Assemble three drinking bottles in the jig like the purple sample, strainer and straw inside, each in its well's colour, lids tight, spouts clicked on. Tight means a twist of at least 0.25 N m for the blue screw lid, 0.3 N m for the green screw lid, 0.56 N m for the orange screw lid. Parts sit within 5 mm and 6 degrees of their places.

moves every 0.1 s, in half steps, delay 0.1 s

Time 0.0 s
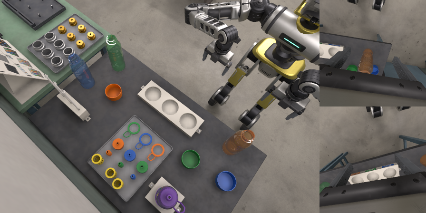C567 R572716391500600500571500430110e548692452 L624698328500600500571500430110e688660299

hold
R500494500 L500494500
R500482500e500482500 L500482500e500482500
R500466500e500464500 L500466500e500464500
R500452500e500454500 L500452500e500454500
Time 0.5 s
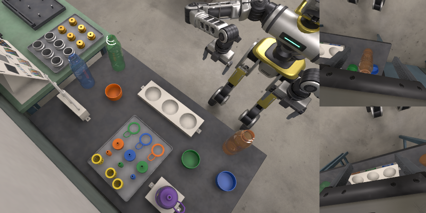C567 R572713391500600500571500430110e548690451 L624695328500600500571500430110e688658299

R500446500e499452496 L500446500e498452501
R500452500e500456497 L500452500e498456501
R500458500e500458500 L500458500e500458500
R500460500e500458500 L500460500e500458500
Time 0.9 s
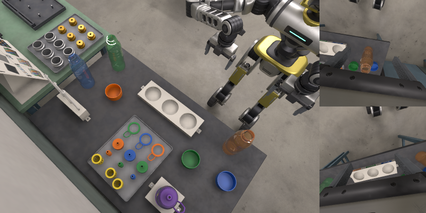C567 R572703391500600500571500430110e547680451 L624684328500600500571500430110e688649300

R500464500e501460502 L500464500e502460499
R500478500e501470504 L500478500e502470499
hold
hold
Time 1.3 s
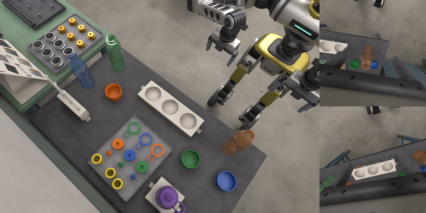C567 R572696391500600500571500430110e548672451 L624678328500600500571500430110e688640299

hold
hold
hold
B500500498
B500500491
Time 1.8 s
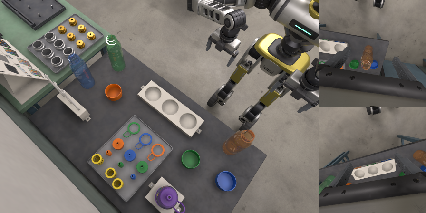C567 R572696391500600500571500430110e548672452 L624678328500600500571500430110e688640299

B500500481
B500500470
R498500501 L498500501 B500500460
B500500452
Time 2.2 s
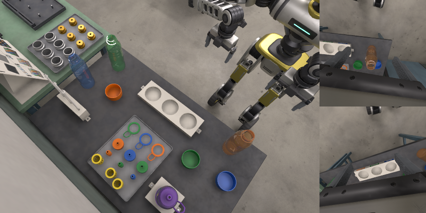C567 R571696398500600500566500425110e549672458 L618678331500600500566500425110e682640299

R500500503 B500500444
B500500436
L499500502 B500500430
B500500425
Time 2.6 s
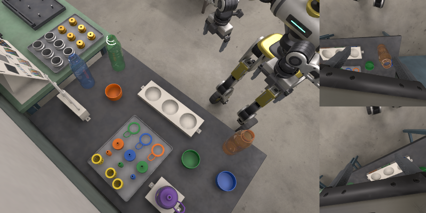C567 R569696415500600500552500415110e557672477 L604678341500600500553500415110e663640298

B500500421
B500500419
B500500418
B500500418
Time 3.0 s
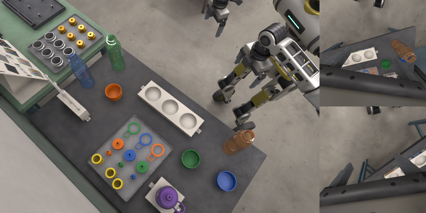C567 R571696439500600500531500405110e574672501 L588678359500600500531500405110e635640303

B500500420
B500500423
B500500427
B500500432
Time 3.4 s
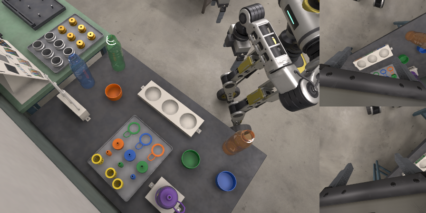C567 R578696461500600500508500400110e596672521 L576678380500600500508500400110e609640314

B500500439
B500500446
B500500454
B500500464
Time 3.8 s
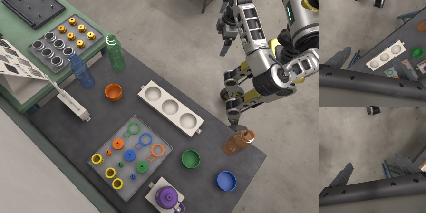C567 R587696477500600500490500400110e616672533 L571678397500600500491500400110e591640327

L500500498 B500500474
B500500484
R498500498 L500500496
B506500499
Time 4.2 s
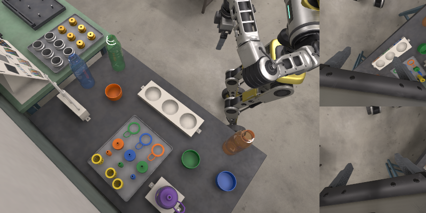C567 R591696482500600500484500401110e626672537 L570678403500600500484500401110e583640334

B516500501
B528500500
L496502502 B539500500
R498500500 B548500500
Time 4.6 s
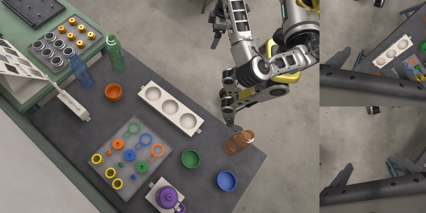C567 R583696483500600500484500401110e620672538 L562678404500600500484500401110e577640335

B555500500
B561500500
B565500500
B567500500
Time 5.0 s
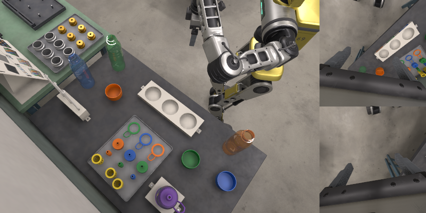C567 R559696487500600500484500401110e598672542 L538678408500600500484500401110e555640339

B568500499
B567500499
B564500500
B558500501
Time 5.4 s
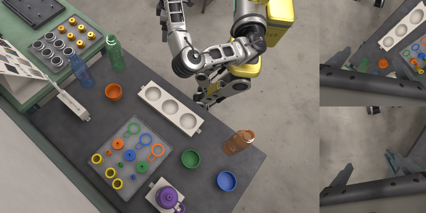C567 R531696492500600500484500401110e569672546 L509678413500600500484500401110e526640344

B551500500
B543500500
B534500500
B524500500
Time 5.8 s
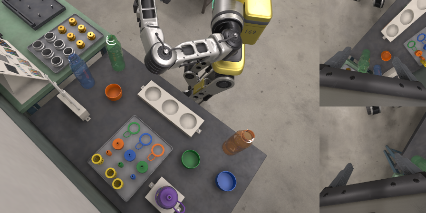C567 R510696495500600500484500401110e547672550 L489678416500600500484500401110e504640347

B513500500
B504500502
B499500508
B499500518
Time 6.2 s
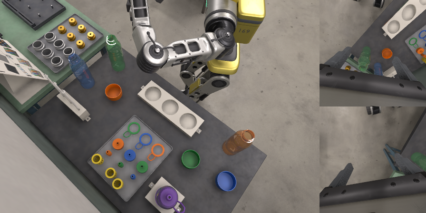C567 R505696496500600500484500401110e540672551 L484678417500600500484500401110e498640348

B500500529
R498500498 L498500498 B501500538
B501500546
B501500554
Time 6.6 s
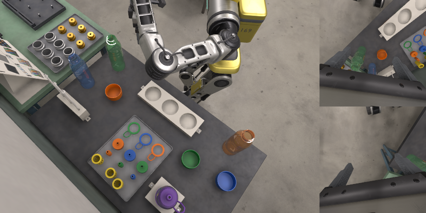C567 R500696488500600500493500400110e531672547 L486678407500600500493500400110e505640342

L500500498 B500500562
R498500498 B500500568
B500500573
B500500578
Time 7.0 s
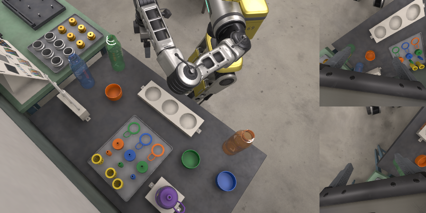C567 R491696471500600500512500401110e512672536 L492678389500600500512500401110e522640329

B500500581
B500500582
B500500583
B500500583
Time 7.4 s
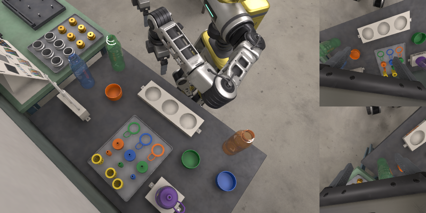C567 R484696448500600500535500406110e489672516 L505678369500600500536500407110e548640317

B500500581
B500500577
B500500573
B500500568
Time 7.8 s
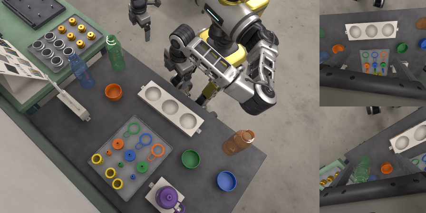C567 R483696424500600500556500417110e472672491 L522678352500600500556500417110e577640312

B500500562
B500500555
B500500547
R500500503 B500500538
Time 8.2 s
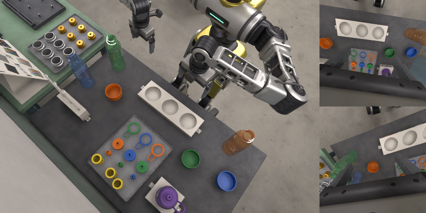C567 R486696406500600500570500429110e463672469 L538678342500600500570500429110e599640313

L498500501 B500500529
B500500519
B500500510
R498500501 L498500501 B506500503
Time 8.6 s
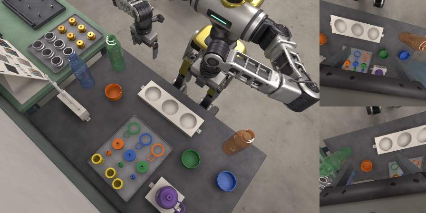C567 R489696399500600500575500434110e460672458 L545678339500600500575500434110e610640315

B520500500
B536500499
B546500499
B546500500
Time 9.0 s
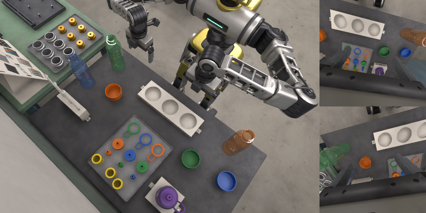C567 R482696392500600500575500434110e455672452 L538678332500600500576500434110e605640309

B536500500
B519500500
hold
hold
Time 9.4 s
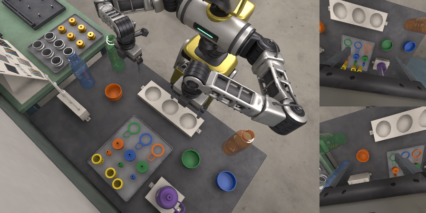C567 R473697381500600500575500434110e445672441 L529679321500600500576500434110e595640298

hold
hold
hold
hold
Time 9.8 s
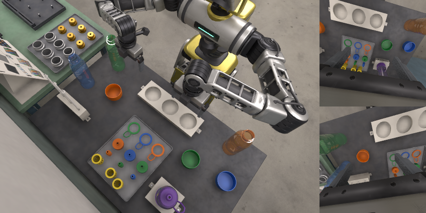C567 R474696382500600500575500434110e446672441 L530678323500600500575500434110e595640298

hold
E494507
E485519
E479527
E482522
hold
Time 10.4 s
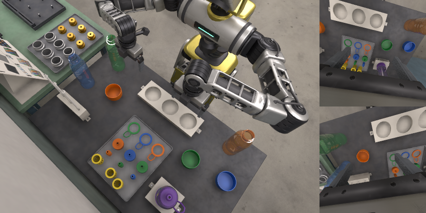C567 R474696382500600500575500434110e445672441 L530678322500600500576500434110e595640298

hold
hold
hold
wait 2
R500500500500524500500e497480508 L503518492
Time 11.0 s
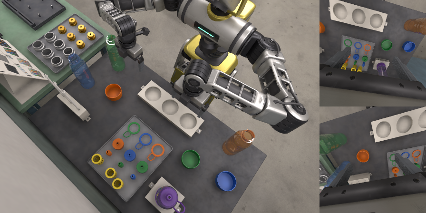C567 R474696382500600500575500434110e445672441 L530678322500600500576500434110e595640298

R500500500500552500500e494452518 L508540482
R500500500500578500500e494436526 L514564470
R500500500500590500500e496436522 L517580464500498500500
R500500500500584500500e500454513 L519590460
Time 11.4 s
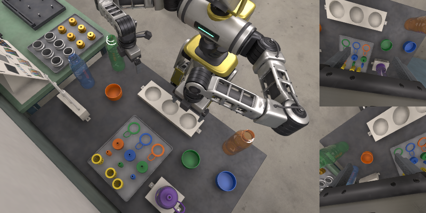C567 R474696382500600500550500413110e445664444 L531686319500600500576500434110e598644297

R499498498499568498500 L517590459
R490496498495548494500 L517592459500498500500
R479494497489532491500 L519592457
R473494497487528488500 L519592457
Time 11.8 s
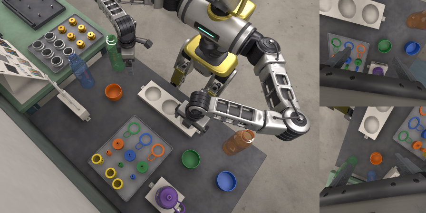C567 R473696382501600499501499400110e445658447 L535705310500600500576500436110e605654295

R472492495485528486495 L519590457498498501500
R469492495484528485500 L519592457
R470492496486530483494 L519592457500498500500
R470492496487530482500 L519592460500498500500e508530503
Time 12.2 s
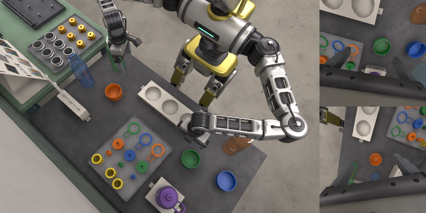C567 R467694381510599487479489403105e446660456 L539725301500600500577500436110e610663295

R469490495487528482494 L517590459e508528503
R470492496489528481500 L517588459498498501500e503526503
R470492496490528479494 L517582462e501532504
R469490495490528479500 L514564470500498500500e497522503
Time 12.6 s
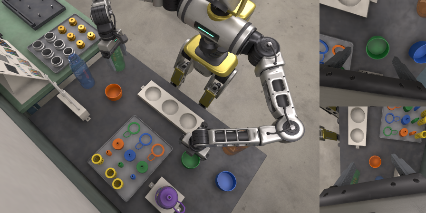C567 R461693380519595475457485411093e447661463 L543745292500600500578500437110e612669296

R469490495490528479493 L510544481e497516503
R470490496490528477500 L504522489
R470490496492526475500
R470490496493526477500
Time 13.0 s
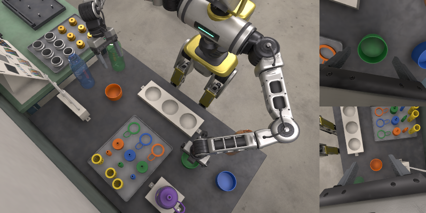C567 R454690379527589463438488423080e449661468 L545755288500600500579500438110e611673297

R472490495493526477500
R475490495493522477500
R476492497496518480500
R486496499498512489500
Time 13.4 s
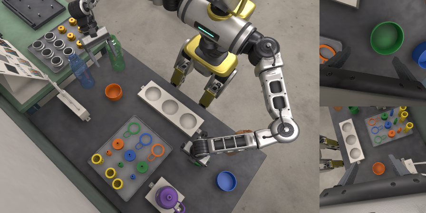C567 R448688378535581453423496436080e450662471 L545755288500600500579500438110e611673297

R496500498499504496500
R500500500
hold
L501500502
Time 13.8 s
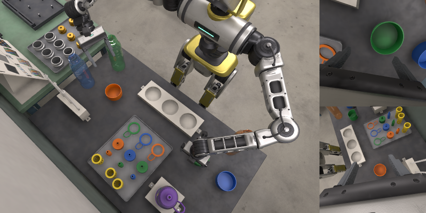C567 R446688378537579451420500440080e450662471 L545755288500600500579500438110e611673297

L514500504
L528500508
L542500512
L549500513
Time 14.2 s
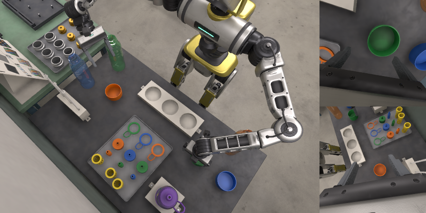C567 R446688378537579451420500440080e450662471 L549755289500600500579500438110e614673297

L545500512
L532500509
L517500504
hold
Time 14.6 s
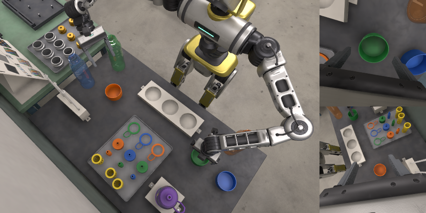C567 R446688378537579451420500440080e450662471 L557755291500600500579500438110e622672299

hold
hold
L497514500498500501500
L497528500
L500538500
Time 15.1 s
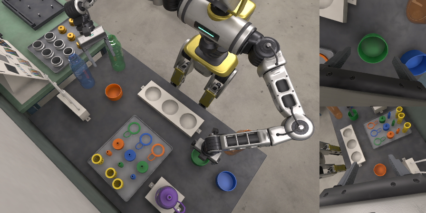C567 R446688378537579451420500440080e450662471 L557756291500600500579500438110e623672299

L500542500
L500536500
L500526500
L500512500
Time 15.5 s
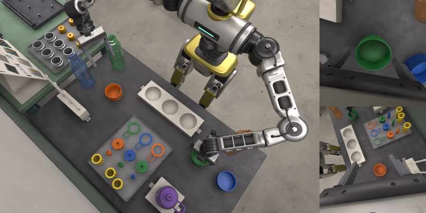C567 R446688378537579451420500440080e450662471 L557764291500600500579500438110e621675299

hold
L500500500
L500500500500502500472
hold
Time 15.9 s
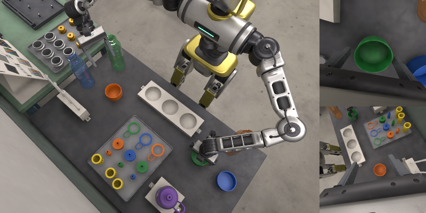C567 R446688378537579451420500440080e450662471 L557765291500600500579500438110e620676299

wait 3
L500500500500500500492
hold
hold
L500482500500498500500
L497466505500496500500
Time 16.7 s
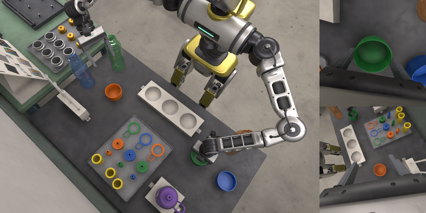C567 R446688378537579451420500440080e450662471 L557765291500600500578500437089e620676299

L485456526500492500500
L472458550500486500500
L461462571500482500500
L456470583500482500500e461500491
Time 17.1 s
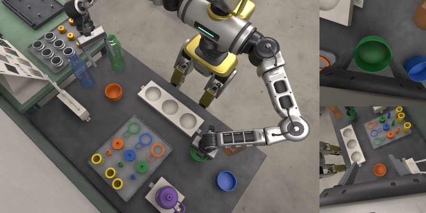C567 R446688378537579451420500440080e450662471 L554757296500600499582500442089e621674298

L452478589500482500500e450504491
L451484590503482500500e441508493
L451490590503480500500e435520498
L451496590500480500500e428524502
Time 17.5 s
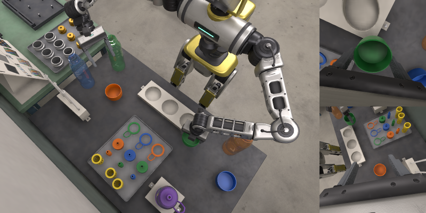C567 R446688378537579451420500440080e450662471 L544752315500600500589500454089e611675297

L452502591500480500500
L452504591501480502500
L451508590501480502500
L451510590500480500500
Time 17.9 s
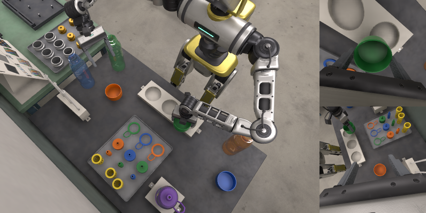C567 R446688378537579451420500440080e450662471 L534752334500600500595500468089e595680298

L453510586500482500500
L456510580501482502500
L464508563501486502500
L474504543500490500500
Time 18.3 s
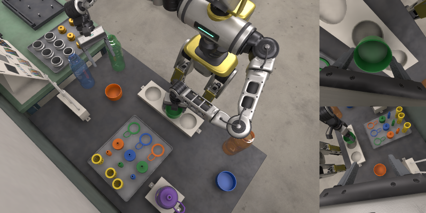C567 R446688378537579451420500440080e450662471 L524755352500600500598500481089e577688305

L488502523500494500500
hold
hold
hold
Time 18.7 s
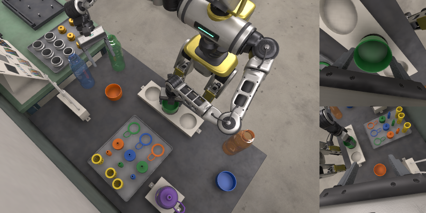C567 R446688378537579451420500440080e450662471 L521755358500600500599500486089e572690308

hold
L502504499
L502508499
L502510499
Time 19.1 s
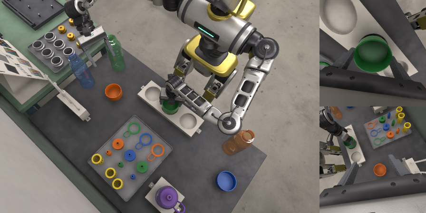C567 R446688378537579451420500440080e450662471 L521756358500600500599500486089e572690308

L502510499
L500510500
L500510500
L501510502
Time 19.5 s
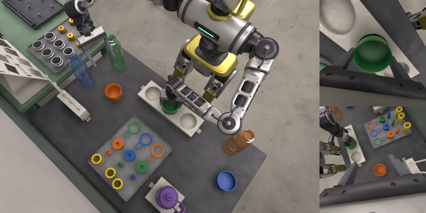C567 R446688378537579451420500440080e450662471 L521758358500600500599500486089e573691309

L500510500
L500510500
L500510500
L500510500
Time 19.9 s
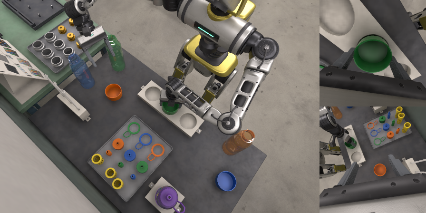C567 R446688378537579451420500440080e450662471 L521760358500600500599500486089e573692309

L500510500
L500510500
L500510500
L500510500
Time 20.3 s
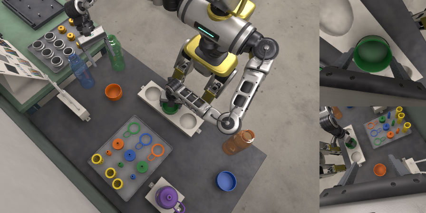C567 R446688378537579451420500440080e450662471 L521763358500600500599500486089e573693310

L500510500
hold
hold
L500502500500500500514
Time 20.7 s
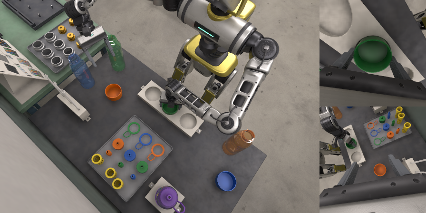C567 R446688378537579451420500440080e450662471 L521764358500600500599500486089e573694310

L500502500500500500513
hold
hold
R500504500501500502500 L500496500
R498522501502496506500 L500476500
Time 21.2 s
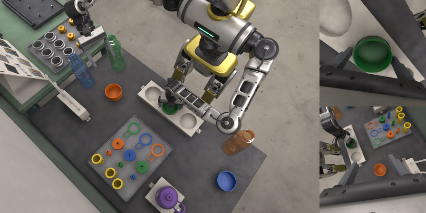C567 R446688378537579451420500440080e450662471 L521764358500600500599500486102e573694310

R498548501508492512500 L499450498501496502500
R497576503513488518500 L491424489504484507500
R494594502515486524509 L486406478506474510503
R493604504518484527500 L486400465509468511500
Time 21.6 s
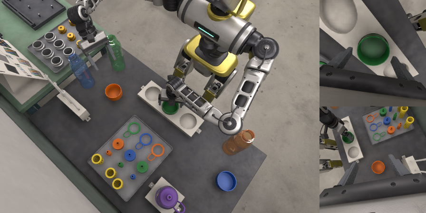C567 R446697379533584457423497436080e450663470 L521755357497600501600503491102e574690308

R492608507519482526519 L491400455510466512490
R492608507519482526500e492514472 L498404446510464512500
R492608507521482524509 L504410441513464512486
R491604505521480524500 L513416436515466511500
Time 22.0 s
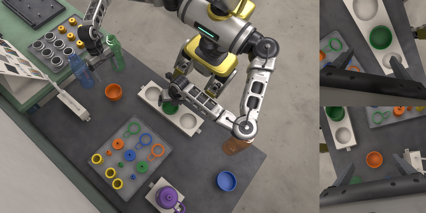C567 R444720380521594473433493426099e448667465 L519733348488599506598511516095e582681301

R491606505522480523500 L519422431516466513497
R491602505521482521500 L527428427516468513500
R494596505520482520500 L534434423518468511496
R494576505516486515500 L540440421519468513500
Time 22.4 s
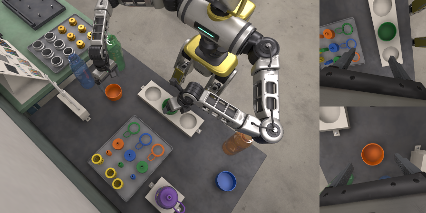C567 R443742381508599490446496416108e447673456 L522716334476596513590517541088e600674296

R495552504512490511500 L546444418520468511497
R497526503 L549448418522470510500
R500508500 L551452419522470510500
R500500500500500500500 L553454417522470510500
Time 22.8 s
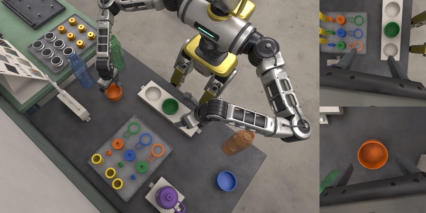C567 R442754382500600500453500412108e447678450 L532704317464591520576516563081e621670298

L554454416525472510500
L553454417525472510500
L549458426523474509503
L538464440521478506500
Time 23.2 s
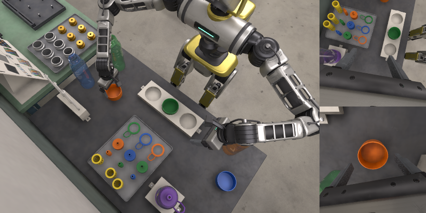C567 R442755382500600500453500412108e447678450 L543694299452584527559508580081e636666303

L526472457517484504496
L512484477
hold
L500500500
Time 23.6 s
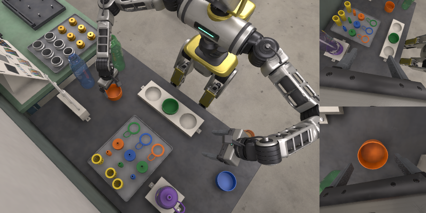C567 R442754382500600500453500412108e447678450 L549688289446579530549500587080e640665305

L500500500500498500500
hold
L500500500500500500500
hold
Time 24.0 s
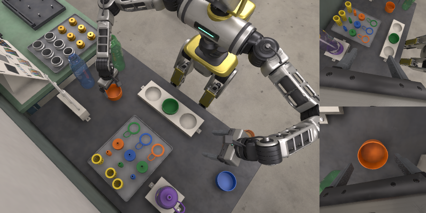C567 R442754382500600500453500412108e447678450 L549688289446579530549500587080e640665305

hold
R500514500
R500528500
R500540500
R499542498
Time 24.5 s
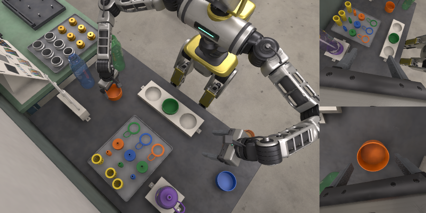C567 R442758382500600500453500412108e447679450 L549688289446579530549500587080e640665305

R502538499
R500526500
R500514500
hold
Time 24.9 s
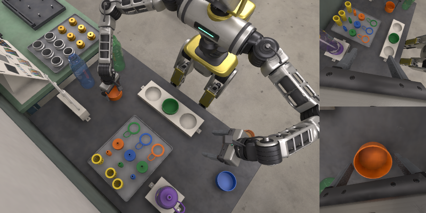C567 R442765382500600500453500412108e448682448 L549688289446579530549500587080e640665305

hold
R500498500501500502474
hold
R500500500500500500500
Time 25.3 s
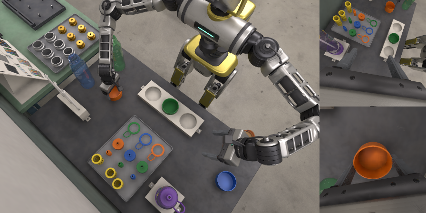C567 R442765381499600500453500412089e448682448 L549688289446579530549500587080e640665305

R500500500
hold
R500500500500500500492
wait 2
R502482499
R508464501500498500500
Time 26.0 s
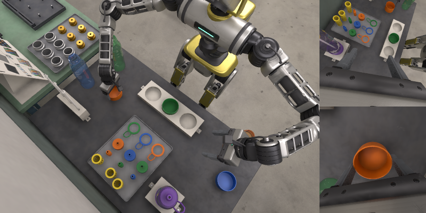C567 R442765381500600500453500412089e448682448 L549688289446579530549500587080e640665305

R531456499501494502500
R559458502504490502500
R582464500504488502500
R596472501503486500500
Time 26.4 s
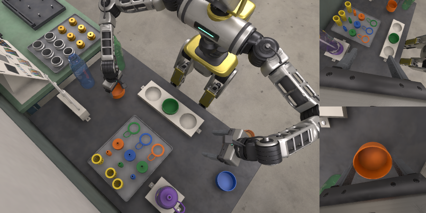C567 R448757381499600501456500410089e447680449 L549688289446579530549500587080e640665305

R601480500503484500500e499498480
R602484499503484500500
R604492495500484500500 L500502500
R605502494499486498500
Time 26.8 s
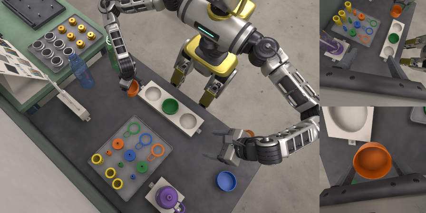C567 R469752381497600503467502406089e447679446 L549687289446579530549500587080e640665305

R601508492497488497500
R594512493497490497500
R576514493497494497500
R553512494497496497500
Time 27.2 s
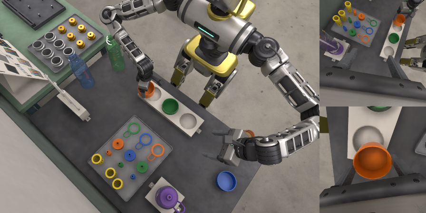C567 R490754380498600501476501403089e449686436 L549688289446579530549500587080e640665305

R526506496
hold
R500500500
hold
hold
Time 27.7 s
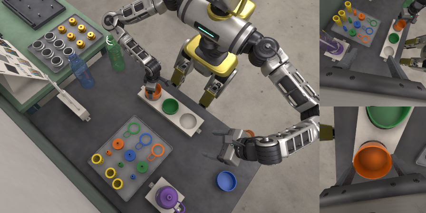C567 R498755379500600500477500403089e451689433 L549688289446579530549500587080e640665305

R500504500
R500508500
R500510500
R498510501
R498510501
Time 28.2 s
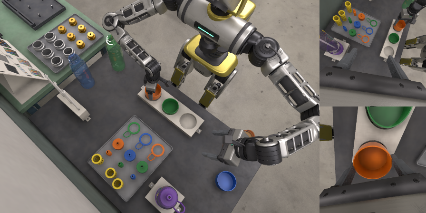C567 R497757379500600500477500403089e451689433 L549688289446579530549500587080e640665305

R500510500
R500510500
R499510498
R499510498
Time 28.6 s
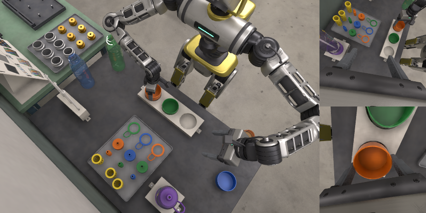C567 R497759379500600500477500403089e451690433 L549688289446579530549500587080e640665305

R500510500
R501510502
R500510500
R500510500
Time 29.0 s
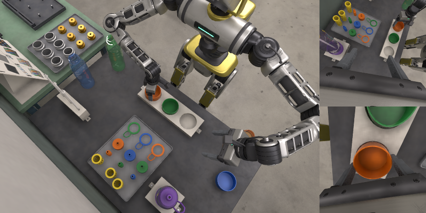C567 R497761379500600500477500403089e452691433 L549688289446579530549500587080e640665305

R500510500
R502510499
R500510500
R500506500
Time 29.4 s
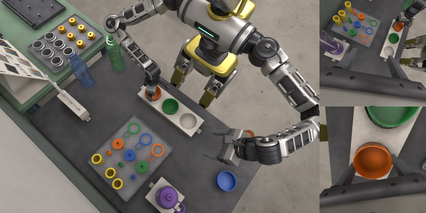C567 R497763379500600500477500403089e452692433 L549688289446579530549500587080e640665305

R500500500
hold
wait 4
R500500500500500500514
R501500502500500500513
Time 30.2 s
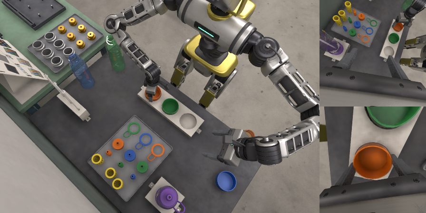C567 R497764379500600500477500403089e453692433 L549688289446579530549500587080e640665305

hold
hold
hold
R500486500 L506512495497502497500
R500464500 L516532488492506494500
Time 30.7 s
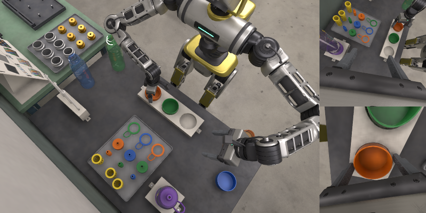C567 R497764379500600500477500403102e453692433 L549688289446579530549500587080e640665305

R499444498 L530556480487510491500
R499432498 L542576469481514487506
R492428499497506497500 L548588464478518484500
R477428498491514492497 L550592463479520481508
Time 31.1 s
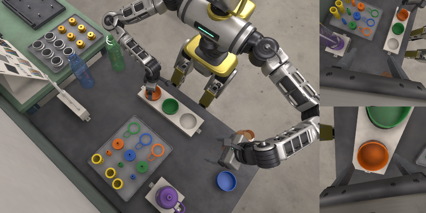C567 R497753379500600500477500403102e451688433 L555698285453584526555505583086e642666306

R457426500485520486507 L550592463479520481500
R442422497483524483490 L550592463479520481508
R435420498483526480500 L552592463480520480500
R432420498483526480500 L551592461482520479508
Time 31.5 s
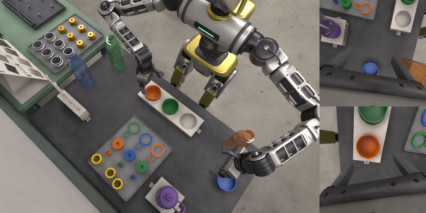C567 R489737379507599490464493407102e447679445 L565718277468593518568509573102e643668307

R429422498483526480500 L551592461482520479500
R428422499485526479492 L550590463482520479500
R428422499486524478500 L551588464482520479500
R428422499486524478496 L549586465485520479500
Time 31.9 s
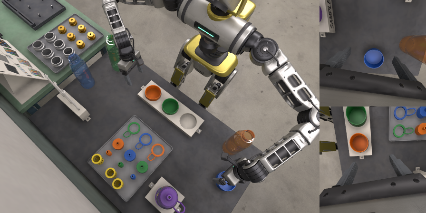C567 R475720379519595475446489417084e448670462 L576738269485598509579507561110e641672307

R429422498486524478500 L542572469489518481500
R431420499488524476500 L530554477491514487500
R432420501489522475500 L517530486493508492500
R433422499489520475500 L506512495
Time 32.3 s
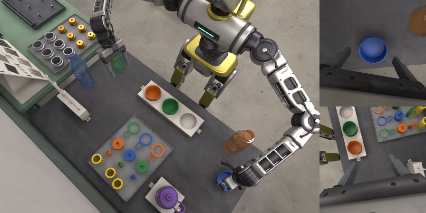C567 R459703378529588462430492429080e450665471 L585753262499600501587501550110e638676306

R445434497492518478500 L502502499
R460450500494514484500
R476470500496508490500
hold
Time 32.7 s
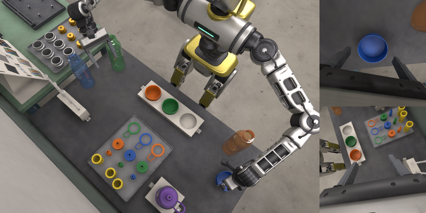C567 R448689378537580452421499439080e450664471 L586755261500600500588500548110e638677306

hold
hold
hold
L500502500
R500500500 L498512501
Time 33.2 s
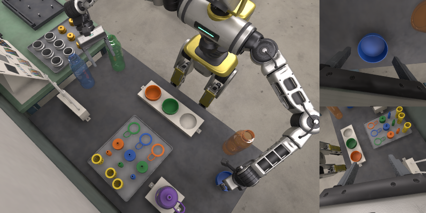C567 R446687378537579451420501440080e450663471 L586755261500600500587500548110e638677306

L498526501
L498538501
L500542500e485512495
L500536503502500499500
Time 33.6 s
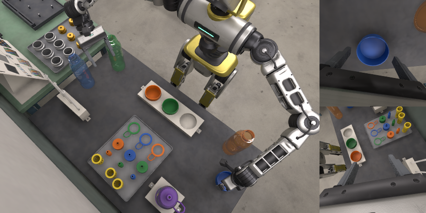C567 R446688378537579451420501440080e450663471 L586760262500600500587500549110e637679306

L500524500
L500512500
L500504500
hold
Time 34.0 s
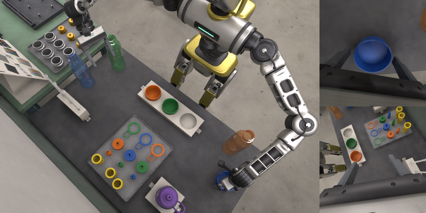C567 R446687378537579451420500440080e450663471 L586765262500600501587499549110e634680305

L500500500500500500472
hold
hold
hold
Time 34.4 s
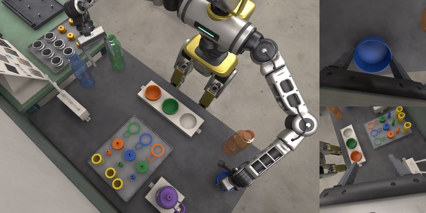C567 R446687378537579451420501440080e450663471 L586765262500600501587499549089e634680305

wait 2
L498484501
L494466505500502500500
L477458520500506500500
L457460539500510500500
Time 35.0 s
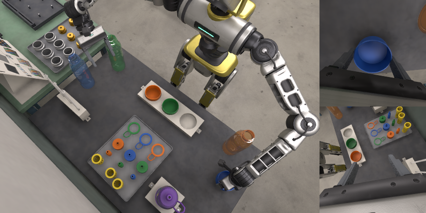C567 R446687378537579451420501440080e450663471 L585762262500600501588499548089e635679305

L443466557500514500500
L438470569500516500500
L435474577500518500500
L439478582502518499500
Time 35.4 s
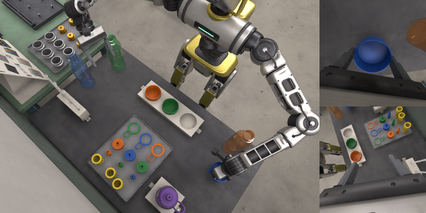C567 R446687378537579451420501440080e450663471 L574755273500600500592500540089e635678305

L444482585503516500500
L448484587501516502500
L452488591500514500500
L455492595500514500500
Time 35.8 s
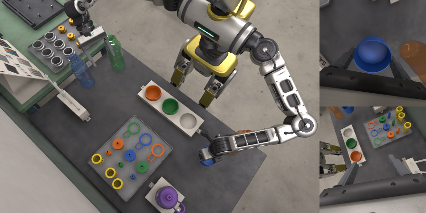C567 R446687378537579451420501440080e450663471 L562750291500600501596499528089e631680304

L460498595501514502500e467514492
L465502597501512502500
L465508597500510500500
L467514597502508499500
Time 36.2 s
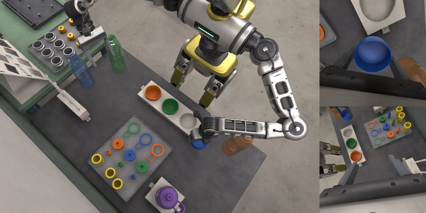C567 R446688378537579451420501440080e450663471 L554750311500600500598500518089e624683302

L469520593500506500500
L470520587500506500500
L474520570
L481514548501502502500
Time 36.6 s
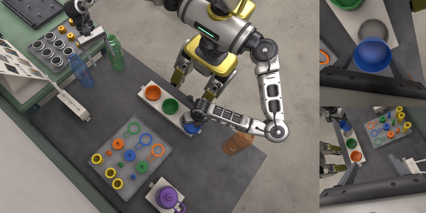C567 R446687378537579451420501440080e450663471 L547753331501600500599499513089e613692303

L492508525
hold
hold
L499500498
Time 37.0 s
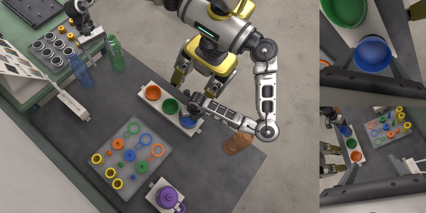C567 R446687378537579451420500440080e450663471 L545755338500600501599500512089e608695304

hold
L500504500
L502508499
L500512500
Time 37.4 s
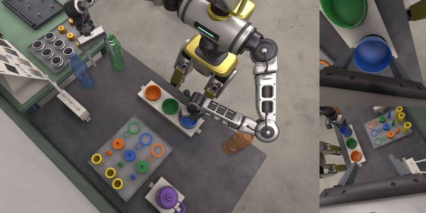C567 R446687378537579451420501440080e450663471 L545756338500600501599500512089e608695304

L500512500
L501512502
L501512502
L500512500
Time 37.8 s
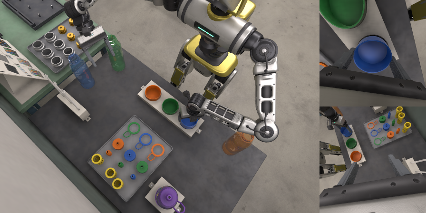C567 R446687378537579451420501440080e450663471 L545759338500600501599500512089e609696305

L500510500
L500510500
L500512500
L500512500
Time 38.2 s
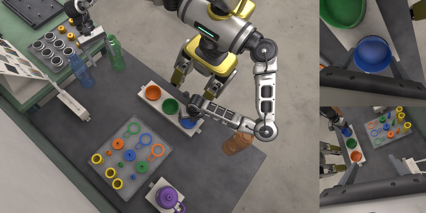C567 R446687379537579451420500440080e450663471 L545761338500600500599500512089e609697305

L500514500
L500514500
L500516500
L502512499500502500500
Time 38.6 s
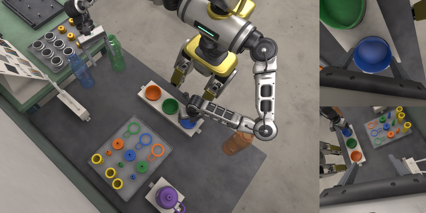C567 R446688379537579451420500440080e450663471 L545763338500600500599500513089e609697305

hold
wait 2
L502502496
hold
hold
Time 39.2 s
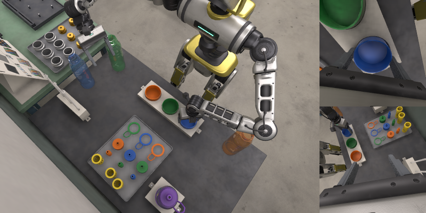C567 R446688379537579451420500440080e450663471 L545763338501600500599499512089e609698306

hold
L500504497500500500514
hold
hold
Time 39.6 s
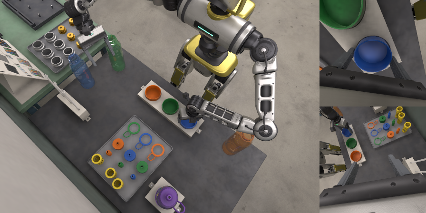C567 R446688379537579451420500440080e450663471 L544763337500600500599500512103e609698305

R504504510503500503500 L504492505
R506512529505500506500 L505474506
R509520553508500509500 L512456495504494505500
R510524576509500513500 L517444480506484513503
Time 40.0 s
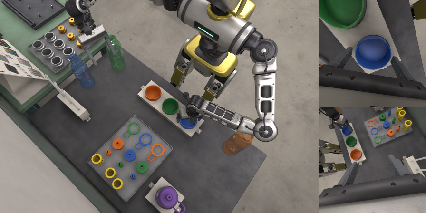C567 R447689382536580452420500440080e451663474 L545761338501600501599499512103e609697305

R512526593510500515500 L527440467510478518500
R513528597513500515496 L533440453515474521491
R508528598516500515500 L534438444518474521500
R501528599519498516494 L531436441517474520488
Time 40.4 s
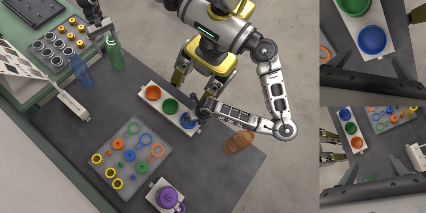C567 R449694400527587458420496440076e461659489 L550748331488599507596510527104e625687304

R490526599520498514500 L524434439519472518500
R478524591525496513500 L519430439520472517496
R478520572523496509500 L512426437520472514500
R482514553517498504500 L505422438519472513495
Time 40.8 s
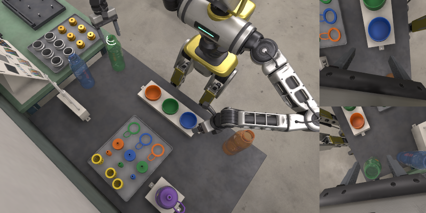C567 R448699420517594472421496438070e471653500 L556733318472595516586517547088e643673308

R491510529510498502500 L497418439520470511500
R496504511 L492416441522470510497
L486414444523470509500
L481410445525472508500
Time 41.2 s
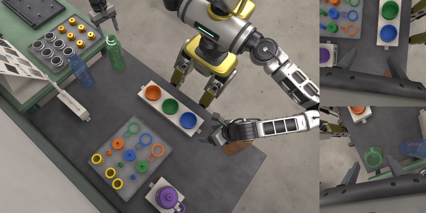C567 R446701428516597480423499437070e473652501 L555716305460589523572516567080e647667310

L478410447524472506500
L475412450524472506500
L480426459520476504500e474494483
L488446471517482504500
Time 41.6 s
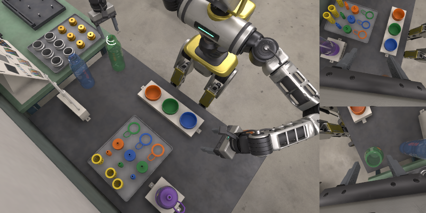C567 R445701428516597480423500437070e473652501 L551696294450582528556505583080e643667307

L494470484510490502500
L496490493
hold
hold
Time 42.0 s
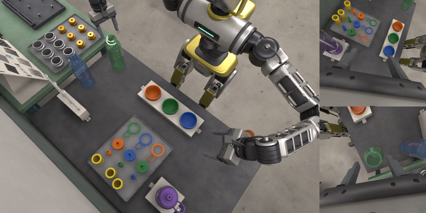C567 R445701428516597480423500437070e473652501 L549688290446579530549499587080e640666305

L501500502
hold
hold
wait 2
R500514500
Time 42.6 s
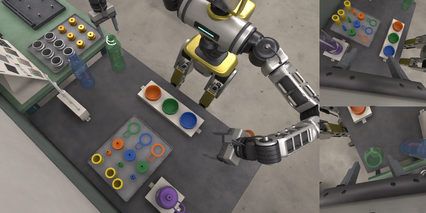C567 R445701428516597480423500437070e473652501 L549688290446579530549500587080e640666305

R500528500
R500540500499500498500 L500502500
R501542502
R501536502
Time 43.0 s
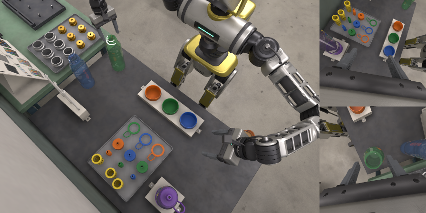C567 R445706427516597480423500437070e473651501 L549689290446579530549500587080e640666305

R500526500
Re498510501
R500504500
hold
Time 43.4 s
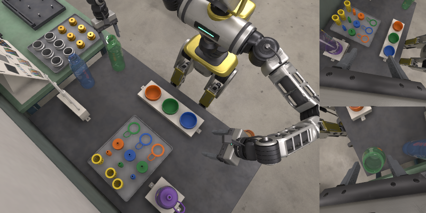C567 R446712428517597480423500437070e473652501 L549689290446579530549500587080e640665305

R500502500502500499468
R500500500
hold
hold
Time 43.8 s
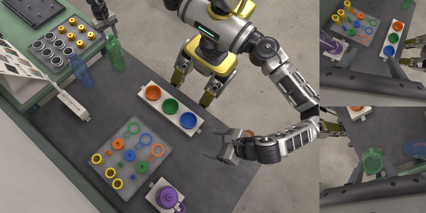C567 R446712428517596480423500437046e473653501 L549689290446579530549500587080e640665305

hold
R500500500500500500491
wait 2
R500480500
R503460497
R514456483
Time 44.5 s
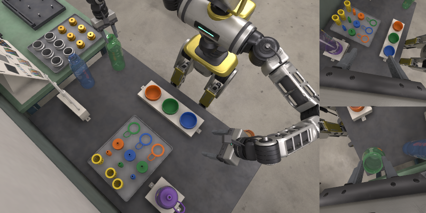C567 R446710428517597480423501437046e473653501 L549689290446579530549500587080e640665305

R530462464
R548468440502500499500
R562470422503500497500
R569474414503500497500
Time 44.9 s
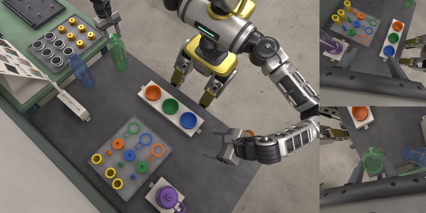C567 R453702418517597481422501437046e469654498 L549689290446579530549500587080e640665305

R572476414503500497500
R574478415
R574480415502500499500
R574482415502500496500
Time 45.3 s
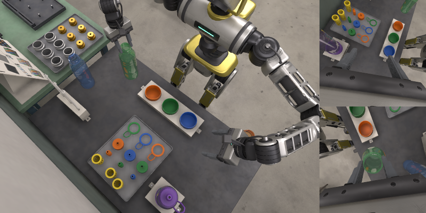C567 R468697400518597483423504437046e456660482 L549689290446579530549500587080e640665305

R574484415502500496500
R576486413
R578488416502500499500e480502367
R580490418
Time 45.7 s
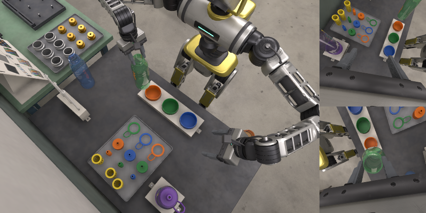C567 R484694382520597485423506437046e446665455 L549689290446579530549500587080e640665305

R581492419
R585496424
R589502431498500501500
R592512444495500504500
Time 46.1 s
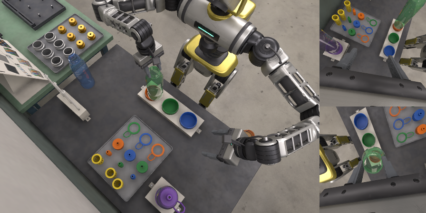C567 R502692365520597486423507437046e446664427 L549689290446579530549500587080e640666305

R592520460493500504500
R577522479491500502500
R556518491491500502500
R528510499
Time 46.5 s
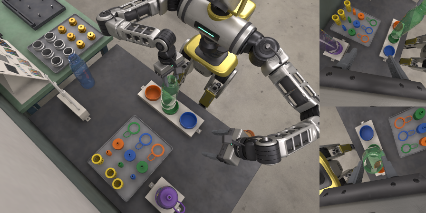C567 R519696357517597481422501437046e453664408 L549689290446579530549500587080e640666305

hold
R500500500
hold
hold
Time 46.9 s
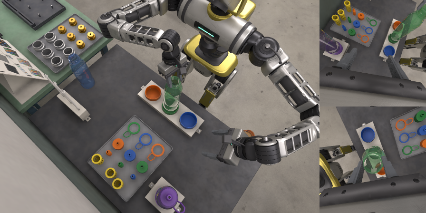C567 R522697357517596480422500437046e454665406 L549689290446579530549500587080e640666305

R500504500
R500508500
R500510500
R500510500
R500512500
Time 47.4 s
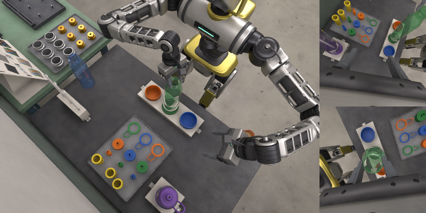C567 R522699357517596480422500437046e454666406 L549689290446579530549500587080e640666305

R500512500
R500510500
R500510500
R500510500
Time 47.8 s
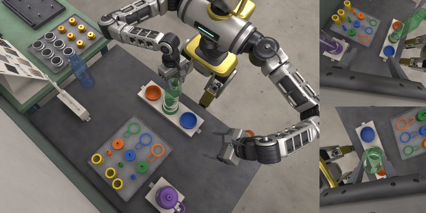C567 R522701357517597480422500437046e454667406 L549689290446579530549500587080e640666305

R500510500
R500510500
R500512500
R500512500
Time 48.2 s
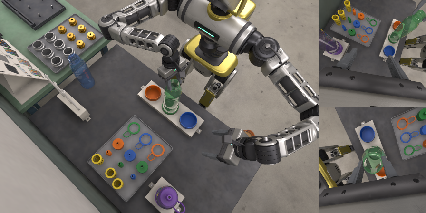C567 R522704357517597480422500437046e454668407 L549689290446579530549500587080e640666305

R500510500
R500510500
R500510500
R500510500
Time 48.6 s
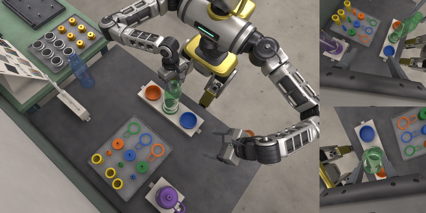C567 R522706357517597480422500437046e454670407 L549689290446579530549500587080e640666305

R500510500
R500510500
R500510500
R500512500
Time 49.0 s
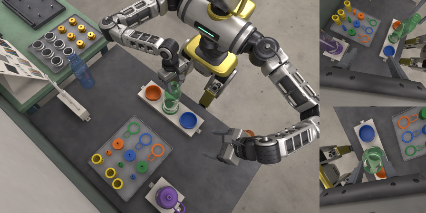C567 R522708357517597480422500437046e454671408 L549689290446579530549500587080e640666305

R500510500
R500506500
hold
hold
R500500500
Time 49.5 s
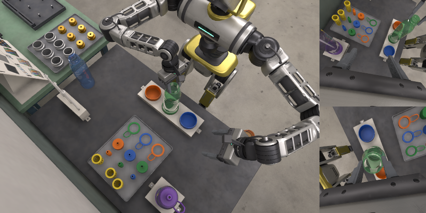C567 R522710357517596480422500437046e454672408 L549689290446579530549500587080e640666305

hold
hold
hold
R500500500500500500518
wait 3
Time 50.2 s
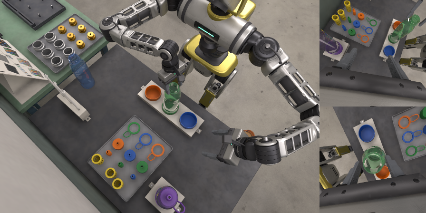C567 R522710357517596480422500437064e454672408 L549689290446579530549500587080e640666305

R500494500 L507502502
R498476501 L522508510496500498500
R493462504 L543516516492498497503
R477458507496500498500 L565524523489498494500
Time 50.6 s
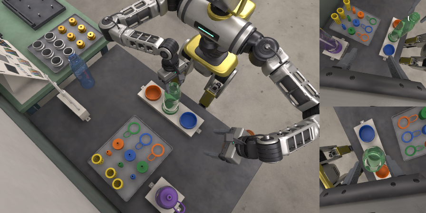C567 R522707357517596480422500437064e454671408 L552690291447580529549501587080e642665306

R451462513492500494505 L580530529488500489492
R423470521489502491500 L588530532487502482500
R406476526489502491500 L593528531487502479495
R397480528488502492500 L596526528488502476500
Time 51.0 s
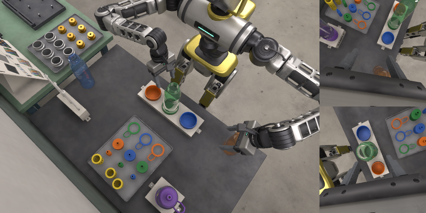C567 R509699361521594474422500438069e449669419 L569696297455587521549505587071e656658317

R397484528488500492504 L599524526489502475500
R396486529489500491500 L596520523493502474500
R394486528489502491503 L584516518496502477500
R394484528489502491500 L563510512496502483500
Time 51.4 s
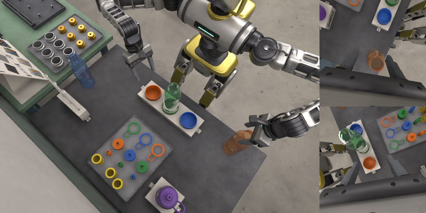C567 R487695367527590466422500438076e445669446 L590701302471594515550502586071e666649331

R397484528488502492504 L542506509498500489500e512492526
R397482528488502492500 L520502504
R397482528489502491500
R399480527489500491500
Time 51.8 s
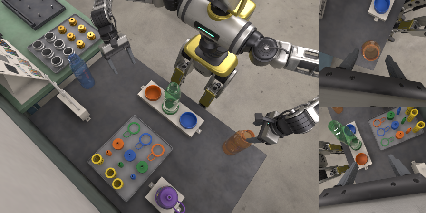C567 R465692373532584457421500439080e448668464 L597702304477596513551500586071e669647338

R409482523491500492500
R429486519492502494500
R455490512495502497500
R480496507
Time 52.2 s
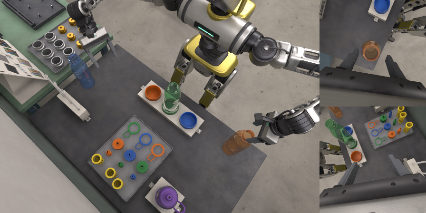C567 R448688378537579451420500440080e450667469 L597702303477596514551500586071e669647337

R496500501
hold
hold
R500500500
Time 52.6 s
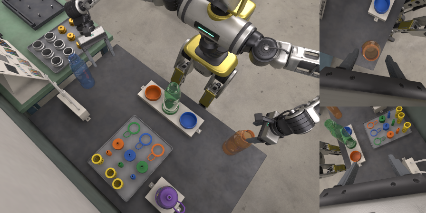C567 R447688378537579451420500440080e450667470 L597702303477596514551500586071e669647337

hold
hold
L499500498
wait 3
L500514500499502498500
L500528500
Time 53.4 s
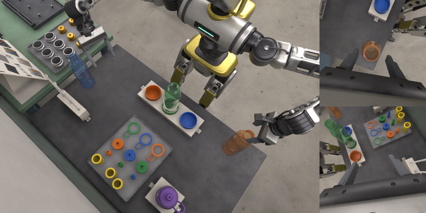C567 R447688378537579451420500440080e450667470 L597702303477596514551500586071e669647337

L500538500
L503540500
L501534502
L500524500
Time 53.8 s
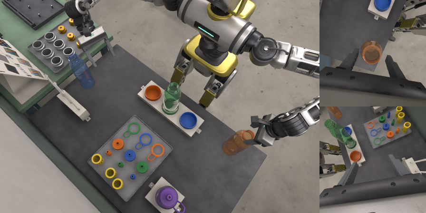C567 R447688378537579451420500440080e450667470 L597709303478597513551500586071e668647336

L499512498
hold
L500500500
L500500500500500500467
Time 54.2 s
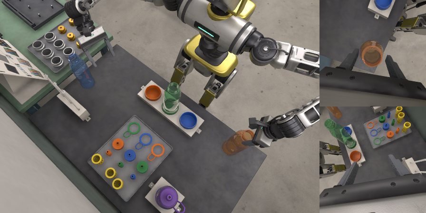C567 R447688378537579451420500440080e450667470 L597712303478597513551500586071e668647336

hold
hold
hold
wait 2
L500480500
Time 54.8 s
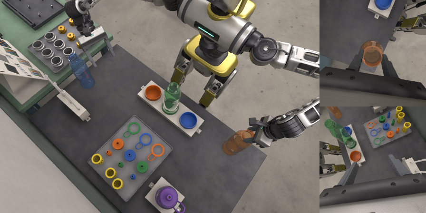C567 R447688378537579451420500440080e450667470 L597712303478597513551500586046e668647336

L497462500
L480460499
L456470495
L426478490
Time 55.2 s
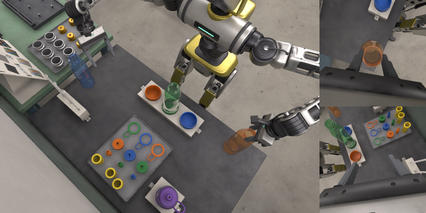C567 R447688378537579451420500440080e450667470 L596706303478597513551500586046e668647335

L403482489
L392486491
L387488492
L387488495e400558417
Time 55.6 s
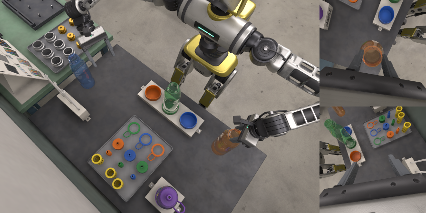C567 R447688378537579451420500440080e450667470 L577702301479597514551499586046e656658317

L387486497
L387486500
L386490503
L386490506
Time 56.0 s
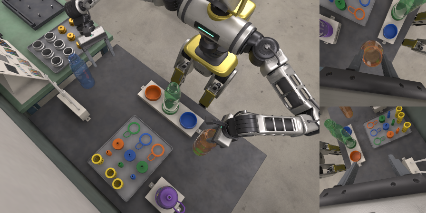C567 R447688378536579451420500440080e450667470 L553700300479597514551499586046e633669302

L389488512
L390486516
L392488522
L393488532
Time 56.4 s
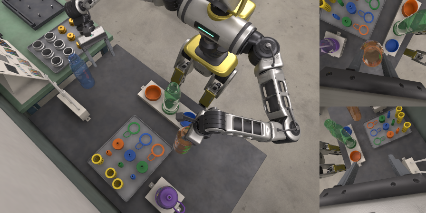C567 R447688378536579451420500440080e450667470 L529697303479597514551499586046e607672296

L395488541
L401486551
L410488564
L425490578
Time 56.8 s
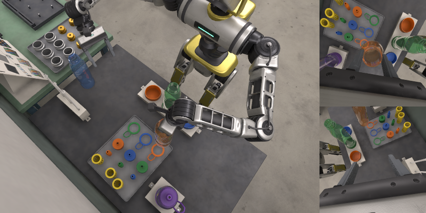C567 R447688378537579451420500440080e450667470 L507695311479597513551499586046e585669298

L437492589498500501500
L454494600
L469498608
L485502611
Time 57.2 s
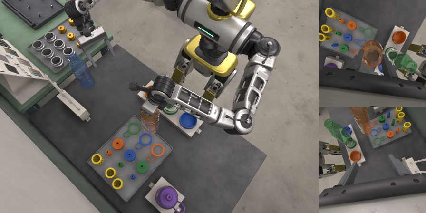C567 R447688378537579451420500440080e450667470 L493693330478597512551500586046e569667303

L495504610
L505506612
L512510611
L518512609
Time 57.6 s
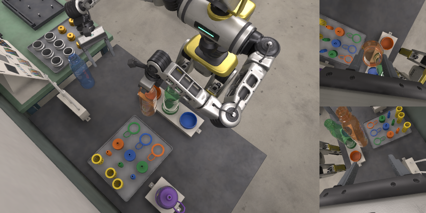C567 R447688378537579451420500440080e450667470 L492694353478597512551501586046e559668309

L519512602
L518512585
L515510564
L510506533
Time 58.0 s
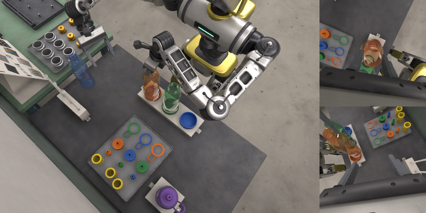C567 R447688378537579451420500440080e450667470 L495697375478597512551501586046e551668316

L505502512
hold
hold
hold
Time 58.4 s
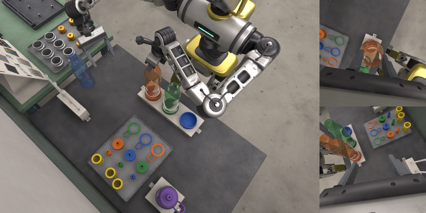C567 R447688378537579451420500440080e450667470 L497698379478597513551500586046e550669318

L500502500
L500508500
L501510502
L501510502
L500510500
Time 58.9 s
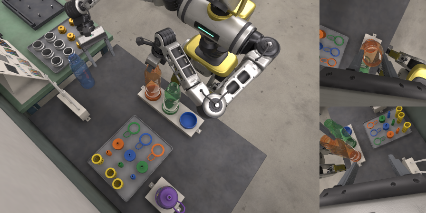C567 R447688378537579451420500440080e450667470 L497699380478597513551501586046e550670318

L500510500
L500510500
L500510500
L500510500
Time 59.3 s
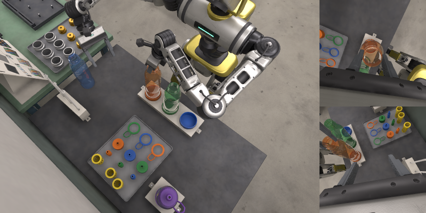C567 R447688378537579451420500440080e450667470 L497702380478597513551500586046e550671318

L500510500
L500510500
L500510500
L500510500e503512500
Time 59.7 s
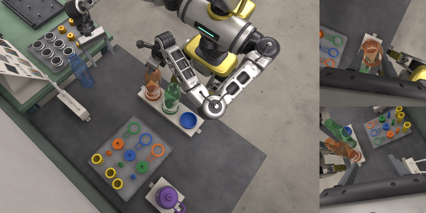C567 R447688378537579451420500440080e450667470 L497704380478597513551501586046e550672318

L500510500e503512500
L500510500e503510500
L500510500
L500510500
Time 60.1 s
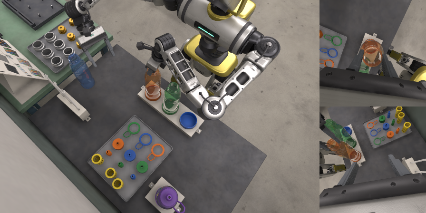C567 R447688378537579451420500440080e450666470 L497706379478597513551500586046e551674318

L500510500
L500510500
L500510500
L500510500
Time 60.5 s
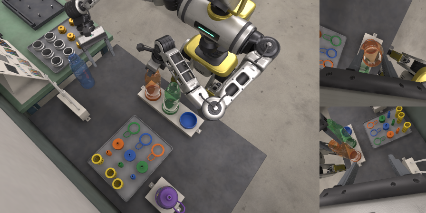C567 R447688378537579451420500440080e450666470 L497708380478597513551500586046e551675318

L500508500
L500506500
hold
hold
L500500500
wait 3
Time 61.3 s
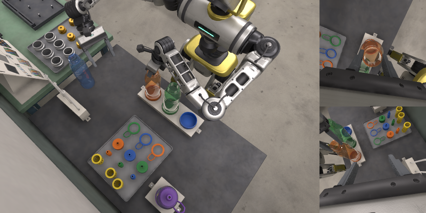C567 R447688378537579451420500440080e450666470 L497710379478597513551500586046e552676318

L500500500500500500518
hold
hold
hold
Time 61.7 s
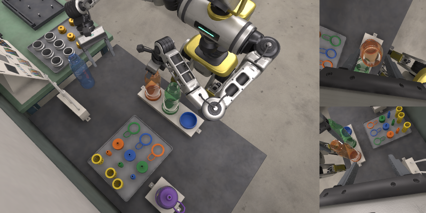C567 R447688378537579451420500440080e450666470 L497710379478597513551500586064e552676318

R493502504501500502500 L500492500
R471510512505498503500 L500474500
R444518524511498509503 L503460495501498502500
R418526534516498513500 L514458477502498506500
R402530540520498517490 L528462452504500507500
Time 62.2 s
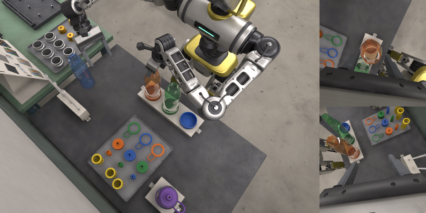C567 R440690381535582455421500439083e450666469 L497705379478597513551500586064e551674318

R396532542523498517500 L542470427505500509500
R396534545523496517491 L552476413506500510504
R396534545521496519500 L557482406506498510500
R406528541520498517500 L555486405506498510503
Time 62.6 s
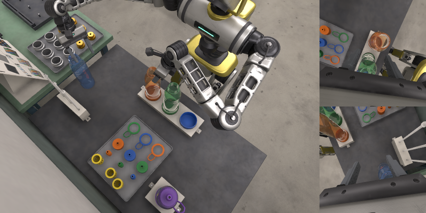C567 R419696390526591468422500438070e447667462 L505698365471594516551501586067e565674306

R427522531516498513500 L555490405505500509500
R452514521511498509500 L555490405505500509503
R477508510 L557490406507498508500
R493502504 L558490405505498509500
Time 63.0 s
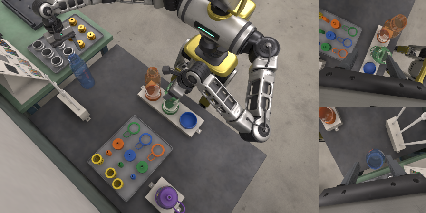C567 R404701397518596479423501436070e446666455 L517695345464591520550501587073e591676298

L557490403506500510500
L555490405506500510505
L555490405505498509500
L555488405505498509500
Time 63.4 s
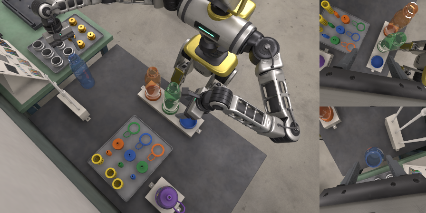C567 R403702398517596480423500436070e446666455 L529693325457587524549500587078e616676298

L555488405506500510500
L557488406506500510500
L555488408505500509500
L550488417504500507505
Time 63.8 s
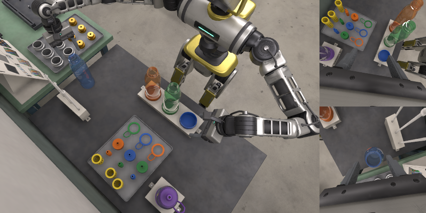C567 R403702398517597480423500436070e446666455 L541690304450582528549500587078e633673303

L539490435504498507500
L526494457502498506497
L511498480
L503500495
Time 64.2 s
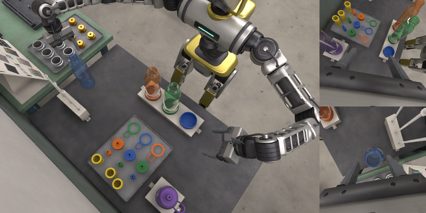C567 R403701397517597480423500436070e446666455 L549688290445578530548500588080e639671305

hold
hold
hold
hold
R500514500
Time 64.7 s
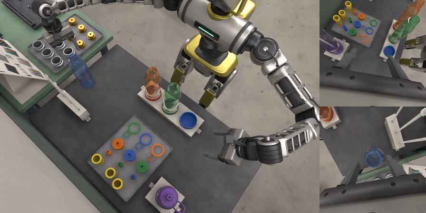C567 R403702398517597480423500436070e446666455 L550688289445578530548500588080e639671305

R500528500500502500500
R501538502
R501540502
R501536502
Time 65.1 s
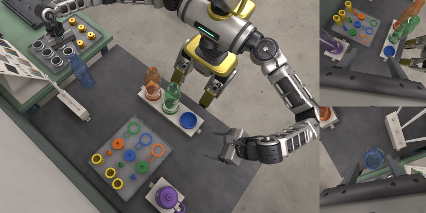C567 R403708398517597480422500437070e446668456 L550688289445578530548500588080e639671305

R500526500
hold
hold
R500500500
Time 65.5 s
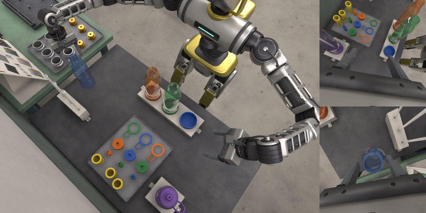C567 R403712398517596480422500437070e447669457 L550688289445578530548500588080e639671305

R500500500500500500468
hold
hold
hold
hold
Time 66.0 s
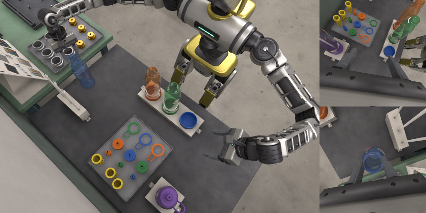C567 R403712398517597480422500437046e447669457 L550688289445578530548500588080e639671305

hold
R500482500
R503462497
R521458490
R542466482 L500500500
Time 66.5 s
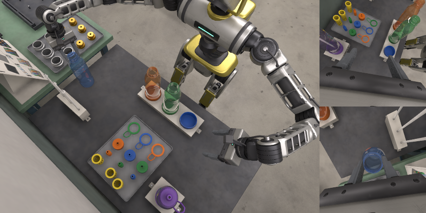C567 R403707397517597480422500437046e446668457 L550688289446578530548500588080e639671305

R567476471
R587482460
R597488450
R597492448
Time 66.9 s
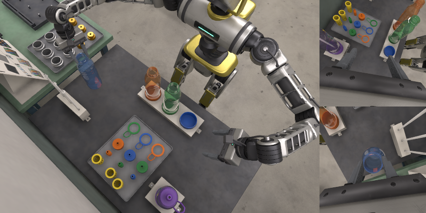C567 R419702390516597480422500437046e447668460 L550688289446578530548500588080e639671305

R598492445e497498487
R596492443
R594492440
R594494440497500500500
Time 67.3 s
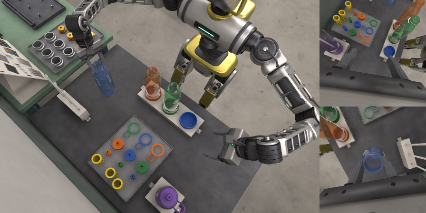C567 R439701378516597480422500437046e446668458 L550688289446578530548500588080e639671305

R592492439
R591492437496500498500
R590490436496500498500
R590490436
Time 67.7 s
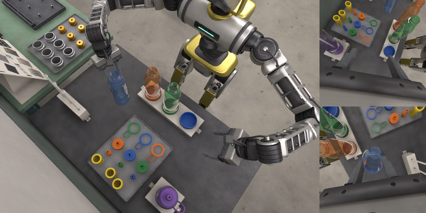C567 R459700365517596478422499437046e445670447 L550688289446578530548500588080e639671305

R590490436497498500500
R591490434494498500500
R590490436
R591490437496500498500
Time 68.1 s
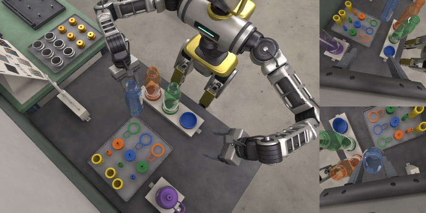C567 R478697351517596475423497437046e446671430 L550688289446578530548500588080e639671305

R591488437496500498500
R592488439496500501500
R595490445496500501500
R597490450
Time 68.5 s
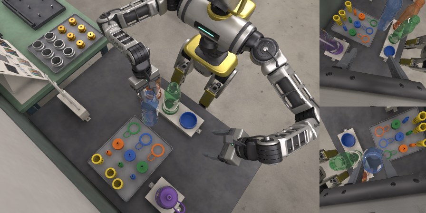C567 R497695338516595473423495437046e452670412 L550688289446578530548500588080e639671305

R601492458
R604494468
R608498484502500499500
R606502501504500499500
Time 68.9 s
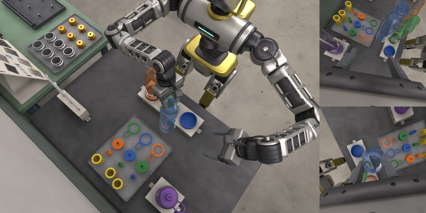C567 R519694330516595473423495437046e462667395 L550688289446578530548500588080e639671305

R602510520507500499500
R595514534508500501500
R577512537508500501500
R554510532
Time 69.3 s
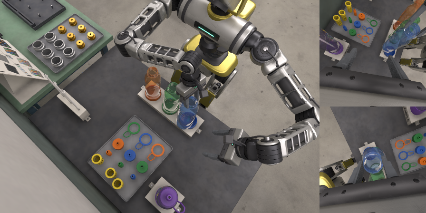C567 R540696334516596478422498437046e473666384 L550688289446578530548500588080e639671305

R527506519
R508502506502498499500
hold
hold
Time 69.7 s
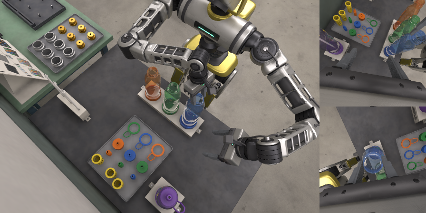C567 R545697337517597480423500436046e476667382 L550688289445578530548500588080e639671305

hold
R500504500
R499508498
R499510498
R500510500
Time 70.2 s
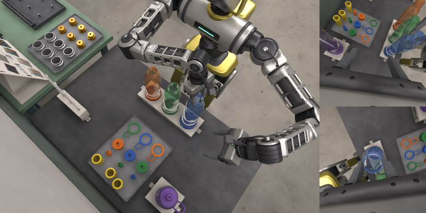C567 R545698337517597480423500436046e476667382 L550688289445578530548500588080e639671305

R500510500
R500510500
R500510500
R500510500
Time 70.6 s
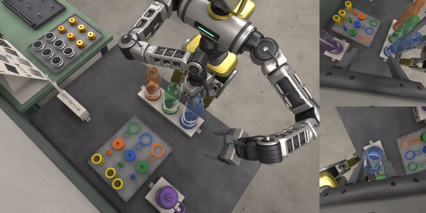C567 R545700337517597480423500436046e476668382 L550688289445578530548500588080e639671305

R500510500
R500510500
R500510500
R500512500
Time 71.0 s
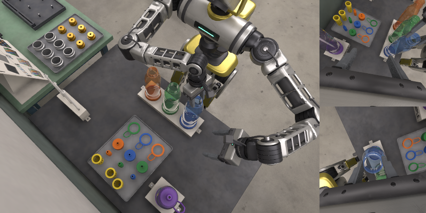C567 R545703337517597480423500436046e476670382 L550688289445578530548500588080e639671305

R500512500
R500510500
R500508500
R500510500
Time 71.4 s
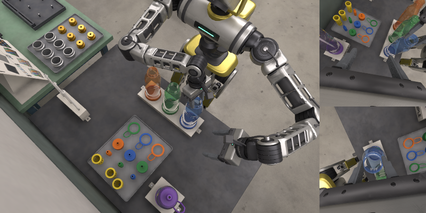C567 R545705337517597480423500436046e476671383 L550688289445578530548500588080e639671305

R500510500
R500510500
R498510501
R498510501
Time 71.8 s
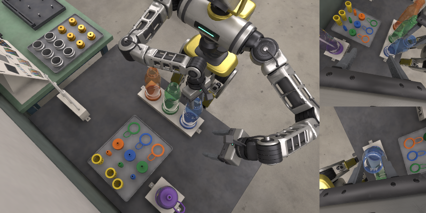C567 R545707337517597480423500436046e476672383 L550688289445578530548500588080e639671305

R500510500
R502510499
R500506500
hold
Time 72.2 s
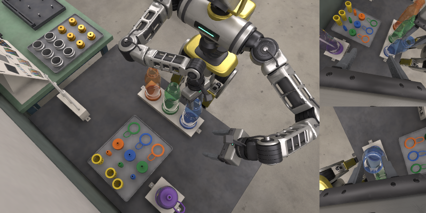C567 R545710337517596480423500436046e476673383 L550688289445578530548500588080e639671305

hold
hold
R500500500
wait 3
R500500500500500500518
hold
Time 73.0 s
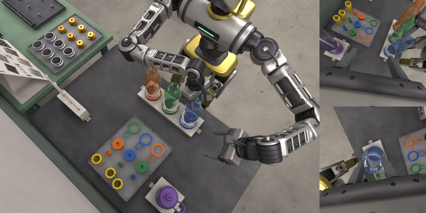C567 R545709337517596480423500436046e475673384 L550688289446578530548500588080e639671305

hold
hold
R500494500 L500492500
R500476500 L500474500
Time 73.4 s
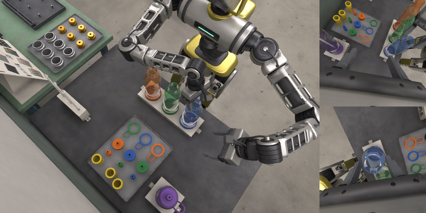C567 R545709337517596480423500436064e475673384 L550688289446578530548500588080e639671305

R495462497498504501500 L499452498
R477458488496510501500 L497428500
R455460478491516502500 L497410500
R429464466490522504500 L497402500500502497500
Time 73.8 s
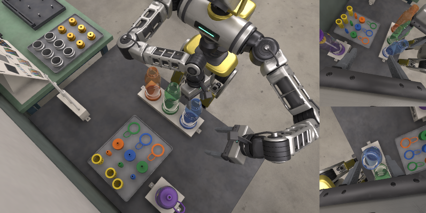C567 R542702335515596477420498440064e475669383 L549676289445578530548500588080e635670303

R412468460487524503500 L497402500
R403474455486524502500 L497402500e457456481
R400480454486522502500e477496522 L498402501e468440488
R401484456486522502500e466500534 L498404501e476432494
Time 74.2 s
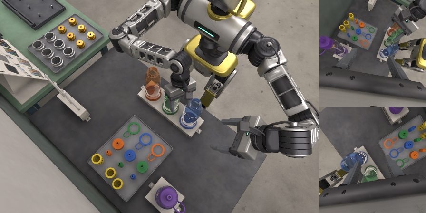C567 R523695327508594466411492455064e467666389 L549655289447579530549500587080e625663298

R400488454484522500500 L497418500e480432499
R399490453483522499500 L499438498e486448502
R400492454483522499503 L499460498e491464502
R400496454483522499500 L500482500
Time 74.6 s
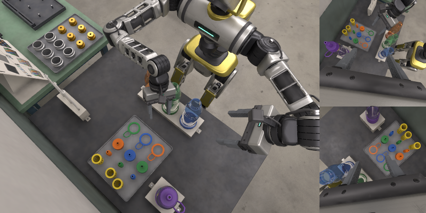C567 R502693317502589455405488471065e461666396 L549639289447579530549499587080e620649298

R400498454485522497496
R401500456485520497500
R401500456482520497500
R400502454482520497500
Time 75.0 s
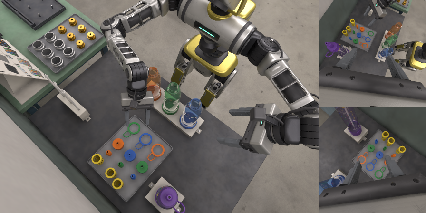C567 R481693308496583445402487488063e457667401 L549638289447579530549499587080e620647298

R400506454480520496500
R401508453480520496500
R401506456480520496500
R403506455479520494500
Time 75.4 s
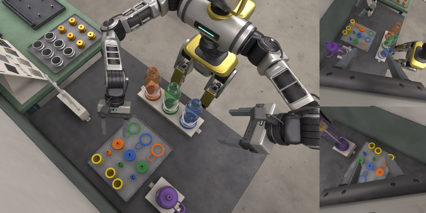C567 R459694298490576435401490504063e457670403 L549638289447579530549500587080e620647298

R404506453479518494500
R405506455479518494500
R415502460481516493500
R436502468485512495500
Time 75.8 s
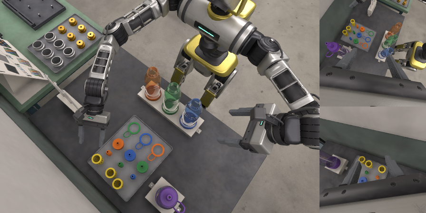C567 R438695289484566427402496518063e459672400 L549638289447579530549500587080e620647298

R458498478489508496500
R482498489
hold
hold
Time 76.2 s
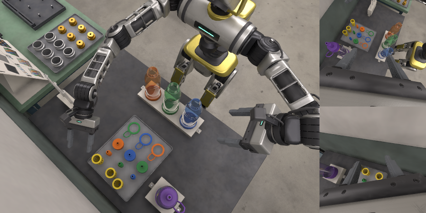C567 R431695285482562424403500523063e462671396 L549638289447579530549500587080e620647298

hold
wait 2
R500504500 L500504500
R500514500e500514500 L500512500e500512500
R500526500e500528500 L500524500e500524500
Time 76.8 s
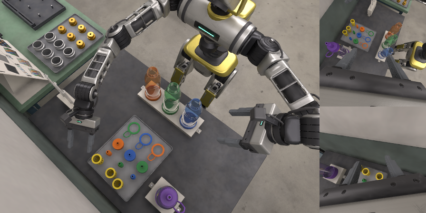C567 R431695285482562424403500523063e462671396 L549638289447579530549500587080e620647298

R502536499e500538500 L500536500e500536500
R502542499e500542500 L500544500e500544500
R500552500e500548500 L500552500e503550500
R500554500e500550503 L500554500e506550500
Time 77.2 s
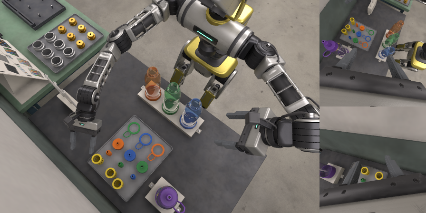C567 R431703285482562424403500523063e462678395 L549645289447579530549500587080e620655298

R500552500e500548500 L500552500e503548500
R500544500e500546500 L500546500e500546500
R500542500e500546500 L500544500e499544498
R500544500e500544500 L500544500e499544498
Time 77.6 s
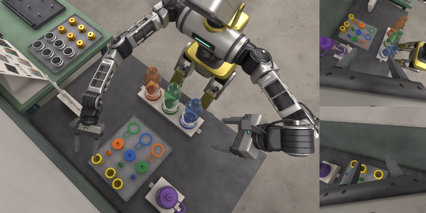C567 R431714285482562424403500523063e462689396 L549656289447579530549500587080e621665298

R500542500e500540500 L500540500e499540498
R500538500e500538500 L500538500e500538500
R500538500e500540500 L500540500e500538500
R500542500e500542500 L500542500e500542500
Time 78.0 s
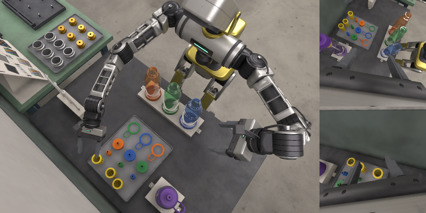C567 R431723285482562424403500523063e462698396 L549665289447579530549500587080e621674298

R499542498e500542500 L500542500e500542500
R500544500e500544500 L500544500e500544500
R500544500e498544501 L500544500e500544500
R500544500e498546501 L500544500e499544498
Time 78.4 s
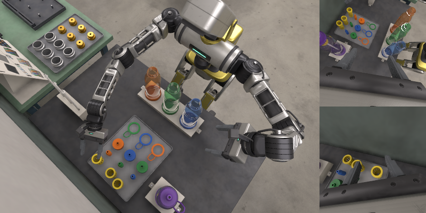C567 R431732285482562424403500523063e462707396 L549674289447579530549500587080e621683298

R500544500e500546500 L500544500e497544500
R500542500e500546500 L500542500e497544500
R500536500e500542500 L500536500e494540500
R500526500e500532500 L500526500e494530500
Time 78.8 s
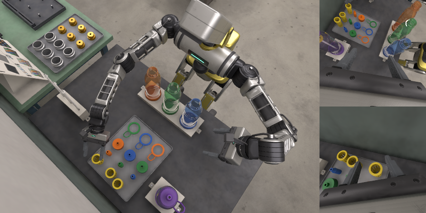C567 R431741285482562424403500523063e462716396 L549684289447579530549500587080e621693298

R500514500 L500514500e497518500
hold
hold
hold
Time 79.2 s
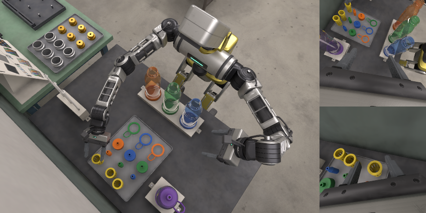C567 R431744285482562424403500523063e462721395 L549687289447579530549500587080e620697298

R500504500
hold
R500510500
R500528497
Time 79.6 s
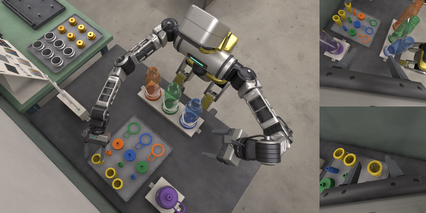C567 R431745285482562424403500523063e462721395 L549687289447579530549500587080e620697298

R500540497497500500500
R500540497
R500528500
R502514499
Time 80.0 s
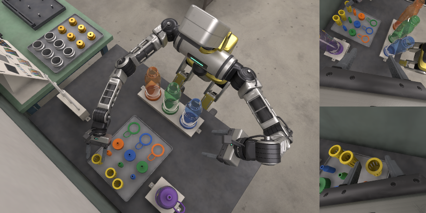C567 R431752285482561423403500523063e463724396 L549687289447579530549500587080e620697298

hold
hold
R498500501500500500475
hold
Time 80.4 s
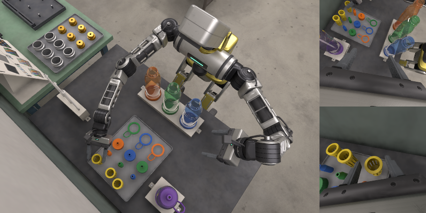C567 R431753285482561423403500523063e463725396 L549687289447579530549500587080e620697298

R500500500
hold
hold
R500500500500500500492
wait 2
R501476502500498500500
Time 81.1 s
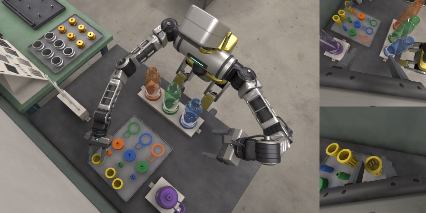C567 R431753285482561423403500523046e463725396 L549687289447579530549500587080e620697298

R504452505503496500500
R513426518504492502500
R524414534506486500500
R533412551506484500500
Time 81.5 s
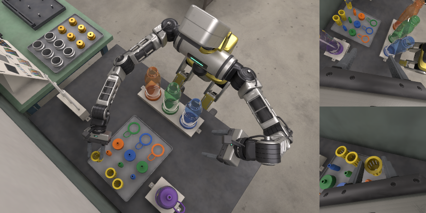C567 R433742287484562423402499519046e461721397 L549687289447579530549500587080e620697298

R540416558506482500500
R545422564504480499500
R549426569506478498500
R551430572506478500500
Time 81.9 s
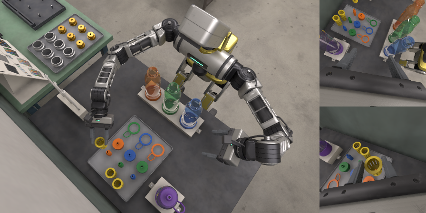C567 R442725300495565424400498506046e454716407 L549687289447579530549500587080e620697298

R553430573504478499500
R553434573504478499500
R554436575504478499500
R557438578502478499500
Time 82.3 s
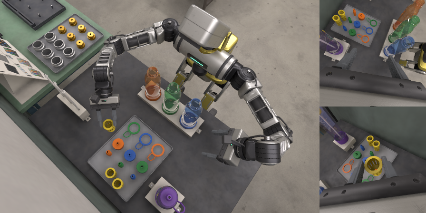C567 R453710315506567426401498490046e449711416 L549687289447579530549500587080e620697298

R556440581502476499500
R556444581502476499500
R558444579499476498500
R561448582499476498500
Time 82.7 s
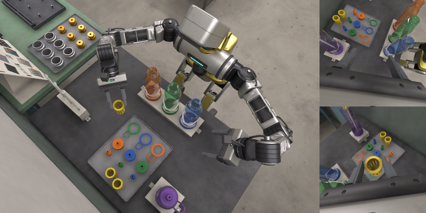C567 R465698332518567428403498474046e447707425 L549687289447579530549499587080e620697298

R562452584499476498500
R563456585497474497500
R565460587497474497500
R566468588497474497500
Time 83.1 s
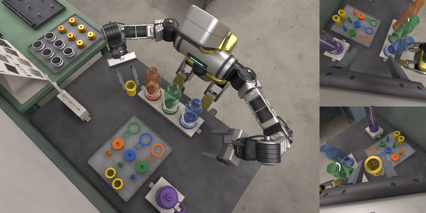C567 R478688350531566431409498458046e445705433 L549687289447579530549500587080e620697298

R567476590498474494500
R566488591498476494500
R562500587498478494500
R552506569496482495500
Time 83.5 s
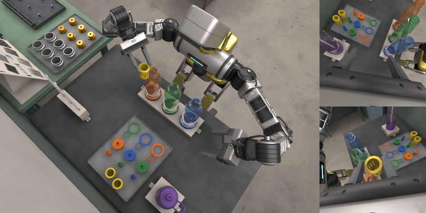C567 R492684369544563436418499443046e445705441 L549687289447579530549500587080e620697298

R536508548499486496500
R519506526500492497500
hold
R503500500
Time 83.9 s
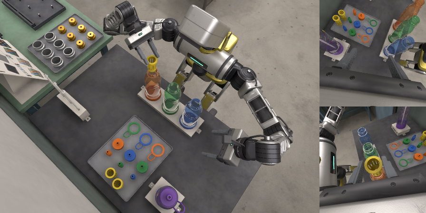C567 R498685377550562439423500437046e445708447 L549687289447579530549500587080e620697298

hold
hold
R500504500
R502508499
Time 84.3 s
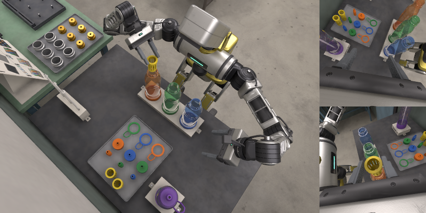C567 R498685377550561439423500437046e445708447 L549687289447579530549500587080e620697298

R502510499
R502512499
R500512500
R500510500
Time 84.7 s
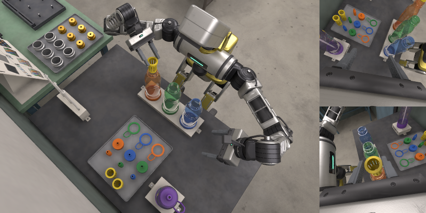C567 R499688377550561439423500437046e445709448 L549687289447579530549500587080e620697298

R500510500
R500512500
R500512500
R500510500
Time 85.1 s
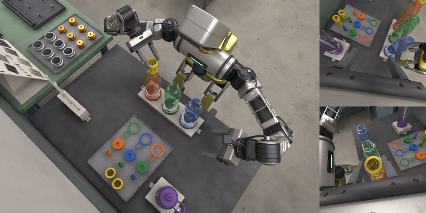C567 R499690377550561439423500437046e445711449 L549687289447579530549500587080e620697298

hold
hold
hold
R500516500
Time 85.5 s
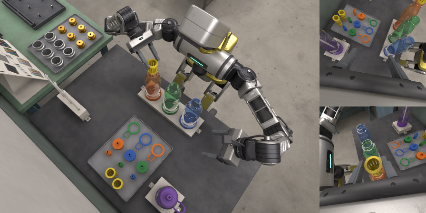C567 R499691377550561439423500437046e445711450 L549687289447579530549500587080e620697298

R500534500
R498548501499500498500
R498552501
R500544503
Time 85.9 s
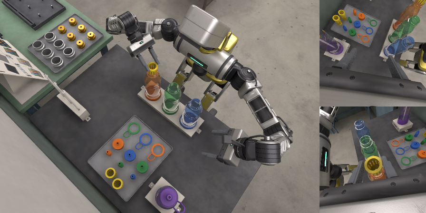C567 R498699377551561439423500437046e446715455 L549687289447579530549500587080e620697298

R501532502
R500516500
R500506500
hold
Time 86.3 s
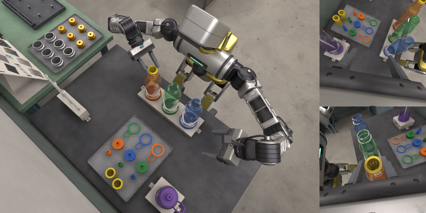C567 R499704377551561439423500437046e447718460 L549687289447579530549500587080e620697298

hold
R500502500500500500514
hold
hold
hold
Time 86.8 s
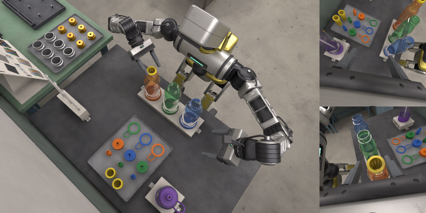C567 R499704377551560438423500437060e447718460 L549687289447579530549500587080e620697298

R499490498
R497470497503502500500
R491460481501508502500
R481462456503514503500
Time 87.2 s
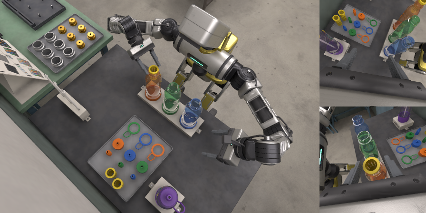C567 R498702377550561439422500437060e446717458 L549687289447579530549500587080e620697298

R468476430504520502500
R460496411503524503500
R456512400503526503500
R455522399501526504500
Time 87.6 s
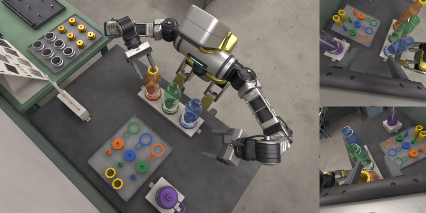C567 R492697364541563434415500448060e445713444 L549687289447579530549500587080e620697298

R455530402500524503504
R456534403498524501500
R456538403498524501500
R457540405497524503497
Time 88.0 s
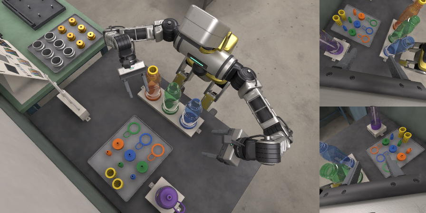C567 R483702343527565429407499464064e445713432 L549687289447579530549500587080e620697298

R457544408496522501500
R457546408496522501500
R457548408496522501500
R458550409494522500500
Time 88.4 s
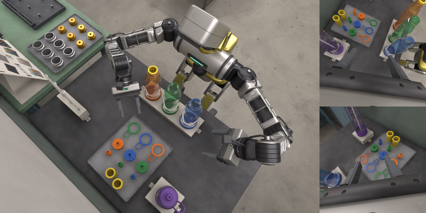C567 R474711323515564424402498479061e448716422 L549687289447579530549500587080e620697298

R460552411493522501500
R460554411493522501500
R458556412492522499500
R460556413492520499500
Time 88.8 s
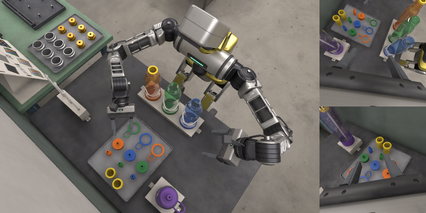C567 R465722304503561421400497494061e452719411 L549687289447579530549500587080e620697298

R461556415492520499500
R461558415489520499500
R461558415489520499500
R461554418489520499500
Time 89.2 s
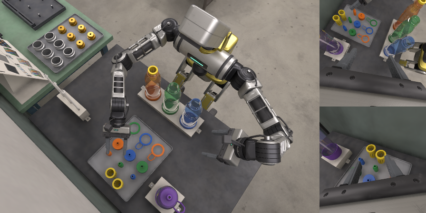C567 R457733285491556418400498509061e460723400 L549687289447579530549500587080e620697298

R467546428489518499500
R473538444492514499500
R483524465494508500500
hold
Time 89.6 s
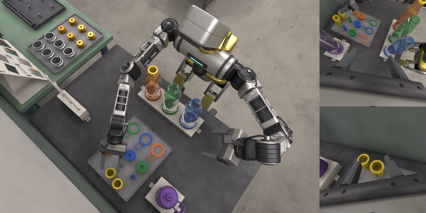C567 R450743270482551416402500521061e471724387 L549687289447579530549500587080e620697298

hold
hold
hold
hold
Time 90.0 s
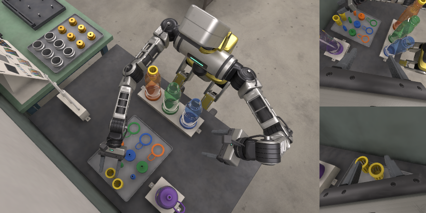C567 R449744269481550416403500522061e473723386 L549687289447579530549500587080e620697298

R497500500
R496500501500502500500
hold
R498500501
hold
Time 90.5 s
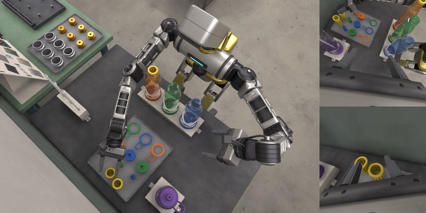C567 R449744269480550416403500523061e473723386 L549687289447579530549500587080e620697298

hold
hold
R500498500500498500500
hold
hold
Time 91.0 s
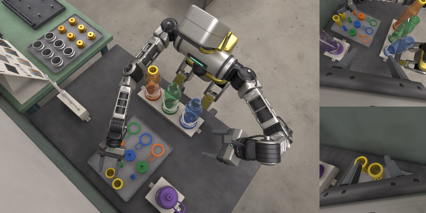C567 R448744269481550416403500522061e473723386 L549687289447579530549500587080e620697298

hold
hold
R503502500500502500500
hold
hold
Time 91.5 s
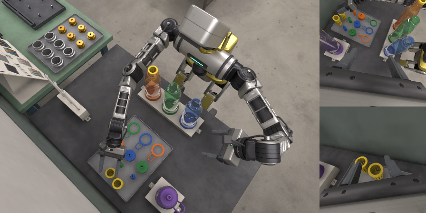C567 R449744269480550416403500523061e473723386 L549687289447579530549500587080e620697298

hold
R497498500
hold
hold
hold
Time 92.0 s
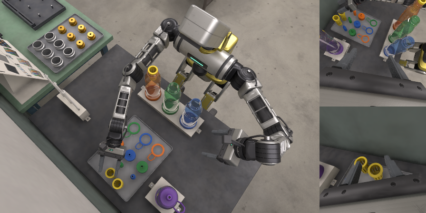C567 R448744269480550416403500523061e473723386 L549687289447579530549500587080e620697298

R502500499500498500500
hold
hold
hold
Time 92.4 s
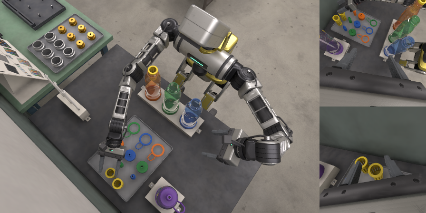C567 R448744269481550416403500522061e473723386 L549687289447579530549500587080e620697298

Re494490505
Re490480504
Re490476504
Re491474502
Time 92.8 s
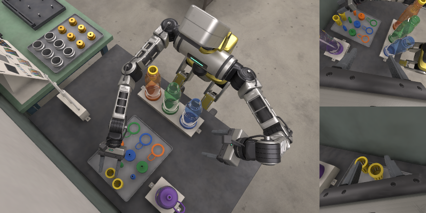C567 R449744269481550416403500522061e472721386 L549687289447579530549500587080e620697298

Re493474504
Re494474502
Re496470501
hold
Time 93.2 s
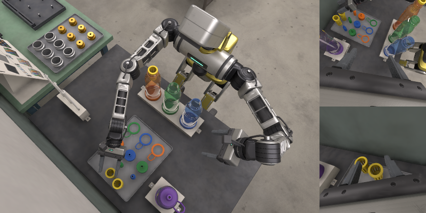C567 R448744269481550416403500523061e470716386 L549688289447579530549500587080e620697298

Re500486503
hold
hold
hold
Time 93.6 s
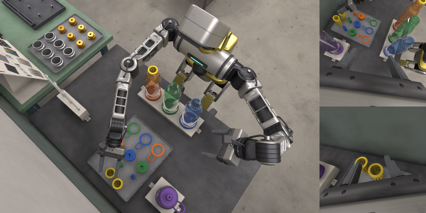C567 R448744269481550416403500522061e470712386 L549687289447579530549500587080e620697298

hold
R500518500 L500500500
R501538502
R501546502
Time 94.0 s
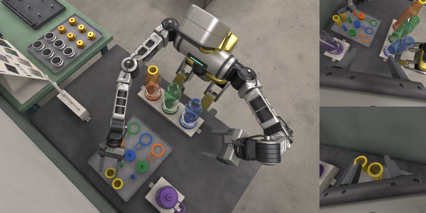C567 R448746269481550416403500522061e470713386 L549687289447579530549500587080e620697298

R500536500
R500520500
hold
hold
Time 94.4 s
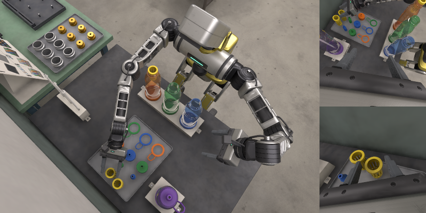C567 R449753269481550416403500522061e471717386 L549688289447579530549500587080e620697298

R499498498501502502477
hold
R500500500500500500500
hold
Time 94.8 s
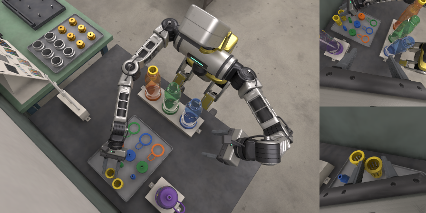C567 R449753269480550416403499523046e471717386 L549688289447579530549500587080e620697298

hold
hold
R501476502500498500500
R504452505501496502500
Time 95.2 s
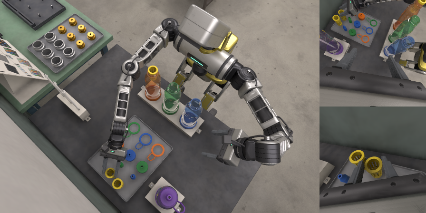C567 R449753269480550416403500523046e471717386 L549688289447579530549500587080e620697298

R514426517504490502500
R529416530508484501500
R538414547510480499500
R548418556510478499500
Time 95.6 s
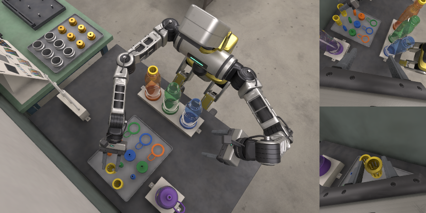C567 R453737273487553416401498515046e466709390 L549688289447579530549500587080e620697298

R552424563508476501500
R556426565508474501500
R556430568507474499500
R560434570507474499500
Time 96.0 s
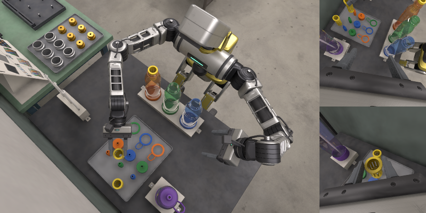C567 R464721287501558419400497497046e457700401 L549688289447579530549500587080e620697298

R561436571504472499500e479468550
R561438571503472500500
R561438574502472499500
R563440575503474497500
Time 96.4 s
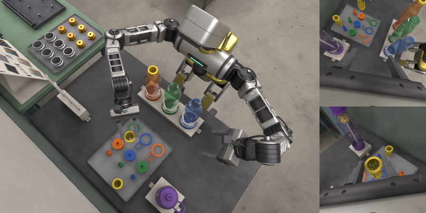C567 R476707302516560422402497478046e453693412 L549688289447579530549500587080e620697298

R564442577502474499500
R567444577500472497500
R565448579497472497500
R566452580497472497500
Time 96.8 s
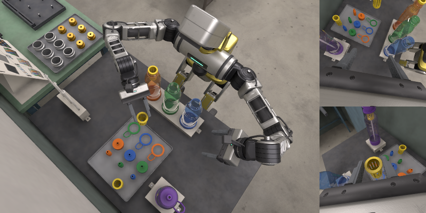C567 R490695318531560426408499460046e450690420 L549688289447579530549500587080e620697298

R568456582496472495500
R571458582496472495500
R570466585495474494500
R573476585495474494500e493500535
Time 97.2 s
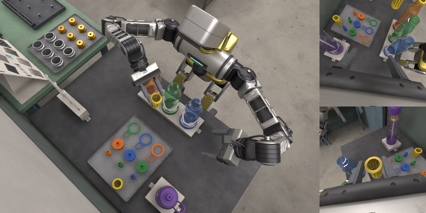C567 R504686335546557432418499443046e449690427 L549688289447579530549500587080e620697298

R572490586495474494500
R568498582495476494500
R556508565495482494500
R539510545496488495500
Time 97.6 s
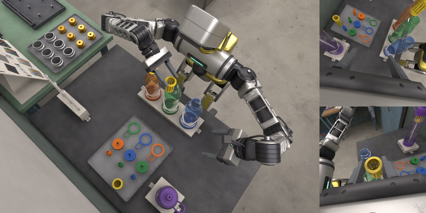C567 R519684353559552438428499430046e447691434 L549688289447579530549500587080e620697298

R520508523
R507502508
hold
hold
R500502500
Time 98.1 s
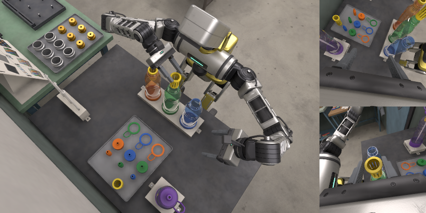C567 R523685357562550440431499428046e446693437 L549688289447579530549500587080e620697298

R500506500
R499510498
R499510498
R500510500
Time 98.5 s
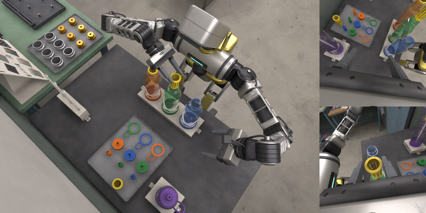C567 R523687357562550440431499428046e446693437 L549688289447579530549500587080e620697298

R500510500
R500510500
R500508500
R500508500
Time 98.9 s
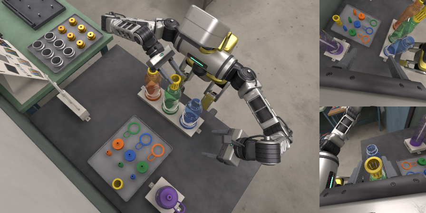C567 R523689357562550440431499428046e446694438 L549688289447579530549500587080e620697298

R500510500
R500508500
hold
hold
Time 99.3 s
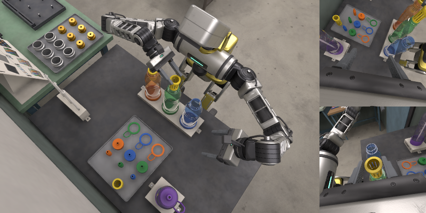C567 R523690357562550440431499428046e446695438 L549688289447579530549500587080e620697298

R500516500
R500534500
R500548500500498497500
R500552500
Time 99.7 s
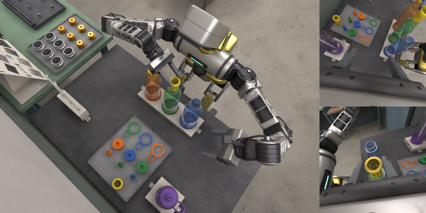C567 R523695357562550440431499427046e445697439 L549688289447579530549500587080e620697298

R500544500
R500532500
R500518500
hold
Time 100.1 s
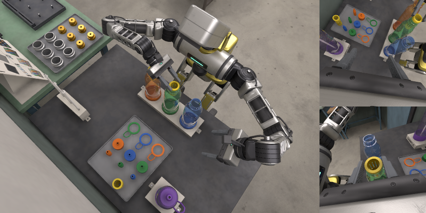C567 R523704357563550441432500427046e445702441 L549688289447579530549500587080e620697298

hold
hold
Le508490503
Le518478508
Le523474512
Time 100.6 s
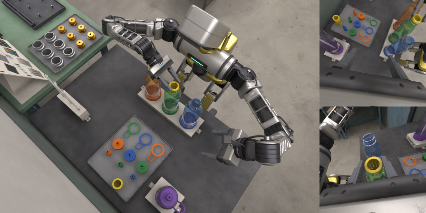C567 R523704357563550441432500427046e445702441 L549688289447579530549500587080e621696298

Le522474513
Le519474513
Le516472513
Le516474513
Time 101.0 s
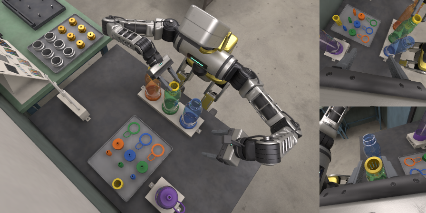C567 R523704357563550441432500427046e445702441 L549688289447579530549499587080e625691301

Le513474512
Le515478514
Le512476514
Le510474515
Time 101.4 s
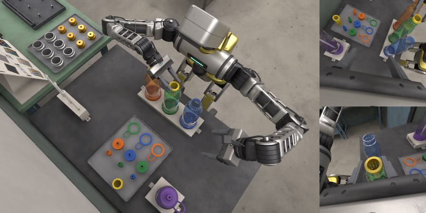C567 R523704357563550441432500427046e445702441 L549688289447579530549499587080e628685304

Le512474516
Le507474515
hold
hold
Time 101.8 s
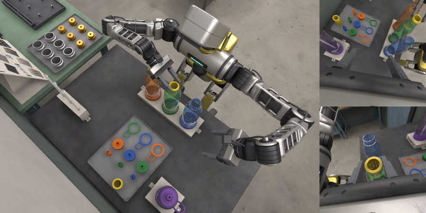C567 R523704357563550441432500427046e445702441 L549688289447579530549500587080e630680307

R500500500
hold
hold
R500500500500500500514
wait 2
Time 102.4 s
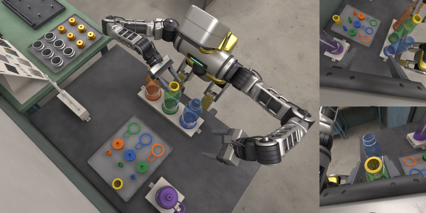C567 R523704357563550441432500427060e445702441 L549688289447579530549500587080e631679307

hold
R500496500 L496504501
R498482501 L477514504497494500500
R491468502501502502500e503476503 L454528505496486498500
R468466509507504505500 L430542508496478498500
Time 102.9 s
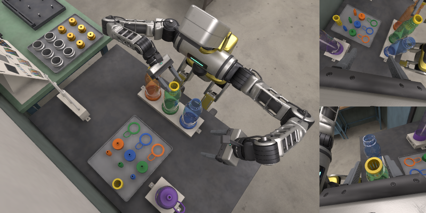C567 R523702357563550441432500427060e445702441 L547689289446579529547500588080e630680307

R442470516509504508503 L413550509494472500500
R416476522509504508500 L404554509493470501500
R404482527511506509506 L403556507493470501503e459480496
R400488528513506509500 L402556500494470502500e449478496
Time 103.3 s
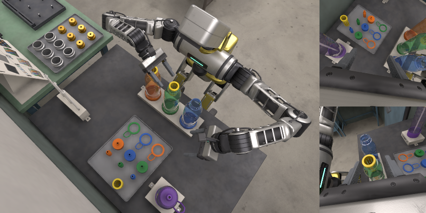C567 R511696360559556442430500429063e445699446 L530699291443581515530503595080e625678305

R399488529511506509504 L404554496494470505492e441478496
R397490528511506509500 L403556491495470507500
R397490528512506511505 L402556487495470507490
R397490528512506511500 L404556480497470508500
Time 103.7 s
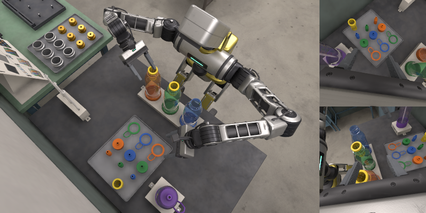C567 R490693366553564444426502432071e446699454 L509711291439580499509508599076e613674305

R397490528511506509504 L406554473497470508497
R399488529509508511500 L407554466496472511500
R399488527510508512500 L408556461496472511496
R403486526510508512500 L413556451498474513500e407516512
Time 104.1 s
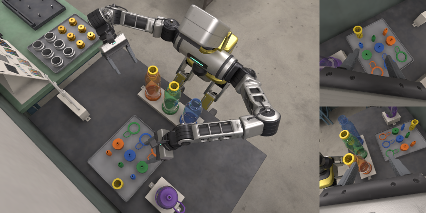C567 R468691373546571447423502436080e446699456 L489722286437576485488510599069e595673305

R409488523511506509500e501478489 L415552444499474514497e413532509
R429490519509506508500 L421550436499476514500
R452492512505504506500 L424550431500476516500
R476496505 L432548424502476517500
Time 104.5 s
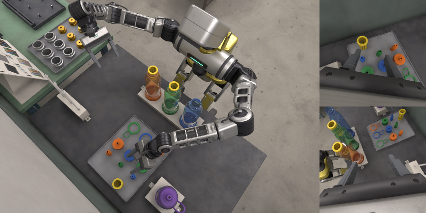C567 R450688378539578450420501439080e447695454 L471734275434570473469508595062e576680306

R492500499501502502500 L439540426502476517500
L454530437502480514500
R502500499 L468520454502486511500
L485508473501492507500
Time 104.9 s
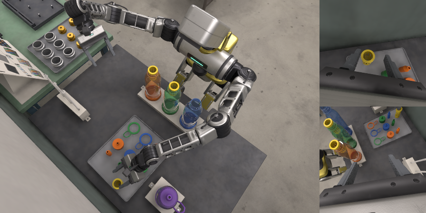C567 R447687379537579451420501440080e447694453 L458743261432564464454502589062e561695309

L496502490
L500498497
hold
L500504497
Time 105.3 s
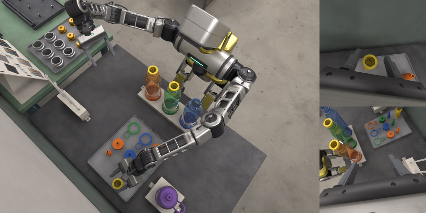C567 R447687379537579451420500441080e447694454 L456744258431562462451500587062e558699311

L500522500498500501500
L500538500
L502542499
L502532499
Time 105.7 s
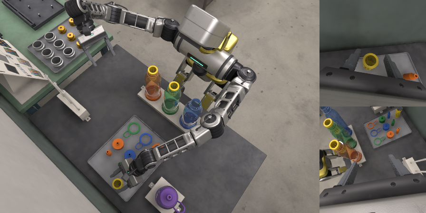C567 R447687379537579451420500441080e447694454 L456749258431561461451500587062e558701310

L500518500
hold
hold
L500500500500500500476
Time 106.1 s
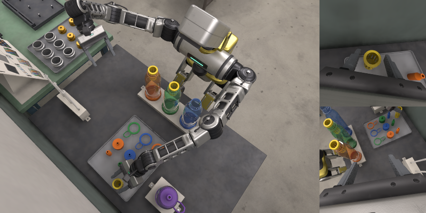C567 R447687379537579451420500441080e447694454 L456753257431561461451500587062e557704310

hold
hold
hold
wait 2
L501478504500502497500
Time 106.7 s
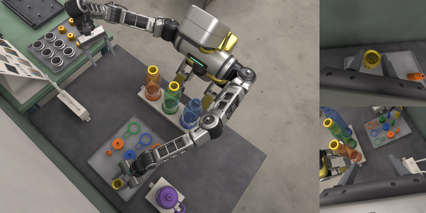C567 R447687379537579451420500441080e447694454 L456753257431561461451500587045e557704310

L505456512500506497500
L516436537500512494500
L526434564499520490500
L537432579500524487500
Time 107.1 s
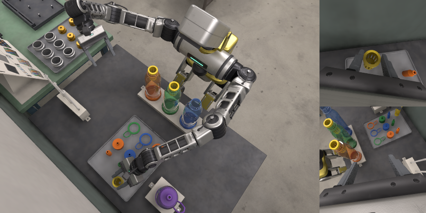C567 R447687379537579451420501441080e447694454 L458745261431563464455501589045e561697309

L540436587501526489500
L545438588502526490500
L550440589502528490500e564444498
L553438586501528492500
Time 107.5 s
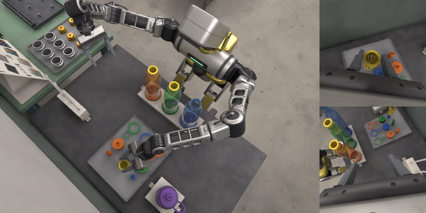C567 R447687379537579451420501441080e447694454 L466731278431568476472505596045e574682306

L555438585502528493500
L555438582503528495500
L559438578502530496500
L563436575503530497500
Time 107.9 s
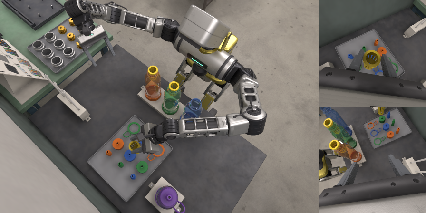C567 R447687379537579451420500441080e447694453 L478718296431571491492505600045e588673306

L567434572504530499500
L570434569503530500500
L575434565504532502500
L578436560504532502500e564506500
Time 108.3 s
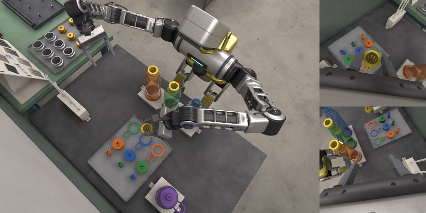C567 R447687379537579451420501441080e447694453 L492704311431572506513504599045e602672305

L581438557505532503500e564510500
L587440555505530506500e565516502
L591446551507530508500e568522502
L597454548507530508500
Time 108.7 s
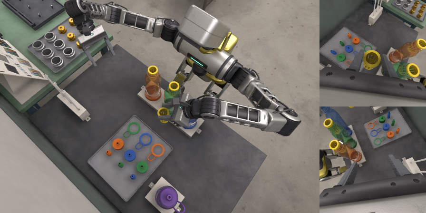C567 R447687379537579451420500441080e447694453 L509691323432569524534502594045e616674305

L601464547507530508500
L603480546507528508500
L599494544505526506500
L580504537504520505500
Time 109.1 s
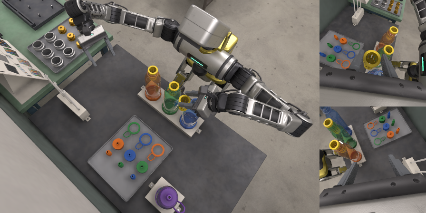C567 R447687379537579451420500441080e447694453 L530684333434564540553501585045e631681306

L556508528503514503500
L530506516503508500500
hold
hold
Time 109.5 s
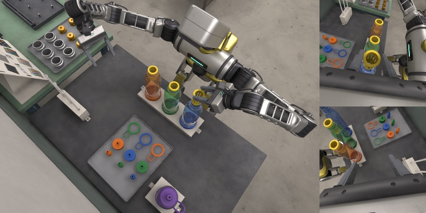C567 R447687379537579451420500441080e447694453 L543685339437561548561501579045e639688308

hold
L502502499
L500506497
L500510497
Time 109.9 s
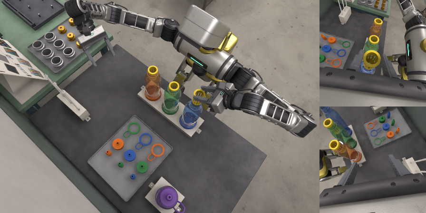C567 R447687379537579451420500441080e447694453 L543685339438561549562500579045e639688308

L502510499
L502510499
L500510500
L500510500
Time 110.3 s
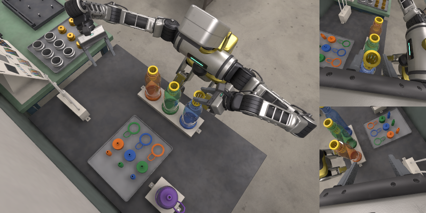C567 R447687379537579451420500441080e447694453 L543687339438561549562500579045e640689308

L500510500
L500510500
L500510500
L500508500
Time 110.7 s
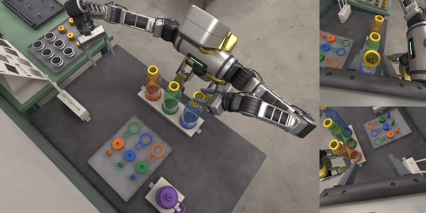C567 R447687379537579451420500441080e447694453 L543690339438561549562500579045e641690308

hold
hold
hold
L500516500
L500534500
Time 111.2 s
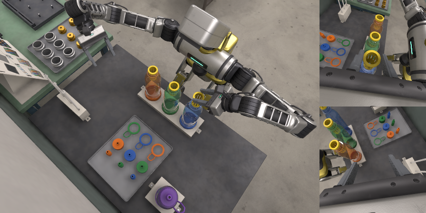C567 R447687379537579451420500441080e447694453 L543690339438561549562500579045e641691308

L502548499
L502550499500500503504e522518510
L500546500e515514508
L501532502
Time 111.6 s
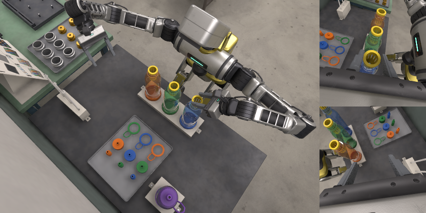C567 R447687379537579451420500441080e447694453 L543699339437561549562500579045e644695309

L500518500
hold
hold
hold
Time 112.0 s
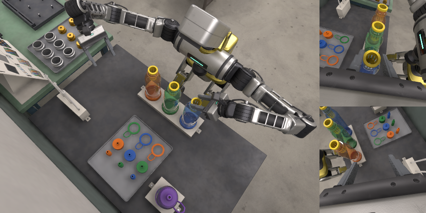C567 R447687379537579451420500441080e447694453 L543704339437560549562501579045e645696310

L500502500499500498515
hold
hold
hold
R502508493500496503500 L502488499
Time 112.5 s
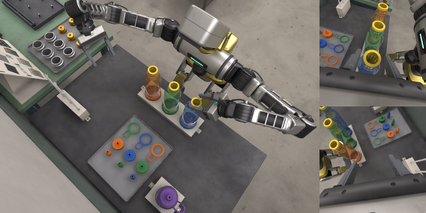C567 R447687379537579451420500441080e447694453 L543704339437561548562501579060e645696309

R510526481501490507500 L500470497
R518546466505484512500 L502460477497498497505
R526564454506478516500 L505460445495494491500
R530576445506472519500 L509466416494492487505
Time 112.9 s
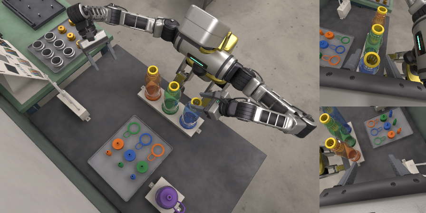C567 R449692375536581454424498435080e446695451 L544699337438562548561501579064e644694309

R531582441507470518500 L510474399493492485500
R531582441506468516503 L511482390491490487508
R531582441506468516500 L513484386491490487500e475476492
R533580443507468515495 L514482388491490487503e469472492
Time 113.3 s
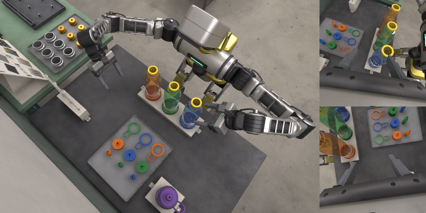C567 R455709363534588466440492420083e445699442 L546693317441570540556499583077e639691307

R534580442507468515500 L512480392491490487500e464470492
R531580441506468513500 L510482407492492488500
R531580441508468512500 L507486428492494491500
R531580441509468511500 L505492456495496494500
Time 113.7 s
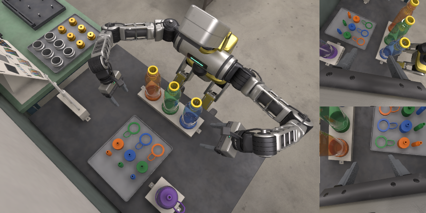C567 R462726350531593479462492408078e446703429 L548688295446577533551499586080e632685305

R531580441508466509500e524516424 L501496480
R531580444508466509503e528516428
R531576444507468508500 L500500500
R526564451505472506500
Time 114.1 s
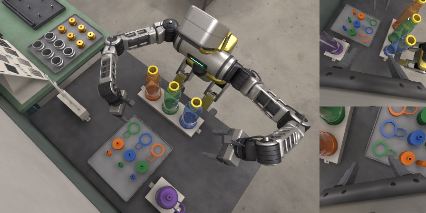C567 R468744338528596493487496401080e451707412 L549687289447579530549499587080e629683305

R520550465505480503496
R513528478503488503500
R505514490
hold
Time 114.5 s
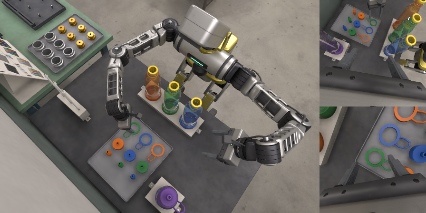C567 R473754330526597501503500400077e457711401 L549687289447579530549500587080e629683305

R498500501500500500500
R500498500
hold
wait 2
R500518500
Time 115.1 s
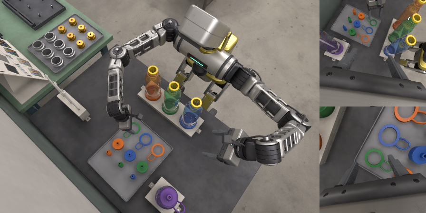C567 R473755329526597501503500400077e457711401 L549687289447579530549500587080e629683305

R500538500
R500552500
R500554500
R500548500
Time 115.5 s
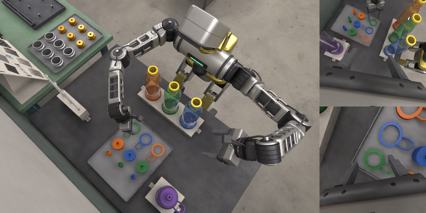C567 R473761329526597501503500400077e457714401 L549687289447579530549500587080e629683305

R500536500
R500518500
R500508500
hold
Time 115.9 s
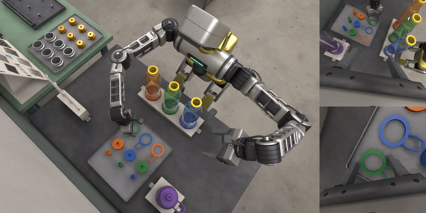C567 R473769329526597501503500400077e458718401 L549687289447579530549500587080e629683305

R500500500500500500483
hold
hold
hold
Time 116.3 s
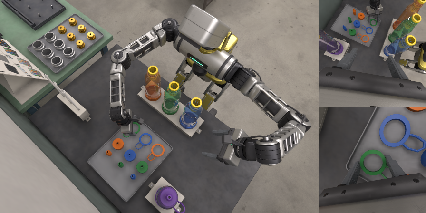C567 R473769329526597501503500400067e458718401 L549687289447579530549500587080e629683305

R500500500500500500493
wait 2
R500476500
R501450502
R508422506
R515406511
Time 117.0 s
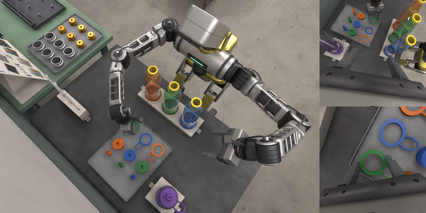C567 R473762330525597501503500400067e457715401 L549687289447579530549500587080e629683305

R522398516500498500500
R528398521
R534400524501498502500
R538400525501498502500e502438509
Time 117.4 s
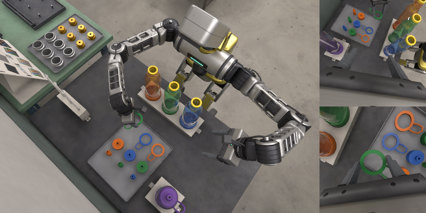C567 R478741333525597501504500400067e456706402 L549687289447579530549500587080e629683305

R543402529503496500500e506428510
R544404533e511422509
R547408533503498500500e513428512
R550410533501498502500e519424516
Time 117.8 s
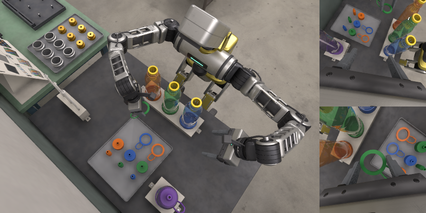C567 R488720340524597503506501400067e457692404 L549687289447579530549500587080e629683305

R555414537501496502500e520432514
R561418540500496500500e524432519
R569428541502496499500e524440516
R578442544502496499500e522456510
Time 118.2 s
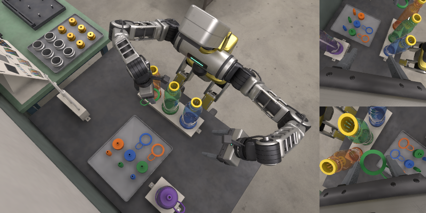C567 R500702348523597503508501400067e462676408 L549687289447579530549500587080e629683305

R585470543500494497500e514474507
R586498539499494496500
R570514529499496496500
R548518519497496497500
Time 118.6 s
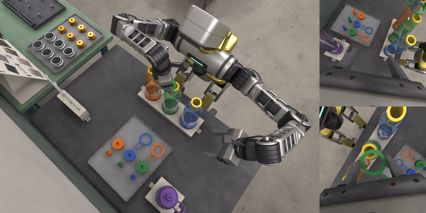C567 R518698356524597504512501401067e465669409 L549687289447579530549500587080e629683305

R523512509
R508506503
hold
hold
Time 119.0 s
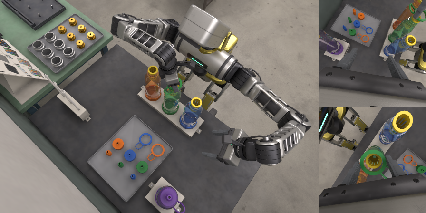C567 R522700358525597504514500401067e465670409 L549687289447579530549500587080e629683305

R499500498
R499504498
R500508497
R500512497
R500512500
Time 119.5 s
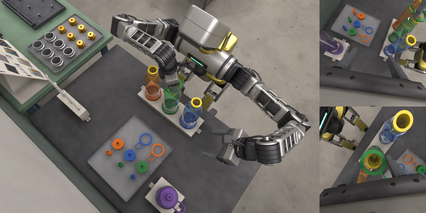C567 R522701358525597503514500401067e465670409 L549687289447579530549500587080e629683305

R498510501
R500510500
R500512500
R500512500
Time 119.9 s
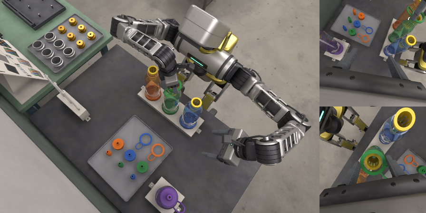C567 R522703358525597503513500401067e464671409 L549687289447579530549500587080e629683305

R500510500
R500510500
R500510500
R500510500
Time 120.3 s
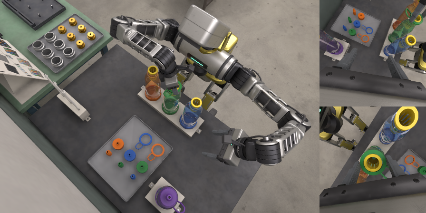C567 R522705358525597503513500401067e464672409 L549687289447579530549500587080e629683305

R500510500
R500512500
R500512500
R500510500
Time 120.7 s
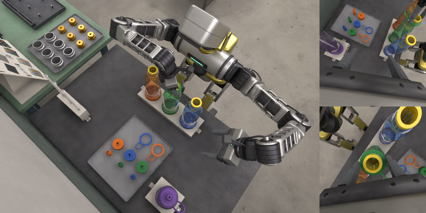C567 R522708358525597503514500401067e463673409 L549687289447579530549500587080e629683305

R500510500
R500510500
R500508500
hold
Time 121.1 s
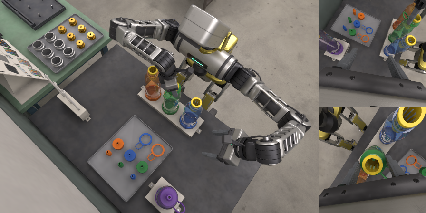C567 R522710358525597503514500401067e462674409 L549687289447579530549500587080e629683305

hold
R499502498500500500514
R499502498500500500510
hold
hold
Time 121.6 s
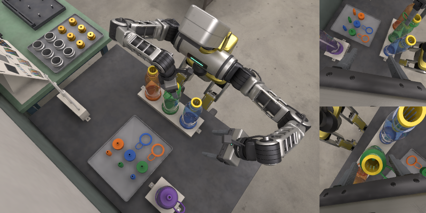C567 R522710358525597504513500401078e462675409 L549687289447579530549500587080e629683305

R501486502 L491508502497502500500
R501464502e510480505 L477526510493510498500
R496450501499504498500e511474509 L458548518488518495500
R489450502497510497500 L442566524483526493500
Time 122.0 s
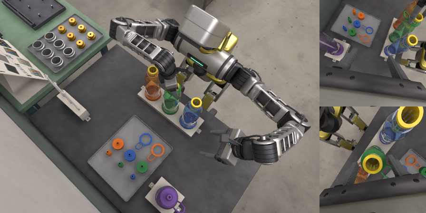C567 R522707358525597503513500401077e463673409 L547690290448580530552502586080e628683304

R467458507495518497500 L430576529482532492500
R441468514493528495500 L428580530482534492500
R420478521492536494500 L425578530482534492500
R410484525492538494500 L425578530485534492500e430498489
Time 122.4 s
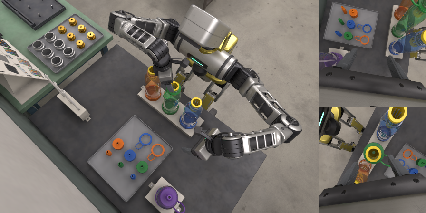C567 R515698359528596497501496400077e461671416 L533705296460587529569508572080e619684301

R407488524492536491504 L428580530487534491503e423496493
R405490524492536491500 L430580529487534491500
R403490526494536490500e476526579 L428578530488536492495
R403490526494536487500e483524575 L427578529489536494500
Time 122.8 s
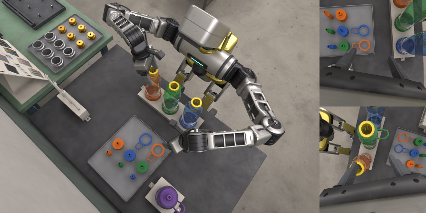C567 R496695365531593482473491404081e453676433 L518722302473592528586509551083e602684299

R405488524493536485500 L428580530491536492500
R405488524493536485500 L428580530492536491500
R406488526494534484500 L428576530492536491500
R406488526494534484500 L430574529493536492500
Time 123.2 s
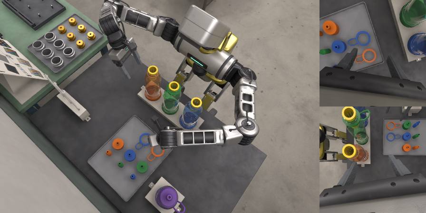C567 R475692370534589469448491415081e450682448 L502739309487595528597506525078e581689301

R407486524494534484500 L439566524496532493500
R409484523494532481500 L453552519498524494500
R420486521496528483500 L472530511497514497500
R438490517495522485500 L488512505
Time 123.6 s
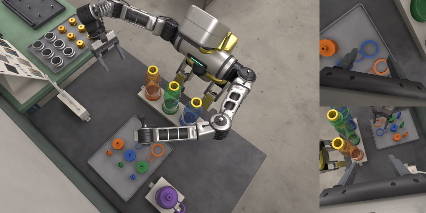C567 R456689376536582456428496431081e449687456 L489753314499596526600500502078e562697309

R461492510498514491500
R483496504 L500500500
hold
R502500499500500500500
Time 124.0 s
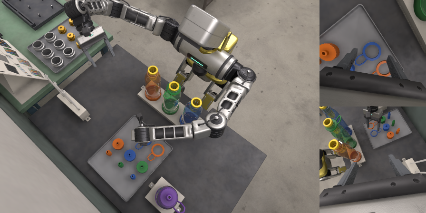C567 R446688378537579451420500440081e449688458 L488754315500597526600500500078e559698310

hold
L500510500
L501528502500502500500
L503546503
L501556502
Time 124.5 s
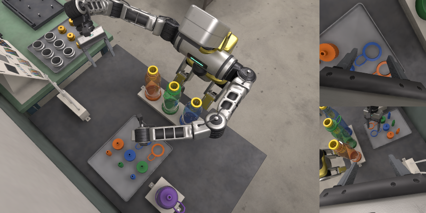C567 R446688378537579451420500440081e449688458 L488757315500597526600500499078e559699310

L500554500
L500546500
L501530502
hold
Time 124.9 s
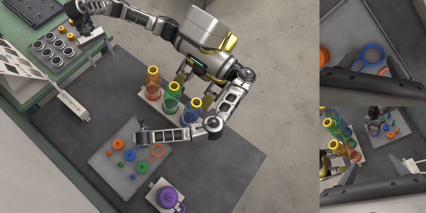C567 R446688378537579451420500440081e449688458 L488768315500597526600500499078e559705309

L500502500
hold
L500500500502500499482
hold
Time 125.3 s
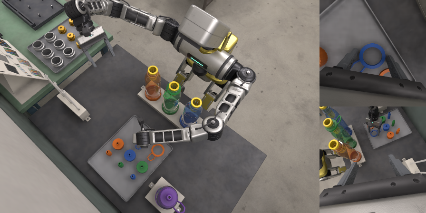C567 R446688378537579451420500440081e449688458 L488769315500597526600500499078e559705309

hold
hold
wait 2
L500476500
L503448500
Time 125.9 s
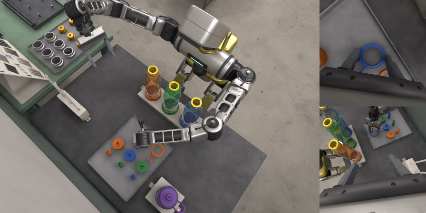C567 R446688378537579451420500440081e449688458 L488769315501596526600500499067e559705309

L511418504e515450495
L519402510
L530394514
L538396517
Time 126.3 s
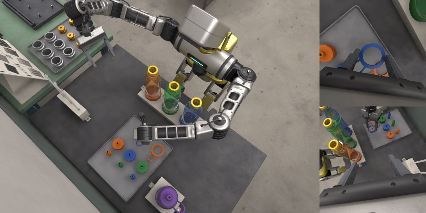C567 R446688378537579451420500440081e449688458 L491751316500597526600500499067e562696308

L545398519500498500500
L550400521
L554402522502498499500e550448497
L558406524e551448501
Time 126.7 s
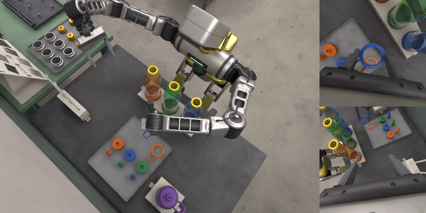C567 R446688378538579451420500440081e449688458 L501730320500597526600500500067e572685306

L560408527502498499500
L563410527
L567414529
L573420532502498499500
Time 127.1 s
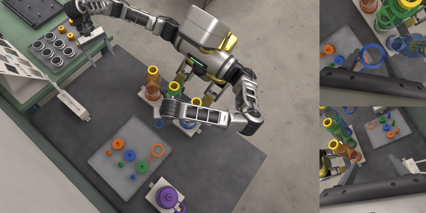C567 R446688378538579451420500440081e449688458 L514710326499597526600500501067e583675306

L580428534
L585442535502496499500e571476505
L590470536500496500500e578488501
L588498538e580504497
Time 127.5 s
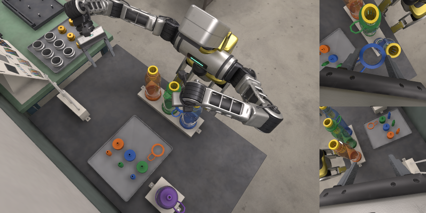C567 R446688378538579451420500440081e449688458 L532696333499597526600500504067e596669307

L570518529502498499500e564514495
Re503494503 L545526519502498499500
L521520509
hold
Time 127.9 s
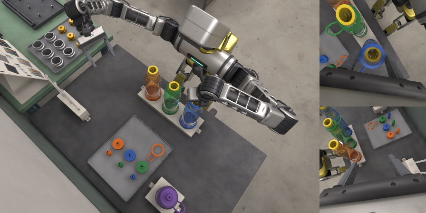C567 R446688378537579451420500440081e449688458 L545700339499597526600500505067e610671306

hold
hold
hold
L500504500
L500510500
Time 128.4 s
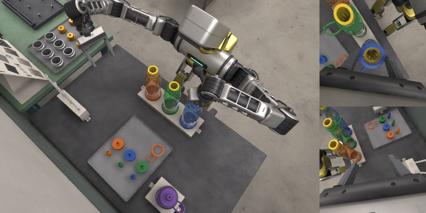C567 R446688378537579451420500440081e449688458 L545700339499597526600500505067e611671306

L500512500
L500512500
L500510500
L499512498
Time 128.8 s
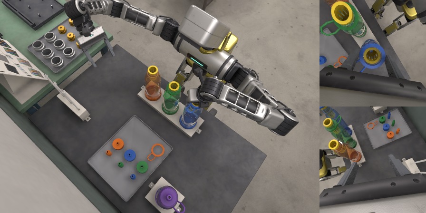C567 R446688378537579451420500440081e449688458 L545703339499597526600500505067e611672305

L500512500
L500512500
L500510500
L500512500
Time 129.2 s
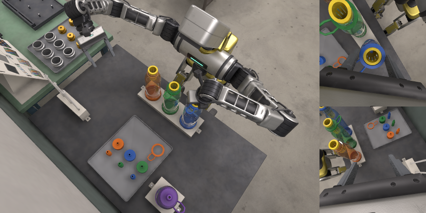C567 R446688378537579451420500440081e449688458 L545705339499597526600500505067e611674305

L500512500
L500512500
L500510500
L500510500
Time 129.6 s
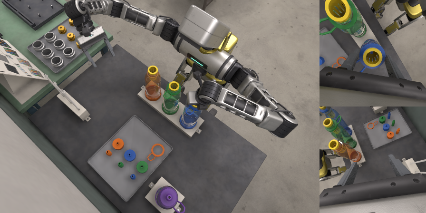C567 R446688378537579451420500440081e449688458 L545708339499597526600500505067e612675304

L500512500
L500512500
hold
L500502500
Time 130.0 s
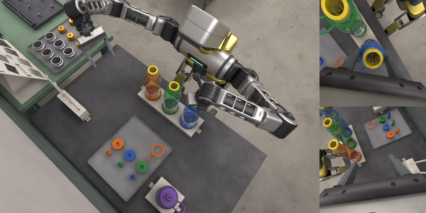C567 R446688378537579451420500440081e449688458 L545710339499597526600500505067e612676304

hold
hold
L500502500500500500514
L500502500500500500510
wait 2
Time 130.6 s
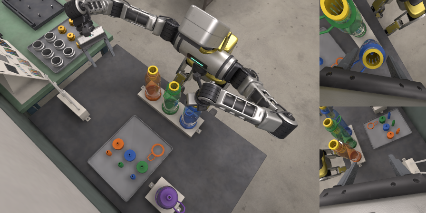C567 R446688378537579451420500440081e449688458 L545710339499596526600500505077e612676303

L500488500
L500466500
L500448497e496476511
L502442490e498474513
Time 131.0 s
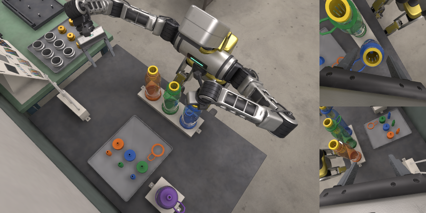C567 R446688378537579451420500440081e449688458 L545705339499596526600500505077e612675304

L506454471
L508476442
L507504420500502500500
R500500500 L501530409
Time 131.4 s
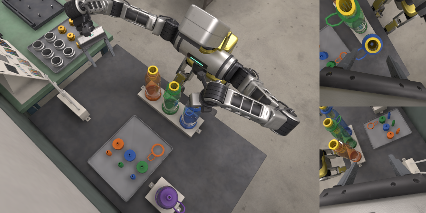C567 R446688378537579451420500440081e449687458 L546698330499596526600500505077e612672305

L491550410500502500500
L480564419
L470572431497502500500e483526486
L460578442497504500500e471522488
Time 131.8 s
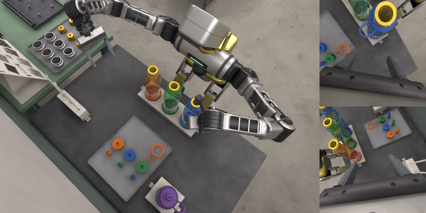C567 R446688378537579451420500440081e449687458 L543709312499596527600500503077e612680301

L450580454e461524489
L442582463e453526488
L435580474e444524490
L430578484498502501500
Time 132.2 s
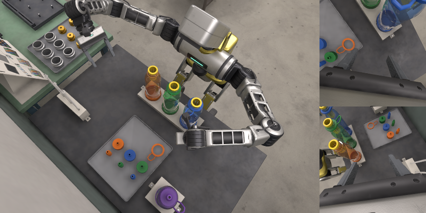C567 R446688378537579451420500440081e449688458 L533726303500597526600500502077e604685299

L426578490
L425576496
L425574499500502500500
L425570502
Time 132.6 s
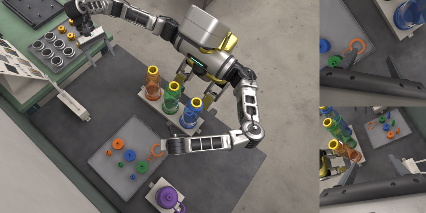C567 R446688378537579451420500440081e449688458 L518742301500597526600500500077e590691298

L433560502
L449544502
L467526502
L484512500
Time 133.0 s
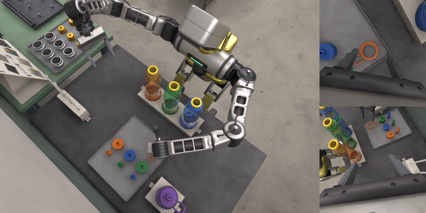C567 R446688378537579451420500440081e449688458 L505754301501596526600499499077e576698301

hold
hold
hold
L500518500498502501500
L500538500
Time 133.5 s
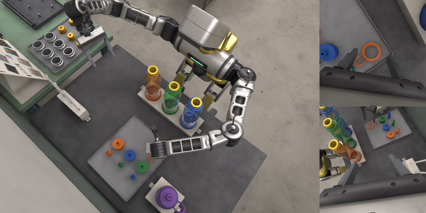C567 R446688378537579451420500440081e449688458 L504754301501597526600500499077e574699301

L501554502
L498556501
L498548501501500502500
L498536501
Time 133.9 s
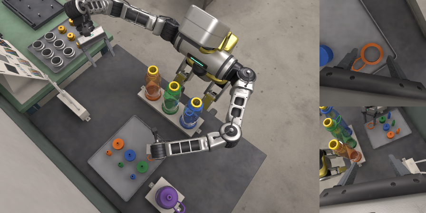C567 R446688378537579451420500440081e449688458 L504764301500597525600500499077e574703301

L502518499e500500500
L500506500e498492501
Le500498500
L500502500500500500483
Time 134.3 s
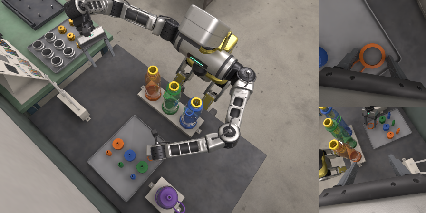C567 R446688378537579451420500440081e449687458 L504769301500597526600501499077e574705301

hold
hold
L500500500
hold
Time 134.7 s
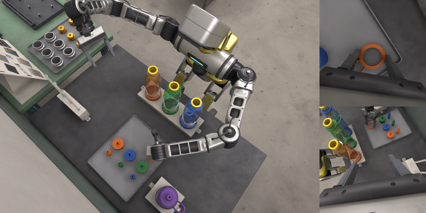C567 R446688378537579451420500440081e449687459 L504769301500597526600501499067e574705301

hold
L500476503
L498450507
L491426521
L486412536500498500500
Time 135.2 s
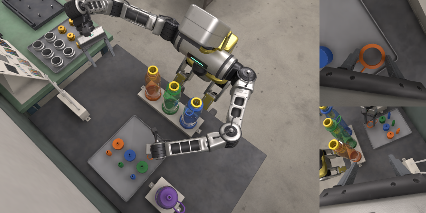C567 R446688378537579451420500440081e449687459 L504762302500597526600501499067e575703301

L481406551
L479408561
L478412566e480450523
L479416568500498500500e478452524
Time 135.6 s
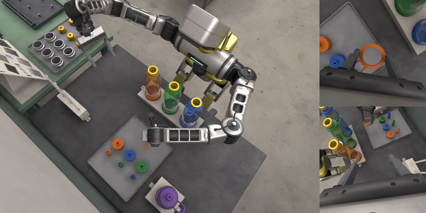C567 R446688378537579451420500440081e449687459 L500743313499597526600501499067e573694303

L479418571e478454527
L479418574e475456529
L479420574502498499500e475456535
L480422575
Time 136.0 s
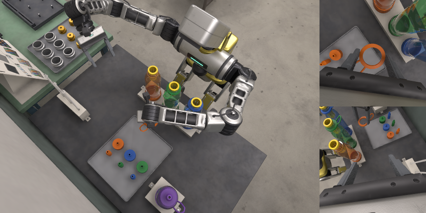C567 R446688378537579451420500440081e449687458 L495725328499597525600501501067e568683309

L483424578501498502500
L487426583
L491430584500498500500
L494434587500498500500
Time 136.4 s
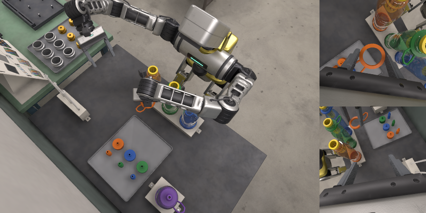C567 R446688378537579451420500440081e449688458 L492709345498597526600501502067e562675317

L499442594
L508454598500498500500
L518476601
L524496595502498499500e501476523
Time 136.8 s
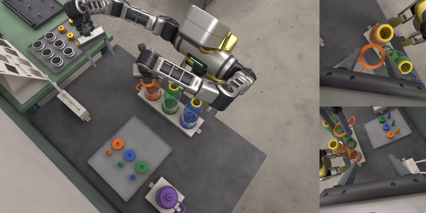C567 R446688378537579451420500440081e449688458 L493698366498597525600501504067e559667326

L524510574
L519516550
L509512526
hold
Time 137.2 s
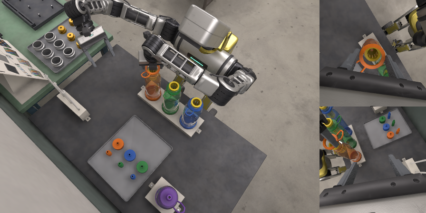C567 R446688378537579451420500440081e449687458 L498700380498597526600501504067e559664330

hold
hold
L500502497
L500506497
L500510497
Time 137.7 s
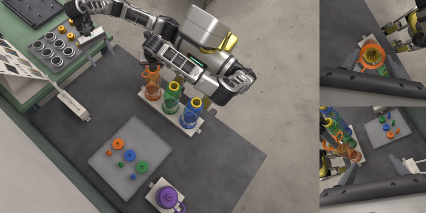C567 R446688378537579451420500440081e449687458 L498700380498597526600501504067e559664330

L500512500
L500512500
L500512500
L500512500
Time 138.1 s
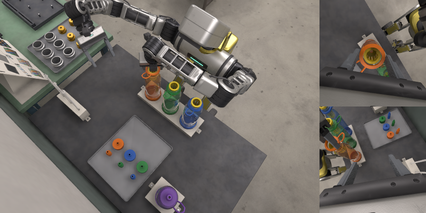C567 R446688378537579451420500440081e449687458 L498703380498597526600500504067e559665329

L500510500
L499510498
L499512498
L500512500
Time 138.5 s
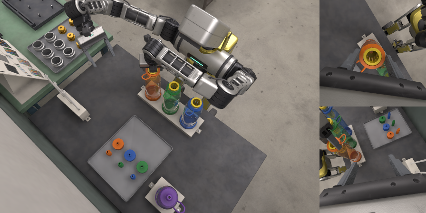C567 R446688378537579451420500440081e449687458 L498705380499597526600500504067e558666328

L500512500
L500512500
L500512500500498500500
L500510500
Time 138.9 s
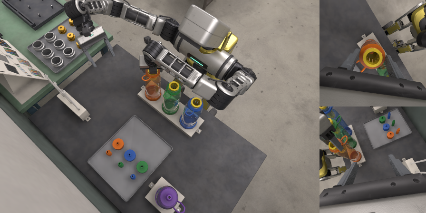C567 R446688378537579451420500440081e449687458 L498708380498597526600501504067e558667327

L500510500
L500508500
hold
hold
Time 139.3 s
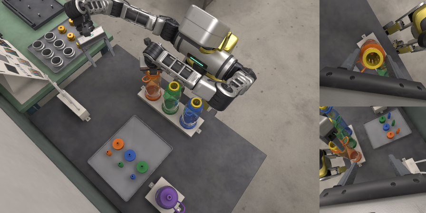C567 R446688378537579451420500440081e449687458 L498710380498597526600501505067e558667327

L500502500500500500514
L500502500500500500510
hold
hold
R500502497 L500496500
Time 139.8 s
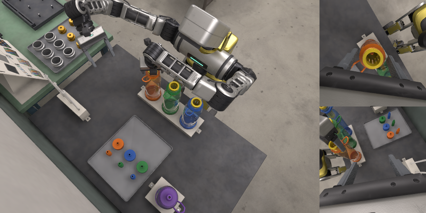C567 R446688378537579451420500440081e449687458 L497710380498597526600501505077e558667326

R501514483 L500478500
R504530468500502500500 L502458499
R507546447501502502500 L503452495498496501500
R508558433501502502503 L507456486500492503500
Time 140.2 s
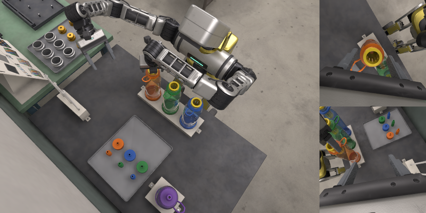C567 R447691375537579451420500440081e449688457 L498705380498597526600501505077e559666328

R508566424501504502500 L521464463502484506500e544482478
R508570424501504502496 L536472437504476507500e568486457
R510568423 L547480420504470507500e584496444
R510568423500502500500 L549484413507470508504e589506441
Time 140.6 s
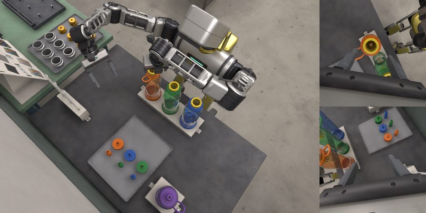C567 R448704360535580451419500442077e447691450 L502698372491596526599504516077e567662323

R507568423500504500500 L551488409507472508500e593512446
R507568423501504502495 L552490407507472508500
R507568423501504502500 L552492407508472506497
R508568424501504502500 L551492409508472506500
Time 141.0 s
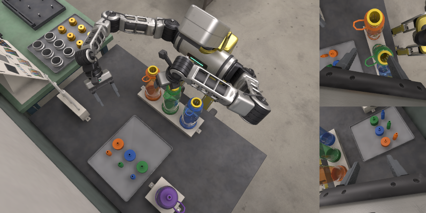C567 R450719343534580451418500443072e446694438 L512695353480594528592509537081e587665311

R508568424 L552492410508472506500
R510568423501504502496 L553492409508474506500e582528482
R509568421 L552492407510474505500e577528489
R508568424498504501500 L551490409511474506500e572530491
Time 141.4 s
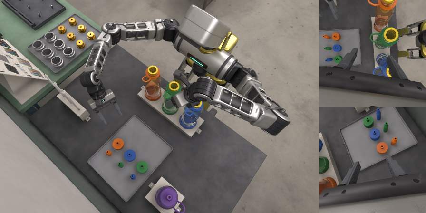C567 R452733327533581452416501445068e448698423 L523693333469591528582510556078e605672305

R507566425500504503500 L552488410511474506505
R506560431501504502500 L553490409512474505500
R507548444 L552490407514474507497
R504534462 L551488409514474507500
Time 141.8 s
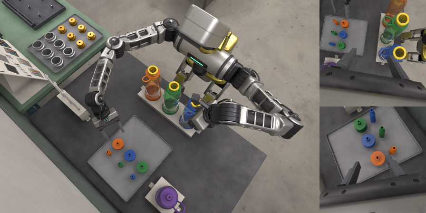C567 R454747311531582452415501447068e453704408 L535691314459587529569508572083e620678303

R501516480 L552486413514474507500
L549486418514476507500
L538490433512482505500e517508504
R500500500 L526494454508488503500e508498503
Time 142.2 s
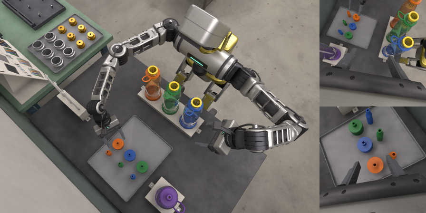C567 R454752306531582451415500447068e456707402 L545688295449581530554503584080e627684304

L512496477503492500500e504500502
L505498493
L500500500500500500500
hold
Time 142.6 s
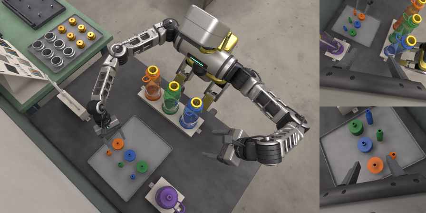C567 R454752306531582451415500447068e456707402 L549687289447579530549500587080e629684304

R500502500
R500518500
R500536500
R498550501501500502500
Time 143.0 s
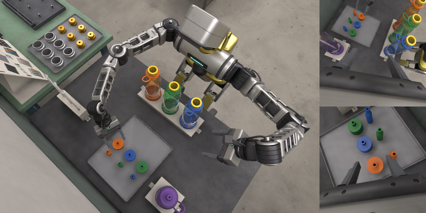C567 R454755306531582451415500447068e456708402 L549687289446579530549500587080e629685304

R498554501
R500548500
R500536500
R500518500
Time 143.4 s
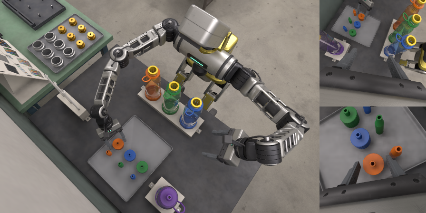C567 R454765306530582452415500447068e457713402 L549687289446579530549500587080e629685304

hold
hold
R500498500500500500480
hold
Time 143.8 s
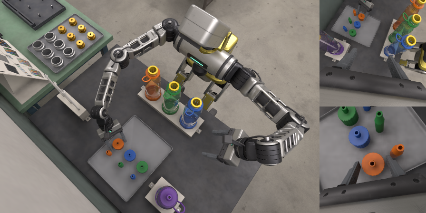C567 R454766306530582452415500447067e457714401 L549687289446579530549500587080e629685304

R500500500
hold
R500500500500500500492
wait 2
R503476503
R505452509500496500500
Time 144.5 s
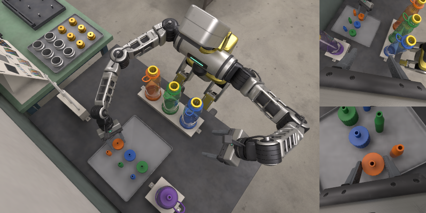C567 R454766306530582452415500447056e457714401 L549687289446579530549500587080e629685304

R511426525500492500500e483454526 Le500502500
R521414540500490500500
R527406553503488500500
R531406558503486500500
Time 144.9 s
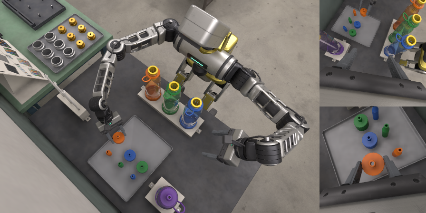C567 R457750312532582453418500443056e453706407 L549687289446579530549500587080e629685304

R533406559502486499500
R534408561502488499500
R535410562502488499500
R539412564502488499500
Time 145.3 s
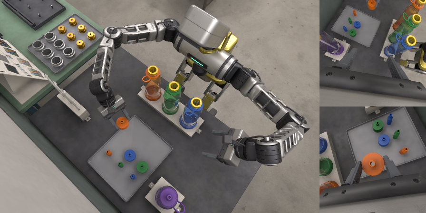C567 R464730324536583457423500436056e450696418 L549687289446579530549500587080e629685304

R541414565503488497500
R542414567503488497500
R542418570502488499500e501464544
R544422573502488499500
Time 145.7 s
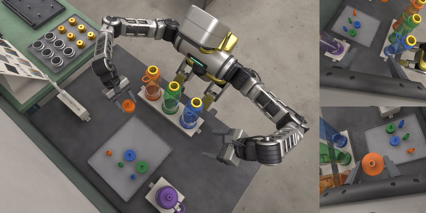C567 R473712338540583461429501430056e449689427 L549687289446579530549500587080e629685304

R548428577500488497500
R552436579500488497500
R555448585500490500500
R559460589500490500500
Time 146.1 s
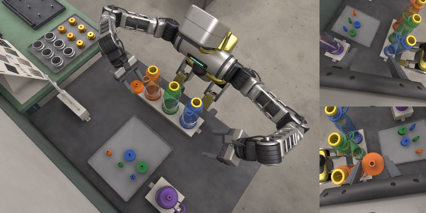C567 R483698355544582464435502424056e449684438 L549687289446579530549500587080e629685304

R560478591499490498500e503498561
R559496587499490498500e503504561
R549508572498492501500e502510551
R534512552500494500500e501510538
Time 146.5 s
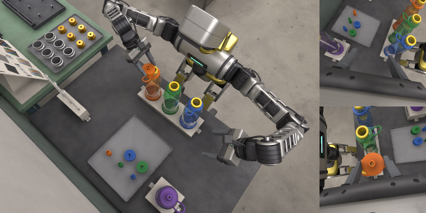C567 R496694373546582466440500420056e449683450 L549687289446579530549500587080e629685304

R518508527e500508518
Re500502506
R502500499500500500500
hold
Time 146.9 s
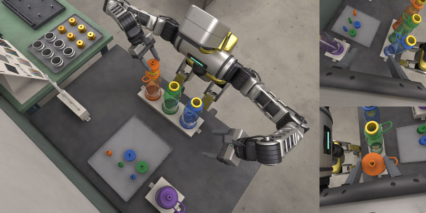C567 R499696378546582467442500419056e450685455 L549687289446579530549500587080e629685304

R499502498
R499506498
R499508498
R499510498
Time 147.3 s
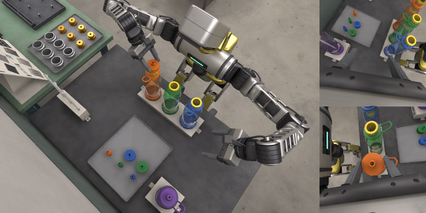C567 R499696378546582467441500419056e450685455 L549687289446579530549500587080e629685304

R499512498
R499512498
R499510498
R500510500
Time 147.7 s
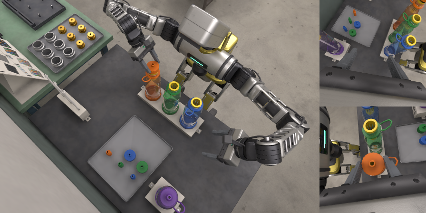C567 R499699378546582467441500419056e449686456 L549687289446579530549500587080e629685304

R500512500
R500512500
R500512500
R500510500
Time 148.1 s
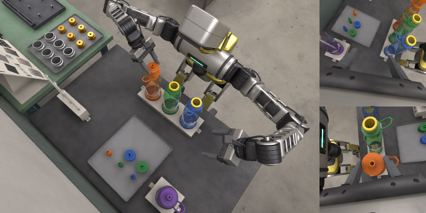C567 R499701378546582467441500419056e449687456 L549687289446579530549500587080e629685304

R500510500
R500510500
R500510500
R500506500
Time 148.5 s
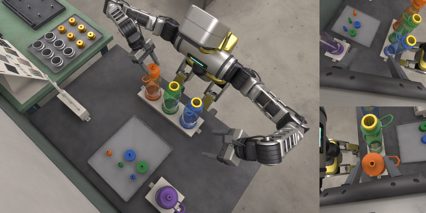C567 R499703378546582467441500419056e449688457 L549687289446579530549500587080e629685304

hold
hold
R500500500500500500514
R500500500500500500511
hold
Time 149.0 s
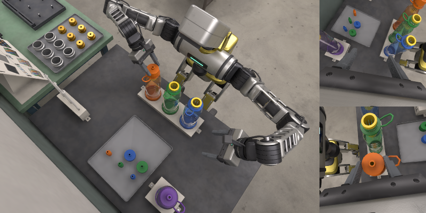C567 R499704378546582467441500419057e449688457 L549687289446579530549500587080e629685304

hold
R500488500 L489508502
R500468500 L471522506
R494454500 L448540513499498498500
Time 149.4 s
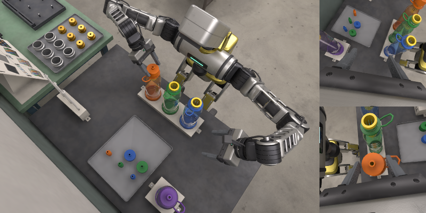C567 R499703378546582467441500419067e449688457 L548688289446579530549500587080e628685304

R487452500500502500500 L429554519
R465460499500506500500 L416562522e465502488
R432472498499510498500 L412564520500498500500e461500489
R405484497499512498504 L410564522
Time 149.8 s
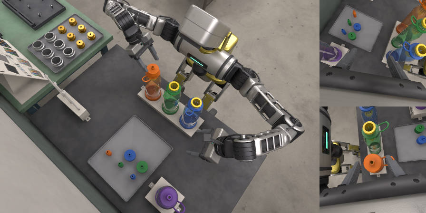C567 R495694378545582466440500420067e450685455 L534698293447579529549500587080e623686302

R391494496499512498500 L409564520499498498500
R390496495499514498509e499508511 L409564517499496498503
R388496496499516498500 L409562517
R391490499497520500504 L409562517498496501493
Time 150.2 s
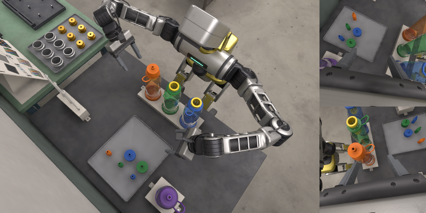C567 R474691377544581461433500426076e449688458 L515712297447580528547500588083e612686299

R392484501496522498500 L408564513497496500500
R409482505496522498500 L410566509499496498494
R431488506499516498500 L412566505499496498500
R459494504499508498500 L414570498497494500496
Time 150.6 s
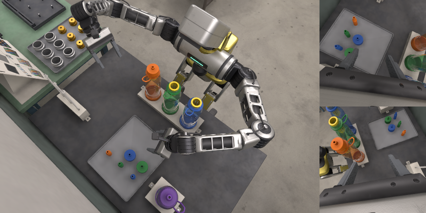C567 R452688378539579453423500437080e449688458 L496725300447581526545501589073e595689298

R483498502 L416574491497494500500
R497500500498502501500 L421574481499494498500
L427572471499494498500
L439562466500494500500
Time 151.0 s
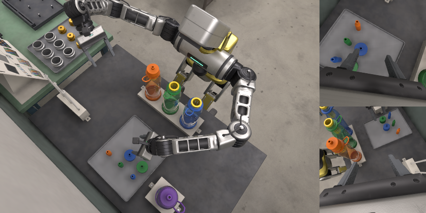C567 R446687378538579451420500440080e449688458 L478741299448582523542501591069e578696300

L454548471
L472528479501498502500
L488510489
hold
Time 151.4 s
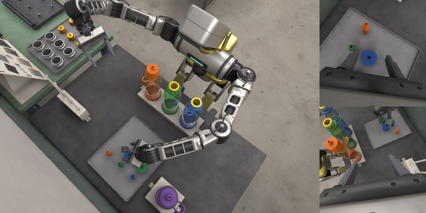C567 R446687378537579450420500440080e449688458 L468751294447582523540500592069e565704305

hold
hold
hold
L500518500
L500538500499500498500
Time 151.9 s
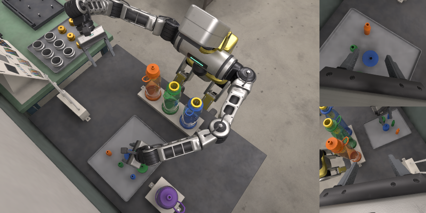C567 R447687378537579450420500440080e449688458 L468752293447582523539500592069e564704306

L501556502
L500556500
L500550500
L500536500
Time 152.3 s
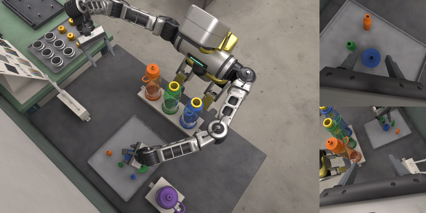C567 R447687378537579450420500440080e449688458 L468761293448582522540500592069e564709306

L500520500
hold
hold
L500498500500500500479
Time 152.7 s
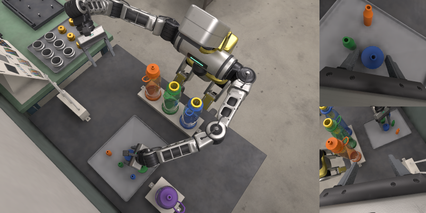C567 R447687378537579450420500440080e449688458 L468767293447582522539500592069e564712306

hold
hold
hold
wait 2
Re501500502 L503476503e503478497
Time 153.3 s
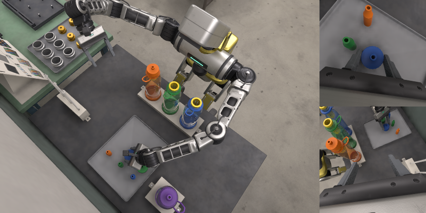C567 R447687378537579450420500440080e449688458 L468766293447582522540500592056e564712306

L507450508500502500500
L519424518499506498500
L535412531497508497500
L547404542497510497500
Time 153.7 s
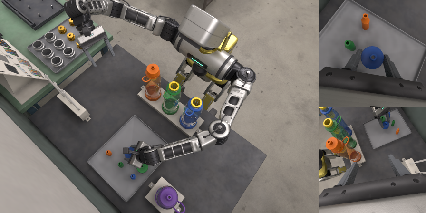C567 R446687378537579450420500440080e449688458 L469757295448582523541501591056e566705305

L552406548497510497500
L555410548497512497500
L557414548499512498500
L562416550499512498500
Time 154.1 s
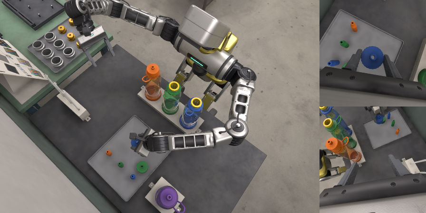C567 R447687378537579450420500440080e449688458 L480737304451584524547503588056e578692301

L564416550500512497500e554452501
L567418550500514497500
L572422549500514497500
R500500500 L574424549500514497500
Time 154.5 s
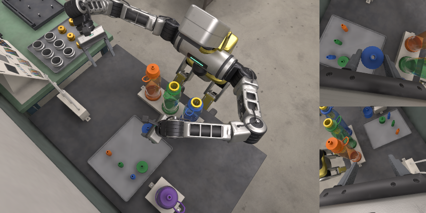C567 R447687378537579450420500440080e449688458 L493720315454585527555503584056e590683301

L576426548502516499500
L582430546502518499500
L589436545504518499500e560484509
L595446545506520500500
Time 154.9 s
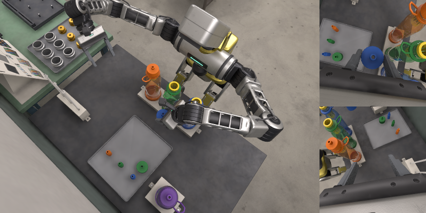C567 R446687378537579450420500440080e449688458 L510704325458585532564503577056e602678302

L599456544506522500500
L603472540506522500500
L601486537507520502500
L581498533506518500500
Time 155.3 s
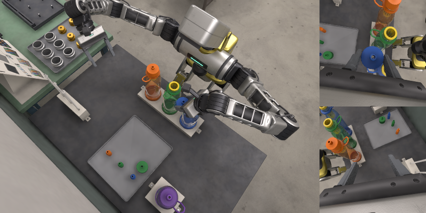C567 R446687378537579450420500440080e449688458 L531695334462583540574501567056e617679303

L556504525503514500500
L529506515
hold
hold
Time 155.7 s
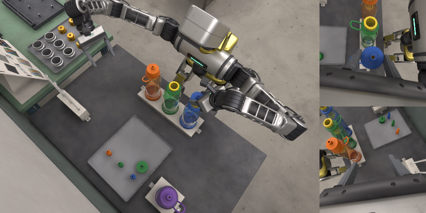C567 R447687378537579450420500440080e449688458 L544695339466582545580500560056e626683303

hold
L500502500
L500506500e505498503
L502510499
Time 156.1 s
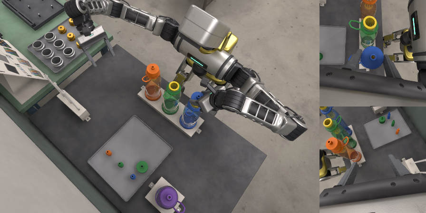C567 R447687378537579450420500440080e449688458 L544695339466582546580500560056e626683303

L503510500
L502512499
L500512500
L500512500
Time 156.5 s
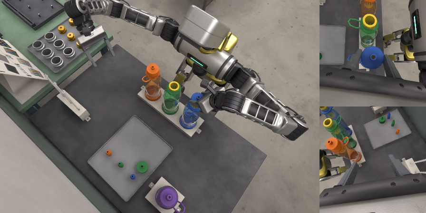C567 R447687378537579450420500440080e449688458 L544698339466582546580500560056e627684304

L500510500
L500512500
L500512500
L500510500
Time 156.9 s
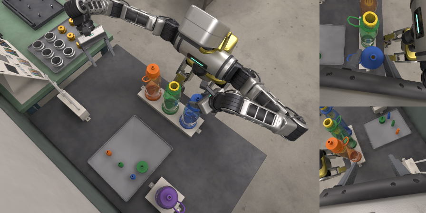C567 R447687378537579450420500440080e449688458 L544700339466582546580500560056e627685304

L500510500
L500512500
L500512500
L500508500
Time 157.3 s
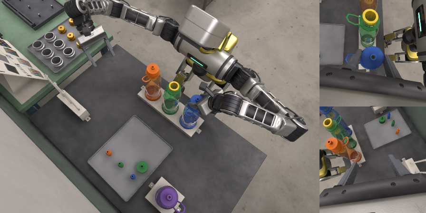C567 R447687378537579450420500440080e449688458 L544702339466582546580500560056e628686303

L500504500
hold
hold
hold
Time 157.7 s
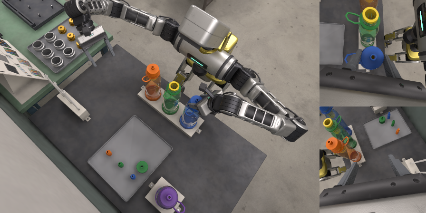C567 R447687378537579450420500440080e449688458 L544704339466582546580500560056e628687303

L500498500500500500514
L500498500500500500511
L500500500
hold
L500488500
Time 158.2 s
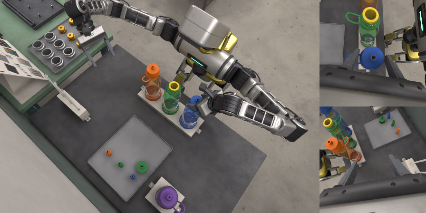C567 R447687378537579450420500440080e449688458 L544703339466582545580500560067e628686303

L500466500
L494452500500498500500
L487450498499494496500
L464462492498488491500e460458503
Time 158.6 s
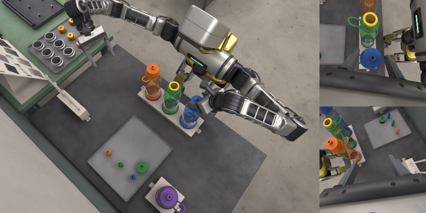C567 R447687378537579450420500440080e449688458 L544698339465582545580500561067e626684303

L433484484498480489500e439454503
L411506474498474486500e425462502
L402522466497470484500e419470501
L402536460495470485500e420478503
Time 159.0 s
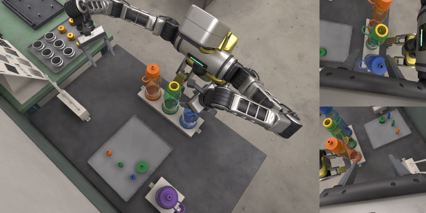C567 R446687378537579450420500440080e449688458 L531693336467586540571495570067e614676304

L408546455495470488500e423488503
L414554450495470488500e429498503
L422558443495470488500e434502504
L429564440494470490500e439508503
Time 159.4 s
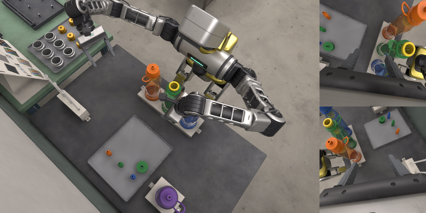C567 R446687378537579450420500440080e449688458 L512702327469590530553490584067e598672305

L437568433495470491500e444514503
L444572429495470491500
L453576427493470492500
L462578425492470494500
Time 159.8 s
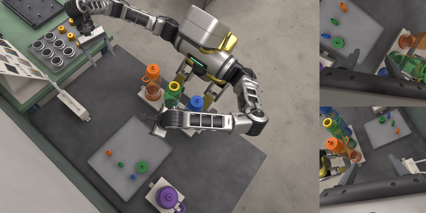C567 R446687378537579450420500440080e449688458 L498716313471593520533490594067e585675306

L469580424492472494500
L473580423493472495500
L476582420493472495500
L477580422492472497500
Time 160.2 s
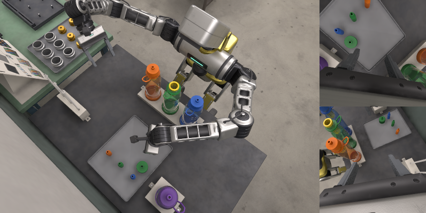C567 R446687378537579450420500440080e449688458 L490732298472596510512493599067e576682305

L478580426492474497500
L479570436493476498500
L484554451494482500500
L488532471496488501500
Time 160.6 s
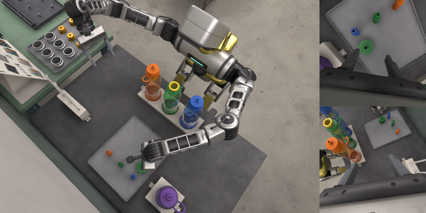C567 R447687378537579450420500440080e449688458 L486749282474597500493498600067e568691306

L495514488
L499504496
hold
hold
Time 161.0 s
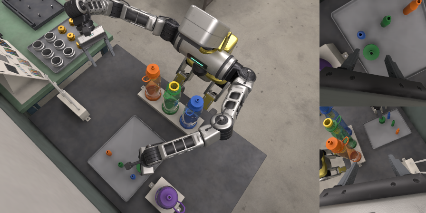C567 R447687378537579450420500440080e449688458 L484753279474597497488500599067e565694307

hold
L500518500
L498536501
L500552500500500497500
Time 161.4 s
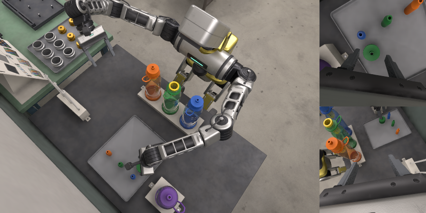C567 R447687378537579450420500440080e449688458 L484755279474596497488500599067e565695307

L500554500
L500548500
L498536501
L498518501
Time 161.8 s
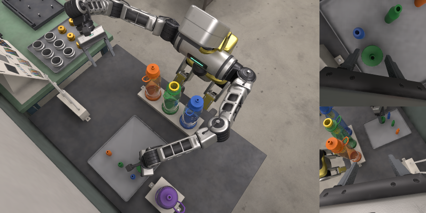C567 R447687378537579450420500440080e449688458 L484766278475597497488500599067e564700306

L500506500
hold
L500500500500500500481
hold
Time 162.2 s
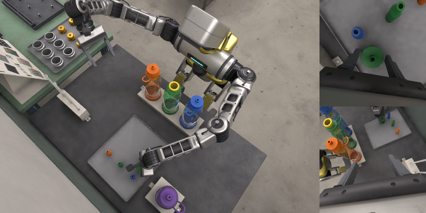C567 R447687378537579450420500440080e449688458 L484767278475597497488500599066e564701306

hold
hold
L500500500500500500492
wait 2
L501482502500502500500
L504460507500506500500e507470499
L508438522499510498500
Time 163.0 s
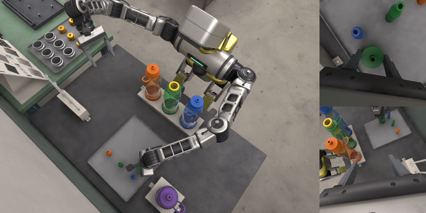C567 R446687378537579450420500440080e449688458 L484766279475597497489500599056e564701306

L514428541499514498500
L519420552499516498500
L523416560497518497500
L522418563499518496500
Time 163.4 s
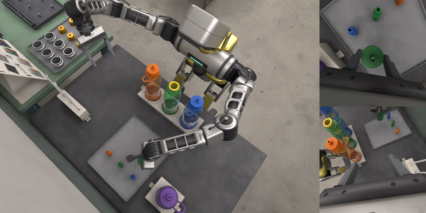C567 R446687378537579450420500440080e449688458 L487751286475597498498501600056e569690306

L524418564499520496500
L525418566500520497500
L528420566500520497500
L529422567500520497500e527452516
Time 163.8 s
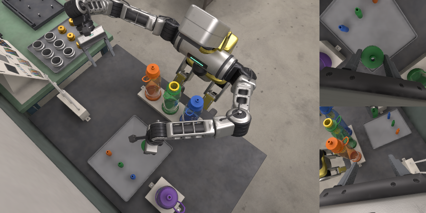C567 R446687378537579450420500440080e449688458 L492734300477597500512503599056e576679307

L529422567500520497500
L530424569500522497500
L530426569502522499500
L532428570502524499500
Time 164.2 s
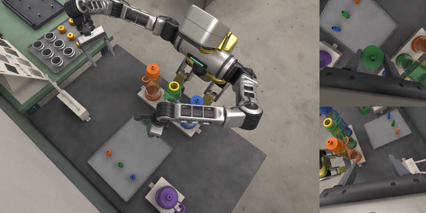C567 R447687378537579450420500440080e449688458 L498717314479598503527503596056e582669310

L536430572502526499500
L538434575503526500500
L541438578504528502500
L545450583506530500500e525478513
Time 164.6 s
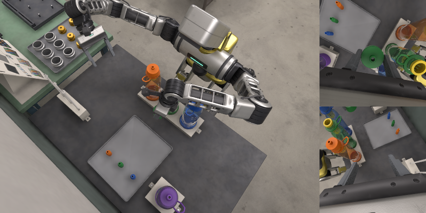C567 R446687378537579450420500440080e449688458 L506702329480598507544502590056e586663313

L549464587506532500500e523480512
L549482587504532502500e522488504
L546500584504530502500e518496500
L535510568503522500500
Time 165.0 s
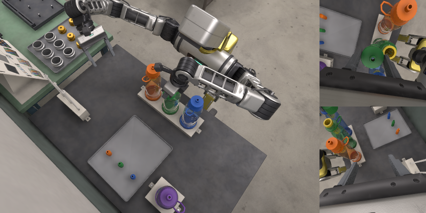C567 R447687378537579450420500440080e449688458 L516694347481597515563501577056e592659315

L523512549503514500500
L511508525
L504504507
hold
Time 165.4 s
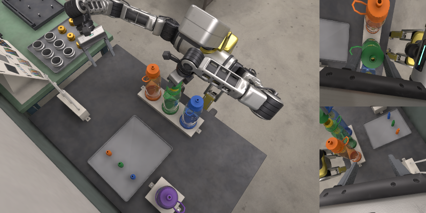C567 R447687378537579450420500440080e449688458 L522696358482597518572500569056e593659315

hold
L499502498
L497506500
L497510500
L497512500
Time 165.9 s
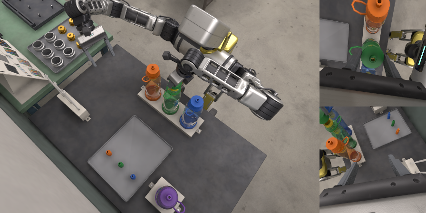C567 R447687378537579450420500440080e449688458 L521697358482597518572500570056e593659315

L498512501
L498512501
L500510500
L499510498
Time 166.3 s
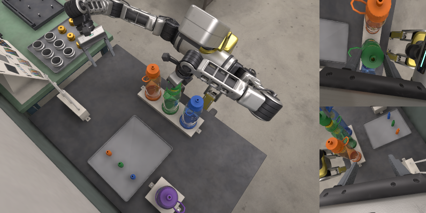C567 R447687378537579450420500440080e449688458 L521699359482597518572500570056e592660314

L500512500
L500512500
L500510500
L500510500
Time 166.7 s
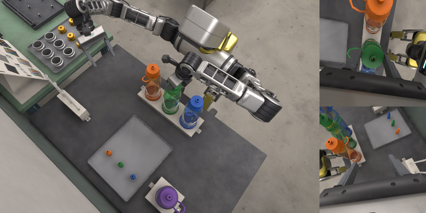C567 R447687378537579450420500440080e449688458 L521702358482597518572500570056e592661313

L500512500
L500512500
L500508500
L500504500
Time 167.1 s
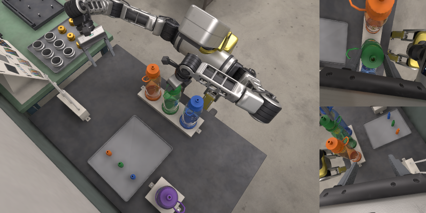C567 R447687378537579450420500440080e449688458 L521704358482597518572500570056e592662313

hold
hold
L500500500500500500514
L500500500500500500511
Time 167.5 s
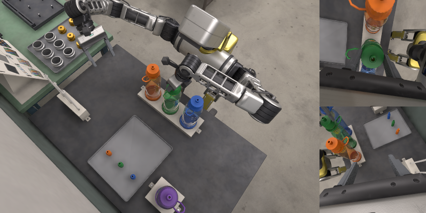C567 R447687378537579450420500440080e449688458 L521705358482597518572500570057e592662313

hold
hold
L500492500
L500476500
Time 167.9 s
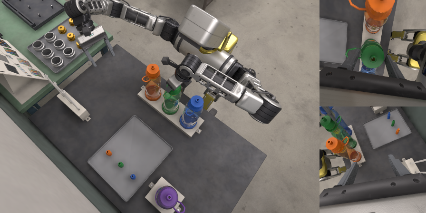C567 R447687378537579450420500440080e449688458 L521704358482597518572500570067e592662313

L500464500
L500462500e502484514
L500472500
L500486500
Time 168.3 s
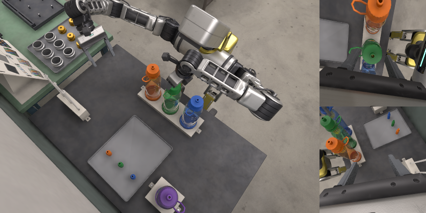C567 R447687378537579450420500440080e449688458 L521697358482597518572500570067e592660314

hold
hold
hold
R500496500 L500496500
R500484500e501480502 L500484500e500482500
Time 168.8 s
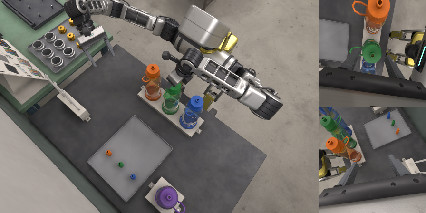C567 R447687378537579450420500440080e449688458 L521696358482597518572500570067e593659315

R500468500e501462502 L500468500e500464500
R500454500e500452500 L501454502e500454500
R500446500e500452494 L500446500e500454503
R500448500e500454494 L500450500e500456503
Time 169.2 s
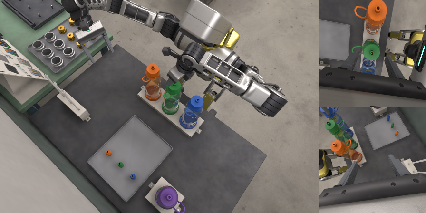C567 R446680378537579451420500440080e449682458 L521689358482597518572500570067e593653315

R500456500e500458500 L500458500e500460500
R500460500e500458500 L500460500e499460498
R500462500e500460503 L500462500e499460498
R500472500e500464506 L500470500e500460497
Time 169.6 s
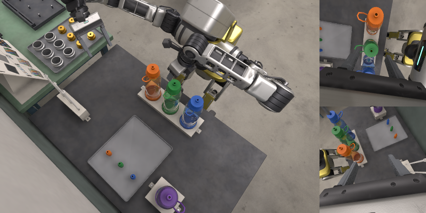C567 R446670378537579451420500440080e449672457 L521679358482597518572500570067e593644316

R498488501
R498498501
hold
hold
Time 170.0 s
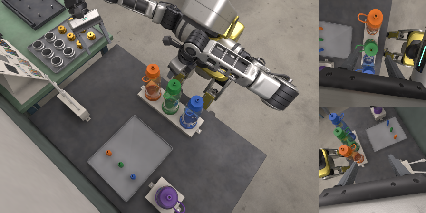C567 R446667378537579450420500440080e449668458 L521677358483597518572500570067e593639315

hold
R511518501497498497500 L483510504499488496500
R524540503493494492500 L467522507501476492500
R533564508490492485500 L456530514501468489500
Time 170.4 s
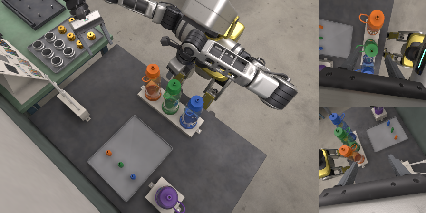C567 R448670378539577450421500439080e449669459 L519678359483597517568499574067e591638316

R542578509486492483500 L458532515501464489500
R548588509484490482500 L460530518500464487500
R550590512484490482504 L462526520500464487505
R549590513483490480500 L466526522498464489500
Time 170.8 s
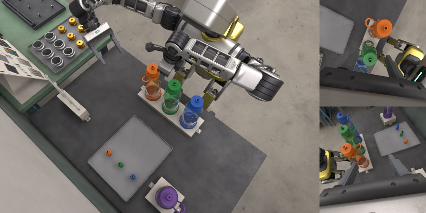C567 R457687380551567446425503434080e450679470 L510684362489598514546493588067e582636321

R547590512483490480505 L470526523498462491497
R546590513481492482500 L473524526498462491500
R546590513483492483504 L475522527496464490500e464484544
R544590515483492483500 L479522531495464491500
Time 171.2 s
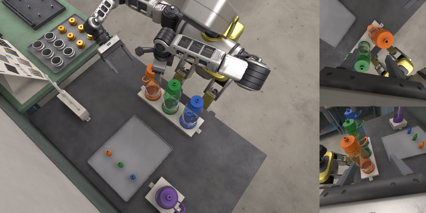C567 R467706383563551441430504429092e455687481 L503690368493599510520492598069e573634329

R544590515481492482504 L481522533493464492500
R543590516481492482500 L482522531493462492500
R541590517481492482504 L485520532493464492500
R543588516483494483500 L486518530493468495500e473502536
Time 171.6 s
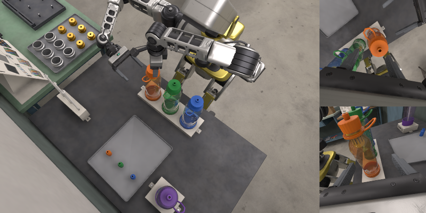C567 R477725386572534440435503424100e458690486 L499694374498600504492496600069e566632339

R545584512481494484500 L490514525492472497500e474508525
R545566500485496489500 L493508514496484498500
R543546489491498492500
R541526478496498495500e483514468
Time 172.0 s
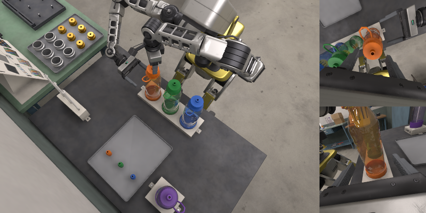C567 R486741387577519439438500422100e456694483 L498697379500600499476500597069e561633345

R542514472e484508469 L500500500500500500500
R541508468
R539508469
R536508471
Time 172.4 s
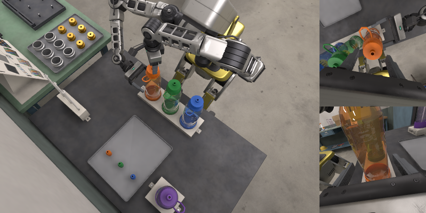C567 R495744381578517439438500421100e453696476 L498697379500600500476500597069e560632345

R530508477
R518504487
R507500496
hold
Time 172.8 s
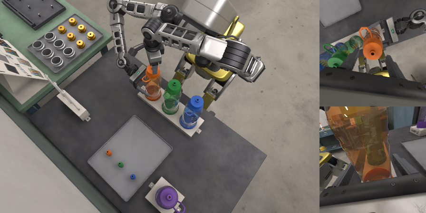C567 R500746377578518439438500421100e451699472 L498697379500600500476500597069e560632345

R500500500500500500470
hold
hold
hold
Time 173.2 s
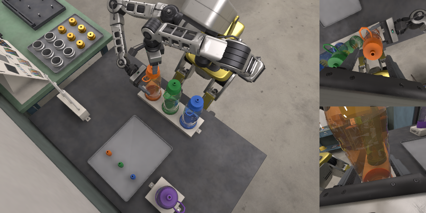C567 R500745377578518439438500421080e451699472 L498697379500600500476500597069e560632345

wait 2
L500516500500500500503
L501534502
L501540502
L501536502502500499496
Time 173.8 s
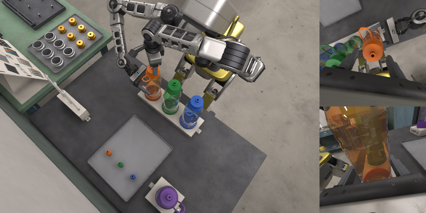C567 R500745377578518439438501421080e451699472 L498700379500600500476500597072e560633344

L500522500
L500508500
hold
L500500500500500500478
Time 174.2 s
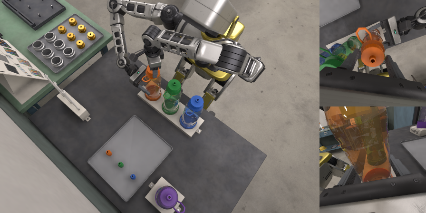C567 R500745377578518439438500421080e451699472 L498705379500600500476500597068e559635343

hold
hold
hold
L500500500500504500500
L500500500500526500500
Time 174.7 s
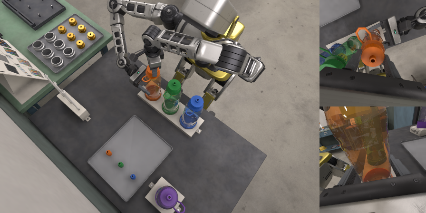C567 R500745377578518439438501421080e451699472 L498705379500600500476500597055e559635343

L500500500500552500500
L500500500500578500500
L500500500500594500500
L500500500500602500500e489526475
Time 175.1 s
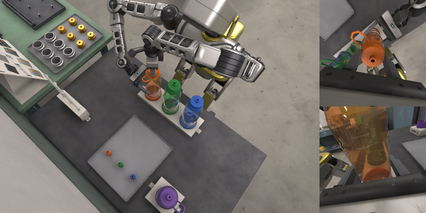C567 R500745377577518439438500421080e451699472 L498705379500600500510500599055e557637340

L500500500500604500500
L500500500500606500500
L500500500500606500500
L500500500500604500500
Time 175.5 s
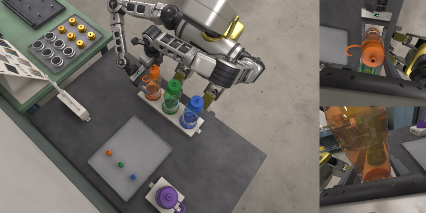C567 R500745377577518439438500421080e451699472 L498705379500600500576500565055e554644335

L500500500500604500500e490526485
L500500500500604500500
L500500500500606500500
L500500500500606500500
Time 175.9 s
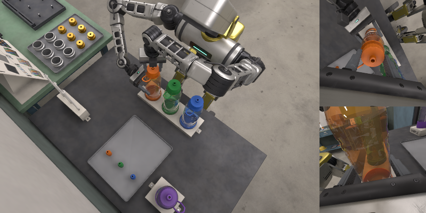C567 R500745377577518439438500421080e451699472 L498705379500600500600500494055e552650331

L500500500500604500500e492524491
L500500500500604500500
L498500501500606500500
L498500501500606500500
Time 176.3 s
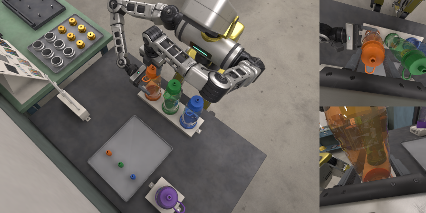C567 R500745377577518439438500421080e451699472 L498706379500600500568500427055e550656329

L500500500500604500500
L500500500500604500500e493518495
L500500500500602500500
L500500500500588500500
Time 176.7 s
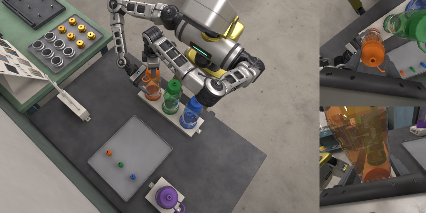C567 R500745377577518439438501421080e451699472 L498706379500600500498500400055e548661328

L500500500500570500500
L500500500500540500500
hold
hold
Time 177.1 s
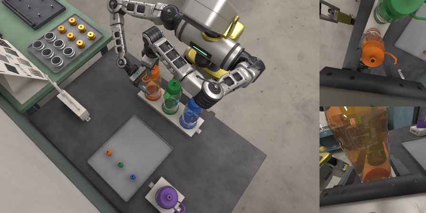C567 R500745377577518439438501421080e451699472 L498706379500600500450500413055e546664327

L500500500500500500515
L500500500500500500513
hold
hold
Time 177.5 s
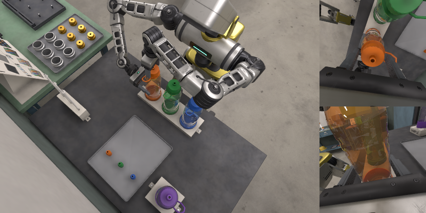C567 R500745377578518439438500421080e451699472 L498706379500600500449500414068e546664327

L500500500500496500500
L500500500500474500500
L500500500500446500500
L500500500500418500500
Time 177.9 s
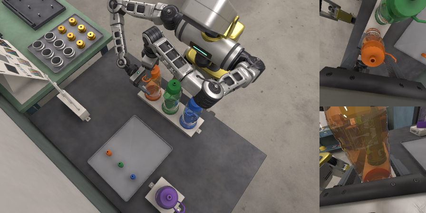C567 R500745377578518439438501421080e451699472 L498706379500600500461500408068e547664327

L500500500500400500500e510474505
L500500500500392500500
L500498500500388500500
L500500500500388500500
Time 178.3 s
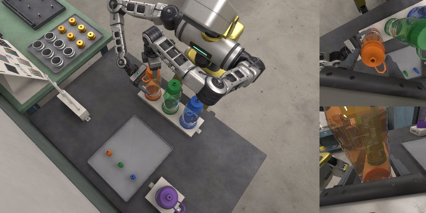C567 R500745377578518439438500421080e451699472 L498706379500600500532500405068e548659328

L500500500500390500500
L500500500501390502500e512470508
L500500500501390502500
L500500500500390500500
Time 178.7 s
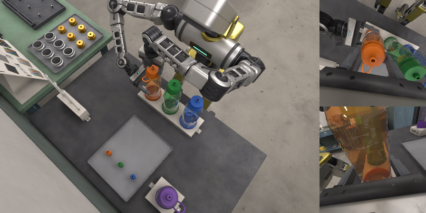C567 R500745377578518439438501421080e451699472 L498706379500600500591500458068e550654330

L500500500500390500500
L500500500500390500500e514468517
L500500500500390500500
L500498500500390500500
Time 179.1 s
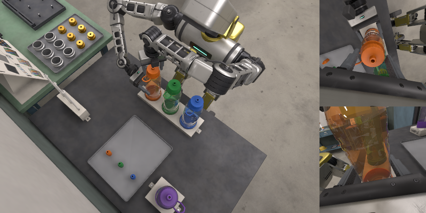C567 R500745377578518439438501421080e451699472 L498706379500600500593500537068e553648333

L500498500500390500500
L500500500500390500500e515466524
L500500500501390502500
L500500500500390500500
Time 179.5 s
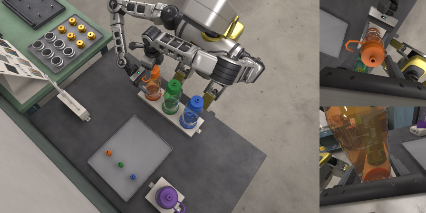C567 R500745377578518439438501421080e451699472 L498706379500600500537500593068e555641337

L500500500500390500500
L500500500500390500500
L500500500500392500500
L500500500500408500500e507484523
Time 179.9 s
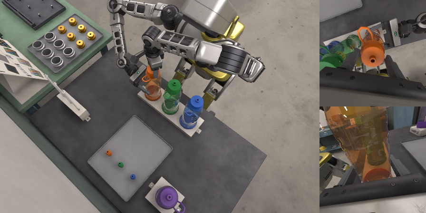C567 R500745377578518439438501421080e451699472 L498706379500600500459500591068e558635343

L500500500498428501500
L500500500500460500500
L501500502500486500500
L500500500
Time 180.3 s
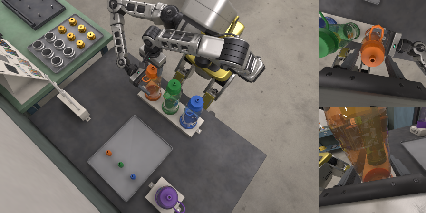C567 R500745377578518439438500421080e451699472 L498706379500600500424500565068e560632347

hold
L500500500500500500478
hold
hold
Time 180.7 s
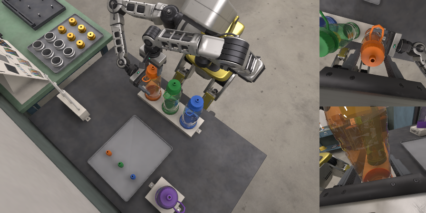C567 R500745377578518439438501421080e451699472 L498706379500600500424500565056e560632347

hold
L500500500500506500500
L500500500500528500500
L500500500500554500500
L500500500500582500500
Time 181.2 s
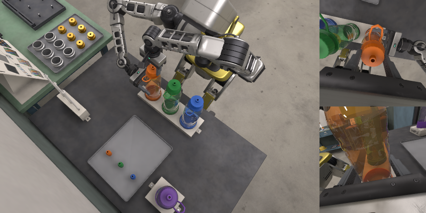C567 R500745377577518439438500421080e451699472 L498706379500600500429500571056e560632346

L500500500500600500500
L499500498500608500500
L499500498500610500500
L500500500500610500500
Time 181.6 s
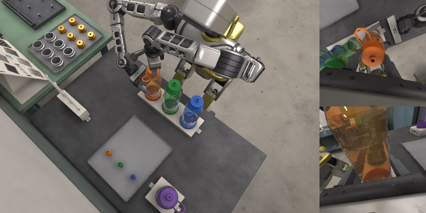C567 R500745377577517439438500421080e451699472 L498706379500600500490500599056e557638339

L500500500500610500500
L500500500500612500500e489528481
L500500500500612500500
L500500500500610500500
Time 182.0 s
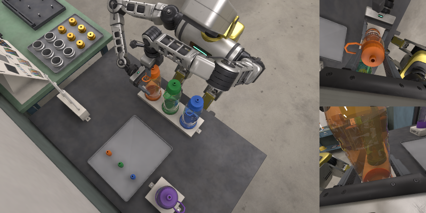C567 R500745377577517439438500421080e451699472 L498706379500600500565500576056e554645334

L500500500500610500500
R500500500500500500500 L500500500500610500500
L500500500500610500500
L500500500500610500500e489524491
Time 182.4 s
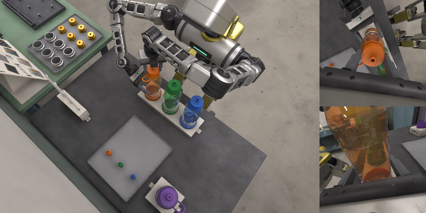C567 R500745377577518439438500421080e451699472 L498706379500600500600500505056e551652330

L500500500500612500500
L500500500500612500500
L500502500500610500500
L500500500500610500500
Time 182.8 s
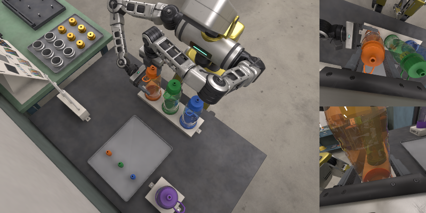C567 R500745377577518439438500421080e451699472 L498706379500600500573500431056e549658328

L498500501500612500500e493520498
L498500501500612500500
L500500500500608500500
L500500500500592500500
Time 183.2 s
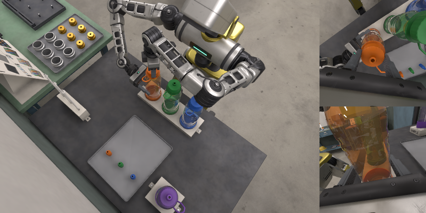C567 R500745377577518439438500421080e451699472 L498706379500600500500500400056e547663328

R500500500 L500500500500572500515
L500500500500542500512
hold
hold
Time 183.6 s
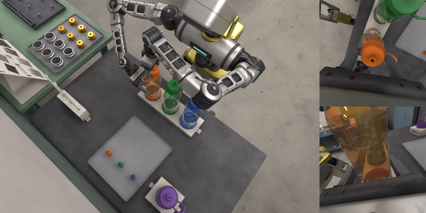C567 R500745377577517439438500421080e451699472 L498707379500600500450500414068e546666327

L500500500500494500500
L500500500500472500500
L500500500500446500500
L500500500500418500500
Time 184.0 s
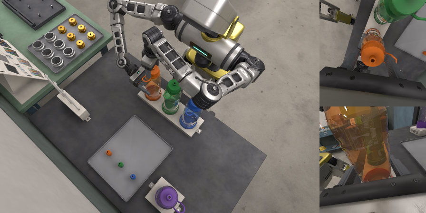C567 R500745377577518439438500421080e451699472 L498707379500600500456500410068e546666327

L500500500500400500500e510474502
L500500500501392502500
L500500500501390502500
L500500500500390500500
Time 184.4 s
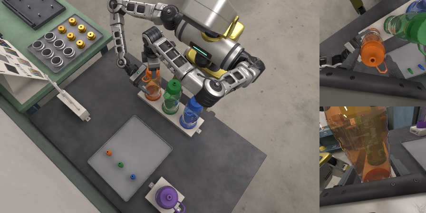C567 R500745377577518439438500421080e451699472 L498706379500600500522500403068e548661328

L501500502502390499500
L501500502500390500500
L500500500500392500500e512470508
L500500500500408500500
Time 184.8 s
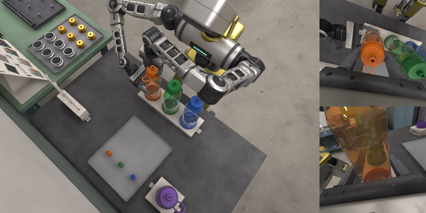C567 R500745377577518439438500421080e451699472 L498707379500600500586500449068e549657329

L499500498500428500500
L500500500500460500500
L500500500500486500500
hold
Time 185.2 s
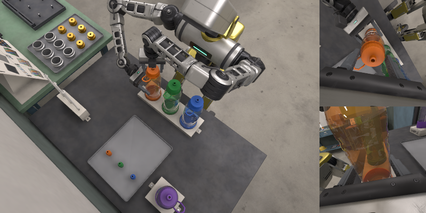C567 R500745377577518439438500421080e451699472 L498707379500600500600500499068e551653330

L500500500
L500500500500500500478
hold
hold
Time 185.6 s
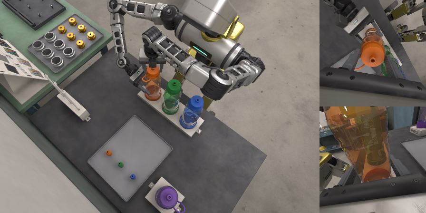C567 R500745377577518439438500421080e451699472 L498707379500600500600500500057e551653330

hold
L500500500500506500500
L500500500500528500500
L500500500500554500500
L500500500500580500500
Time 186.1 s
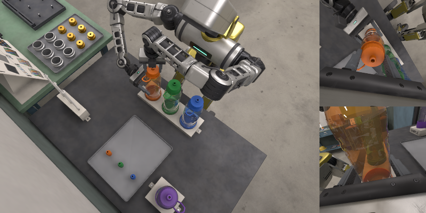C567 R500745377577518439438500421080e451699472 L498707379500600500600500492056e550653330

L500500500500598500500
L500500500500606500500e493522492
L500500500500608500500
L500500500500608500500
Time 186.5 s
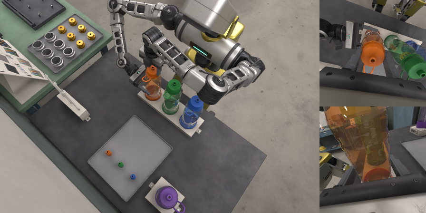C567 R500745377577518439438500421080e451699472 L498707379500600500573500432056e549658328

L500500500500606500500
L500500500502592499500
L501500502500576500500
L501500502500544500500
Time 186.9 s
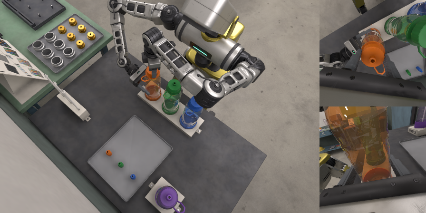C567 R500745377576518437436500423080e452699473 L498707379500600500510500401056e547663327

L501500502500522500500
hold
hold
R504500502500492500520 L500500500500508500515
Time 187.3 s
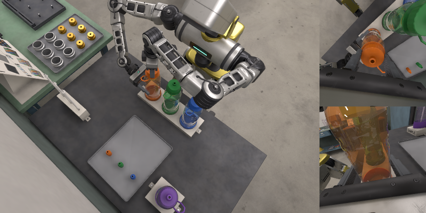C567 R500745377575518436435500424080e452699473 L498707379500600500494500400056e547664327

L500500500500508500514
hold
L500500500
R496500501 L500498500
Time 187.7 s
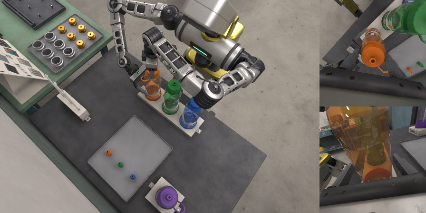C567 R500745377577517438437500422100e451699473 L498707379500600500491500400070e547664327

R481496514500498500500 L500484500
R462492530 L500468500
R446488541 L500462500e505474509
R439486545 L500466500500496500500e510462512
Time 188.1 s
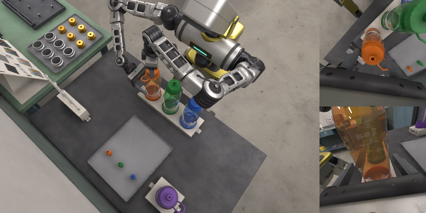C567 R496745380577518439438500421100e452698475 L498703379500600500490500400070e547663328

R434480536501496504500 L500480500500474500500e515458511
R430474520502490509500 L500492500500448500500
R433464484503484516500 L499500498500422500500
R440456449504478517500e466492437 L499500498500404500500
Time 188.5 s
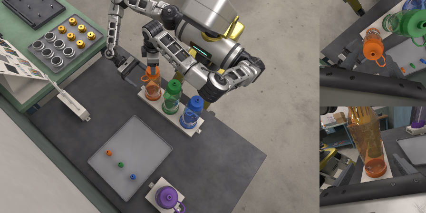C567 R483740388579520442441499420100e455694481 L498699379500600500509500400070e549655330

R453454421504474520500 L500500500500396500500
R468456408504472520500 L500500500500394500500
R486462404503470519500 L502502499500394500500e515470511
R499468403503468516500 L500500500500394500500
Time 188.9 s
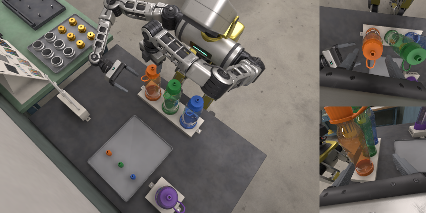C567 R472731373584533457457495410100e447693463 L498699379500600500573500432070e551651331

R517478409503466516500 L500498500501394502500
R529486417503464513500e506484363 L500500500501394502500
R541496431504462510500e517486369 L502500499500394500500
R548504443502462506500 L500500500500394500500
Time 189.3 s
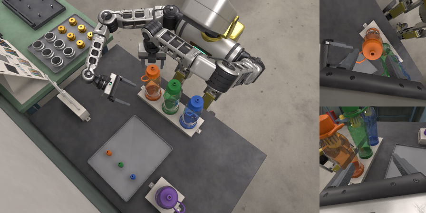C567 R474726354588544481482494402100e445690434 L498699379500600500600500503070e554645334

R558514457503462503500 L498500501500394500500
R566520472503462500500 L500500500500394500500
R572530488505462496500 L500500500500394500500
R574536500506464492500 L501500502500394500500
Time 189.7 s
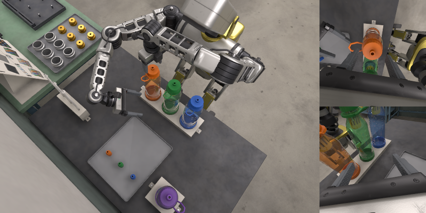C567 R486728345588546507510496401100e452691410 L498699379500600500569500573070e557639338

R574540513508464491500 L500500500500394500500
R573540524508464488500 L500500500500398500500
R570540532508468485500e531532463 L500498500500412500500
R564538537508472485500 L500498497500430500500e505492506
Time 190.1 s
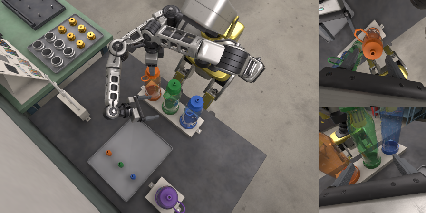C567 R502736347586539534537499407100e460698398 L498699379500600500499500600070e559634343

R557528535506482492500 L497490481500448500500e504504483
R549522529503494497500 L497480463501462502500e510506475
R545516527 L499472450503466500500e519498479
R543516526 L504472449502464499500
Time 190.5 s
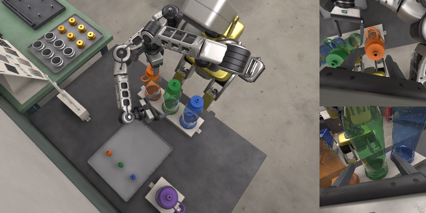C567 R514743354583531547549500413100e462702396 L497697375500600501458499591070e561633342

R541514523 L511476451502460499500
R535514520 L519484455502460499500
R522508513 L530490461502460499500
L539494469500462497500
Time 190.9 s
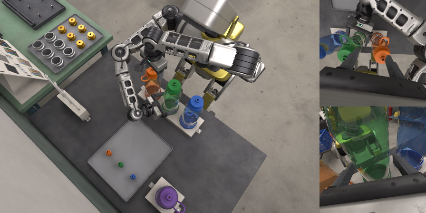C567 R523746359583531546549500413100e460704399 L499692365500600502434498575070e567632338

L549500477500462497500
L557508483500460497500
L563516488499460498500
L563520493497462500500
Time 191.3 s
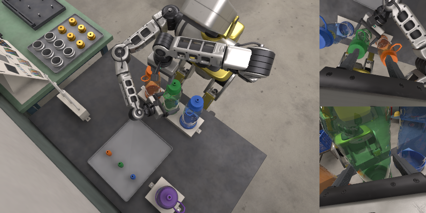C567 R524746359583531546549500413100e460704399 L509692359501600503415499553070e577628335

L553522497496466501500
L538520499496470501500
L520512499497482500500
L507504499
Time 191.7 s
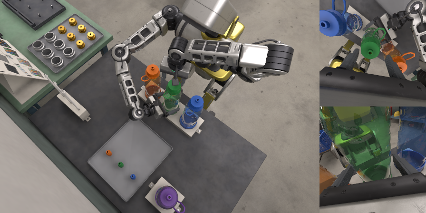C567 R524746359583531546549500413100e460704399 L521696358500600501404499529070e587624336

hold
R500502500500500500472
hold
hold
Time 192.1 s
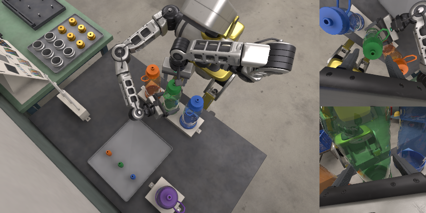C567 R524746359583531546549500413092e460704399 L522697358500600500404500527070e588624336

hold
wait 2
L500518500500500500503
L498534501
L500540500499500498496
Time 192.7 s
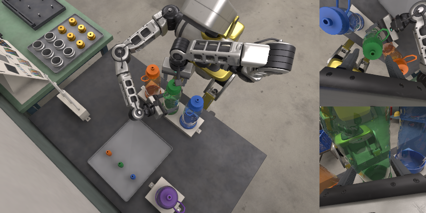C567 R524746359583531546549500413081e460705399 L521698358500600500404500527072e588624336

L500536500
L500522500
hold
hold
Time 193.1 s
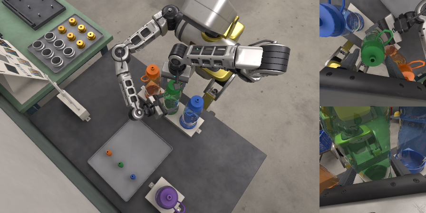C567 R524746359583531546549500413081e460705399 L521705358501600500404501527068e585625335

L500500500501500502482
hold
R502500499
hold
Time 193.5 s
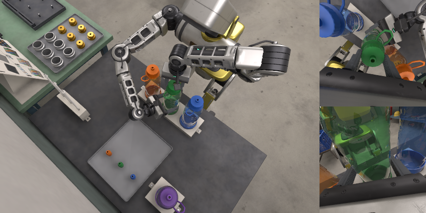C567 R524746359583531546549500413081e460704399 L521705358500600500404500527056e585625335

L500500500500504500494
L500500500500526500500
L498500501500554500500
R500500500 L497500500500582500500
L499500498500602500500
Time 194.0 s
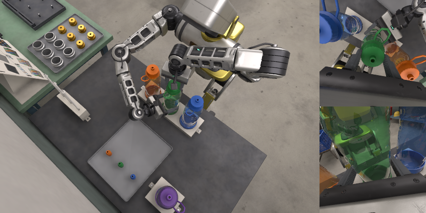C567 R524746359583531546549500413081e460705399 L521705358501600499411501545056e584627333

L500500500501610502500
L500500500501610502500
L498500501500610500500e488534465
L498500501500612500500
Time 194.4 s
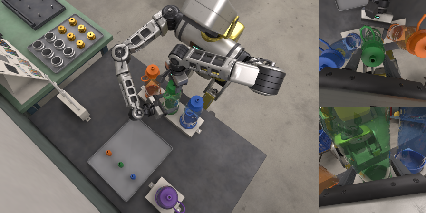C567 R524746359583531546549500413081e460705399 L522705358500600499468501595056e582634323

L500500500502612499500
L500500500502612499500e488536471
L500502500500610500500
L500500500500610500500
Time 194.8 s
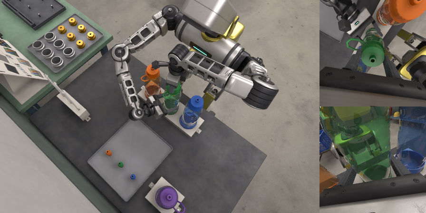C567 R524746359583531546549500413081e460705399 L521705358500600500547500588056e579642316

L500500500500612500500e487534479
L500500500500612500500
L500500500500612500500
L500500500499610498500e485532486
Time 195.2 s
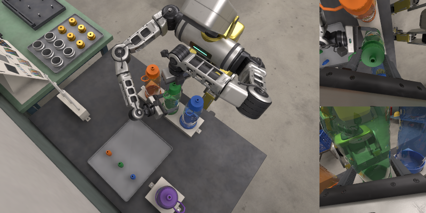C567 R524746359583531546549500413081e460704399 L521706358500600500596500526056e577650312

L500500500499610498500
L498500501500612500500e487528491
L500500500500612500500
L500500500500612500500
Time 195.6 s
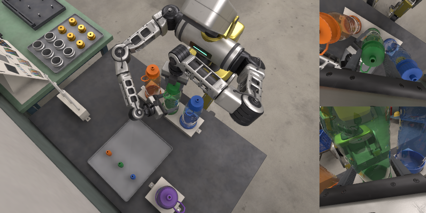C567 R524746359583531546549500413081e460704399 L521706358500600500586500448056e574657309

L500500500500612500500
L500500500499610498500e486526496
L500500500499610498500
L500500500498608501500
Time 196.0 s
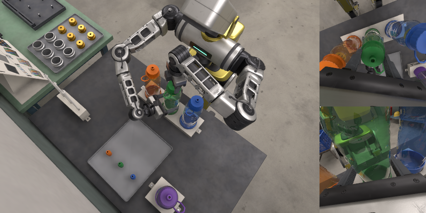C567 R524746359583531546549500413081e460705399 L521706358500600500521500402056e571664307

L500500500498594501500e490520498
L500500500498574501500
L498500501500542500500
hold
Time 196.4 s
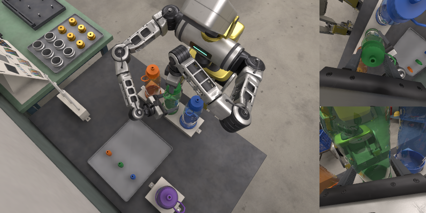C567 R524746359583532546549500413081e460704399 L521706358500600500455500411056e569668306

hold
L500500500498500501500
L500500500498500501515
L500500500498500501513
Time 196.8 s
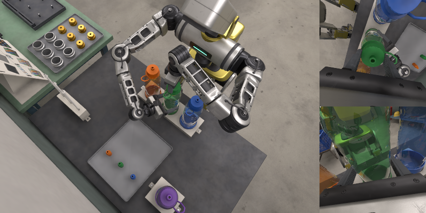C567 R524746359583531546549500413081e460704399 L521706358500600500449500414056e568669306

hold
hold
L500500500500496500500
L500500500500472500500
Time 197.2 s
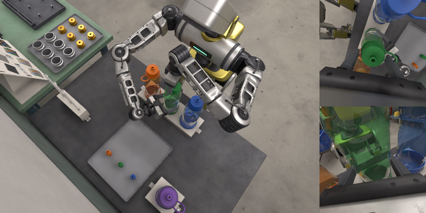C567 R524746359583531546549500413081e460704399 L521706358500600500449500414069e568669306

L500500500500444500500
L500500500500418500500
L500500500500400500500e514470504
L500500500500390500500
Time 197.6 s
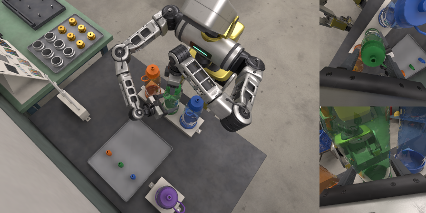C567 R524746359583531546549500413081e460704399 L521706358500600499483499401069e569667307

L500498500501388502500
L500500500501388502500e515470505
L502500499500388500500
L500500500500388500500
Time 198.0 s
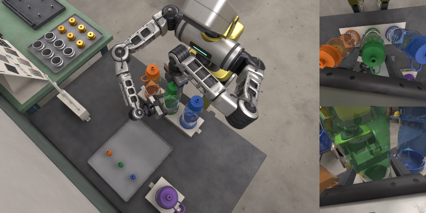C567 R524746359583531546549500413081e460704399 L521706358500600500560500420069e572660308

L500500500500388500500e515466511
L500500500500388500500
L500498500500388500500
L500500500501390502500e516466515
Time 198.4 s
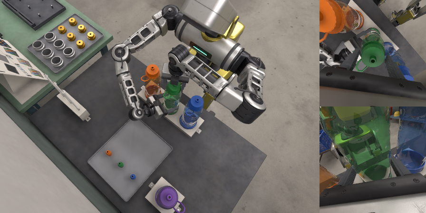C567 R524746359583531546549500413081e460704399 L521706358500600499599499490069e575653310

L500500500500390503500
L500500500498388501500
L500500500500388500500
L500500500500388500500e514464525
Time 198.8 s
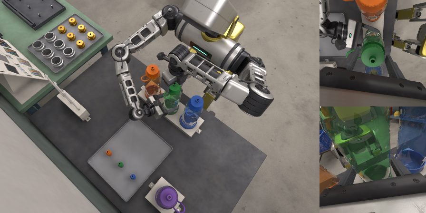C567 R524746359583531546549500413081e460704399 L521706358500600499575501566069e578646314

L500500500500388500500
L500498500500388500500
L500498500501390502500e513462531
L500500500498390501500
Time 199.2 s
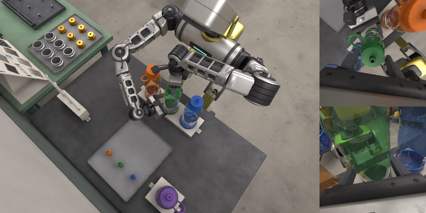C567 R524746359583531546549500413081e460705399 L521706358501600500503500600069e581639319

L500500500498388501500
L500500500500388500500
L500500500500390500500e511466546
L500500500500390500500
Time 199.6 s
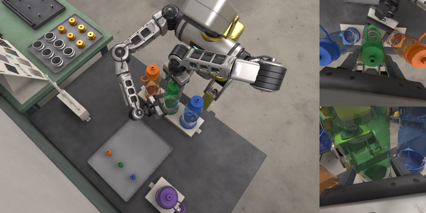C567 R524746359583531546549500413081e460704399 L521706358500600500429500571069e583631327

L500500500500392500500
L499500498500406500500e504484526
L500500500500428500500e501496507
L500500500500460500500
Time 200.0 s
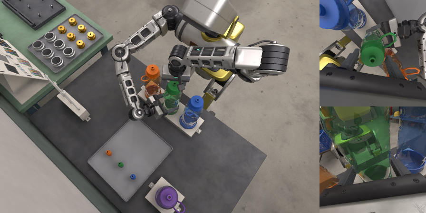C567 R524746359583531546549500413081e460705399 L521706358500600500400500502069e585625336

L500500500500486500500
hold
hold
L500500500500500500481
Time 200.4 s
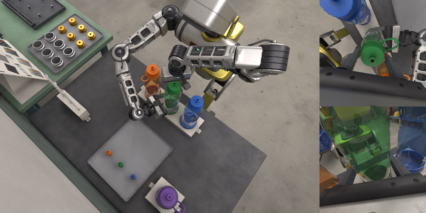C567 R524746359583531546549500413081e460705399 L521706358500600500401500484069e585625336

hold
hold
hold
L500500500500514500500
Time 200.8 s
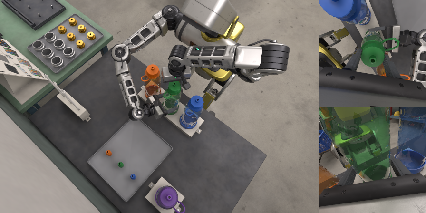C567 R524746359583531546549500413081e460705399 L521706358500600500401500483056e585625336

L500500500500540500500
L500500500500566500500
L500500500500588500500
L500500500500602500500
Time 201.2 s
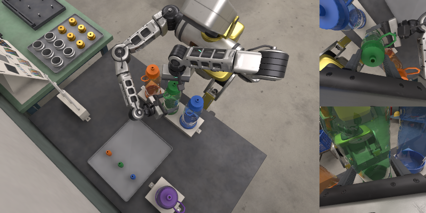C567 R524746359583531546549500413081e460705399 L521706358500600500402501518056e584627332

L500500500500606500500
L500500500500606500500
L500500500500606500500
L500500500500606500500
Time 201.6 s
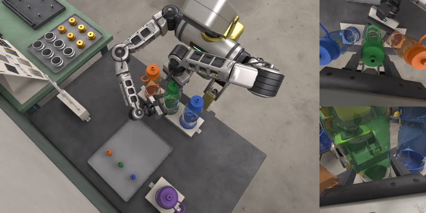C567 R524746359583531546549500413081e460705399 L521706358500600500442500582056e582635323

L500500500500606500500e489532472
L500500500500606500500
L500500500500606500500
L500500500500606500500
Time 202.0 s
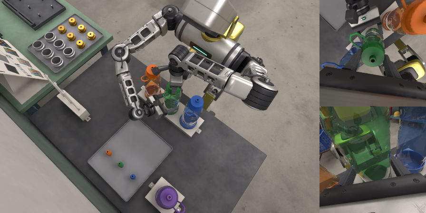C567 R524746359583532546549500413081e460704399 L521706358500600500516500599056e580642316

L500500500500606500500e487530482
L500500500500608500500
L498500501500608500500
L500500500500606500500
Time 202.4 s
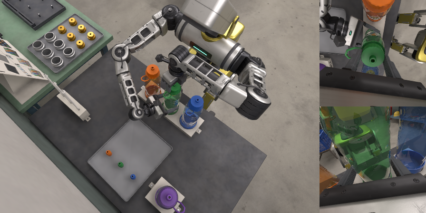C567 R524746359583532546549500413081e460704399 L521707358500600500581500558056e577649312

L498500501500606500500e488526489
L500500500498606501500
L500500500498606501500
L500500500500606500500
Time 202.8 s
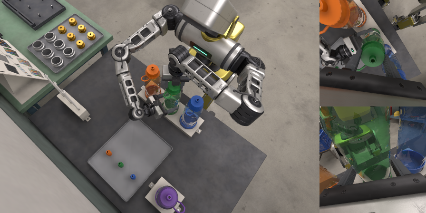C567 R524746359583532546549500413081e460704399 L521707358500600500599500485056e574656309

L498500501500606500500e488526495
L498500501500608500500
L500500500500608500500
L500500500500606500500
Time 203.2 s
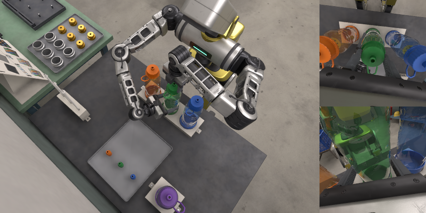C567 R524746359583532546549500413081e460704399 L521707358500600500559500419056e571662307

L500500500500606500500e493514498
L500500500500598500500e501494502
L500500503500586500500
L501500502499560498504
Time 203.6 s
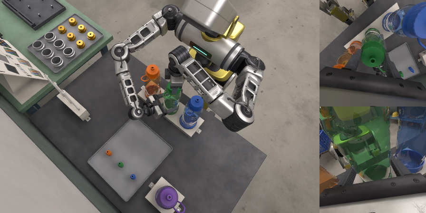C567 R524746359584531544547500412081e460704400 L521707358500600500493500400056e570666306

L501500502500532500500
L500500500
hold
hold
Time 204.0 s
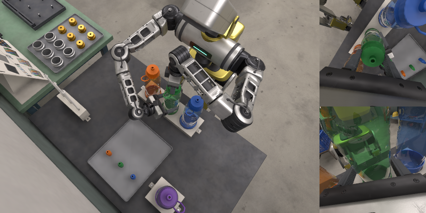C567 R524746359584531545547500412081e460704400 L521707358500600500475500403057e570667306

hold
hold
R501500502500496500519 L501500502500504500514
L501500502500504500513
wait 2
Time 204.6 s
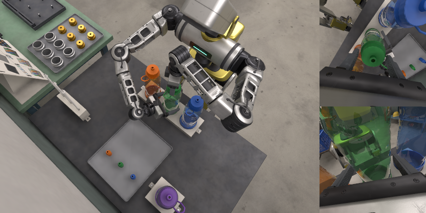C567 R524746359583531545548500412100e460704400 L521707358500600500474500404070e570667306

L499492498
L500476500
L500464500
L498462501
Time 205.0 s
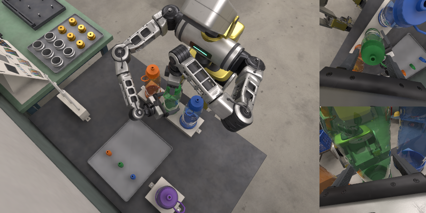C567 R524746359583531546549500413100e460705399 L521705358500600500473500404069e570666307

L500472500500490500500
L500488500500472500500e507480505
R489496494 L500496500500450500500e510478505
R470488484 L500500500500434500500
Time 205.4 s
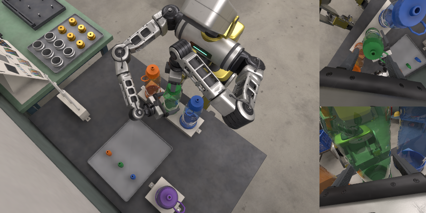C567 R524746359583531546549500413100e460704399 L521699358500600500482500402069e570662308

R450480472 L499500498500426500500
R439476466 L500500500500422500500
R442472463494498502500 L500500500500428500500e514476507
R455468463484496506500 L500500500500442500500
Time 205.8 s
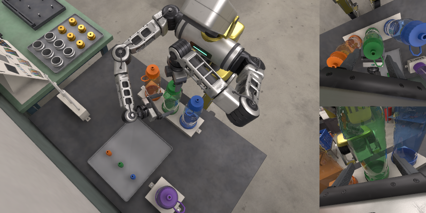C567 R515743354583531546548500413100e462703397 L521699358500600500533500406069e572658309

R469460461475494511500 L509492492503458500500
R484450461468492515500e505446485 L523480480510476502500
R499444462466490516497e507438486 L541468465518484503500
R507442462466488516507 L556460449525484502500
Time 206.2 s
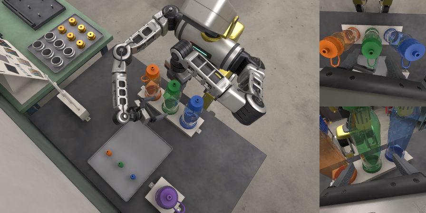C567 R507734346579545543552489416100e463695393 L523697356500600502562502422069e577655308

R511442464466488516495 L564462442531480502500
R514440464466486516500 L565472441533478501500
R518440466466484516496 L561480445531480499500e598538479
R519442467469484516500 L556490446531480497500e587536488
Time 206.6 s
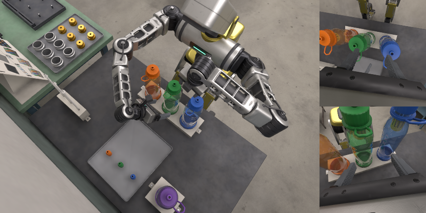C567 R509722338568564536562476425092e466683390 L536689345496597523572519434069e597662300

R523444472470484518496 L553498449532480494503
R525446473470482518500 L549508450532480494500
R529448475470480518496 L545516454533480493504
R531450478472480519500 L539524456532482491500
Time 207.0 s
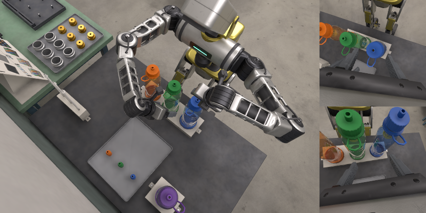C567 R514710332555579528574470440084e472672387 L547689334493589545582531451072e615671298

R534454484473480521495 L534530460533482490504
R536458487476478521500 L530538464532484488500
R542464493477478522496e537450497 L522546468532484485504
R545470500479478521500e535450501 L515552471532486485500
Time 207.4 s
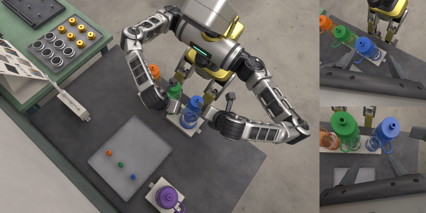C567 R521700328538591518587472459075e479662386 L555695325492576564589534471080e625680299

R548478509480476523500 L509556477532488485505
R553486515480474523500 L503562479532488483500
R558494524481474524500 L495570485532490483504e493528495
R561504534484476524500 L489576491532490483500e481526493
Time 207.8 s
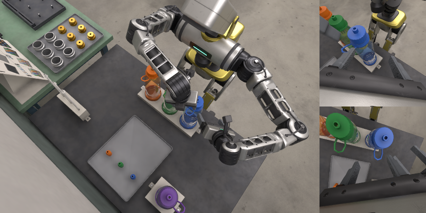C567 R532695329520598509596483479071e486653386 L557707319493559580595528487089e628687299

R557510538487478522503 L482580497531492481506
R546512535490482519500 L474584501531494478500
R529510525495488512496 L468588509531494478500
L463590519530494480500
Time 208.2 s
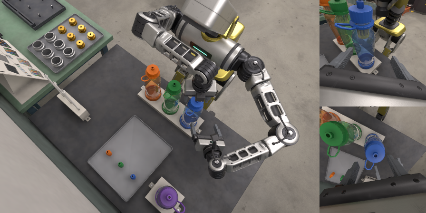C567 R543696337502600501600498496074e492647388 L553724318495539592599516498099e621694297

R503502503 L464582526527496482500
R500500500 L469564532522498486500
L479542540515498490500
L491524548e500510503
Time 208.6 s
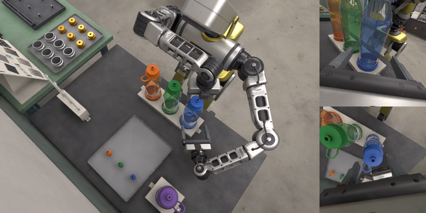C567 R545697338500600500600500498070e493646388 L546740323497520598600502503099e610706297

L495512552e508500501
L498508552
L499510551
L498508547
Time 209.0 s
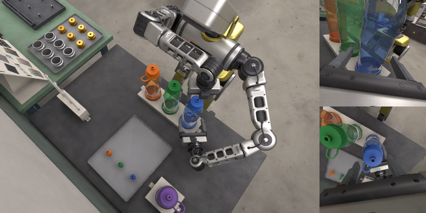C567 R545697338500600500600500498070e493646388 L545744334497518598600500503099e611707298

L498506534
L500502516
hold
L500500500
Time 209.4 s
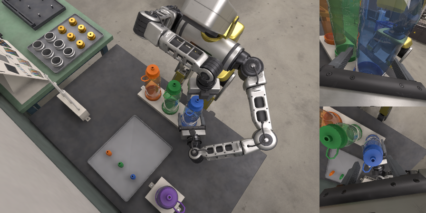C567 R545697338500600500600500498070e493646388 L545746341496518598600500504099e612709298

L500500500500500500473
hold
L500500500
hold
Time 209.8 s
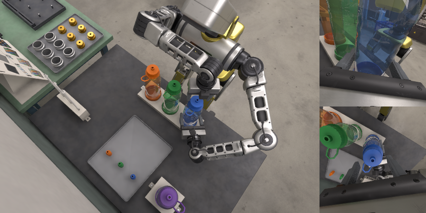C567 R545697338500600500600500498070e493646388 L545746341496518598600500504081e613708298

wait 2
R500516500500500500503
R499534498
R499540498500500500495
R500534500
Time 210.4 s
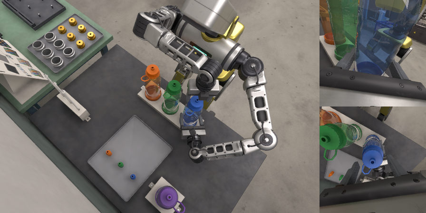C567 R545700338500600500600500498073e492647387 L545746341496518598600500504081e613708298

R500520500
R500508500
hold
R500500500498500501481
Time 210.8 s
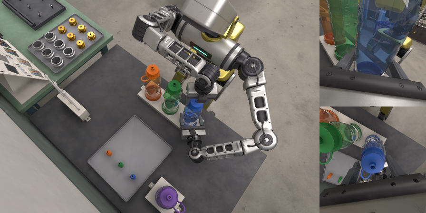C567 R545705338500600500600500498068e491649386 L545746341496518598600500504081e613708298

hold
hold
hold
R500500500500504500500
R500500500499524498500
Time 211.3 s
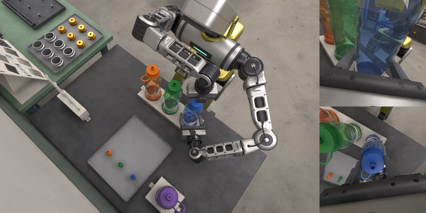C567 R545705338500600500600500498056e491649386 L545746341496518598600500504081e613708298

R500500500499550498500e508480509
R500500500500576500500
R500500500500594500500
R500500500500600500500
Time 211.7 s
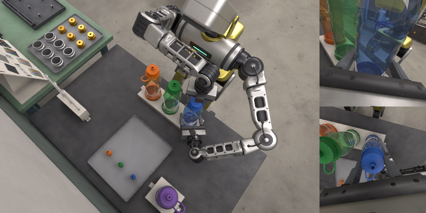C567 R545705338500600500594500466056e493646388 L545746341497518598600500504081e612708298

R500500500500602500500e520470517
R500500500500602500500
R500500500500602500500
R500500500500602500500e527470519
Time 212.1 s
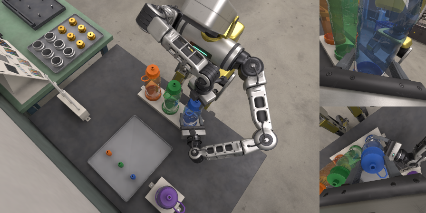C567 R545705338500600500546500411056e497640391 L545746341496518598600500504081e612708298

R500500500500604500500
R500500500500604500500
R500500500500602500500e515486511
R500500500500602500500e503498503
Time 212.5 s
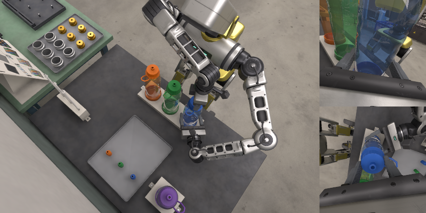C567 R545706338500600500472500404056e502635394 L545746341497518598600499504081e612708298

R500500500500602500500e497502500
R500500500500602500500e498500501
R500500500500602500500e498498501
R500500500500602500500e497500500
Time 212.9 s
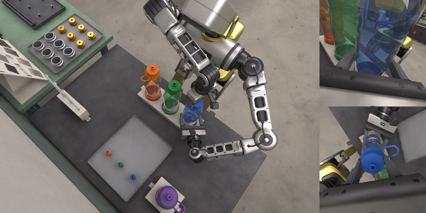C567 R545706338500600500414500448056e503634394 L545746341497518598600500504081e612708298

R500500500500602500500e496502501
R500500500500604500500e503498503
R500500500500600500500e503498503
R500500500500586500500e503496503
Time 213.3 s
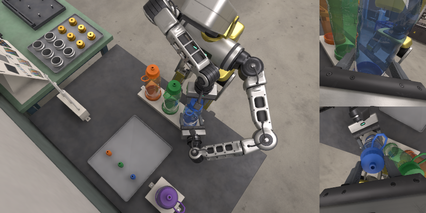C567 R545706338500600500402500521056e503634394 L545746341497518598600500504081e612708298

R500500500500568500500e494502500
R500500500500538500500
R500500500500514500500
hold
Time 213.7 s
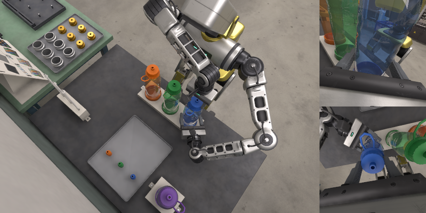C567 R545706338500600500423500564056e503634394 L545746341497518598600500504081e612708298

hold
R500498500500500500515
R500498500500500500512
hold
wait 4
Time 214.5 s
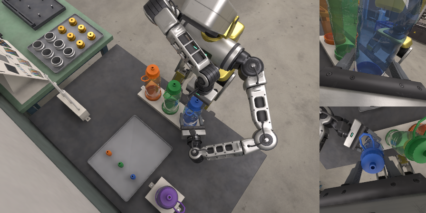C567 R545706338500600500424500565064e503634394 L545746341496518598600500504081e612708298

hold
R500502500500494500500
R500502500500472500500
R501500502500446500500
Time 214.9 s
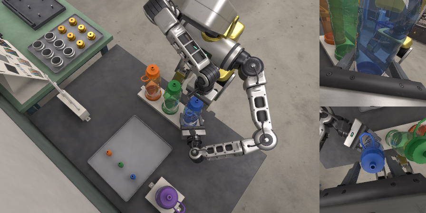C567 R545706338500600500422500562068e503634394 L545746341496518598600500504081e612708298

R500500500500418500500
R500500500500400500500
R500500500500392500500
R500500500500390500500
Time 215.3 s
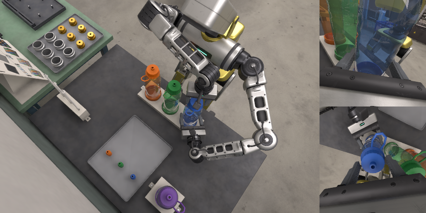C567 R545706338500600500400500505068e498639391 L545746341496518598600500504081e612708298

R500502500500390500500
R500500500500390500500
R500500500500390500500
R500500500500390500500e487526488
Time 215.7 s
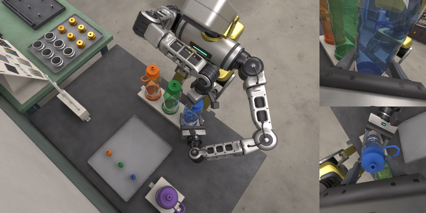C567 R545706338500600500428500431068e492646388 L545746341496518598600500504081e612708298

R500500500500390500500
R500500500498390501500
R500500500500390500500
R500500500500390500500
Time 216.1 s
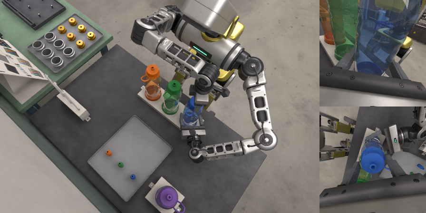C567 R545706338500600499500499400068e490652385 L545746341496518598600500504081e612708298

R500500500500390500500
R500502500501390502500e498518491
R500502500501390502500
R500500500500388500500
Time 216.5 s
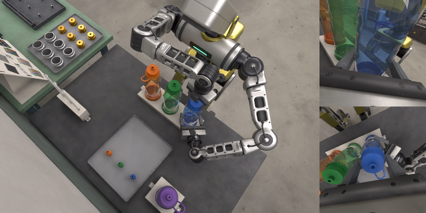C567 R545706338500600500572500431068e488657382 L545746341496518598600500504081e612708298

R500500500500388500500
R500500500498390501500
R503500500500390500500
R500500500500392500500
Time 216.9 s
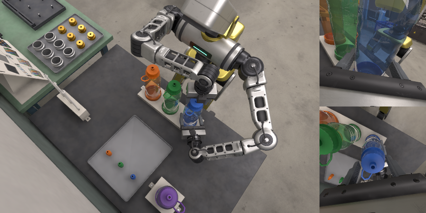C567 R545706338500600499600500505068e487663380 L545746341496518598600500504081e612708298

R500500500500408500500
R500500500500428500500
R500500500498460501500
R500500500498486501500
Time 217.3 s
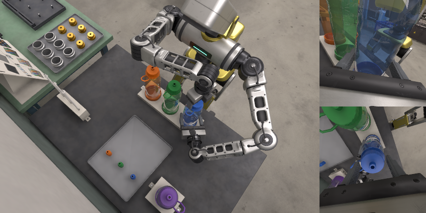C567 R545706338500600500579500562068e487667379 L545746341496518598600500504081e612708298

hold
hold
R500500500500500500482
hold
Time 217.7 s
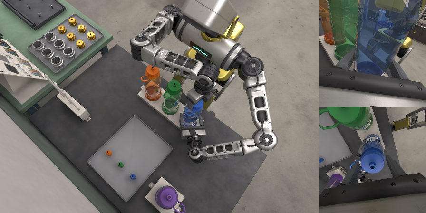C567 R545706338500600499577501564063e487667379 L545746341496518598600500504081e612708298

hold
hold
R500502500502506499494
R500502500502528499500
R500502500502554499500
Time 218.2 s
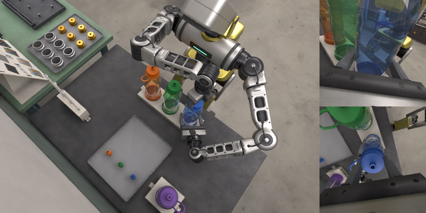C567 R545706338500600499578501563056e487667379 L545746341496518598600500504081e612708298

R500502500500582500500e501480507
R500502500502600499500
R500502500502608499500
R500502500502610499500
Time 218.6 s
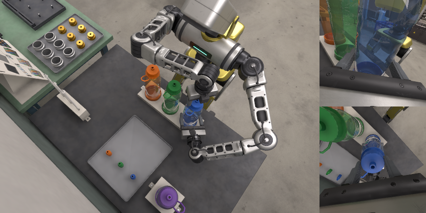C567 R545706338500600499599500513056e487663380 L545746341496518598600500504081e612708298

R501502502499612498500
R501502502499612498500
R500502500499610498500e505472512
R502502499500610497500
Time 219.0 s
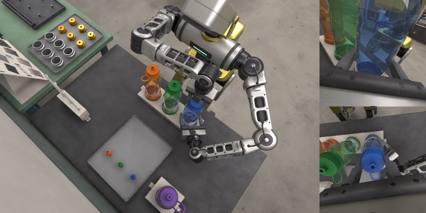C567 R545706338499600499578500437056e488659382 L545746341497518598600500504081e612708298

R502502499499610498500
R500502500499610498500
R500502500499610498500
R500502500499612498500
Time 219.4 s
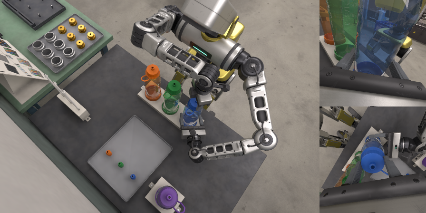C567 R545706338500600500508500400056e489654384 L545746341497518598600500504081e612708298

R500502500500612500500e513468515
R500502500500610500500
R500502500498610501500
R500502500500610500500
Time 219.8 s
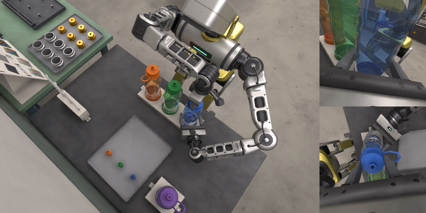C567 R545706338500600500433500425056e492647387 L545746341497518598600500504081e612708298

R500502500500610500500
R500502500500610500500e526466517
R500502500500610500500
R500502500500608500500
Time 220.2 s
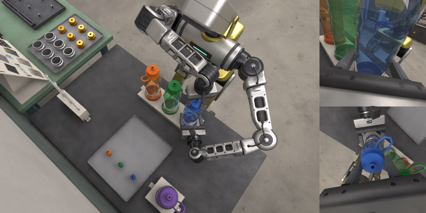C567 R545706338501600500400500497056e496641390 L545746341497518598600500504081e612708298

R500502500500594500500
R500502500500572500514
R500500500500540500512
R500500500500514500500
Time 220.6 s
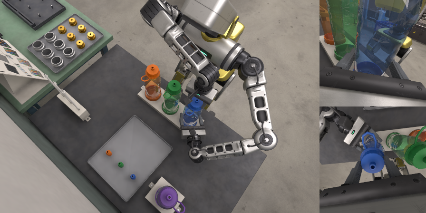C567 R545707338500600499420501560069e500636393 L545746341497518598600500504081e612708298

hold
R500500500500496500500
R500500500501476502500
R500500500501452502500
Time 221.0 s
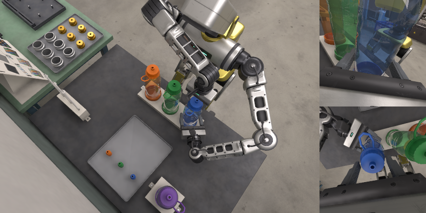C567 R545707338500600499424501565068e501636394 L545746341496518598600500504081e612708298

R502500499500428500500
R499500498500412500500
R499500498500406500500e480522489
R500500500500404500500
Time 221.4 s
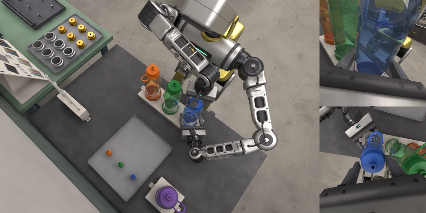C567 R545707338500600500402500522068e497640391 L545746341496518598600500504081e612708298

R500498500500404500500
R500500500500404500500
R500500500500404500500
R500500500500404500500
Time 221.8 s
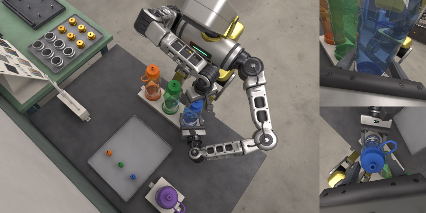C567 R545706338500600500412500453068e493645388 L545746341496518598600500504081e613708298

R500500500500404500500
R500500500500408500500e489520491
R500500500500420500500
R500500500500438500500
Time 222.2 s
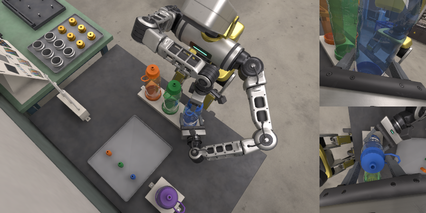C567 R545706338500600500462500407068e490651385 L545746341496518598600500504081e612708298

R500502500500464500500
hold
hold
hold
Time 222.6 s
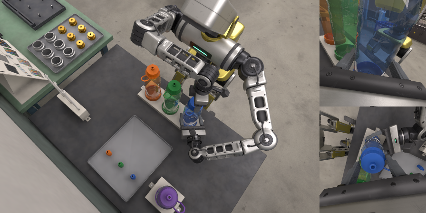C567 R545707338500600500491500400068e489653384 L545746341496518598600500504081e612708298

R500500500500502500482
hold
R500500500500500500500
hold
R500500500500512500493
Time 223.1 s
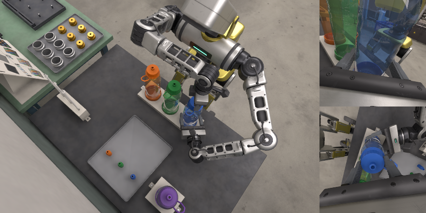C567 R545707338500600500491500400056e489653384 L545746341496518598600500504081e612708298

R500500500500534500504
R500500500500558500500
R500500500500576500500
R500500500500586500500
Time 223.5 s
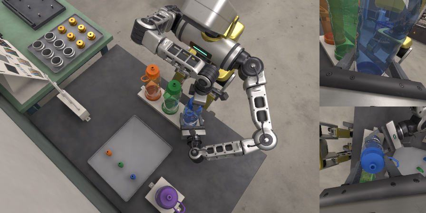C567 R545707338500600500468500405056e490651385 L545746341497518598600500504081e612708298

R500500500500590500500e515470514
R500500500500592500500
R501500502500592500500
R501500502500592500500
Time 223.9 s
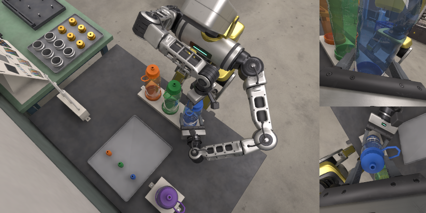C567 R545707338500600500417500444056e493646388 L545746341497518598600499504081e612708298

R500500500500592500500
R500500500500584500500
R500500500500572500490
R500500500500552500504
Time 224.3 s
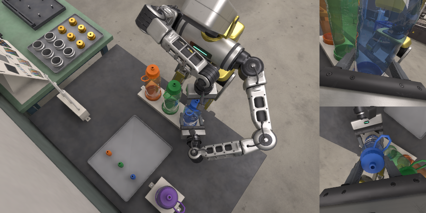C567 R545707338500600500400500504056e496641390 L545746341498518598600500502081e612708298

hold
hold
R500500500500506500500
hold
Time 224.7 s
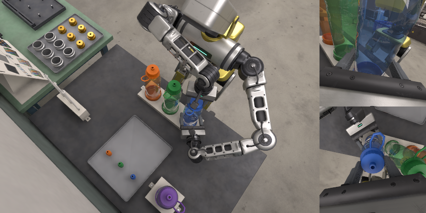C567 R545707338500600500403500524056e497640391 L545746341499518598600500501081e611708298

hold
hold
R500500500500504500514 L499500498500496500520
R500500500500504500513
hold
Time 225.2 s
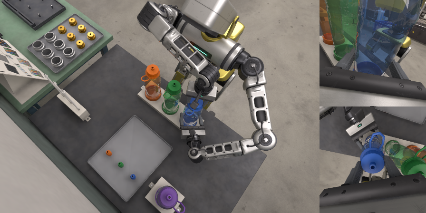C567 R545707338500600500403500525058e497640391 L545746341498518598600500502085e612708298

hold
R500488500 L501498489
R500466500 L501494467
R496454498 L501490446
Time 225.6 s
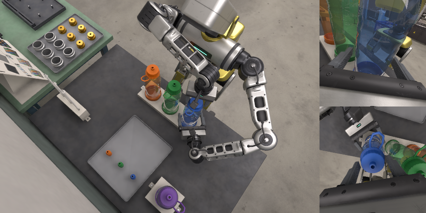C567 R545706338500600500404500527069e497639391 L545746340497518598600500503101e612708298

R487456498497500500500e499482520 L502488432
R466462495493498498500 L504484431496498498500
R438468490489498496500 L502478438489494494500
R413474488488498495500 L502470448482490489500
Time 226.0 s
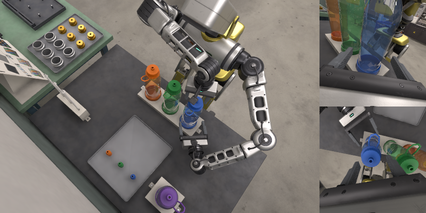C567 R542697337500600497403501526069e496636395 L545743327496519598600499504101e610707298

R397480488488496495500 L503460455476486484500
R393484489487496498496 L504452462473482484496
R393486492487498498500 L504448468473478484500
R391488493487498498495 L504446468476476484493e541452504
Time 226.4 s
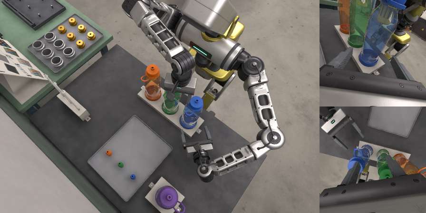C567 R521692335504599488403507524065e482637403 L546735317489535593598491515101e615699297

R390492495487496498500 L505444466476476484500e536452506
R390494498487496498495 L504444468475476487496
R392494501486498499500 L504442468477474488500
R392494503484498500496 L504440468478472490497
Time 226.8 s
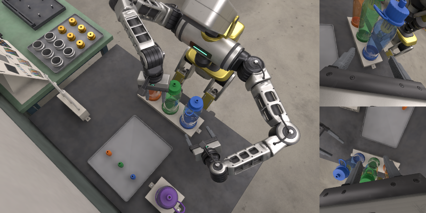C567 R498690334507597479403511520055e469642413 L547723310478554582593485535090e623689298

R390496505486498502500 L505440466479472491500
R390498508486498502495 L505442466479470491496
R390498510484498503500e468526549 L504442465481468493500
R390500513483498504495e471526549 L502442466482468494500
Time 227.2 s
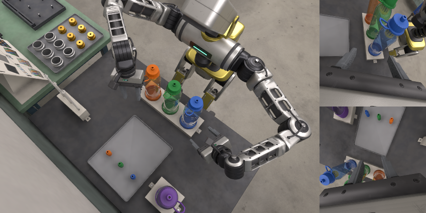C567 R475689335507595468402513517046e459648423 L548710303467567566582486556083e629683300

R391500515483498504500e472528548 L504440465483468496500
R392502519483498504494 L503440463483468499500
R392504522482498507500 L504440462484466500500
R393506523481498509494 L504446465486468502503
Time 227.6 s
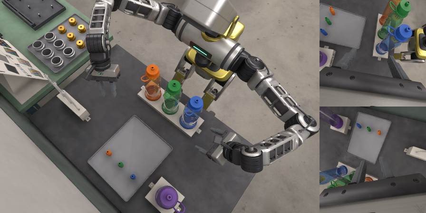C567 R452689339505590457402512514035e453654433 L548698295455576547566492575083e633679302

R393506523479500510500 L502452469489474502500
R392506525479500510500 L502468477493482501500
R392508525478500511500 L501484489496492501495
R394508521478498511500 L500496497498498501500
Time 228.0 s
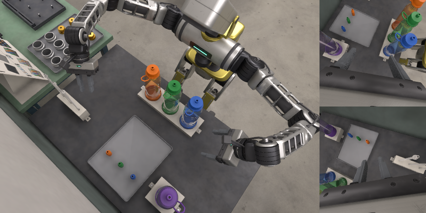C567 R429691344500583444401507512029e449662442 L549688289447579531550500587086e635676303

R394508515478498511500
R407506509481500509503
R428504502487500506500
R458500497491500505500
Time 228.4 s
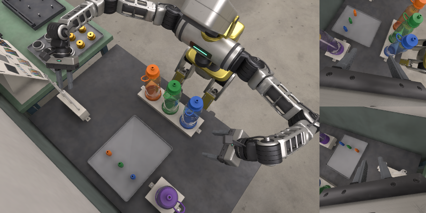C567 R407692348494573432401502510029e447669445 L549687289446579530549500587081e635676304

R482500497495500504496
hold
R500500500
hold
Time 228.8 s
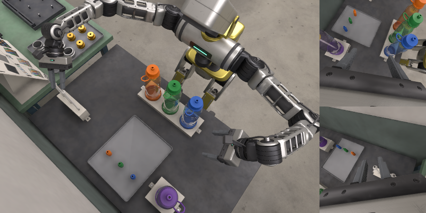C567 R401692348493570429400500510028e447671443 L549687289446579530549500587081e635676304

hold
hold
R501512502502500499500
R501524502e500498503
R500534503e499506508 Le503494503
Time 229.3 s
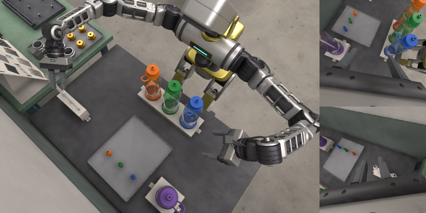C567 R401694348493571430400500510028e446671443 L549687289446579530549500587081e635676304

R498534501
R501532502
R500522500
R500512500
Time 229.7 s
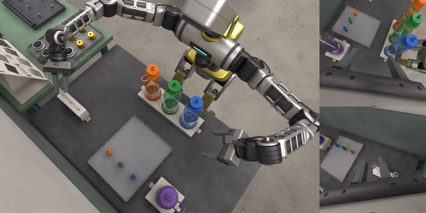C567 R401701348493571430400500510028e446673445 L549687289446579530549500587081e635675304

hold
hold
R500498500500500500472
hold
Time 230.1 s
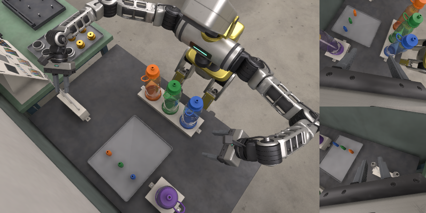C567 R401702348493571430400500510028e446674445 L549687289446579530549500587081e635675304

hold
R500500500
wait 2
R500476500
R500452500
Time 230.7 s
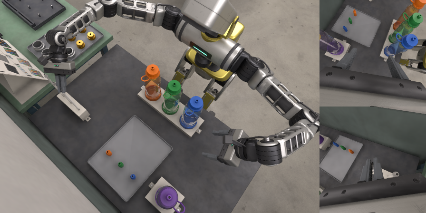C567 R401701348493571430400500510006e446674445 L549687289446579530549500587081e635675304

R502430499
R502422499
R504428502503498500500
R515438505503492500500
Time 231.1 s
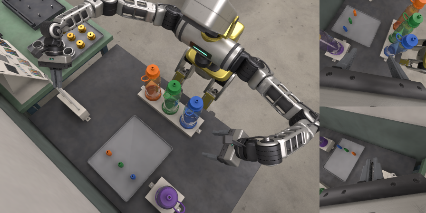C567 R401688348493571430400500510006e447669442 L549687289446579530549500587081e635675304

R542442512506484500500
R568442521508476501500
R589442526510470502500 L501500502
R596444531507470502500e509468526
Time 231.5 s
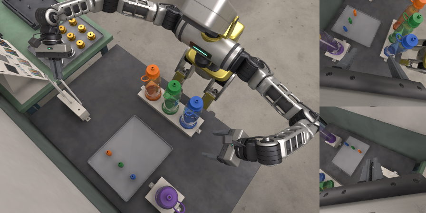C567 R410676350500574432400499499006e449663441 L549687289446579530549500587081e635675304

R598444531506470500500
R600446530507470499500
R600448530507470499500
R600446530504470499500
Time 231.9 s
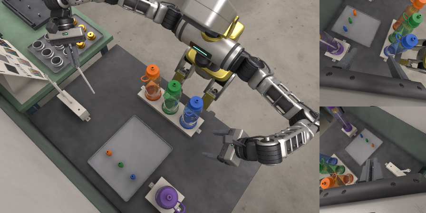C567 R430664357514577438403499477006e451657446 L549687289446579530549500587081e636675304

R598444531502470499500
R598444531500470497500
R600444530500470497500
R600444530500470497500
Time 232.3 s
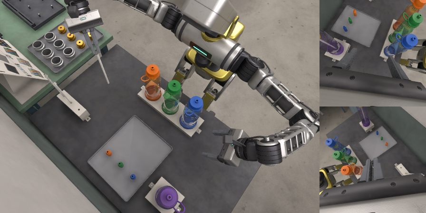C567 R451652363527578443410500457006e454654448 L549687289446579530549500587081e636675304

R599442529499472496500e517472498
R597440530498472494500e519470497
R596440531496472495500e518472493
R594440530496470495500e516474488
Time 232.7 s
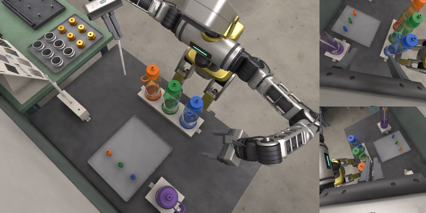C567 R472639369540577450421501439006e457648448 L549687289446579530549500587081e636675304

R594444530495472494500e516474488
R589448526492474494500
R572466522493478495500
R550488515496482495500
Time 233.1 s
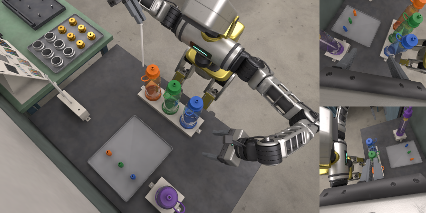C567 R492628375552573456435501424006e460643446 L549687289446579530549500587081e636675304

R526516509497490497500
R508532503499496498500
R500524500
hold
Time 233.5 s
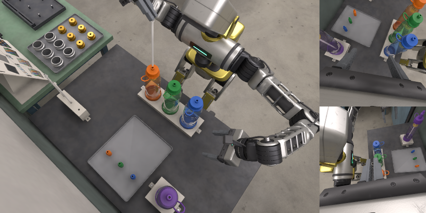C567 R499629378557571459441500419006e459645447 L549687289446579530549500587081e636675304

hold
hold
hold
R498504501
R498508501
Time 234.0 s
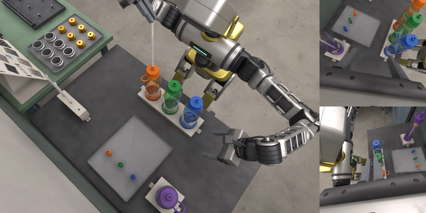C567 R499630377557571459441500419006e459645447 L549687289446579530549500587081e636675304

R498510501
R500510500
R500510500
R499510498
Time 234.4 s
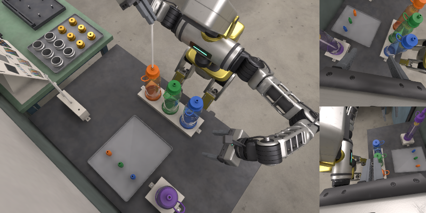C567 R499632378557571459441500419006e458646448 L549687289446579530549500587081e636675304

R499510498
R500510500
hold
hold
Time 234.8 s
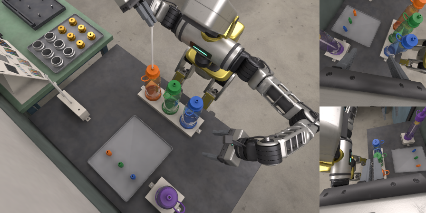C567 R499634378557571459441500419006e457648449 L549687289446579530549500587081e636675304

hold
R500520500
R500540500e491520521
R498562501e485530529
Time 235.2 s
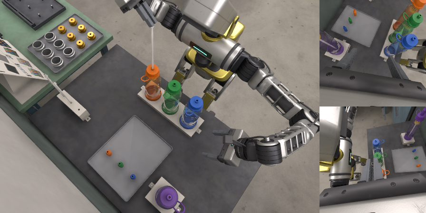C567 R499636378557571459441500419006e457648449 L549687289446579530549500587081e636675304

R498574501e482540531
R500584500e482544531
R500586500e484544530
R501586502e486542530
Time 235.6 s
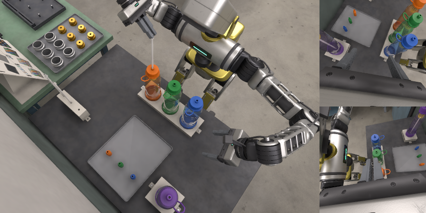C567 R499651378557571459441500419006e453656456 L549687289446579530549500587081e636675304

R498586501e489542530
R498586501e492540528
R500586500e494538526
R500586500500500500500
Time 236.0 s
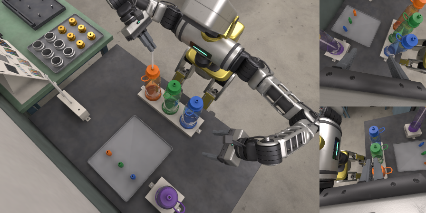C567 R499669378557571459441500419006e451665462 L549687289446579530549500587081e636675304

R498586501
R498582501
R501574502
R500560500500500500500
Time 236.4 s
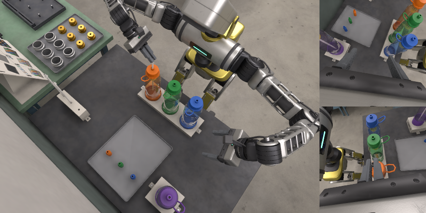C567 R499688378557571459441500419006e450673466 L549687289446579530549500587081e636675304

R500542500
R500522500
hold
hold
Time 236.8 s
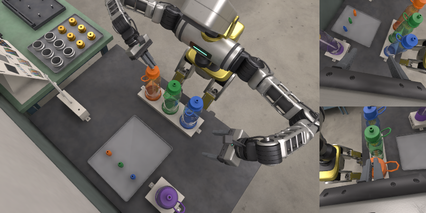C567 R499697378557571459441500419006e450677468 L549687289446579530549500587081e636675304

R498500501500500500518
hold
R500500500
hold
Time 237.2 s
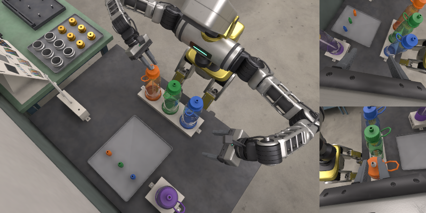C567 R499697378557571459441500419024e450677468 L549687289446579530549500587081e636675304

R500496500
R500480500
R496466498500502500500
R476464494501510502500
R451474489504520505500e504490507
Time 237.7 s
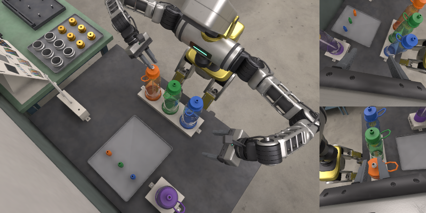C567 R498693378557571458441500419024e450676468 L549687289446579530549500587081e636675304

R420486484502528506500e506494513
R398494480502530506500
R387500479501532504500
R384506476500532503504
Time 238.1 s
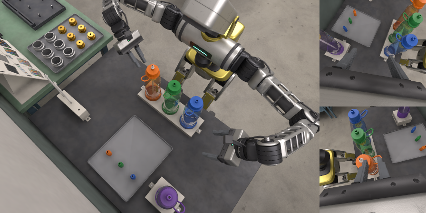C567 R483689375547573450428499431024e451674469 L549687289446579530549500587081e636675304

R383506477498532504500
R384508479498532504500
R385508477497532503500
R385508477496532501500e498496491
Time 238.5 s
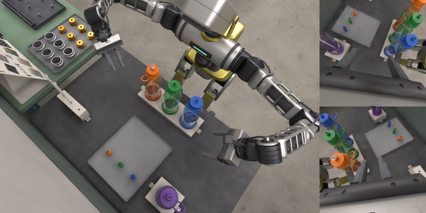C567 R458691370532574441414497450028e451676470 L549687289446579530549500587081e636675304

R385506477493532501500
R385504477492530499500
R384504476492530499500
R384504476490530498500
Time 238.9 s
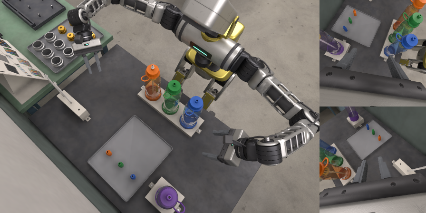C567 R434692366518571432405496470028e450676467 L549687289446579530549500587081e636675304

R385502477487532498500
R384502479487532498500
R385500477486530496500
R394498478486526496500
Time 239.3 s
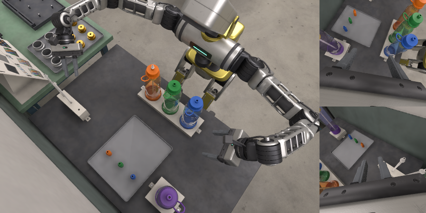C567 R409693362504565424400497493028e448676460 L549687289446579530549500587081e636675304

R413498482487522498500e494496460
R439498487489516499500
R468498493
R489500496497504500500
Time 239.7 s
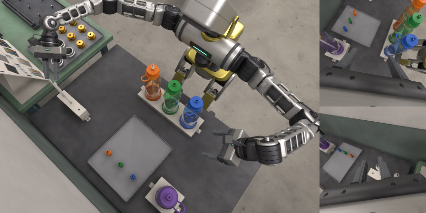C567 R391692358493558419400500508028e446676451 L549687289446579530549500587081e636675304

hold
hold
R502518499
R503538497
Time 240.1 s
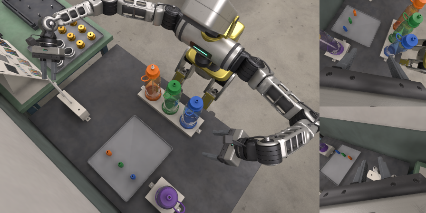C567 R389692358492557419401500510028e446676450 L549687289446579530549500587081e636675304

R502544499
R500536500
R502520499
hold
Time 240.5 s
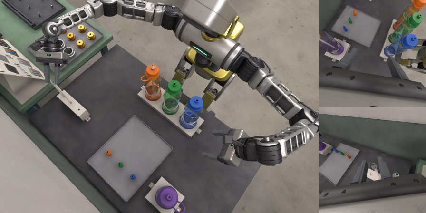C567 R390700358492557418401500510028e446679452 L549687289446579530549500587081e636675304

R500500500
R500502500500500500472
hold
R500500500
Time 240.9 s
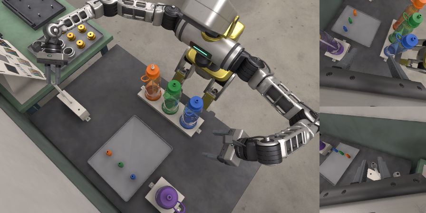C567 R390701357492557418401500510014e446680452 L549687289446579530549500587081e636675304

hold
hold
hold
R500476500
R500450500
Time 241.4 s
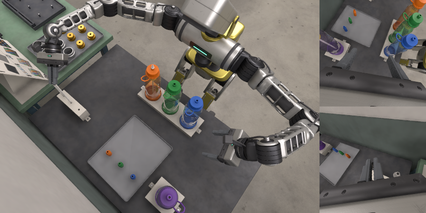C567 R390701358492557418401500510006e446680452 L549687289446579530549500587081e636675304

R500428500
R502422499
R507426499503496500500
R520434499504492502500
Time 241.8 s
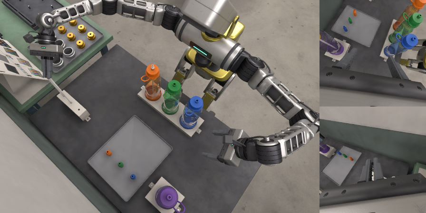C567 R390686357492557419400500510006e446675449 L549687289446579530549500587081e636675304

R548436498505486503500
R575438498507480505500
R592440497507478505500e510466515
R600446496508476503500
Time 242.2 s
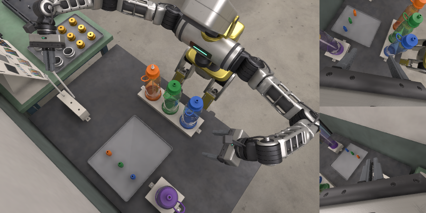C567 R402673357500561421400497498006e447669448 L549687289446579530549500587081e636675304

R605448496508474503500
R608450497505474503500
R608452497504474502500
R608454497503474503500
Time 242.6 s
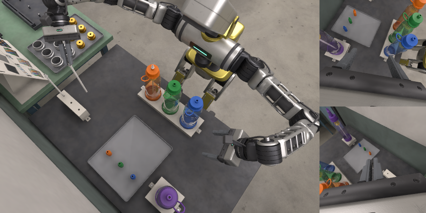C567 R424662356512565425402495480007e450663451 L549687289446579530549500587081e636675304

R608456497503474503500
R609456498503474500500
R611456500503474500500
R611456500502474499500e512470490
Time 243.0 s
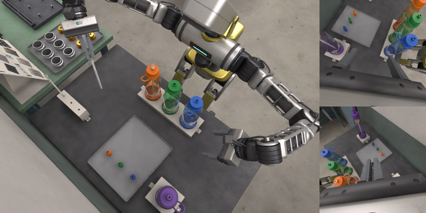C567 R447652356524567430408494462007e451659450 L549687289446579530549500587081e636675304

R611458500500474500500
R611458500499474498500
R611458500499474496500
R611458500499476496500
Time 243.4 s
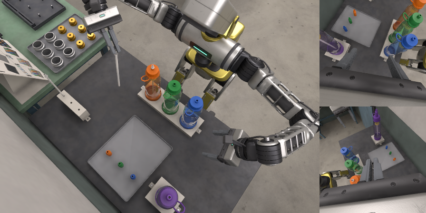C567 R471643355537567435416494445007e454653447 L549687289446579530549500587081e636675304

R612458501499476496500
R612458504498476494500
R609458504496476493500e522472476
R609458504498478491500
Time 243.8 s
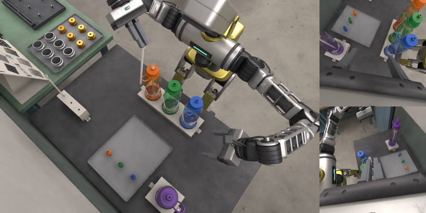C567 R495634356550564443427496432007e457647441 L549687289446579530549500587081e636675304

R609460504498478491500
R605464505496480490500
R583476505496484490500
R559492504498488491500
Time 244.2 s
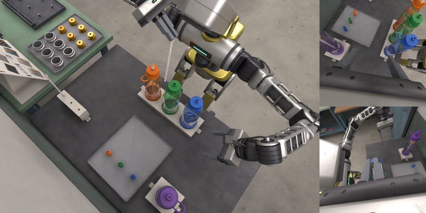C567 R517626356563560450438499421006e462641435 L549687289446579530549500587081e636675304

R530516504499492496500
R510532502
R500524500
hold
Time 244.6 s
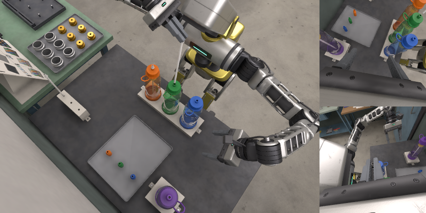C567 R523630357566558453442500419006e461643433 L549687289446579530549500587081e636675304

R500502500
hold
hold
R500502500
R502506499
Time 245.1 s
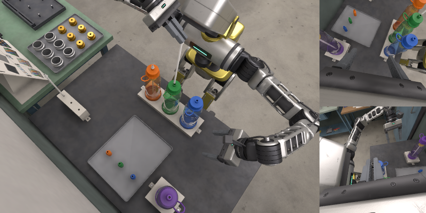C567 R523630357566558452442500419007e461643434 L549687289446579530549500587081e636675304

R502510499
R502510499
R500510500
R500510500
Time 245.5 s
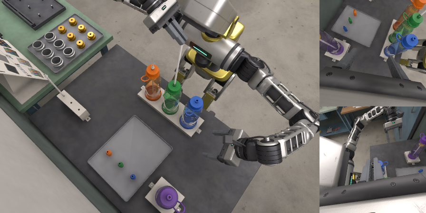C567 R523632357566558452442500419007e460644434 L549687289446579530549500587081e636675304

R499508498
R499508498
R500506500
hold
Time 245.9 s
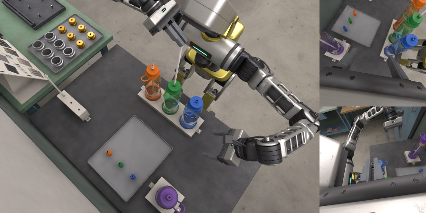C567 R523634357566558452442500419006e460645434 L549687289446579530549500587081e636675304

hold
R500518500e496504511
R500540500
R498562501
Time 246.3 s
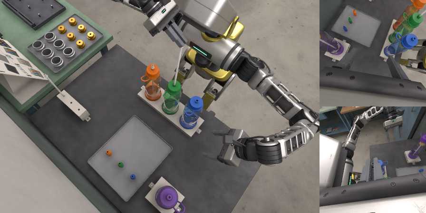C567 R523636357566558453442500419006e459645435 L549687289446579530549500587081e636675304

R498576501
R500584500
R500586500
R498586501e482532519
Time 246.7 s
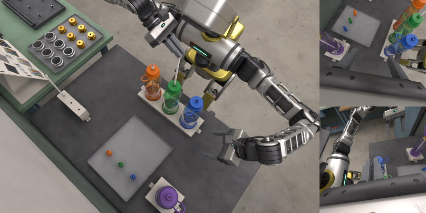C567 R523651357566558452442500419006e454652438 L549687289446579530549500587081e636675304

R498586501e484528519
R501586502
R500586500
R498586501
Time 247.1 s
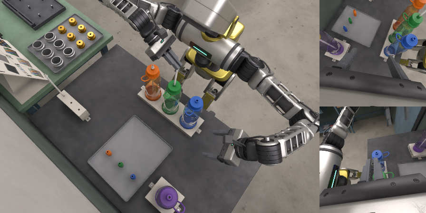C567 R523669357566558452442500419006e451659442 L549687289446579530549500587081e636675304

R498586501
R500582500500500500500
R500576500
R498560501e495518504
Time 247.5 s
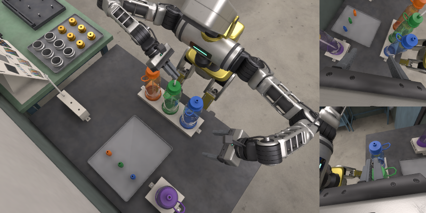C567 R523687357567557452442500419006e448666443 L549687289446579530549500587081e636675304

R498540501e498508504
R500520500
hold
hold
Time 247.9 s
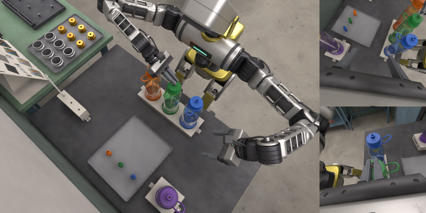C567 R523697357567557452442500419006e447669444 L549687289446579530549500587081e636675304

hold
R500500500500500500517
hold
hold
hold
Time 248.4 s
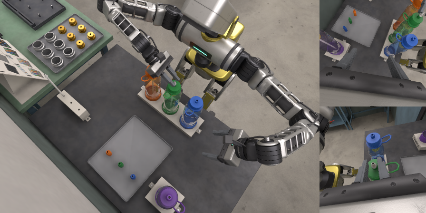C567 R523697357566558452442500419023e447669443 L549687289446579530549500587081e636675304

R500490500
R500472500
R487464500503504500500
R467470502508514503500
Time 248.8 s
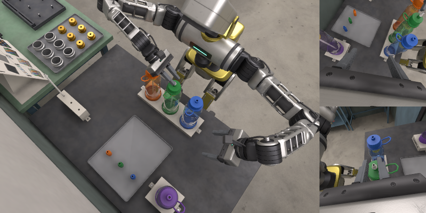C567 R523693357566558452442500419023e447668444 L549687289446579530549500587081e636675304

R437482504514522507500
R410490506518526508500
R393498508518530508500
R387502507518530508500
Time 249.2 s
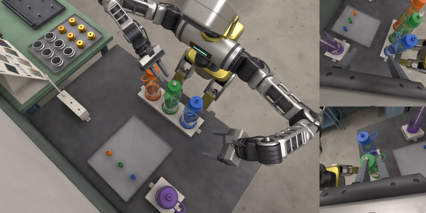C567 R508690358556566449429505430023e448666450 L549687289446579530549500587081e636675304

R385504507515530508504e506500537
R385506507514532507500
R385506507512532508500
R385508507511532506500
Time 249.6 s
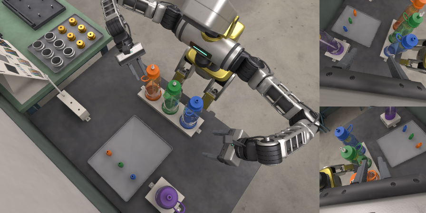C567 R484690360540573445415508449027e449667458 L549687289446579530549500587081e636675304

R385506507508532506500
R385506507507532508500
R385506507507532508503e504498510
R385506507505532506500
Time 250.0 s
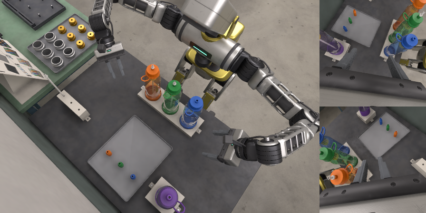C567 R459692362523578442405507470027e450669462 L549687289446579530549500587081e636675304

R385504507502532506496
R385506507500532506500
R385504507500532506500
R385504507500534506500
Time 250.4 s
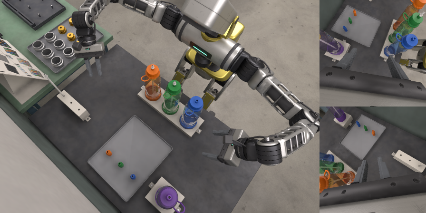C567 R434693364507580440400504493027e450670463 L549687289446579530549500587081e636675304

R386502509497534505500
R386502509494534505500e498496489
R385502507494534505500e497492481
R385498507492534507504
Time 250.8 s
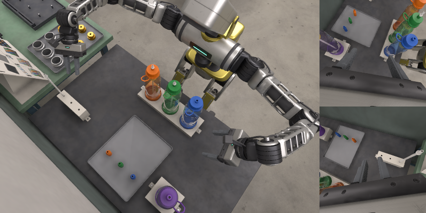C567 R410693366489578439402501518027e449670461 L549687289446579530549500587081e636675304

R386498506491532505500
R387498507488532505497
R402498506488528505500
R425498504490522504500
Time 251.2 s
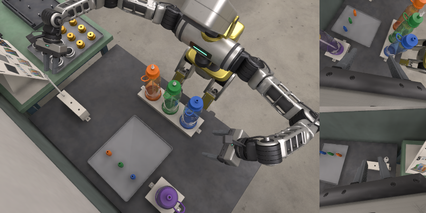C567 R386693368473574438408500540028e448670455 L549687289446579530549500587081e636675304

R454498502494514502500
R482498500
R496498498
hold
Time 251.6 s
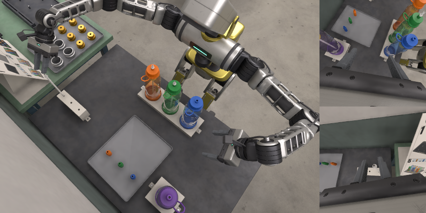C567 R378693368467571438412500548028e447670451 L549687289446579530549500587081e636675304

hold
hold
R500520497498500501500
R500538497498498501500
R500544497
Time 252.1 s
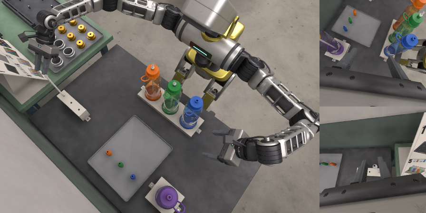C567 R378695368466571438412500548028e447671451 L549687289446579530549500587081e636675304

R502534499
R502520499
hold
R500500500
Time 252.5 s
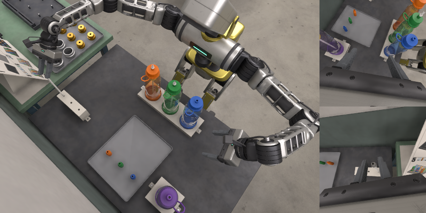C567 R378702368467570437412500547028e447674452 L549687289446579530549500587081e636675304

R500500500500500500472
hold
hold
hold
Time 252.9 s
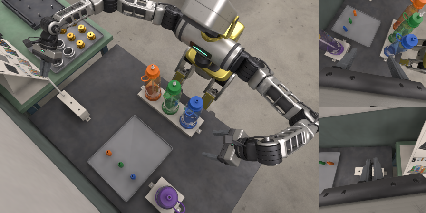C567 R378701367467570437412500547007e447674452 L549687289446579530549500587081e636675304

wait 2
R500476500
R500452500
R500430500
R502422499
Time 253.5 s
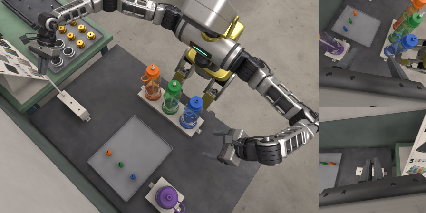C567 R378695368467570437412500547007e447672451 L549687289446579530549500587081e636675304

R509418498503496500500e511456472
R522420495506492500500e512456471
R547422491508484501500
R573428487510478499500
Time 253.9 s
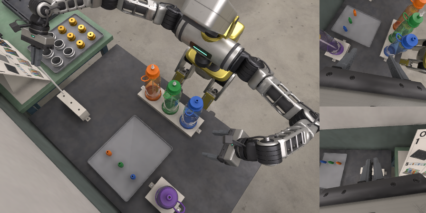C567 R381678367469572438410499543007e449664446 L549687289446579530549500587081e636675304

R592436484511476498500
R601444482511476498500
R602450481510474499500
R602452481509474498500
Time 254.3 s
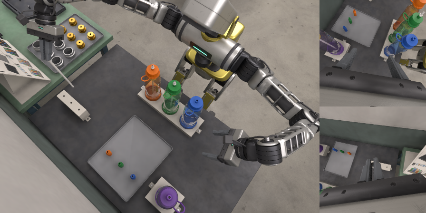C567 R400665363480577439404496527007e452657445 L549687289446579530549500587081e636675304

R605454481509474498500
R606458482509474498500
R608462481506474498500e516470494
R608462481505474496500
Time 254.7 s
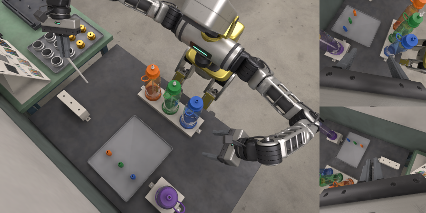C567 R423655359493581442400496507007e454652445 L549687289446579530549500587081e636675304

R609464480505474496500
R609464480503474497500
R609466480503474497500
R611468481503474497500
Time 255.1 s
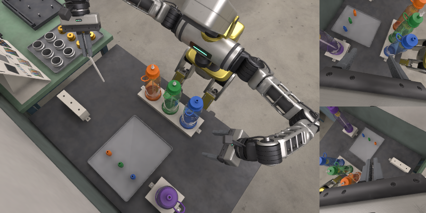C567 R446647355505582444401498489007e458646442 L549687289446579530549500587081e636675304

R609468480502474496500
R609468480499474496500e523474475
R611470481499474496500e526474475
R611472481499474496500e525476471
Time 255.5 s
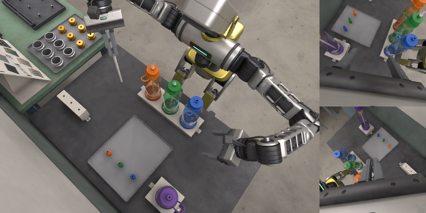C567 R469641351517583446405501470007e462641437 L549687289446579530549500587081e636675304

R611472481499474496500
R612472480496474495500
R612472480496474495500
R612472480495472494500
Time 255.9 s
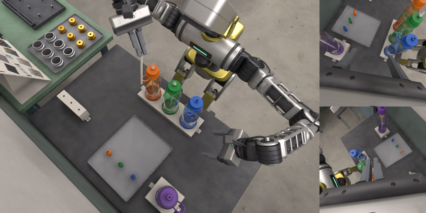C567 R493635346530581450412502452007e467636430 L549687289446579530549500587081e636675304

R612474480493472495500
R611476478493474495500
R612476480492476494500e541482462
R612476480492474494500e542484463
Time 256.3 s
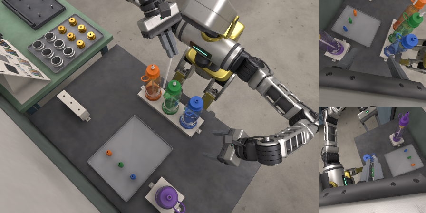C567 R517629342542578454423503436007e475633421 L549687289446579530549500587081e636675304

R611478481489474494500e543488461
R606484482489476494500e540494460
R588494485491478492500e528500468
R562506489492482494500
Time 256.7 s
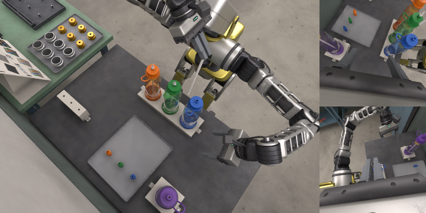C567 R540625338553573457436501423007e484630412 L549687289446579530549500587081e636675304

R530524495
R510534499499496498500
R500524500
hold
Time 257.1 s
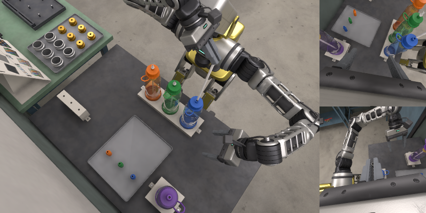C567 R546630337558571459442500419007e483632410 L549687289446579530549500587081e636675304

hold
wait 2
R500502500
R500506503
R500510503
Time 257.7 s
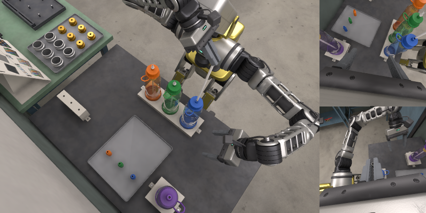C567 R546631337558571459442500419007e483632410 L549687289446579530549500587081e636675304

R498510501
R500508500
R500508500
R500508500
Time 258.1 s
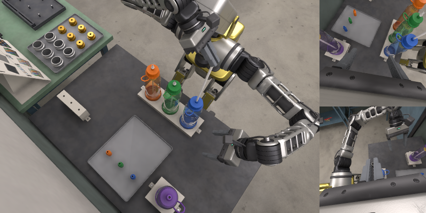C567 R546633337558571459442500419007e481633410 L549687289446579530549500587081e636675304

R500508500
R500506500
hold
hold
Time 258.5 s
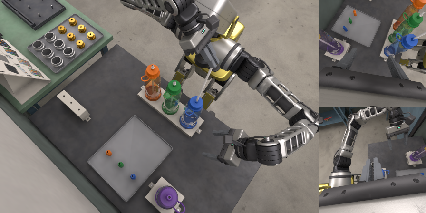C567 R546634337558571459442500419007e480634411 L549687289446579530549500587081e636675304

hold
R500518500
R500540500
R500562500
R500576500
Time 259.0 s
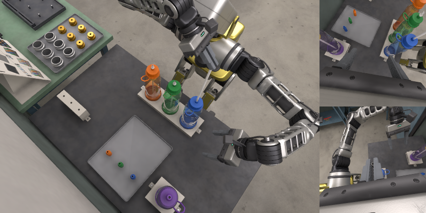C567 R546638337558571459442500419007e478635411 L549687289446579530549500587081e636675304

R500584500
R497586500e470524508
R500586500e472522508
R500586500e477522504
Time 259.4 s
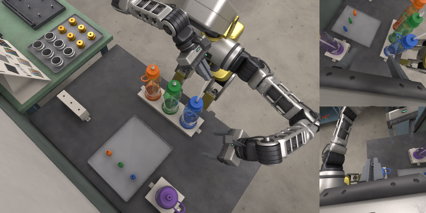C567 R546655337558570459442500419007e471640412 L549687289446579530549500587081e636675304

R500586500
R500586500
R500586500
R498586501
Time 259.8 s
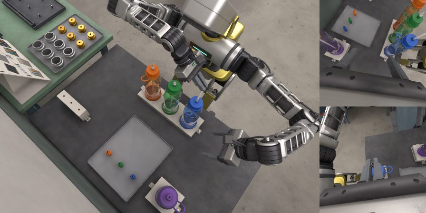C567 R546674337558570459442500419007e466645412 L549687289446579530549500587081e636675304

R498582501
R499576498
R499560498
R500542500
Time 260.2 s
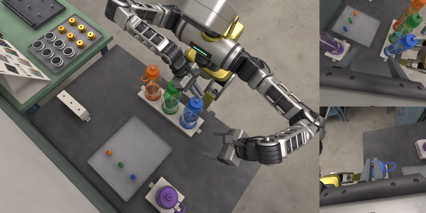C567 R546691337558570459442500419007e464651411 L549687289446579530549500587081e636675304

R500520500
hold
R500500500
hold
R500500500500500500517
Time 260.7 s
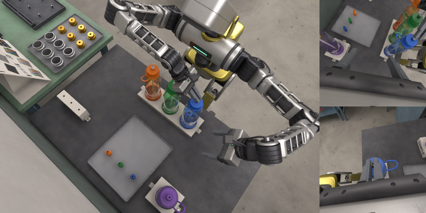C567 R546697337558571459442500419007e463652410 L549687289446579530549500587081e636675304

hold
hold
hold
R500496500 L496502501500498500500
R500478500 L479514503500494497500
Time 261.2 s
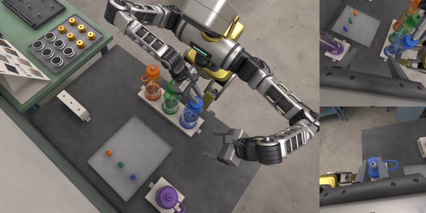C567 R546697337558571459442500419024e463652410 L549687289446579530549500587081e636675304

R494460500500502500500e505484512 L458528507500486494500
R473458497501506502500 L434542509499478493500
R448468498503510503516 L417552511498474491500
R417482505505514503500 L408560510498470491500
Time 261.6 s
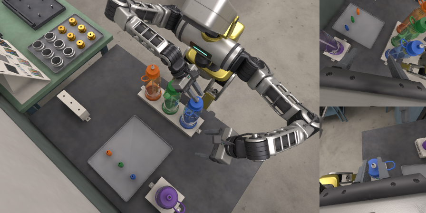C567 R544691337556571458440500420024e463650412 L541693290446580525540499591081e632675302

R398492517505514503513 L406562507496468493495
R390500526504512505500 L408562503496468495500
R390502534504510505509 L408562500497468497492
R392502540504510505500e470524579 L410564496497466497500e424488489
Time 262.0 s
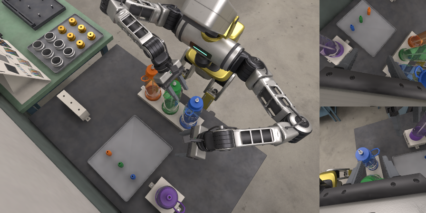C567 R524688340551574455433501426051e456653424 L521706292447584511519499598076e620674299

R395502543503510503508e476524579 L408566492497466497491
R397502546503508503500e480528575 L410566485497466500500
R397502549504508502508e485532571 L415568478497466500491
R397500549503506503500e491532569 L419570470496466501500
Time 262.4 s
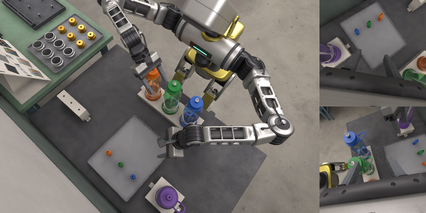C567 R502688349546576453428501431068e450659441 L502720290448585497495500600059e603672297

R398500551503506503504 L420570463497468503491
R400500552503506503500 L427572452498468504500
R401498554501506502500 L433572441497468505500
R401498554501506502500 L441566432498470507500
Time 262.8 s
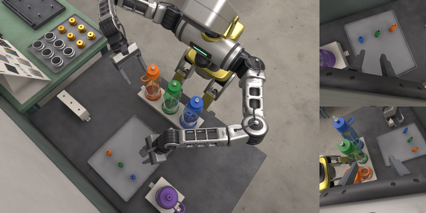C567 R480688360542577452425501434080e449667455 L485735283449585484472501596041e584677298

R401498554503506503500e505518543 L451558428500474506500
R403498552503506503500e507512536 L464544436500478506500
R407498551501506502500 L475528453498484504500
R425498541501506502500 L489514472
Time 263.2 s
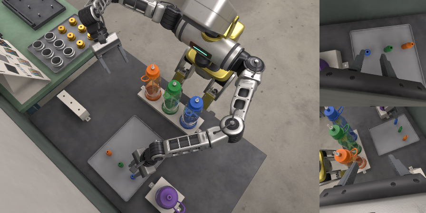C567 R459688372539578451422500438080e450671465 L474747270450583475454500589041e570687302

R447498530 L497504487
R473500515501502502500
hold
hold
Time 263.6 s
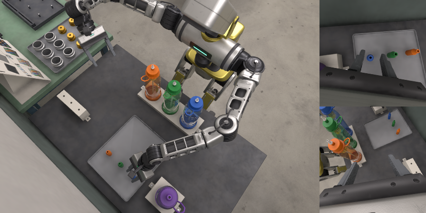C567 R447688379538578450420500440080e451673468 L473749266450582472451500587041e567689304

hold
R500500500
L500502500
L499518498501498502500
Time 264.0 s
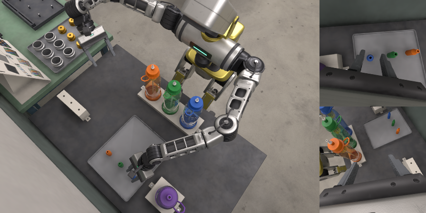C567 R447688379537578450420500440080e451673468 L473749266450582472451500587041e567689304

L499538498
L499554498
L502558499498500501500
L502552499
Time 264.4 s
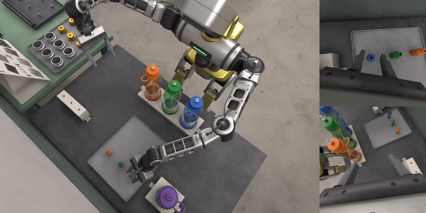C567 R447688379537578450420500440080e451673468 L473757266450582472451499587041e566693305

L500538500
L500520500
hold
hold
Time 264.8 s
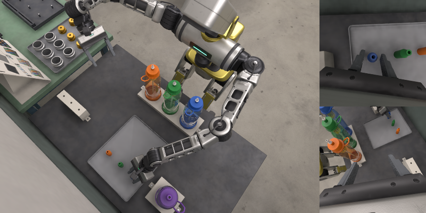C567 R447688379537578450420500440080e451673468 L473764266449582472451499587041e565698306

L500500500500500500474
hold
hold
hold
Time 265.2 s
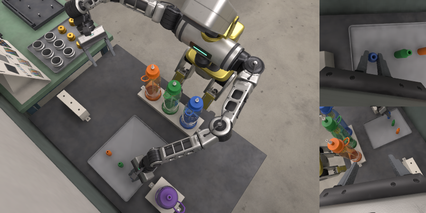C567 R447688379537578450420500440080e451673468 L473764266449582472451499587023e565698306

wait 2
L501480504500502497500
L505458512500508497500
L518440530499516496500
L532436552501524492500
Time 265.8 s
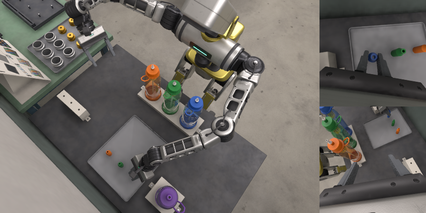C567 R447688379537578450420500440080e451673468 L474758268449582474454500589023e566695305

L542430567501530492500
L548428574501532492500
L551430575501532492500e564444485
L553430576502532493500
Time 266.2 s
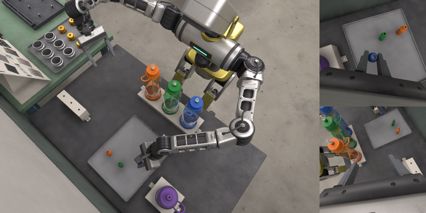C567 R447688379537578450420500440080e451673468 L483744282450585484474503596023e579684299

L556430574502532496500
L559428571502534496500
L559426568503534497500
L560426567503532497500
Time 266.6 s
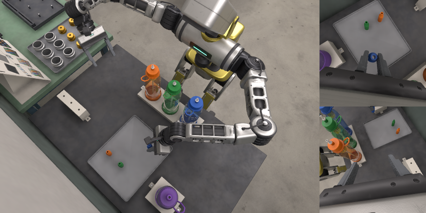C567 R447688379537578450420500440080e451673468 L495729297450586496497503600023e592675297

L562426566503532500500
L564424561503532500500
L565424557504530502500e559482507
L567424556503530503500e559482510
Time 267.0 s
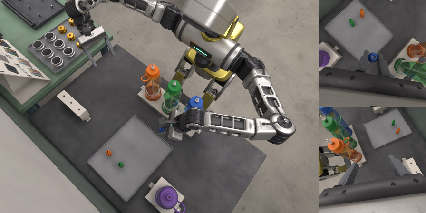C567 R447688379537578450420500440080e451673468 L508713310450586508520502598023e605671297

R500500500 L570424556504532505500e560490512
L573426554504532505500e559496513
L575430554504530505500
L578436557505530503500
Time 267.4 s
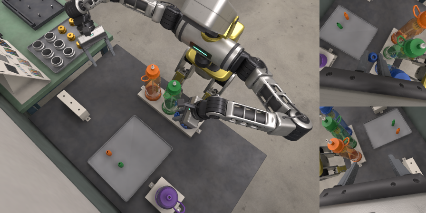C567 R447688379537578450420500440080e451673468 L523697321450584521541502591023e618668300

L579448564505530503500
L576460567505528503500
L559476560504522502500
L541488547504514499500
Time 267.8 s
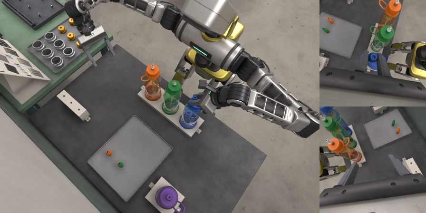C567 R447688379537578450420500440080e451673468 L539687334453582533558501581023e629669303

L521496527504508499500
hold
hold
L500500500500500500500
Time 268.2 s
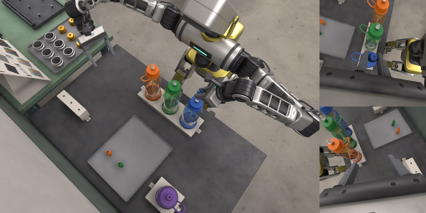C567 R447688379537578450420500440080e451673468 L543686339455582537562499578023e632670303

L500500500
L502504499
L502508499
L502510499
L502510499
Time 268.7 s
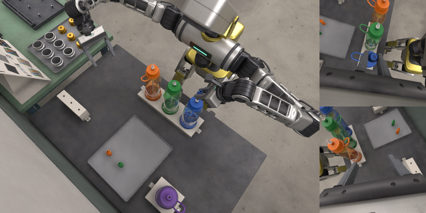C567 R447688379537578450420500440080e451673468 L543687339455582536562499578023e632671304

L500512500e505498503
L500512500
L500510500
L500510500
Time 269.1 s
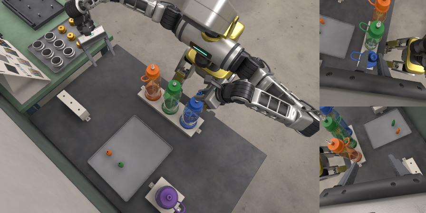C567 R447688379537578450420500440080e451673468 L543690339455582537562499578023e634671304

L500510500
L500512500
L500512500
L500510500
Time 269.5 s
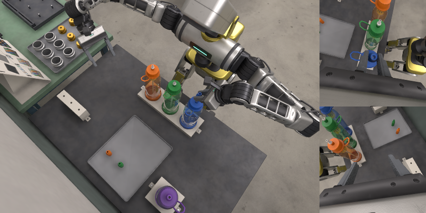C567 R447688379537578450420500440080e451673468 L543692339455582536562499578023e634672304

L500510500
L500512500
L502512499
L500510500
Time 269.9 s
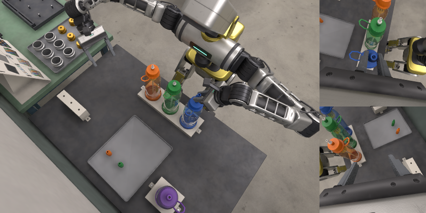C567 R447688379537578450420500440080e451673468 L543694339455582537562499578023e635673304

L500510500
L500512500
L500512500
L500510500
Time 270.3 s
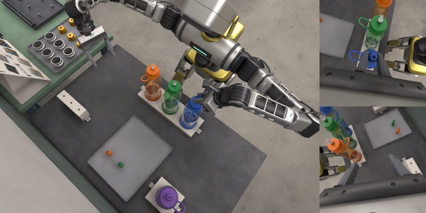C567 R447688379537578450420500440080e451673468 L543697339455582537562499578023e635674304

hold
hold
L500500500500500500500
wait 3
L500500500500500500514
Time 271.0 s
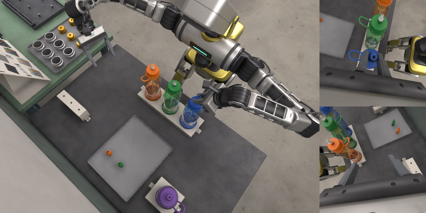C567 R447688379537578450420500440080e451673468 L544697339455581536562499578023e635674304

hold
hold
hold
hold
R500512484500504500500 L500484500
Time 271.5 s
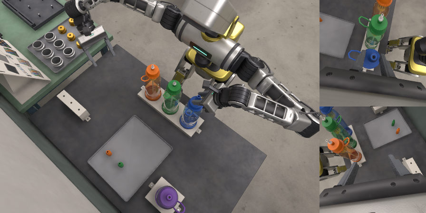C567 R447688379537578450420500440080e451673468 L544697339455581536562499578037e635674304

R498526464500508500500 L500462500
R497542442500512500500 L500450497
R497554423498516501503 L501446492500498500504
R496562413498518501500 L504460465500496500500
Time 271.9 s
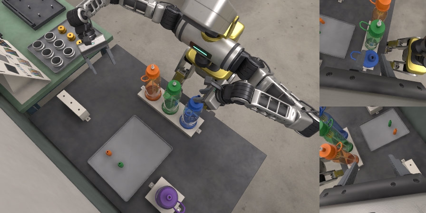C567 R446694370534579448416500446080e449673465 L544689339455581536562499579040e634672304

R497564410498518501487 L506478434500494500515
R495564409498520501500 L511496409501492502500
R495564409497520500480e492500438 L512506395501490502516
R495564409496520501500e493502434 L514512390500490503500
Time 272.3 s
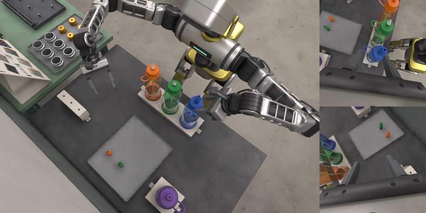C567 R445708351526578444410499457061e447674453 L545685324452581534558499582069e635673304

R495564409496520501492e497506432 L514512390500490503508
R495564409494520500500 L512510392500490503500
R495564409494520500492 L512508395501490502500e495500497
R495564409494520500500 L508504414501492502500
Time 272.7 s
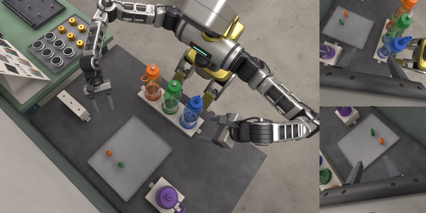C567 R445722332518577438405499470045e446675439 L548687300448580532552500585080e637677304

R495564409494520500495 L506502439500494503500
R494564410493520498500 L504502468
R494564410493518498500 L502500487
R495562412493518498500
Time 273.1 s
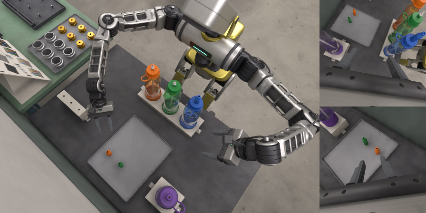C567 R444735313510574434401499483040e448680421 L549688289446579530549500587080e636676304

R495560415494518500500
R497548429494516500500
R497536447494512500500
R495518470
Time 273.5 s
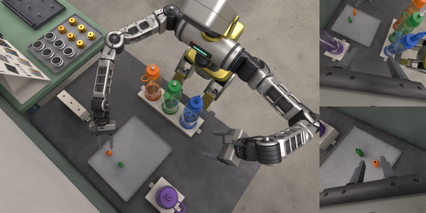C567 R443747296504572430400500494040e455689404 L549688289446579530549500587080e635676304

hold
R499500498500502500500
hold
hold
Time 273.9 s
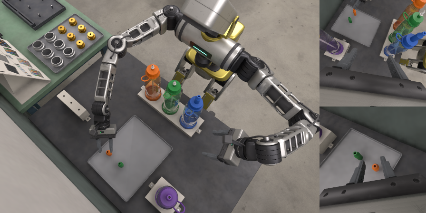C567 R443749294502571430400500497040e457692401 L549688289446579530549500587080e636676304

R499518498
R499538498
R502556499
R499556498497500500500
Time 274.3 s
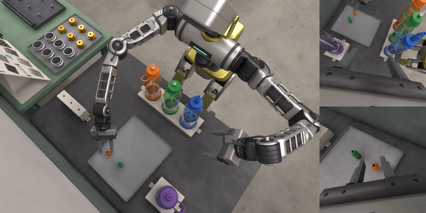C567 R443754294502571430400500497040e458695400 L549688289446579530549500587080e636676304

R500550500
R500538500
R500520500
hold
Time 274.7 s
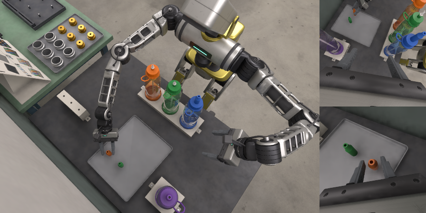C567 R443764293503570429400500497040e460702399 L549688289446579530549500587080e636676304

hold
R500500500500500500474
hold
hold
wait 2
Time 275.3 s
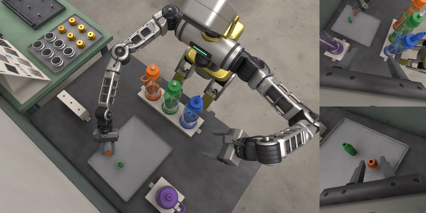C567 R443764293502570429400500497033e460703399 L549688289446579530549500587080e636676304

hold
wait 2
R501476502
R504450505501498502500
R513424521504492502500
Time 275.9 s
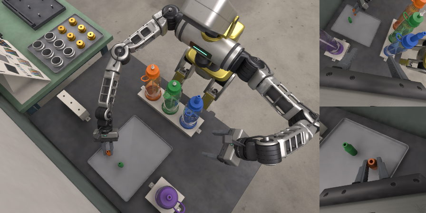C567 R443762294502570429400500497023e460701399 L549688289446579530549500587080e636676304

R526414539506486500500
R534410552504484499500e463424558 Le500502500
R541412560504482499500
R546416566504480499500
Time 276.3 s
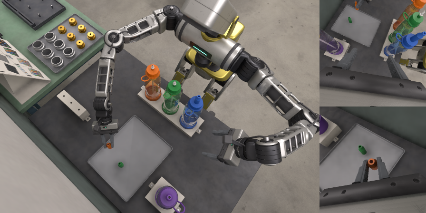C567 R447745300507572431401499489023e453687408 L549688289446579530549500587080e635676304

R546420569503480500500
R547422570503482500500
R549424572504482499500
R550426573504480499500
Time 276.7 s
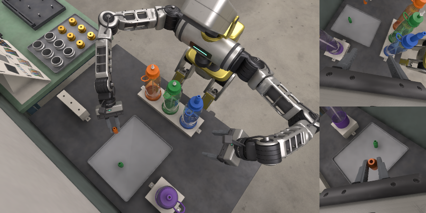C567 R457728315516573434403499476023e448676422 L549688289446579530549500587080e635676304

R551426575502478499500
R553428576502478499500e498472565
R553430576502480499500
R554434578502480499500
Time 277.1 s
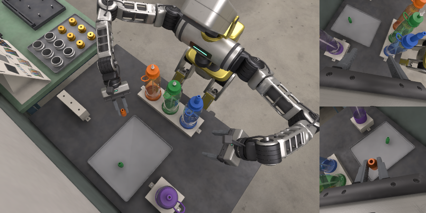C567 R467712330525574438407500462023e447669436 L549688289446579530549500587080e635676304

R554436581502478499500
R555438582500476497500
R558440585499476498500
R559446587497476497500e510500560
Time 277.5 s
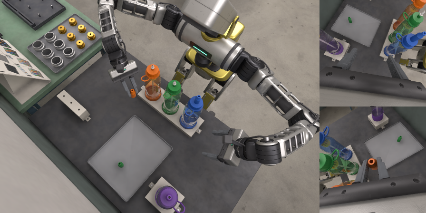C567 R479699347534574443414500449023e448667449 L549688289446579530549500587080e635676304

R560452588497476497500e511502559
R560460588496476495500
R559470587496476495500
R547482573497478497500
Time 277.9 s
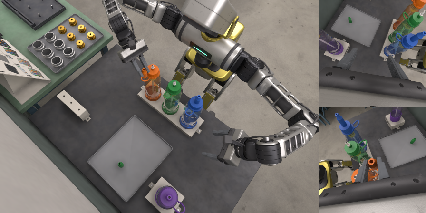C567 R491688365544572447423500436023e450668462 L549688289446579530549500587080e635677304

R534490552497484497500
R519496528
R508500509502496499500
hold
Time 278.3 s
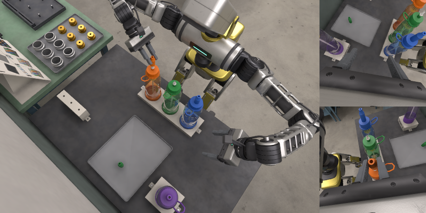C567 R499686377551570451431500428023e452672469 L549688289446579530549500587080e635677304

hold
hold
R498502501
R497508503
R497510503
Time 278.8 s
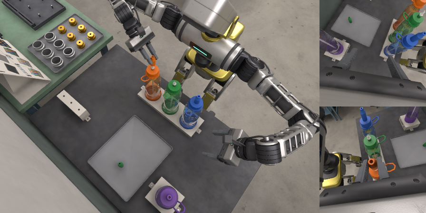C567 R499686377552571452431500427023e451672469 L549688289446579530549500587080e635677304

R496510501
R497512500
R500512500
R500512500
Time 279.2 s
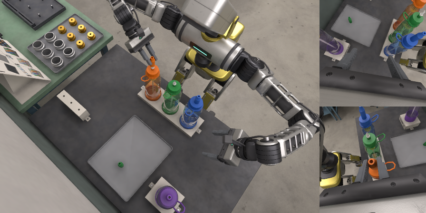C567 R498689377552571452431500427023e451673470 L549688289446579530549500587080e635677304

R500512500
R500512500
R500510500
R500510500
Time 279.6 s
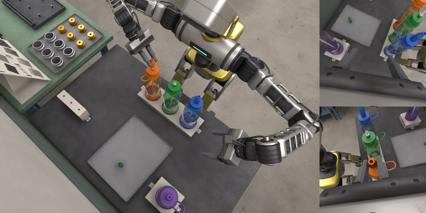C567 R498691377552571452431500427023e451674470 L549688289446579530549500587080e635677304

R500510500
R500512500
R500512500
R500512500
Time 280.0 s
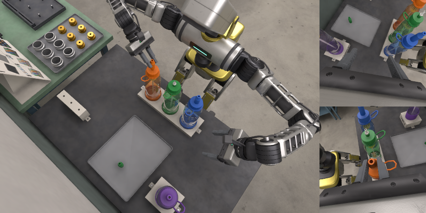C567 R498693377552571452431500427023e451675471 L549688289446579530549500587080e635677304

R500510500
R500510500
R500510500
R500512500
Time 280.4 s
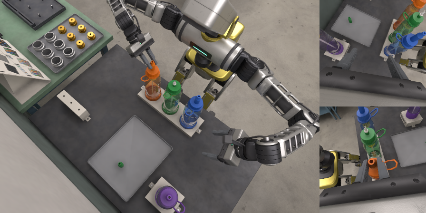C567 R499696377552571452432500427023e451676471 L549688289446579530549500587080e635677304

R500510500
R500508500
hold
hold
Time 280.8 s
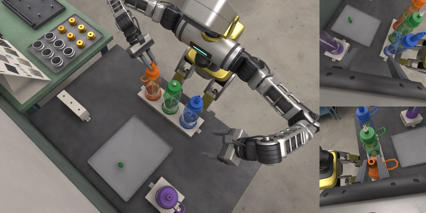C567 R499697377552570451431500427023e451676471 L549688289446579530549500587080e635676304

R500500500500500500500
hold
hold
hold
R500500500500500500515
R500500500500500500513
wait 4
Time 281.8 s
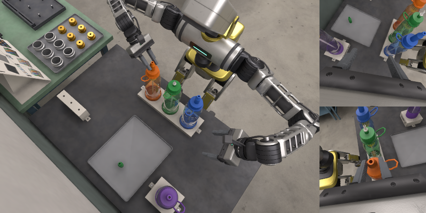C567 R499697377552570451431500427036e451676471 L549688289446579530549500587080e635677304

R500492500 L493504501499498498500
R500474500 L476514502499494498500
R497456500 L456530507499488498500
R494448500501502502500 L434544509497484500500
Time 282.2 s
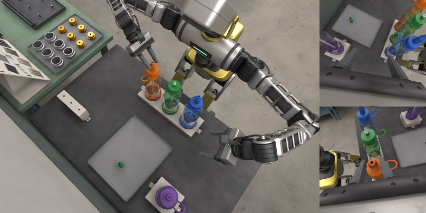C567 R499693377552570451431500427036e451676471 L546690289446579528546500589080e635676303

R479452500501502502505 L418554510497480500497
R448470500503504503500 L413558506497478500507
R416488501505508503515 L412560505497476503492
R396502502507510505500 L410558503497476503500
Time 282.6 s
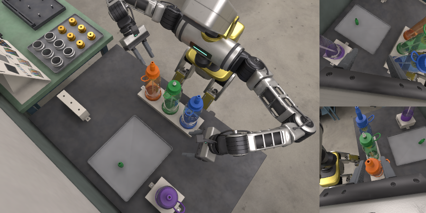C567 R491685378549572451430500429054e451673470 L529701291443580518533502594076e628677300

R388510502507510505516 L412558502497478503493e444498485
R385514502505510506500 L411560501498478504500e437500485
R387514500505510506508 L411560498498476504493e434500488
R389510500505510506500 L411560495500476506500
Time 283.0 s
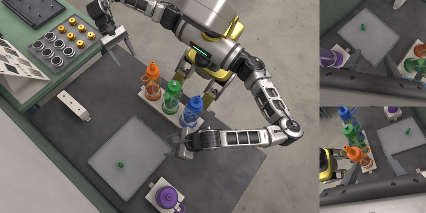C567 R467687378543576451424501434080e451675470 L510714292439579507517504598054e616677297

R401506501505510506500e497490487 L410558491500478506493
R423504500504508505500 L411560489500478506500
R449502499501506504500 L412558486500478506493
R476502500 L412560484501478507500
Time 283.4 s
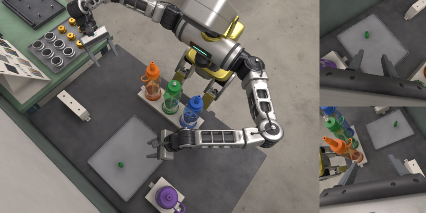C567 R448688378538578451421501439080e450674468 L491726290437577497501504600040e600679296

R493500501501502502500 L412558481501478507500
L414558477501480507500
L414556471501480507500
L417554468502480509500
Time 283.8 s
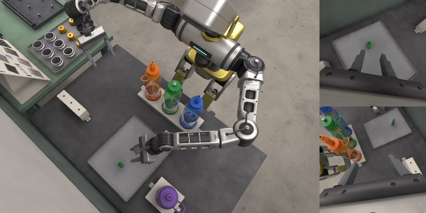C567 R446688379537579451420500440080e450674467 L472739286434574489486502599040e582685298

L426548469502484509500
L442536473501488507500
L463524479500492503500
L482510489
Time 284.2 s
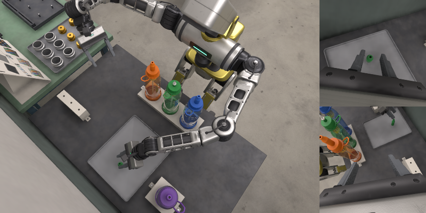C567 R446688379537579451420500440080e450674467 L458748281432571483476500597040e566694305

hold
L500500497498498501500
hold
hold
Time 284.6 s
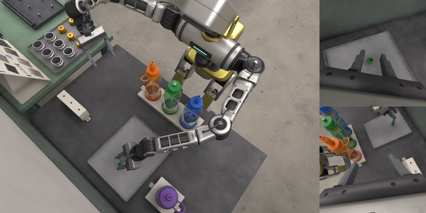C567 R447688379537579451420500440080e450674467 L457749280432571482475500597040e563695307

L498518501
L498538501
L500556503501502502500
L500558500
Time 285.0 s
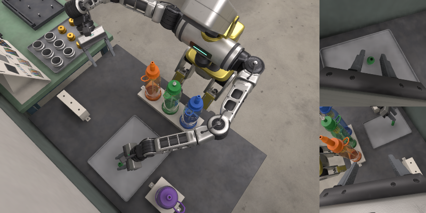C567 R447688379537579451420500440080e450674467 L457754280432571482475500597040e563698307

L500550500
L498536501
L498520501
hold
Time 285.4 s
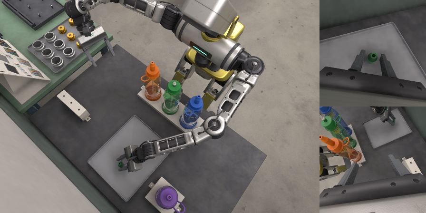C567 R447688379537579451420500440080e450674467 L457764281431571483476500597040e561704310

hold
L500500500500500500474
hold
hold
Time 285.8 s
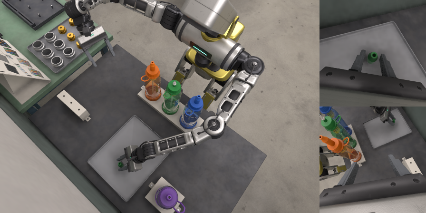C567 R447688379537579451420500440080e450674467 L457764281431570483476500597025e561705310

hold
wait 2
L501476502
L505450506500504497500
L517424520499510496500
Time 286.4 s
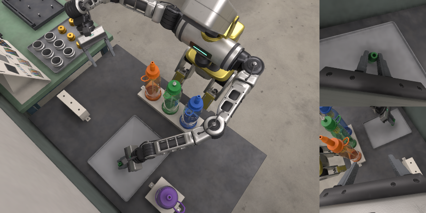C567 R446688379537579451420500440080e450674467 L457762281431570483475499597023e561704309

L527414537500516494500
Re500502500 L539410548500518494500e551434467
L544412557500520494500e553438473
L548418562500522494500e557444477
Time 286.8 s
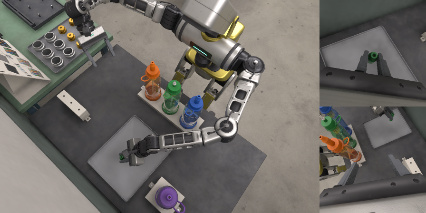C567 R447688379537579451420500440080e450674467 L462745287432573489485501599023e570692303

L551420565502522496500
L552422566502522496500
L553424568502522496500
L553426571502524496500
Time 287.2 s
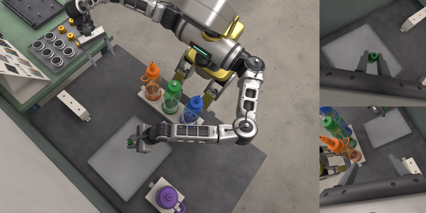C567 R447688379537579451420500440080e450674467 L473728300433575499500501600023e581681298

L556428571502524496500
L557430572502524496500
L557430575502524499500
L558432577503524500500e539470503
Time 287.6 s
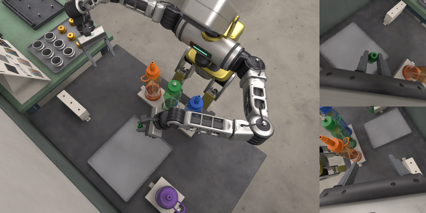C567 R447688379537579451420500440080e450674467 L485713315436576510516500599023e591674297

L560436575503526500500
L561438577503526500500
L562440581504526502500
L563446583503528503500
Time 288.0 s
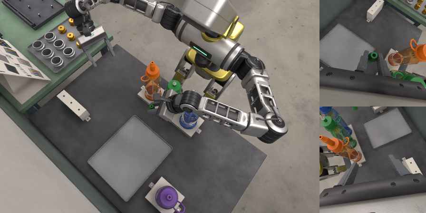C567 R447688379537579451420500440080e450674467 L497699331439576522533499594023e599669298

L565452584503528503500
L568462584504528505500
L566470583505528506500e530496504
L553482568505524506500e524498503
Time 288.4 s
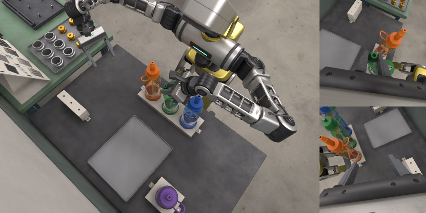C567 R447688379537579451420500440080e450674467 L511689348442573535551499586023e605667298

L537490550504518505500
L519496526
L508500509500504500500
hold
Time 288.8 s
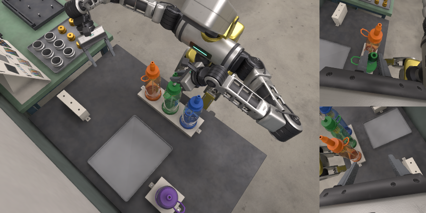C567 R447688379537579451420500440080e450674467 L520686359445571544561499579023e609667299

hold
hold
L500504500
L500508500
L500512500
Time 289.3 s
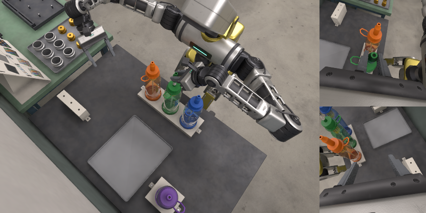C567 R447688379537579451420500440080e450674467 L520686359445571544562499578023e609667299

L499512498
L500512500
L500510500
L500510500
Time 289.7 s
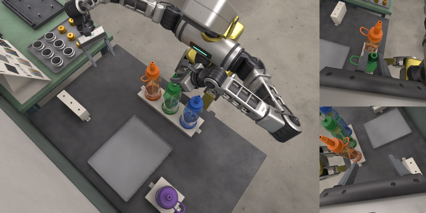C567 R447688379537579451420500440080e450674467 L520689359445571544562499578023e609668298

L500512500
L500512500
L502510499
L500510500
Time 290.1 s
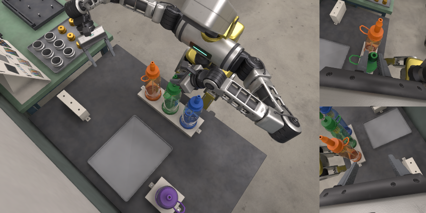C567 R447688379537579451420500440080e450674467 L520691359445571544562499579023e610669298

L500510500
L500512500
L500512500
L500512500
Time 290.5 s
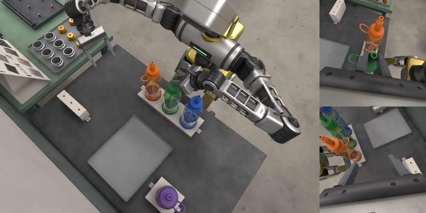C567 R447688379537579451420500440080e450674467 L520693359445571544562499579023e610670298

L500510500
L500512500
L500510500
L500510500
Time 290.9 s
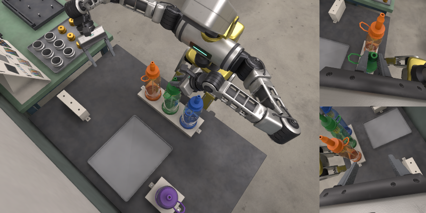C567 R447688379537579451420500440080e450674467 L520696359445571544562499579023e610671297

L500510500
L500508500
hold
hold
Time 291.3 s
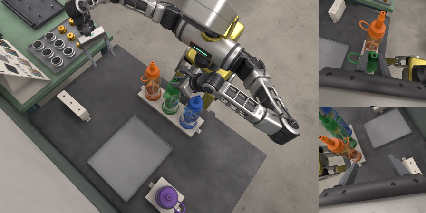C567 R447688379537579451420500440080e450674467 L520697359445571544562500579023e610672297

L500500500500500500500
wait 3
L500500500500500500514
L500500500500500500513
hold
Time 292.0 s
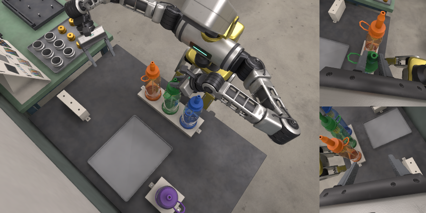C567 R447688379537579451420500440080e450674467 L520697359445571544562500579037e611672297

hold
L500492500
L500474500
L499456498
L500450494
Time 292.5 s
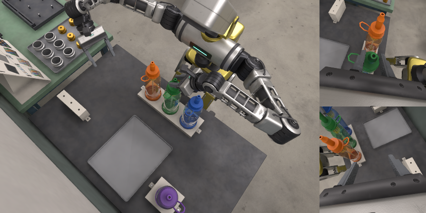C567 R447688379537579451420500440080e450674467 L520695359444571544562500579036e610671297

L504454480499498498500
L512470450
L519486421499496496507
L527500400499494496500
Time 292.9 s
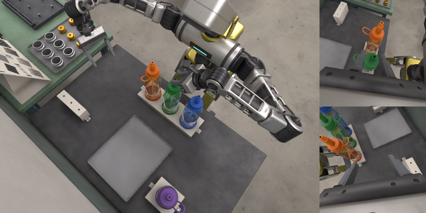C567 R446688379537579451420500440080e450674467 L521686354445571543561500579036e612669298

L532506393497494497509
L536508392497494497500e553520510
L542510395496494495510
L549510397496494495500
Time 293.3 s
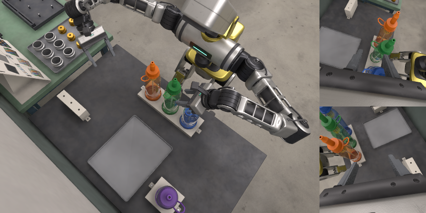C567 R447688379537579451420500440080e450674467 L527686332445573540558499582053e623675299

L553510399498494494513
L557506401498494494500
L558504402496492495505
L558500405495492494500
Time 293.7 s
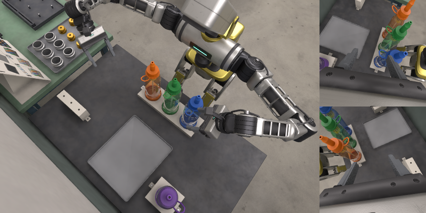C567 R447688379537579451420500440080e450674467 L538688310446576536554499584076e632679301

L549500413495492494500
L531502429496492495500
L515502450497494497500
hold
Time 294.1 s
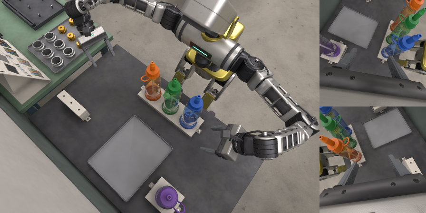C567 R447688379537579451420500440080e450674467 L549688292446578531549499587081e635680303

L500500494
hold
hold
L498500501
hold
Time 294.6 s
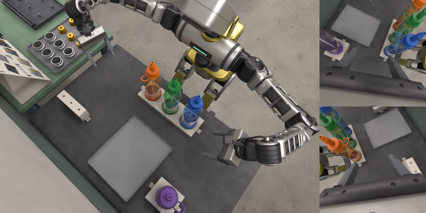C567 R447688379537579451420500440080e450674467 L549688289446579530548500587081e634680302

hold
hold
hold
hold
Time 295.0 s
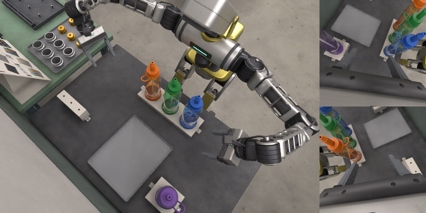C567 R447688379537579451420500440080e450674467 L549688289446579530548500587081e634680302

hold
hold
hold
hold
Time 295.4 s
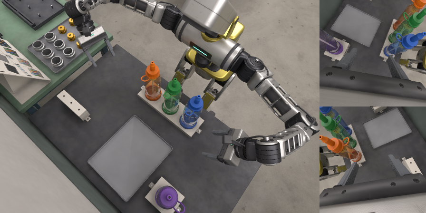C567 R447688379537579451420500440080e450674467 L549688289446579530548500587081e634680302

done
